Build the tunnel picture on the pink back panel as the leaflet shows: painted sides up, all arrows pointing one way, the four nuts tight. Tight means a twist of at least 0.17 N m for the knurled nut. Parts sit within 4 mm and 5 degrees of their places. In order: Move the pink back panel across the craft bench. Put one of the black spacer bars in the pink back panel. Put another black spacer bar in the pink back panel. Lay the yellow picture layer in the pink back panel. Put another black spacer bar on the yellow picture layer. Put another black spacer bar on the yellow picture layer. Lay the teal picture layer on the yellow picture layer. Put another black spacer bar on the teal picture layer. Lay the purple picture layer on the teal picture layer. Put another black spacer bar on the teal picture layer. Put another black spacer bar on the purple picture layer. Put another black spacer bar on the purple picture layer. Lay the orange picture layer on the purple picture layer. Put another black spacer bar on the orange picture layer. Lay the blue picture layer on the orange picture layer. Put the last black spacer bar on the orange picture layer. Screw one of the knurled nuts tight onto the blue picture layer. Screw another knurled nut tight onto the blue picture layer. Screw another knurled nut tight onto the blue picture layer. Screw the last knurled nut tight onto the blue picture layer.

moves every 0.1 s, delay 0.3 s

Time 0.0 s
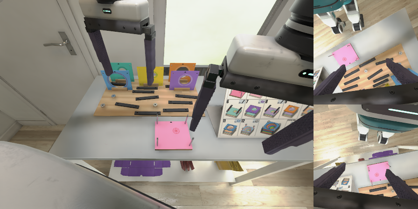C548 R534553278500600500406500534128e601518265 L477549323500600500406500534128e407506311 E520548

hold
B499500506
B495500521
B490500538
L498500499 B487499550
L498500499 B487499553
R500500500 B489500546
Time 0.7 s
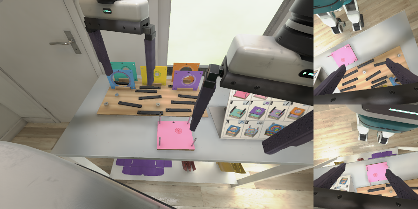C548 R534553278500600500406500534128e601518263 L477549323500600500406500534128e408505312 E520548

B493500531
B497500513
L502500501 B500500507
B502500513
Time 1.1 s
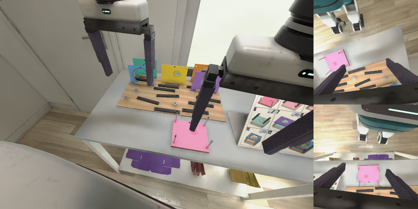C547 R534553278500600500406500534128e601518264 L477549323500600500406500534128e408506312 E520548

L500500500 B504500525
L499500500 B504500535
L499500500 B505500544
B506500552
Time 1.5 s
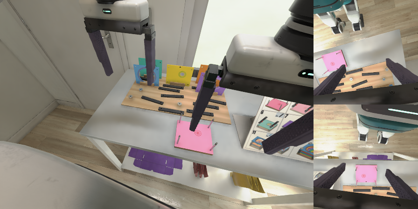C547 R534553278500600500406500534128e600518265 L477549323500600500406500534128e407506311 E520548

L499500500 B506500560
B507501566
R499500500 B508501571
B508501574
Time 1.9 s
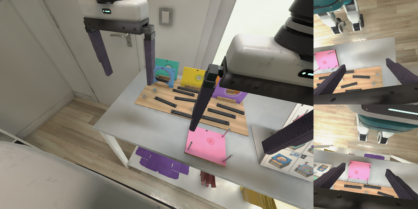C548 R534553278500600500406500534128e601518262 L477549323500600500406500534128e409506312 E520548

L500500500 B508500577
B509500579
B509501579
B509501577
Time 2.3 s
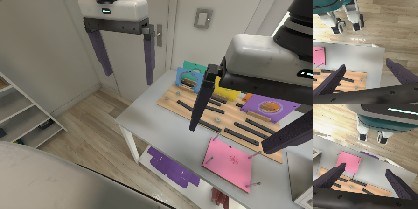C548 R534553278500600500406500534128e602518261 L477549323500600500406500534128e409506312 E520548

B508501574
B507500570
B507500565
B507500559
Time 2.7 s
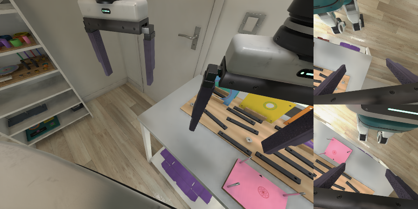C548 R534553278500600500406500534128e602518261 L477549323500600500406500534128e409506312 E520548

B506500552
B505500543
B504501534
L501500500 B503501525
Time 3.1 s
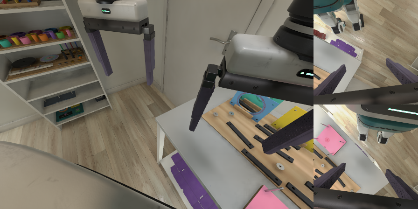C548 R534553278500600500406500534128e600518265 L477549323500600500406500534128e406506310 E520548

B501500515
R501500499 L501500500 B500499506
hold
R501500500
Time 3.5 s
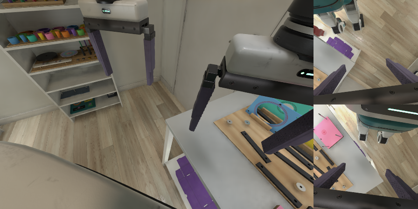C548 R534553278500600500406500534128e601518264 L477549323500600500406500534128e407506311 E520548

hold
hold
hold
hold
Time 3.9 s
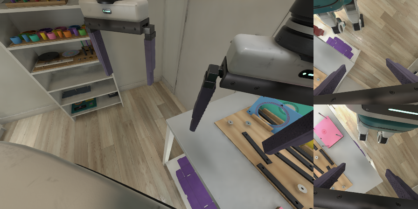C548 R534553278500600500406500534128e600518265 L477549323500600500406500534128e407506311 E520548

E491499
E467495
E434489
E402484
E378480
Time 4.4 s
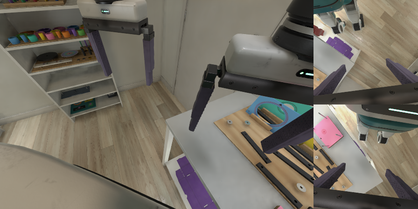C547 R533553278500600500405500532128e600519267 L475549323500600500405500532128e405506309 E519548

E367479
E371479
E389482
E420487
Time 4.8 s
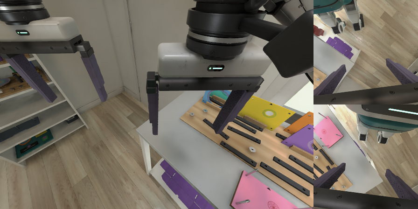C543 R510554288500600500400500490128e576520305 L439550304500600500401500490128e381507262 E494544

hold
hold
hold
hold
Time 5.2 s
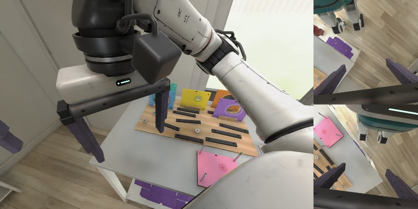C539 R483556286500600500415500447128e534521330 L412552269500600500415500447128e379509206 E468539

hold
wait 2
R510507505499504500460e519497504 L494506507500496500460
R522515510497508499460e541494507 L488512515500491500460
R532521516495511499460e559496507 L483517523500487500460
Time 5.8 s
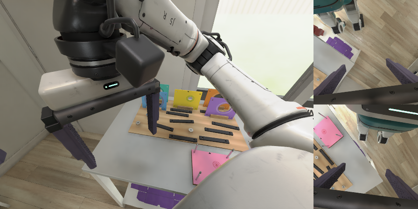C539 R481556285500600500418500443128e530522332 L411552265500600500418500443128e380509201 E466539

R537525518494514499500e568497502 L479521528500485500500
R539526518494515499500e569506498 L477523529500484501460
R539526518494515498460e561516494 L476523529501484501460
R539527519494515498460e558522489 L476522530501483501500
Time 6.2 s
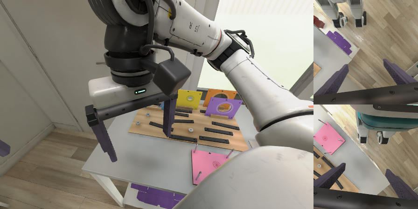C539 R491563291500600495411498455120e546520334 L405558273501600500427500431101e380510204 E466539

R539527520495515498474 L476523530501483501500
R540527519495515498500 L477523530501483501500
R539527519494515498500 L477523529501483500500
R539526519494515498500 L477522529501484500500
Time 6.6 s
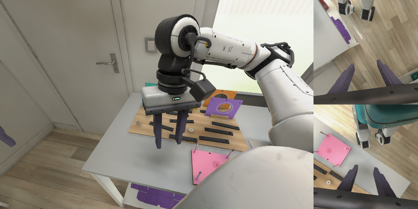C539 R509575299500599485403496477045e575526331 L394568286500600499447500415061e381514212 E466539

R539526519495515498500 L477521529501485501500
R539527519495514498500 L482518523501487501500
R536526518495513499500 L487513516501490501500e507503515
R525524512497510499500 L492506509
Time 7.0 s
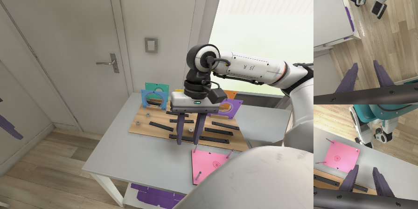C539 R526587307498597476400498501045e599535319 L384578299501600500469500405050e383518223 E466539

R513521507499505499500
R505512503
R501504501
hold
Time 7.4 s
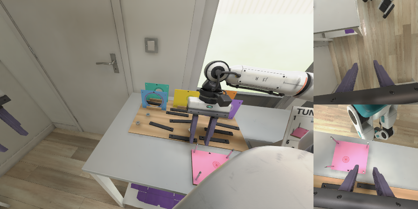C539 R539599313494595470402500518045e612537306 L379582304500600500481500402050e386521230 E466539

hold
hold
hold
R500510500
R500521500
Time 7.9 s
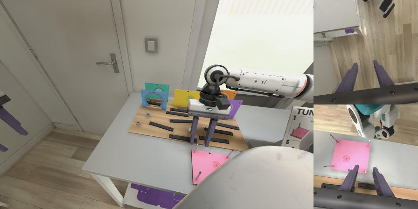C539 R540601314495595471402500518045e613537305 L379582304500600500481500402050e386521230 E466539

R500526500
R500527500501501500500
R500525500
R500521500
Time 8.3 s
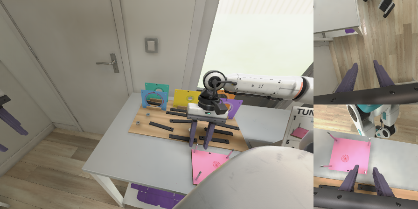C539 R540607314495595470402500518045e613537305 L379582304500600500481500402050e386521230 E466539

R500512500
R500504500
hold
R500500500500500500460
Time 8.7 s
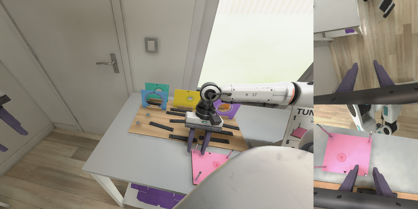C539 R540617314495596471402500519045e612538306 L379582304500600500481500402050e386521230 E466539

R500500500500500500460
R500500500500500500460
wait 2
R500499500500500500474
hold
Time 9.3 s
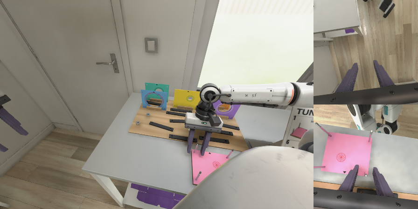C539 R540617314494596471402500519045e612538306 L379582304500600500481500402050e386521230 E466539

hold
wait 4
R499486500
R496473501
R480476504
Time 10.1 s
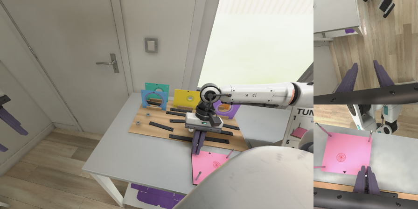C539 R540617314494596471402500519006e612538306 L379582304500600500481500402050e386521230 E466539

R461485508
R450494511
R448499511e455506538
R448501510e454504533
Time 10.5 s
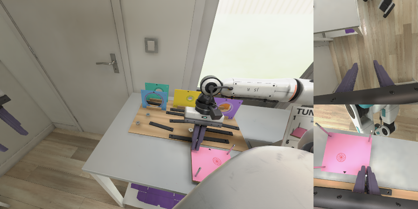C539 R536609315494596472402499519006e610538308 L379582305500600500481500402050e386521230 E466539

R448502511e451503529
R447502511 L500501500
R447501511
R448501511
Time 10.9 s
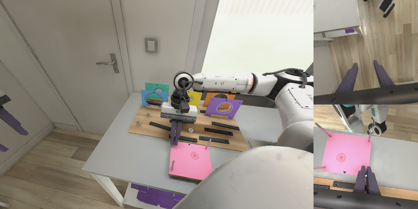C539 R510608320495596471402500519006e585541328 L379582304500600500481500402050e386521230 E466539

R448502511
R447502511 L500500500
R447501511
R448501512500501500500
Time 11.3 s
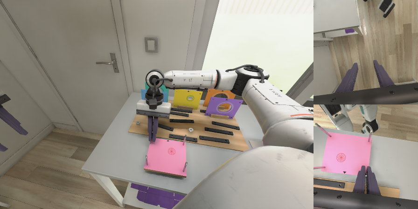C539 R490609324495596471402500519006e568542334 L379582305500600500481500402050e386520230 E466539

R448501512
R448502511
R451503511
R464507509
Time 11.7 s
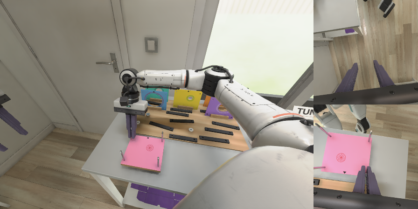C539 R467610329495596471402501519006e544544336 L379582305500600500481500402050e386520230 E466539

R478510506
R491508503
R498502501
hold
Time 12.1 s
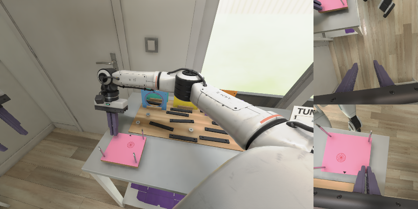C539 R446612333495596471402501520006e522544330 L379582305500600500481500402050e387520230 E466539

R501499500499500500500
hold
R501503500499501499500
R501506500
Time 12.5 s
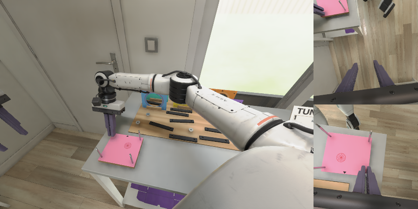C539 R444614334494596472402500520006e519545329 L379582305500600500481500402050e386520230 E466539

R500506500499501499500
R500505500499501500524
hold
R501500500
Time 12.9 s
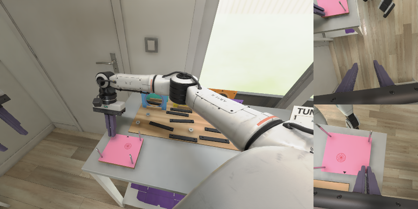C539 R444615334494596471402500521006e519546329 L379582305500600500481500402050e386520230 E466539

hold
hold
hold
R500486500
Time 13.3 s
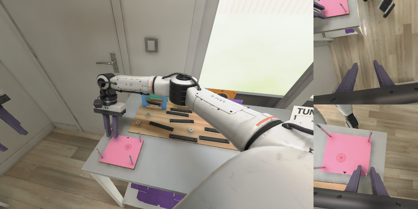C539 R444617334494595471402500521030e519547329 L379582305500600500481500402050e386520230 E466539

R500470500
R500457500
R503454501501501500506
R516469505501506498500
R530490510501513497500
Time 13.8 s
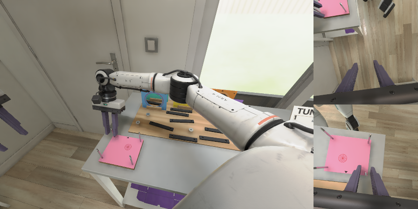C539 R444610334493595471402500522030e519544329 L379582305500600500481500402050e386520230 E466539

R537503513502517497500
R539507513502517497500e543497511
R540508513502517496500e542497508
R540508514502518496500
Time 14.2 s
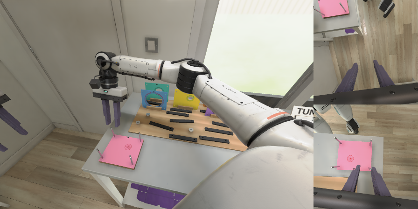C539 R453597337492596474406502535036e532538334 L379582305500600500481500402050e386520230 E466539

R540508513502518496500
R540508513502517497500
R540508514502517497500
R540508514502518496500
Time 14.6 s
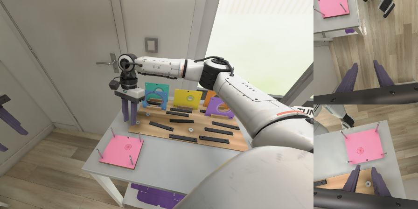C539 R468601342491597480417504556036e547537336 L379582305500600500481500402050e386521230 E466539

R540508513502518496500
R540508513502517496500
R541508514502517496500
R541509513502518496500
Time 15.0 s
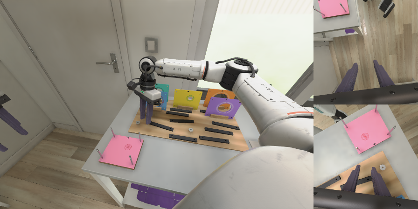C539 R486604349491599486436505577036e564538335 L379582305500600500481500402050e386521230 E466539

R540509513502518496500
R540508513503518496500
R541508514503517496500
R541508514502517496500
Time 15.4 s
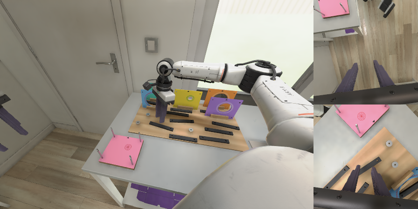C539 R504608354493599492460505591036e578539331 L379582305500600500481500402050e386521230 E466539

R540508513502518497500
R538509512503517497500e520496488
R527512508502511497500e512497492
R514514505501506498500
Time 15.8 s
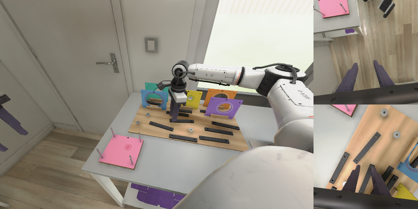C539 R522611361497600497486503599036e589539326 L379582305500600500481500402050e386521230 E466539

R506511502
hold
hold
hold
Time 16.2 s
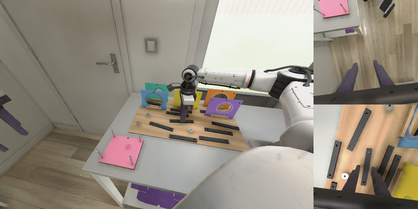C539 R534617364500600500504500600036e595539322 L379583305500600500481500402050e386521230 E466539

R499505501
R499511501
R500512500
R501510500
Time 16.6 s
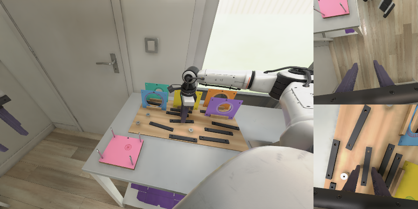C539 R534618365500600500505500600036e595539322 L379583305500600500481500402050e386521230 E466539

R500506501
hold
hold
R500500499500500500464
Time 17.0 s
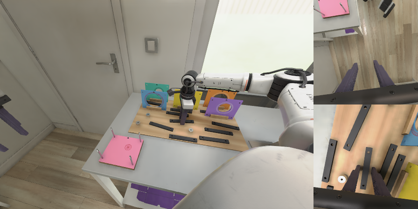C539 R534623365500600500505500600036e594541323 L379583305500600500481500402050e386521230 E466539

hold
hold
hold
hold
hold
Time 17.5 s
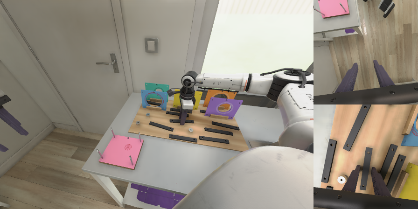C539 R534623365500600500505500600030e594541323 L379583305500600500481500402050e386521230 E466539

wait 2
R498488500500499500500
R493475499500497500500
R478473496500491500500
R465478493500485500500
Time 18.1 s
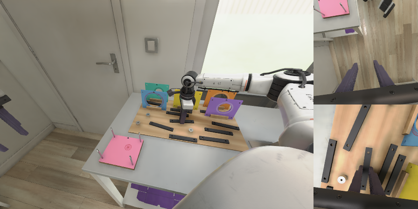C539 R534621365500600500504500600019e595540322 L379583305500600500481500402050e386521230 E466539

R458480492500482500500
R457480492500482500500
R457480492500482500500
R457481491500482500500
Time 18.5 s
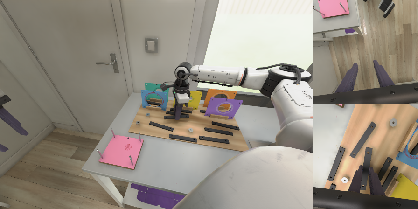C539 R523612363500600500488500599019e590539325 L379583305500600500481500402050e386521230 E466539

R458483490500482500500e467492511
R458485488500482500500e465492510
R459487486500482501500e465492508
R459489483500482501500
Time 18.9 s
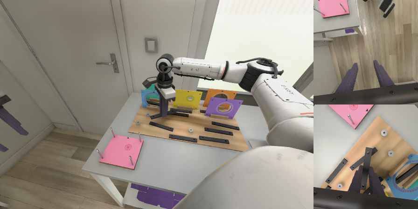C539 R504603359500600500461500592019e576537332 L379583305500600500481500402050e386521230 E466539

R460492480500483501500
R460495478500482500500
R460497476500482500500
R460499474500482501500
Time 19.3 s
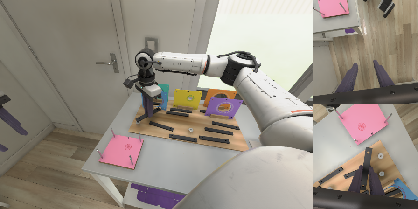C539 R486597352500600500437500578019e561533335 L379582305500600500481500402050e386521230 E466539

R461500474500482501500
R461500474500482500500
R460500474500482500500
R461500473500482501500
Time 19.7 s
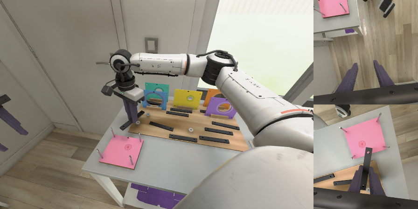C539 R468596341500600500418500557019e545533336 L379582305500600500481500402050e386521230 E466539

R462500474500482501500
R465502476500484501500
R476510484500489501500
R488516492
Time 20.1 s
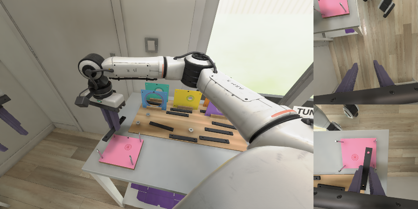C539 R448596327500600500404500529019e523533331 L379582305500600500481500402050e386521230 E466539

R496512498500499501500
hold
R500500500
hold
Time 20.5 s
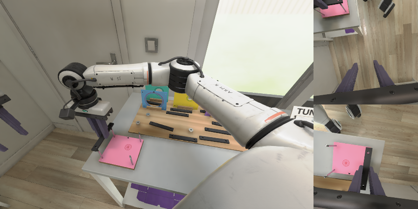C539 R442601323500600500402500519019e517535328 L379582305500600500481500402050e386521230 E466539

R500500500500500499500
R500502500
R499503501
R499504501
R500504501
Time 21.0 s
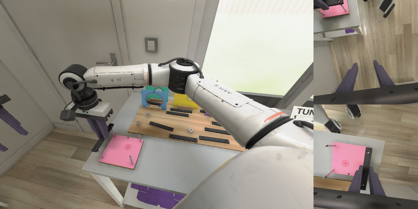C539 R442601323500600500402500519019e516535328 L379582305500600500481500402050e386521230 E466539

R500505501
R500505500
R500504500
R500504500
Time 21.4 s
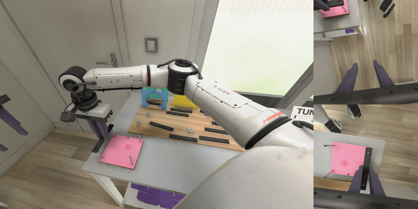C539 R441603323500600500402500519019e516536328 L379582305500600500481500402050e386521230 E466539

hold
hold
hold
R500509500
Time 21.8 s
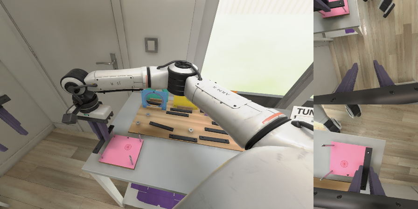C539 R441605323500600500402500519019e516537328 L379582305500600500481500402050e386521230 E466539

R500518500
R500522500
R500522500
R500522500
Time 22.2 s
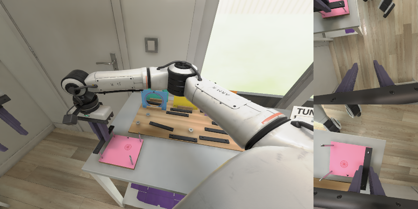C539 R441606323500600500402500519019e516538328 L379582305500600500481500402050e386521230 E466539

R500520500
R500515500
R500509500501500500515
R500505500
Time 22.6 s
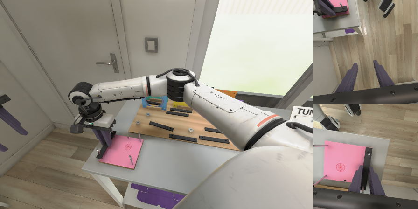C539 R441616323500600500402500519019e516543328 L379582305500600500481500402050e386521230 E466539

hold
R500500500
hold
hold
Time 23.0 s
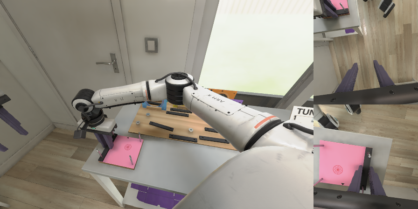C539 R441621323501600501402500519031e515545327 L379582305500600500481500402050e386521230 E466539

R500486500
R503473499500501500500
R517472497500506500505
R534480495500512500500
R546490494499516500500
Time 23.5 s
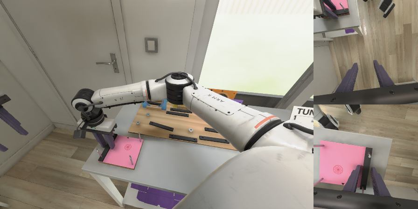C539 R441619323501600501402500519034e516544327 L379582305500600500481500402050e386521230 E466539

R551497492499518500500
R553500491499518500497e548497510
R555501491499518499500e550495507
R555501492499518499500e551497503
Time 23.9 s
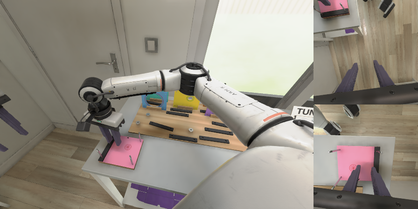C539 R454610321500600501406500534039e528539333 L379582305500600500481500402050e386521230 E466539

R554501492499519499500e549501499
R554500494499519499500
R554501496499518499500
R554502500500518499500
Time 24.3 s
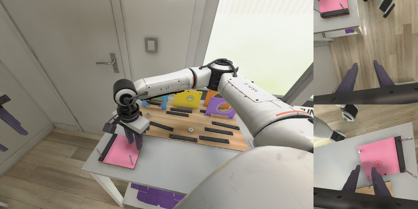C539 R478610318499600501419499558036e551538336 L379582304500600500481500402050e386521230 E466539

R554503504500519499500
R553503507499519499500
R552503510499518499500
R552503513500518499500
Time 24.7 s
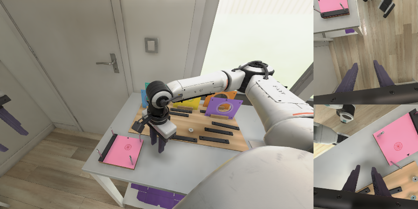C539 R502610316499600501438499579036e575539332 L379583305500600500481500402050e386521230 E466539

R552503515500518499500
R552503515499518499500
R552503516500518499500
R552503516500518499500
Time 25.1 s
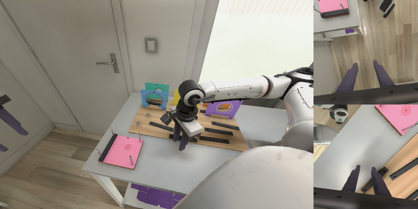C539 R528612321499600501466499594036e605538314 L379583305500600500481500402050e386521230 E466539

R552503516500518499500e525498459
R551503515500518500500e521500461
R548504514500517500500e515500467
R534509510501512499500
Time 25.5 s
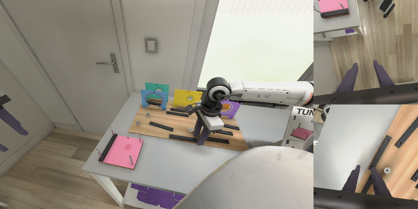C539 R548613328500600500490500600036e617537299 L379583305500600500481500402050e386521230 E466539

R518514506501507499500
R507510503
hold
hold
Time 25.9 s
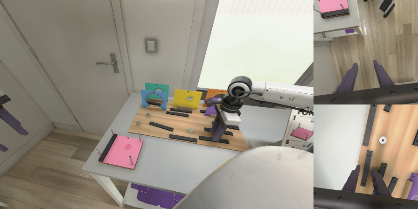C539 R567615333499600500514500599036e624537285 L379582305500600500481500402050e386521230 E466539

hold
R500506499
R500511499
R500512499
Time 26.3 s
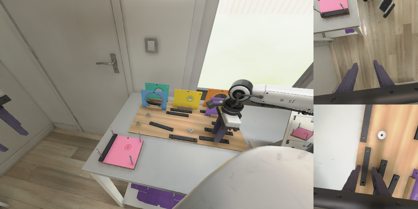C539 R569618334500600500517500599036e624536284 L379583305500600500481500402050e386521230 E466539

R500511499
hold
R500502500
hold
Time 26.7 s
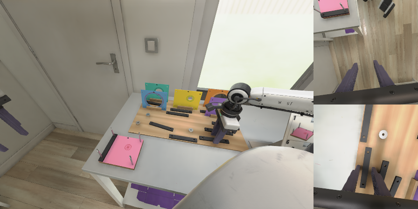C539 R569621334500600500517500599036e624536285 L379583305500600500481500402050e386521230 E466539

R500500500500500500464
hold
hold
hold
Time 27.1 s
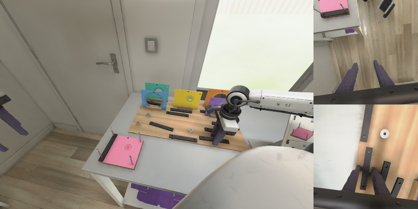C539 R569623333500600500517500599036e624536285 L379583305500600500481500402050e386521230 E466539

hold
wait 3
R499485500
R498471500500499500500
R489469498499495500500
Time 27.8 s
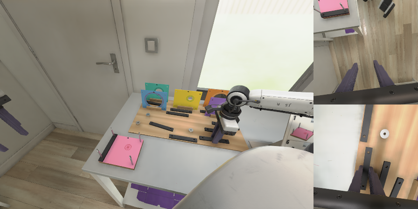C539 R569623334500600500517500599019e624536285 L379583305500600500481500402050e386521230 E466539

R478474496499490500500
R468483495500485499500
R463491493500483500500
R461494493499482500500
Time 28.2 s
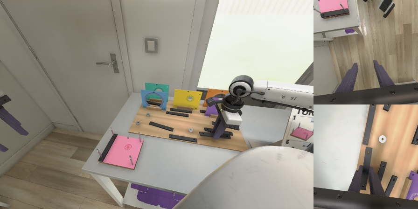C539 R566612333500600500511500599020e624536284 L379583305500600500481500402050e386521230 E466539

R461494493499481500500
R460494493500481501500
R461495493500482501500
R461494493500482500500
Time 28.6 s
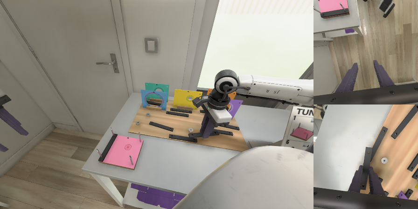C539 R550607330501600500485500599019e618536296 L379583305500600500481500402050e386521230 E466539

R461494493500482500500e470499532 Le500500500
R460494493500482501500
R460494493500481501500
R461495493500481500500
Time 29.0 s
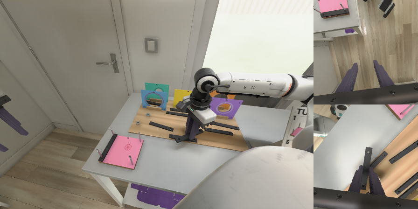C539 R532605327501600500457500590019e607538311 L379583305500600500481500402050e386521230 E466539

R461494494500482500500
R461494493500482501500
R461494493500482501500e462494517
R461494493500482501500
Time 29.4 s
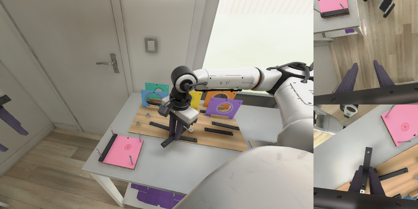C539 R515602324501600500433500575019e592537324 L379583305500600500481500402050e386521230 E466539

R461494493500481500500
R461494493500481500500
R461494493500482501500
R462495493500482501500
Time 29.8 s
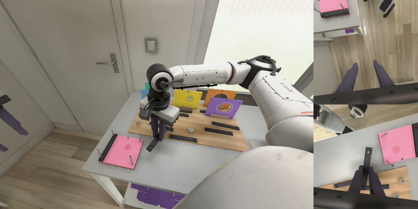C539 R497600321501600500415500553019e574535333 L379582305500600500481500402050e386521230 E466539

R465497494500483501500
R475506496500489501500
R487514498500495501500
R496511500500498501500
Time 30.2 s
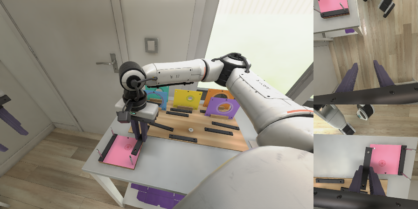C539 R479597317501600500403501524019e551534336 L379582305500600500481500402050e386521230 E466539

R499504500
hold
hold
hold
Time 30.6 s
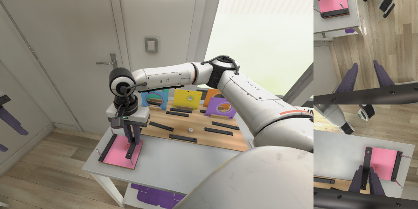C539 R475601317500600500402500519019e548536336 L379582305500600500481500402050e386521230 E466539

R501502500
R500504500
R500504500
R500504500501499500500
R500505500
R500505500500500500500
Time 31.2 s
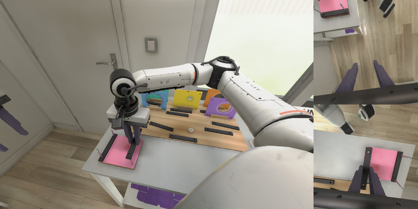C539 R475602317500600500402500519019e548536336 L379582305500600500481500402050e386521230 E466539

R500504500
R500504500
hold
hold
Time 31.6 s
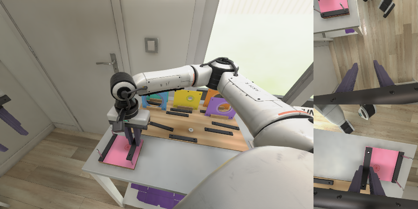C539 R475604317500600501402500518019e548537336 L379582305500600500481500402050e386521230 E466539

hold
R500509500
R500518501
R500522500
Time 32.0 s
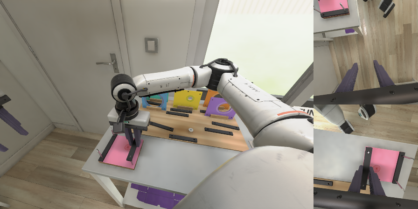C539 R475605317500600501402500519019e548538336 L379582305500600500481500402050e386521230 E466539

R500522500
R500522500
R500521500e497506499
R500515500
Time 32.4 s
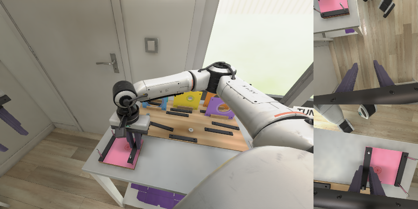C539 R475612317500600501402500519019e548541336 L379582305500600500481500402050e386521230 E466539

R500509500500500500515
R500504500
hold
hold
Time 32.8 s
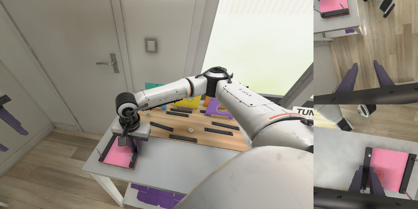C539 R475621317500600501402500519019e547545336 L379583305500600500481500402050e386521230 E466539

hold
hold
hold
hold
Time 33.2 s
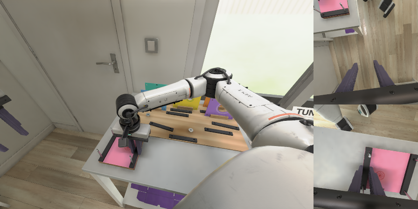C539 R475621317500600501402500519025e547545336 L379583305500600500481500402050e386521230 E466539

R500486500
R502471501500501500500
R511462503500506500504
R520460506500511500500
R528462509500515500500
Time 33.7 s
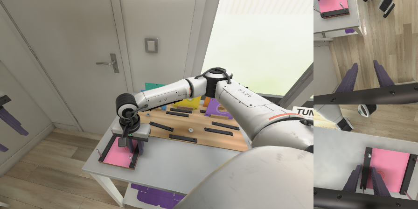C539 R475619317500600501402500519034e547544336 L379583304500600500481500402050e386521230 E466539

R533465511499517499497
R534467512499518499500
R533468513500519500500
R532472517500519500507
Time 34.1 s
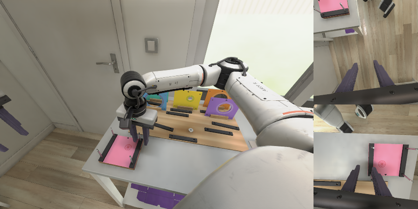C539 R483602319499600501406499533038e557536336 L379583305500600500481500402050e386521230 E466539

R532476521500518499500
R531481526499518499500
R529485530499519499500e524495490
R527491534500519499500
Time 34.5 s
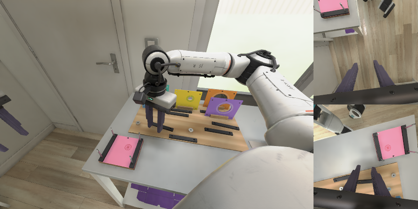C539 R500587327499600501421499561035e576531332 L379583305500600500481500402050e386521230 E466539

R526495538501518499500
R526498541501518500500
R526500543500518500500
R525500543500518499500
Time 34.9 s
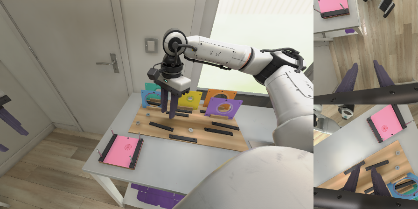C539 R512581341500600500442500581035e585530328 L379583305500600500481500402050e386521230 E466539

R525500543501518499500
R525501543501518500500
R525501543501519500500
R525500544501519499500
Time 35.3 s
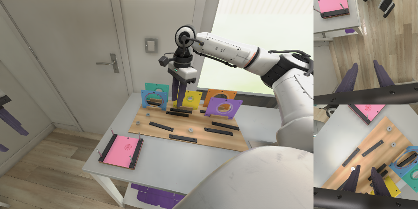C539 R522581357500600499463501593035e588531326 L379583305500600500481500402050e386521230 E466539

R524500543501518499500e491495504
R524500543501518500500
R523500541502517500500
R517506530502512499500
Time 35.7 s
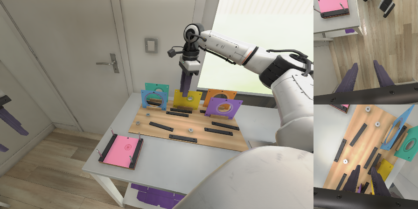C539 R534581376500600499492501600035e587531327 L379583305500600500481500402050e386521230 E466539

R509510518501507499500
R504508509
R501503503501501500500
hold
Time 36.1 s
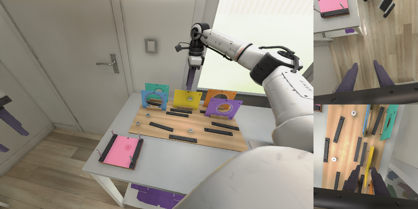C539 R543582393500600499516501599035e581530330 L379583305500600500481500402050e386521229 E466539

hold
hold
R500507500
R500515500
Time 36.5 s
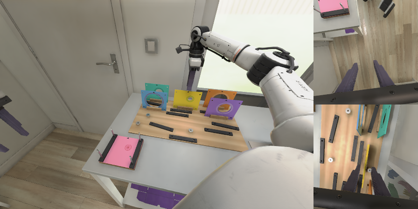C539 R544584395500600500519500598035e580531330 L379583305500600500481500402050e386521230 E466539

R501519500
R501520500
R500518499
R500514499
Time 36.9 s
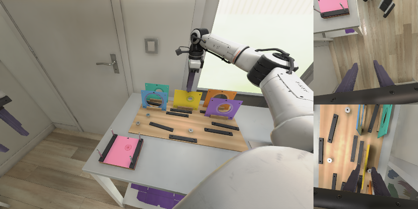C539 R544588395500600500519500598035e580532330 L379583305500600500481500402050e386521230 E466539

R500508499
R500503500
hold
R500500500500500500465
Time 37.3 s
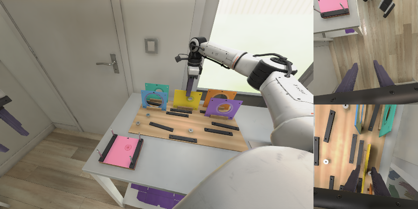C539 R545595395500600500519500598035e582535330 L379583305500600500481500402050e386521230 E466539

hold
hold
hold
hold
hold
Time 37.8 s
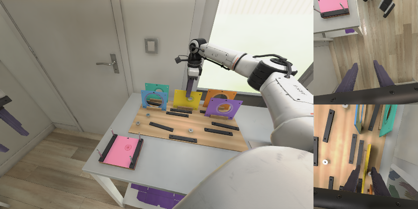C539 R545596395500600500519500598035e582535330 L379583305500600500481500402050e386521230 E466539

hold
hold
R500488500 L515498501502502498534
R499476498 L531496502506505497500
R493473489497502502500 L543495502509508496500
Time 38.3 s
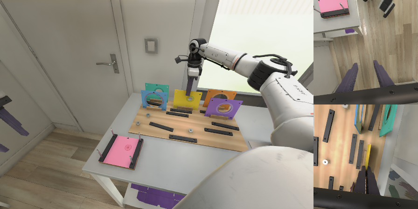C539 R545596395500600500519500598004e582535330 L379583305500600500481500402050e386521230 E466539

R486477476494504503500 L551494502510510494500
R479482465491506505500 L555493502510511493500
R474488456488508506500 L557493502511511493500e495501489
R471490451486509507500e508501496 L557493502511510493500
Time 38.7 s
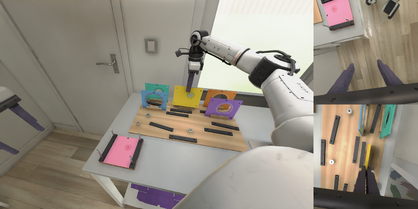C539 R542586389497600496522505598004e582532329 L397581306506599512470513405084e383522223 E466539

R470490450486509507500e509499495 L557492503511510493500
R470489451486509508500 L556492503511511493500
R470489451486509508500 L556493502510511494500
R470488451486509507500 L557492502510511494500
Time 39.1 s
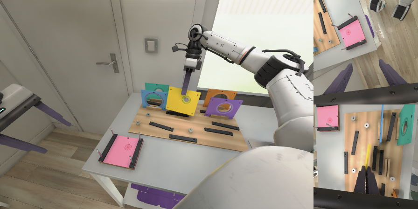C539 R531581372488597481531522592004e585532328 L419578307517595525459530414084e381521220 E466539

R469488452486509507500 L557492502511511493500e502504507
R468489455485510508500 L556492501511510493500e503502508
R466490459485510508500 L554492501511510494500e504503510
R463491465486509508500 L545494501509509495500e505504511
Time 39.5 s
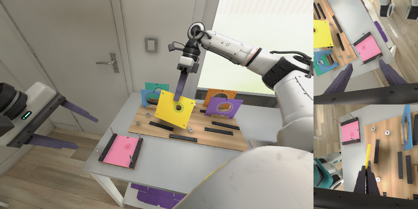C539 R516575348473589463541545579004e590533325 L447574308532587537448549430084e382523222 E466539

R457492471486509508500 L532495501506506496500
R451493480487509508500 L516497500503503497500
R448495488487509507500 L505499500
R455497494489508506500
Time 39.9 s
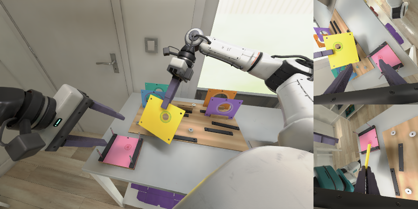C539 R503571333459578452544563564004e591534324 L465571308542580543444560443084e383524226 E466539

R466498498492506505500
R482499500
R494500500 L500500500
R499500500500501501500
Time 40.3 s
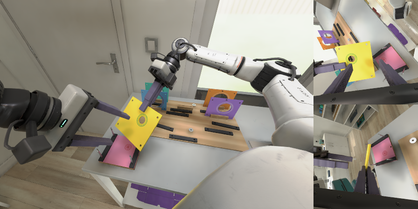C539 R481569328446563445545577545004e583537329 L468571308544578544445562444084e384525227 E466539

hold
hold
L502505503502498502500
L504510507505495505500
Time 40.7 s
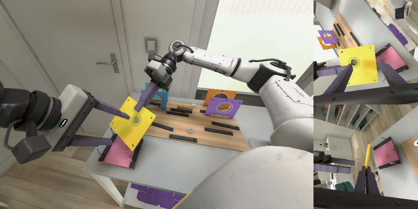C539 R480569328444562445544578544004e582538329 L468571308544578544445562444084e384525227 E466539

L506514510507493507500
L507516511508492508500
L506514509507493506500
L504510507505494504500
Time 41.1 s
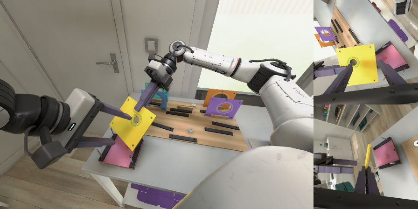C539 R480569328444562445544578544004e583538329 L469574310538578550444562445084e385524228 E466539

L503508505503497503500
L505507503501500501500
L504505501498501498500
L503503499497503497500
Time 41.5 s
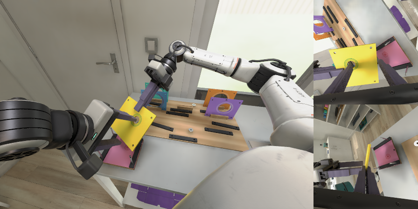C539 R480569328444562445544578544004e583538329 L472580314526576560444562445084e390523236 E466539

L502502500495506495500e497501496
L502502501493508493500
L501502502493508493500
L501503502494507494500
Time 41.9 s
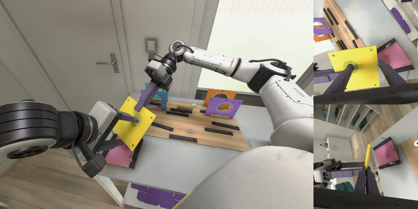C539 R480569328444562445544578544004e583538329 L473581314530577556444562445084e390524236 E466539

L501501501496505496500
hold
L500500500
hold
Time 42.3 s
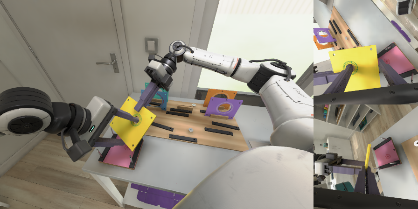C539 R480569328444562445544578544004e583538329 L474582315543578544444562445084e388528235 E466539

L500500500500500500490
L500500500
hold
hold
hold
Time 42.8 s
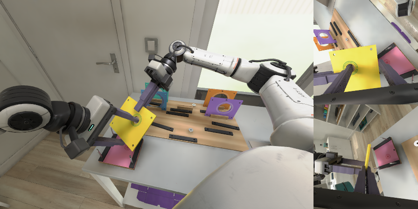C539 R480569328444562445544578544004e583538329 L474582315544578543444562445084e388528235 E466539

hold
L500500500500500500506
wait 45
R500500500500500500531
hold
hold
hold
L500500500
hold
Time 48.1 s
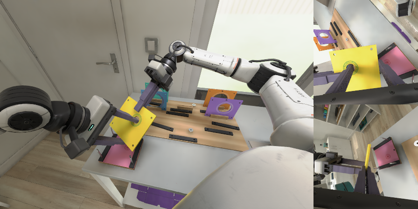C539 R480569328444562445544578544007e583538329 L474582315545578544444562445078e388529235 E466539

R505495505
R512487512
R519483522502499498500
R522487532506496496505
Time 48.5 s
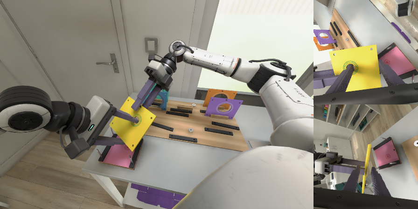C539 R480569328444562445544578544035e583538329 L474582315544578543444562445078e388529235 E466539

R522495538510494493500 L498501500499498501500
R521505540513493491500e480486507 L495504500496495502500
R519515535515493490496e484488505 L493507499492493504500
R517525526515493490500e489494504 L490509499490491506500
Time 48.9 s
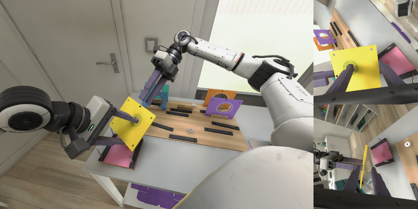C539 R487564338447566446545575548035e581535330 L474582315544578544444562445078e388529235 E466539

R513533517515492490500e496500501 L489510499489489506500
R510537510515493490507e500501500 L489510499488488506500
R508540505515493490500 L489510498488489507500
R508543503515493491500 L489510498488489507500
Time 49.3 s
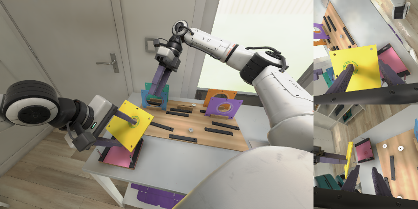C539 R496569352463582457548557567040e575531332 L471585315535585539447553433078e391525238 E466539

R508546501514493491500 L489510498489489506500
R508547500514493491500 L489509498489489506500
R507546500514493491500 L489509498488489507500
R506545500514493491500 L490510498488489507500
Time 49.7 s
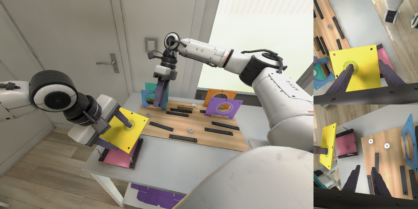C539 R500587355480594474546533582037e575533332 L466590314521594527456534417078e397521244 E466539

R505541500512494492500 L491509498489489507500
R503533500507496495500 L492508497489489506500
R502521500503498498500 L494512497491491505500
R501509500 L495519499e507506506
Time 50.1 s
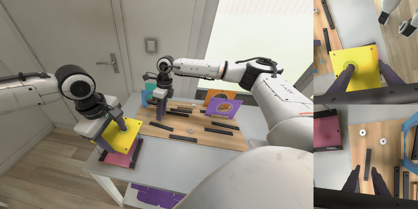C539 R503608355495600493539508592037e575537332 L461594313508599512469514406078e405520250 E466539

Re501497500 L497518500e501505502
L499508500
hold
L500500500
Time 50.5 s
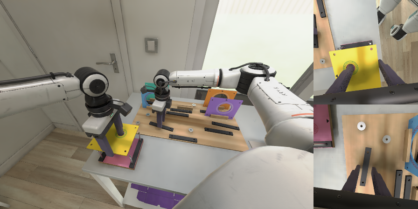C539 R504618355500600500536500593037e574540332 L458600312500600499481499402078e411521255 E466539

hold
L501500500
L503501500
L505502499
L505502499
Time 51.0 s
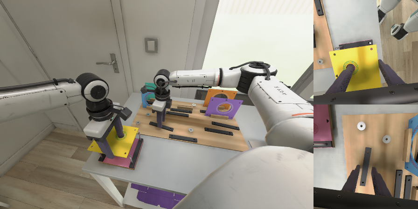C539 R504618355500600500536500593037e574539332 L458602312500600500481500402078e411522255 E466539

L505502499
L505502499
L505502499
L504503499
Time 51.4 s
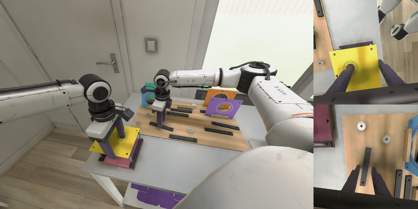C539 R504618355500600500536500593037e574539332 L459603312500600500481500402078e411522255 E466539

L502504499
L501505500
L500504500
hold
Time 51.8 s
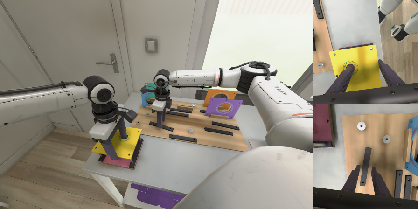C539 R504618355500600500536500593037e574539332 L461604311500600500481500402078e412523256 E466539

hold
L500500500
hold
L500504500
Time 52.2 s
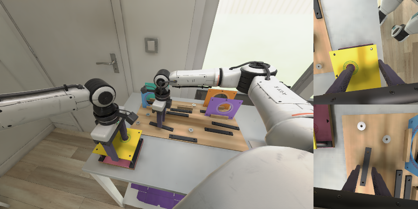C539 R504618355500600500536500593037e574539332 L462606311500600500481500402078e412524256 E466539

L500512500
L500518500
L500521500
L500521500
L500520501
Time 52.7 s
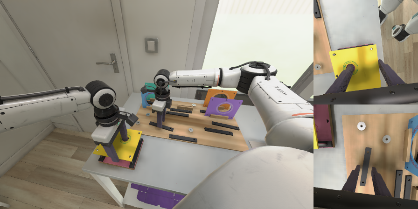C539 R504618355500600500536500593037e574539332 L462608311500600500481500402078e412525257 E466539

L500517500
L500511500
L500505500500500500514
L500502500500500500504
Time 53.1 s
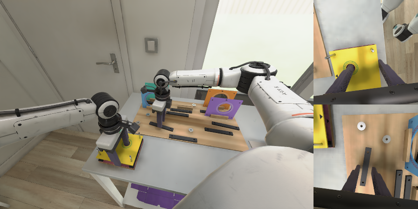C539 R504618355500600500536500593037e574539332 L462618311500600500481500402078e413531258 E466539

hold
hold
hold
hold
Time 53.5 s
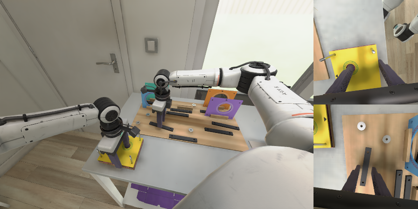C539 R504618355500600500536500593037e574539332 L462621311500600500481500402078e413533258 E466539

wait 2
R500506500
R500512499
R501513499
R501511500
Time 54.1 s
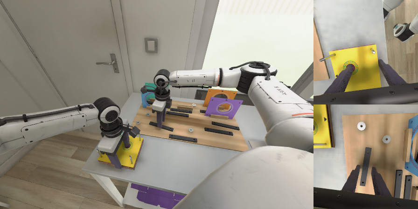C539 R504618355500600500536500593037e574539332 L462621311500600500481500402082e413533258 E466539

hold
R500502500
hold
R500500500500501500464
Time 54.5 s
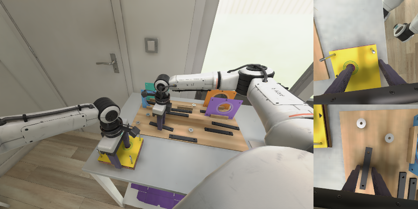C539 R504623355500600500536500593037e574541332 L462621311500600500481500402082e413533258 E466539

hold
hold
hold
hold
hold
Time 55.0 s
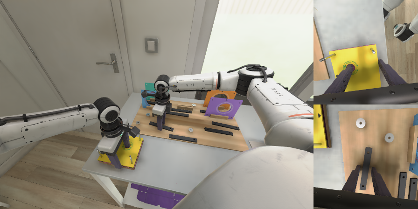C539 R504623355500600500537500593026e574541332 L462621311500600500481500402082e413533258 E466539

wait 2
R498487500 L500493500e500492499
R495476499500502500500 L500486500
R486474498500508500500 L498476500
R477477497500514500500 L494469499500500500468
R473479497500517500500 L477471498
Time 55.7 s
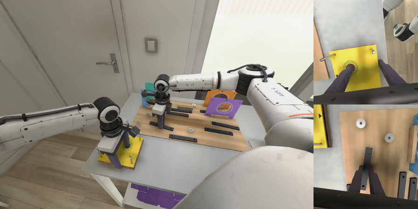C539 R504621355500600500537500593019e574540332 L462620311500600500481500402082e413531258 E466539

R471480496500518500500 L461477497
R470481495500518500500 L452482496e473489478
R471481495500518500500 L450484496
R472483493500517500500 L451484496
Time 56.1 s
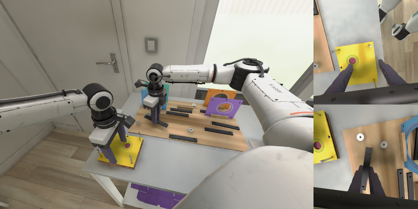C539 R493609354500600500556500583019e564536335 L454606311500600500481500402082e406524252 E466539

R471485491500517500500 L451484496
R471487489501518500500 L450484496
R472490487501518500500 L450485496e485494481
R473493485500517501500 L451485496
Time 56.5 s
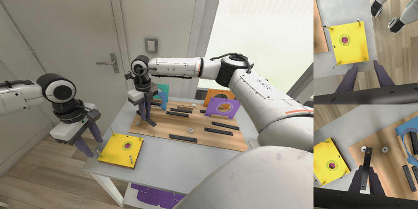C539 R482602351500600500574500567019e555534336 L436600309501600500481500402050e398522245 E466539

R473494483500517501500 L451484496
R473496481500517500500e475493496 L450484496
R473498480500517500500 L450484496500499501500
R473499479500518500500 L451485496e495496491
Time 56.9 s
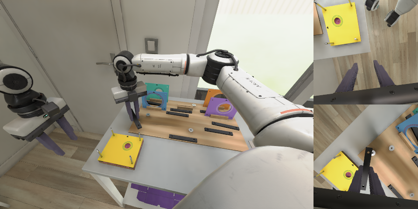C539 R468598345500600500591500541019e541532335 L411593307501600500481500402050e389520234 E466539

R473499478500518501500 L453485496e497494494
R473501478500517501500 L461488496
R474501478500517500500 L472491498
R474501478500518500500 L486495499
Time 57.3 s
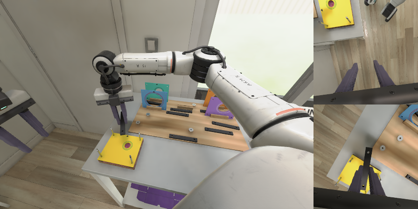C539 R458596337500600500598500519019e532529334 L392586306501600500481500402050e387519230 E466539

R477502480500516501500
R484510487500510501500
R492516494500505500500 L500500501
R497512497
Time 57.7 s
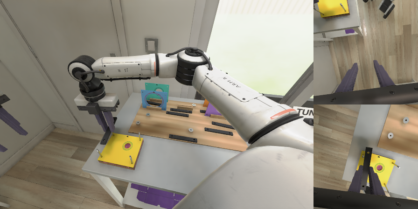C539 R446597327500600500600500491019e521529330 L379582304501600500481500402050e387519230 E466539

hold
hold
hold
hold
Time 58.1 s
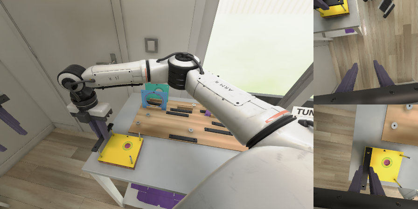C539 R441602323500600500598500481019e516531328 L379582304500600500481500402050e387518230 E466539

R500502500
R501504501
R501505501
R500504500500501500500
R500504500
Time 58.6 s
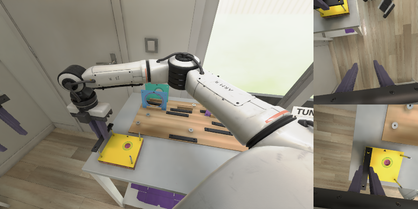C539 R441602323500600500598500481019e516531328 L379582304500600500481500402050e387518230 E466539

R500504500
R500505500
R500505500
hold
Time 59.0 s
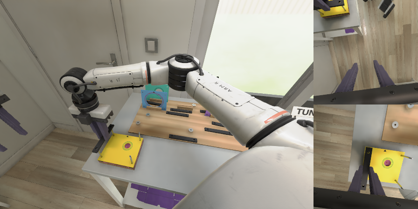C539 R441604323500600500598500481019e516532328 L379582304500600500481500402050e387518230 E466539

hold
hold
R500510500
R500520500
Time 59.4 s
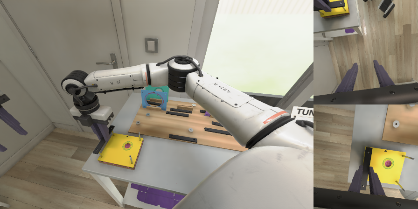C539 R441606323500600500598500481019e516533328 L379582304500600500481500402050e387518230 E466539

R500525500
R500524500
R500518500
R500512500500500500515
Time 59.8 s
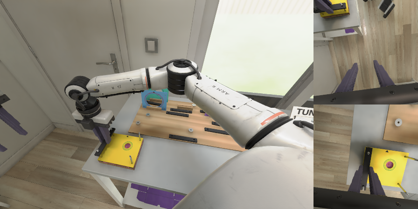C539 R441611323500600500598500481019e516535328 L379582304500600500481500402050e387518230 E466539

R500505500
hold
R500500500
hold
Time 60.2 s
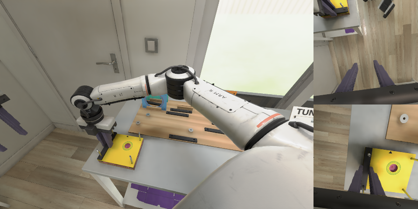C539 R441618323500600500598500480019e515540328 L379582304500600500481500402050e387518230 E466539

hold
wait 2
R500486500
R502472499500499500505
R513472497500494500500
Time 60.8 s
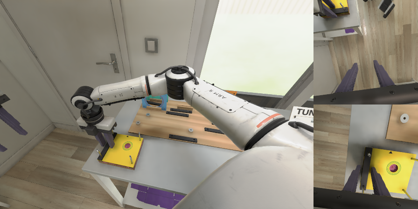C539 R441618323500600500598500481034e515540328 L379582304500600500481500402050e387518230 E466539

R525481495500488500500
R533490494500484500500
R537497493500482500505
R538500493499481499497
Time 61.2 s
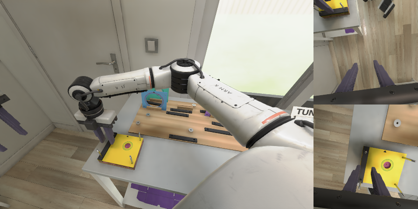C539 R445609322500600501599500487034e518535329 L379582304500600500481500402050e387518230 E466539

R538501493499481499500
R538501493499482499500
R538501495500482499507
R538501498500481499500
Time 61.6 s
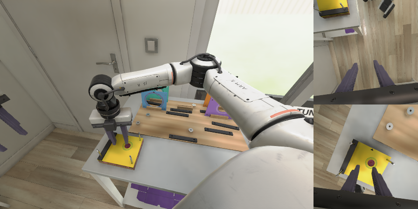C539 R461607319499600501599501515039e533533334 L379582304500600500481500402050e387519230 E466539

R538502500499481499500
R537503502499482499500
R537503505500482499500
R536503508500482499500
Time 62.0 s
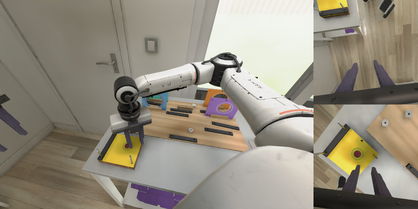C539 R480608318499600500589500545036e553534336 L379582304500600500481500402050e387519230 E466539

R536504510500482500500
R536505512500482500500
R536505514500481499500
R535505515500481499500e533500486
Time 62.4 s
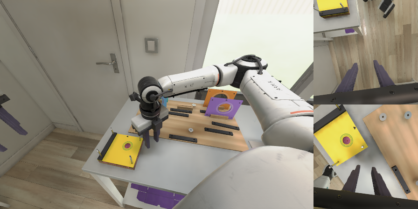C539 R494609320500600500575500566036e566535335 L379582304500600500481500402050e387519230 E466539

R535505516500482499500e533500484
R536505516500482499500e532502482
R536505516500481500500e532502479
R535505515500481500500
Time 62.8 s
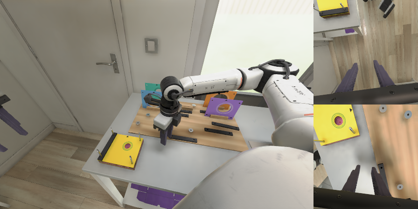C539 R510612327500600500554500584036e583536329 L379583304500600500481500402050e387519230 E466539

R532506514500483499500
R523511510500488499500
R513514506500493500500
R506510503
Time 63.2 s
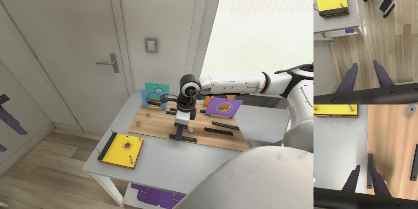C539 R526613334499600500528500596036e598537320 L379582304500600500481500402050e387518230 E466539

hold
hold
hold
hold
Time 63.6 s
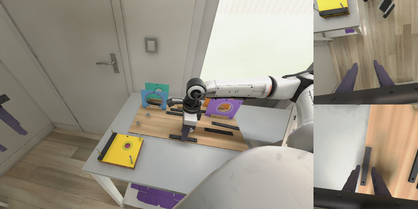C539 R531618336499600500519500598036e603538316 L379582304500600500481500402050e387518230 E466539

R499505500
R499511500
R500513500
R500511499
R500506499
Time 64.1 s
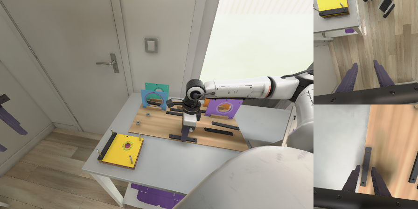C539 R531619336500600500519500598036e603538316 L379582304500600500481500402050e387518230 E466539

R499502500
hold
R500500500500500500464
hold
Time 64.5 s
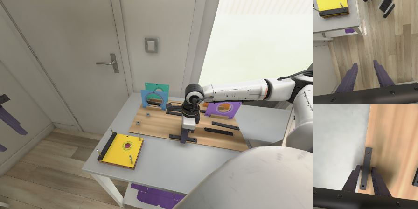C539 R531623336500600500519500598036e602539317 L379582304500600500481500402050e387518230 E466539

hold
hold
hold
hold
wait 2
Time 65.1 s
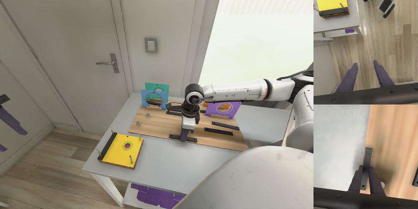C539 R531623336500600500519500598019e602539317 L379582304500600500481500402050e387518230 E466539

R498488499500499500500
R496477497500497500500
R491477492500491499500
R485483488500485499500
R481486486500482500500
R480487485500482500500
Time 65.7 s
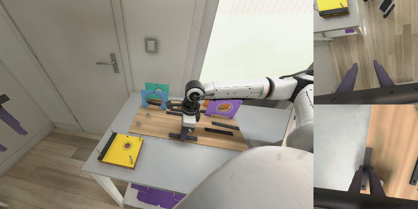C539 R530618335499600500517500599019e602538317 L379582304500600500481500402050e387518230 E466539

R481487484499482500500
R481487484499482500500e483493511
R481487485500482500500e483491511
R480487485500482500500
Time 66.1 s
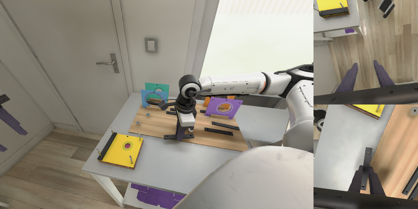C539 R522611329500600501492499600019e597537321 L379582304500600500481500402050e387518230 E466539

R480488485499482500500
R481489487499482500500
R481490488500482500500
R481490489500482501500
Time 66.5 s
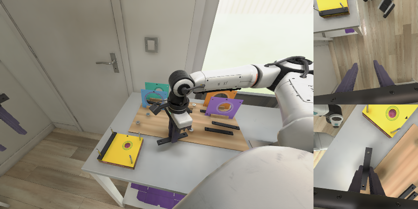C539 R514604322500600500465500594019e589533326 L379581304500600500481500402050e387518230 E466539

R481491491500482501500
R481492493500482500500
R477493493499482500500
R473493494499482500500
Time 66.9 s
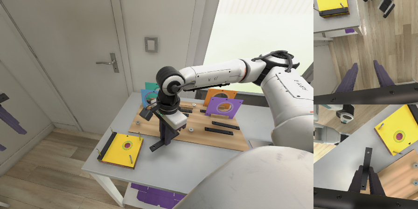C539 R505600317500600500440500580019e579530330 L379581304500600500481500402050e387518230 E466539

R472494497500482501500
R472497501500482501500
R473499504500482501500
R473500505500482500500
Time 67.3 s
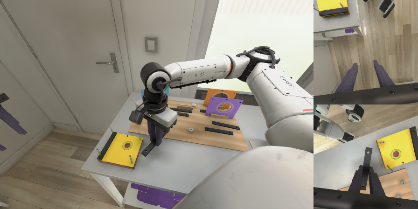C539 R495596314500600500420501560019e567529334 L379581304500600500481500402050e387518230 E466539

R474500505501482500500e476497502
R477502505501484501500e477498500
R484510503500489501500e485502500
R491516502500495501500e493509501
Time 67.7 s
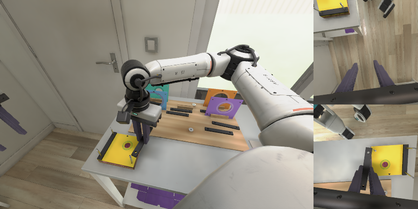C539 R483596315500600499407501536019e555528336 L379581304500600500481500402050e387518230 E466539

R496512502e496506500
hold
R500500500500500500500
hold
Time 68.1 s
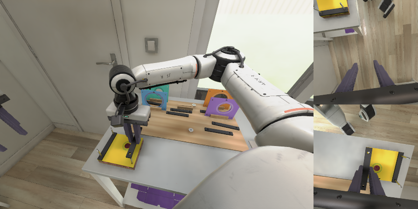C539 R476600316500600500402500519019e548531336 L379582304500600500481500402050e387519230 E466539

hold
R499502500
R499503500
R500504500
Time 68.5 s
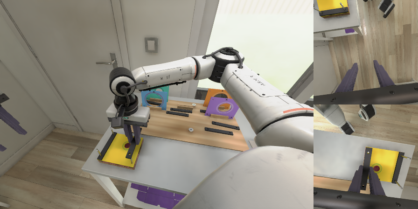C539 R475601316500600500402500519019e548530336 L379581304500600500481500402050e387518230 E466539

R500504500
R500505500
R500505500
R500504500
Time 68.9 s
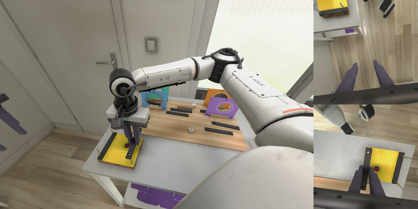C539 R475602316500600500402500519019e548531336 L379581304500600500481500402050e387518230 E466539

R500504500
hold
hold
R500500500
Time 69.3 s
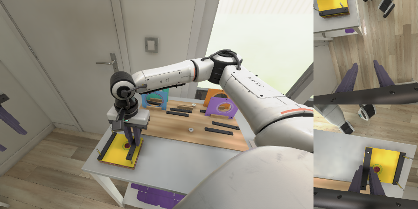C539 R475604317500600500402500519019e548532336 L379581304500600500481500402050e387518230 E466539

hold
R500502500
R500510500
R500519500
R500524500
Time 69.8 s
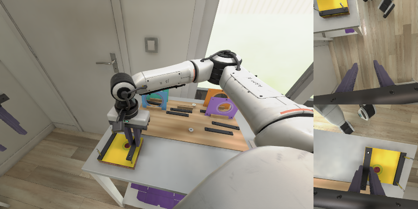C539 R475605316500600500402500519019e548532336 L379581304500600500481500402050e387518230 E466539

R500524500
R500519500
R500512500500500500515
R500506500
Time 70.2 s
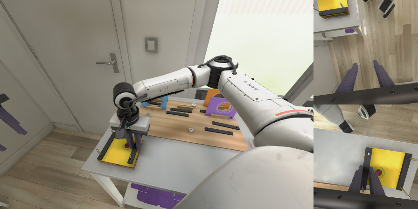C539 R475614316500600500402500519019e547537336 L379581304500600500481500402050e387518230 E466539

hold
hold
hold
hold
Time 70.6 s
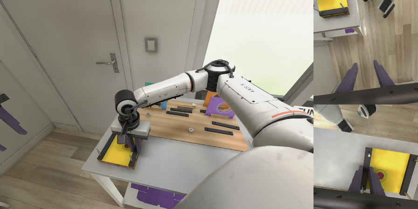C539 R475618316500600500402500519019e547538336 L379581304500600500481500402050e387518230 E466539

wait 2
R500487500
R503475501
R516473503
R532479506
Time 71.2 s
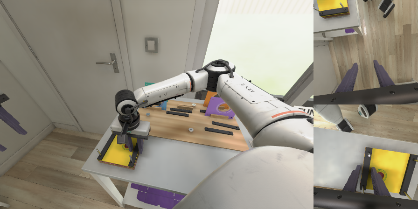C539 R475618316500600500402500519034e547538336 L379581304500600500481500402050e387518230 E466539

R543489508
R548496509
R550500510e553497488
R550501512
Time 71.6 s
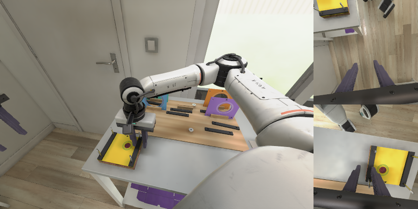C539 R482607318500600500402500519034e555534336 L379582304500600500481500402050e387518230 E466539

R549501514
R548502516
R547502519
R546502523 L500500500
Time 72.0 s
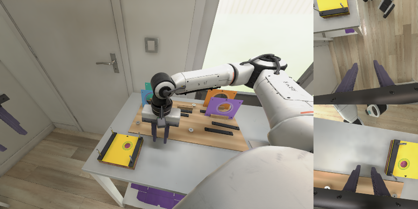C539 R504607323499600500402499519034e579534331 L379582304500600500481500402050e387518230 E466539

R544503526
R542504529
R541504530
R540504531
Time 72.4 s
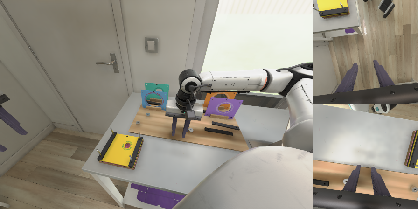C539 R527608333499600500402499519034e603536316 L379582304500600500481500402050e387518230 E466539

R540504532
R540504531
R540504531
R538504530
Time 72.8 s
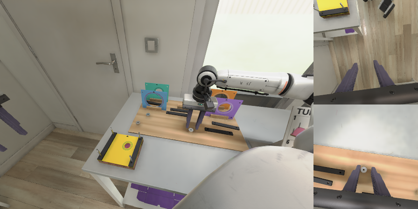C539 R545610346499600499402500519034e611537307 L379582304500600500481500402050e387518230 E466539

R531503524
R522502517
R511501509
R503500503
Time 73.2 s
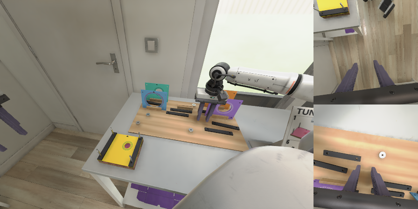C539 R561611358500600499402500519034e613538305 L379582304500600500481500402050e387518230 E466539

hold
R500500500
hold
B500500507
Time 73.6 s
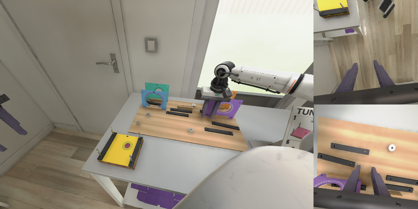C539 R567612363500600500402500519034e613538304 L379582304500600500481500402050e387518230 E466539

B500500519
R499500500 L499500499 B500500533
R498500500 B500500545
L499500499 B501500555
R499500500 B501500564
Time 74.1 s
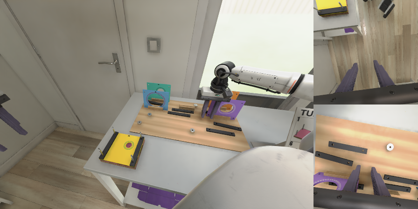C539 R567612363500600500402500519034e612538306 L379582304500600500481500402050e387518228 E466539

B500500570
R499499500 L500500499 B500500572
L500500499 B500500573
B501500571
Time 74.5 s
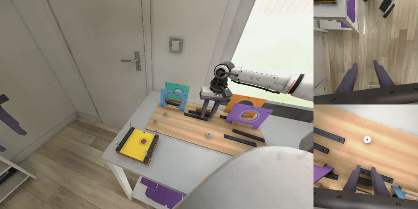C539 R567612363500600500402500519034e613538304 L379582304500600500481500402050e387518229 E466539

B501500566
B500500559
B500500550
R501500500 B500500538
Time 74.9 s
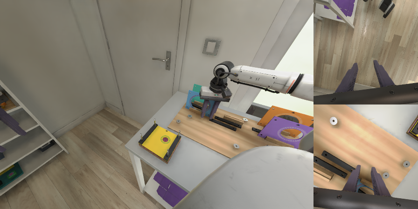C539 R566612363500600500402500519034e613538305 L379582304500600500481500402050e387518229 E466539

L501500501 B500500525
R502501500 B500500512
L501500501
L501500501
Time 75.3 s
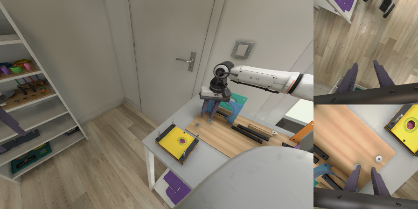C539 R566612363500600500402500519034e613538305 L379582304500600500481500402050e387518229 E466539

R500500500
hold
hold
hold
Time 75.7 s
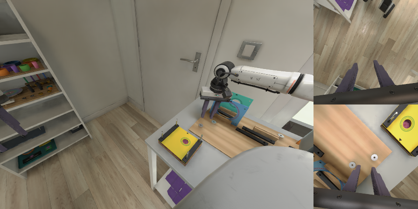C539 R567612363500600500402500519034e613538304 L379582304500600500481500402050e387519230 E466539

R502495500500505500504
R504490500500510500500
R506485500500513500500
R507482501500516500500
R507480501500518500497
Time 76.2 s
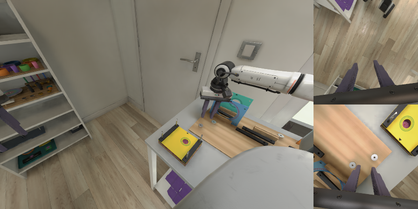C539 R567611363500600500402500522034e613537304 L379582304500600500481500402050e387518230 E466539

R507480501500518500500
R507481501500517500500
R507481501500517500500
R508482501499518500500
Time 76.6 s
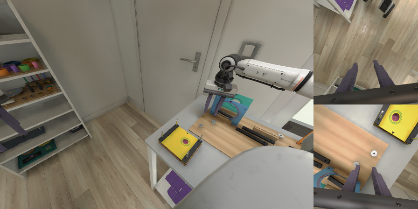C539 R570603363500600500410500544038e615537302 L379582304500600500481500402050e387518230 E466539

R509482501499518500500
R509483502500517500500
R510484503500517499500
R511486505500517499500
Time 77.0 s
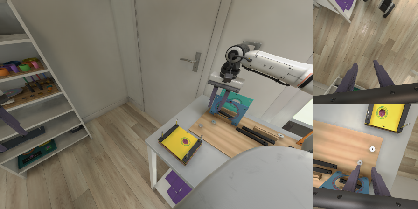C539 R574594364500600500428500569035e615537302 L379582304500600500481500402050e387518230 E466539

R511487505500517500500
R512488506500518500500
R513490507500518500500
R513492507500517500500
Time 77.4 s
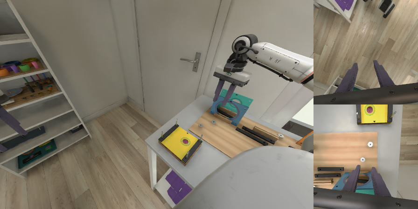C539 R578588365500600500446500584035e615536302 L379582304500600500481500402050e387518230 E466539

R512494507500517500500
R513495508500518499500
R514495509500518499500
R515496509500517500500
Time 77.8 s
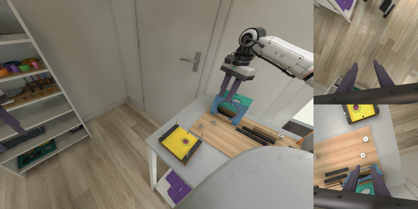C539 R583583368499600500471500596035e615536302 L379582304500600500481500402050e387518230 E466539

R515497509500517500500
R516498510500517499500
R516499511501517499500
R517500512501518500500
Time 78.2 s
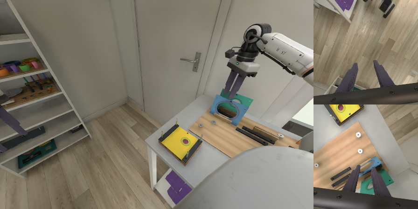C539 R589581371499600499498501600035e613536304 L379582304500600500481500402050e387518230 E466539

R518500512500518500500
R517500512500517499500
R517500512501517499500
R517500512501518500500
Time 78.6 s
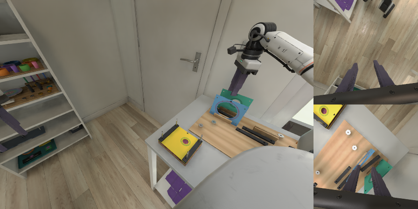C539 R597580376500600500525500597035e612535306 L379582304500600500481500402050e387518230 E466539

R517500511500518500500
R517500511500517499500
R516501511501516499500
R512506509501512499500
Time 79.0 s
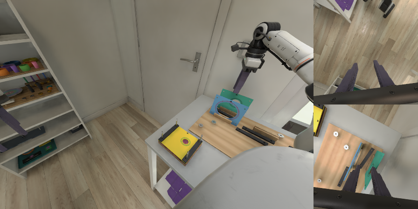C539 R604580382499600500550501587035e609535310 L379582304500600500481500402050e387518230 E466539

R507510505500507499500
R503507502
R501502501
hold
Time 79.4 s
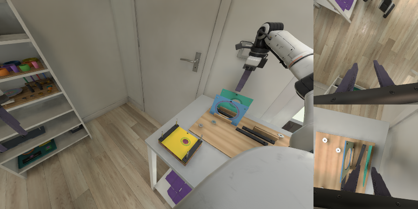C539 R611581386500600500569500573035e605534314 L379582304500600500481500402050e387518230 E466539

hold
R500508499
R501515499
R501519499
R500520499
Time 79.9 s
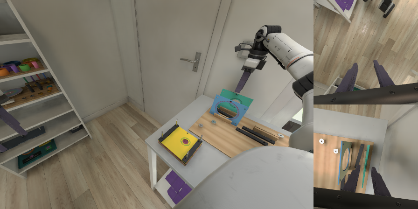C539 R612583387500600500570500571035e604535314 L379582304500600500481500402050e387518230 E466539

R501518499
R501515499
R500509500
hold
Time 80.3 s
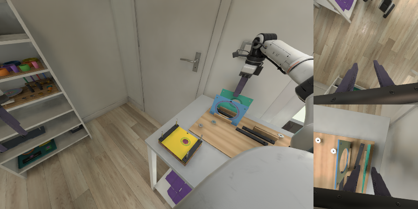C539 R612591386501600500570500571035e606536312 L379582304500600500481500402050e387518230 E466539

hold
R500499500501500501465
hold
R500500500500500500500
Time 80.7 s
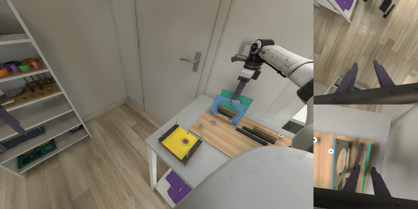C539 R612595386500600500570500571035e607537312 L379582304500600500481500402050e387518230 E466539

R500500500
hold
hold
hold
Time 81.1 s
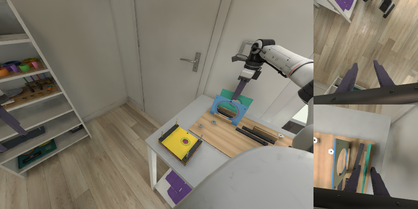C539 R612595386500600500570500571010e607537311 L379582304500600500481500402050e387518230 E466539

hold
R500488500
R500474500
R500463500
R499456500
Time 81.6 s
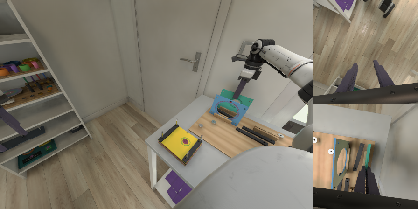C539 R612595386500600500570500571004e607537311 L379582304500600500481500402050e387518230 E466539

R500450500
R499449500
R496458500e486474508
R495468500e491471503
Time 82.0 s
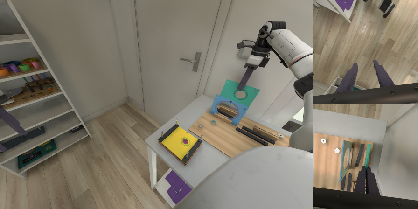C539 R612577386499600501570500571004e605534314 L379582304500600500481500402050e387518230 E466539

R496470499e492471501
R490474497499500500500e492475499
R477485495497499502500e495481497
R465493492495497504500e497485498
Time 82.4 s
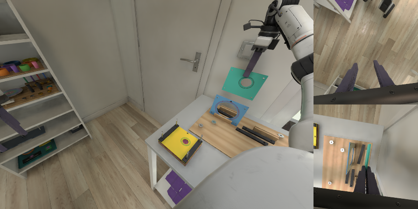C539 R611560386500600500570500571004e599524318 L379582304500600500481500402050e387519230 E466539

R457501490494497504500e500492497
R451509488493497505500e501499499
R447514487493497506500e501504501
R446515487493497506500
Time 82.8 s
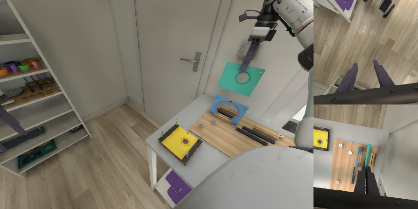C539 R599554383497600495568506573004e596515317 L379582304500600500481500402050e387518230 E466539

R446514488493497506500
R446514488493497506500
R446514488494497505500
R447513488494496505500
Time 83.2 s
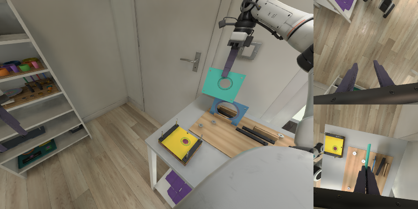C539 R573560377489598483563520575004e596516318 L379582304500600500481500402050e387518230 E466539

R453512490494497505500
R463510492495498504500
R477506495497499503500e493497503
R491502498e498498500
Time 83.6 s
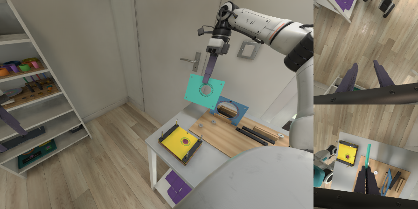C539 R553565372485595475558530576004e592517321 L379582304500600500481500402050e387518230 E466539

hold
hold
hold
B500500496
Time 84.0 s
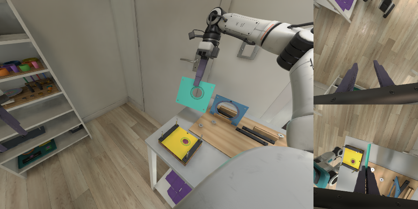C539 R545567371482594471556534575004e588516323 L379582304500600500481500402050e387518230 E466539

B500500486
R500500500 B500500472
R501500500 L501500501 B501500459
L502500501 B501500448
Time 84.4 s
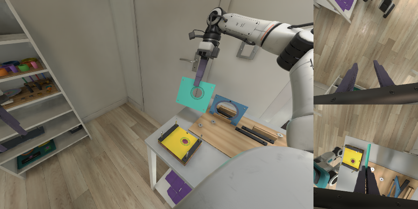C539 R545567371482594471557534575004e588516324 L379582304500600500481500402050e387518229 E466539

R501500500 L501500501 B501500440
B501500433
R501500500 B501500428
R501500500 L501500501 B501500427
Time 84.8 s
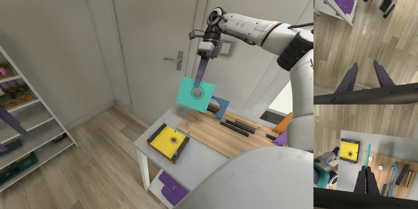C539 R545567370482594471557534575004e589517323 L379582305500600500481500402050e387518230 E466539

B501500428
L500500500 B501500432
L499500499 B501500438
B500500447
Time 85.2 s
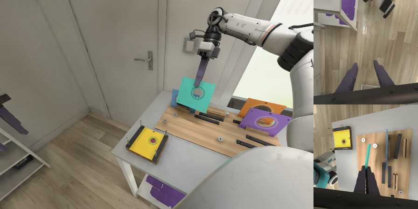C539 R546567370482594471557534575004e586517325 L379582305500600500481500402050e387518227 E466539

R499500500 B500500458
L499500499 B501500470
R498499500 B501500484
R497499500 L498500499
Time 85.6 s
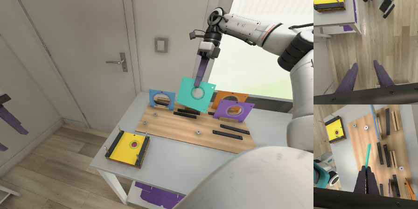C539 R546567370481594471556534575004e587517324 L379582305500600500481500402050e387518228 E466539

hold
R500500500
hold
hold
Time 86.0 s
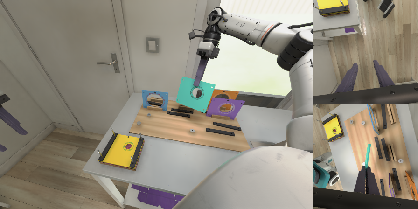C539 R545567371482594471556534575004e589517323 L379582304500600500481500402050e387518230 E466539

hold
R489501494497501503500 L513498503502502499524
R476502489494502506500 L527496506504505498500
R466503484491502508500 L539494508505508497500
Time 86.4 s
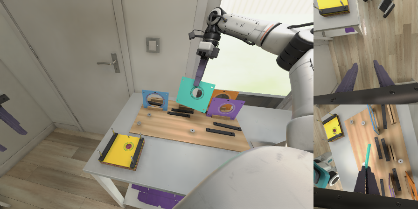C539 R545567371482594471556534575004e588516323 L379582304500600500481500402050e387518230 E466539

R459503480489503510500 L547494509506509497500
R456503479488504511500 L550494510506509496500e501495499
R455503478488504512500 L551493511506509496500
R454502479488503512500 L551492511507510496500
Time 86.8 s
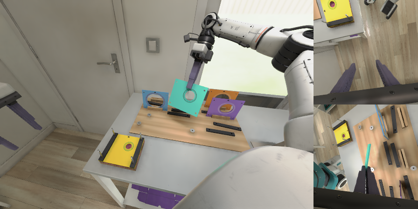C539 R533568365472588462555547569004e587518324 L392580307503600506473507404074e386518228 E466539

R455502479488503512500 L551493510507510495500
R455502479488504512500e495506503 L551493510507510495500
R456502480489504512500e495507504 L552493511507509496500e508497510
R456501481489504511500e493511505 L552492510507509496500e509496511
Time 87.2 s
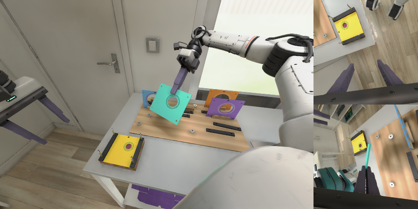C539 R513570355456574448548568556004e584522327 L415577312510598516460518410074e387517229 E466539

R458502481489504511500e493512505 L551492510507510496500e510497513
R466502484491503509500 L551492510507510496500
R476501489493502507500 L551492510507510495500
R488500495 L551493510506509496500
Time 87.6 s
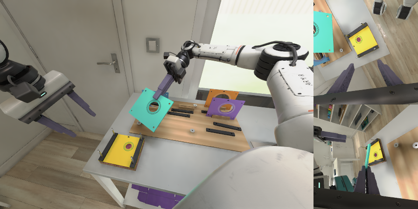C539 R494570346442555440538583540004e581525329 L438573316518595524449530419074e390515233 E466539

R496500499499501501500 L548493509506509496500
L540494507506508496500e512499512
L529495505504505497500
L515497503502503499500
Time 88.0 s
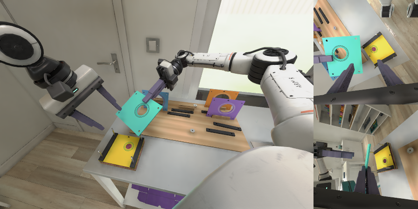C539 R485571342437545437532589532004e579529330 L460570321527592529440540431074e396516240 E466539

hold
hold
hold
hold
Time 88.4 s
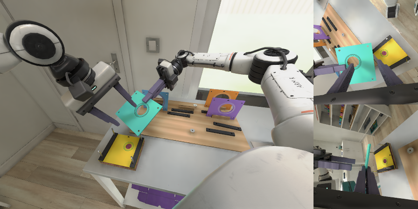C539 R485571342437545437532589532004e579529330 L471568323532589532436545438074e400515245 E466539

L500500500
L502505502
L505513505
L507518507
L507518507499500499500
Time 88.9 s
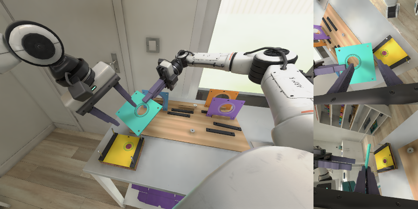C539 R485571342437545437532589532004e579529330 L471568323532589532436545438074e400515245 E466539

L505517505
L504513504
L504510503
L504509503
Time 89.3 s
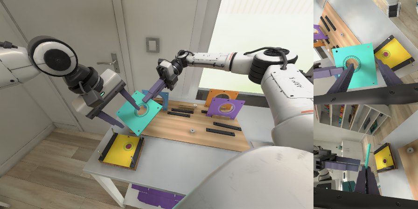C539 R485571342437545437532589532004e579529330 L473575326533589531437545437074e402519248 E466539

L503507503
L501504501
L500501500
hold
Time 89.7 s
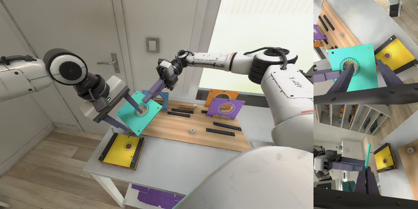C539 R485571342437545437532589532004e579529330 L475580327533589531437545437074e404522250 E466539

L500500500500500500483
hold
hold
hold
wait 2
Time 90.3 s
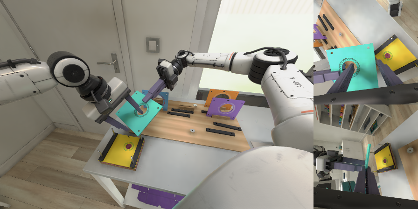C539 R485571342437545437532589532004e579529330 L475581328533589531437545437074e404522250 E466539

hold
L500500500500500500495
hold
hold
R500500500500500500532
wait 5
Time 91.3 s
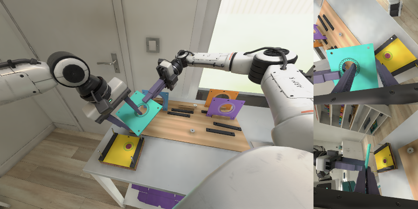C539 R485571342437545437532589532004e579529330 L475581327533589531437545437061e404522250 E466539

R505497504
R513491513
R524492516502499499500
R533500513506497497500
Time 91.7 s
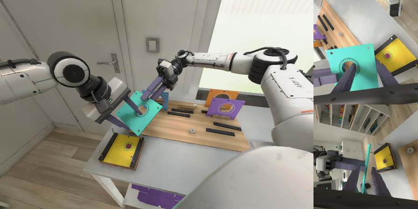C539 R485571342437545437532589532036e579529330 L475581327533589531437545437061e404522250 E466539

R539511507510495494500 L498501498499498501500
R542520501513493493500e518494491 L494504495497494502500
R542524498514492492500 L491508491494491504500
R543525497514492491500 L488510488492489505500
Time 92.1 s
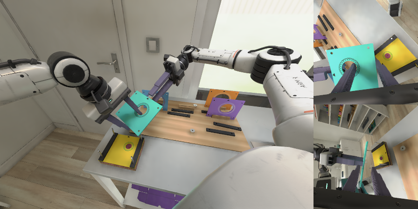C539 R495569348439549438533587536036e581528329 L475581327533589531437545437061e404522250 E466539

R543526498514492491500 L486511487491487505500
R543526498514492492500 L485512486490486505500e505490501
R543525498514492492500 L486512486490486505500
R543524498514493492500 L486511486491487506500
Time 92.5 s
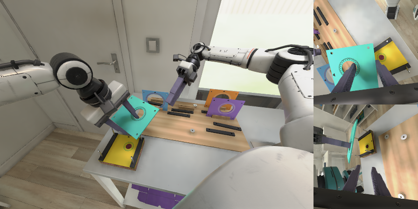C539 R514579348452568444538573557036e590527325 L472585324525593527443536426061e405520250 E466539

R542524499514493491500 L486512485491487506500
R542524499514492491500 L486511485490486505500
R542524499514492492500 L487511486490486505500
R543524499514492492500 L488511487491487505500
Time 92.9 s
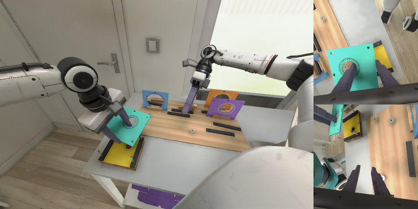C539 R533590347466584457538554575036e601531317 L465590318512598517458520411061e407517251 E466539

R543523499514493491500 L491514490493490504500
R542523500514493491500 L495520494
R542523500514492492500e518522468 L497518497499499501500
R542522500514492492500 L499509499
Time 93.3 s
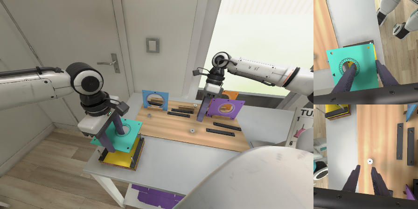C539 R552601347482595474533531589036e612537306 L459595311503600504477504403061e409517252 E466539

R534521500511494493500
R520521499506497495500 L500499500
R509517500503499498500
R503508500
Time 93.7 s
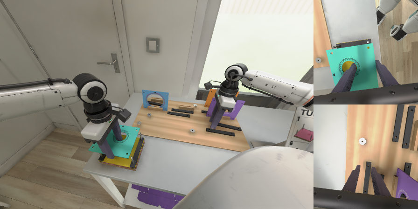C539 R570611347495600494525507597036e620546292 L458602310501600500481500402061e410520253 E466539

hold
L500500500
hold
hold
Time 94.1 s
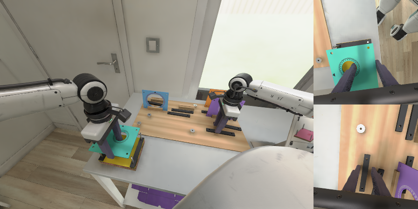C539 R576617347500600500522500597036e622548287 L458601310500600500481500402061e409520253 E466539

hold
L502501499
L504502499
L505502499
L505502499e503497501
L505503499
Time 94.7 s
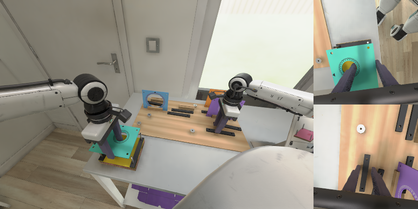C539 R576617347500600500523500597036e622548287 L458602309501600500481500402061e410520253 E466539

L505503498500501499500
L504503498
L502503500
L501504500
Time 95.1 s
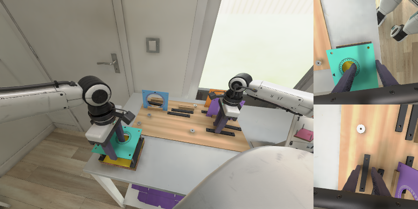C539 R576617347500600500523500597036e622548287 L461603309501600500481500402061e411520254 E466539

L501505500
L500503500
hold
hold
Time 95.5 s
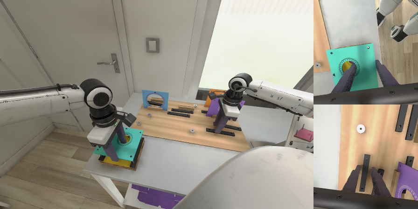C539 R576617347500600500523500597036e622548287 L462605308501600500480500402061e411520254 E466539

L500500500
L500502500
L500509500
L500518500
L500522500
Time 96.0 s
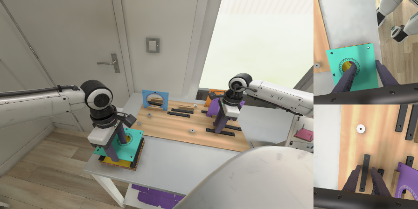C539 R576617347500600500523500597036e622548287 L462606309501600500480501402061e411521255 E466539

L500522500
L500517500
L500511500500500500515
L500505500500500500511
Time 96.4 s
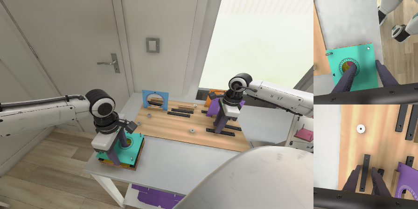C539 R576617347500600500523500597036e622548287 L462613309501600500480500402061e411525256 E466539

hold
hold
hold
hold
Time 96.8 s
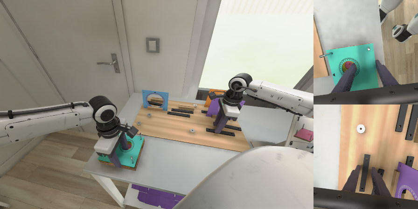C539 R576617347500600500523500597036e622548287 L462617309501600500480500402061e411528256 E466539

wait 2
R500506500
R501511500
R501513499e500503499
R501511499
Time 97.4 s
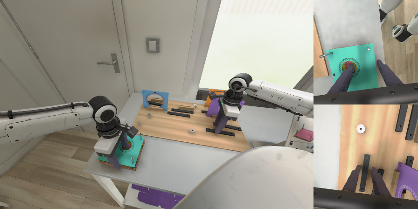C539 R576618347500600500523500597036e622548287 L462617309501600500480500402072e411528256 E466539

R501506500
hold
hold
R500500500500500500465
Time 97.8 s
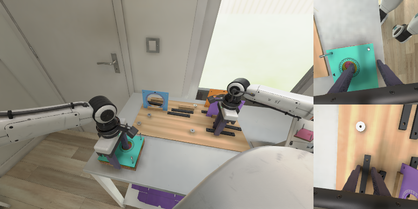C539 R576623347500600500523500597036e622548287 L462617309501600500480500402072e411528256 E466539

hold
hold
hold
hold
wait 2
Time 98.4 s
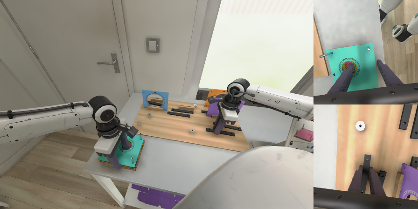C539 R577623347500600500523500597019e622548287 L462617309501600500480500402072e411528256 E466539

hold
R497488500 L500494500
R492477500500502500500 L500486500e501489499
R476476501500508500500 L499476500
R460481502499513500500 L495471500500500500478
R453483503499516499500 L478473499
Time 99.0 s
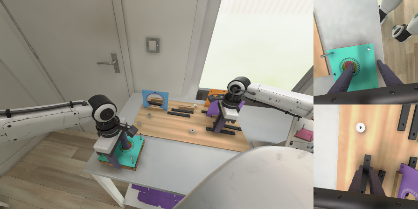C539 R576619347500600500523500597019e622548287 L462616308501600500480500402072e411527256 E466539

R451484502500516500500 L462477498
R451484502501516501500 L454482497
R451484502500517501500 L452485497500500501500e478492479
R451485502500517501500 L451486497e480492479
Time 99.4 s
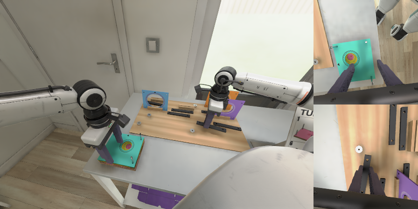C539 R558611347501600500542500591019e617542298 L455604308501600500481501402071e408521253 E466539

R451485502500516501500 L451486497e481495479
R451485501500516500500e464475528 L450486497e483497480
R451486500500516500500e460474526 L451486497
R450488499500517501500 L451486497
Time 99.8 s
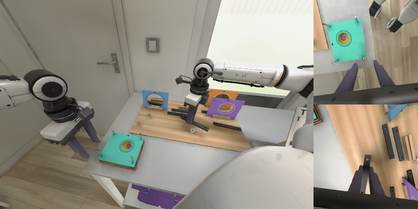C539 R537604348500600500563500577019e605533313 L434597307501600501480501402050e398518243 E466539

R450490496500517501500 L451486497
R450493493500516501500 L451487497499499501500
R450494490500516501500 L451486497
R451497488500517501500 L452486497500500501500
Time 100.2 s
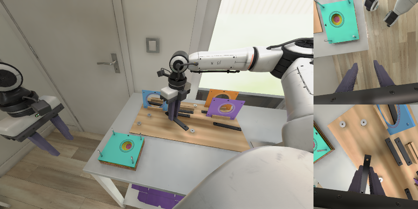C539 R515598348501600500581500559019e588522325 L412591306501600501480501402050e391517234 E466539

R451499486500517500500e455488507 L454487498e497497494
R452500485500516500500 L462489498
R451499485501516501500 L473492498
R451500485500516501500 L486496499
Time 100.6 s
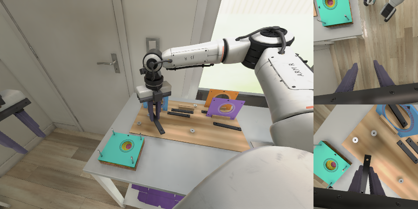C539 R493596343500600499593500536019e568517331 L390585304501600500481500402050e387517229 E466539

R451500485500516501500
R452500485500516501500
R452500485501516501500
R452500485501516500500
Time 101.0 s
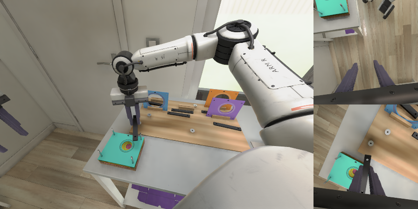C539 R471596336500600499599500512019e547514333 L380582303501600500481500402050e387517229 E466539

R456503486500515500500e457502485
R471510491500510501500
R487516496
R496511500500501501500
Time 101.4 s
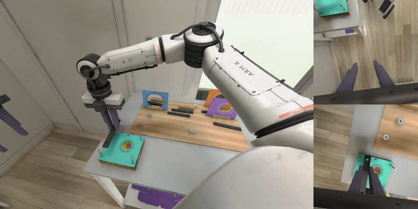C539 R450596329501600500599499487019e525515328 L381582303500600500481500402050e387517229 E466539

hold
R500500500
hold
R500501500
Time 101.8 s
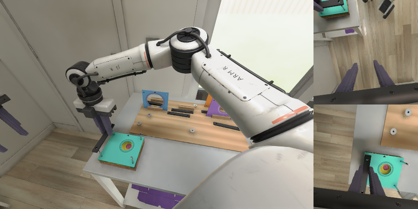C539 R444601328500600500598500481019e517517326 L381581303500600500481500402050e387517229 E466539

R501502500
R501504500501500500500
R501505500
R501505500
R500504500
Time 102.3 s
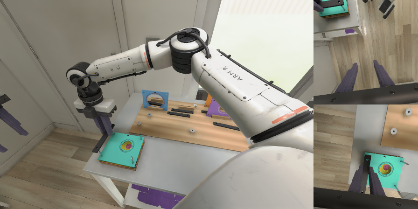C539 R444602328500600500598500481019e517517326 L381582304500600500481500402050e387517229 E466539

R500504500
R500505500
R500504500
R500502500
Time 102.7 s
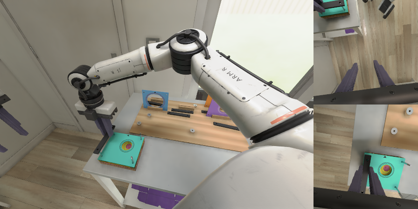C539 R444604328500600500598500481019e517518326 L381582303500600500481500402050e387517229 E466539

hold
hold
hold
R500508500
R500516500
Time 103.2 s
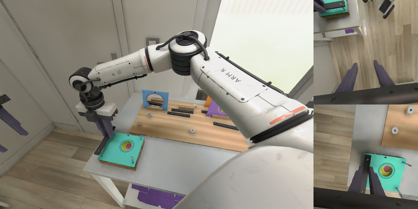C539 R444605328500600500598500481019e517519326 L381582303500600500481500402050e387517229 E466539

R500520500
R499518500
R500514500
R500509500500500500515
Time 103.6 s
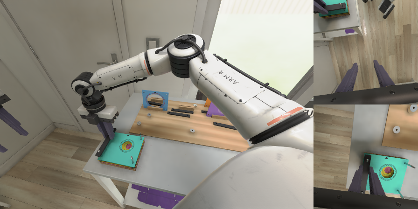C539 R444610328500600500598500481019e516521326 L381582303500600500481500402050e387517229 E466539

R500504500
hold
hold
hold
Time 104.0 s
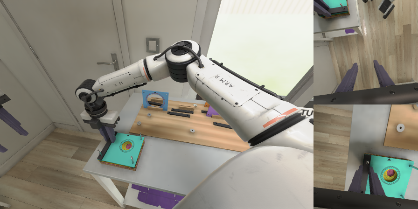C539 R444615328500600500598500481019e515524327 L381582303500600500481500402050e387517229 E466539

hold
R500486500
R500470500
R501458501
R505453501500500500504
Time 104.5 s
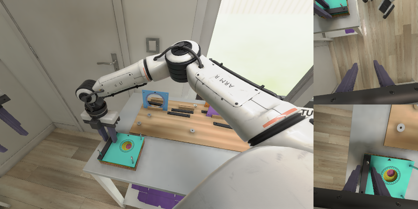C539 R444615328500600500598500481034e515524327 L381582303500600500481500402050e387517229 E466539

R518458505500505500500
R532468510500510499500
R543481513500513499500
R549492515500515500504e547488508
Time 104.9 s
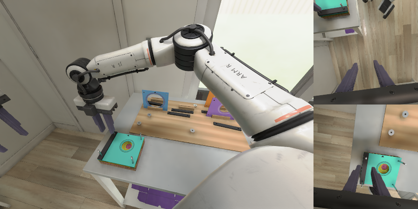C539 R446596328499600501598501480034e519516326 L381582304500600500481500402050e387517229 E466539

R551497516499516500497e549492506
R552497516499516499500
R552497516500515499500
R551497515500515499500
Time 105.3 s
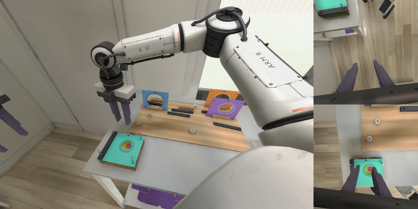C539 R468589335499600501590501457038e542508330 L381582304500600500481500402050e387517229 E466539

R551497515499516499500
R551496516499516499500
R551497516500515499500
R552497515500515499500e543508487
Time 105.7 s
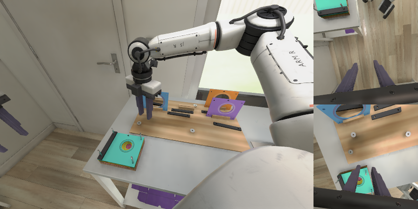C539 R488587341499600501579501439035e559508330 L381582304500600500481500402050e387517229 E466539

R551497515500515499500e543514486
R551496516500515499500e540523487
R552497516500516499500e536522485
R552497516500516499500
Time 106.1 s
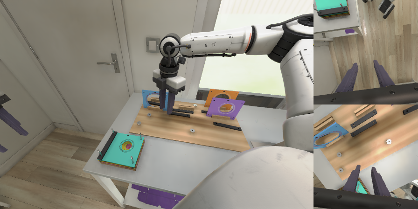C539 R511585348499600500563501422035e580511326 L381581303500600500481500402050e387517229 E466539

R551496516500515499500
R551497516500515499500
R552497517500516499500
R552496517500516499500
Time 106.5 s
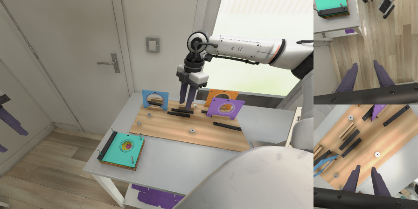C539 R534584355499600500542501409035e597521318 L381582304500600500481500402050e387517229 E466539

R551495516500515499500
R551496516500515499500
R552496517500516499500
R552496517500516499500
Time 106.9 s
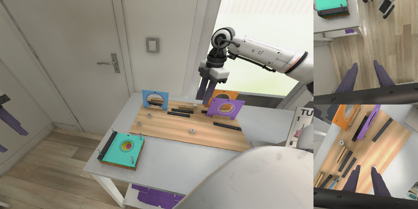C539 R556583362499600500519500402035e608531311 L381582303500600500481500402050e387517229 E466539

R551496516500515499500
R549497516500514499500
R537503512500511498500
R522508508501507498500
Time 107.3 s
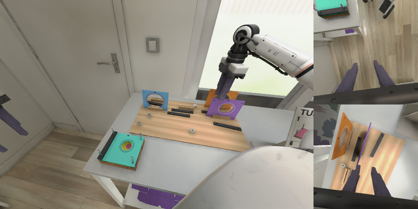C539 R579581369499600500495500400035e612536306 L381582303500600500481500402050e387517229 E466539

R510506505
R504502502
hold
hold
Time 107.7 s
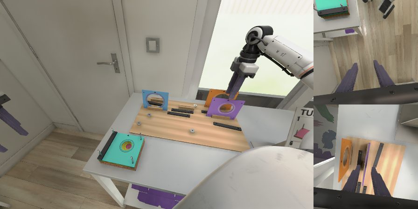C539 R593583373499600500481500402035e613538304 L381582303500600500481500402050e387517229 E466539

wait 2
R500507500
R500515499
R500519499
R500519499
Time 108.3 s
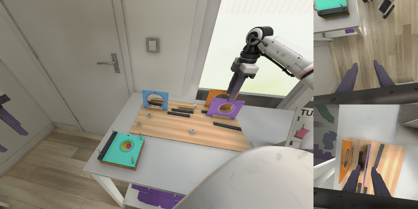C539 R593583373500600500481500402035e613538304 L381582304500600500481500402050e387517229 E466539

R500518499
R500515499
R500509499
hold
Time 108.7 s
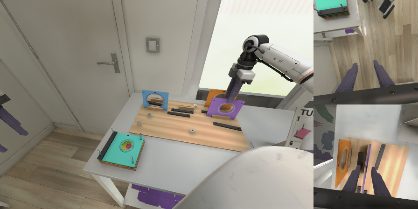C539 R593592373500600500481500402035e615540302 L381582304500600500481500402050e387517229 E466539

hold
R500499500500500500465
hold
hold
hold
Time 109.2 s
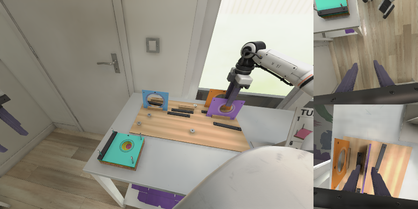C539 R593595373500600500481500402035e615541302 L381582304500600500481500402050e387517229 E466539

hold
hold
hold
hold
R500489500 L513499500502501500509
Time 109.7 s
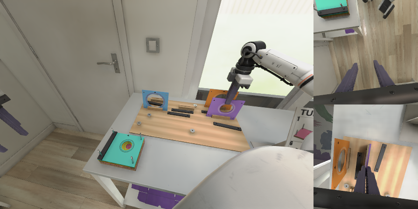C539 R593595373500600500481500402004e615540302 L381582304500600500481500402050e387517229 E466539

R498478499 L527497500503502499500
R489475495497501501500 L539495500505503498500
R479479489493502502500 L547495500506504498500
R466485484489503504500 L551494499506504497500e498492491
R456492479486504505500 L552493499506504497500
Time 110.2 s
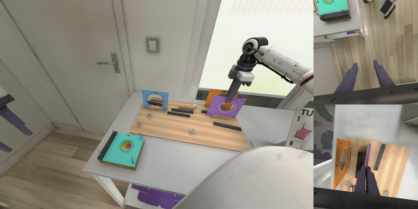C539 R593590372500600500481500402004e615540302 L386581304501600502480502402050e386516227 E466539

R451495476485504506500 L552494499506504497500
R450495475485504506500 L552495500506505497500
R450494476485504506500 L552494500506505497500
R450493477484504506500e483486515 L552494499506504497500e506492505
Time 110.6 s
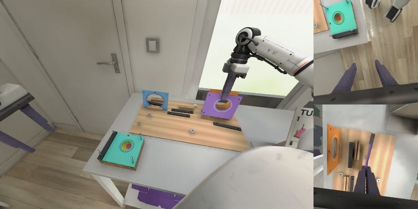C539 R579583366495599485477485404004e610534308 L408578303504599512474512404059e385513223 E466539

R450493477484504506500e483487514 L552494499506504497500e507491506
R450492477485504507500e483491513 L552494499506505497500e509491509
R450493476485504507500e483494513 L552494500506505497500
R450493477485505506500 L552493500506504497500
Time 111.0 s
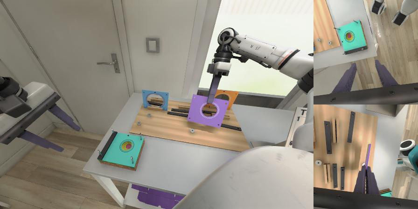C539 R557581355486592463474461412004e603529315 L431576303508597521468522408059e387510225 E466539

R450493477485505506500 L552493499507504497500
R450492478485504506500 L552494499507504497500
R450492478484504506500 L551494499506505497500
R450492478484505506500 L549494499506505497500
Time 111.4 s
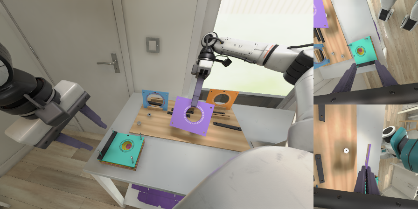C539 R532577343475578443473438427004e593525322 L457572303514594530463533413059e394505232 E466539

R450492479485505506500 L540495499505504497500e518491513
R452491480486505506500 L529496499504502498500
R460493484488504505500 L515498500
R471496489491503504500
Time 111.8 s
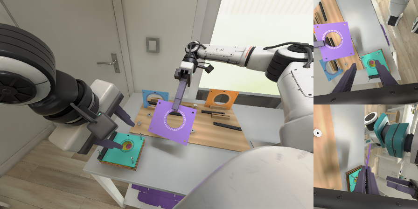C539 R513574334467562429475422443004e586526326 L477570303519591537459542419059e401503238 E466539

R485498495 L500499500500501499500
R495499498499501501500
L500500500
hold
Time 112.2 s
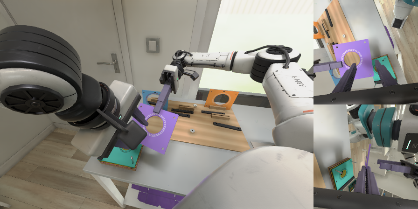C539 R496571327459547421478411459004e579528330 L485570302521589540458545421059e405500241 E466539

hold
hold
L502510502
L504519505499499500500
L504522506499499499500
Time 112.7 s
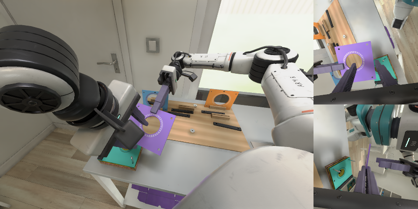C539 R495571326458546421478411460004e579528330 L485569302522589540458545422059e404501240 E466539

L503519506
L503515504
L503512504
L502510505
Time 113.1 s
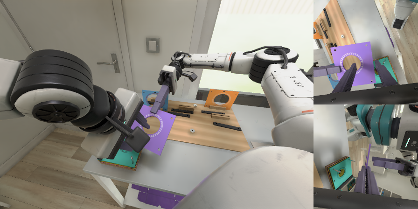C539 R495571326458546421478411460004e578528330 L486576304522589539459545421059e405504243 E466539

L502509504
L501505502
hold
L500500500
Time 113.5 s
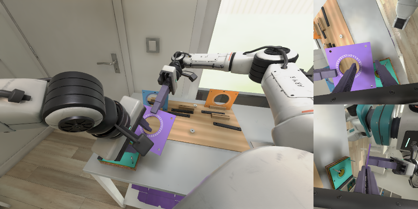C539 R495571326458546421478411460004e578528330 L487582306522589539459545421059e407507246 E466539

L500500500500500500483
hold
hold
hold
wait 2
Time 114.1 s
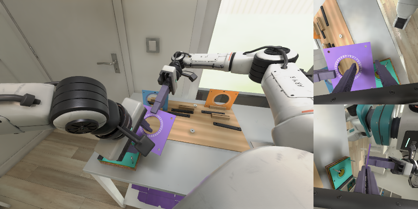C539 R495571326458546421478411460004e579528330 L488583307522589539459545421059e407508247 E466539

hold
L500500500500500500495
hold
hold
R500500500500500500532
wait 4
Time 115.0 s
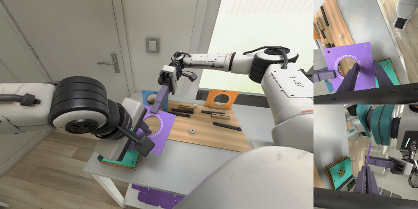C539 R495571326458546421478411460004e579528330 L488583307522589539459545421046e407508247 E466539

hold
R503496506
R509491515e496495501
R511489522502500499510e494493501
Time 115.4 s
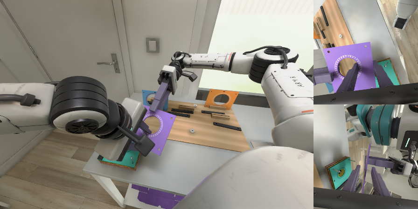C539 R495571326458546421478411460036e579528330 L488583307522589539459545421046e407508247 E466539

R510491524506500497500e493492501
R507495521510500495500e493489501 L493500500499499500490
R503501516513500493500 L480499500498498501500e490498491
R501504513515500491500 L465499499496497501500e482501485
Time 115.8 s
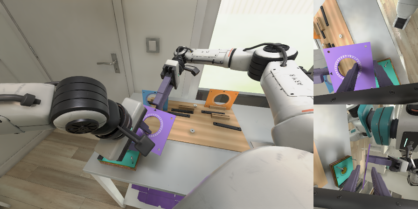C539 R498567334459548423477412458036e577526331 L488583307522589539459545421046e407508247 E466539

R501504513516500491500 L454500498494497502500e477503480
R500504514516500492500 L448500498494496502500e477505479
R501504514516500492500 L447499499494496503500e479504479
R501503514516500491500 L447500499494496503500e482505481
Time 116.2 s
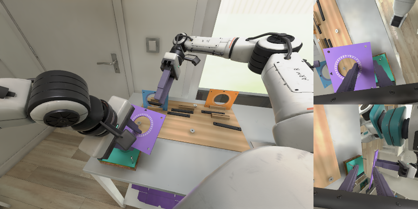C539 R500568341465567434468426441046e575521330 L477583307520591536461541417046e403508243 E466539

R501502514515500491500 L447500499493496503500e485504482
R501502514515500492500e495479494 L447500498493496503500
R501503515516500492500e492471491 L447499498494496503500
R501502517516500492500e489469490 L447499498494495503500
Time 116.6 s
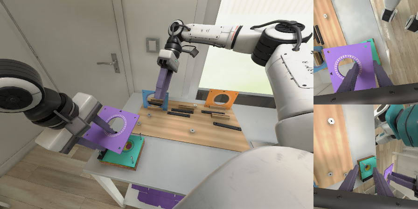C539 R500569347475585453460447426046e574515329 L453583306515595528465532412046e393510234 E466539

R501502519515500492500e486472490 L447499499494495503500
R501503526515500492500e482478493 L447500499494496503500
R501503536516500491500e479488498 L447500498494496503500
R500502537514500492500e481497502 L447499499494496504500
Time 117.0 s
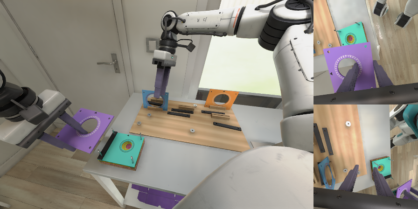C539 R501570354486596474455471416046e570504326 L430582305510598519470521407046e388512227 E466539

R500503529511500494500 L447499499494496504500
R500502518507500497500 L448499499494496503500
R500501507503500499500 L448498499494496503500
R500500502 L454499499495496503500
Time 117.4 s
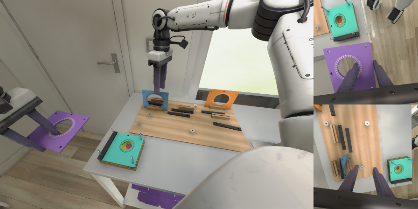C539 R501571369498600495453495412046e562498325 L406582304505599510475511404046e386513224 E466539

L464499499496497503500
L478499499
L491500500499499501500
hold
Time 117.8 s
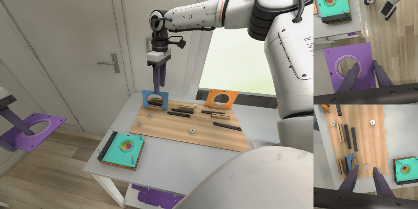C539 R501572372500600500453500412046e559498325 L385582304502600502480502402046e386516227 E466539

L500500500500500501500
hold
hold
R507510501500498500485e509510504
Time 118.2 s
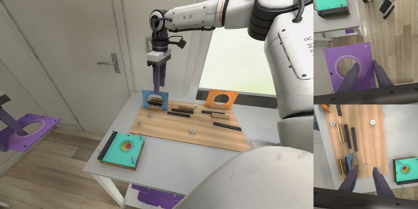C539 R501572372500600500453500412046e559498325 L381582303500600500481500402046e387517229 E466539

R515522503500496500500e519521508
R523532505500494500500e526530510
R527536506500493500500e528531507
R529539506500493500500e527530504
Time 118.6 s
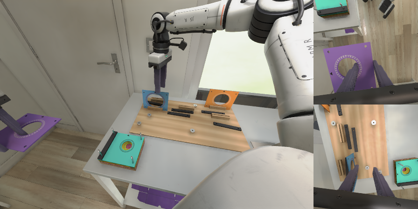C539 R503575372500600500455500411046e561499326 L381582303500600500481500402046e387516229 E466539

R529540506500493500500e525528502
R530540506500493500500
R529540506500492500500
R529539506500492500500e519523497
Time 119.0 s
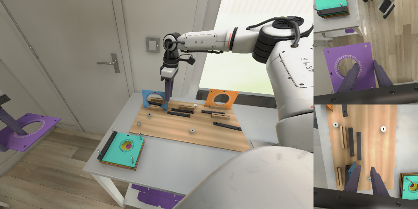C539 R515591375500600500464500407031e572512329 L381581303500600500481500402046e387516228 E466539

R527537506501493500500e517522497
R519532504501496500500
R509525501500498500500
R503514501
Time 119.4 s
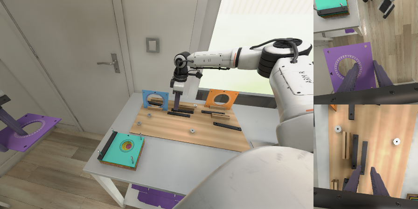C539 R529611378500600500476500403031e583525328 L381582303500600500481500402046e387516228 E466539

hold
R500499500
hold
hold
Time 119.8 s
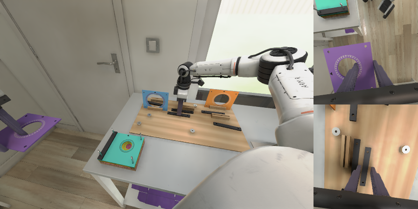C539 R532618378500600500478500402031e583528328 L381582303500600500481500402046e387516228 E466539

hold
R500501500
R500503500
R501505500
R501505499
R501505499
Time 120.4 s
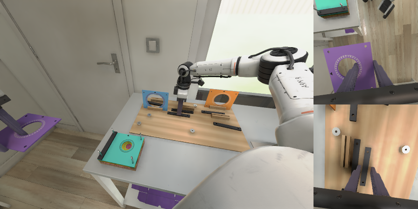C539 R532618378500600500478500402031e583528328 L381582303500600500481500402046e387516228 E466539

R500505500
R500505500
R500505500
R500505500
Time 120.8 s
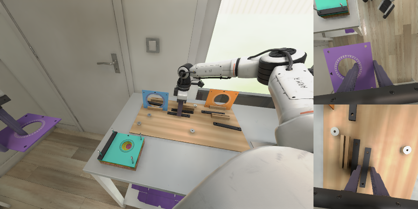C539 R532620378500600500478500402031e583529329 L381582303500600500481500402046e387516228 E466539

R500505500
R500503500
hold
R500500500500500500470
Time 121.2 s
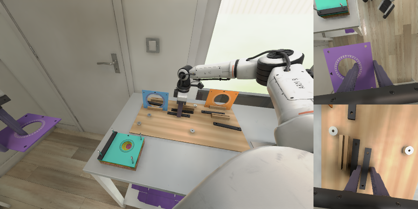C539 R532622378500600500478500402031e583529329 L381582303500600500481500402046e387516228 E466539

hold
hold
hold
hold
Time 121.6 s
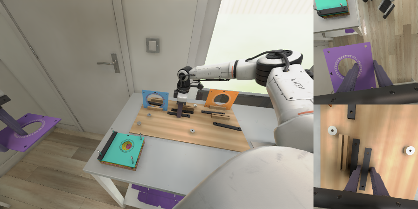C539 R532623378500600500478500402027e582530329 L381582303500600500481500402046e387516228 E466539

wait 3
R499489499500499500500
R497478497500497500500
R496480495500491500500
R495489494500485500500
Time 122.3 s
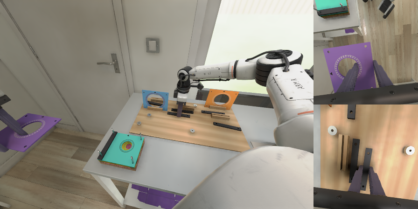C539 R532622378500600500478500402019e582530329 L381582303500600500481500402046e387516228 E466539

R494494493500482500500
R493495492500482500500
R492494491500482500500
R492494491500482500500
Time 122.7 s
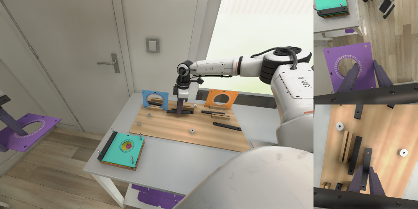C539 R530615376500600500495500400019e584528328 L381582303500600500481500402046e387516228 E466539

R493495491499481500500
R493495492499481500500
R492494492500482500500
R492494492500482500500
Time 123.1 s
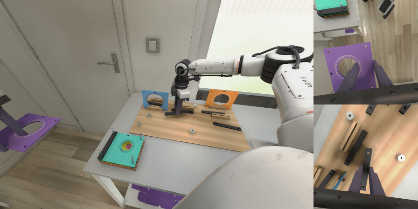C539 R526612372500600500527500404019e585527328 L381582303500600500481500402046e387516228 E466539

R492495491500482500500
R493495491500482500500
R493494491500482500500
R492494492500482500500
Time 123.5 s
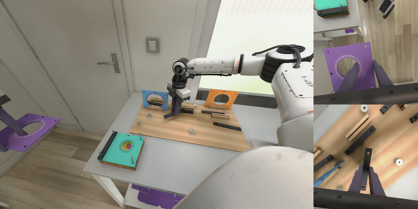C539 R523610368500600500550500413019e584526328 L381582303500600500481500402046e387516228 E466539

R492495492500481500500
R493495492500481500500
R493495491499482500500
R493494491499482500500e498495500
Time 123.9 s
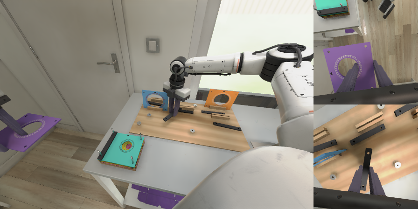C539 R520608365500600500572500431019e584526328 L381582303500600500481500402046e387516228 E466539

R493495491500482500500e498495500
R492494491500482501500e499498500
R492495491500482500500e497498501
R492495492500482500500e496496501
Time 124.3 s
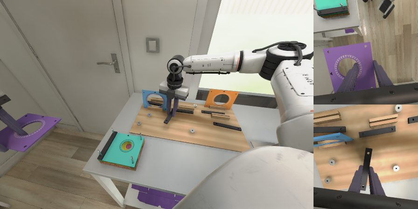C539 R517605361500600500589500454019e583525328 L381582303500600500481500402046e387516228 E466539

R492495492500482500500
R492495491500482500500
R492495491500482500500
R493495491499481500500
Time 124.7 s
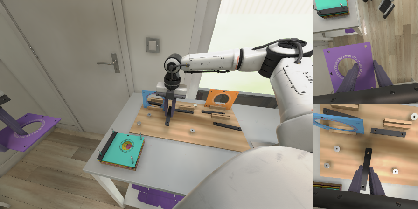C539 R513603357500600500598500481019e582523328 L381582303500600500481500402046e387516228 E466539

R493496491499481500500
R492496491500482500500
R492496491500482500500
R492497492500482500500
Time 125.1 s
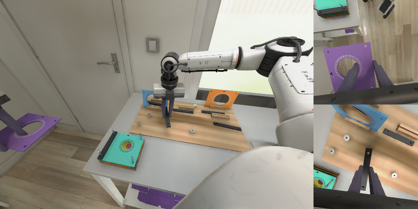C539 R510601353500600500600500509019e580522329 L381582303500600500481500402046e387516228 E466539

R492497492500482501500
R492497491500482501500
R493497491500482500500
R493497491500482500500e494495501
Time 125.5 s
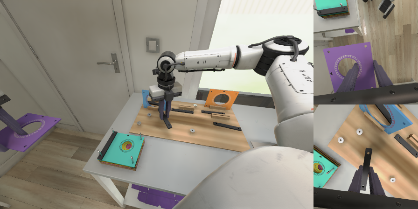C539 R506599349500600500593500537019e578522329 L381582303500600500481500402046e387516228 E466539

R493498491499482500500
R493498492500481500500
R492498492500481500500
R492498492500482500500
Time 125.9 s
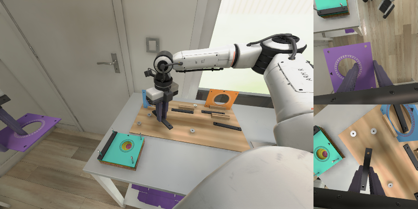C539 R503598345500600500577500564019e576521330 L381582303500600500481500402046e387516228 E466539

R493498492500482500500
R493498491500482500500
R493499491499482500500
R493499492499482500500
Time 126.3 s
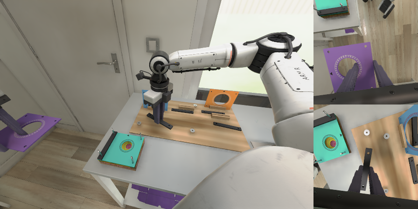C539 R500597342500600500558500581019e574520331 L381582303500600500481500402046e387516228 E466539

R493499492500482500500
R493499491500482500500
R492499492500482500500e493496501
R492499492500481500500e493496501
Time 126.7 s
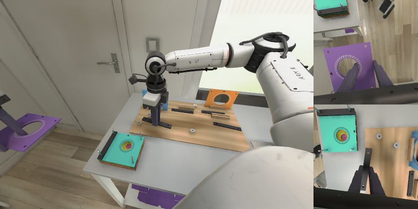C539 R497596338500600500533500594019e571520331 L381582303500600500481500402046e387516228 E466539

R493499492500481500500e494498501
R493500491500482500500
R492500491500482501500
R492500492500482501500
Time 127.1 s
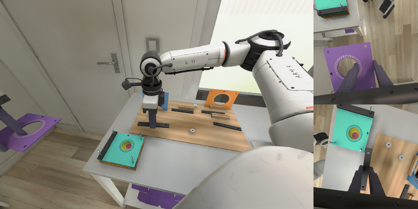C539 R493596334500600500505500600019e568519332 L381582303500600500481500402046e387516228 E466539

R493500492500482500500
R493500491500482500500
R492500491500482500500
R492500491500482500500
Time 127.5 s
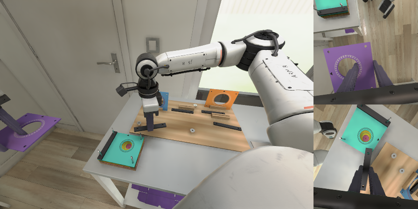C539 R490596330500600500477500597019e565519333 L381581303500600500481500402046e387516228 E466539

R493500492500482500500
R493500492500481500500e492498501
R493500491499481500500e491496500
R493500492499483500500e491497500 L500500500
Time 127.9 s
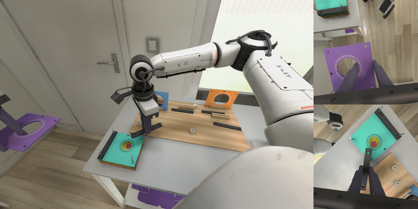C539 R487596326500600500451500587019e561520333 L381581303500600500481500402046e387516228 E466539

R495500496500490500500e495501501
hold
hold
hold
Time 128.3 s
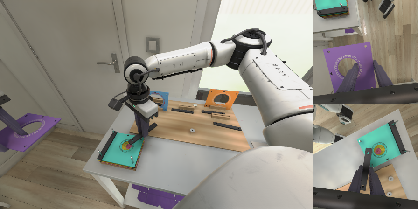C539 R484596323500600500429500571019e558519334 L381582303500600500481500402046e387516228 E466539

R497499496500492500500
R494499492500484500500
R493500491500482500500
R493500491500482500500
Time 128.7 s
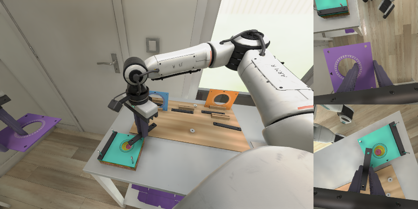C539 R483596323500600500428500569019e557519334 L381582303500600500481500402046e387516228 E466539

R493500492500481500500
R493500492500481500500
R494501493500482500500
R495503494500484500500
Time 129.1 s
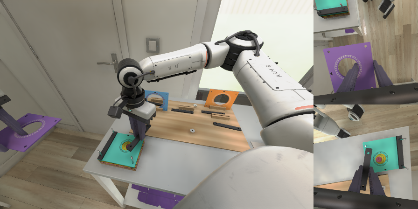C539 R480596319500600500411500546019e554520334 L381582303500600500481500402046e387516228 E466539

R495510495500489500500
R496515496500495500500e495504501
R498511498500498500500e496501500
R499504499
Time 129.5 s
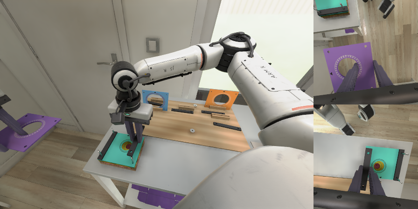C539 R478597316500600500402500522019e550521334 L381582303500600500481500402046e387516228 E466539

hold
hold
hold
R500502500
R500503500
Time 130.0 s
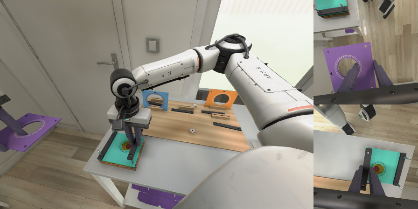C539 R477601315500600500402500519019e548522335 L381582303500600500481500402046e387516228 E466539

R500504501
R500505501
R500505500
R500504500
R500504500
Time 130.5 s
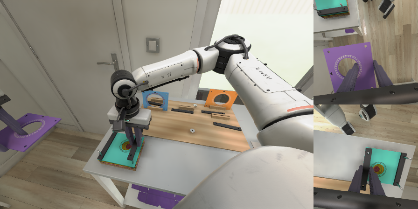C539 R477602315500600500402500519019e548522335 L381582303500600500481500402046e387516228 E466539

R500504500
hold
hold
hold
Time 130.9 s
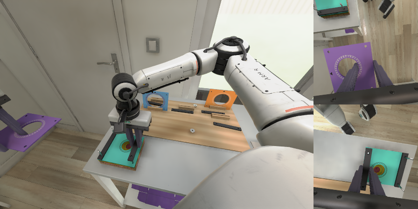C539 R477604315500600500402500519019e548523335 L381582303500600500481500402046e387516228 E466539

R500508500
R500517500
R500520500
R500518500
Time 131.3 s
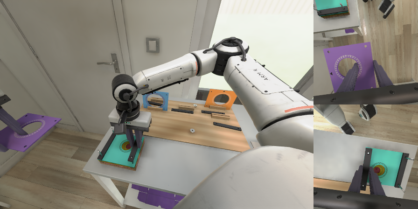C539 R477605315500600500402500519019e548523335 L381582303500600500481500402046e387516228 E466539

R500514500
R500509500501500501515
R500504500
R500501500500500500500
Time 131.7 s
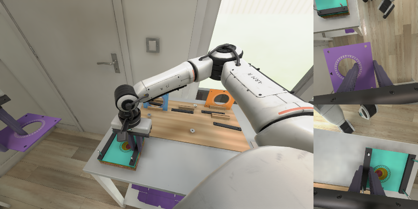C539 R477614315501600500402501519019e547527335 L381582303500600500481500402046e387516228 E466539

hold
hold
hold
hold
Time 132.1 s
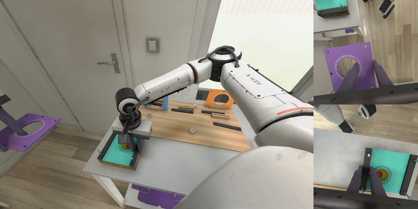C539 R477615315500600500402500519034e546529336 L381582303500600500481500402046e387516228 E466539

hold
R500485500
R501472500500501500505
R506474500500506500500
R511482501500512499500
R512490502500515499500e510490498
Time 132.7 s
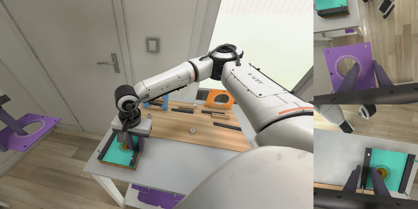C539 R477611315500600501402500519034e547528335 L381582303500600500481500402046e387516228 E466539

R512496502500517500505e513495499
R513499501500519500497e512498499
R515500501500519499500
R515500502500518499500
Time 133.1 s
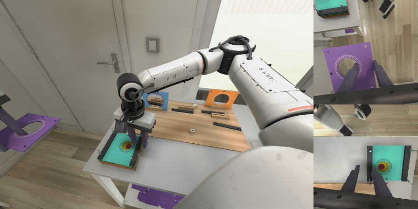C539 R481604316500600501407500537039e551522335 L381582303500600500481500402046e387516228 E466539

R514500502500518499500
R514500502500518500500
R514500501500518500500
R514500501500518499500
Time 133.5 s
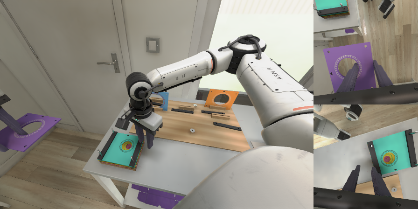C539 R487604316501600501421501562036e557522334 L381582303500600500481500402046e387516228 E466539

R515500502500518499500 L502500500
R515500502500519499500 L513502501
R515500501500519499500 L526505502e502495501
R514500501501518500500 L538507503
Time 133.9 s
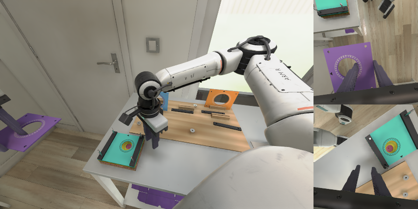C539 R494604317502600500442501581036e564523334 L381582303500600500481500402046e387516228 E466539

R514500502501518500500 L547508503
R514500502500518499500 L551509503
R514500502500518499500e513499495 L551510503e508497511
R514500501500518500500e514498495 L551510503e511497513
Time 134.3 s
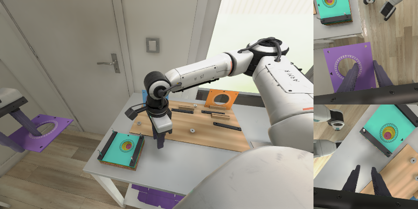C539 R500604318502600501467500595036e570523332 L394584304499600500481500402046e388515229 E466539

R515500501500518500500 L551509503e513498516
R515500502500518499500 L551509503e515499518
R514501502500518499500 L551509503e516499518
R514500501500518499500 L550509503e518501520
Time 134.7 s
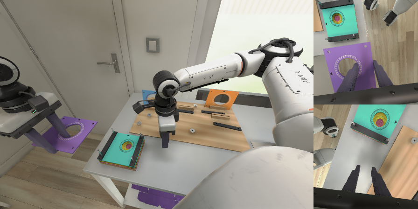C539 R506604319503600500495500600036e577523330 L416589306499600500481500402046e391514234 E466539

R514500502501518499500 L550509503e521501521
R514500502501518500500 L550510503e523502521
R514500502500518500500 L547512503e523503520
R514500502500519499500 L531517502e515507514
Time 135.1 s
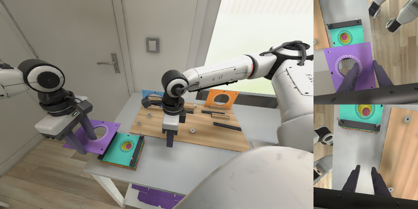C539 R513604319504600499523500597036e583524328 L439593307499600500481500402046e399514243 E466539

R514501502500519499500 L513520501e507509508
R513501503500518499500 L504514500
R513500503500518499500
R514500503500518500500
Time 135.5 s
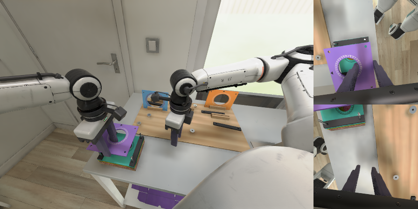C539 R519604320504600498550499586036e590526324 L455599308499600500481500402046e408515251 E466539

R514501504501518500500
R513501504501518499500 L500499500500501500500
R513501504500518499500
R514501505500518499500
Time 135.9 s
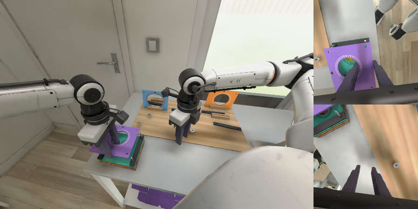C539 R525604322503600497572499569036e597529320 L456602308500600500481500402046e409517252 E466539

R516501506501518499500
R517501506501518499500
R517502506501518499500
R517502507501518499500
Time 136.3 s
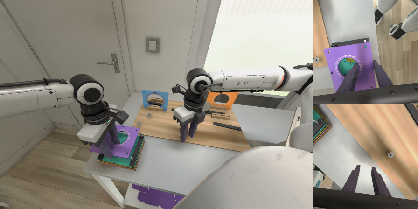C539 R531604324504600497589498546036e602532316 L456601308500600500481500402046e409517252 E466539

R516502508501519499500
R516502508502519499500
R516502508502518499500
R516502508501518499500
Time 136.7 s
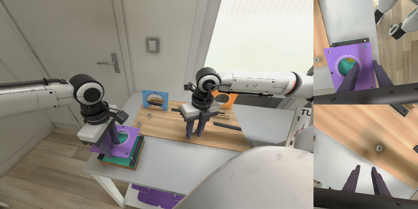C539 R539605327504600497598497519036e608535310 L456601308500600500481500402046e409517252 E466539

R516502509501518499500
R516502510501518499500
R516503510501518499500
R516503509501518499500
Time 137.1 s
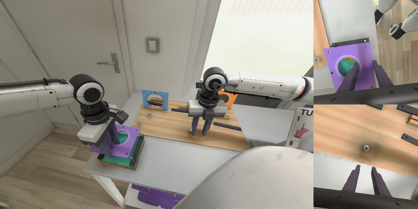C539 R547606331504600498599495487036e614538304 L456601308500600500481500402046e409517252 E466539

R516502509501518499500
R516502510502518499500
R516503509502518499500e503506492
R516503509501518499500e503508493
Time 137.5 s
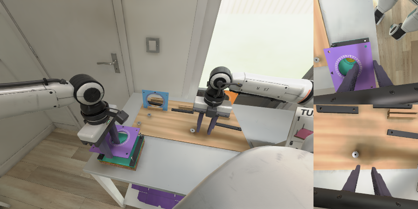C539 R553607335505600498593495463036e616540301 L456601308500600500481500402046e409517252 E466539

R516502510501518499500
R516502510501518499500
R516503509501518499500
R516503509501518499500
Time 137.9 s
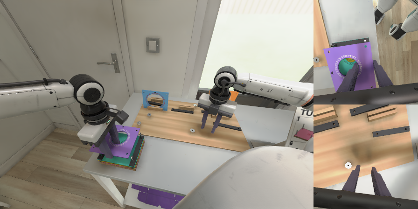C539 R560608339506600499579495439036e618542297 L456601308500600500481500402046e409517252 E466539

R516502509501518499500
R516502509502518499500
R515502509502517499500
R509502506501511499500
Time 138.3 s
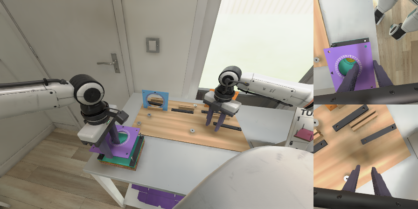C539 R567610343506600498559495419036e619543295 L456601308500600500481500402046e409517252 E466539

hold
hold
hold
R506501504500507499500
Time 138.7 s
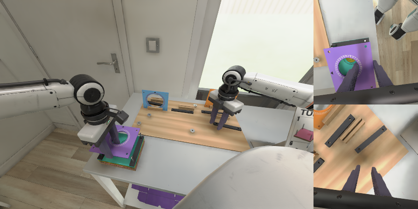C539 R572610346507600499541496409036e620544293 L456601308500600500481500402046e409517252 E466539

R513502508501515499500
R516502509501519500500
R516502509501519500500e501504497
R515502509501518499500e500504499
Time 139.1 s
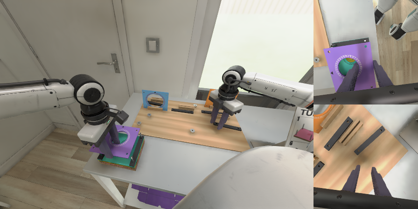C539 R575611348508600498530496405036e620544293 L456601308500600500481500402046e409517252 E466539

R516503509501518499500
R516503509502518499500
R516503509502518499500
R515502509501518499500
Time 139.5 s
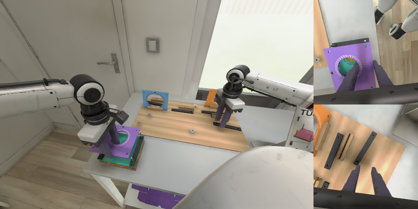C539 R581612351508600497506497400036e620545292 L456602308500600500481500402046e409517252 E466539

R513504508501517499500
R510509506501512499500
R507513504500506499500
R503509502500503499500
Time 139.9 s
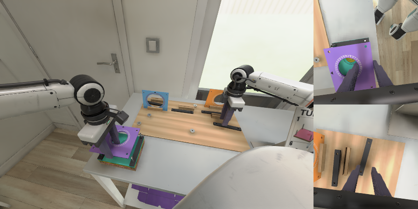C539 R588613355508600497478499402036e620545292 L456602308500600500481500402046e409517252 E466539

hold
R500500500
hold
hold
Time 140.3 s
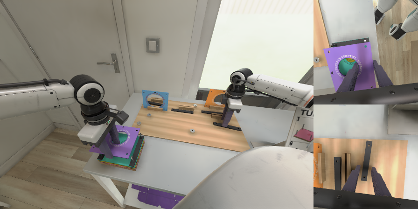C539 R590617357509600496468499405036e620544293 L456602308500600500481500402046e409517252 E466539

L502501500
L504501499501500501500
L504502499
L504501499501500501500
L505502498
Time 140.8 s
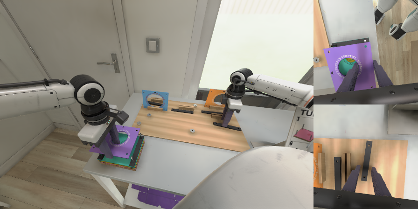C539 R590617357509600497469500405036e620544293 L457602308500600500481500402046e410517253 E466539

L505502499501500501500
L504502499
L503503499
L501505499
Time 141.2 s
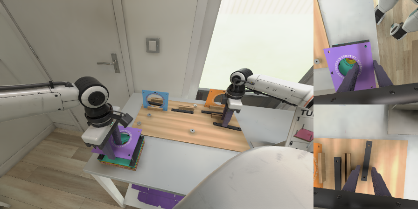C539 R590617357509600497469500405036e620544293 L459603307498600501480501402046e410517253 E466539

L500505500
hold
L500501500
L500500500
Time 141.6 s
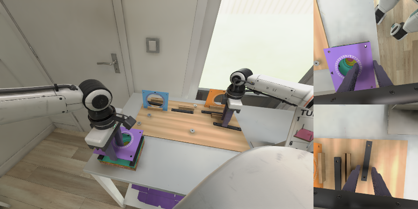C539 R590617357509600497469500405036e620544293 L460604307498600502480501402046e411517254 E466539

L500500500500500501500
hold
hold
L500507500
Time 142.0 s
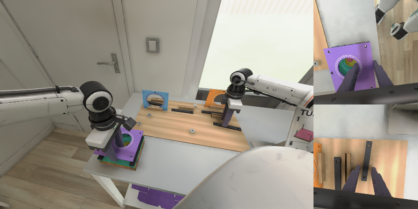C539 R590617357509600497469500405036e620544293 L460605307498600502480501402046e411517254 E466539

L500515500
L500518500
L500516500
L500512500
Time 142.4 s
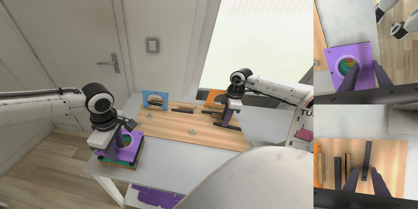C539 R590617357509600497469500405036e620544293 L460607307497600502480501402046e411518254 E466539

L500508500500500500514
L500503500500500500511
hold
hold
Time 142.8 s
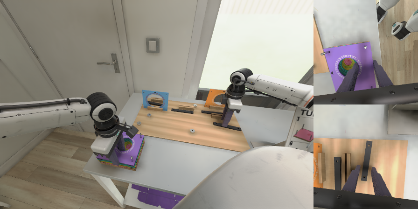C539 R590617357509600497469500405036e620544293 L460613307497600502481501402046e412522255 E466539

L500500500
hold
hold
hold
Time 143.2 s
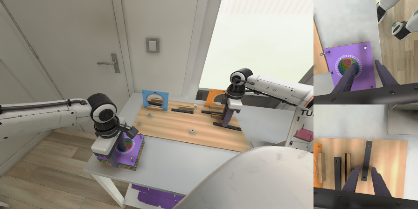C539 R590617357509600497469500405036e620544293 L460614307497600502481501402057e412522255 E466539

R501506500
R501511500
R501513499
R501511499
R501506500
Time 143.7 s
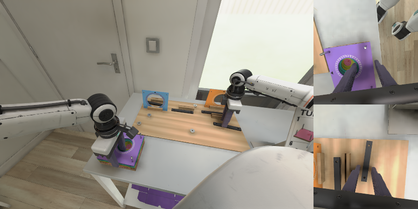C539 R591620357509600497469500405036e620544293 L460614307497600502481501402057e412522255 E466539

hold
hold
R500500500500499501464
hold
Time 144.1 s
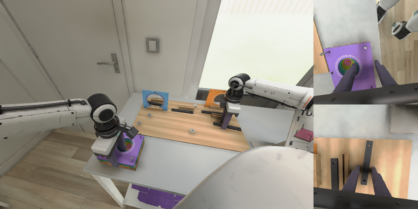C539 R591623357509600497469500405036e620544293 L460614307497600502481501402057e412522255 E466539

hold
hold
hold
hold
hold
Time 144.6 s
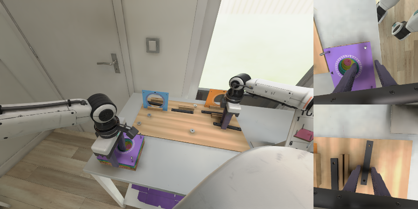C539 R591623357508600497469499405024e620544293 L460614307497600502481501402057e412522255 E466539

hold
R498489500e500504499 L500494500
R495478499500497500500 L500486500
R490481498500491500500 L499477500e499485495
R485490496499485500500 L495472500500500500493
R482493497498483501500 L480474500
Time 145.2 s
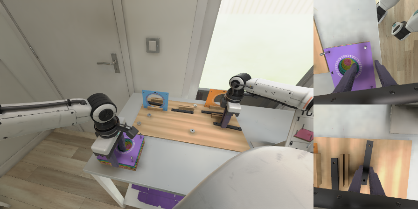C539 R591621357508600497470499405019e620544293 L460613307497600502481501402057e412522255 E466539

R481494496498482501500 L464479498500500499500
R480494496498482501500 L455484498
R480495496498482502500 L452486498
R480495497498482502500 L452488498499499500500e480495479
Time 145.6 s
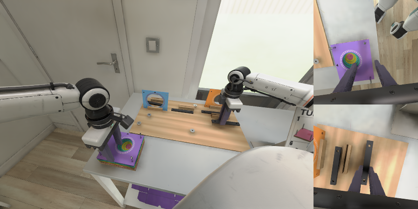C539 R583614355508600497492498400019e619543295 L454601307497600502480501402051e406515249 E466539

R481495497499482502500 L452488498
R481494497499482501500 L451488498499500500500
R480495496499482501500 L451489498
R480495496499482502500 L452489498499500500500
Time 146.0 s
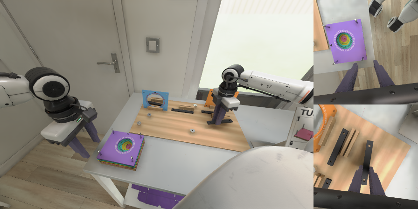C539 R576612354507600497517496402019e618542297 L435595306498600502481502402050e398514242 E466539

R481495496498482502500 L452488498
R481494496498482501500 L452488498500500500500e492499488
R481494496499482501500 L452488498e494498490
R481495496499482501500 L452488499500500500500e495501493
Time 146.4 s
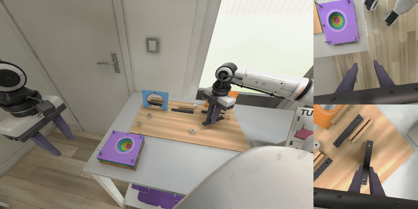C539 R567610352506600497544495410019e616540300 L414590305499600501481501402050e391515234 E466539

R480495496498482502500 L455489498499500500500e497502497
R480495496498482502500 L463492498e499501499
R481495497499482501500 L473494499
R481495496499482501500 L486496500
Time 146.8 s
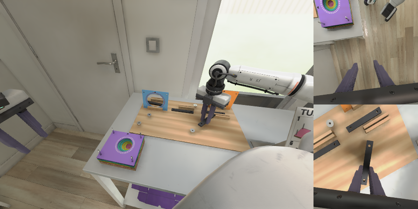C539 R559607350505600497567494426019e613538305 L393584304500600501481501402050e387515229 E466539

R481495496498482502500
R481494496498482502500
R481494496499482501500
R481495496499482501500
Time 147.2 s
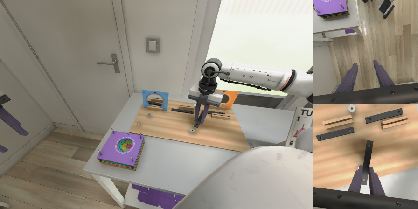C539 R550605349505600496585494448019e609536310 L380582304500600500481500402050e387516229 E466539

R481495496499482502500e487490510
R481494497499482502500 L500500500
R481494497499482502500
R481495496498482501500
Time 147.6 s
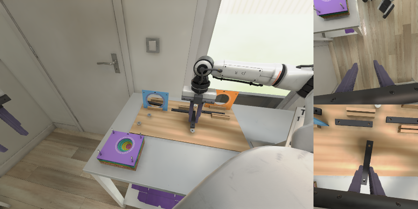C539 R541603347504600495596494474019e604533314 L380582304500600500481500402050e387515229 E466539

R480495496498482501500
R480496496499482501500
R481496496499482502500
R481496496499482502500
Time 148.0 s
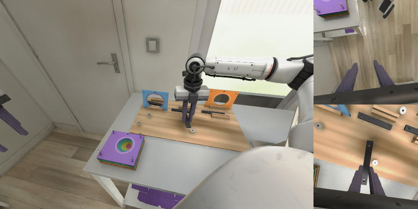C539 R533600345504600494600496502019e599529319 L380581304500600500481500402050e387515229 E466539

R481496496498482501500
R480497496498482501500
R480497496499482502500
R481497497500482502500
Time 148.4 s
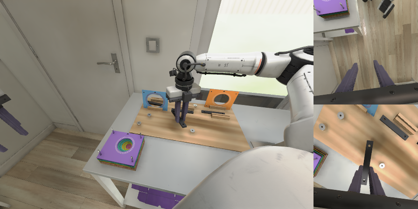C539 R523598343504600493594498533019e590526324 L380581304500600500481500402050e387515229 E466539

R481497497500483502500
R481498496499483502500
R481498496499482502500e484494506
R481499497500482502500e485493505
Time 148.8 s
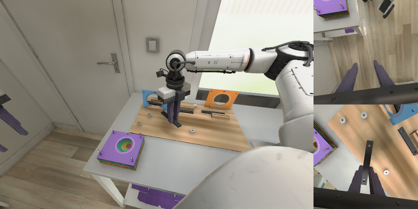C539 R515597342504600493582501558019e583524328 L380581304500600500481500402050e387515229 E466539

R481499497500482502500
R481499496500482502500
R481499496500482502500
R481499496500482502500
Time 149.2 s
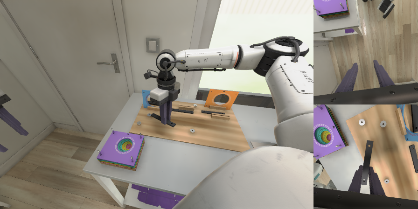C539 R507596340504600493565503576019e578522330 L380582304500600500481500402050e387515229 E466539

R480500496500482502500
R480500497500482502500
R481500497500482502500
R481500496499482502500
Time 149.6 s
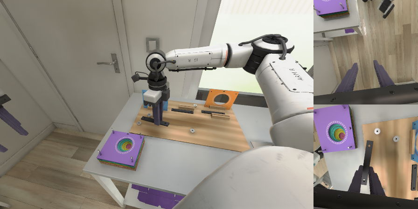C539 R499596338503600493542505591019e571521332 L380582304500600500481500402050e387515229 E466539

R481500496499482502500
R480500496500482503500
R480500496500482503500
R481500497500482502500
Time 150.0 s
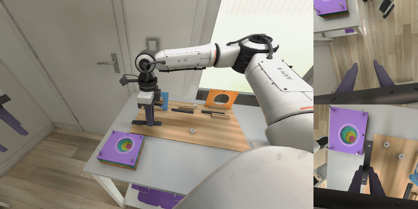C539 R490596337502600494514506599019e563522334 L380582304500600500481500402050e387515229 E466539

R481500497500482502500e481498501
R481500496500482502500
R481500496500482502500
R481500496500482502500
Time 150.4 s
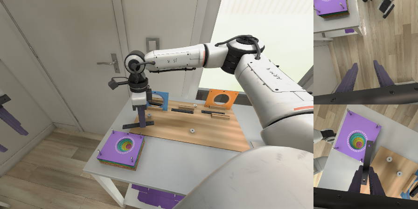C539 R480596335501600494482506598019e553522335 L380582304500600500481500402050e387515229 E466539

R480500496500482502500
R480500497500482502500
R482500497500484502500
R489500498500490502500
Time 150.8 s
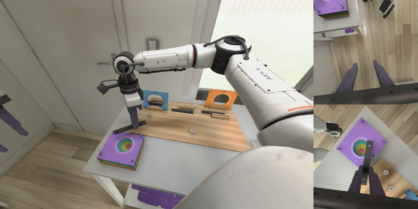C539 R473596333500600493459506591019e547523335 L380582304500600500481500402050e387516229 E466539

hold
hold
hold
R492500498500492500500
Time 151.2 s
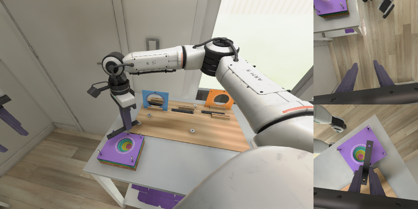C539 R466596332499600493439505579019e541524334 L380582304500600500481500402050e387516229 E466539

R484500496500484501500
R480500495500482501500
R480500496500482502500
R481500496499482502500
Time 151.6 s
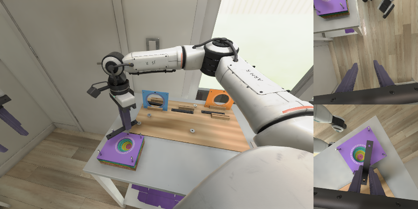C539 R464596332499600493435505576019e540524334 L380582304500600500481500402050e387516229 E466539

R481500496500482502500
R481500496500482502500
R481500496500482502500
R482501497500483502500
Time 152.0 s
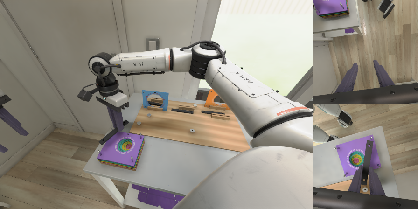C539 R456596330499600492416504555019e531526333 L380582304500600500481500402050e387516229 E466539

R484503497500484502500
R489510498500489502500
R493515499500495501500
R497511499
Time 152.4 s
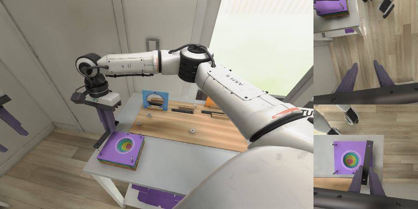C539 R447596328499600491405502530019e523527330 L380582304500600500481500402050e387516229 E466539

R499504500
hold
R500500500
hold
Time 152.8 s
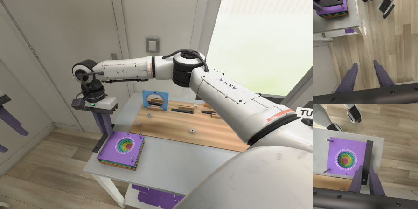C539 R444601327498600491402500519019e520530329 L380582304500600500481500402050e387516229 E466539

R500501500
R501503500501499500500
R501505500
R500505500
R500505500
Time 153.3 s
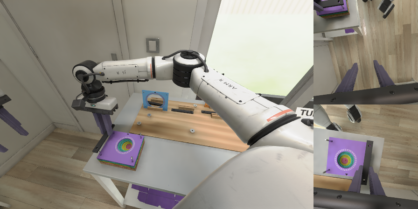C539 R444602327498600492402500519019e520530330 L380582304500600500481500402050e387516229 E466539

R500504500
R500504500
R500504500
R500503500
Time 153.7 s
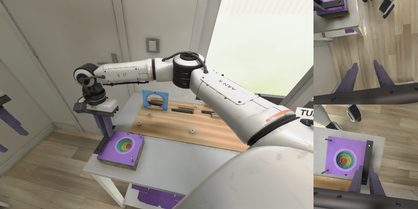C539 R444604327498600492402500519019e520531330 L380582304500600500481500402050e387516229 E466539

hold
hold
hold
R500509500e500501500
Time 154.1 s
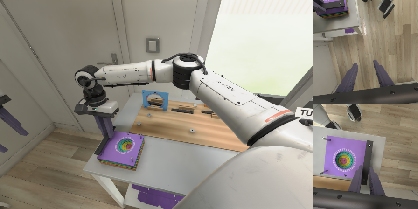C539 R444605327498600492402500519019e520532330 L380582304500600500481500402050e387516229 E466539

R500518500e500506500
R500517500e500507500
R500512500500500500515
hold
R500501500
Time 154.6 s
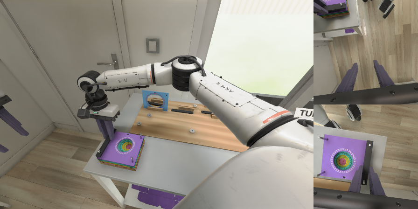C539 R444610327499600492402500519019e520533330 L380582304500600500481500402050e387515229 E466539

hold
hold
R500500500
hold
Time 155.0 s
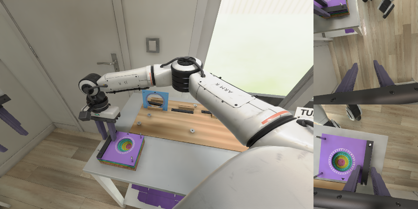C539 R444612327498600492402500519034e519534330 L380582304500600500481500402050e387515229 E466539

hold
R500486500
R501472500500501500503
R505463501500502500500
R511464503500505499500
R515475505501511499496
R518489506501515498500
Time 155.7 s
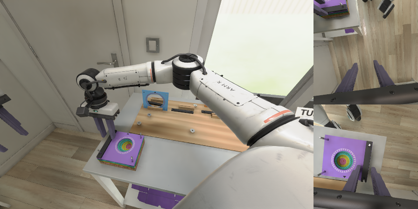C539 R444606327498600492402500519034e520531330 L380582304500600500481500402050e387515229 E466539

R521496507501517498500
R524499508501518498506
R525500508501518498500
R524500508501518497500
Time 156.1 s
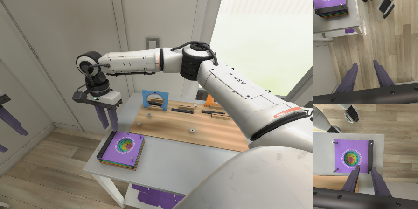C539 R451594330499600494407501537037e529525332 L380582304500600500481500402050e387515229 E466539

R524500508501518497500
R525500508501518498500
R525500508501518498500e522493501
R525500507501518498500e520495501
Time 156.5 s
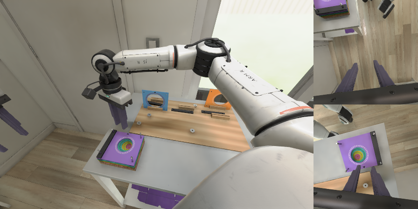C539 R462594333500600496421503561033e538523334 L380582304500600500481500402050e387515229 E466539

R524500507501518498500e520498501
R524500508501517498500e520497500
R525500508501517498500
R525500507501518498500
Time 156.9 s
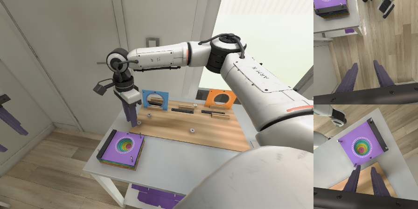C539 R472594336501600497439503579033e546522334 L380581304500600500481500402050e387515229 E466539

R525500507501518498500
R524501508500518497500
R524501509501518497500
R523501509501518498500
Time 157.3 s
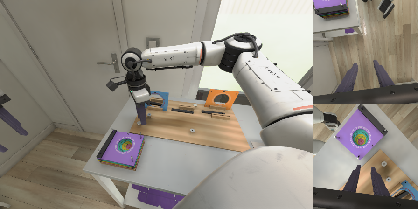C539 R483594340503600498462503593033e555521334 L380582304500600500481500402050e387515229 E466539

R522501510501518498500
R521502511501518498500
R520504512501517498500
R521505514501516498500
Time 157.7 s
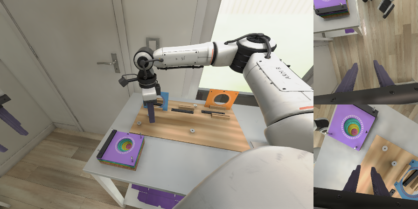C539 R493595343506600498490502599033e563521333 L380582304500600500481500402050e387515229 E466539

R526508522501511498500
R531512532e517505496
R531516539
R527518542
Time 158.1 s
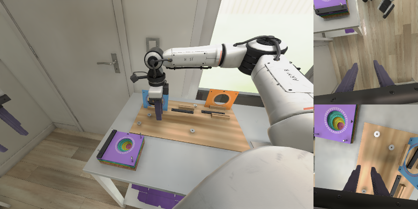C539 R503596349508600498516501599033e570523332 L380582304500600500481500402050e387515229 E466539

R525520542
R524520543501500500500
R523520544
R522519541
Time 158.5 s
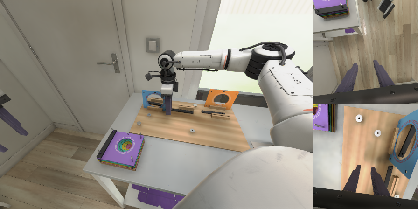C539 R516603365509600497520501598033e575526331 L380582304500600500481500402050e387515229 E466539

R515520530
R508520517
R502512507
R500504502
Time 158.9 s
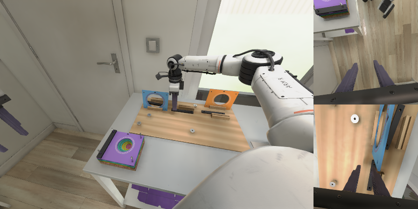C539 R526612384509600497520501598033e572531333 L380582304500600500481500402050e387515229 E466539

hold
hold
R497505501500500500503
R495510503
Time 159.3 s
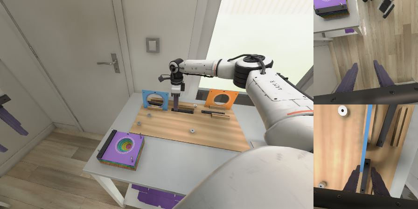C539 R528617388509600498520500598033e570534334 L380582304500600500481500402050e387515229 E466539

R496512502
R499511501
R500507500
hold
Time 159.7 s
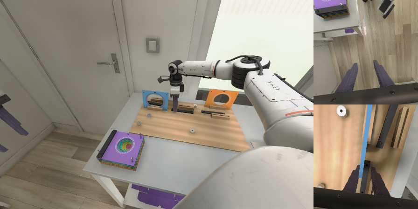C539 R527620389509600498520500598033e568535334 L380582304500600500481500402050e387515229 E466539

hold
R500500500500500500464
hold
hold
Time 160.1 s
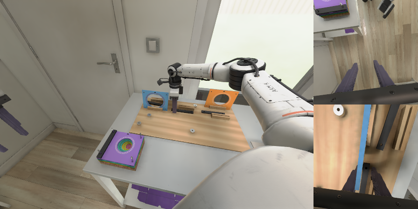C539 R527623389509600498520500598036e567537334 L380582304500600500481500402050e387515229 E466539

hold
hold
hold
hold
hold
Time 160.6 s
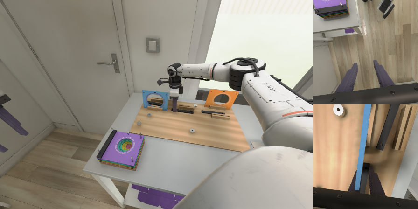C539 R527623389509600498520500598019e567537334 L380582304500600500481500402050e387515229 E466539

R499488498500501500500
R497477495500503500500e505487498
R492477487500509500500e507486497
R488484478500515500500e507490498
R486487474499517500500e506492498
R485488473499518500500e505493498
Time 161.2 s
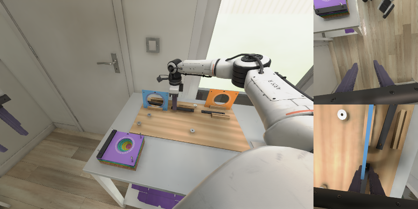C539 R525615386509600498527500596019e569532334 L380582304500600500481500402050e387515229 E466539

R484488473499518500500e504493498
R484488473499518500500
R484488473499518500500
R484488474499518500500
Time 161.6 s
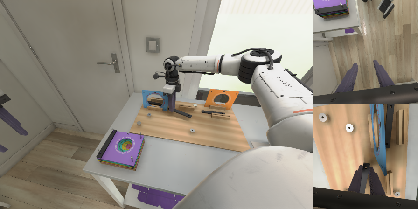C539 R519610376508600496548500587020e572530333 L380582304500600500481500402050e387515229 E466539

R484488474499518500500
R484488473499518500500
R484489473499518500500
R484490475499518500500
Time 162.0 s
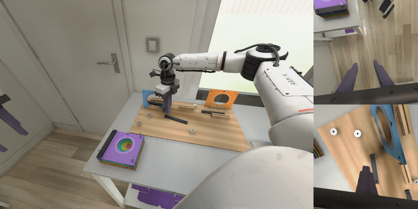C539 R512605364506600493571500571000e573527332 L380581304500600500481500402050e387515229 E466539

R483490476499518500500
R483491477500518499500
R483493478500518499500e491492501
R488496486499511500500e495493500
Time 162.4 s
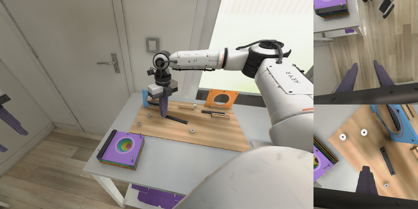C539 R505600353504600491587501549000e572525332 L380581304500600500481500402050e387515229 E466539

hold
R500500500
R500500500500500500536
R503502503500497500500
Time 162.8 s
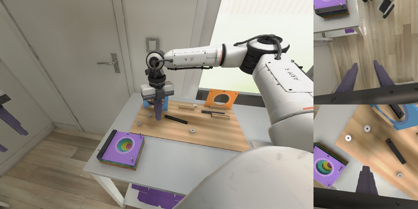C539 R500598345503599490595500530000e570522332 L380582304500600500481500402050e387515229 E466539

R508505507501493501500
R513508511501489501500
R516509513501486501500
R517510515502484501500
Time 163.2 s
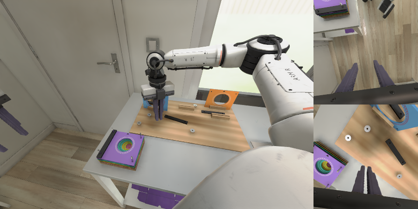C539 R501598346503599490594500533019e570522332 L380582304500600500481500402050e387515229 E466539

R518511516502483502500
R518511515502484502500
R518511515502484501500
R518511515502484501500
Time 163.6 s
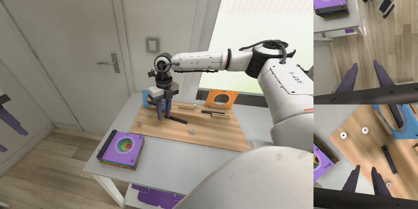C539 R507602352503600493585501553036e575525331 L380582304500600500481500402050e387515229 E466539

R518510516502484501500
R518510516502484501500
R518511515501484501500
R517511515501484501500
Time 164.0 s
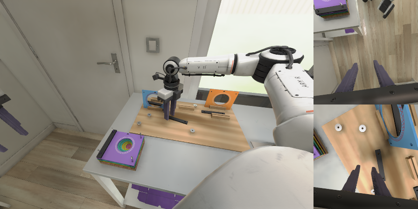C539 R515607359502600496569501573036e581528330 L380582304500600500481500402050e387515229 E466539

R516511515502484502500
R512513511502488501500
R507515506501494500500
R503512502500498500500e500501500
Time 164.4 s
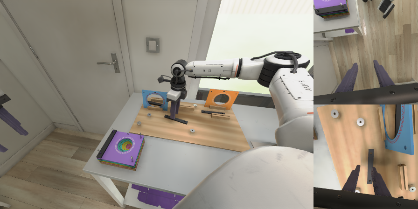C539 R523612366501600499549501587036e585531328 L380582304500600500481500402050e387515229 E466539

Re498498501
hold
hold
R500506501
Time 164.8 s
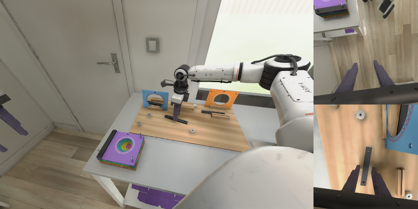C539 R526617368500600500541500591036e586532327 L380582304500600500481500402050e387515229 E466539

R500511501
R500513500
R499511500
R500506500
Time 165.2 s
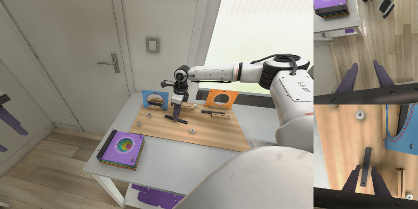C539 R526619368500600500541500591036e586532327 L380581304500600500481500402050e387515229 E466539

hold
R500500500
R500500500500500500464
hold
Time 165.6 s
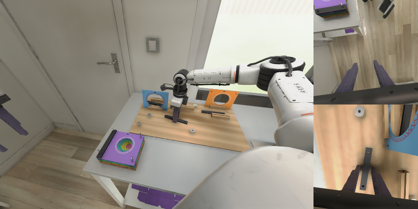C539 R526623368500600500541500591036e585533328 L380581304500600500481500402050e387515229 E466539

R500500500
hold
hold
hold
R499488498
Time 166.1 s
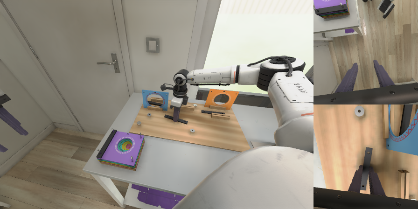C539 R526623368500600500541500591019e585533328 L380581304500600500481500402050e387515229 E466539

R497477495500502500500 L501501501
R491477487500508500500
R486483479500514500500
R484486475500517500500
R483487474500517500500
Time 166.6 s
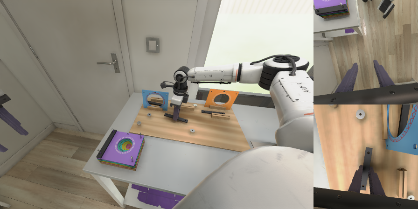C539 R525618367500600500542500591019e586532327 L381582304500600500481500402050e387515229 E466539

R482487474499517500500
R482487474499517500500e492491503
R482487473499517500500
R482487473500517500500
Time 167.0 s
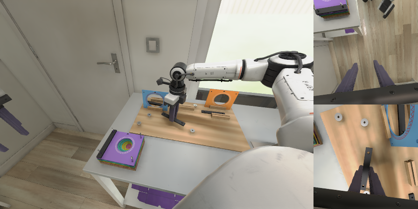C539 R519611357500600501562499578019e586530327 L381582304500600500481500402050e387516229 E466539

R482487474500517500500
R482487475499517500500
R482488475499518500500
R482490477500518500500
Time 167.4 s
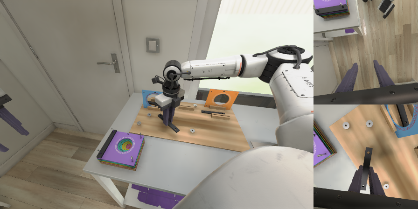C539 R511605345500600501580500560019e583527328 L381582304500600500481500402050e387516229 E466539

R481491478500517501500e482490504
R479492479499517501500e481488504
R476493478499517500500
R472494477500517500500
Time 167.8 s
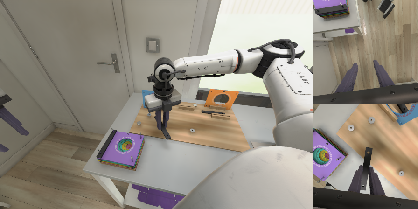C539 R503600334500600501593499536019e577524330 L381582304500600500481500402050e387516229 E466539

R469496479500517500500
R469498482499517501500
R471500484500517501500
R474503486500516500500
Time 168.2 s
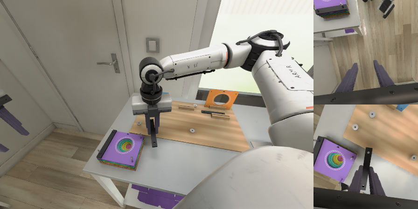C539 R492597324500600501599500510019e566519332 L381582304500600500481500402050e387516229 E466539

R482510491500510500500
R491516496500504501500
R497511499
R500504499
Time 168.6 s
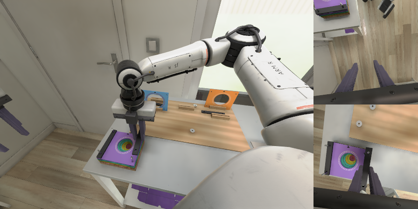C539 R479597317500600500599500485019e551517333 L381582304500600500481500402050e387516229 E466539

R500500499500500500500
hold
R500500501
R500502500
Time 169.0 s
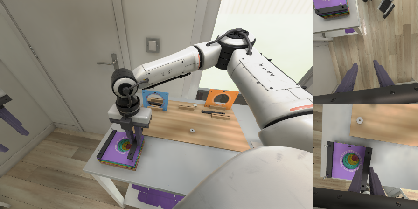C539 R477601316500600500598500481019e548519334 L381582304500600500481500402050e387516229 E466539

R501504499499500500500
R501504499
R500504500
R500505500e498498499
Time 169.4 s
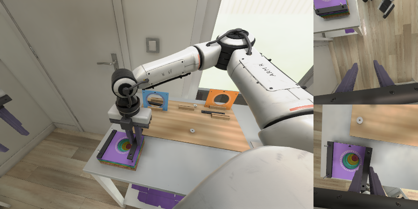C539 R477602316500600500598500481019e548519334 L381582304500600500481500402050e387516229 E466539

R500505500
R500504500
R500504500
hold
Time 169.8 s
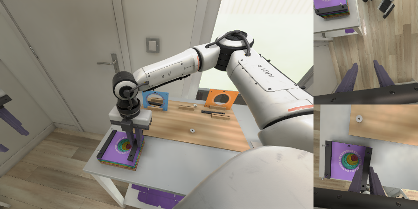C539 R477604316500600499598500481019e548519334 L381582304500600500481500402050e387516229 E466539

hold
hold
R500510500
R500518500
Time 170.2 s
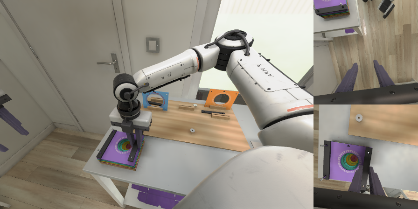C539 R477605316500600499598500481019e548519334 L381582304500600500481500402050e388515229 E466539

R500517500
R500511500500500500515
R500506500
R500502500
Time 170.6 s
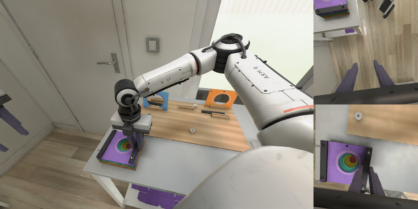C539 R477610316500600499598500481019e547521334 L381582304500600500481500402050e388515229 E466539

hold
hold
hold
hold
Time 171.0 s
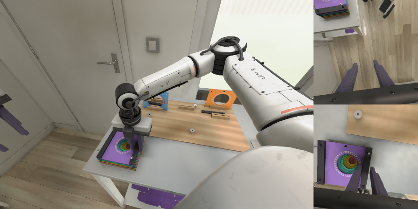C539 R477612316500600499598500481034e546523335 L381582304500600500481500402050e388515229 E466539

hold
R500486500
R502472502500499500504
R514468511500494500500
R527472522500489500500
R536479530500486500500
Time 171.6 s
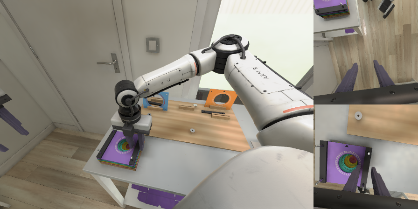C539 R477608316500600499598500481034e547522334 L381582304500600500481500402050e388515229 E466539

R540484533500484500497
R541486533500483500500e542503491
R541487534500483499500e539502489
R541487534501483499507
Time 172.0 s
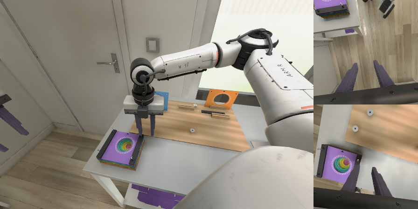C539 R489597326499600499600501499038e561519333 L381582304500600500481500402050e387515229 E466539

R541487534501484499500
R541487534500484499500
R541486534500483499500
R541487534501483500500
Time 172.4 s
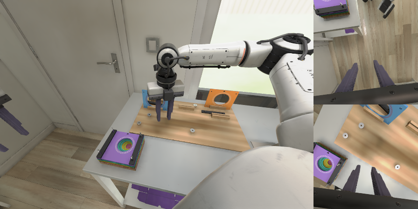C539 R508591341499600500597501524035e580521328 L381582304500600500481500402050e387515229 E466539

R542488534501483500500
R543489533500483499500e515501490
R544490531501483499500
R545492530501482499500
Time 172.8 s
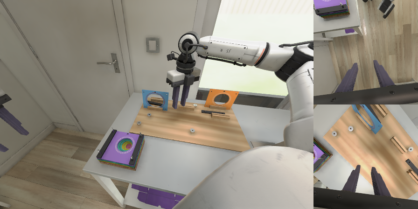C539 R526585356499600500588501548035e592525323 L381582304500600500481500402050e388515229 E466539

R546495528501482499500
R548497526500483499500
R549498525500483499500
R549500525501483499500
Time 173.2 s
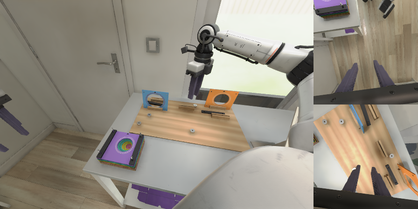C539 R546581370499600499572501569035e598526319 L381582304500600500481500402050e387516229 E466539

R549501524501483500500
R549500524501483500500
R550500524501483499500
R549500524501483499500e491492507
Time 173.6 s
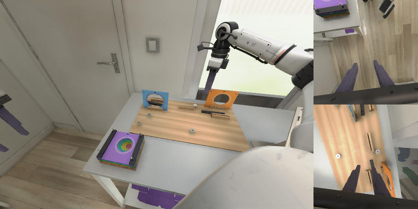C539 R567580381499600499552501586035e602529316 L381582304500600500481500402050e387516229 E466539

R546501523501484499500
R534505518501488499500
R521510511501493498500
R509507506
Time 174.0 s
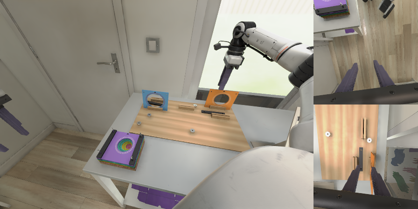C539 R589580391499600499529501596035e600528318 L381582304500600500481500402050e387516229 E466539

R502502503501499499500
hold
hold
hold
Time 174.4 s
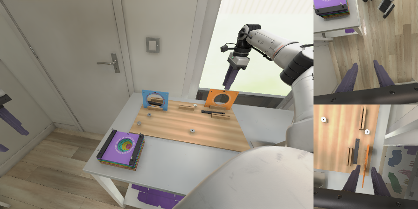C539 R597583395500600500519500598035e596527321 L381582304500600500481500402050e387516229 E466539

hold
R500508500
R501515499
R501519499
R501520499
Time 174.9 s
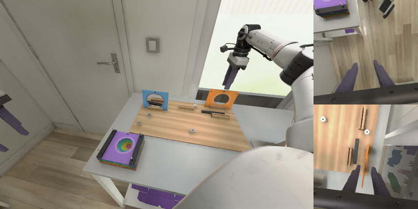C539 R597583395500600500519500598035e596527321 L381582304500600500481500402050e387516229 E466539

R500518500
R501515499
R500508499
R500503500
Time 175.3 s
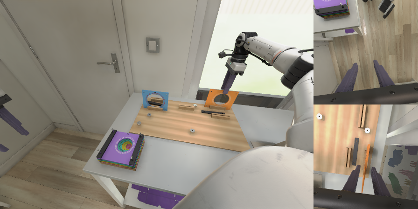C539 R598591395500600500519500598035e597530320 L381582304500600500481500402050e387516229 E466539

hold
R500499500500500500465
R500499500
hold
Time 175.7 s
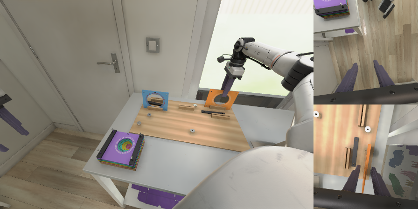C539 R598595395500600500519500598035e598531320 L381582304500600500481500402050e387516229 E466539

hold
hold
hold
hold
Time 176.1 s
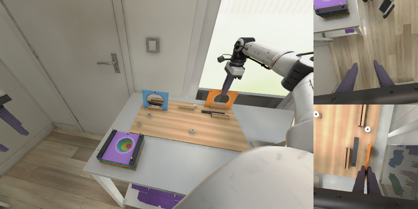C539 R598595395500600500519500598004e598531320 L381582304500600500481500402050e387516229 E466539

hold
R500488500 L514499502502502499495
R498477499 L531498504505504497500
R489474492497502502500 L544496505507506496500
R478478483494504503500 L552496506508508496500e496497490
R466485475490506505500 L556497506508508495500e498496494
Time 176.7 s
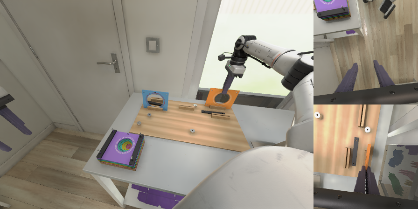C539 R598591394500600500519500598003e598530319 L385582305501600502479502402050e387515228 E466539

R457490468487508507500 L557497506508508495500e500497498
R453492466486509508500 L557496506509508494500e500498499
R453492466487509508500 L557496506509508494500
R452492466487509508500 L556496506508508495500
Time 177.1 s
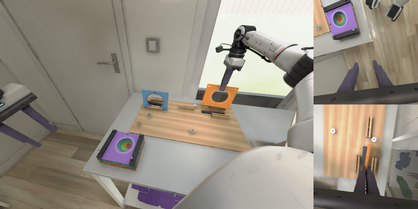C539 R586583386494599490526512596003e598528319 L408580307508599514469515406045e386514225 E466539

R452492466486509508500 L557496506508509495500
R452492466486509508500 L557496506509509494500e506500510
R452491467486510508500 L557496506509508494500e508498511
R452490467486510508500e502500498 L557496506509508495500
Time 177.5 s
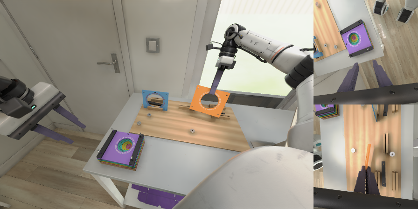C539 R565580371481594473536533587003e599529319 L433578310517595525459530414045e386513226 E466539

R452490467486509508500 L556496506509508495500
R452490467486509508500 L556495506508508495500
R452491468486510508500 L557495505508509495500
R453490469486510508500 L557495505509509495500e517500520
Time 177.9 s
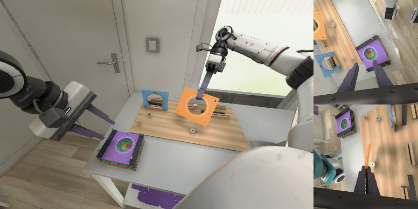C539 R545575357467584458543553573003e600529318 L459576313528590535451544425045e390512232 E466539

R454490469487509508500 L554496505509508495500e518498519
R462491475489508507500 L544496504507506496500
R472494482492506505500 L532497503505505497500
R485497491495503503500 L517498502
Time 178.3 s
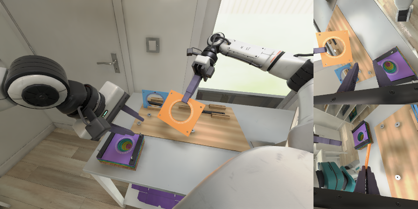C539 R524571342452571448545571554003e601531317 L484575315538583541446556438045e397513240 E466539

R495499497 L505500500
R499500500 L500500500500500499500
hold
L501501501
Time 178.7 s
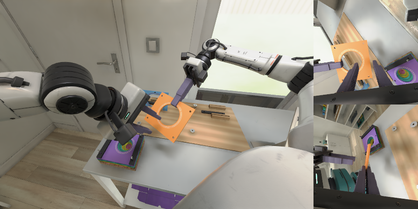C539 R514569336445562445544578544003e601532317 L495574316543579544444562445045e403513246 E466539

L505508504
L508516508
L509518510
L509516509500499500500
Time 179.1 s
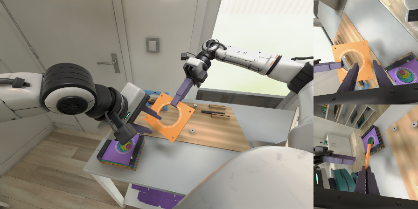C539 R514569336445562445544578544003e601532317 L497575317544578544445562445045e404514247 E466539

L507512507
L505510505e507501505
L504509505
L505508505
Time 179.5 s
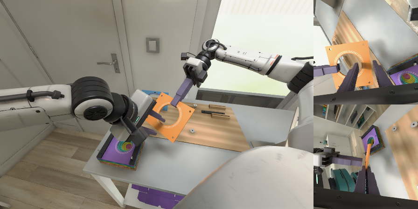C539 R514569336445562445544578544003e601532317 L500582320544579544445562444045e407517251 E466539

hold
hold
hold
L500500500501500500484
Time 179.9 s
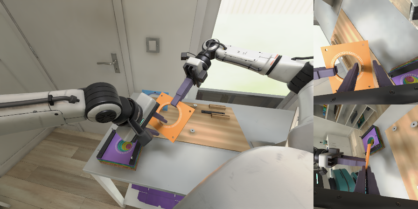C539 R514569336445562445544578544003e601532317 L502585322544579544445562444045e410518253 E466539

hold
hold
hold
hold
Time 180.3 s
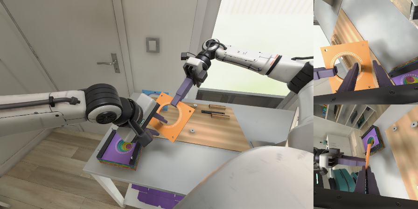C539 R514569336445562445544578544003e601532317 L502585322544578544445562445045e410518253 E466539

hold
hold
L500500500500500500495
hold
hold
R500500500500501500532
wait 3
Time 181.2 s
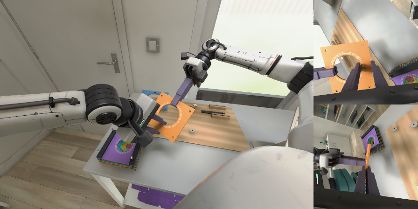C539 R514569336445562445544578544003e601532317 L502585322544578544445562445033e410518253 E466539

hold
hold
R504495504
R511487511
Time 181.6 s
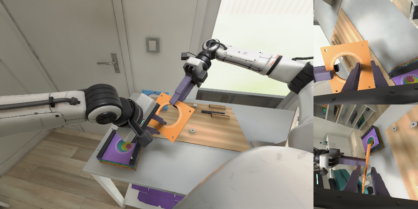C539 R514569336444562445545578543035e602532317 L502585322544578544445562445033e410518253 E466539

R520488518502498499500
R527499523506495497500
R531513524509493494500 L496501499498498501500
R532524524511491492500e492495506 L488503496495496502500
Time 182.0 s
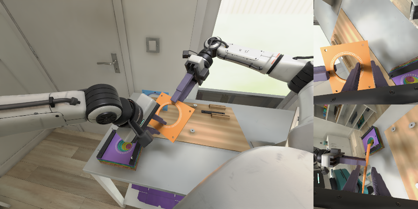C539 R516566338444562445545578543035e601532317 L502585322544578544445562445033e410518253 E466539

R533529523513490491500e494496505 L479505494493493504500
R533530523513490491500e496499503 L471507492490491506500
R533531523513490491500e497499502 L468508490488489506500
R533531524513490491500 L467508489488489506500
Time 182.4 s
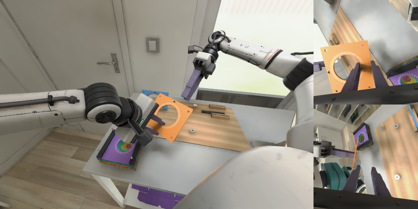C539 R529571348454572448545569557035e598530319 L500586322541580543446559441033e410518253 E466539

R532530524514490491500 L467508489489489507500
R532530524513490491500 L467507489488489507500
R533530524513490491500 L468507489488489506500
R533529525513490491500 L468508490488489506500e501494498
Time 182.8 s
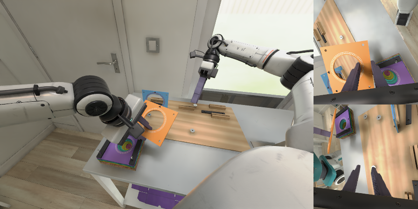C539 R544584359472586458543550575035e597530320 L486589317528590534452544424033e408514251 E466539

R532529525513490491500 L468508489488489507500
R532529525513490492500 L468506489489489507500
R532528525514490492500 L469507489489489506500
R532527525514490491500 L471508489488489506500
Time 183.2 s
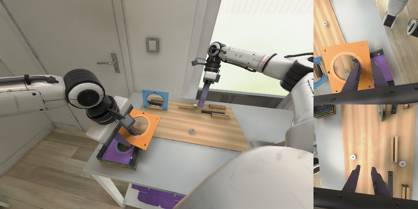C539 R558597369489596473535529589035e598531320 L472593313514597521463525411033e407512249 E466539

R525525521511492493500 L479512491491492505500
R515524512506495496500 L488518495496496503500
R507518505503498498500 L494516498
L498508500
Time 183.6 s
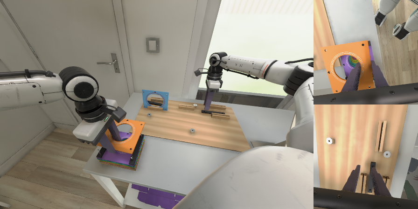C539 R573609381505600492523507597035e600534318 L458596308503600504477505403033e408512250 E466539

R500501500
L500500500
hold
L501500500
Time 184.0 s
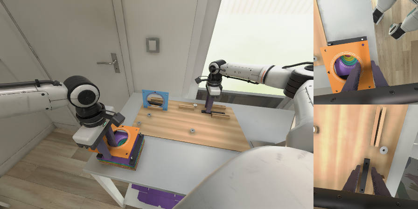C539 R577617384509600498518500598035e601535318 L454602306500600501481501402033e407515250 E466539

L503501500
L505502499
L505502499500500501500
L505502499
L505502500
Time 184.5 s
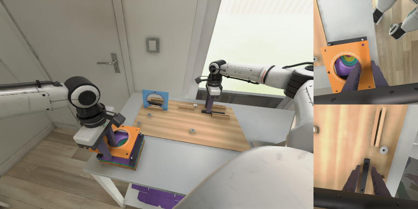C539 R577617384509600498518500598035e601535318 L455602306500600501481501402033e407515251 E466539

L504503499
L503504499
L502504500e503499502
L501505500
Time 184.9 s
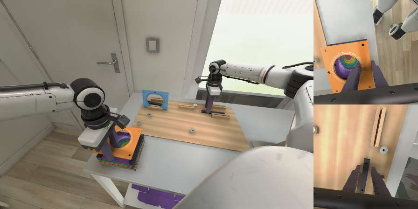C539 R577617384509600498518500598035e601535318 L457603306499600501481501402033e409515252 E466539

L500504500
L500502500
hold
hold
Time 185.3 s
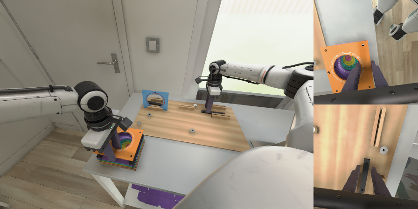C539 R577617384509600498518500598035e601535318 L458605306499600501481501402033e410516252 E466539

L500508500
L500516500
L500515500
L500509500500500500514
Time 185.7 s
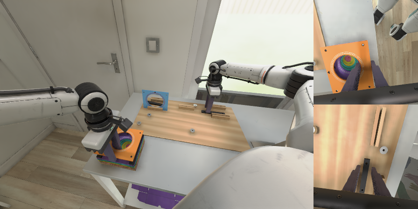C539 R577617384509600498518500598035e601535318 L458606306499600501481501402033e410516252 E466539

L500504500500500500511
hold
hold
L500500500
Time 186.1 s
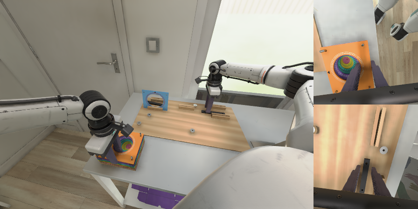C539 R577617384509600498518500598035e601535318 L458611306499600500481500402033e410519254 E466539

hold
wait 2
R501505500
R501511500
R501513500
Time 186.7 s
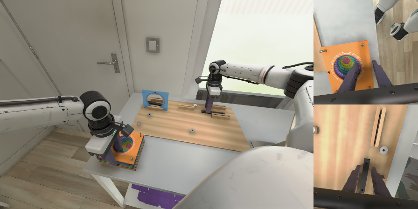C539 R577617384509600498518500598035e601535318 L458611306499600501481500402044e410519254 E466539

R502511500
R501506500
hold
hold
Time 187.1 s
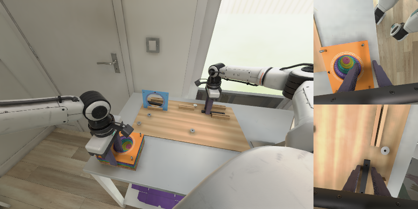C539 R577622384509600498518500598035e600536318 L458611306499600501481500402044e410519254 E466539

R500500500500500500465
hold
hold
hold
hold
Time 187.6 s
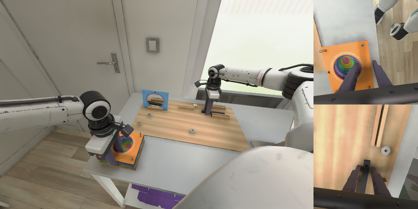C539 R577622384509600498518500598035e600536318 L458611306499600501481500402044e410519254 E466539

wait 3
R500486500 L500494500
R498471500500501500500 L500485500500500500506
R485467497500505500500e499491500 L497474500
R470470493500510500500e493490506 L491468500
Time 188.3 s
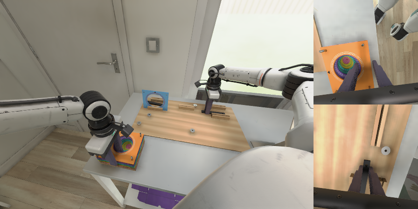C539 R577622384509600498518500598019e600536318 L458611306499600500481500402044e410519254 E466539

R457477491499514499500e487491510 L473473500
R450485489499516500500e483491512 L457481499
R447489488499517500500 L448486499
R447488488500517500500 L447488498e477497477
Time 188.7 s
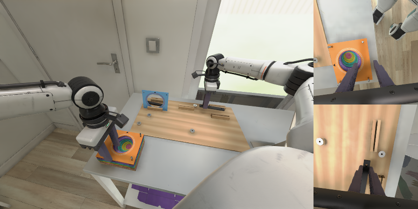C539 R568608382508600498529500596019e600533318 L455600306499600501480501402050e408514251 E466539

R447488488500517500500 L447488498e480496478
R447489488500518501500 L447488499e483499480
R447490488499518501500 L447488499e485501482
R448490487499517500500 L447488499e487502484
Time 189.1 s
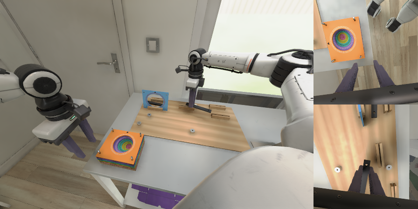C539 R545603377508600495552500585019e591529324 L432594305500600501481501402050e398512241 E466539

R448491485500517500500 L447489499e490502487
R448492483500517500500 L447489499499500500500e492503489
R449494480500518501500 L448488499e494502492
R450496478500518501500 L450489499
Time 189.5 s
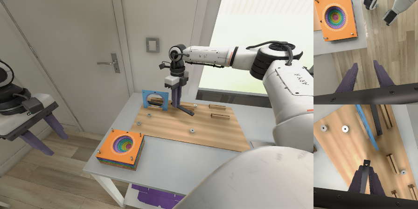C539 R522598371507599493573500568019e578525330 L409588305500600501481501402050e391513233 E466539

R451498476500517500500 L458491499
R451500474500517500500 L469493499
R452500473500517501500 L484496500
R452500474500517501500 L496499500
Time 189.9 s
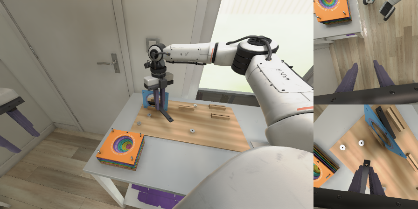C539 R496596361504600491590500543019e561522334 L385583304501600500481500402050e388515229 E466539

R452500474499518501500
R452500473499518500500 L500500500
R451500473500517500500
R451500474500517500500
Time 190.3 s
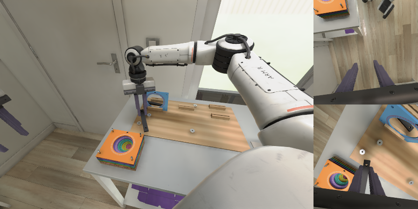C539 R477596350502600490598500522019e550522335 L380582304500600500480500402050e388515229 E466539

R452500475500517501500
R456502476500516501500e463498488
R470509483500511501500
R485515492500505501500
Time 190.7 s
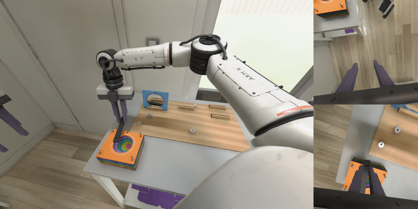C539 R456596338500599490600499495019e532521332 L380582304500600500481500402050e388515229 E466539

R495512498500502501500
R499505500
hold
hold
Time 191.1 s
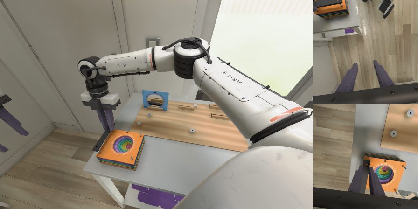C539 R445601332498599489598500481019e520522328 L380582304500600500481500402050e388515229 E466539

R501500500502499499500
R501500499504499499500
R501500499504500499500
hold
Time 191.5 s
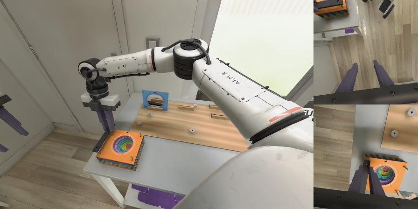C539 R445601332498599490598500481019e520523328 L380582304500600500481500402050e388515229 E466539

R500500500
hold
hold
R500502500
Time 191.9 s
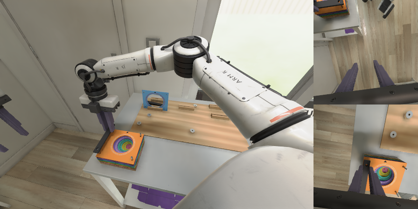C539 R445601332499600495598500481019e520522328 L380582304500600500481500402050e388515229 E466539

R500504500
R500505500
R500504500
R500504500
R500504500
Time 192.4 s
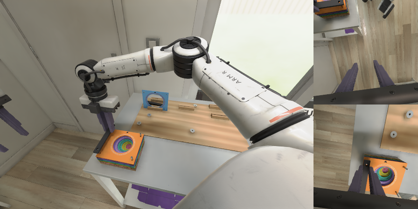C539 R445602332499600494598500481019e519522328 L380582304500600500481500402050e388515229 E466539

R500504500
R500504500
hold
hold
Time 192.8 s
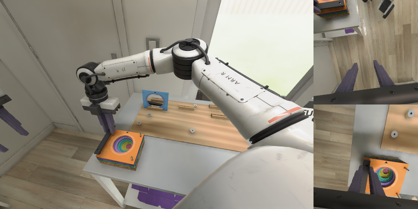C539 R445604332499600494598500481019e519523328 L380582304500600500481500402050e388515229 E466539

hold
R500505500
R500510500
R500511500
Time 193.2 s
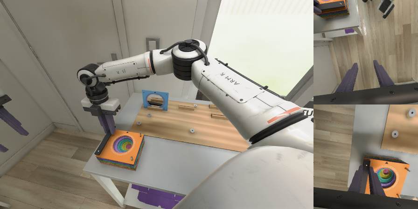C539 R445605332499600494598500481019e519523328 L380582304500600500481500402050e388515229 E466539

R500508500500500500515
hold
hold
hold
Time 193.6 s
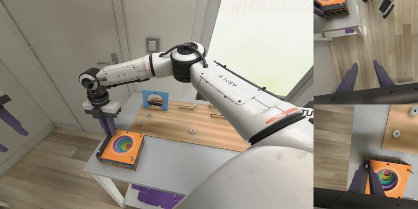C539 R445608332499600494598500481019e519525328 L380582304500600500481500402050e388515229 E466539

hold
hold
hold
hold
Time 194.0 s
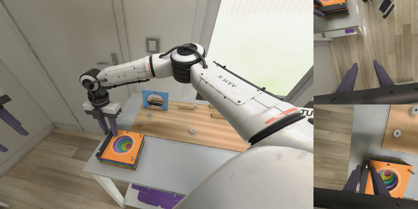C539 R445609332499600494598500481034e519526328 L380582304500600500481500402050e388515229 E466539

R500486500
R501472501500499500504
R507470508500494500500
R513476515500489500500
R517484521500485500500
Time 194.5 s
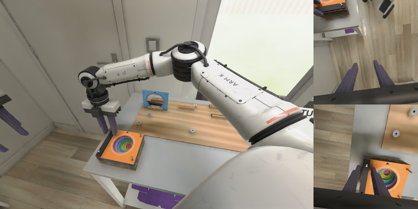C539 R445605332499600495598500481034e519524328 L380582304500600500481500402050e388515229 E466539

R519490524501482500504
R520493525501481501497
R521493524500482501500
R521494524500482500500
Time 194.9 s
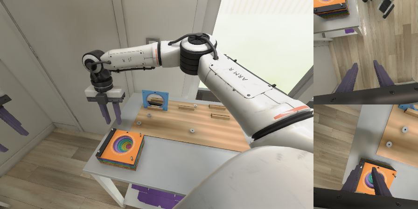C539 R451596339499600495600500500038e524520329 L380582304500600500481500402050e388515229 E466539

R521494525501482500500
R520493525501482500500
R520493524501481500500
R520493524501481500500
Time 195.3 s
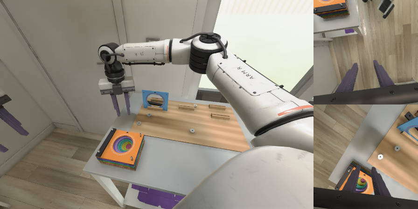C539 R460593350500600495596502528035e531520332 L380582304500600500481500402050e388515229 E466539

R521493525501482500500
R521493525501482501500
R521493525501482501500
R520493525501482500500
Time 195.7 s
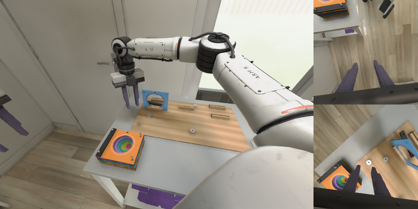C539 R469589361501600497584501554035e537521333 L380582304500600500481500402050e388515229 E466539

R520493525501481500500
R520493524501481500500
R521493524501482500500
R520493525501482500500
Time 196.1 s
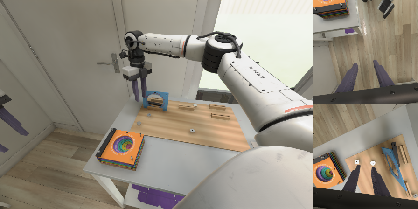C539 R479586373500600498563501578035e542521334 L380582304500600500481500402050e388515229 E466539

R520494525501481500500
R520494524501481500500
R519494523501483500500
R514501517501488500500
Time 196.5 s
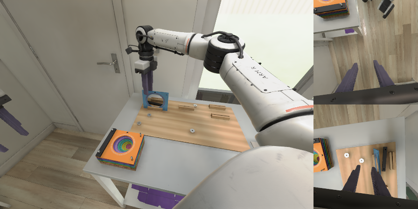C539 R487583383500600499542501591035e543521334 L380582304500600500481500402050e388515229 E466539

R508507510501492500500
R504506505
hold
hold
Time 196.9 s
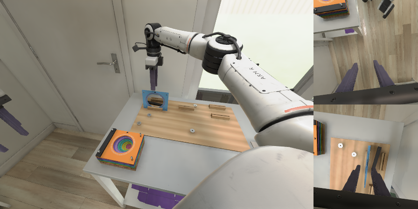C539 R494582391500600500521500598035e543522334 L380582304500600500481500402050e388515229 E466539

hold
R500508500
R500515500
R501519500
R501520500
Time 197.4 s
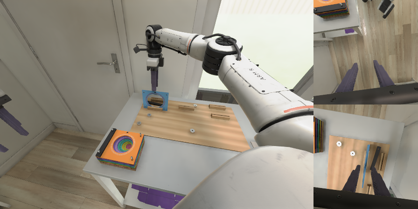C539 R495584392500600500519500598035e543523334 L380582304500600500481500402050e388515229 E466539

R500519500
R500515500
R500508500
hold
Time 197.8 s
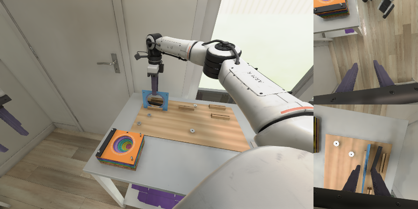C539 R495593392500600500519500598035e544527335 L380582304500600500481500402050e388515229 E466539

hold
R500500500500500500465
hold
hold
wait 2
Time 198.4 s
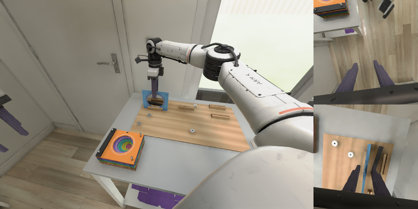C539 R495595392500600500519500598035e545528335 L380582304500600500481500402050e388515229 E466539

hold
hold
hold
R500489500 L511500501504501499481
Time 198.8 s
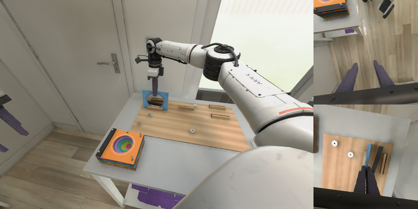C539 R495595392500600500519500598003e545528335 L380582304500600500481500402050e388515229 E466539

R500478498499500500500 L524500502508502497500
R496473491497501501500 L534499501512504495500e488497475
R490475481494502502500e498486496 L541499501514505495500
R484480468490504503500 L545499502515505494500
R479485457487506505500 L546499502515505494500
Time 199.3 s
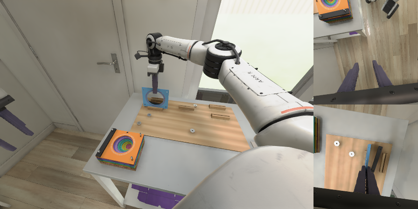C539 R495589392500600499520501598003e544526335 L387582304503600508478509403033e385515225 E466539

R476488452485506505500 L546499502515505494500
R476487452485506505500 L546499502515506494500
R476487452485506506500 L545498502515506494500
R476487452485507506500 L545498502515505493500e496505488
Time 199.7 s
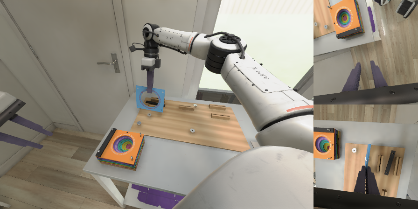C539 R486580373492598481527520594003e545522334 L410581305513594533472535411031e379516211 E466539

R476487452484507505500 L546498502515505493500
R476487453484506505500 L545498501515505494500
R476486454485506506500 L545497501515505494500
R477486456486506506500 L543497501514505495500
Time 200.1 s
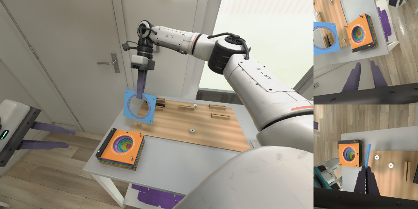C539 R475574352482590461533543584003e548523335 L430580306524582552469557424031e377518206 E466539

R481489464488505505500 L535498500512505496500
R486492474491504503500 L526498500509504496500
R492495486495502502500 L513499500
hold
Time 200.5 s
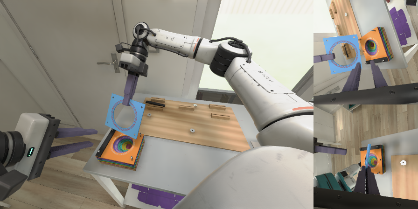C539 R467569335473581447535559572003e550525335 L447579307533569564469572438031e377521206 E466539

hold
L500500500
hold
L501501501500500500504
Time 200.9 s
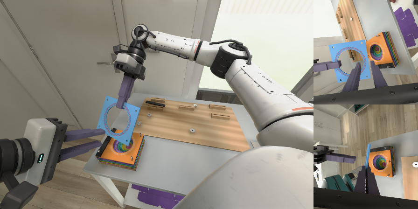C539 R464567330470576443536564568003e551527335 L452579306536565567470576443031e376524207 E466539

L503506507
L506512513e504503517
Re501495499 L508514515
L507512514500500500504
L505510510500500500497
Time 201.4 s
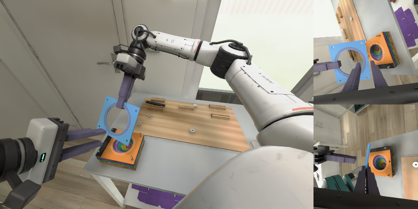C539 R464567330470576443536564568003e551527336 L452580308536565567470576443031e377525209 E466539

L504508508
L504507508
L504506507500500500507
L502504504
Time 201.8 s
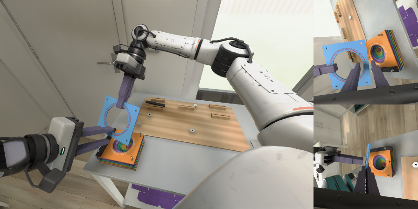C539 R464567330469576443536564568003e551525335 L455585314536565567470576443035e379527216 E466539

hold
hold
L500500500500500500483
L500500500
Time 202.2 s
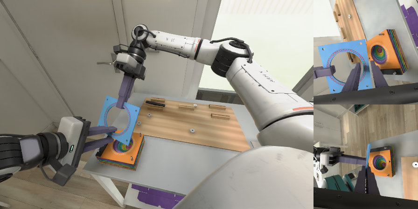C539 R464567330470576443536564568003e551525335 L457588316536565567470576443032e380529219 E466539

hold
hold
hold
hold
L500500500500499500495
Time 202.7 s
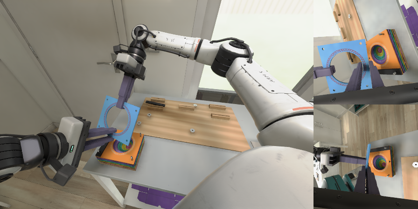C539 R464567330470576443536564568003e551525335 L457588316536565567470576443019e380529219 E466539

hold
L500500500500500500500
R500500500500501500500
hold
R500500500500500500532
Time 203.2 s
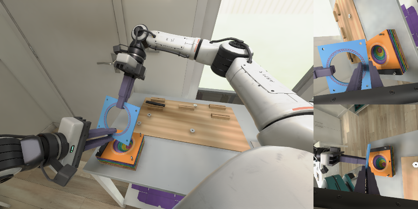C539 R464567330470576443536564568003e551525335 L457588316536565567470576443019e380530220 E466539

hold
hold
hold
hold
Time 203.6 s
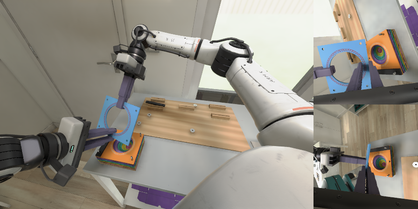C539 R464567330470576443536564568003e551525335 L457588316536565567470576443019e380529220 E466539

hold
R501498501
R504490508
R509481516501500500494
R517481526503500499500
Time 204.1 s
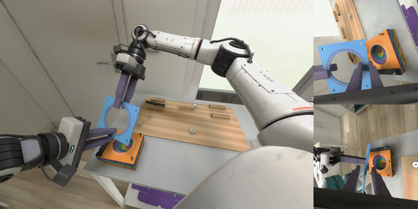C539 R464567330470576443536564568035e551525335 L457588316536565567470576443019e380529220 E466539

R524486535506499499500 L498500499499500500490
R528497541509499498504 L488499498496499501500
R529508543511499498500 L475499497493497503500
R526521542512498497500 L463498495489496505500e500477490
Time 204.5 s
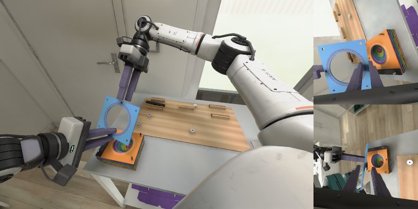C539 R468561337470578445536563569035e551523335 L457588316536565567470576443019e380529220 E466539

R523530542513498497500 L455497494486495505500e501477490
R519535540513499497500 L451497493485495505500
R516538538513499497500 L451497493485495505500
R514539537513498498500 L452496492484495506500
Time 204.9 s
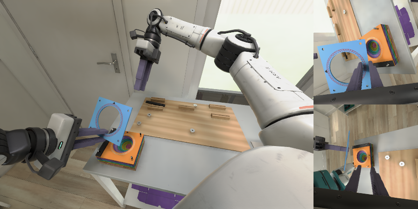C539 R480564355473586457536551578029e552521335 L447587315531573561469569434019e379523216 E466539

R514539537512499498500 L452496492484495506500
R515539537512499498500 L452496492485494506500e505490507
R514539536512499497500 L452496492485494506500e507488510
R514538536512499497500 L451496492485495506500
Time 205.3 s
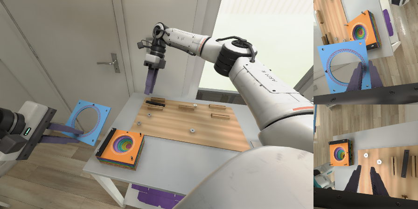C539 R488580372477594473536534587029e554526335 L425586312521587544470549418019e380518214 E466539

R513538536512499498500 L451496492485495506500
R513538536512499498500 L452495491485495506500
R513537534512499498500 L455495492486495506500
R509532524508499499500 L463497494488496505500
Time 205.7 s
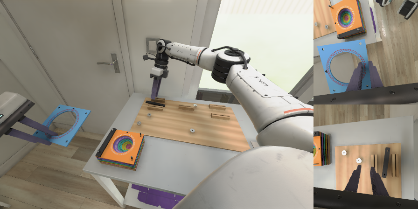C539 R495600390482598491535515593029e552533336 L401584307509597521475523406019e383514220 E466539

R504525513504500500500 L473498496492497504500
R501513505503500500500 L485499497496498503500
R500504501
hold
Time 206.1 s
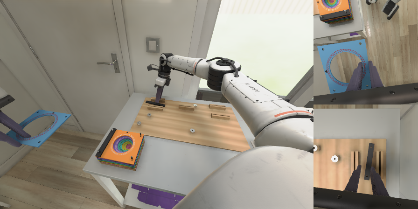C539 R500615403484599504533502594029e549540336 L383582304502600502480503402019e387515228 E466539

hold
R500505500
R501511499
R501513499
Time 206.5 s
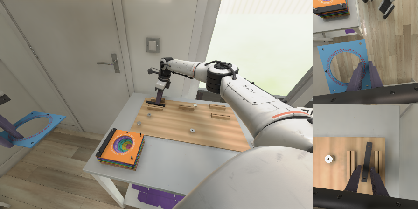C539 R500617404484598506533500594029e550540336 L381582304500600500481500402019e388514229 E466539

R501511500
R500506500
hold
hold
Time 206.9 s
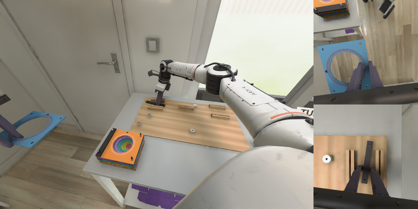C539 R500621403484599506533500594029e550543336 L381582304500600500481500402019e388514229 E466539

R500500500500500500471
hold
hold
hold
hold
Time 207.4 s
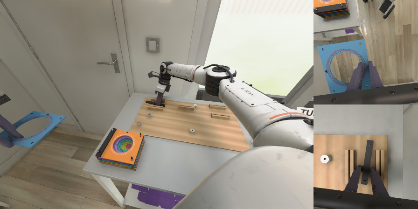C539 R500622403484598506533500594029e550543336 L381582304500600500481500402019e388514229 E466539

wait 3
R500487500
R500473499500499500500
R498468492500495500500
R496472484499491500500
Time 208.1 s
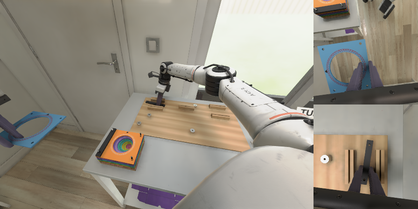C539 R500622403484599506533500594019e550543336 L381582304500600500481500402019e388514229 E466539

R494480478499487500500e516486498
R493488473499484500500e516489498 Le502495501
R493492471499483500500
R493493471499482500500
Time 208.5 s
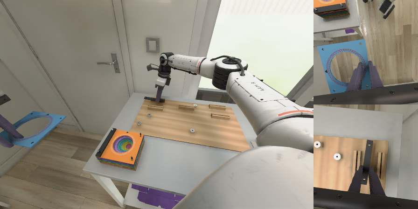C539 R499609399483598505524500597019e555537336 L381582304500600500481500402019e388514229 E466539

R492493471499482500500
R492493470500483500500
R492492470500483500500
R493492471499482500500
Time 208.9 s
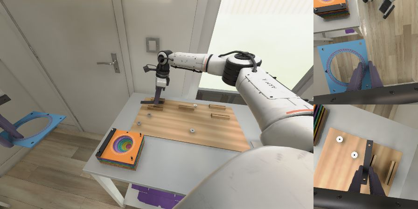C539 R496605386483599500497500600019e562533335 L381582304500600500481500402019e388513229 E466539

R493493471499482500500
R493493471499483500500
R492492471499483500500
R492493471499482500500
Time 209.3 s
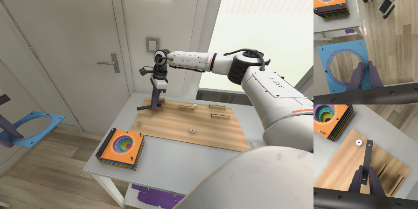C539 R493602373484599496471499596019e566531334 L381582304500600500481500402019e388513229 E466539

R493494472499482500500
R493494473499483500500
R493495473500483500500e497493500
R493495474500482500500e497494500
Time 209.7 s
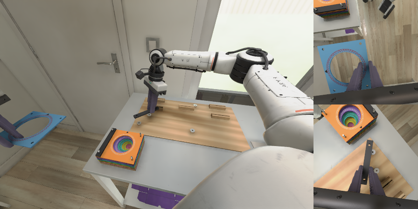C539 R489599360486599491446500584019e567530334 L381582304500600500481500402019e388513229 E466539

R492495471499482500500
R491496468499483500500
R491497468500483500500
R490498469500482500500
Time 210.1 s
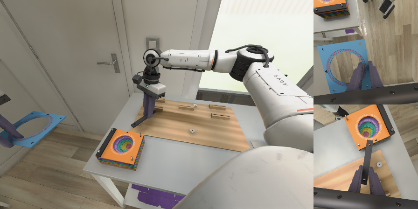C539 R486597348489599488425500567019e566529334 L381582304500600500481500402019e388513229 E466539

R490499470499482500500
R491500471499483500500
R492501472500483500500
R492503475499484500500
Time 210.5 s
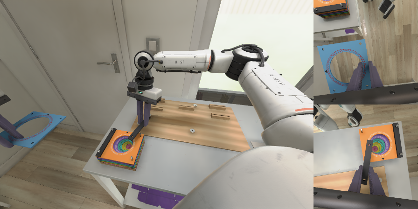C539 R482596334492599485410500544019e562528335 L381582304500600500481500402019e388513229 E466539

R494510483499489500500
R497516491
R499511496500499501500
R500504499
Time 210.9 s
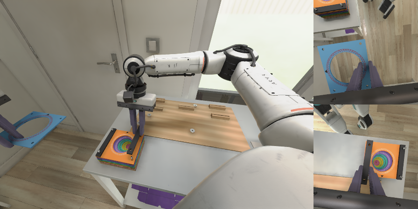C539 R478598322497598483402500520019e556529336 L381582304500600500481500402019e388513229 E466539

hold
hold
hold
R500501500501500500500
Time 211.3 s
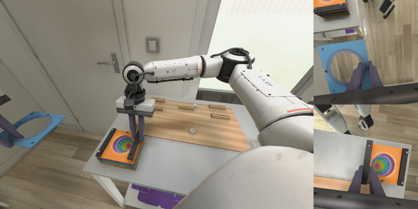C539 R478601321496598483402500519019e556530336 L381582304500600500481500402019e388513229 E466539

R500503500502500499500e498497500
R499505500e497497500
R499505500501500500500
R500505501
R501504500
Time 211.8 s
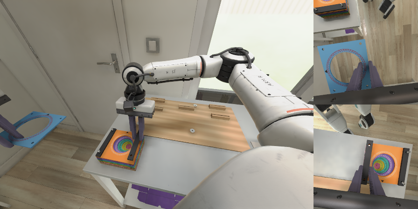C539 R478602321497599484402500519019e555530336 L381582304500600500481500402019e388513229 E466539

R500504500
R500505500
hold
hold
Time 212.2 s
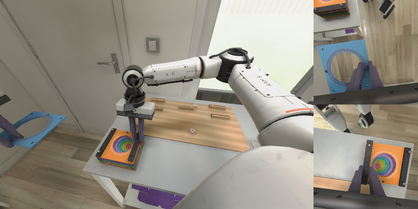C539 R478604321497599485402500519019e555530336 L381582304500600500481500402019e388513229 E466539

hold
R500505500
R500510500
R500510500
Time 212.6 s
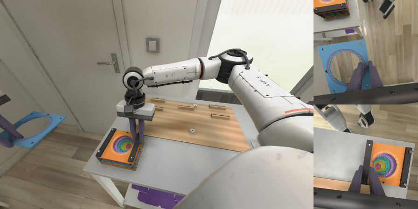C539 R478605321497599485402500519019e555531336 L381582304500600500481500402019e388513229 E466539

R500507500500500500515
hold
R500501500
hold
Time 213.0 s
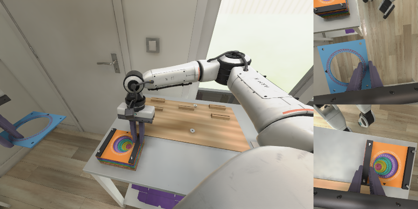C539 R478608321497599485402500519019e554532336 L381582304500600500481500402019e388513229 E466539

hold
hold
R500488500 L512502501
R500475501500500500507 L526505501
R500467504500499500500 L538507500
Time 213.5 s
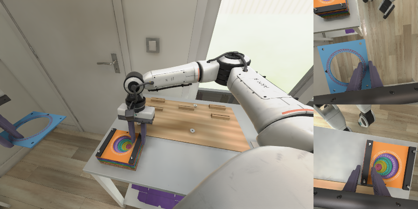C539 R478609321497599485402500519034e554533336 L381582304500600500481500402019e388513229 E466539

R499467511501497500500 L545509501
R498484521503492500500 L549510501
R496505530504487500500 L550510501
R496518536504484500500 L549510501e510496512
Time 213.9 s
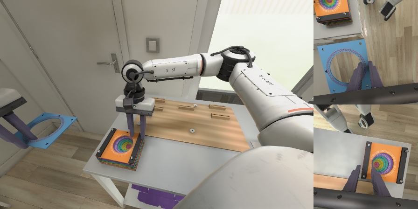C539 R478598323497599485402499518034e555529336 L393584304500600500481500402019e388513229 E466539

R496522539505484500500e489506501 L549510501e512495513
R495523540505484500500 L549509501e513497515
R495523540505484500500 L549509501e515498517
R496523539506485501500 L549510501
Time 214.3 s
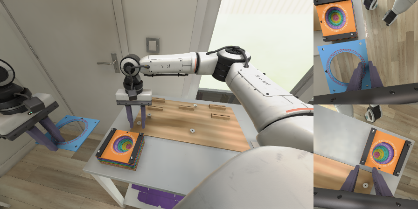C539 R476601339499600491400499495041e551530336 L418589304500600500481500402019e393511234 E466539

R496522536506486501500 L549510500
R497520524504490501500 L549511501
R498519512502495501500 L545513501
R499512505 L529516501
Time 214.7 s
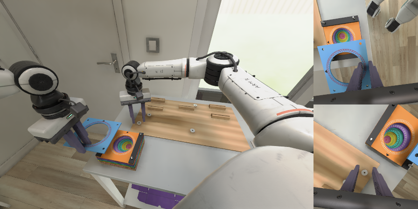C539 R474610354500600497403500474041e547533336 L437593305500600500481500402019e398510240 E466539

R500504501501500500500 L512518500e507506508
L503513499
hold
L500500501500501500500
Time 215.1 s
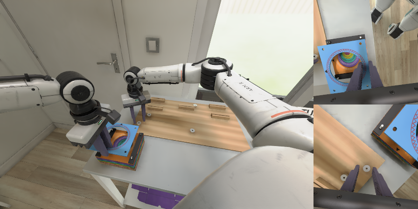C539 R473616359500600499406499467041e544537336 L453599305500600500481500402019e406512249 E466539

hold
hold
hold
L502501499
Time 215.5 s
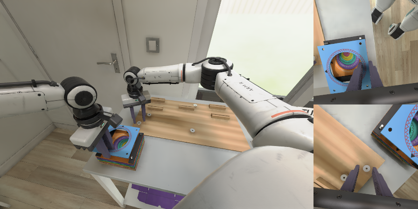C539 R474616359500600500406500467041e544537336 L453602305500600500481500402019e407513249 E466539

L504502499
L505502499
L505502499
L505502499
L504503498
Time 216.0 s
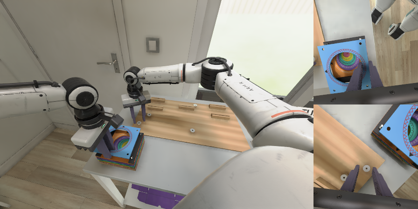C539 R474616359500600500406500467041e544537336 L454602305500600500481500402019e408513250 E466539

L503503499500500499500
L503504499
L502505500
L500505500
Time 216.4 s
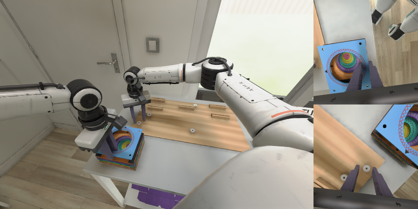C539 R474616359500600500406500467041e544537336 L456603304500600500481500402019e408514251 E466539

hold
L500501500
hold
hold
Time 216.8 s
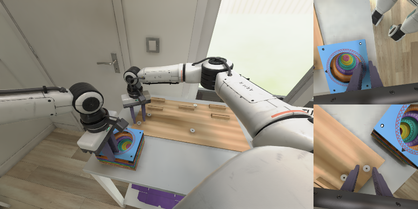C539 R474616359500600500406500467041e544537336 L457605304501600500481500402019e408515251 E466539

L500503500
L500507500
L500508500
L500506500500500500514
L500503500500500500511
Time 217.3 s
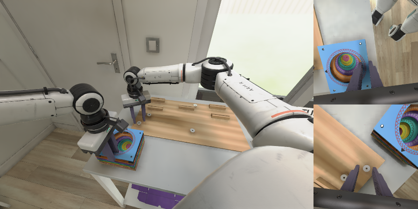C539 R474616359500600500406500467041e544537336 L457606304501600500481500402019e408515251 E466539

hold
hold
hold
hold
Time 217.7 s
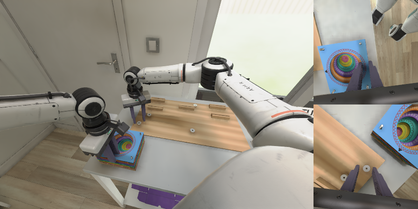C539 R474616359500600500406500467041e544537336 L457608304501600500481500402019e408517252 E466539

hold
hold
R498506500
R497511500
R498513500
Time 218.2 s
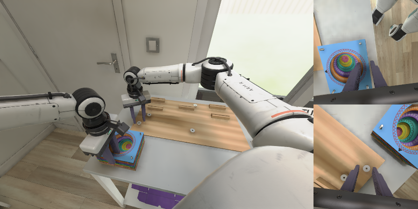C539 R474616359500600500406500467041e544537336 L457609304501600500481500402030e408517252 E466539

R499511500
R500507500
hold
hold
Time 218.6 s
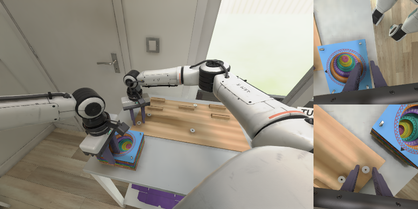C539 R473620359500600500405500467041e543538336 L457609304501600500481500402030e408517252 E466539

R500500500500500500460
hold
hold
hold
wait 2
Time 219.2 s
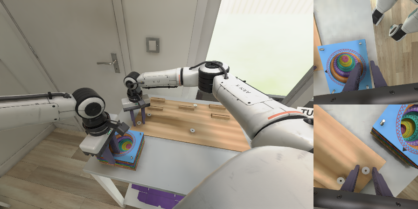C539 R473622359500600500405500467041e543539336 L457609304501600500481500402030e408517252 E466539

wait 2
L500493500
R500498500 L500487499501501500470
R500488500 L499486498502504501500
R498477500 L498488496504506503500
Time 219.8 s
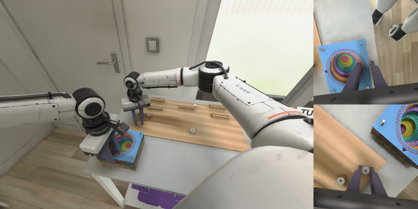C539 R473622359500600500406500467024e543539336 L457609304501600500481500402030e408517252 E466539

R492468495500498500500 L498493494506510504500e498486493
R484465489500496500500 L497497494508513505500e498485492
R474470483500494500500 L496499493508514506500
R467479478500492499500 L496500493509515506500
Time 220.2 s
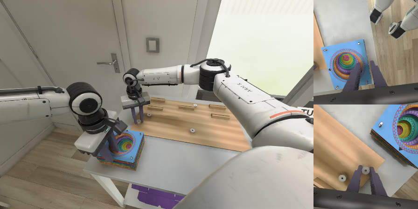C539 R472615358500600500406500467024e543535336 L456603303498600505473504404011e407511249 E466539

R464483475500491500500 L496500493509515506500
R463482476500491500500 L497499492508514506500
R464483476500491500500 L498499493508514506500
R466487477500492501500 L498499493509515506500
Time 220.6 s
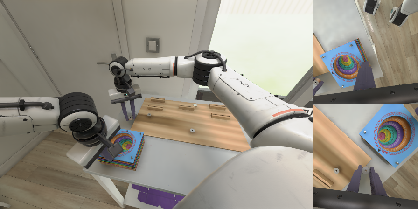C539 R462604351500600500409500459024e535532334 L455603300492598517455512412000e406507246 E466539

R477499485500495501500 L498499494509515506500
R489510493500497500500 L498499495508514506500
R497511498 L499499497508514506500e498493494
R499504500500500501500 L499498498509514506500
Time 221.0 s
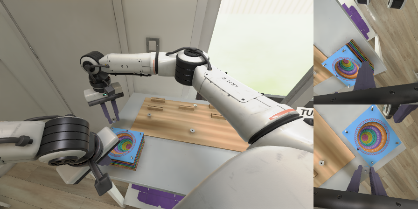C539 R446597341500600500415500447024e520529330 L454602297489594532435518426000e404503242 E466539

R500500500 L500498498509514506500
L500499499508515505500
L501499501508515506500
L501499503509514506500
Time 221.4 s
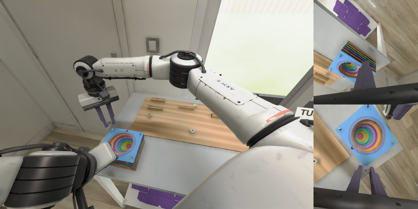C539 R443600339500600500417500445024e518530329 L453602295489588547419520445000e403501239 E466539

L502498505509514506500e495503497
L502498506508514506500e495503497
L503498508508515506500e494505497
L504499510509515506500e493507498
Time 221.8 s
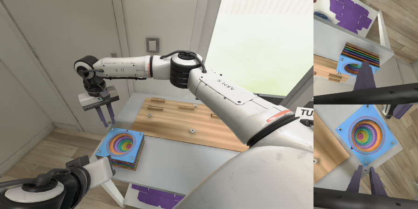C539 R443600339499600500416499445024e518530329 L454601296495579562406517471000e399503237 E466539

L504499512509514505500
L504498512509514505500
L503498511509514506500
L503500509508514506500e489515494
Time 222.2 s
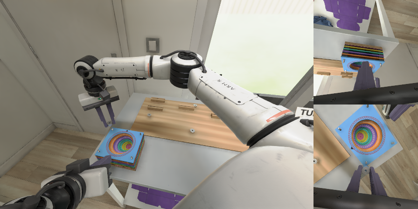C539 R443600339499600500416499445024e518530329 L455600299502571571401511492000e397505236 E466539

L503506507506510504500e486524495
L502512505503505502500e487529498
L500513503e490526499
L500511501e493520499
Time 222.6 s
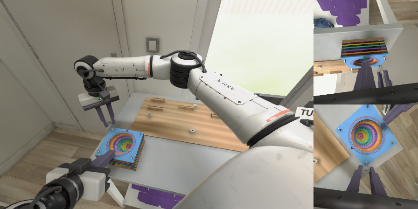C539 R443600339499600500416499445024e518530329 L457600304513562578401502514000e393510234 E466539

L500510500e495517499
L500512499e495516499
L499513498e499512501
hold
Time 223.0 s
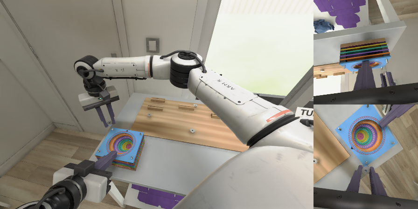C539 R443600339499600500416499445024e518530329 L457604306515560579402500519000e388521233 E466539

hold
hold
hold
hold
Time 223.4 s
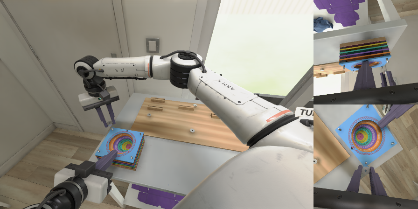C539 R443600339499600500416500445024e518530329 L457604306515557581402499519000e387525233 E466539

hold
R499501502
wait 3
R500501500
R501502498
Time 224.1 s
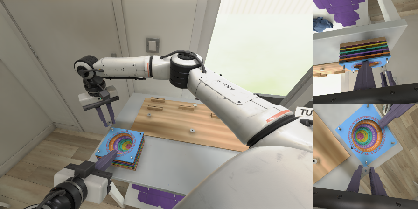C539 R443600339499600500417500445024e518531329 L457604306515557581402499519000e387525233 E466539

R502502497
R503502497
R502502498
R502503497e501498501
R502503497e501498501
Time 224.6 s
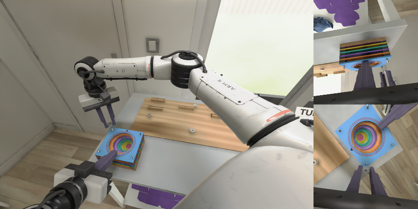C539 R444600338499600500417500445024e518531329 L457604306515557581402499519000e387525233 E466539

R501503497e501499501
R501504498
R501505500
R500506501
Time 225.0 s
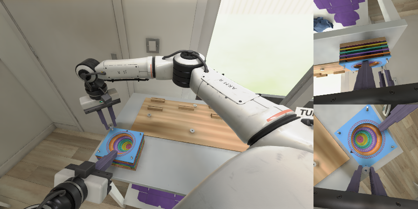C539 R445602337499600500417500445024e520530330 L457605306515557581402499519000e387526233 E466539

R500506501
R500508501500500499500
R499508501
R499504501
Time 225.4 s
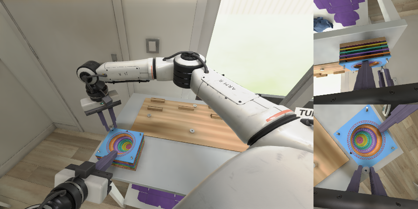C539 R445603336499600500416499445024e520531330 L457605307515557581402499519000e387526233 E466539

hold
hold
R499503501500521500500
R499503501500543500500
R499503501500551500500
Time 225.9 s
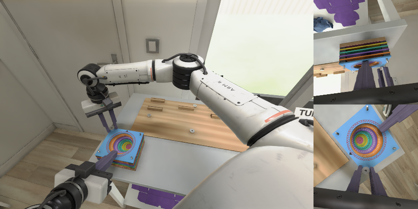C539 R445605336500600500416500445024e520532330 L457605307515557581402499519000e387526233 E466539

R499503501500551500500
R499503501500551500500
R499503501500551500500
R499503501500552500500e500495499
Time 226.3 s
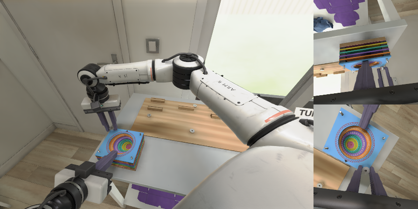C539 R445605336500600500400500493024e520532330 L457605307515557581402499519000e387526233 E466539

R499503501500552500500
R499503501500551500500
R499503501500551500500
R499503501500551500500
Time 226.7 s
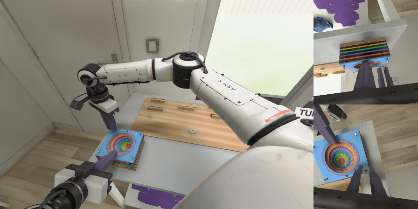C539 R445605336500600500424500565024e520530330 L457605307515557581402499519000e387525233 E466539

R499503501500551500500
R499503501500552500500
R499502501500552500500
R499502501500551500500
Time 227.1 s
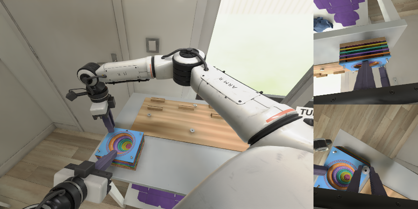C539 R445604336500600500491500600024e519529330 L457604307515557581402499519000e387525233 E466539

R499502501500551500500
R499502501500551500500e498495499
R499502501500551500500
R499502501500551500500
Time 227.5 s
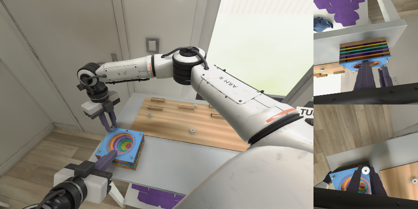C539 R445604336500600500564500577024e519528330 L457604306515557581402499519000e387525233 E466539

R499502501500551500500
R499502501500551500500
R499502501500551500500e498494498
R499502501500551500500
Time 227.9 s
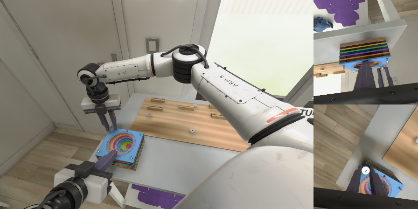C539 R445605336500600500600500500024e519526329 L457605306515557581402499519000e387525233 E466539

R499502501500550500500
R499502501500550500500
R499502501500547500515
R499502501500530500508
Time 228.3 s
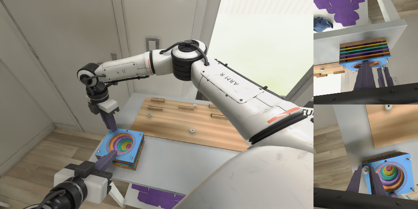C539 R445605336500600500578500437024e519524329 L457604306515557581402499519000e387525233 E466539

hold
hold
hold
hold
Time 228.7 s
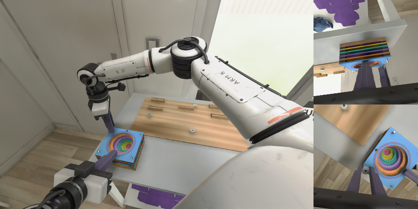C539 R445605336500600500524500403024e518522328 L457604306515557581402499519000e387525233 E466539

R499501501500496500500
R499501501500477500500
R500501501499457500500
R500501501499448500500
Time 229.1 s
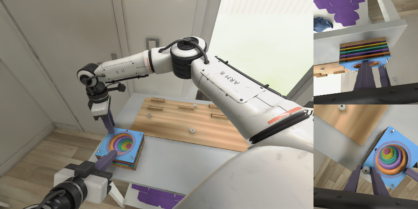C539 R445605336500600500524500403032e518522328 L457604306515557581402499519000e387525233 E466539

R499500501500447500500
R499501501500447500500e500501500
R500501501500446500500
R500501501500446500500
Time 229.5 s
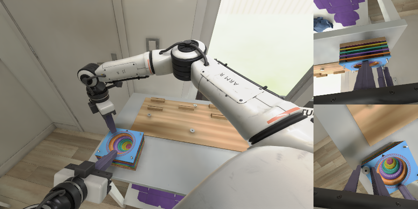C539 R445605336500600500571500430032e519524328 L457604306515557581402499519000e387525232 E466539

R500501501500446500500
R499501501500446501500
R500501501500447500500
R500501501500447500500
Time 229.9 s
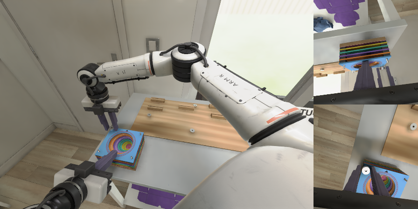C539 R445605336500600500600500504032e519525329 L457604306515557581402499519000e387525233 E466539

R499501500500446500500
R499501501500446500500
R499501501500446500500
R500501501500446500500
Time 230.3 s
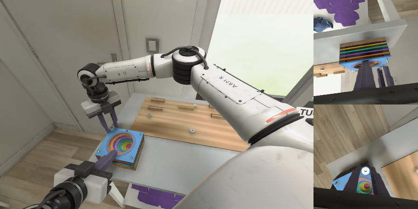C539 R445605336500600500565500576032e519528329 L457604306515557581402499519000e387525233 E466539

R500501500500447500500
R499501500500447500500
R499501501500446500500
R500501501500446499500e499499499
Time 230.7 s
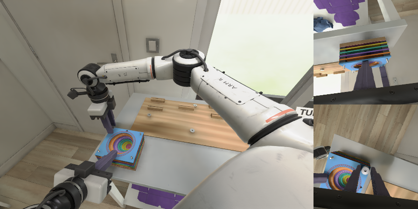C539 R445605336500600500488500599032e520530330 L457604306515557581402499519000e387525233 E466539

R500501501500447499500
R499500501500447500500
R499501501499446500500
R500502501500446500500
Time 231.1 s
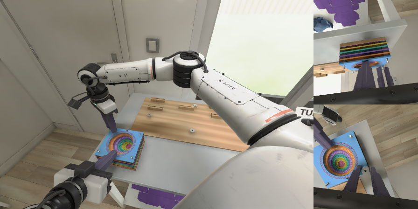C539 R445605336500600500419500559032e520530330 L457604306515557581402499519000e387525232 E466539

R500501501500446500500
R500500501500446500500
R499501501500447500500
R499502501500447499500
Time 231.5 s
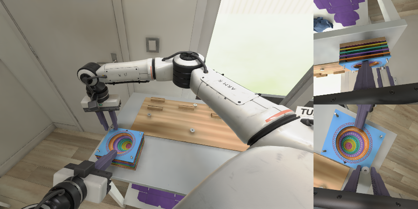C539 R445604336500600500402500481032e520531330 L457604306515557581402499519000e387525232 E466539

R499501501500450499500
R500501500500469500500
R500501500500489500500
hold
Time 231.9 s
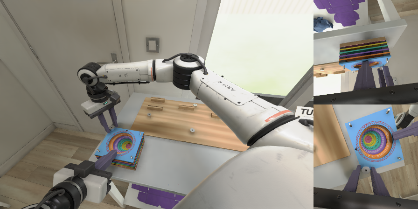C539 R445604336500600500447500415032e520532330 L457604306515557581402499519000e387525232 E466539

hold
R500501501500501500468
hold
hold
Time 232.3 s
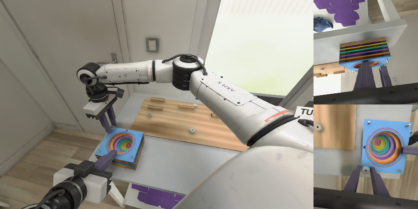C539 R445604336500600500473500404032e520533330 L457604306515557581402499519000e387525232 E466539

hold
hold
hold
R499501501500504500500
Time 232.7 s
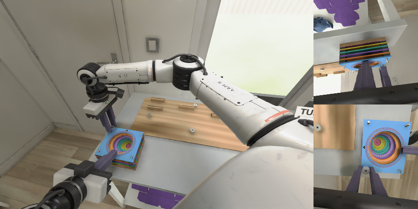C539 R445604336500600500472500404024e520533330 L457604306515557581402499519000e387525232 E466539

R499501501500523500500e501497500
R499501501500543500500
R499501501500552500500
R499501501500553500500
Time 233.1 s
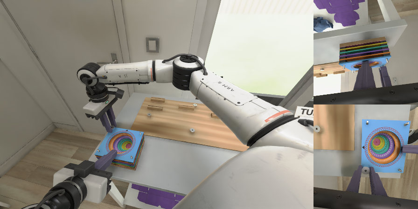C539 R445605336500600500465500406024e520533330 L457604306515557581402499519000e387525232 E466539

R499501501500553500500
R499501501500554500500e499494499
R499501501500554500500
R499501501500554500500
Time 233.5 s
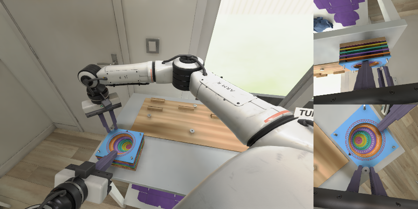C539 R445606336500600500409500458024e520533330 L457605306515557581402499519000e387526233 E466539

R499500501500554500500
R499500501500554500500
R499500501500554500500
R498500501500553500500
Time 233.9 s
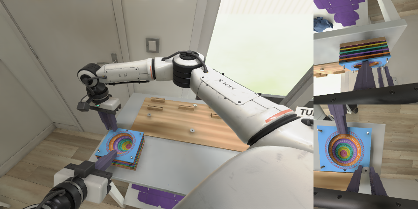C539 R445605336500600500408500538024e520531330 L457604306515557581402499519000e387525233 E466539

R498500501500553500500
R498500501500554500500
R498500501500554500500
R498500501500554500500
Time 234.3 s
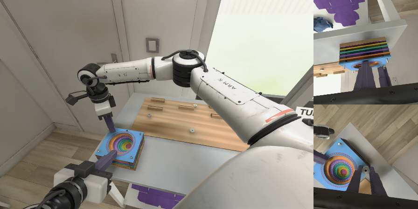C539 R445605336500600500465500594024e519530330 L457604306515557581402499519000e387525233 E466539

R498500501500554501500e499492499
R498500501500554501500
R498500502500554500500
R498500502500553500500
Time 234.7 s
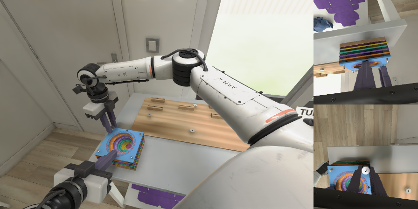C539 R445605336500600500545500589024e519529330 L457604306515557581402499519000e387525233 E466539

R499500502501553500500
R499500502501554500500
R499500502500554500500
R499500502500554500500
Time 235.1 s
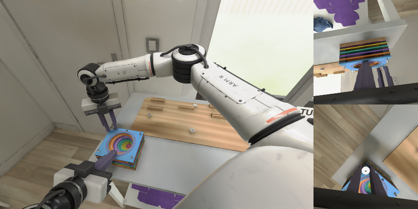C539 R445605336500600499596500528024e519526329 L457604306515557581402499519000e387525232 E466539

R499500502500554500500
R499500502500554500500
R499500502500554500500
R499500501500550500514
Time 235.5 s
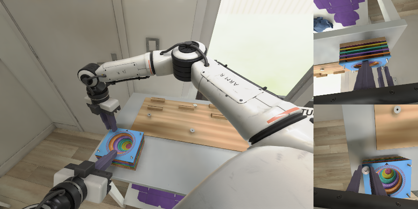C539 R445605336500600500586500449024e519524329 L457604306515557581402499519000e387525232 E466539

R499500501500531500508
hold
R500500501500501499500
hold
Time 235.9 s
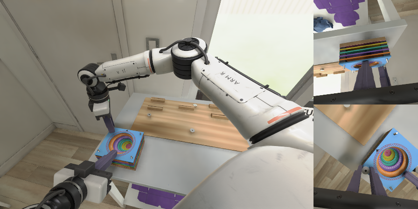C539 R445605336500600500527500404024e519523328 L457604306515557581402499519000e387525232 E466539

R500501501500500500500
R500501501500496500500
R500501501500477500500
R499502501500457500500
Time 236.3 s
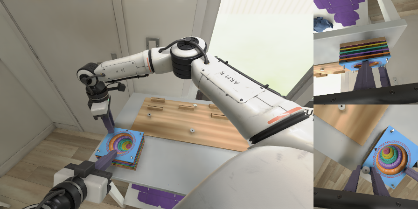C539 R445605336500600500524500403032e518522328 L457604306515557581402499519000e387525232 E466539

R499501501500448500500
R500501501500447500500
R500501500500447500500e500502501
R500501501500446500500
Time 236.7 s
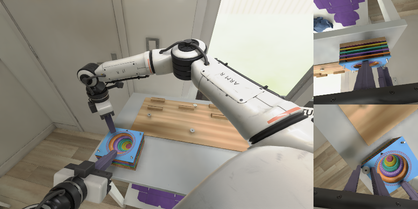C539 R445605336500600500563500422032e519523328 L457604306515557581402499519000e387525232 E466539

R499501501500446500500
R500501501500446500500
R499501501500446500500
R499501501500447500500
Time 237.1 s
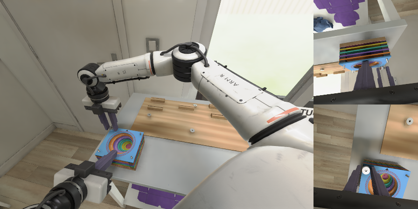C539 R445605336500600500600500493032e519525329 L457604307515557581402499519000e387525233 E466539

R499501500500447500500
R500501501500446500500
R500501501500446500500
R500501501500447500500
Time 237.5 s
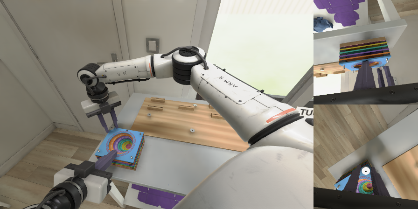C539 R445605336500600500566500575032e519528329 L457604306515557581402499519000e387525232 E466539

R499501501500446500500
R499501501500446500500e499501500
R500501500500447500500
R500500500500447500500
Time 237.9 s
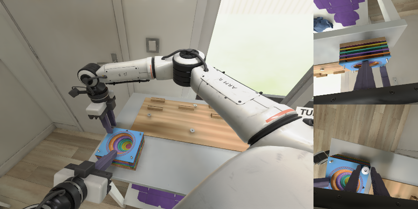C539 R445605336500600500499500600032e520529330 L457604306515557581402499519000e387525232 E466539

R500501501500446500500
R499501501500446500500
R500501501500446499500
R500501501500446499500
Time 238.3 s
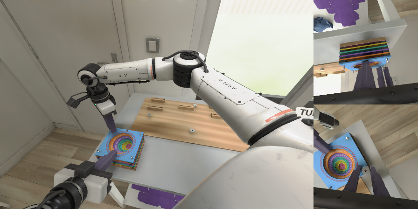C539 R445605336499600500426499568032e520530330 L457604306515557581402499519000e387525233 E466539

R499501501500447500500
R499501501500447500500
R500501501500446500500
R500501500500446500500e498498500
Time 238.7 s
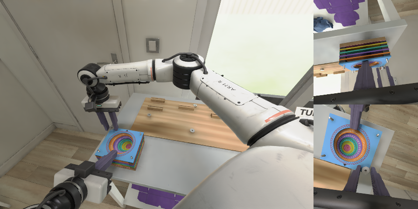C539 R445605336500600500400500492032e520532330 L457604306515557581402499519000e387525233 E466539

R500501500500446500500
R499501501500450500500
R499501502500470499500
R499501501500490499500
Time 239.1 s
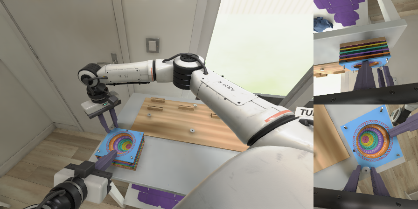C539 R445605336500600500438500421032e520532330 L457604306515557581402499519000e387525233 E466539

R500501500500498500500
hold
hold
R499501501500501500468
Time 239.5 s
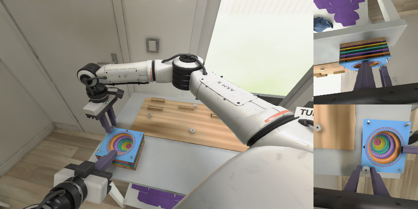C539 R445605336500600500472500404032e520533330 L457604306515557581402499519000e387525233 E466539

hold
hold
hold
hold
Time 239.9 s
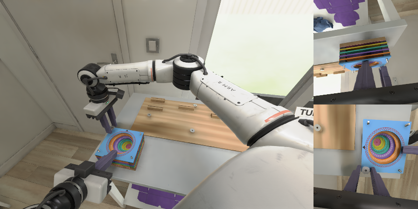C539 R445605336500600500471500404032e520533330 L457604306515557581402499519000e387525233 E466539

hold
R500501501500503500500
R500501501500522500500
R500501501499543500500
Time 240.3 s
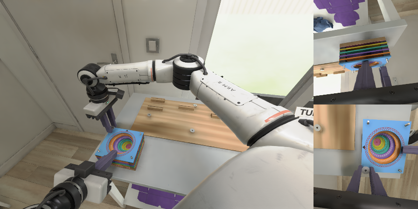C539 R445605336500600500471500404024e520533330 L457604306515557581402499519000e387525233 E466539

R500501501499552500500
R499501501500554500500
R499501500500554500500
R499501500500554500500
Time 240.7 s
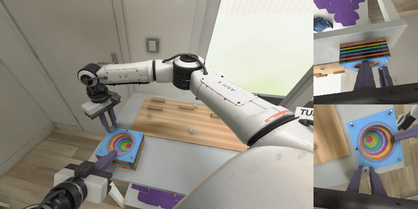C539 R445605336500600500433500425024e520532330 L457604306515557581402499519000e387525233 E466539

R499501500499553500500
R499501500499553500500e499494499
R499501500500554500500
R499501500500554500500
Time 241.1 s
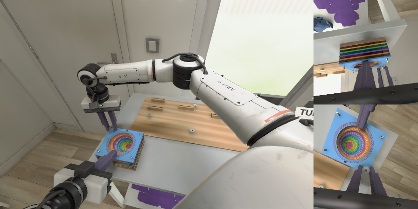C539 R445605336500600500400500498024e520532330 L457604306515557581402499519000e387525232 E466539

R499501500500554500500
R498501501500554500500
R498501501500553501500
R498501501500553501500
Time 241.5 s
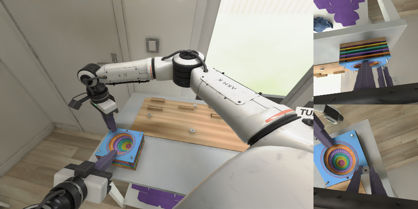C539 R445605336500600500431500572024e520530330 L457604306515557581402499519000e387525233 E466539

R498501501500554501500
R498501501500554500500
R498501501500554500500
R498501501500554501500
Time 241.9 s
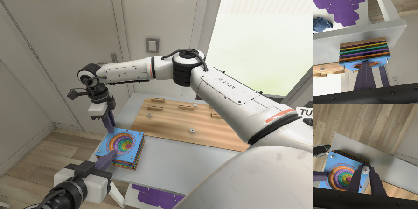C539 R445605336500600500505500600024e519529330 L457604306515557581402499519000e387525233 E466539

R498501502500554501500
R498501502500553500500e498493498
R498501502500553500500
R499501502500554500500
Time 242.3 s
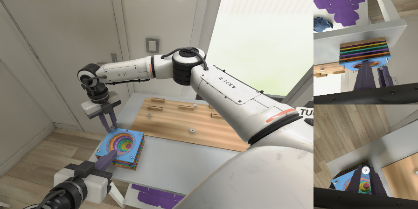C539 R445605336500600500577500564024e519528330 L457604306515557581402499519000e387525233 E466539

R499501502500554500500
R499501502500554500500
R499501502500554500500
R499501502500554500500
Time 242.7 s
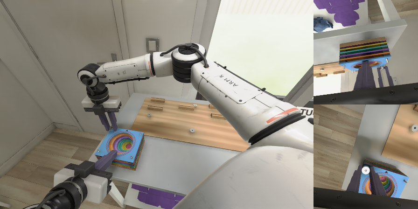C539 R445605336500600500599500487024e519526329 L457604307515557581402499519000e387525233 E466539

R499501502500554500500
R500501502500550500515
R500501502500531500508
hold
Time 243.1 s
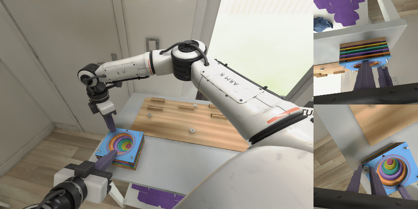C539 R445605336500600500558500418024e519524329 L457604307515557581402499519000e387525233 E466539

hold
R499501500500500499500
hold
R500501500500496500500
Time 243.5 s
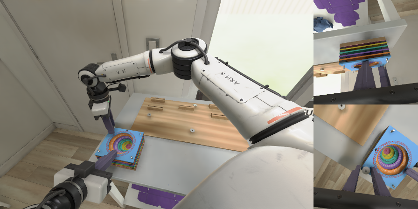C539 R445605336499600500524500403032e519523328 L457604306515557581402499519000e387525232 E466539

R500501501500477500500
R500501501500457500500
R499501501500448500500
R500501501500446500500
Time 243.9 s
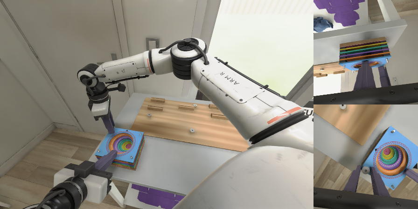C539 R445605336500600500530500405032e518523328 L457604306515557581402499519000e387525233 E466539

R500501501500446500500
R500501501500447500500
R499501501500447500500e498501500
R499502501500446500500
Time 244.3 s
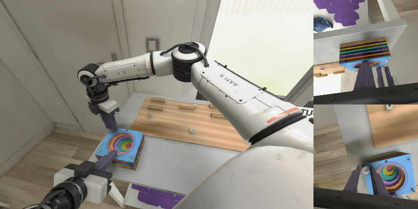C539 R445605336500600500589500454032e519525329 L457604306515557581402499519000e387525232 E466539

R499501500500446500500
R500501501500446500500
R500501501500446500500
R500501501500447500500
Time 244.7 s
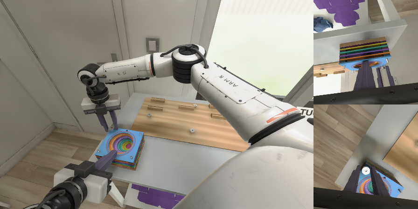C539 R445605336500600500594500534032e519526329 L457604306515557581402499519000e387525233 E466539

R499501501500447500500
R499501500500446500500
R500501501500446500500
R500501501500446500500
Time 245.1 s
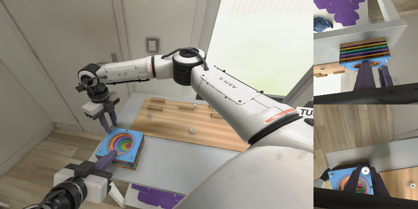C539 R445605336500600500539500592032e520528330 L457604306515557581402499519000e387525232 E466539

R499501501500446500500
R499501501500447500500
R500501501500447499500
R500501501500446499500e499498499
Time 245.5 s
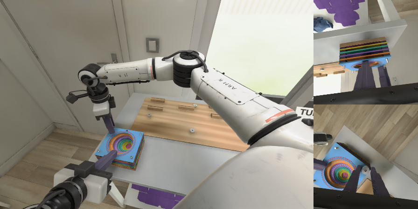C539 R445605336500600500459500591032e520530330 L457604306515557581402499519000e387525232 E466539

R499501500500446500500
R499500501500447500500
R500501501500447500500
R500501501500446500500
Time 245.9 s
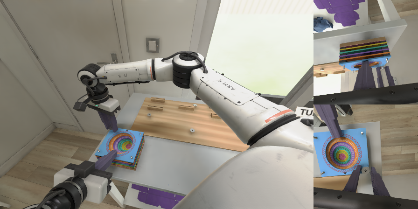C539 R445605336500600500405500532032e520531330 L457604306515557581402499519000e387525232 E466539

R500501501500446500500
R500501501500446499500
R500501501500446499500
R499501500500450500500
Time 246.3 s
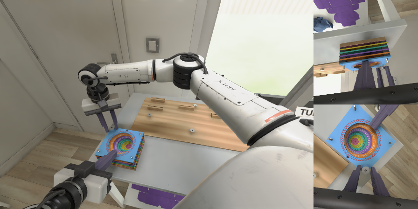C539 R445605336499600500417499444032e520532330 L457604306515557581402499519000e387525232 E466539

R499501500500470500500
R500501501500490500500
hold
hold
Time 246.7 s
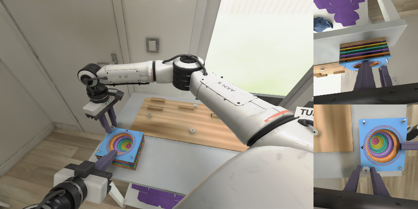C539 R445605336500600500468500405032e520533330 L457604306515557581402499519000e387525232 E466539

R499501501500500500468
hold
hold
hold
R500501501500504500500
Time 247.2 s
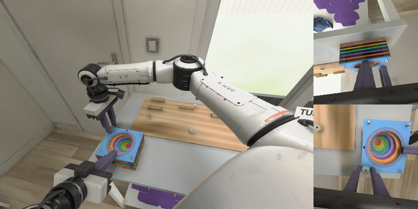C539 R445605336500600500472500404032e520533330 L457604306515557581402499519000e387525232 E466539

R500501501500523500500
R500501501500543500500
R500501501499552500500
R500501500499554500500e500495500
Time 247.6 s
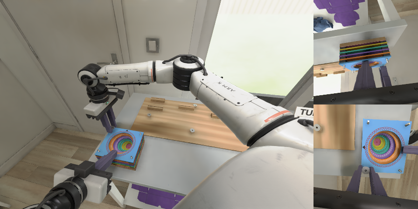C539 R445605336499600500465500406024e520533330 L457604306515557581402499519000e387525232 E466539

R499501500499554500500
R499501500499553500500
R499501500500553500500
R499501500500554500500
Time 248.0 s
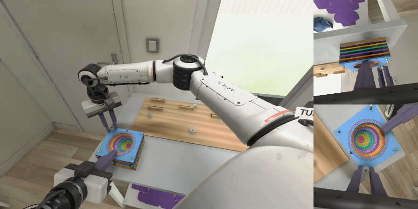C539 R445606336500600500409500458024e520533330 L457605306515557581402499519000e387526233 E466539

R499501500499554500500
R499501500499554500500
R499501500500553500500
R498501500500553500500e500496499
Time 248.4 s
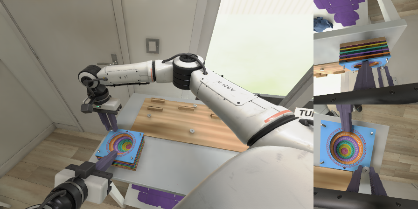C539 R445606336500600501404500528024e520532330 L457605306515557581402499519000e387526233 E466539

R498501501500554500500
R498501501500554500500
R498501501500554501500
R498501501500554501500
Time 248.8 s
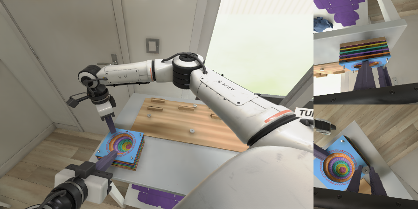C539 R445606336500600500455500589024e519531330 L457605307515557581402499519000e387526233 E466539

R499501501500554501500e500495500
R499501501500553500500
R499501501500553500500
R499501501500554500500
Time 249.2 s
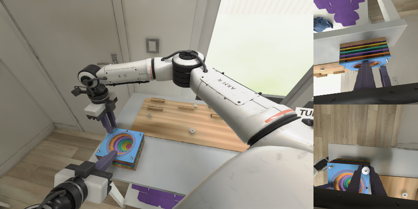C539 R445606336500600500535500594024e519530330 L457605307515557581402499519000e387526233 E466539

R499501501500554500500
R499501501500554500500e499493498
R499501501500554500500
R499501501500554500500
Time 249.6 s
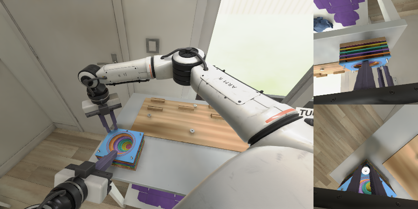C539 R445606336500600500593500538024e519528329 L457605307515557581402499519000e387526233 E466539

R499501501500554500500
R499501501500554500500
R499501501500554500500
R499501501500550500515
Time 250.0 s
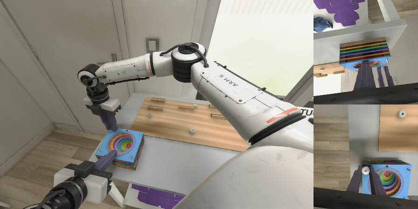C539 R445605336500600500591500458024e519525329 L457604307515557581402499519000e387525233 E466539

R499501501500531500509
hold
hold
hold
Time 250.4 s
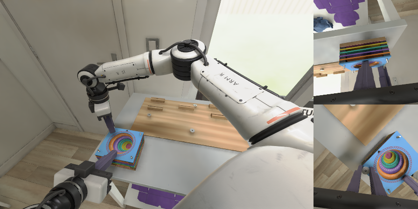C539 R445605336500600500528500404025e518523328 L457604307515557581402499519000e387525233 E466539

hold
R500501501500497500500
R500501501500479500500
R499501501499460500500
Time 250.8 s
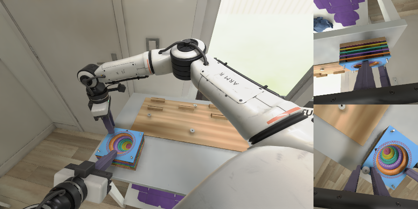C539 R445605336500600500524500403033e518523328 L457604306515557581402499519000e387525233 E466539

R499501501499452500500
R500502501500451500500
R500501500500450500500
R500501501500450500500
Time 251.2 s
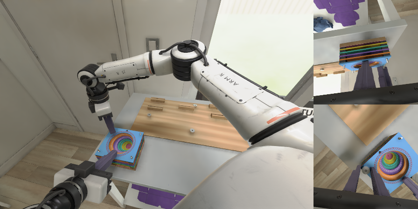C539 R445605336500600500561500421033e518525329 L457604306515557581402499519000e387525233 E466539

R499501501500450500500
R500501501500450500500e501499500
R499501500500451500500
R499501501500451500500
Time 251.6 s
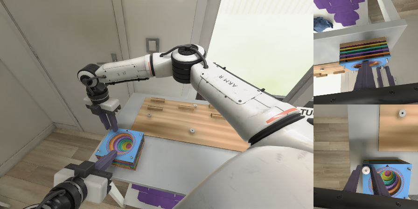C539 R445606336500600500599500485033e519527329 L457604306515557581402499519000e387525233 E466539

R500501501500450500500
R500500501500450500500
R500501501500450500500
R499501501499451500500
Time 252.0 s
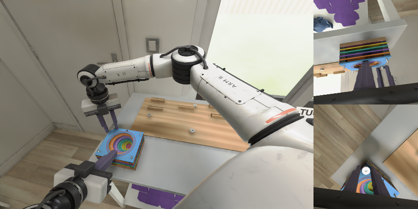C539 R445606336500600500587500549033e519527329 L457604307515557581402499519000e387525233 E466539

R499501500499451500500
R499501500500450500500
R500501501500450500500
R500501501500451500500
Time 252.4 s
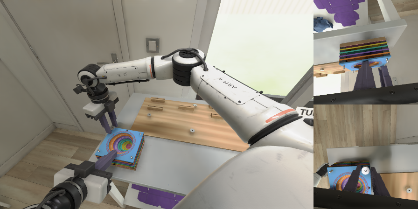C539 R445605336500600500529500596033e519529330 L457604306515557581402499519000e387525233 E466539

R500501501500451500500
R499501501500450500500
R499501501500450500500
R500501500500454500500
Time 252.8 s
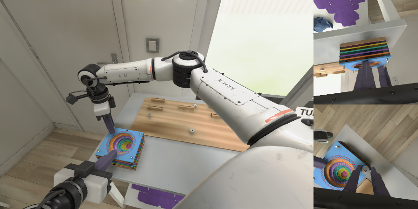C539 R445605336500600500455500590033e520531330 L457604306515557581402499519000e387525233 E466539

R500501500500472500500
R500501501500490500500
hold
hold
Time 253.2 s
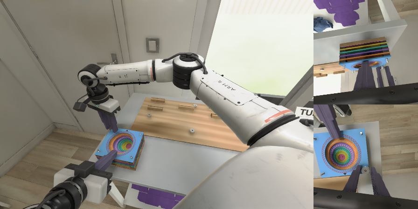C539 R445605336500600500407499536033e520532330 L457604306515557581402499519000e387525233 E466539

R499501501500501499468
hold
hold
hold
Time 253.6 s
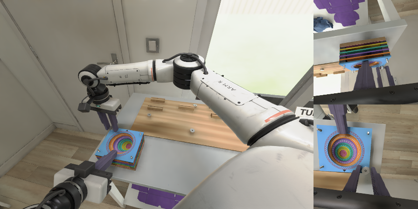C539 R445606336500600500404499527033e520532330 L457604306515557581402499519000e387525233 E466539

hold
hold
R499501501500503501500
R499501501500523501500e500495500
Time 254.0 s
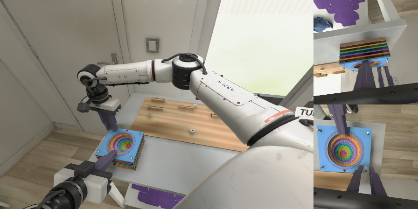C539 R445606336500600500404500528024e519532330 L457604306515557581402499519000e387525233 E466539

R499501501499544500500
R499501501500552500500
R499501501500554500500
R499501501500555500500
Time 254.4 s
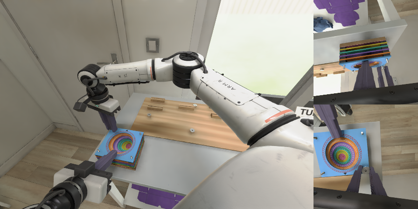C539 R445605336500600500413500550024e520531330 L457604307515557581402499519000e387525233 E466539

R499501501500554500500
R499501501500554500500
R499501501500555500500
R499501501500555500500
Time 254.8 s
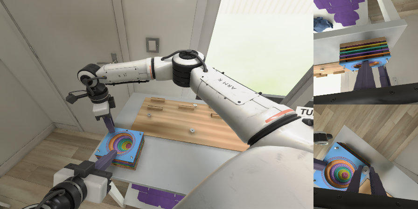C539 R445605336500600500488500599024e519530330 L457604307515557581402499519000e387525232 E466539

R499501501500554500500
R499501501500554500500
R499501501500555500500e499494499
R499501501500555500500
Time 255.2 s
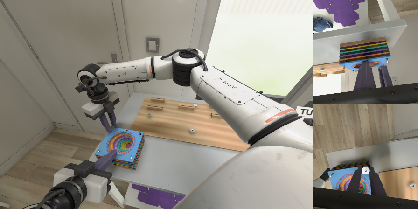C539 R445605336500600500565500576024e519529330 L457604307515557581402499519000e387525232 E466539

R499501501500553500500
R499501501500546500500
R499501501500539500500
R499501501500536500500
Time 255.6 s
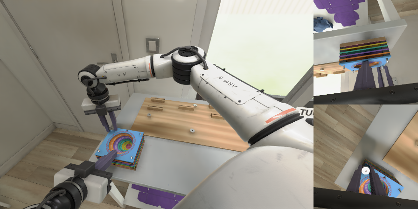C539 R445606336500600500599500514024e519527329 L457604307515557581402499519000e387525233 E466539

R499501501500535500500
R499501501500535500500
R499501501500533500500
R499501501500521500500
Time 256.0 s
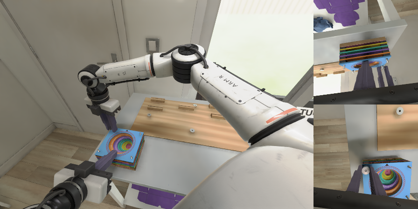C539 R445606336500600500586500450024e519526329 L457604307515557581402499519000e387525233 E466539

hold
hold
R500501502500511500500
R500501502500522500500e499495499
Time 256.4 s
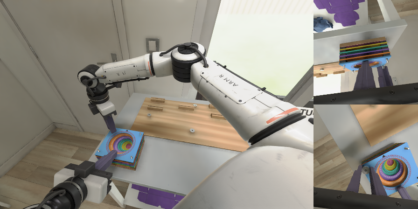C539 R445606336500600500567500426024e519525329 L457604307515557581402499519000e387525233 E466539

R499501501500526500500
R499501501500524500500
R499501501500515500500
hold
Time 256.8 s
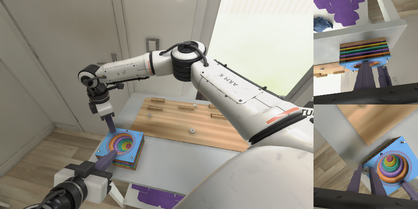C539 R445606336500600500550500413024e519524329 L457605307515557581402499519000e387525233 E466539

hold
R499501501500501500514
R499501501500501500512
hold
hold
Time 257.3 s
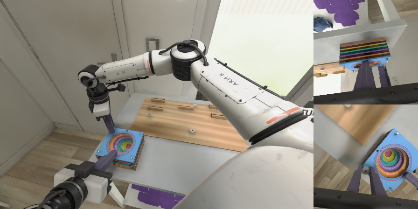C539 R445606336500600500534500406024e518524328 L457605307515557581402499519000e387525233 E466539

R500499501500500500503
R502489501
R507479502499499500500
R523484508499494500500
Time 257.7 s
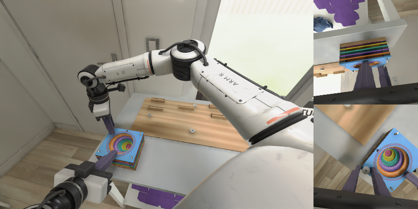C539 R445606336500600500533500406036e518524328 L457605306515557581402499519000e387525233 E466539

R540497514500489500500
R545505523500488500500
R541510530500488499500
R536513535499487499500
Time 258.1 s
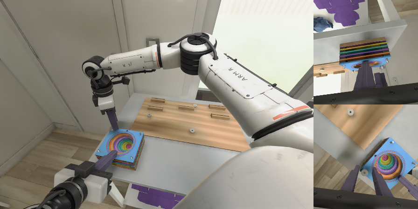C539 R452600339500600500539500408041e524520330 L457605307515557581402499519000e387525233 E466539

R532516538499486499500
R530517540500487499500
R528517541500487500500
R527516541500487500500
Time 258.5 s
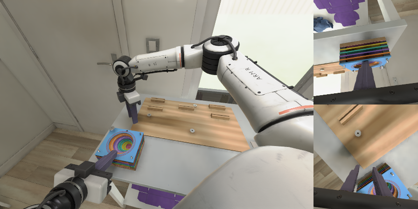C539 R470604352500600500556500417041e541522334 L457605306515557581402499519000e387525233 E466539

R525517538501488500500
R518519527501492500500
R510519515501496500500
R503512507
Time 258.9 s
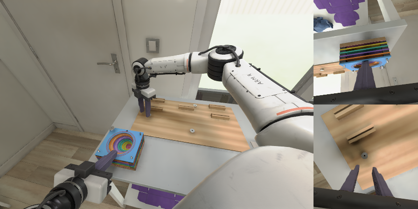C539 R483611370500600499572500430041e547528336 L457605306515557581402499519000e387525233 E466539

R500504503
hold
hold
R499507501
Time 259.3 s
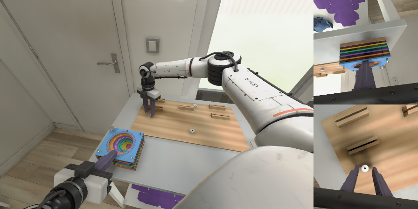C539 R487617375500600500575500434041e549532336 L457605306515557581402499519000e387525233 E466539

R498512501
R498513501
R498511501
R498507500
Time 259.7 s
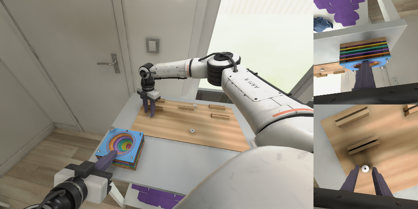C539 R486619375500600500575501434041e548533336 L457605306515557581402499519000e387525233 E466539

R499503500
hold
R500501501499500500460
hold
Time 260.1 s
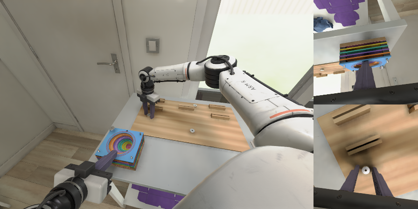C539 R486622375500600501575501434041e547535336 L457605306515557581402499519000e387525233 E466539

hold
hold
hold
hold
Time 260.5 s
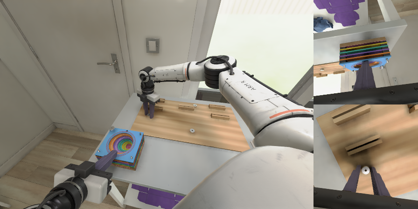C539 R486622375500600500575500434025e547535336 L457605306515557581402499519000e387525233 E466539

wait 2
R499488499500499500500e500489500
R499474494500497500500e506481499
R498468480500492499500e513481498
R496469467500486499500e515483498
R494470460499482500500e514481497
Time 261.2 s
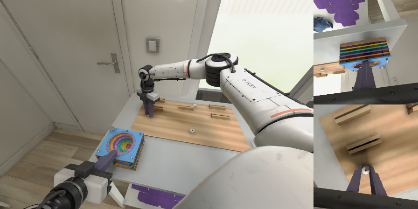C539 R486618375499600500576501435024e547533336 L457605306515557581402499519000e387525232 E466539

R494471457499481500500e510482497
R494476455499482499500
R493482453499482499500
R492488453499482500500
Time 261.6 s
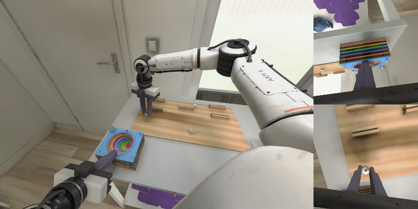C539 R484604360499600501589501454024e553524335 L457604307515557581402499519000e387525232 E466539

R492492453499482500500
R492496451498482499500
R491499450499482499500
R491500449499482500500
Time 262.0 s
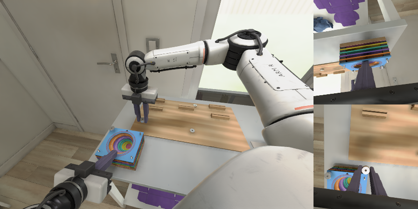C539 R481596339499600501598501479024e556519334 L457604307515557581402499519000e387525233 E466539

R491500449499482500500
R491502450499482500500e477493497
R492504453499483500500
R495510468499489500500
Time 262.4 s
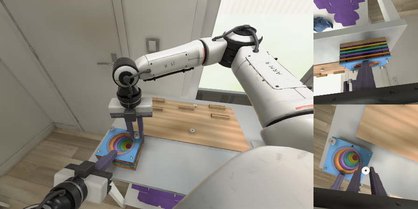C539 R478595317500600501600500507024e551517334 L457604307515557581402499519000e387525233 E466539

R497516485499495500500
R499513496
hold
hold
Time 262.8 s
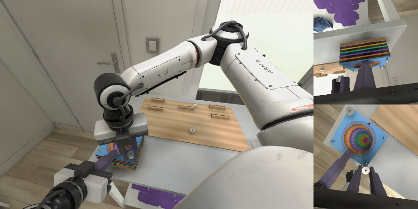C539 R475598300500600501596500528024e541515333 L457604307515557581402499519000e387525233 E466539

hold
R499501502
R498502504
R498503506
R498503506
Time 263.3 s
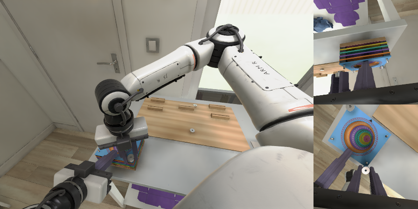C539 R475600299500600500596500528024e540516333 L457604306515557581402499519000e387525232 E466539

R499503506
R499502506
R498503505
R499505503
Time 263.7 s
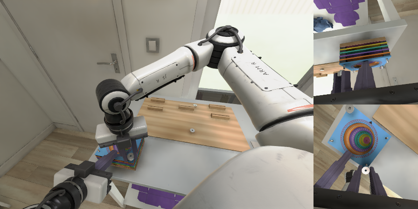C539 R474601301500600500596500528024e540517333 L457604306515557581402499519000e387525232 E466539

R499506502
R499506501
R500506501
R500506500
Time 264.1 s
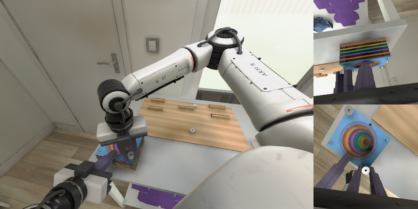C539 R474603302500600500596500528024e540518333 L457604306515557581402499519000e387525232 E466539

R499505500
hold
hold
R499504501499520500500
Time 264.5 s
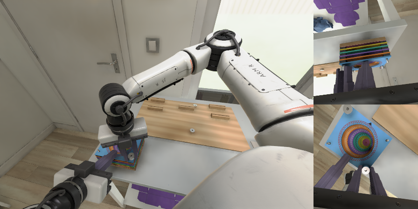C539 R474604303500600500596500528024e540519334 L457604306515557581402499519000e387525232 E466539

R499504501499540500500
R499504501500547500500e497494498
R499504501500547500500
R499504500500547500500
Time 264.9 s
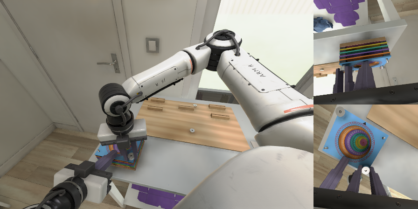C539 R474604303500600500600500499024e540519334 L457604307515557581402499519000e387525233 E466539

R499504500499545500515
R499504500499528500508
R500503500500510500500
hold
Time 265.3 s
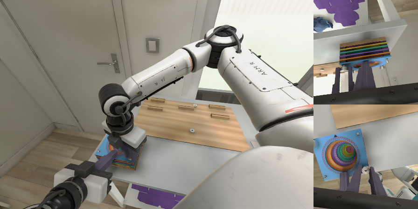C539 R474605303500600501581500441024e539517333 L457604307515557581402499519000e387525233 E466539

R499502501500496500500
R499501501499477500500
R499501501499457500500
R500500501500448500500e501503501
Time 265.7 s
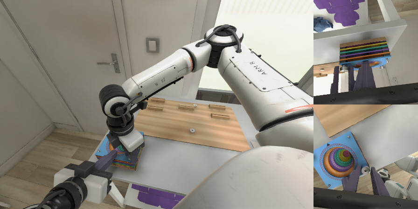C539 R474605302500600500571500429032e539516333 L457604306515557581402499519000e387525233 E466539

R500500501500447500500
R500501501500446500500
R499501501500446500500
R499500501500446500500e501503501
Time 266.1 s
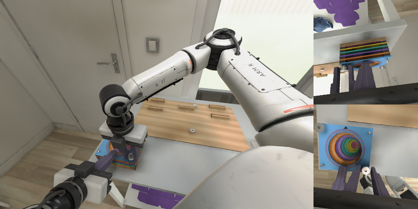C539 R474605302500600500600500496032e540519334 L457604306515557581402499519000e387525233 E466539

R499500501500447500500
R500501501500447500500
R500501501500446500500e501503501
R500501501500446500500
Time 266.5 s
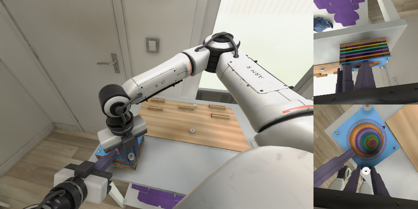C539 R474605302500600500578500563032e540520334 L457604306515557581402499519000e387525233 E466539

R499501500499446500500
R499501500499447500500
R500501501500447500500e500502500
R500500501500446500500
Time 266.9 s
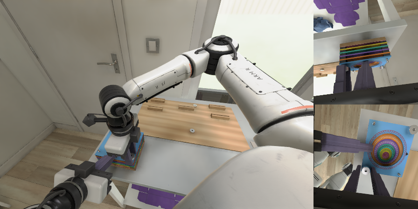C539 R474606302500600500507500600032e540522334 L457605306515557581402499519000e387525233 E466539

R499500501500446500500
R499501501500446500500
R500501501500446500500e500502500
R500501501500447500500
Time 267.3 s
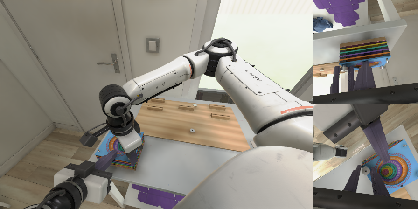C539 R474605302500600500432500573032e540524335 L457604306515557581402499519000e387525233 E466539

R500501500500447500500
R500501500500446499500
R499500501500446499500e498501500
R499500501500446500500
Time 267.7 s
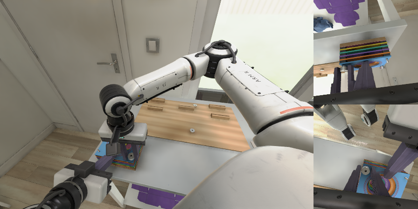C539 R474605303499600500400499500032e541525335 L457604306515557581402499519000e387525233 E466539

R500501501500447500500
R500501501500447500500
R499501501500446500500e500501500
R499501501500446499500
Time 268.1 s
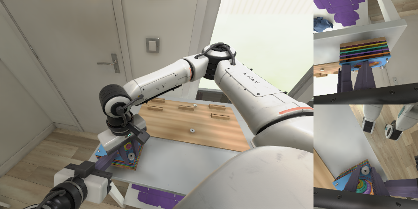C539 R474605302500600500432500426032e541527335 L457604306515557581402499519000e387525233 E466539

R499500501500450499500
R500500501500469500500
R500501501
hold
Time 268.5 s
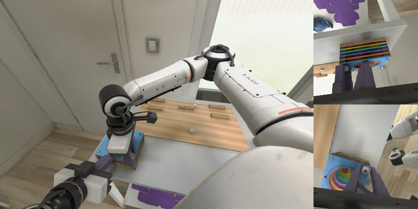C539 R474605302500600500507500400032e541528335 L457604306515557581402499519000e387525233 E466539

hold
R500501501500500500468
hold
hold
hold
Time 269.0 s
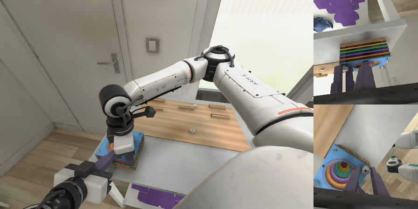C539 R474605302500600500525500403032e541529335 L457604306515557581402499519000e387525233 E466539

hold
hold
R500500500499512500500
R500500500499534500500e499496499
R500500500500549500500
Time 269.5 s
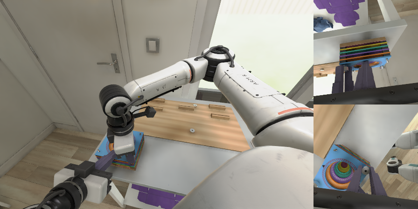C539 R474605303500600500525501403024e541529335 L457604306515557581402499519000e387525233 E466539

R500500500500553500500
R500500500499553500500
R500500500499554500500e499496499
R499500500499554500500
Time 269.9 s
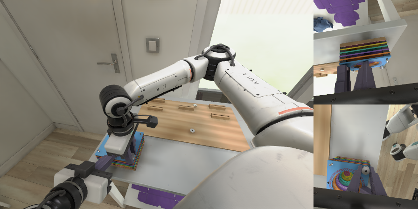C539 R474605303500600501471501404024e541528335 L457604306515557581402499519000e387525232 E466539

R499500500499553500500
R499500500499553500500
R499500500500554500500e501495500
R499500500500554500500
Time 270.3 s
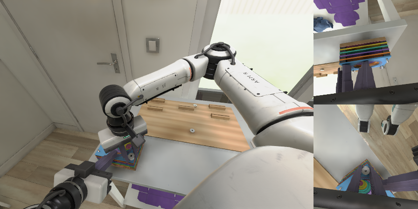C539 R474605303500600500410500456024e541526335 L457604306515557581402499519000e387525232 E466539

R499500500499554500500
R499500500499554500500
R499500500500554500500e499495499
R499500500500553500500
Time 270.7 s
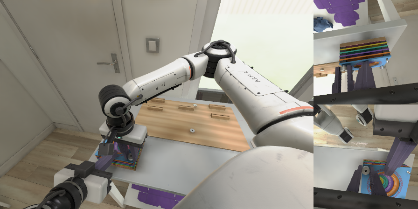C539 R474605303500600500407500536024e540525335 L457604306515557581402499519000e387525232 E466539

R499500500500553500500
R499500500500554501500e500496499
R499500500500554501500
R499500500500554500500
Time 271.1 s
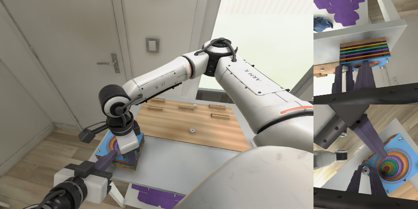C539 R474605302500600500462500593024e540524335 L457604306515557581402499519000e387525232 E466539

R499500500500554500500e500493499
R499500500500553500500
R499500500500553500500
R499500500500554500500
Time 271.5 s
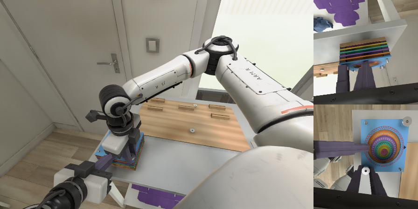C539 R474605302500600500543500590024e540523334 L457604306515557581402499519000e387525232 E466539

R499500500500554500500e500493499
R499500500500554500500
R499500500500553500500
R499500500499553500500
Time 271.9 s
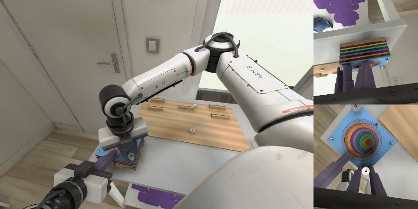C539 R474605302500600500595500530024e540520334 L457604306515557581402499519000e387525232 E466539

R499500500499554500500e500493498
R499500501500542500515
R499500501500520500508
hold
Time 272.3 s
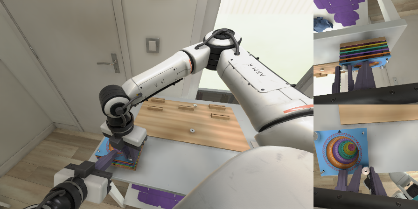C539 R474606302500600500587500451024e539518333 L457604306515557581402499519000e387525232 E466539

hold
R500500501
hold
R500500501500487500500
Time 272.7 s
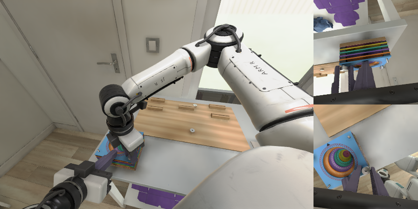C539 R474605302500600500570500429036e539516333 L457604306515557581402499519000e387525232 E466539

R500500500500466500500
R500501500500451500500
R500501501500447500500
R499501501500446500500e500503501
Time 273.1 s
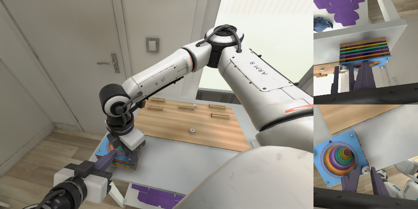C539 R474605302500600500580500440032e539516333 L457604307515557581402499519000e387525232 E466539

R499501501500446500500
R500501501500446500500
R500501501500447500500
R499501501500447500500
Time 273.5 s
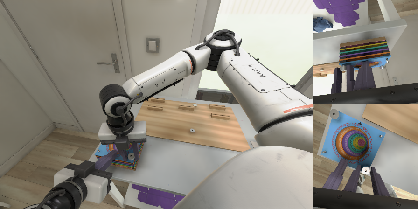C539 R474605302500600500599500517032e540519334 L457604306515557581402499519000e387525232 E466539

R499501501500446500500e500501500
R500500501500446500500
R500500500500446500500
R500501501500447500500
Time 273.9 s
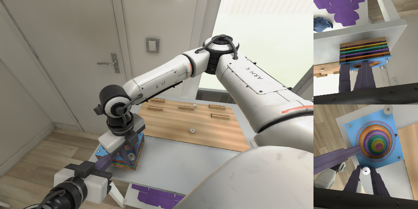C539 R474606302500600500555500584032e540522334 L457604306515557581402499519000e387525233 E466539

R500501501500447500500
R499501501500446500500
R499500501500446500500e500500500
R500500501500446499500
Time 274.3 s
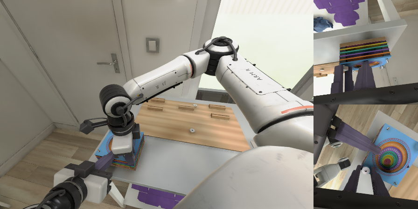C539 R474605303500600500476500597032e540523335 L457604306515557581402499519000e387525232 E466539

R500501500500446499500
R499501500500447500500
R499501501499447500500
R500501501500446500500e500502500
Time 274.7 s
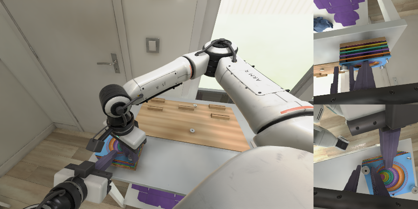C539 R474605303500600500412500548032e540524335 L457604307515557581402499519000e387525233 E466539

R500501501500446500500
R500500501500446500500
R499500501500447500500
R499501501500447500500e500499500
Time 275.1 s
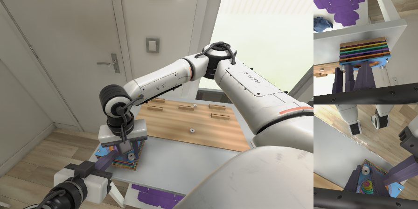C539 R474605302500600500405500468032e541526335 L457604306515557581402499519000e387525232 E466539

R499501501500446500500
R500500501500446500500
R500501501500446500500
R499501501500459500500
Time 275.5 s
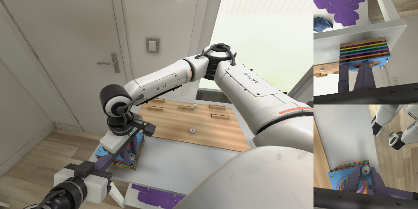C539 R474605303500600500458500409032e541527335 L457604306515557581402499519000e387525232 E466539

R499501501500481500500
hold
R500500500
hold
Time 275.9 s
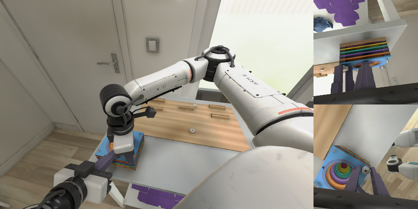C539 R474605303500600500524500403032e541529335 L457604306515557581402499519000e387525232 E466539

R500500501500500500468
R500501501
hold
hold
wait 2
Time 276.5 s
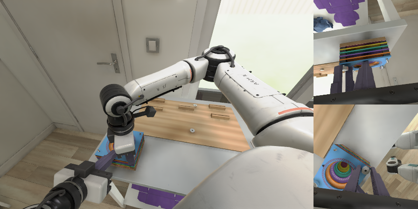C539 R474605302499600500526500403032e541529335 L457604306515557581402499519000e387525232 E466539

R499501501500512499500
R499501501500534499500
R499501501500549500500e499494499
R499501501500553500500
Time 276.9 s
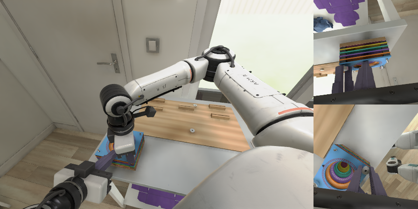C539 R474605302500600500523500403024e541529336 L457604306515557581402499519000e387525232 E466539

R499501501500554500500
R499501501500554500500
R499501501500554500500
R499501501500554500500e498497499
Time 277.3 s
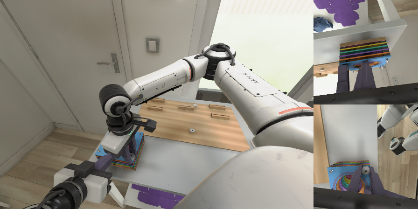C539 R474605303500600500453500412024e541527335 L457604307515557581402499519000e387525233 E466539

R499501501500554500500
R499501501500554500500
R500501501500553500500e500494499
R500501501500553500500
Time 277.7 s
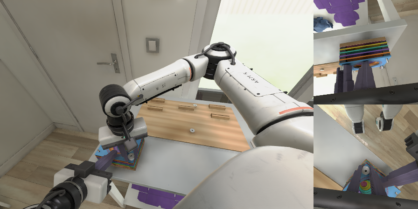C539 R474605303500600500401500485024e540526335 L457604307515557581402499519000e387525233 E466539

R499501501500554500500
R499501501500554500500
R499501501500554500500
R499501501500554500500e499495499
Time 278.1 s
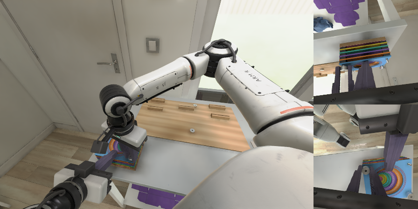C539 R474605303500600500422500562024e540525335 L457604307515557581402499519000e387525233 E466539

R500501501500554500500
R499501501500554500500
R499501501500554500500
R499501501500554500500e499494499
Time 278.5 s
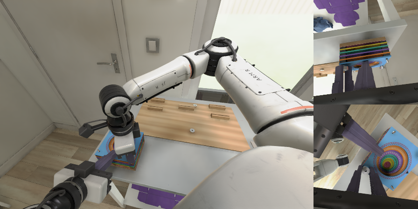C539 R474605303500600500482500598024e540523335 L457604307515557581402499519000e387525233 E466539

R499501501500554500500
R499501501500553500500
R499501501500553500500
R499501501500554500500e500495499
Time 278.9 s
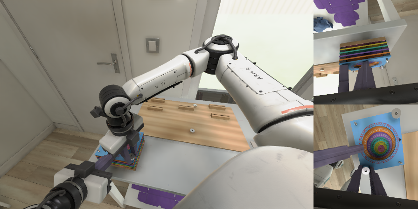C539 R474606303500600500568500573024e540521334 L457605307515557581402499519000e387525233 E466539

R499501501500554500500
R499501501500554500500
R499501501500554500500e499493498
R499501501500554500500
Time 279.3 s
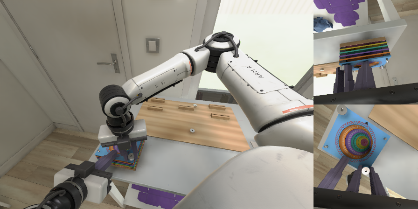C539 R474606303500600500599500510024e540520334 L457604307515557581402499519000e387525233 E466539

R499501501500541500515
R499501501500519500509
R499501501500505500500
hold
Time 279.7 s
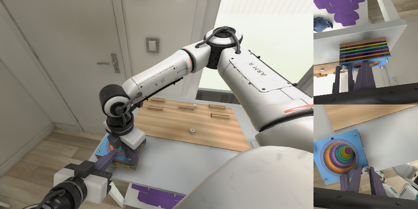C539 R474605303500600500576500436024e539517333 L457604307515557581402499519000e387525233 E466539

hold
hold
R500501500500487500500
R500501500500466500500
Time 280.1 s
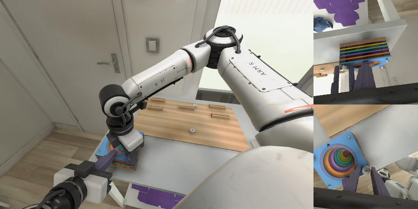C539 R474605303500600500570500428033e539517333 L457604306515557581402499519000e387525232 E466539

R500501501500451500500
R500500501500447500500e501503501
R500501501500447500500
R500501501500446500500
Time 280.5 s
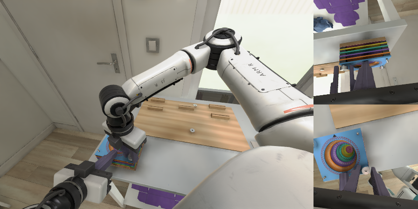C539 R474605302500600500594500466033e539519334 L457604306515557581402499519000e387525232 E466539

R500501501500446500500
R499500501500446500500
R499501500500446500500e499502500
R499501501500447500500
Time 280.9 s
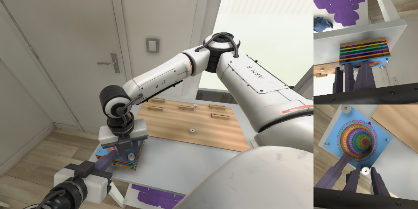C539 R474606303500600500589500545033e540521334 L457604306515557581402499519000e387525233 E466539

R500500501500447500500
R500500501500446500500
R500501501500446500500
R499501501500447500500e500501500
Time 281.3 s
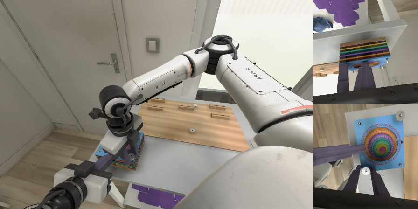C539 R474606302500600500537500593033e540522334 L457604307515557581402499519000e387525233 E466539

R499500500500447499500
R500500500500446499500
R500501501499446500500
R500501501499446500500
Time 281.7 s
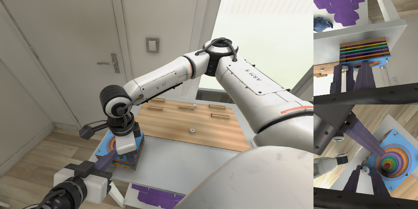C539 R474605303500600501457499590033e540524335 L457604306515557581402499519000e387525232 E466539

R499501501500446500500e499501500
R499501501500447500500
R500501501500447500500
R500501501500446500500
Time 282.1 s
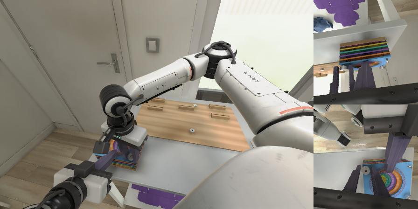C539 R474605302500600500405500530033e541526335 L457604306515557581402499519000e387525232 E466539

R500500501500446500500e500501500
R499500501500446500500
R499501501500446500500
R500501501500447499500
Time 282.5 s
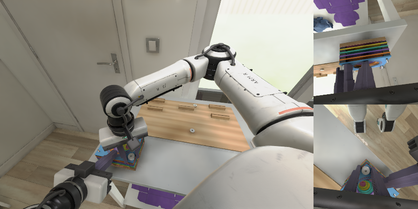C539 R474606302500600500419500442033e541527335 L457604306515557581402499519000e387525232 E466539

R500500501500447500500e500501500
R499501500500446500500
R500501500500458500500
R500501501500481500500
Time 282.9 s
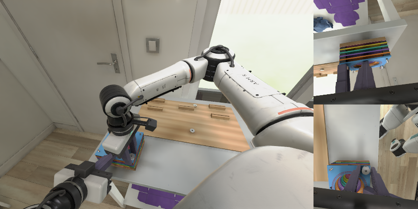C539 R474606303500600500477500403033e541528335 L457604306515557581402499519000e387525233 E466539

R500501501500496500500
hold
hold
R499500501500500500468
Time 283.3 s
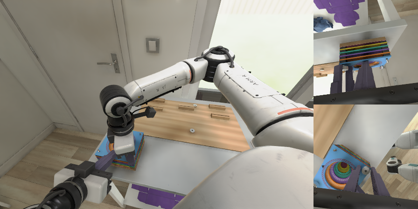C539 R474606303500600500525500403033e541529336 L457604306515557581402499519000e387525233 E466539

hold
hold
hold
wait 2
R500501501500512500500
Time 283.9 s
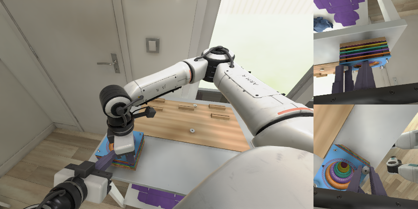C539 R474606302500600500525500403024e541529336 L457604306515557581402499519000e387525233 E466539

R500501501500534500500e499496499
R500501501500549500500
R500501501500553500500
R500501501500554500500
R500501500499554500500e499496499
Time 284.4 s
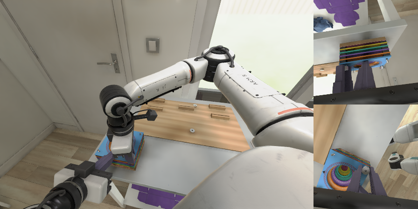C539 R474606303500600500501500400024e541528335 L457604307515557581402499519000e387525233 E466539

R500501500499553500500
R500501500499553500500
R500501500499554500500
R500501500499554500500e499496499
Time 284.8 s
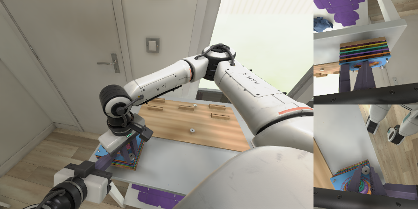C539 R474605303500600500428500431024e541527335 L457604306515557581402499519000e387525232 E466539

R500501500500554500500
R499501500500554500500
R499501500499553500500
R499501500499553500500
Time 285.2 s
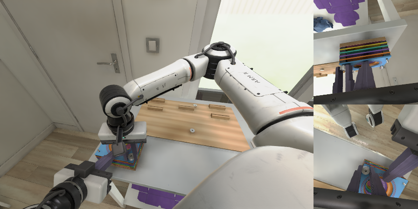C539 R474606302500600500400500506024e541526335 L457604306515557581402499519000e387525232 E466539

R499501500500554500500e499494499
R499501500500554500500
R499501501500554500500
R499501501500554500500
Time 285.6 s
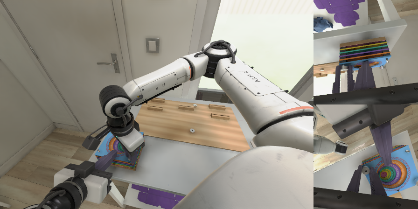C539 R474606302500600500436500577024e540525335 L457604306515557581402499519000e387525233 E466539

R499501501500554500500e499496499
R499501501500553500500
R499501501500553500500
R499501501500554500500
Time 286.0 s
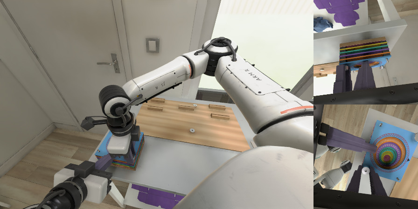C539 R474606302500600500513500599024e540523335 L457604306515557581402499519000e387525233 E466539

R499501501500554500500e500494499
R499501501500554500500
R499501501500554500500
R499501501500554500500
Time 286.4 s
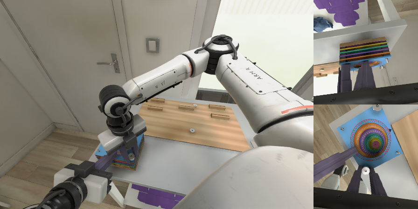C539 R474606302500600500582500558024e540522334 L457604307515557581402499519000e387525233 E466539

R499501501500553500500e499493498
R500501501500553500500
R500501501500542500514
R500501501500520500509
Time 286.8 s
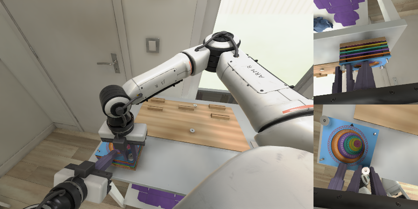C539 R474606302500600500598500479024e540520334 L457604307515557581402499519000e387525233 E466539

hold
hold
hold
hold
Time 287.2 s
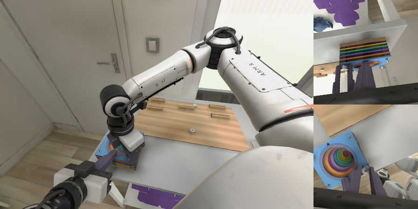C539 R474606302500600500570500429024e540518333 L457604307515557581402499519000e387525232 E466539

R499501501500488500500
R499501501500466500500
R499501501500451500500
R500501500500447500500e500503501
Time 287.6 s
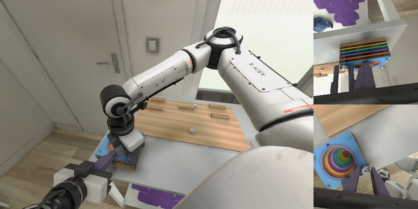C539 R474606302500600500572500431033e539518333 L457604306515557581402499519000e387525232 E466539

R500501500500446500500
R499500501500446500500
R499500501500447500500
R500501501500446500500
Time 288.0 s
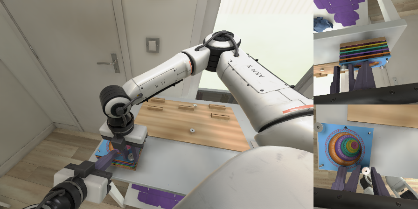C539 R474606302500600500599500486033e540520334 L457604306515557581402499519000e387525232 E466539

R500501501500446500500e500502500
R499500501500447500500
R499500501500447500500
R500501501500446500500
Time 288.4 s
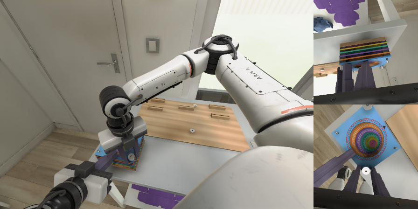C539 R474606302500600500578500563033e540522334 L457604306515557581402499519000e387525233 E466539

R500501501499446500500e502504501
R500501501499446500500
R499501501500446500500
R499501500500447500500e499501500
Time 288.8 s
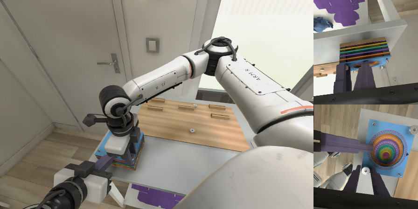C539 R474606302500600501507499600033e540524335 L457604306515557581402499519000e387525232 E466539

R500501500500447500500
R500501501500446500500
R500501501500446500500
R499500501500446500500
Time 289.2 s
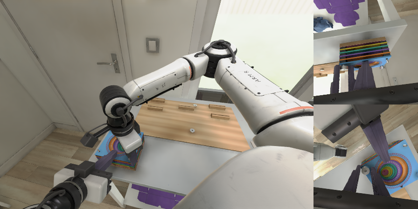C539 R474606302500600500424500566033e540525335 L457604306515557581402499519000e387525233 E466539

R499500501500446500500e500499500
R500501501500447499500
R500501500500447499500
R499501500500446500500
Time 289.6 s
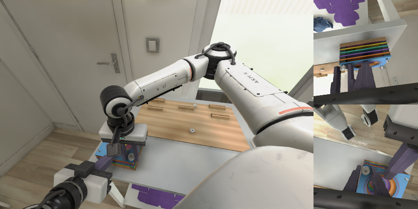C539 R474606302499600500400499499033e541527335 L457604306515557581402499519000e387525232 E466539

R499501501500446500500
R500500501500446500500e500501500
R500500501500447500500
R500501501500447500500
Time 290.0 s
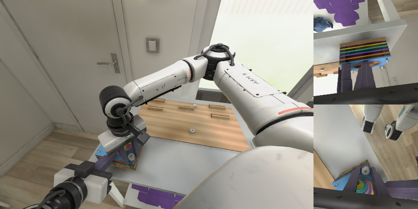C539 R474606302500600500433500426033e540528335 L457604306515557581402499519000e387525233 E466539

R499501501500458500500
R499501501500480500500
hold
hold
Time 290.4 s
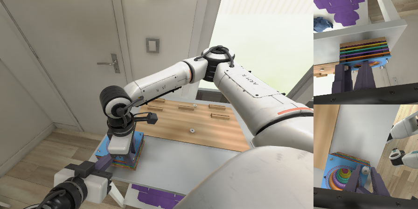C539 R474606302500600500508500400033e541529335 L457604306515557581402499519000e387525233 E466539

R500500501500500500468
hold
hold
hold
hold
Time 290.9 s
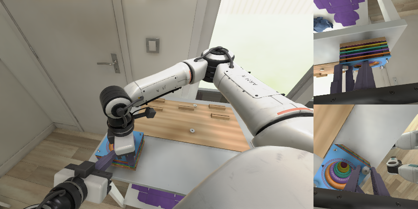C539 R474606303500600500526500403033e541529336 L457604306515557581402499519000e387525233 E466539

hold
R500501501500504500500
R500501501500523500500e499496499
R500501501500543500500
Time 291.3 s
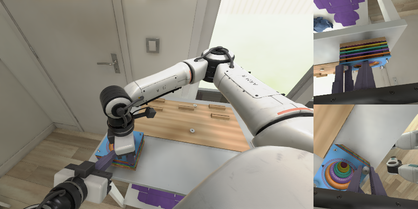C539 R474606302500600500526500403024e541529336 L457604306515557581402499519000e387525233 E466539

R500501501499552500500
R500501501499554500500
R499501501500554500500e497497499
R499501501500554500500
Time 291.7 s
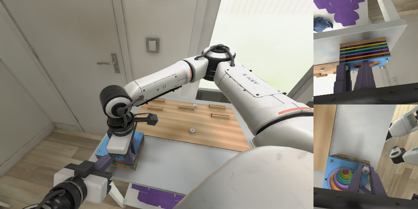C539 R474606303500600500482500402024e541528335 L457604307515557581402499519000e387525233 E466539

R499501501499554500500
R500501501499554500500e499497499
R500501501500554500500
R500501501500553500500
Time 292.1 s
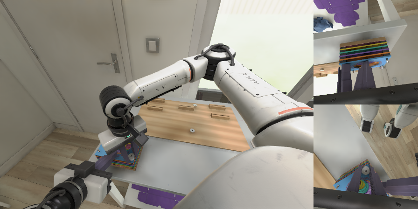C539 R474606303500600500410500456024e541527335 L457604307515557581402499519000e387525233 E466539

R499501501500553500500e498497499
R499501501500554500500
R499501501500554500500
R500501501500554500500e499496499
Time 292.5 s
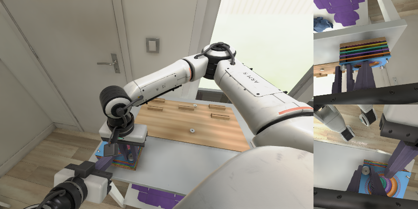C539 R474606303500600500403500525024e540526335 L457604306515557581402499519000e387525233 E466539

R500501501500554500500
R499501501500554500500
R499501501500554500500e499495499
R499501501500554500500
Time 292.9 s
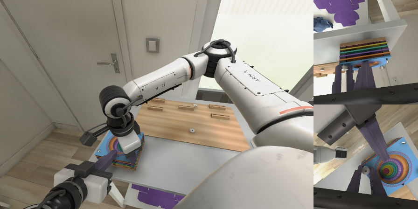C539 R474606303500600500453500588024e540525335 L457604306515557581402499519000e387525233 E466539

R499501501500554500500
R500501501500554500500
R499501501500554500500
R499501501500554500500e500494499
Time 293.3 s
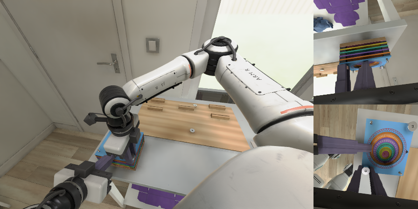C539 R474606303500600500533500594024e540523334 L457604306515557581402499519000e387525233 E466539

R499501501500554500500
R499501501500554500500
R500501501500554500500
R499501501500554500500e500494499
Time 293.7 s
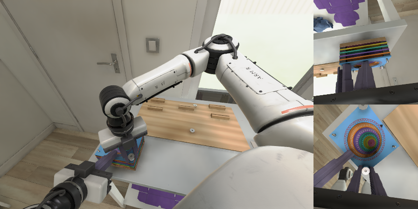C539 R474606303500600500592500540024e540522334 L457604306515557581402499519000e387525233 E466539

R499501501500554500500
R499501501500550500515
R500501501500531500509
R500501501500511500500
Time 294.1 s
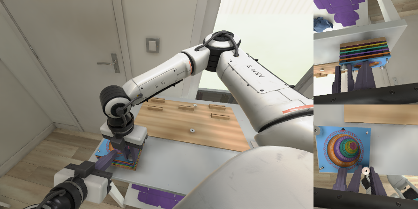C539 R474606302500600500592500460024e539520334 L457604306515557581402499519000e387525233 E466539

hold
R499501500
hold
R500501501500496500500
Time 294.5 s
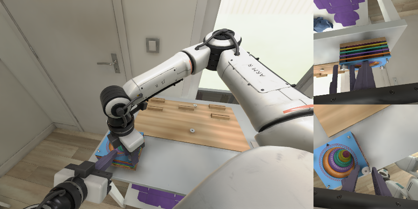C539 R474606303500600500570500429039e540519333 L457604306515557581402499519000e387525233 E466539

R500501501500479500500
R500501500500461500500
R499500501500453500500e500501500
R499500501500451500500
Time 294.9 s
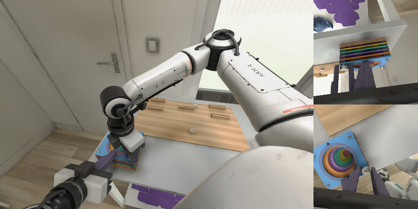C539 R474606303500600500575500434033e539519333 L457604306515557581402499519000e387525233 E466539

R499501501500451500500
R500501501500451500500
R500500501500451500500
R500501500500452500500e501503501
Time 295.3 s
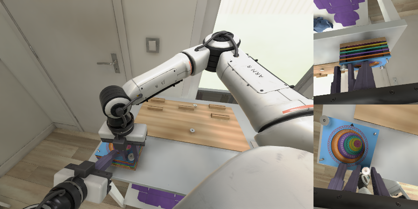C539 R474606302500600500600500499033e540520334 L457604306515557581402499519000e387525233 E466539

R500501501500452500500
R499501501500451500500
R499501501500451500500
R500501501500451500500e500501500
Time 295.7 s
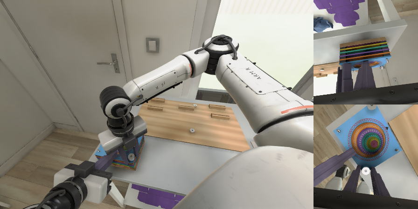C539 R474606302500600500574500567033e540522334 L457604306515557581402499519000e387525232 E466539

R500500501500451500500
R500500500500455500500
R500501500499472500500
hold
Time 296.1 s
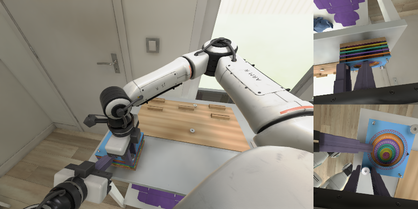C539 R474606303500600500508500600033e540524335 L457605306515557581402499519000e387525233 E466539

hold
hold
R499500501500500499468
hold
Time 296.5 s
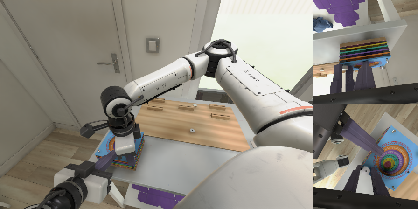C539 R474606302500600500474500597033e541525335 L457605306515557581402499519000e387525233 E466539

R499501501500500500500
R500501501
hold
hold
R500501501500511500500
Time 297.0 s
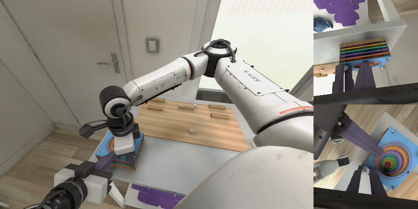C539 R474606302500600500474500597024e540525335 L457605306515557581402499519000e387525233 E466539

R500501501500531500500
R500501501500545500500e500494499
R500501501500548500500
R500501501500548500500
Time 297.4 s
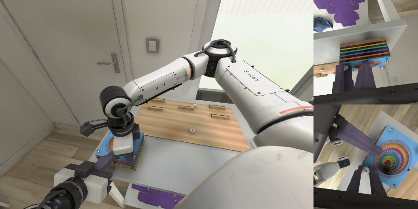C539 R474606302500600500487500599024e540525335 L457605306515557581402499519000e387525233 E466539

R500501501500549500500
R500501500500546500500
R500501500500540500500
R500501500500536500500e499495499
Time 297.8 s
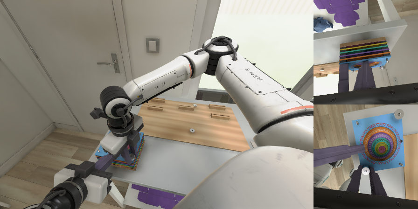C539 R474606303500600500564500577024e540523334 L457605306515557581402499519000e387525233 E466539

R500501501500535500500
R499501501500536500500
R499501501499536500500
R499501501499527500500
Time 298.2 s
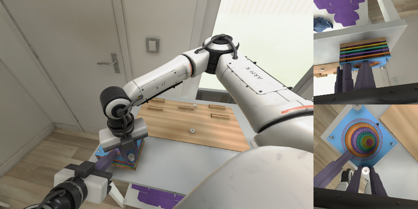C539 R474606302500600500596500529024e540521334 L457605306515557581402499519000e387525233 E466539

R500501501500513500500
hold
hold
hold
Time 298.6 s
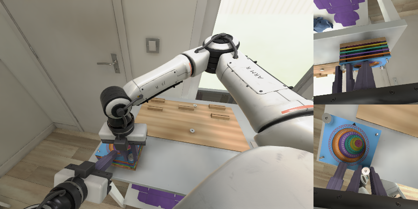C539 R474607302500600500600500493024e540521334 L457605306515557581402499519000e387525233 E466539

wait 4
R500501500500512500500
R500501500500523500500e499496499
R500501501499526499500
R500501501499524499500
R500501501500515500500
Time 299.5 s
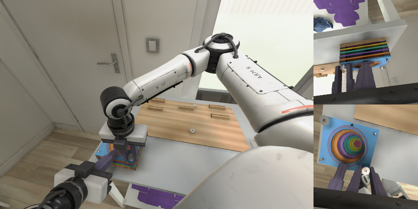C539 R474607302499600500599501485024e540521334 L457605306515557581402499519000e387525233 E466539

hold
hold
R500501501500501500514
R500501501500501500512
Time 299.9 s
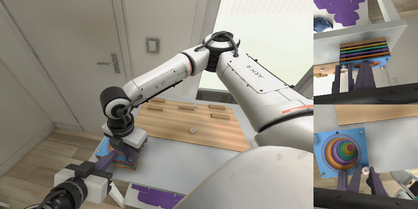C539 R474607302500600500589500454024e539520334 L457605306515557581402499519000e387525233 E466539

hold
hold
R500498501500500500503
R502488502500499500500
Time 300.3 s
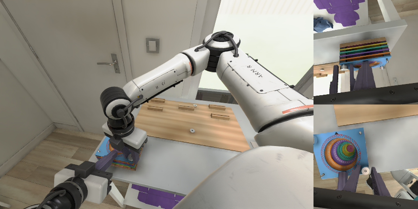C539 R474607302500600500589500454038e540520334 L457605306515557581402499519000e387525233 E466539

R506479506500497500500
R519485519500491500500
R532495531499485500500
R539500536499482499500
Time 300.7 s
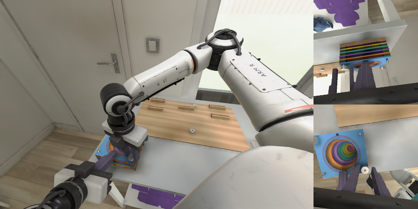C539 R475603303500600500589501455036e541519334 L457605306515557581402499519000e387525233 E466539

R540501536500481499500e550507496
R540501536501481499500e549506492
R541502535500482500500e546510489
R541504533500482500500e543512487
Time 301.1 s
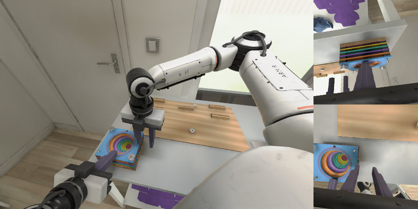C539 R489600316500600500597500476041e558520334 L457605306515557581402499519000e387525232 E466539

R542506531500481499500e541512485
R543509528501481499500e540512482
R545512525501481499500
R547515521500481499500
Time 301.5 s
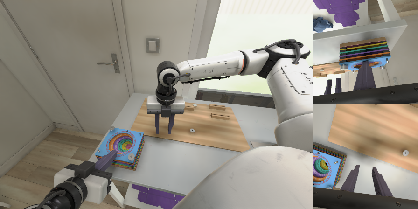C539 R507601331499600499600501504041e580524329 L457605306515557581402499519000e387525232 E466539

R548518517500481499500
R548519515500482500500
R545520514500483500500
R531521510501487499500
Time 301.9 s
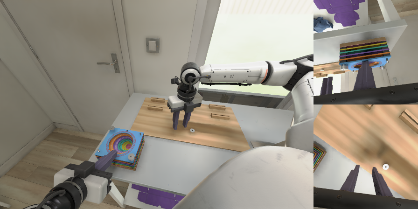C539 R528606341500600499595501533041e597530320 L457604306515557581402499519000e387525232 E466539

R517520505501493499500
R506512503
hold
hold
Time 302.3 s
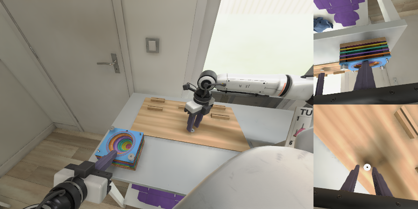C539 R544615345500600500585500553041e609537310 L457604306515557581402499519000e387525232 E466539

hold
hold
hold
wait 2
R498506501
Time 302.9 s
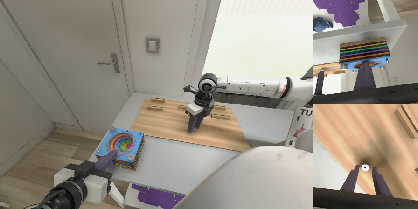C539 R545617346500600500585500553041e610537309 L457604306515557581402499519000e387525233 E466539

R498511501
R499512501
R499510501
R499506501
hold
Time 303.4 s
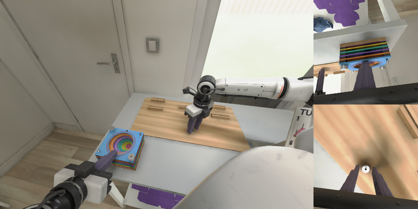C539 R545620346500600500585500553041e609537310 L457604306515557581402499519000e387525233 E466539

hold
R500501501500500500460
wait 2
R499500500
hold
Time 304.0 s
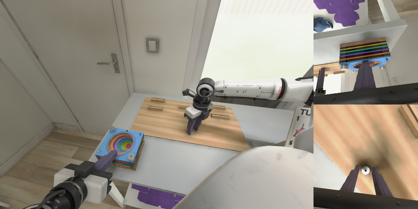C539 R545622346500600500585500553041e609537310 L457604306515557581402499519000e387525233 E466539

hold
hold
hold
R497488501500499500500
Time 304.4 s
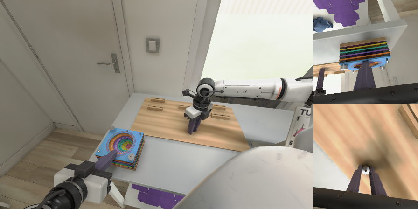C539 R545622346500600500585500553024e609537310 L457604306515557581402499519000e387525233 E466539

R491475500500497500500
R474474498499491499500
R457478496499485499500e472484527
R450479495500483500500
R449479495500483500500
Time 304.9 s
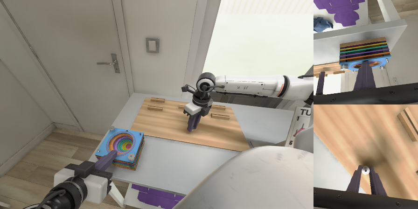C539 R542615346500600501583500556024e608537310 L457604306515557581402499519000e387525233 E466539

R450480495499483500500
R449481495499483501500
R449483492500482501500e457483518
R449485489500482501500
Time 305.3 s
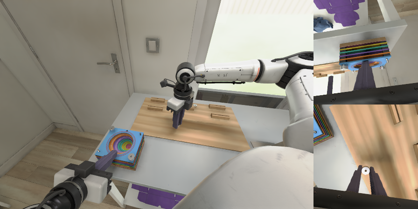C539 R520605343501600500565499576024e594530323 L457604306515557581402499519000e387525233 E466539

R449488486500482501500
R449492482500482500500
R450495479500483500500
R451498477499483501500e453494503
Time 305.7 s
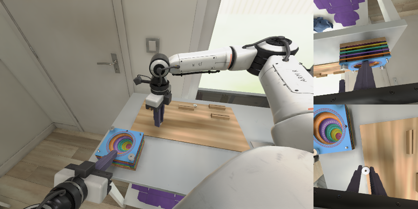C539 R498598339501600500542500591024e574523331 L457605306515557581402499519000e387525233 E466539

R452500476499483501500e455496500
R452500474500483501500e453498497
R452501474500483501500e453500494
R452501475500483501500e452500490
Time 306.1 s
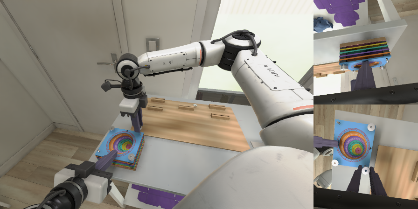C539 R476596329501600500516500599024e552519334 L457605306515557581402499519000e387525233 E466539

R453501475500482501500
R456503476500483501500
R470511484500489501500
R485517493500495501500
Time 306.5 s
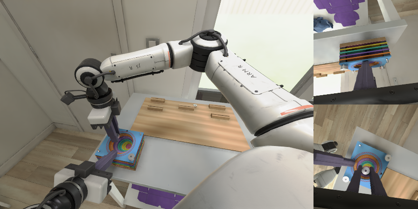C539 R455596317501600500490500599024e530519331 L457604306515557581402499519000e387525233 E466539

R495513499
hold
hold
hold
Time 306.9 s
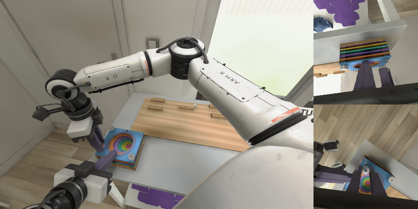C539 R444600310500600500475500597024e516522327 L457604306515557581402499519000e387525233 E466539

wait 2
R499501500
R497502500
R495502499
R494502499
R494502499
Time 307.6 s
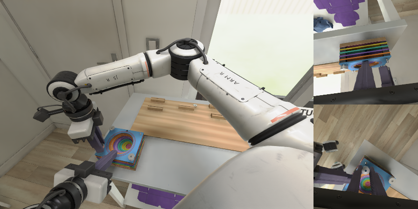C539 R443601310500600500476500597024e516523327 L457604306515557581402499519000e387525233 E466539

R494503500
R495504500
R497505500
R499506500
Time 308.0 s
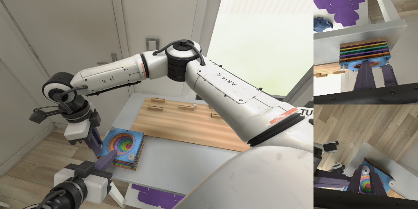C539 R441601310500600500476500597024e514523326 L457604306515557581402499519000e387525233 E466539

R500506501
R500506501
R499506501
R499505501
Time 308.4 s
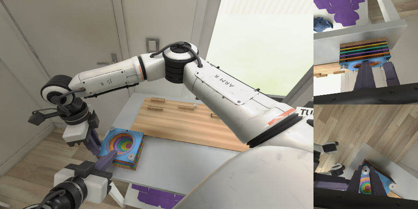C539 R440603309500600500476500597024e512524325 L457604306515557581402499519000e387525233 E466539

hold
hold
R499503501500523500500
R499503501500545500500
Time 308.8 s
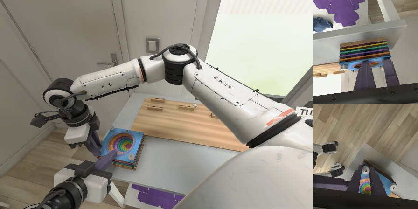C539 R440605309500600500476500597024e512525326 L457604307515557581402499519000e387525233 E466539

R500503501500553500500
R500503501500554500500
R500503501500554500500e497492497
R500503501500553500500
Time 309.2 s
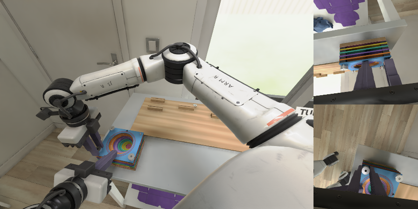C539 R440605309500600500518500598024e512525325 L457604307515557581402499519000e387525233 E466539

R499503501500553500500
R499503501499554500500
R499503501499554500500
R499503501500554500500
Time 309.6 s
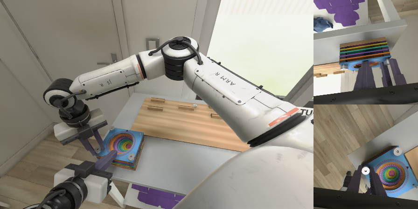C539 R440605309500600500584500554024e512521325 L457604307515557581402499519000e387525233 E466539

R499502501500554500500
R499502501500554500500
R499502501500554500500
R499502501500550500515e497490495
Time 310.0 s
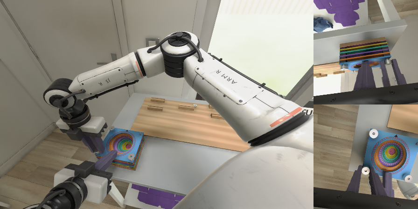C539 R440605309500600500594500466024e511518323 L457604307515557581402499519000e387525233 E466539

R499502501500531500509
R499502501500511500500
hold
hold
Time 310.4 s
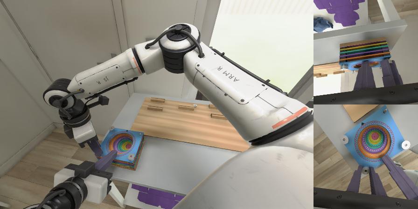C539 R440605309500600500553500415036e510515322 L457605307515557581402499519000e387525233 E466539

hold
R500501501499496500500
R500501501499477500500
R500501501500457500500
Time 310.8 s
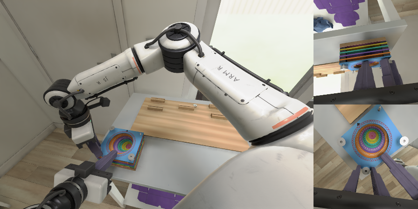C539 R440605309500600500552501414033e510515322 L457605306515557581402499519000e387525233 E466539

R499501500500448500500
R499501501500447500500
R499501501500447500500
R500500501500446500500
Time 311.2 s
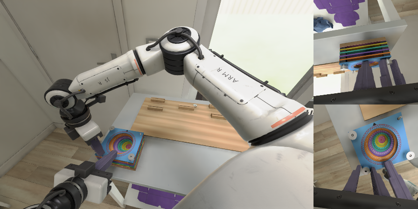C539 R440605309500600500583500445033e511517323 L457605306515557581402499519000e387525233 E466539

R500501501500446500500
R500501501500446500500
R500501500500446500500
R499501500500447500500
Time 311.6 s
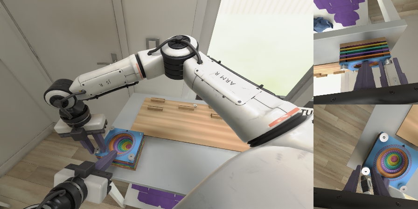C539 R440605309500600500597500524033e511521324 L457605306515557581402499519000e387525233 E466539

R499501501500447500500e501504501
R499501501500446500500
R500500501500446500500
R500501501499447500500
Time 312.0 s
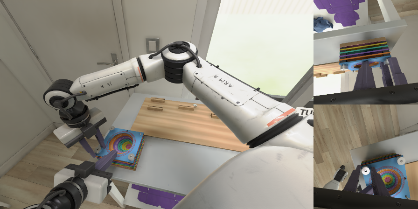C539 R440605309500600500549500587033e512524325 L457605306515557581402499519000e387525233 E466539

R499501501499447500500
R500501501500446500500
R500501501500446500500e499501500
R500501501500446500500
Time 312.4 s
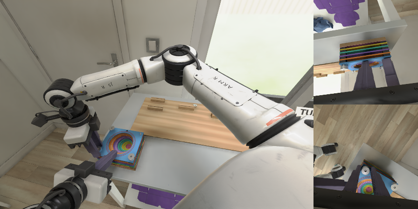C539 R440605309500600500470500595033e512526326 L457604306515557581402499519000e387525233 E466539

R499500500500446500500
R499501500500447500500
R499501500500447500500
R500501501500446500500
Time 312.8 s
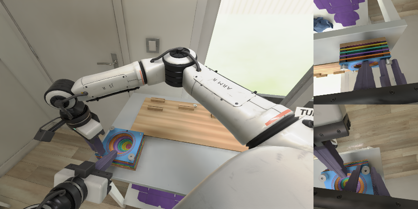C539 R440605309500600500409500542033e513527326 L457605306515557581402499519000e387525233 E466539

R500501501500446499500
R500501501500447499500
R499501501500447500500
R500501501500446500500
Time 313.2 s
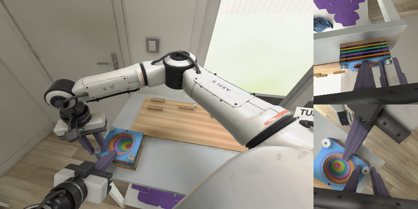C539 R440605309500600500412500453033e513530326 L457605306515557581402499519000e387525233 E466539

R500501500500446500500
R499500501500450500500
R499500501500469500500
hold
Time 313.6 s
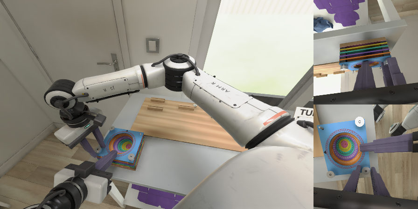C539 R440606309500600500465500406033e513531327 L457605306515557581402499519000e387525233 E466539

hold
R500501501500500499500
hold
hold
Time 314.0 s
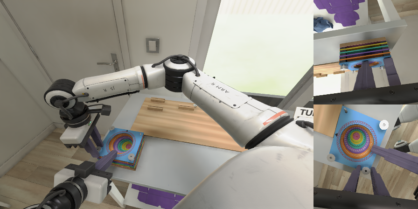C539 R440605309500600500502500400033e513532327 L457605306515557581402499519000e387525233 E466539

R499501500500500500468
hold
R500501501
hold
hold
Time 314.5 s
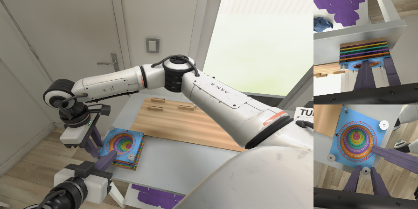C539 R440605309500600500502500400033e512532326 L457605306515557581402499519000e387525233 E466539

hold
R499500501500504500500
R499500501500523500500e502495500
R499500501500543500500
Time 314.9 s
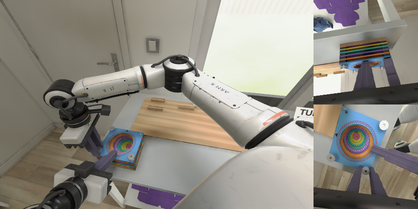C539 R440606309500600500502500400024e513532327 L457605306515557581402499519000e387525233 E466539

R499500501500552500500
R499500501500553501500
R499500501500553500500
R499500501500554500500
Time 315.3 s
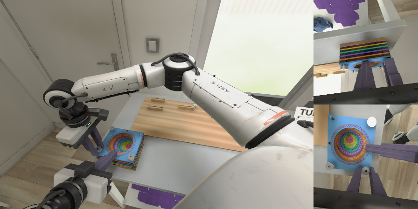C539 R440605309501600500468500405024e512531326 L457604306515557581402499519000e387525233 E466539

R499500501500554500500
R499500501500554500500e500493499
R499500501500554500500
R499500501500553500500
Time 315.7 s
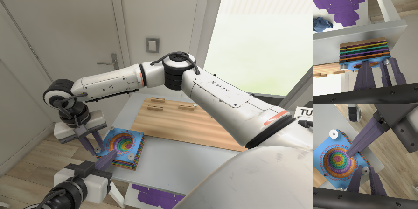C539 R440605309500600500409500458024e512530326 L457604306515557581402499519000e387525233 E466539

R499500501500553500500
R499500501500554500500
R499500501500554500500
R500500501500553500500
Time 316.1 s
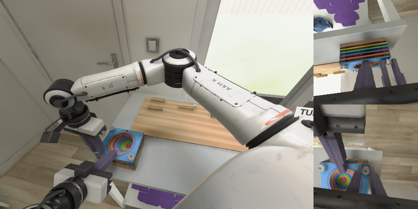C539 R440605309500600500412500547024e512528326 L457604306515557581402499519000e387525233 E466539

R500500501500553500500
R499500501500554500500
R499500501500554499500e498491497
R499500501500554499500
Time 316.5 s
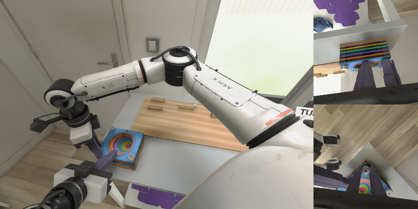C539 R440605309500600500465500594024e512526326 L457604306515557581402499519000e387525233 E466539

R500500501500554500500
R500500501501553500500
R499500501500553500500
R499500501500554500500
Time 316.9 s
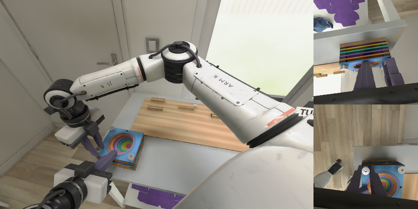C539 R440606309500600500545500589024e512524325 L457604306515557581402499519000e387525233 E466539

R499500501500554500500
R499500501500554500500
R499500501500553499500
R499500501500553499500e497489495
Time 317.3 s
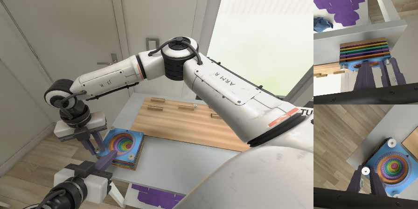C539 R440606309500600500596500528024e512521324 L457604306515557581402499519000e387525233 E466539

R499500501500554500500
R499500501500550500515
R499500501500531500509
hold
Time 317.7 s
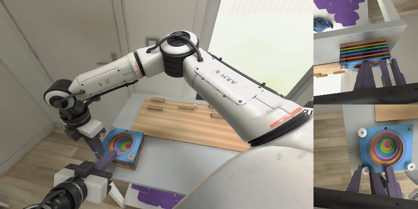C539 R440606309500600500586500449024e511518323 L457605306515557581402499519000e387525233 E466539

hold
R499500501500500500500
hold
hold
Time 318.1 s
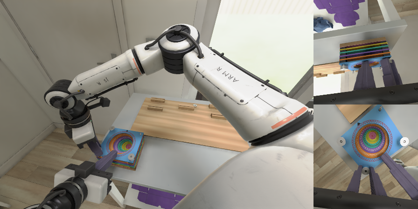C539 R440606309500600500553500415036e510515322 L457605306515557581402499519000e387525233 E466539

hold
R500501500500500500504
hold
R500500501500496500500
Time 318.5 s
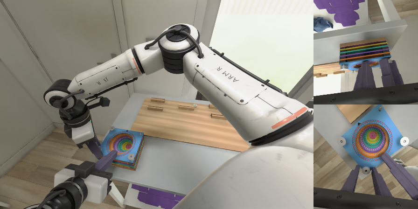C539 R440606309500600500552500415037e510515322 L457605306515557581402499519000e387525233 E466539

R500500501500477500500
R500501501500457499500
R500501501500448499500
R499501501499447500500
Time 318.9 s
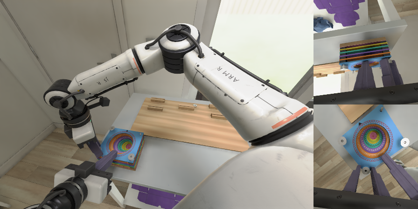C539 R440605309500600500559501419033e511515322 L457605306515557581402499519000e387525233 E466539

R500501501500446500500
R500501501500446500500
R500501501500446500500
R499501501500447500500
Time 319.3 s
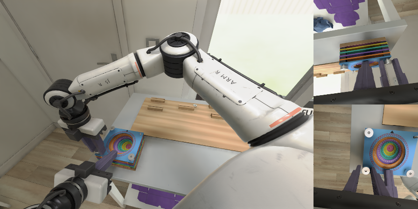C539 R440605309500600500599500484033e511519323 L457605306515557581402499519000e387525233 E466539

R499501500500447500500
R499501501499446500500
R500501501499446500500
R500501501500447500500
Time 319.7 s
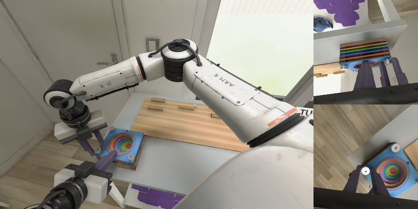C539 R440606309500600500579500561033e512523325 L457605306515557581402499519000e387525233 E466539

R500500501500446500500e500501500
R499500501500446500500
R499501500500447500500
R500501500500447500500
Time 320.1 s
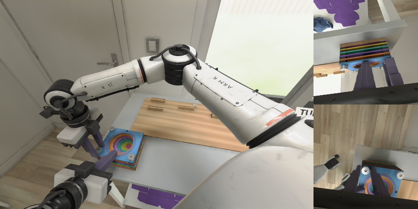C539 R440606309500600500509500600033e512526325 L457605306515557581402499519000e387525233 E466539

R500501501499446500500
R499501501499446500500
R499501501500446500500
R500501501500446500500
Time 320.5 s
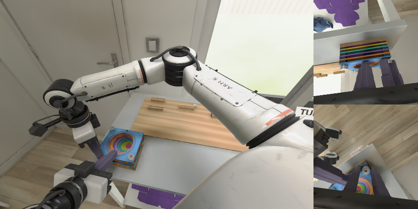C539 R440605309500600500433500574033e512527326 L457604306515557581402499519000e387525233 E466539

R500501501500447500500
R500501501500447500500
R499500500500446500500e500500500
R499500500500446500500
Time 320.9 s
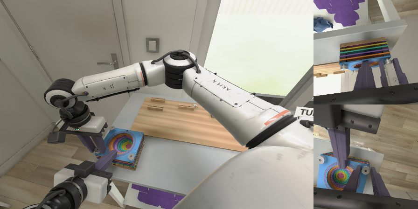C539 R440605309500600500400500501033e513529326 L457604306515557581402499519000e387525233 E466539

R500501500500446500500
R500502501500446500500
R499501501500447500500
R499500501500451499500
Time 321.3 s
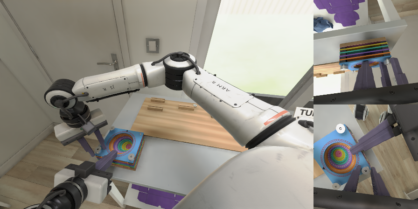C539 R440605309500600500431500427033e513530327 L457605306515557581402499519000e387525233 E466539

R500500501500469500500
R500501501500489500500
hold
hold
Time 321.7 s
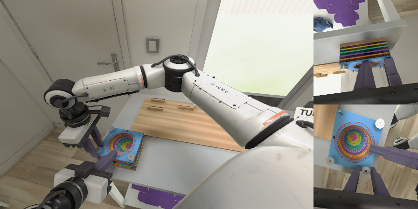C539 R440605309500600500499500400033e513532327 L457605306515557581402499519000e387525233 E466539

hold
hold
R499501500500500500468
hold
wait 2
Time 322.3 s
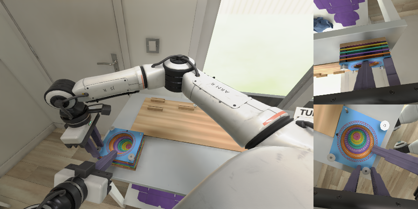C539 R440606309500600500503500400033e513532327 L457605306515557581402499519000e387525233 E466539

hold
hold
R500500501500512500500
R500500501500534500500
R500501501500549500500
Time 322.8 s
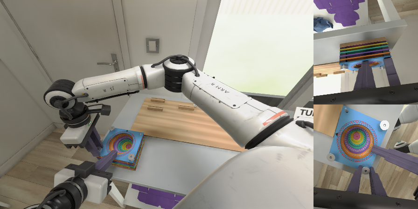C539 R440606309500600500503500400024e513532327 L457605306515557581402499519000e387525233 E466539

R500501501500553500500e499493499
R500501501500554500500
R500501501500554500500
R500501501500554500500
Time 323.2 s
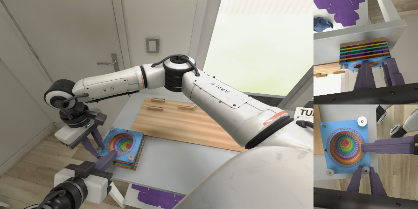C539 R440606309500600500451500413024e513532327 L457605306515557581402499519000e387525233 E466539

R500501501500554500500
R500501501500554500500
R500501501500554500500
R499501501500553500500
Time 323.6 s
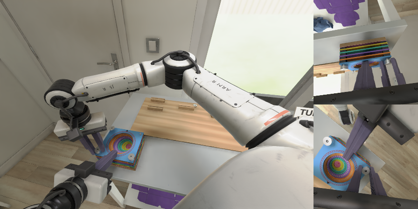C539 R440606309500600500403500477024e513529326 L457605306515557581402499519000e387525233 E466539

R499501501500553500500
R499501501500554500500
R499501501500554500500e498493498
R499501501500554500500
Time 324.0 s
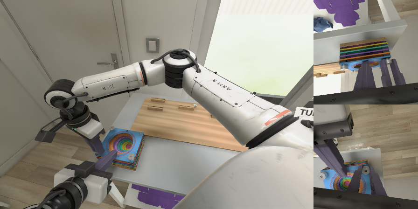C539 R440606309500600500417500555024e513528326 L457605306515557581402499519000e387525233 E466539

R499501501500554500500
R499501501500554500500
R499501501500554500500
R499501501500553500500
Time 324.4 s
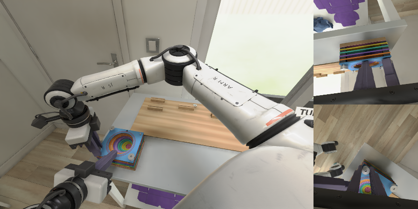C539 R440606309500600500495500600024e512526326 L457604306515557581402499519000e387525233 E466539

R499501501500553500500
R499501501500554500500e498491497
R499501501500554500500
R499501501500554500500
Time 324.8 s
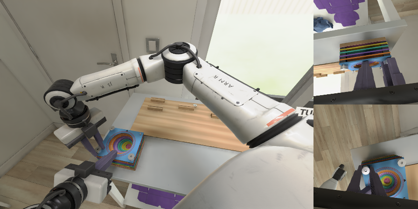C539 R440606309500600500562500579024e512524325 L457604306515557581402499519000e387525233 E466539

R499501501500554500500
R499501501500554500500
R499501501500554500500
R499501501500553500500
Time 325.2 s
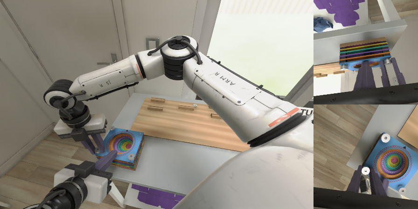C539 R440606309500600500600500508024e511521324 L457604306515557581402499519000e387525233 E466539

R500501501500553500500
R500501501500542500514
R500501501500520500509
hold
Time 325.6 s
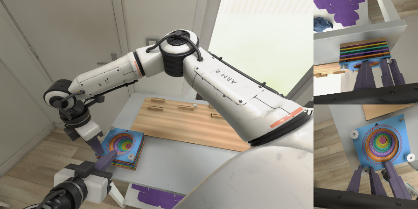C539 R440606309500600500574500433024e511518323 L457604306515557581402499519000e387525233 E466539

hold
R499501501500487500500
R499501501500466500500
R500501501500451500500
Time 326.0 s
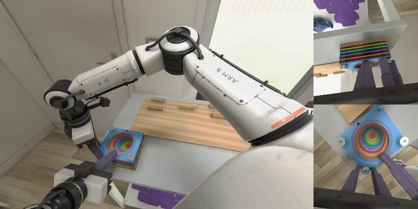C539 R440606309500600500552500415038e511517322 L457604306515557581402499519000e387525233 E466539

R500500501500447500500
R500500501500447500500
R499501500500446500500e500504501
R499501500500446500500
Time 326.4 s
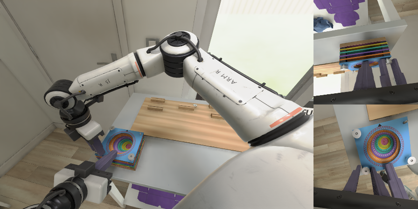C539 R440606309500600500589500455033e511519323 L457604306515557581402499519000e387525233 E466539

R499501501500446500500
R500501501500446500500
R500501501500447500500
R500501501500447500500
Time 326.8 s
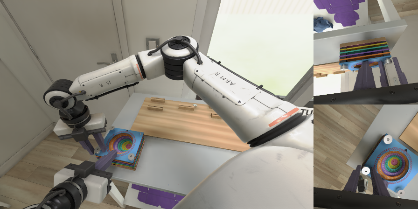C539 R440605309500600500594500534033e512521324 L457604306515557581402499519000e387525233 E466539

R499501501500446500500
R499501501500446500500
R500500501500447500500
R500501500500447499500
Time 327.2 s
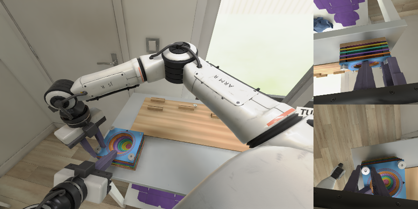C539 R440606309500600500539500592033e512524325 L457604306515557581402499519000e387525233 E466539

R500501500500446499500
R499501501499446500500e499501500
R499501501499446500500
R500500501500446500500
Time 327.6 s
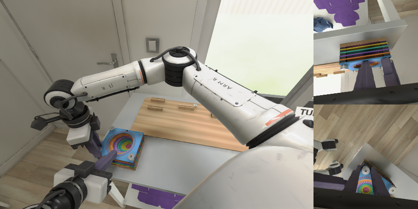C539 R440606309500600501450500586033e512527326 L457604306515557581402499519000e387525233 E466539

R500501501500447500500
R500501501500447500500
R499501501500446500500
R499501500500446500500
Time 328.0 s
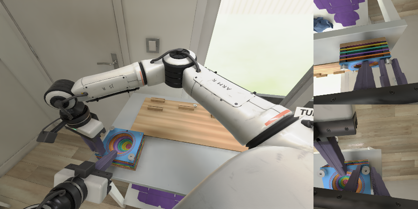C539 R440606309500600500405500532033e512528326 L457605306515557581402499519000e387525233 E466539

R500501500500447500500
R500500501500446500500
R499501501500446499500
R499501501500447499500
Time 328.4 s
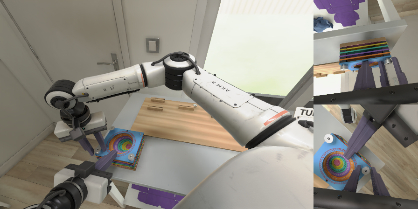C539 R440606309500600500412500452033e513530326 L457605306515557581402499519000e387525233 E466539

R500501500500447500500
R500501501500458500500
R500501501500480500500
hold
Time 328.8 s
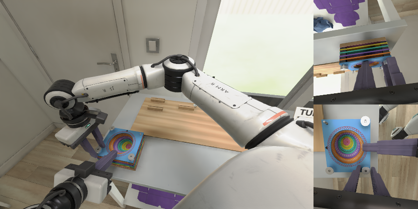C539 R440606309500600500475500403033e513532326 L457605306515557581402499519000e387525233 E466539

hold
R499500501500500500468
hold
hold
hold
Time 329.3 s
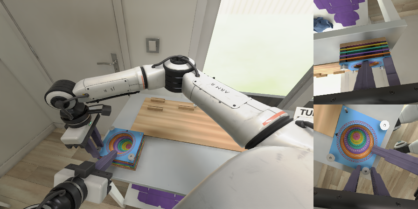C539 R440606309500600500503500400033e513533327 L457605306515557581402499519000e387525233 E466539

hold
hold
R500501501500504500500
R500501501500523500500
R500501501500543500500e498496499
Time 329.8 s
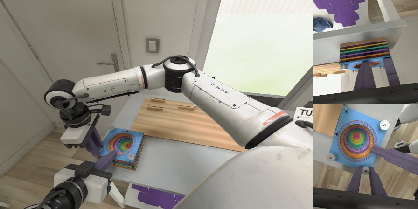C539 R440606309500600500503500400024e513532327 L457605306515557581402499519000e387525233 E466539

R500501501500552500500
R500501501500554500500
R500501501500554500500
R500501501500553500500
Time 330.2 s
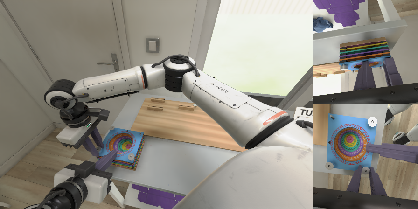C539 R440606309500600500469500405024e513532327 L457604306515557581402499519000e387525233 E466539

R500501501500553500500e499494499
R500501501500554500500
R499501501500554500500
R499501501500554500500
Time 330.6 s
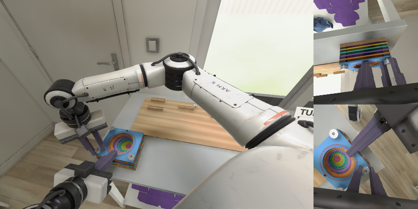C539 R440606309500600500409500458024e513531326 L457604306515557581402499519000e387525233 E466539

R499501501500554500500
R500502501500553500500
R500502501500553500500
R499502501500554500500e498493498
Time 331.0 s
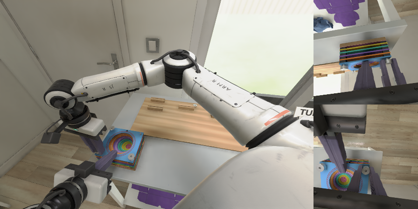C539 R440606309500600500407500538024e512529326 L457604306515557581402499519000e387525233 E466539

R499502501500554500500
R499502501500554500500
R499502501500554500500
R499502501500553500500
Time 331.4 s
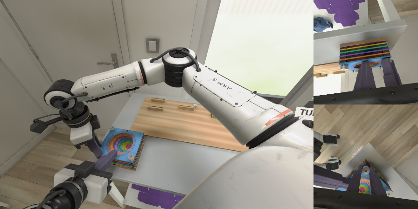C539 R440606309500600500474500597024e512526326 L457605306515557581402499519000e387525233 E466539

R499502501500553500500
R499502501500554500500
R499502501500554500500
R499502501500554500500
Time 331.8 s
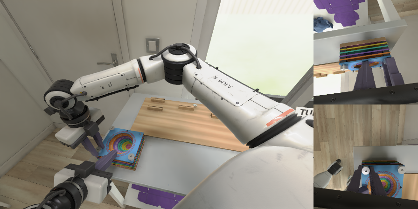C539 R440606309500600500544500590024e512525325 L457605306515557581402499519000e387525233 E466539

R499502501500554500500e499491497
R499502501500553500500
R499502501500553500500
R499502501500554500500
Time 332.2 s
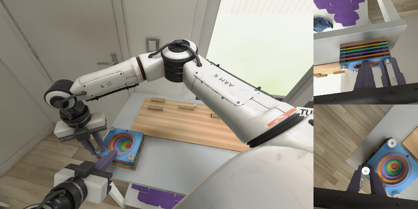C539 R440606309500600500598500518024e511521324 L457604307515557581402499519000e387525233 E466539

R500502501500554500500
R500502501500550500514
R500502501500531500509
hold
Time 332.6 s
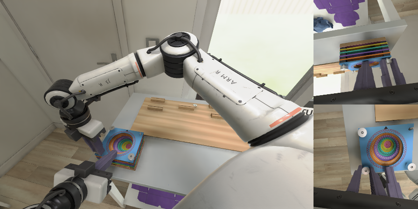C539 R440606309500600500586500449024e511519323 L457604306515557581402499519000e387525233 E466539

hold
hold
hold
hold
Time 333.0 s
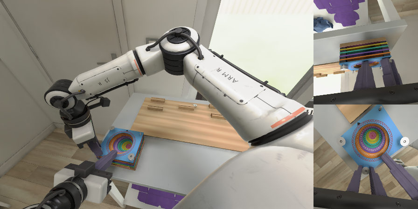C539 R440606309500600500553500415024e511517323 L457604306515557581402499519000e387525233 E466539

hold
R499500501500496500500
R499500501500477500500
R499501500500457500500
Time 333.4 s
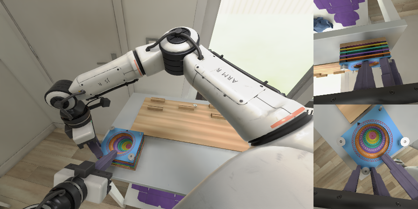C539 R440606309500600500553500415033e511517323 L457604306515557581402499519000e387525233 E466539

R500501500500448500500
R500501501500447500500
R499501501500447499500
R499501501500446500500
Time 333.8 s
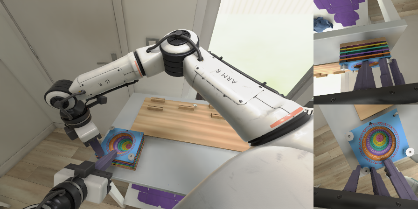C539 R440606309500600500578500438033e511519323 L457604306515557581402499519000e387525233 E466539

R500500500500446500500
R500501501500446500500e500503501
R499501501500446500500
R499501501500447500500
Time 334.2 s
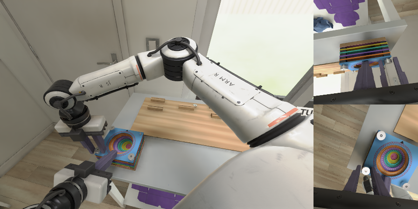C539 R440606309500600500597500525033e512523325 L457604306515557581402499519000e387525233 E466539

R500501501500447500500
R500501501499446500500
R500501501500446500500
R499500501500447500500
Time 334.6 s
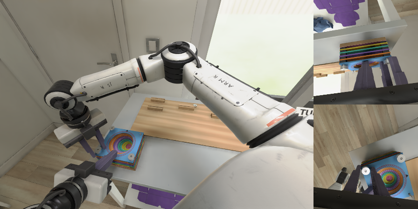C539 R440606309500600500556500583033e512524325 L457605306515557581402499519000e387525233 E466539

R499501500500447500500
R499501501500446500500
R500501501500446499500
R500501501500446499500
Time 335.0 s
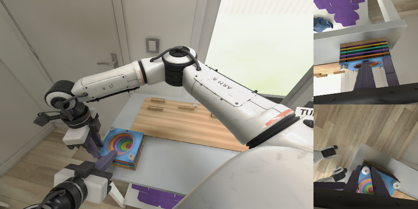C539 R440606309500600500478500598033e512527326 L457605306515557581402499519000e387525233 E466539

R499501500499446500500
R500500501499447500500e500499500
R500501501500447500500
R499501500500446500500
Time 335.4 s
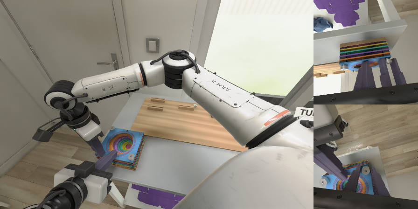C539 R440606309500600500413500550033e512529326 L457605306515557581402499519000e387525233 E466539

R500501501500446500500
R500500501500446500500
R500500500500447500500
R499501501500447500500
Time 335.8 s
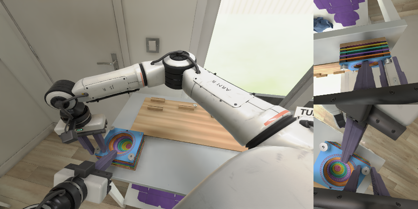C539 R440606309500600500404500470033e513530326 L457604306515557581402499519000e387525233 E466539

R499501501500446500500
R500501501500450500500
R500501501500469499500
hold
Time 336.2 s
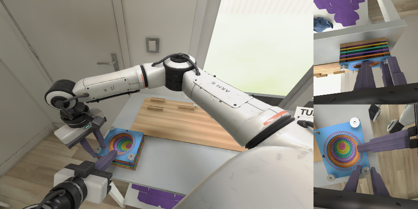C539 R440606309500600500456500410033e513531327 L457604306515557581402499519000e387525233 E466539

R499501500500499500500
hold
R500501501500500500468
hold
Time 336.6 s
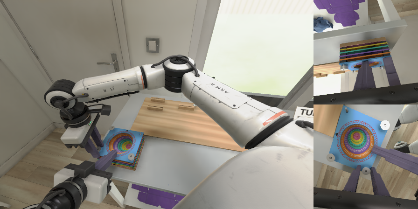C539 R440606309500600500503500400033e513532327 L457604306515557581402499519000e387525233 E466539

hold
hold
hold
hold
R499500501500504500500
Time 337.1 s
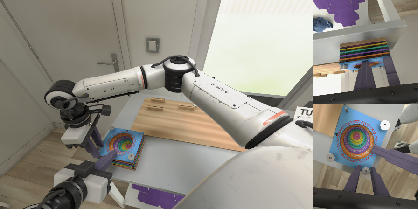C539 R440606309500600500503500400025e513532327 L457604306515557581402499519000e387525233 E466539

R499500501500523500500
R499500501500543500500
R499500501500552500500e501495500
R499500501500554500500
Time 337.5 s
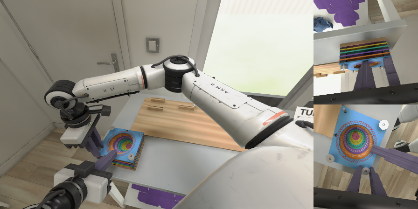C539 R440606309500600500496500400024e513532327 L457604306515557581402499519000e387525233 E466539

R499501501500554500500
R499501501500553500500
R499501501500553500500
R499501501500554500500
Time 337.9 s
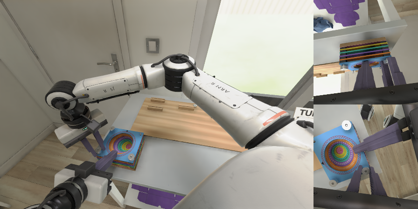C539 R440607309500600500426500432024e513532327 L457605306515557581402499519000e387525233 E466539

R499501501500554500500e500493499
R500501501500554500500
R500501501500554500500
R500501501500554500500
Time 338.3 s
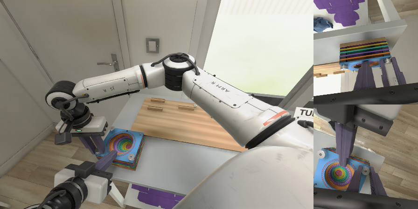C539 R440607309500600500400500508024e513531326 L457605306515557581402499519000e387525233 E466539

R500501501500554500500
R500501501500553499500
R500501501500553499500
R500501501500554500500
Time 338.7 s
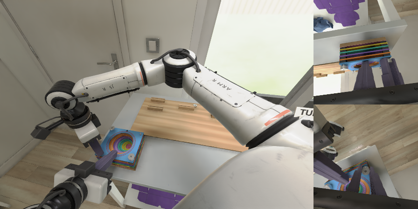C539 R440606309500600500438500578024e512528326 L457605306515557581402499519000e387525233 E466539

R500501501500554500500
R500501501500554500500e499492498
R500501501500554500500
R500501501500554500500
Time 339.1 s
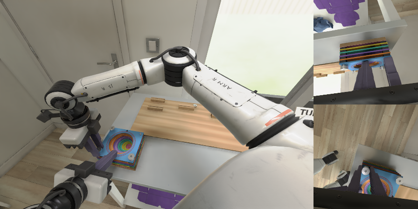C539 R440606309500600500515500599024e512527326 L457605306515557581402499519000e387525233 E466539

R500501500500554500500
R500501500500553500500
R500501500500553500500
R500501500500554500500
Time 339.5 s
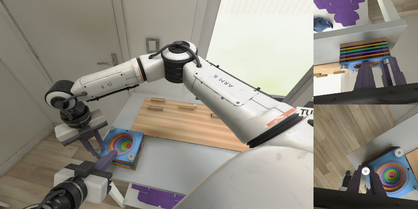C539 R440606309500600500583500556024e512524325 L457604306515557581402499519000e387525233 E466539

R500501500500554500500
R499501500500554500500e497491496
R499501500500554500500
R499501500500550500515
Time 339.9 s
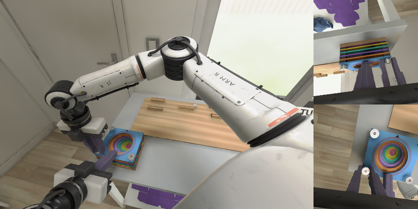C539 R440606309500600500595500468024e511521324 L457604306515557581402499519000e387525232 E466539

R499501500499531500509
hold
hold
R499501501500500500500
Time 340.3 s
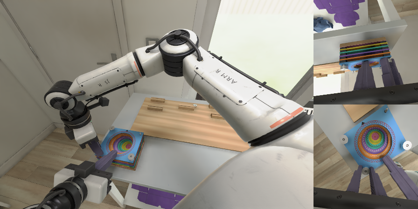C539 R440606309500600500556500417024e511518323 L457604306515557581402499519000e387525233 E466539

hold
R500500501500496500500
R500500501500477500500
R500501501500457500500
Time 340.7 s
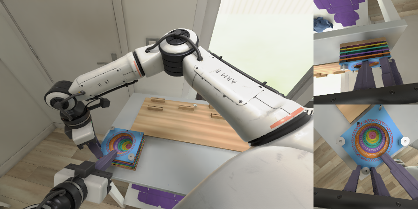C539 R440606309500600500552500415033e511518323 L457604306515557581402499519000e387525233 E466539

R499501501500448500500
R500501501500446500500
R500501501500446500500
R499501501500447500500
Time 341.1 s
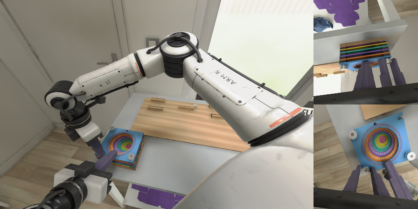C539 R440606309500600500584500446033e511519323 L457604306515557581402499519000e387525233 E466539

R499501501500447500500
R499500501500446500500
R500501501500446500500
R500501500500446500500e500504501
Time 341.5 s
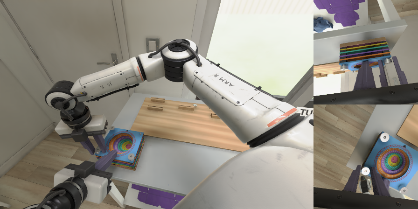C539 R440606309500600500597500524033e512523325 L457604306515557581402499519000e387525233 E466539

R500501501500446500500
R499501501500447500500
R500501501500447500500
R500501501500446500500
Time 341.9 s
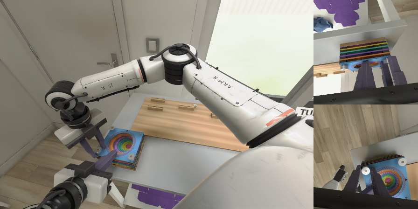C539 R440606309500600500547500588033e512525325 L457604306515557581402499519000e387525233 E466539

R499501501500446500500
R499500500500447499500
R500501500500447499500
R500501501499446500500e499501500
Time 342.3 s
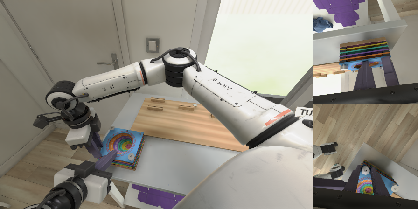C539 R440606309500600500468500595033e513527326 L457604306515557581402499519000e387525233 E466539

R500500501499446500500
R499500501500446500500
R499501501500446500500
R499501501500447500500
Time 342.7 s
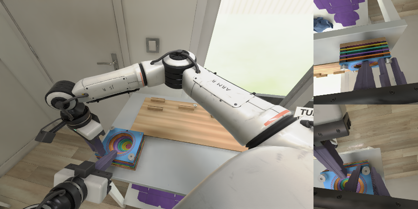C539 R440606309500600500409500541033e512529326 L457604306515557581402499519000e387525233 E466539

R500501501500447500500
R500501500500446500500
R500501500500446500500
R500501501500446500500
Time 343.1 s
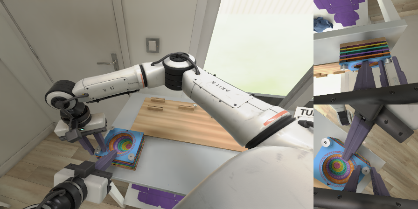C539 R440606309500600500412500452033e513531326 L457604306515557581402499519000e387525233 E466539

R500501501500447500500
R499501501500450499500
R499501501500469499500
R499501500500490500500
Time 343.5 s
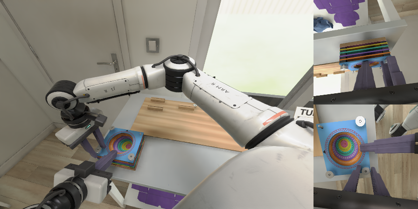C539 R440606309500600500466500406033e513532327 L457604306515557581402499519000e387525233 E466539

hold
R500500501500500500500
hold
hold
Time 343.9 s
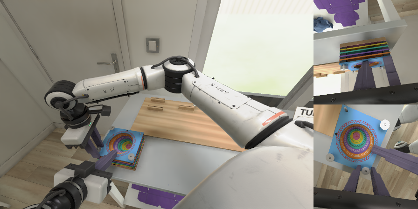C539 R440606309500600500503500400033e513533327 L457604306515557581402499519000e387525233 E466539

R499501501500500500468
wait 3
R500501501
hold
R500501501500504500500
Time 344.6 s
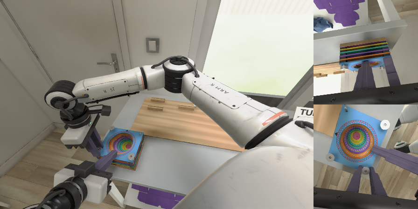C539 R440606309500600500503500400024e513533327 L457604306515557581402499519000e387525233 E466539

R500501501500522500500e501495500
R500501501500541500500
R500501501500549500500
R500501501500550500500
R500501500500551500500
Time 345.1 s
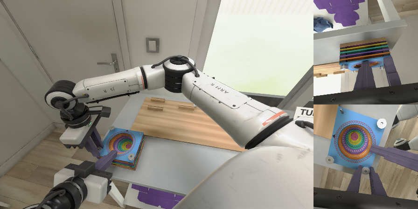C539 R440606309500600500489500401024e513532327 L457604306515557581402499519000e387525233 E466539

R500501500500551500500
R500501500500551500500
R500501500499551500500
R500501500499551500500
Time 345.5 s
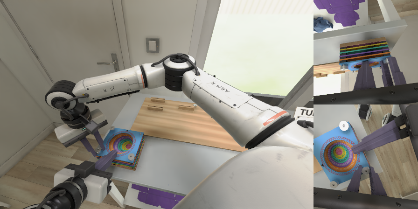C539 R440606309500600500423500436024e513531326 L457604306515557581402499519000e387525233 E466539

R500501500500551500500e499495499
R500501500500551500500
R499501500499551500500
R499501500499551500500
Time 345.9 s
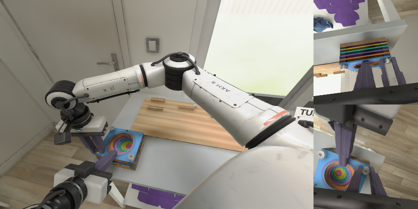C539 R440606309500600500400500508024e513530326 L457604306515557581402499519000e387525233 E466539

R499501500500551500500
R499501500500551500500
R499501501500551500500e500494499
R499501501500551500500
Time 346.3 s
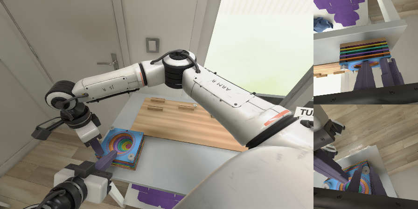C539 R440606309500600500434500576024e512529326 L457605306515557581402499519000e387525233 E466539

R499501501500551500500
R499501501500551500500
R499501501500551500500
R499501501500551500500
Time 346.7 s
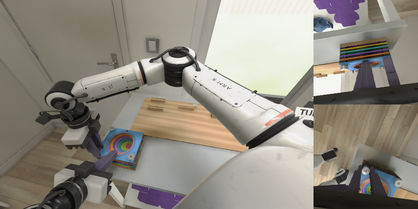C539 R440607309500600500506500600024e512527326 L457605306515557581402499519000e387525233 E466539

R499501501500551500500e499493498
R499501501500552500500
R499501501500548500514
R500501500500530500507
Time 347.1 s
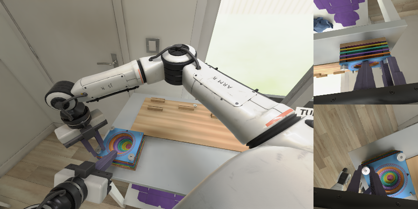C539 R440607309500600500574500567024e512525325 L457605306515557581402499519000e387525233 E466539

hold
hold
hold
hold
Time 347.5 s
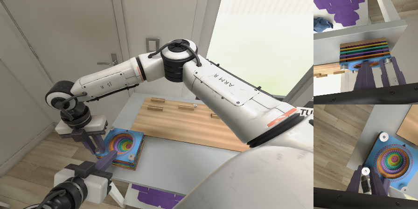C539 R440607309500600500600500510024e512523325 L457605306515557581402499519000e387525233 E466539

R499501501500498500500
R499501501500486500500
R500501501500473500500
R500501501500467500500
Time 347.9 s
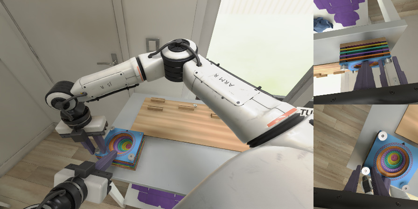C539 R440607309500600500600500508032e512523325 L457605306515557581402499519000e387525233 E466539

R500501501500468500500
R500501501500480500500
hold
hold
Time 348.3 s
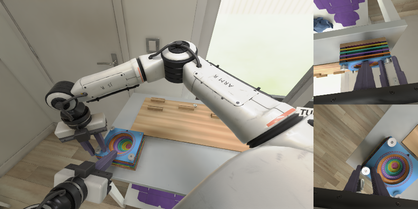C539 R440607309500600500591500542032e512524325 L457605306515557581402499519000e387525233 E466539

R499500501500501500468
hold
hold
hold
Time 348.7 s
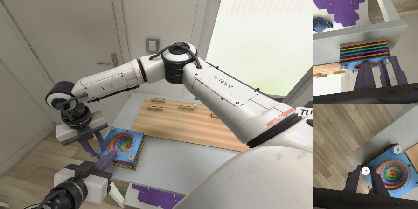C539 R440607309500600500582500557032e512525325 L457605306515557581402499519000e387525233 E466539

hold
hold
R500501501499502499500
R500501501499514499500
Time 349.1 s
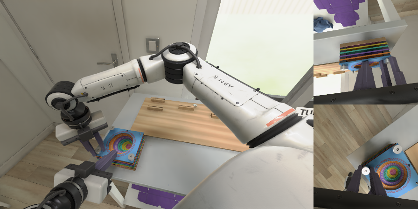C539 R440607309500600500582500557024e512524325 L457605306515557581402499519000e387525233 E466539

R500501501500528500500
R500501501501535500500
R500501501500536500500
R500501501500535500500e497493497
R500501501500533500500
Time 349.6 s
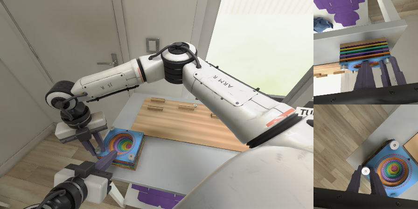C539 R440607309500600500592500538024e512524325 L457605306515557581402499519000e387525233 E466539

R500501500500521500500
hold
hold
R500501501499512499500
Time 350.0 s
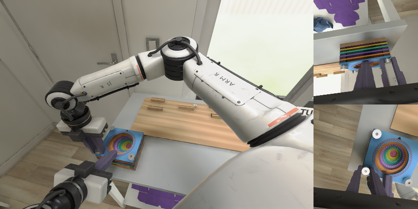C539 R440607309500600500599500487025e512521324 L457604306515557581402499519000e387525233 E466539

R500501501499523499500
R500501501500526500500
R499501500500523500500
R499500501500514500500
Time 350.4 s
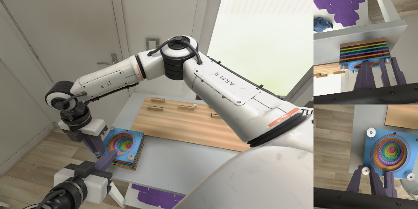C539 R440607309500600500597500474024e511521324 L457604306515557581402499519000e387525233 E466539

R500500501500506500500
hold
hold
R500501501500501500515
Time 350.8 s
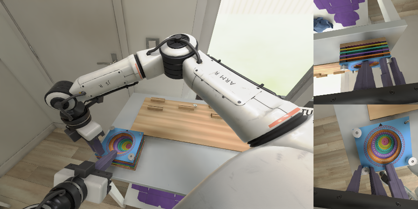C539 R440607309500600500584500446024e511520324 L457604306515557581402499519000e387525233 E466539

R500501501500501500512
hold
hold
hold
hold
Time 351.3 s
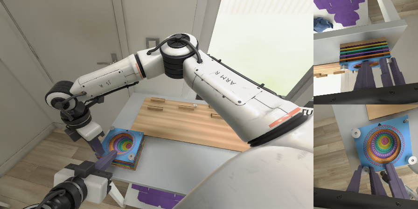C539 R440607309500600500583500445030e511520324 L457604306515557581402499519000e387525233 E466539

R499498501
R499486501
R501475501500499500505
R508473506500495500500
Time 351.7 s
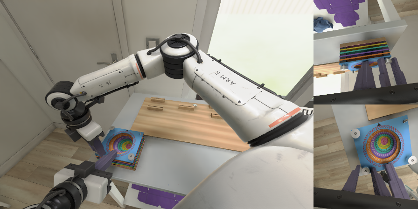C539 R440607309500600500583500444036e511520324 L457604306515557581402499519000e387525233 E466539

R517479513500490499500
R525491520499486499500
R530501523499483500500
R533506524500482500500
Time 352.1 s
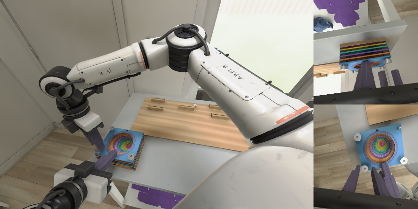C539 R443596311500600501586501449041e514515324 L457604306515557581402499519000e387525233 E466539

R533506524500482499500
R532506524500482499500
R533506525500482499500
R533507525500482500500
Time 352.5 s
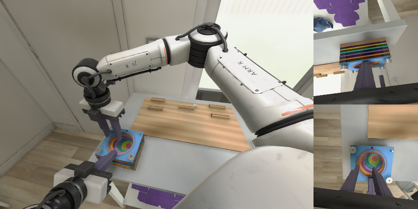C539 R456596321500600500596501473041e528515330 L457604306515557581402499519000e387525232 E466539

R533506524500482500500
R532506524500482499500e531502502
R532506525500482499500
R532505525500482499500
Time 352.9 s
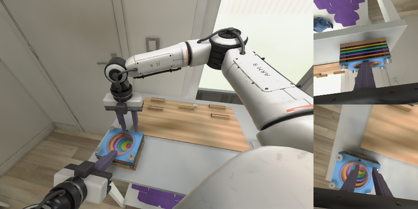C539 R471599331499600500600501500041e543518334 L457604306515557581402499519000e387525232 E466539

R533506524500482499500
R533506524500482500500
R532506524500482500500
R532506525500482500500
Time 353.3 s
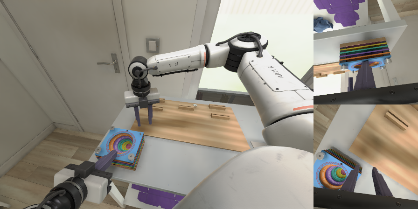C539 R485601342500600500596500528041e557520334 L457605306515557581402499519000e387525233 E466539

R532506525500482499500
R533506524500482499500
R533506524500482500500
R533506525500482500500e519502493
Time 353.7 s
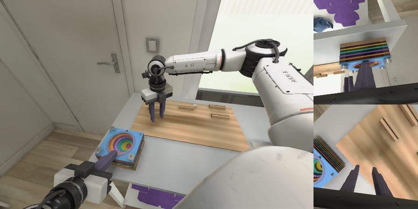C539 R500603353500600500585500553041e570524333 L457605306515557581402499519000e387525233 E466539

R532505525500482499500e517502493
R532505524500482499500e515505494
R533506524500482500500
R532506525500482500500
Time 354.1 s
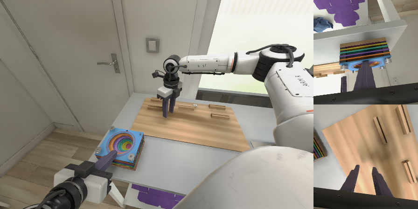C539 R515606363500600500567500574041e580527330 L457605306515557581402499519000e387525233 E466539

R532506525500481500500
R532506524500481499500
R533506524501482499500
R532506524501482500500
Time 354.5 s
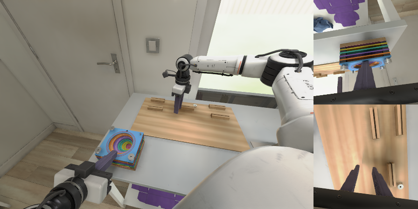C539 R529608374500600499544501590041e586530327 L457605306515557581402499519000e387525233 E466539

R532506524500482500500
R532506525500482500500
R532506525501482500500
R532506524501482499500
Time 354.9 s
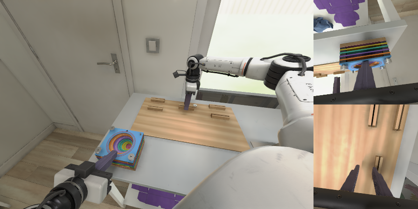C539 R544610384500600500517500599041e589532326 L457605306515557581402499519000e387525233 E466539

R529507522500483499500e491501504
R520511516500488499500
R512514510501493499500
R505511505
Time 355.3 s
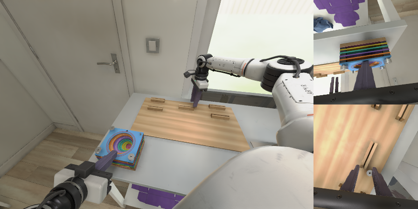C539 R558613395500600500490500599041e588534327 L457605306515557581402499519000e387525233 E466539

R501504502500499500500
hold
hold
R498506502
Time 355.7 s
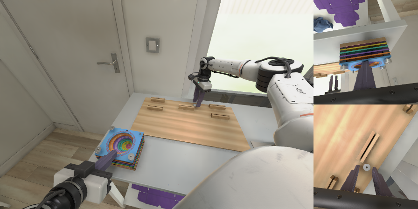C539 R563617398500600500480500598041e585535328 L457604306515557581402499519000e387525232 E466539

R497511502
R497513502
R499511501
R500507501
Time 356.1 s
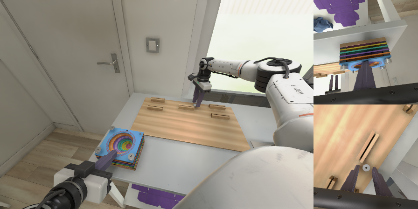C539 R562619399500600500480500598041e584536329 L457604306515557581402499519000e387525233 E466539

hold
hold
R499500500500500500460
hold
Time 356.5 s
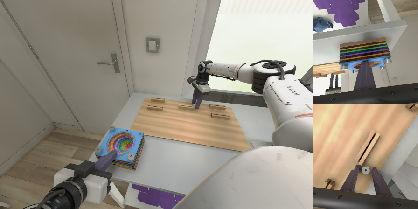C539 R562622399500600500481500598041e583537329 L457604306515557581402499519000e387525232 E466539

R500501501
hold
hold
hold
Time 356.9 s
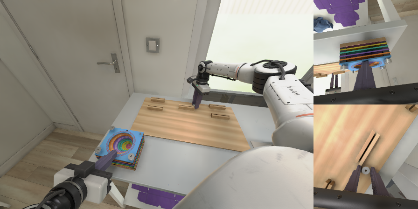C539 R562622399500600500480500598025e584537329 L457604306515557581402499519000e387525233 E466539

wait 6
R500488501
R498474499500499500500
R488469491500495500500
R476473482500490500500
R466482474499486499500
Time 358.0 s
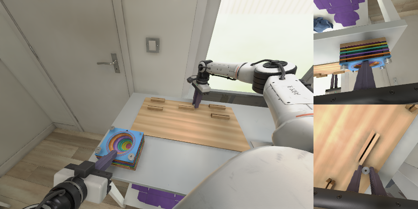C539 R562618399500600500480500598024e585535328 L457604306515557580402499519000e387525232 E466539

R460490469499483500500
R457493468499482500500e502493498
R457494467499481500500
R456494467499481500500
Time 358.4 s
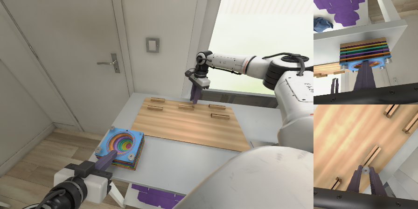C539 R551607390501600501464499593024e590531326 L457604306515557581402499519000e387525233 E466539

R457494467499482501500
R457494467498482501500
R456494467499481500500
R457494468499482500500e479490509
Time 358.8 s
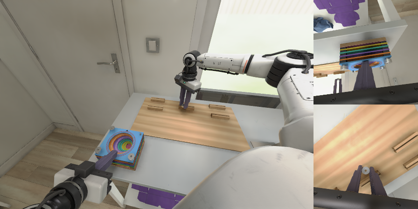C539 R532604375501600501439499579024e588529326 L457604306515557581402499519000e387525233 E466539

R457494468499482500500
R457494468499482500500
R457494467499482500500
R457494467499481501500
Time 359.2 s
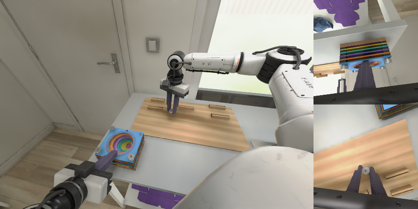C539 R515602362500600501421500562024e582527329 L457605306515557580402499519000e387525233 E466539

R458494468500481501500
R458494469500482500500e465490505
R461497470499483500500
R473506480499489500500
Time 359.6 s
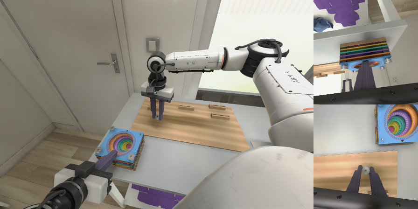C539 R496599347501600500407500537024e569524333 L457605306515557581402499519000e387525233 E466539

R487515491499495501500
R495512498
hold
hold
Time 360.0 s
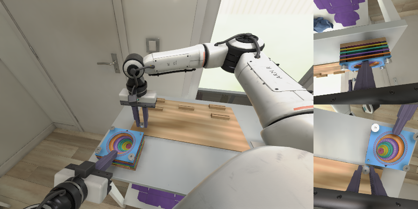C539 R481598334501600500401501514024e555522335 L457605306515557581402499519000e387525233 E466539

hold
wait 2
R499501499
R499502497
R499502496
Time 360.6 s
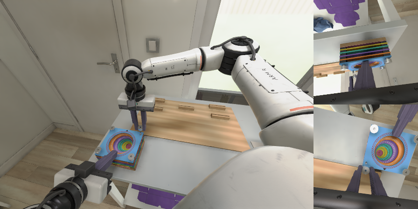C539 R479601334500600500401500513024e554523335 L457605306515557580402499519000e387525233 E466539

R499502495
R499502495
R499502496
R499502497
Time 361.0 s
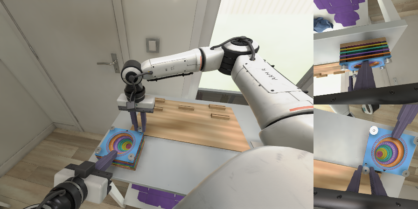C539 R479601332500600500401500513024e554523335 L457605306515557580402499519000e387525233 E466539

R500503497
R500504498
R500505500
R499506501
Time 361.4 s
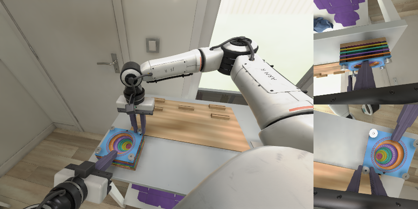C539 R479602330500600500401500513024e553523335 L457605306515557580402499519000e387525233 E466539

R499506501
R500506501
R500505501
R499504501
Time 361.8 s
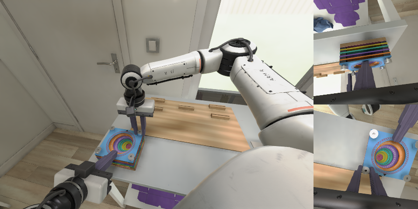C539 R479604329500600500401500513024e553524335 L457605306515557580402499519000e387525233 E466539

hold
hold
R499504501500521500500
R499504501500542500500e498496499
R499504501500549500500
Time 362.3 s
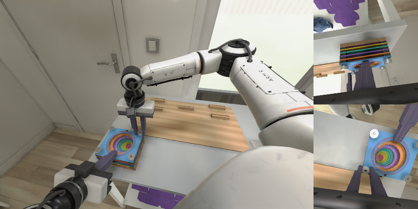C539 R479605330500600500401500513024e553525336 L457605306515557581402499519000e387525233 E466539

R499504501500550500500
R499504501500550500500
R499504501500550500500
R499504501500551500500e500497500
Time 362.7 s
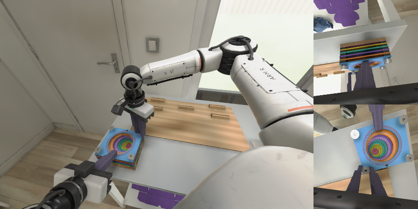C539 R479604330500600500431500573024e552523335 L457604306515557581402499519000e387525233 E466539

R499504501500551500500e498494499
R499504501500550500500
R499504501500550500500
R499504501500550500500
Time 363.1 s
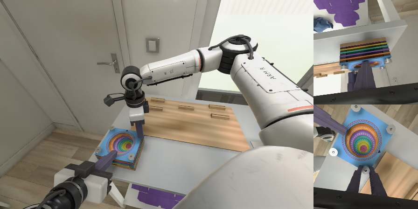C539 R479605330500600500491500600024e552522335 L457605306515557580402499519000e387525233 E466539

R499504501500550500500
R499504501500550500500e499495499
R499504501500551500500e498494499
R499504501500551500500e499495499
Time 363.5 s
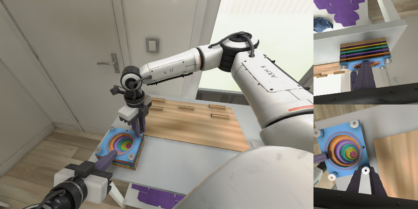C539 R479604330500600500562500579024e552520335 L457604306515557581402499519000e387525233 E466539

R499504501500550500500e499496499
R499504501500550500500e498496499
R499504501500550500500e498496499
R499504501500550500500e498496499
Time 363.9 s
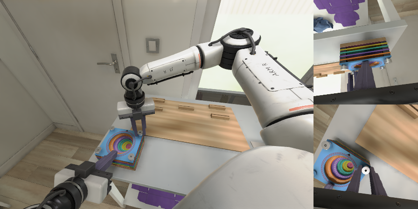C539 R479605330500600500599500514024e551518334 L457605306515557581402499519000e387525233 E466539

R499504501500551500500e498496499
R499504501500551500500e497494498
R499504501500547500515
R499504501500529500508
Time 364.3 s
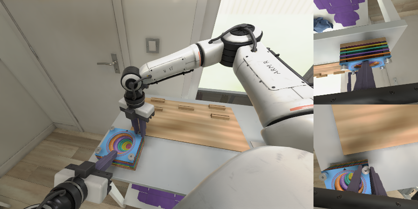C539 R479605330500600500581500442024e551516334 L457605306515557581402499519000e387525233 E466539

hold
hold
R500501501500497500500
R500500501500478500500
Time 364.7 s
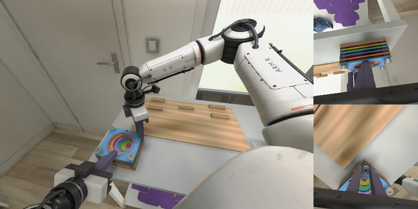C539 R479605330500600500540500408039e550514333 L457605306515557581402499519000e387525233 E466539

R500500501500457500500
R499501501500448500500
R500501501500446500500
R500501501500446500500
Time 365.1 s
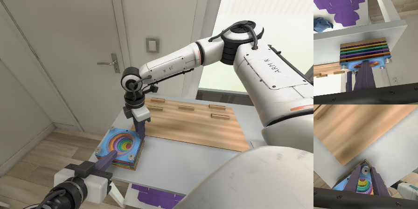C539 R479605330500600500560500420032e550514333 L457605306515557580402499519000e387525233 E466539

R499501501500446500500e500503501
R500501501500447499500
R499500501500447500500
R499501501499446500500
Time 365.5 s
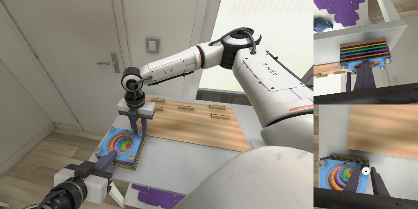C539 R479605329500600500599500490032e551518334 L457605306515557580402499519000e387525233 E466539

R500501500500446500500
R500501500500446500500e501502500
R500501501500446500500
R499501501500447500500
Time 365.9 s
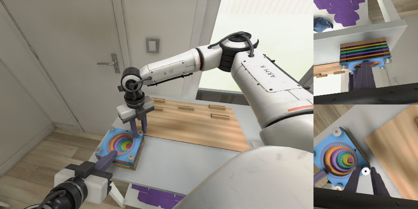C539 R479606330500600500575500566032e552520335 L457605306515557580402499519000e387525233 E466539

R500501501500447500500
R500501501499446500500e502504501
R500501501499446500500
R499501501500447500500
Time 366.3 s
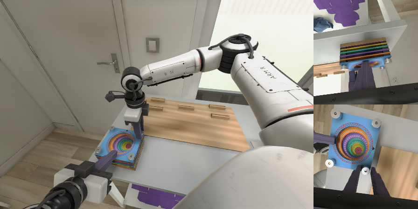C539 R479605329500600500503500600032e552522335 L457604306515557580402499519000e387525232 E466539

R499501500500447500500e499501500
R499500500500446500500
R500500501500446500500
R500501501500446500500
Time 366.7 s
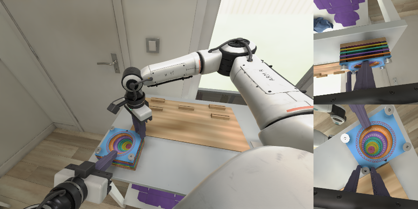C539 R479606330500600500429500570032e553524335 L457605306515557580402499519000e387525233 E466539

R500501501500446500500
R500501501500447499500e498500500
R499501501500447500500
R499500500500446500500
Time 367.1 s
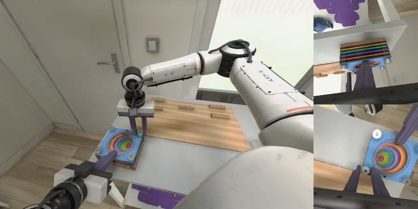C539 R479605330500600500400500495032e553525335 L457604306515557580402499519000e387525233 E466539

R500501500500446500500
R500501501500446500500e499500500
R500501501500450500500
R499500501500469500500
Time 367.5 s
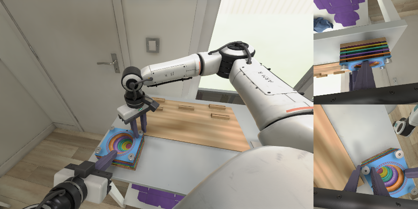C539 R479605329500600500435500424032e553526336 L457604306515557580402499519000e387525233 E466539

hold
hold
hold
R500501501500500500468
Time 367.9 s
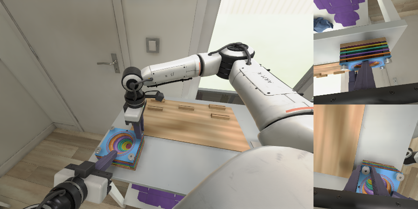C539 R479605330500600500488500401032e553527336 L457605306515557580402499519000e387525233 E466539

hold
hold
hold
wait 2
R499501501500512499500
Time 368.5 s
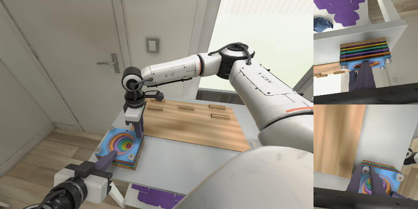C539 R479605330500600500488500401024e553527336 L457605306515557580402499519000e387525233 E466539

R499501501500534499500
R499501501500549500500
R499501501500553501500
R499501501500554500500e499494499
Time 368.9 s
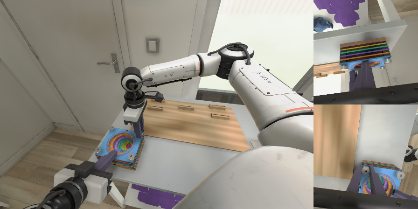C539 R479605330501600500474500403024e553527336 L457605306515557580402499519000e387525233 E466539

R499501501500554500500
R499501501500554500500
R499501501500554500500
R499501501500554500500
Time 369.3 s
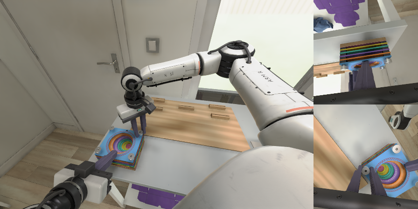C539 R479605330500600500412500453024e553526336 L457604306515557581402499519000e387525233 E466539

R499500501500554500500e498494499
R499500501500553500500
R499500501500553500500
R499500501500554500500
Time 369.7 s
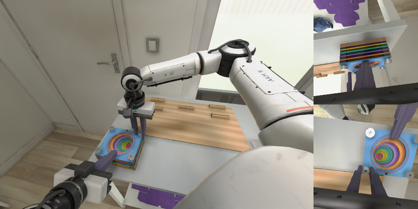C539 R479605330500600500405500533024e553525335 L457604306515557580402499519000e387525233 E466539

R499500501500554500500
R499500501500554500500e499494499
R499500501500554500500
R499500501500554500500
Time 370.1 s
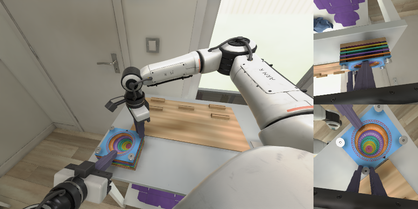C539 R479605330500600500459500591024e552523335 L457604306515557580402499519000e387525233 E466539

R499500501500554500500
R499500501500553500500e498492498
R499500501500553500500
R499500501500554500500
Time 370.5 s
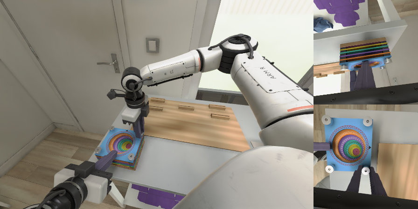C539 R479606330500600500549500587024e552521335 L457605306515557580402499519000e387525233 E466539

R499500501500554500500
R499500501500554500500
R499500501500554500500
R499500501500554500500e497492498
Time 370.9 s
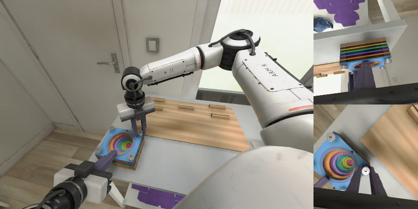C539 R479605330500600500594500534024e552519334 L457604306515557580402499519000e387525232 E466539

R499500501500553500500
R499500501500553500500
R500500501500554500500
R500500501500542500515
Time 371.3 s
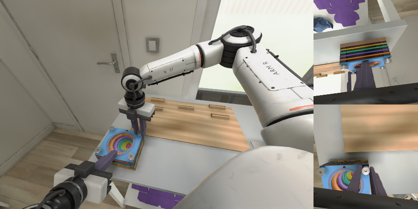C539 R479605330500600500589500454024e551517334 L457604306515557580402499519000e387525232 E466539

R499500501500520500508
hold
hold
hold
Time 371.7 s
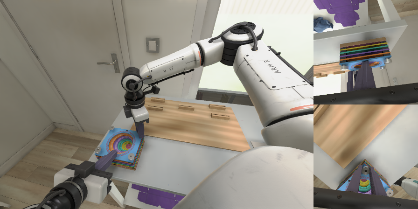C539 R479605330500600500539500408024e551515333 L457604306515557580402499519000e387525233 E466539

hold
R501501500499488499500e500499500
R500501500499466499500
R500501501500451500500
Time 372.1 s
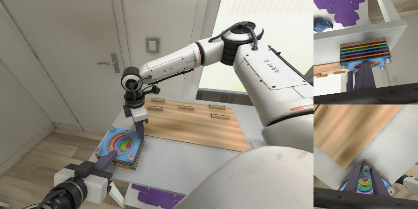C539 R479605330500600500539501408032e550515333 L457604306515557580402499519000e387525233 E466539

R500501501500447500500
R500501501500446500500e501504501
R500501500500446500500
R500501500500446500500
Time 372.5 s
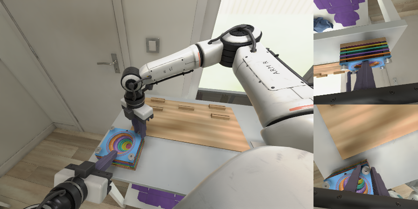C539 R479605330500600500581500442032e551516334 L457605306515557580402499519000e387525233 E466539

R500501501500446500500
R499500501500447500500e502504501
R499501501499447500500
R499501501500446500500
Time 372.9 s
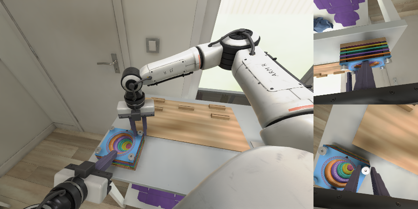C539 R479605330500600500598500520032e551519334 L457605306515557581402499519000e387525233 E466539

R500501501500446500500e500501500
R500501500500446500500
R499500501500447500500
R500501501499447500500
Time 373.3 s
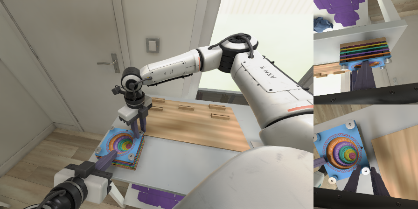C539 R479606330500600500552500585032e552521335 L457605306515557580402499519000e387525233 E466539

R500501501499446500500
R500501501500446500500e499501500
R499500500500446500500
R499500500500446500500
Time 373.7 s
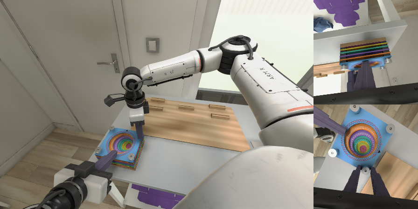C539 R479605330500600500473500596032e552522335 L457604306515557580402499519000e387525233 E466539

R500501501500447500500
R500501501500447500500
R500501501500446500500e499500500
R500501501500446499500
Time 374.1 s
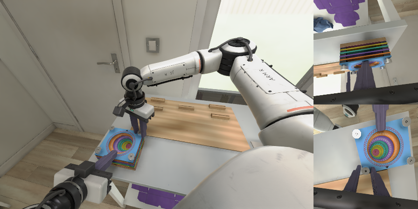C539 R479605329500600500411500545032e553524335 L457604306515557581402499519000e387525233 E466539

R499500501500447499500
R499501500500447500500
R499501500500446500500
R500501501500446500500
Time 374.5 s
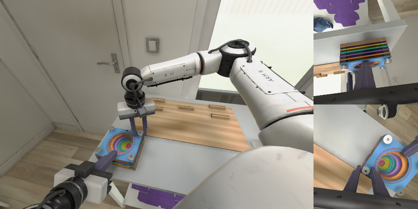C539 R479605330500600500410500456032e553525336 L457605306515557580402499519000e387525233 E466539

R500501501500446500500e500500500
R500500501500459500500
R499500501500481500500
hold
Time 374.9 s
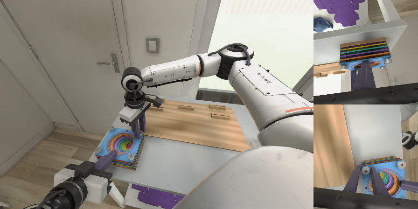C539 R479606330500600500461500408032e553527336 L457605306515557580402499519000e387525233 E466539

hold
R500501501500500499500
hold
hold
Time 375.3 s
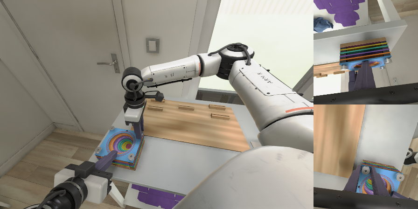C539 R479606330500600500488500401032e553527336 L457605306515557580402499519000e387525233 E466539

R499500500500500500468
hold
hold
hold
hold
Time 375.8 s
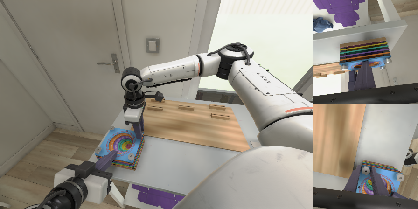C539 R479606330500600500488500401032e553527336 L457605306515557580402499519000e387525233 E466539

hold
R500501501500512500500
R500501501500534500500
R500501501500549500500
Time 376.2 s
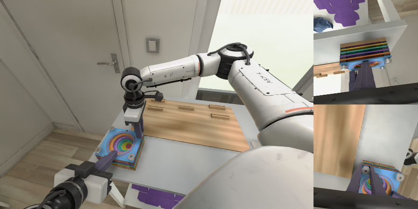C539 R479605330500600500488500401024e553527336 L457605306515557580402499519000e387525233 E466539

R500501501500553500500e499496499
R500501501500554500500
R500501501500554500500
R500501501500554500500
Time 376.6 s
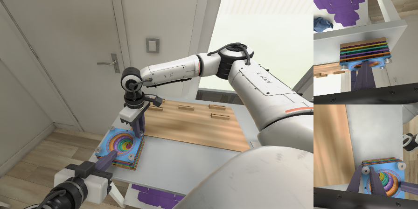C539 R479605330500600500447500415024e553527336 L457605306515557580402499519000e387525233 E466539

R500501501500554500500e500497500
R499501501500553500500
R499501501500553500500
R499501501500554500500e500495499
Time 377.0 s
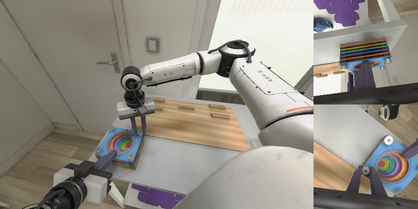C539 R479605330500600500402500482024e553525336 L457604306515557580402499519000e387525232 E466539

R499501501500554500500
R499501501500553500500
R499501501500553500500
R499501501500554500500e499494499
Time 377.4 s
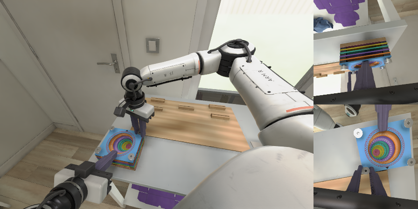C539 R479605330500600500420500560024e552524335 L457605306515557581402499519000e387525233 E466539

R499501501500554500500
R499501501500554500500
R499501501500554500500
R499501501500553500500
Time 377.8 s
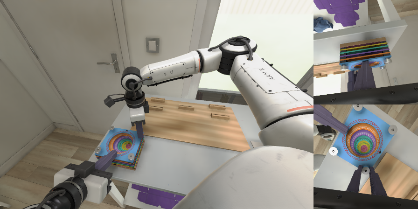C539 R479605330500600500489500599024e552522335 L457605306515557580402499519000e387525233 E466539

R499501501500553500500e499494499
R499502501500554500500
R499502501500554500500
R499502501500554499500e496493498
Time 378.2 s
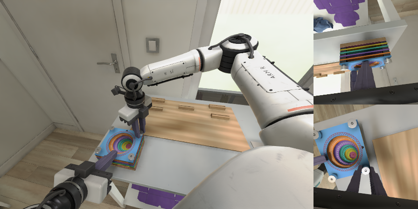C539 R479605330500600500565500576024e552521335 L457605306515557581402499519000e387525233 E466539

R499502501500554499500
R500502501500553500500
R500502501500553500500
R500501501500554500500
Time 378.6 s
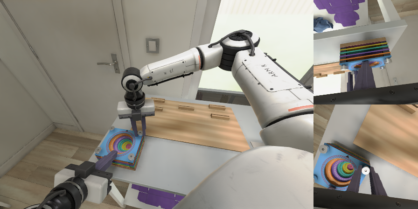C539 R479606330500600500600500504024e551518334 L457605306515557581402499519000e387525233 E466539

R499501501500554500500
R499501501500541500515e497493498
R499501501500520500508
hold
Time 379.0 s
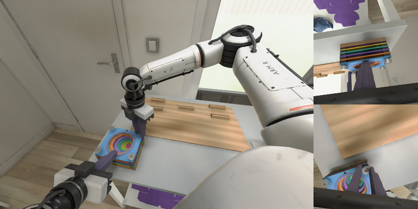C539 R479605330500600500571500430024e551516334 L457604306515557581402499519000e387525233 E466539

hold
hold
hold
R500501500500487500500
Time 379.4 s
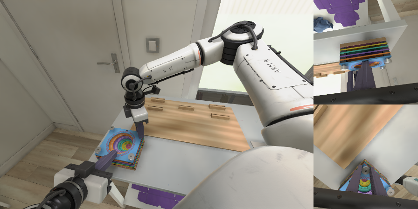C539 R479606330500600500539500408036e550515333 L457605306515557581402499519000e387525233 E466539

R500501500500466500500
R500501501500451499500
R500501501500447499500
R500501501499447500500
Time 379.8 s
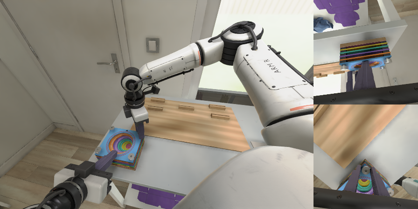C539 R479606330500600500547500412032e550515333 L457605306515557580402499519000e387525233 E466539

R500501501499446500500e502503501
R500501501500446500500
R499500501500446500500
R499501501500446500500
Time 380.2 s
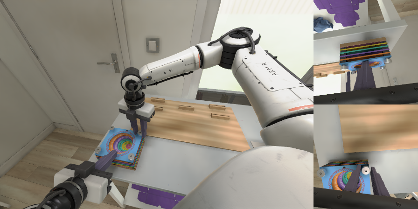C539 R479606329500600500595500470032e551518334 L457605306515557580402499519000e387525233 E466539

R500501501500447500500
R500501500500447500500e501501500
R500501500500446500500
R499500501499446500500
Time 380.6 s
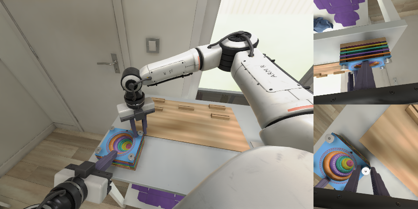C539 R479606330500600500587500550032e551520335 L457605306515557580402499519000e387525233 E466539

R499501501499447500500
R499501501500447500500
R500501500500446500500e500501500
R500501501500446500500
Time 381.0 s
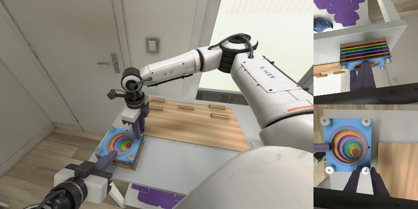C539 R479606330500600500513500599032e552522335 L457605306515557580402499519000e387525233 E466539

R500500501500446500500
R500501501499446500500
R499501501499447500500
R499501501500447500500e498500500
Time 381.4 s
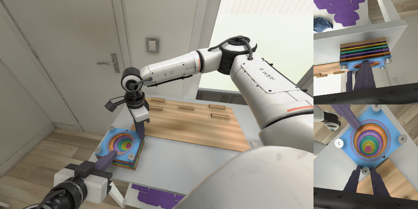C539 R479606330500600500444500583032e552523335 L457604306515557581402499519000e387525233 E466539

R500501500500446500500
R500500500500446500500
R500501501500446500500
R499501501500446500500
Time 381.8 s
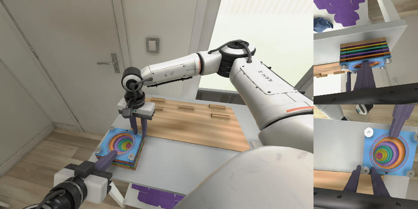C539 R479606330500600500401500516032e553525335 L457604306515557580402499519000e387525232 E466539

R499501501500447500500e498500500
R500501501500447500500
R500500501500446500500
R500501500500458500500
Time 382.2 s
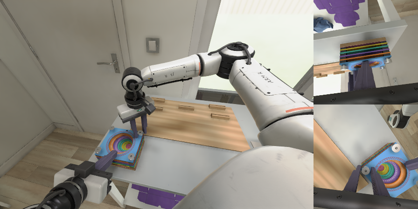C539 R479606330500600500422500438032e553527336 L457605306515557580402499519000e387525233 E466539

R499501501501481500500
hold
R500500501500500500500
hold
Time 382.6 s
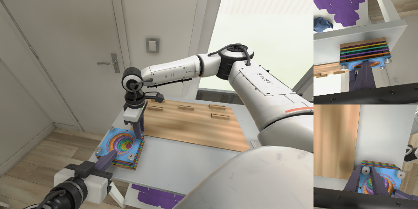C539 R479606330500600500485500401032e553528336 L457605306515557580402499519000e387525233 E466539

hold
hold
R499501500500500499468
hold
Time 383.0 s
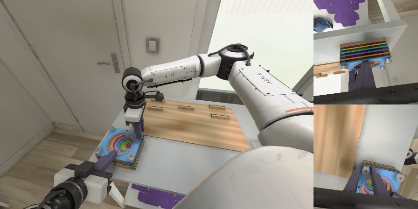C539 R479606330500600500489500401032e553528336 L457605306515557580402499519000e387525233 E466539

hold
R500501501
hold
hold
R500501501499504500500
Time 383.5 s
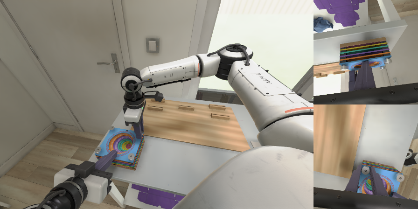C539 R479606330500600500489501401024e553527336 L457605306515557580402499519000e387525233 E466539

R500501501499523500500
R500501501500543500500e499495499
R500501501500552500500
R500501501500553500500
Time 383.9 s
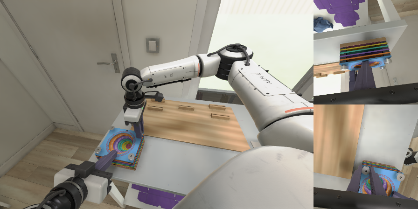C539 R479606330500600500481500402024e553528336 L457605306515557581402499519000e387525233 E466539

R500501501500553500500
R500501501500554500500
R500501501500554500500e500496500
R500501501500554500500
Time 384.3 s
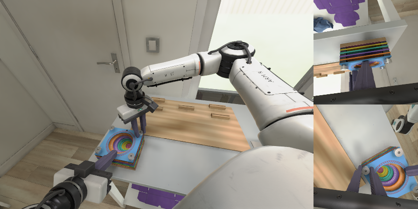C539 R479605330500600500418500443024e553526336 L457604306515557580402499519000e387525232 E466539

R499501501500554500500
R499501501500553500500e498496499
R499501501500553500500
R500501501500554500500
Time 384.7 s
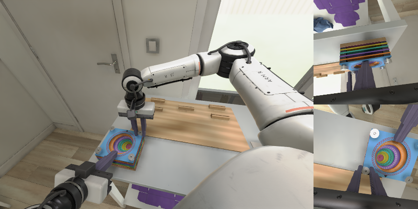C539 R479606330500600500405500532024e553526336 L457605306515557581402499519000e387526233 E466539

R500501501500554500500
R499501501500554500500e499494499
R499501501500554500500
R499501501500554500500
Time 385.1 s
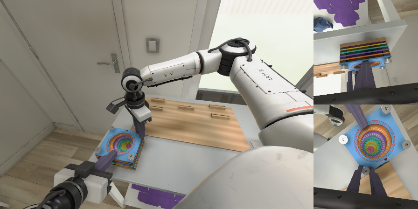C539 R479606330500600500450500586024e553524335 L457605306515557581402499519000e387525233 E466539

R499501501500553500500
R499501501500553500500e499495499
R499501501500554500500
R499501501500554500500
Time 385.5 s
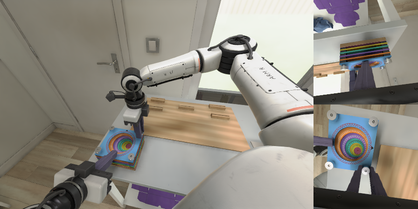C539 R479606330500600500529500596024e552522335 L457605306515557581402499519000e387525233 E466539

R499501501500554500500e499494499
R499501501500554500500
R499501501500553500500
R499501501500553500500
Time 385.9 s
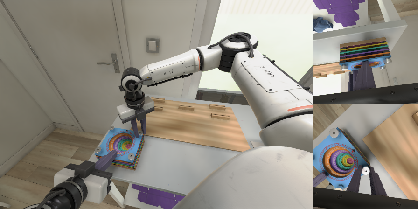C539 R479606330500600500590500544024e552521335 L457605306515557581402499519000e387525233 E466539

R499501501500554500500e499493498
R500501501500554500500
R500501501500554500500
R500501501500550500515
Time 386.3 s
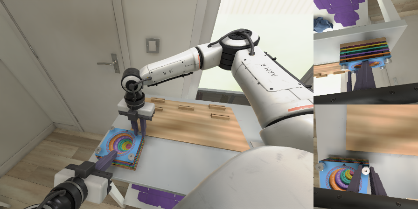C539 R479606330500600500593500464024e551519334 L457605306515557581402499519000e387525233 E466539

R499501501500531500509
hold
hold
R500501501500500500500
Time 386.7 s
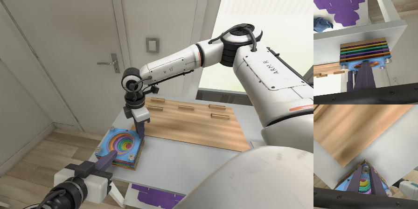C539 R479606330500600500544500410024e551516334 L457605306515557581402499519000e387525233 E466539

hold
R500501501500496500500
R499501501500478500500
R499501500500458499500
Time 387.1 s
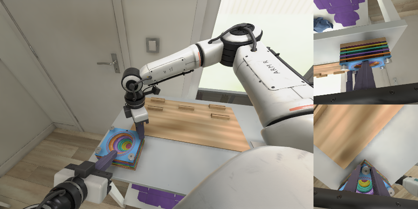C539 R479606330500600500540500408033e551516333 L457605306515557581402499519000e387525233 E466539

R500500501500449499500e500503501
R500501501500447500500
R500501501500447500500
R500501500500448500500
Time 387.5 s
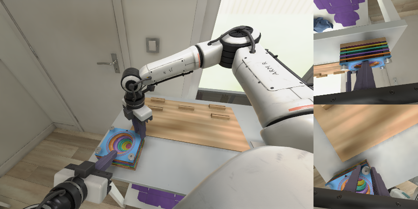C539 R479606330500600500575500434033e551517334 L457605306515557580402499519000e387525233 E466539

R499501500499448500500e502504501
R499501501499447500500
R499500501500447500500
R500500501500448500500e500501500
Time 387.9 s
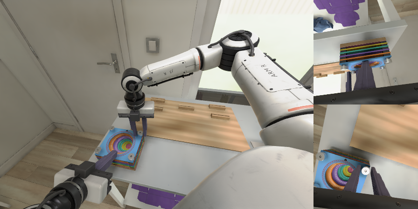C539 R479606329500600500600500508033e551519334 L457605306515557580402499519000e387525233 E466539

R500501501500448500500
R499501501500447500500
R500501500500447500500
R500501500500448500500
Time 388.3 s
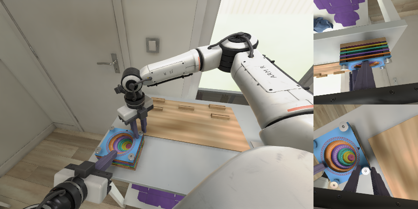C539 R479606330500600500563500577033e552521335 L457604306515557581402499519000e387525233 E466539

R500501501500448500500e501501500
R500501501499447500500
R499500501499447500500
R500501501500448500500
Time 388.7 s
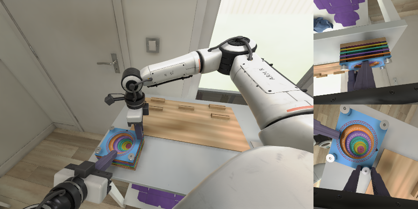C539 R479606329500600500488500599033e552523335 L457604306515557581402499519000e387525233 E466539

R500501501500448500500
R499501501500447500500e498500500
R499501501500447500500
R499500500500448500500
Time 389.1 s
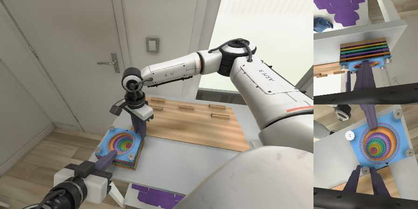C539 R479606330500600500420500560033e553524335 L457604306515557580402499519000e387525232 E466539

R500501500500448499500
R500501501500447499500
R499501501500447500500e499500500
R500501501500451500500
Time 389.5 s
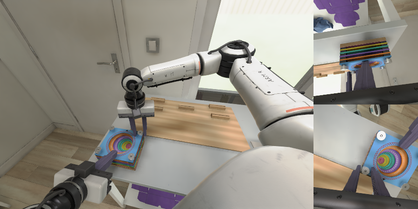C539 R479606330500600500403500474033e553526336 L457604306515557580402499519000e387525233 E466539

R500500500500470500500
R500501501500490500500
R500501501
hold
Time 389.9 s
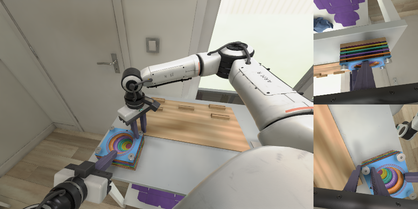C539 R479606330500600500438500422033e553526336 L457605306515557580402499519000e387525233 E466539

R499501501500501500468
R499501501
hold
hold
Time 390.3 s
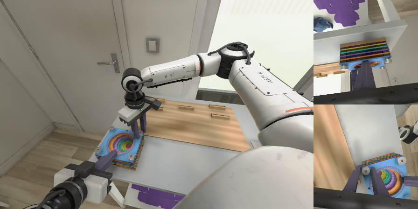C539 R479606330500600500441500419033e553527336 L457605306515557580402499519000e387525233 E466539

hold
hold
R500500501500503500500
R500500501500520500500
R500501501500540500500
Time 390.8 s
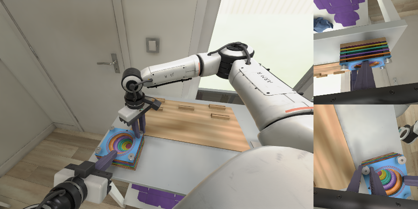C539 R479606330500600500440500420024e553527336 L457605306515557580402499519000e387525233 E466539

R500501500499548500500
R500501500499549500500e498495499
R500501500500549500500
R500501500500549500500
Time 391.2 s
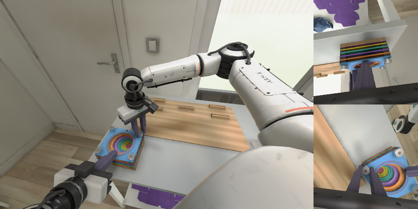C539 R479606330500600501419500442024e553527336 L457604306515557580402499519000e387525233 E466539

R500501500499550500500
R499501500499550500500
R499501501500549500500
R499501501500549500500e498494499
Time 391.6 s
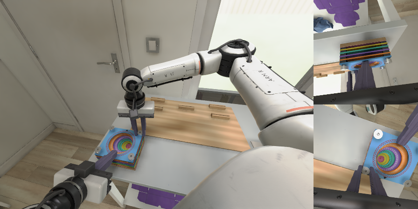C539 R479606330500600501401500513024e553525335 L457604306515557580402499519000e387525232 E466539

R499501501500550500500
R499501501500550500500
R499501501500550500500
R499501501500549500500
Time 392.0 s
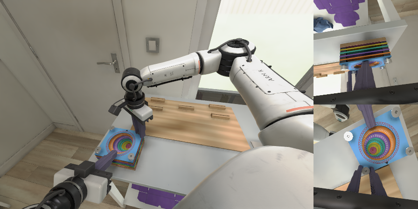C539 R479606330500600500436500577024e552524335 L457604306515557580402499519000e387525233 E466539

R499501501500549500500e499494499
R499501501500550500500
R499501501500550500500
R499501501500549500500
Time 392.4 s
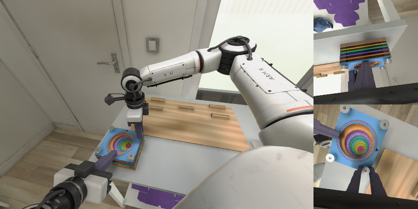C539 R479606330500600500516500599024e552522335 L457604306515557580402499519000e387525233 E466539

R499501501500549500500
R499501501500549500500e499494499
R499501501500544500500
R499501501500538500500
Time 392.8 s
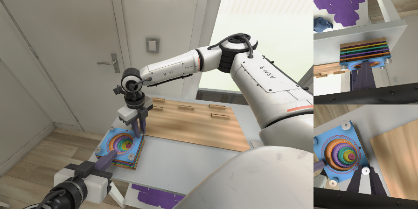C539 R479606330500600500573500568024e552521335 L457604306515557580402499519000e387525233 E466539

R499501501500536500500
R500501501500535500500
R500501500500535500500
R499501500500533500500
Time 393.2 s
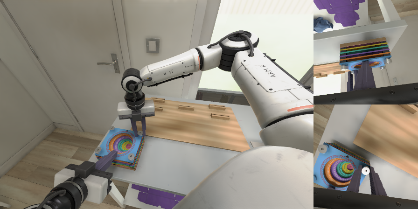C539 R479607330500600500600500509024e551520335 L457605306515557580402499519000e387525233 E466539

R499501501500521499500
hold
hold
R500500501500512500500e501496499
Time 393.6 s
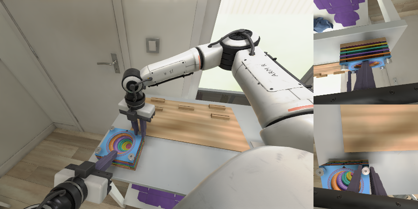C539 R479607329500600500591500458024e551519334 L457605306515557580402499519000e387525233 E466539

R500500501500523500500
R499501501500526500500
R499501501500524500500
R499501501500515500500
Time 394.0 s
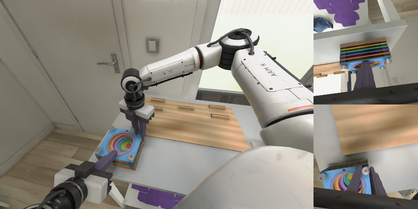C539 R479606330500600500585500447024e551518334 L457605306515557580402499519000e387525233 E466539

hold
hold
R499500501500500500515
R499500501500500500513
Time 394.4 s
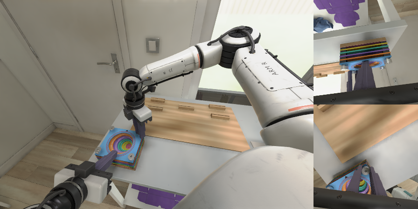C539 R479606330500600500563500423024e550517334 L457605306515557580402499519000e387525233 E466539

hold
R500501500
R500499500
R500489501
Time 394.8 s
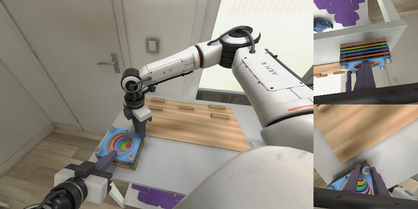C539 R479606330500600500563500422039e550517334 L457605306515557580402499519000e387525233 E466539

R499478501
R494473502500497500500
R488474503499493500500
R481484504499488500500e484492497
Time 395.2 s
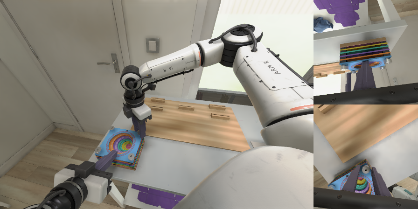C539 R479603330500600500563500422037e551516334 L457605306515557580402499519000e387525233 E466539

R476495505500485500500
R474501506500484500500
R473502506500483500500
R473501506500483500500
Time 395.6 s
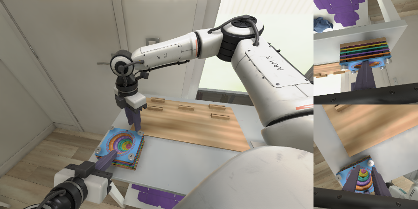C539 R473593331500600500573500432037e548512332 L457605306515557580402499519000e387525233 E466539

R474501506501483500500
R473501507501483501500
R474501507500484501500
R477503506500484500500
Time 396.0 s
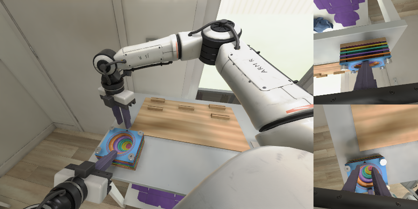C539 R461594333501600499588499453037e536514332 L457605306515557580402499519000e387525233 E466539

R479506505500484500500
R481516505500488501500
R484525504501493501500
R490528503501497500500
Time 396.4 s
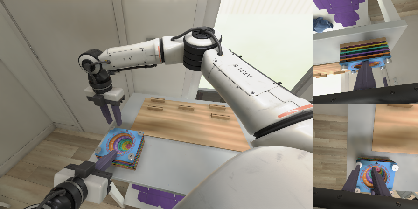C539 R450594335501600500597499476037e525517330 L457605306515557580402499519000e387525233 E466539

R496524501500499500500
R499515501
hold
hold
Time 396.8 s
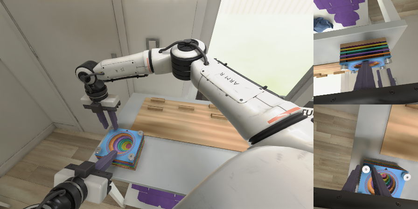C539 R445604336501600500599499486037e518523328 L457605306515557580402499519000e387525233 E466539

R500500501500500500464
hold
hold
hold
hold
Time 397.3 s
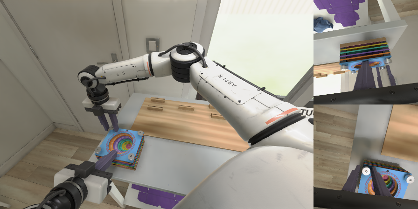C539 R445607336500600500599500486037e518525328 L457605306515557580402499519000e387525233 E466539

hold
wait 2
R499500501500515500500
R499500501500530500500
R498501500500535500500
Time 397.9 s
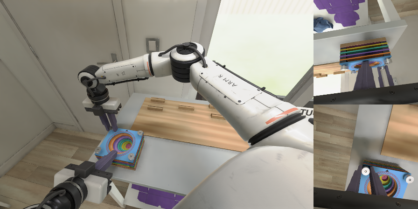C539 R445607336501600500599499486024e518525328 L457605306515557580402499519000e387525233 E466539

R498501500500535500500
R498501501500535500500
R499501501500533500500
R499501502500521501500
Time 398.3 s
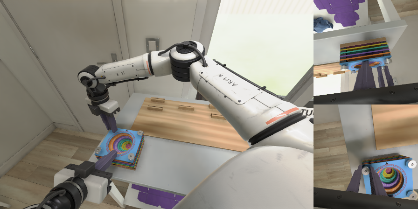C539 R445607336501600500585499447024e518524328 L457605306515557580402499519000e387525233 E466539

R499501502500508500500
hold
hold
R499501502501499500515
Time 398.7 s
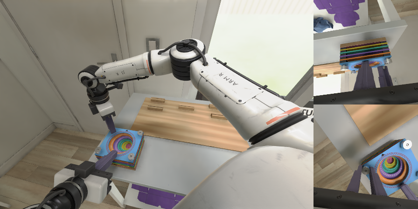C539 R445607336500600499559500419024e518523328 L457605306515557580402499519000e387525233 E466539

R499501502500499500512
R499501502500500500500
hold
R500501501
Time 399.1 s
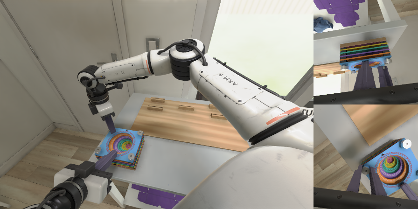C539 R445607336500600500559500419024e517523328 L457605306515557580402499519000e387525233 E466539

hold
R500498501
R500487501
R501475500500499500500
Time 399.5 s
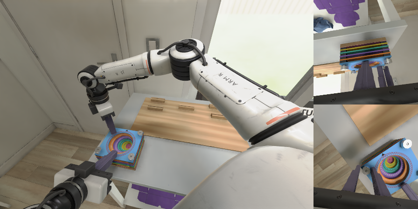C539 R445607336500600500559500419036e517523328 L457605306515557580402499519000e387525233 E466539

R505472499500495500500
R510476498500490500504
R515487497499486500500
R518497495499483500500e518493505
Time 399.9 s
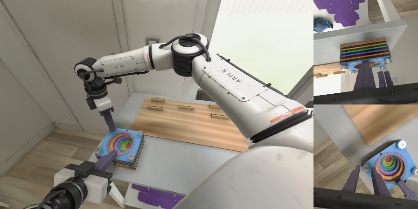C539 R445599336500600500560500420036e518520328 L457605306515557580402499519000e387525233 E466539

R520501494500482499500
R520501493500482499500
R518502490499482500500
R517503488499482500500
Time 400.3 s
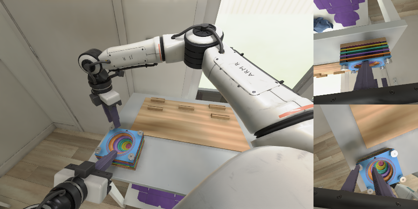C539 R452594334500600500577500436040e526516329 L457605306515557580402499519000e387525232 E466539

R514504487500482500500
R511503487500482499503
R509503487500482499500
R509504487499482500500
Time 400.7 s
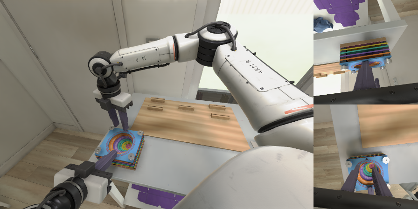C539 R461595329500600500591501459040e534515331 L457605306515557580402499519000e387525233 E466539

R508504486499482500500
R508505485500482499496
R508505483500482499500
R507505482499482500500
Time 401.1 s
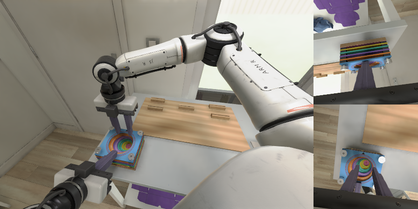C539 R465596323500600500599500486043e538515332 L457605306515557580402499519000e387525233 E466539

R507505482499482500500
R507505482500482500500
R507505482500482500500
R507505482499482500500
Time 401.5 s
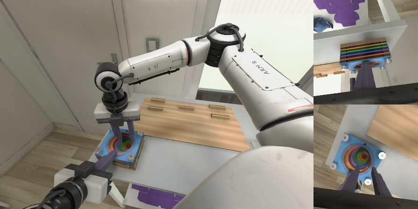C539 R468598315500600500599500515037e540516333 L457605306515557580402499519000e387525233 E466539

R507505484499483500500e501500500
R506507486500484500500e500499500
R504514490500489499500
R502520494
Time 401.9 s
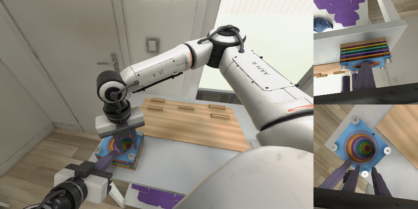C539 R472600307499600500591500541037e541517333 L457605306515557580402499519000e387525233 E466539

R501514498499499500500
hold
hold
R499501500500500500463
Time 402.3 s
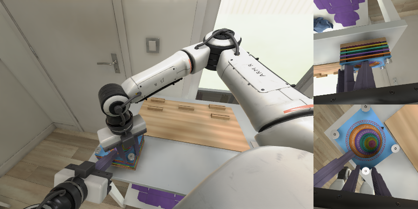C539 R474606303500600500585500553037e539519333 L457605306515557580402499519000e387525233 E466539

hold
hold
R500500501
hold
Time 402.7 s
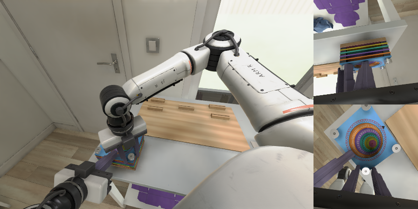C539 R474606303500600500585500553037e540519334 L457605306515557580402499519000e387525233 E466539

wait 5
R499499501
hold
hold
R499499501500515500500
R499499501500530500500
R499499501500535500500
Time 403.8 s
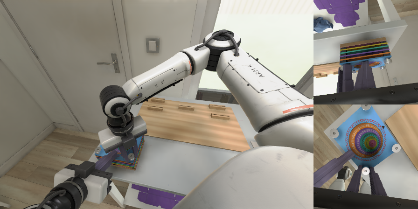C539 R474606303500600500585500553024e539519334 L457605306515557580402499519000e387525233 E466539

R499500500500535500500
R499500500500535500500e498494498
R499500500500533500500
R499500500499521500500
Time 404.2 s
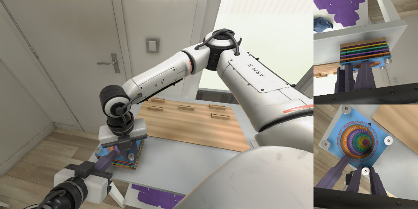C539 R474606303500600500598500521024e539519333 L457605306515557580402499519000e387525233 E466539

hold
hold
R499500501500500500515 L499503497
R499498501500500500512 L499493498
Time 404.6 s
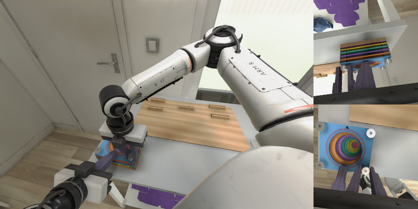C539 R474606303500600500597500478024e539517333 L457605306515557580402499519000e387525233 E466539

R499489501 L500480500e502475495
R501477501500500501521 L498471501500500500540e502468490
R510468503 L483472504500500500540
R519468507 L466476510499500500540
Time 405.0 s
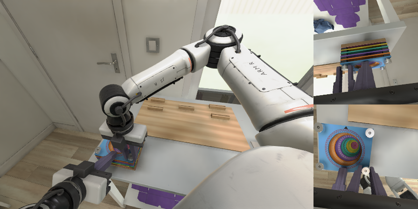C539 R474606303500600500597500476024e539517332 L457603305515559579402500519000e387522232 E466539

R530477513500500499500 L456481513500500500540
R539486517 L453485514500500500540e485499461
R544490518 L451488515500500500526e486505464
R544491518 L450489515e491501471
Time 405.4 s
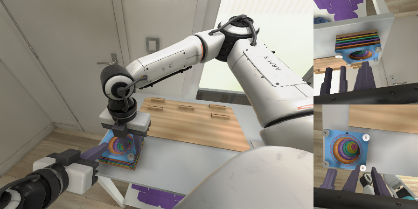C539 R478593305499600500597501476044e547511332 L449591308515560579402500519000e386510222 E466539

R544491518 L451489514e497495479
R541492517 L455489513e502489488
R529495512 L468492510e503489495
R516497507 L482495506e503493499
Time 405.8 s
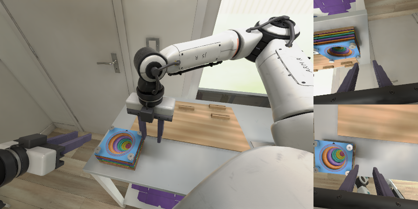C539 R496587312499600500597501476045e569513330 L428586314516560579402500519045e380509206 E466539

R510498504 L489498503e503494501
R509498504 L490498503e504492502
R509498504 L490497503e506489503
R509499504 L490498503e506490504
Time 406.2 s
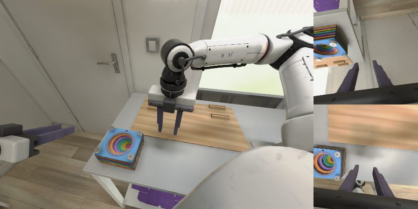C539 R509585318499600500597501476045e584517326 L413582318516559579402500519045e381505203 E466539

R509498504 L490498503e506491503
R509498504 L489498503499500500500e503495502
R508498503 L490498503e500499500
R512498505 L485496505e489517492
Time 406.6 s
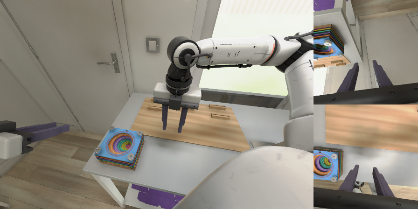C539 R513584319500600500597500476045e589519323 L408581320515560579402500519045e385500205 E466539

R517497507 L480495506e480536484
R514497506 L482496504e484532486
R507498503 L491498502
hold
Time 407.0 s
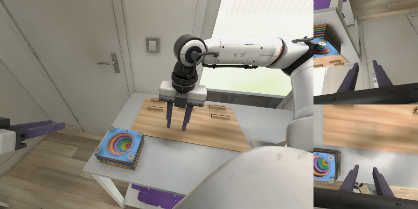C539 R517583321500600500597500476045e592520322 L404579322515560579402500519045e383503203 E466539

L500500500
hold
hold
hold
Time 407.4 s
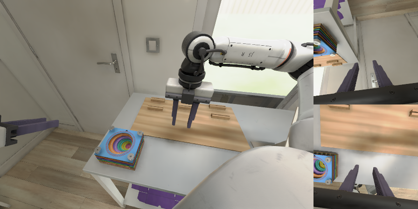C539 R521582323500600500597500476045e596522320 L399578323515560578402500519045e379511200 E466539

R500500499
hold
hold
hold
hold
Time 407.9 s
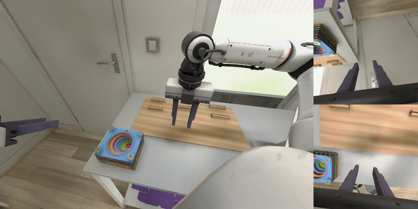C539 R521582323500600500597500476045e596522320 L399578323515560578402500519045e379511200 E466539

hold
hold
hold
hold
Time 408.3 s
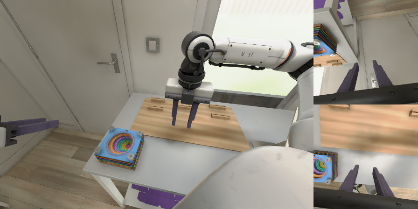C539 R521582323500600500597500476045e596522320 L399578323515560578402500519045e379511200 E466539

hold
hold
hold
hold
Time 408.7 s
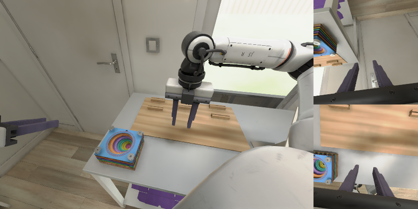C539 R521582323500600500597500476045e596522320 L399578323515560578402500519045e379511200 E466539

done
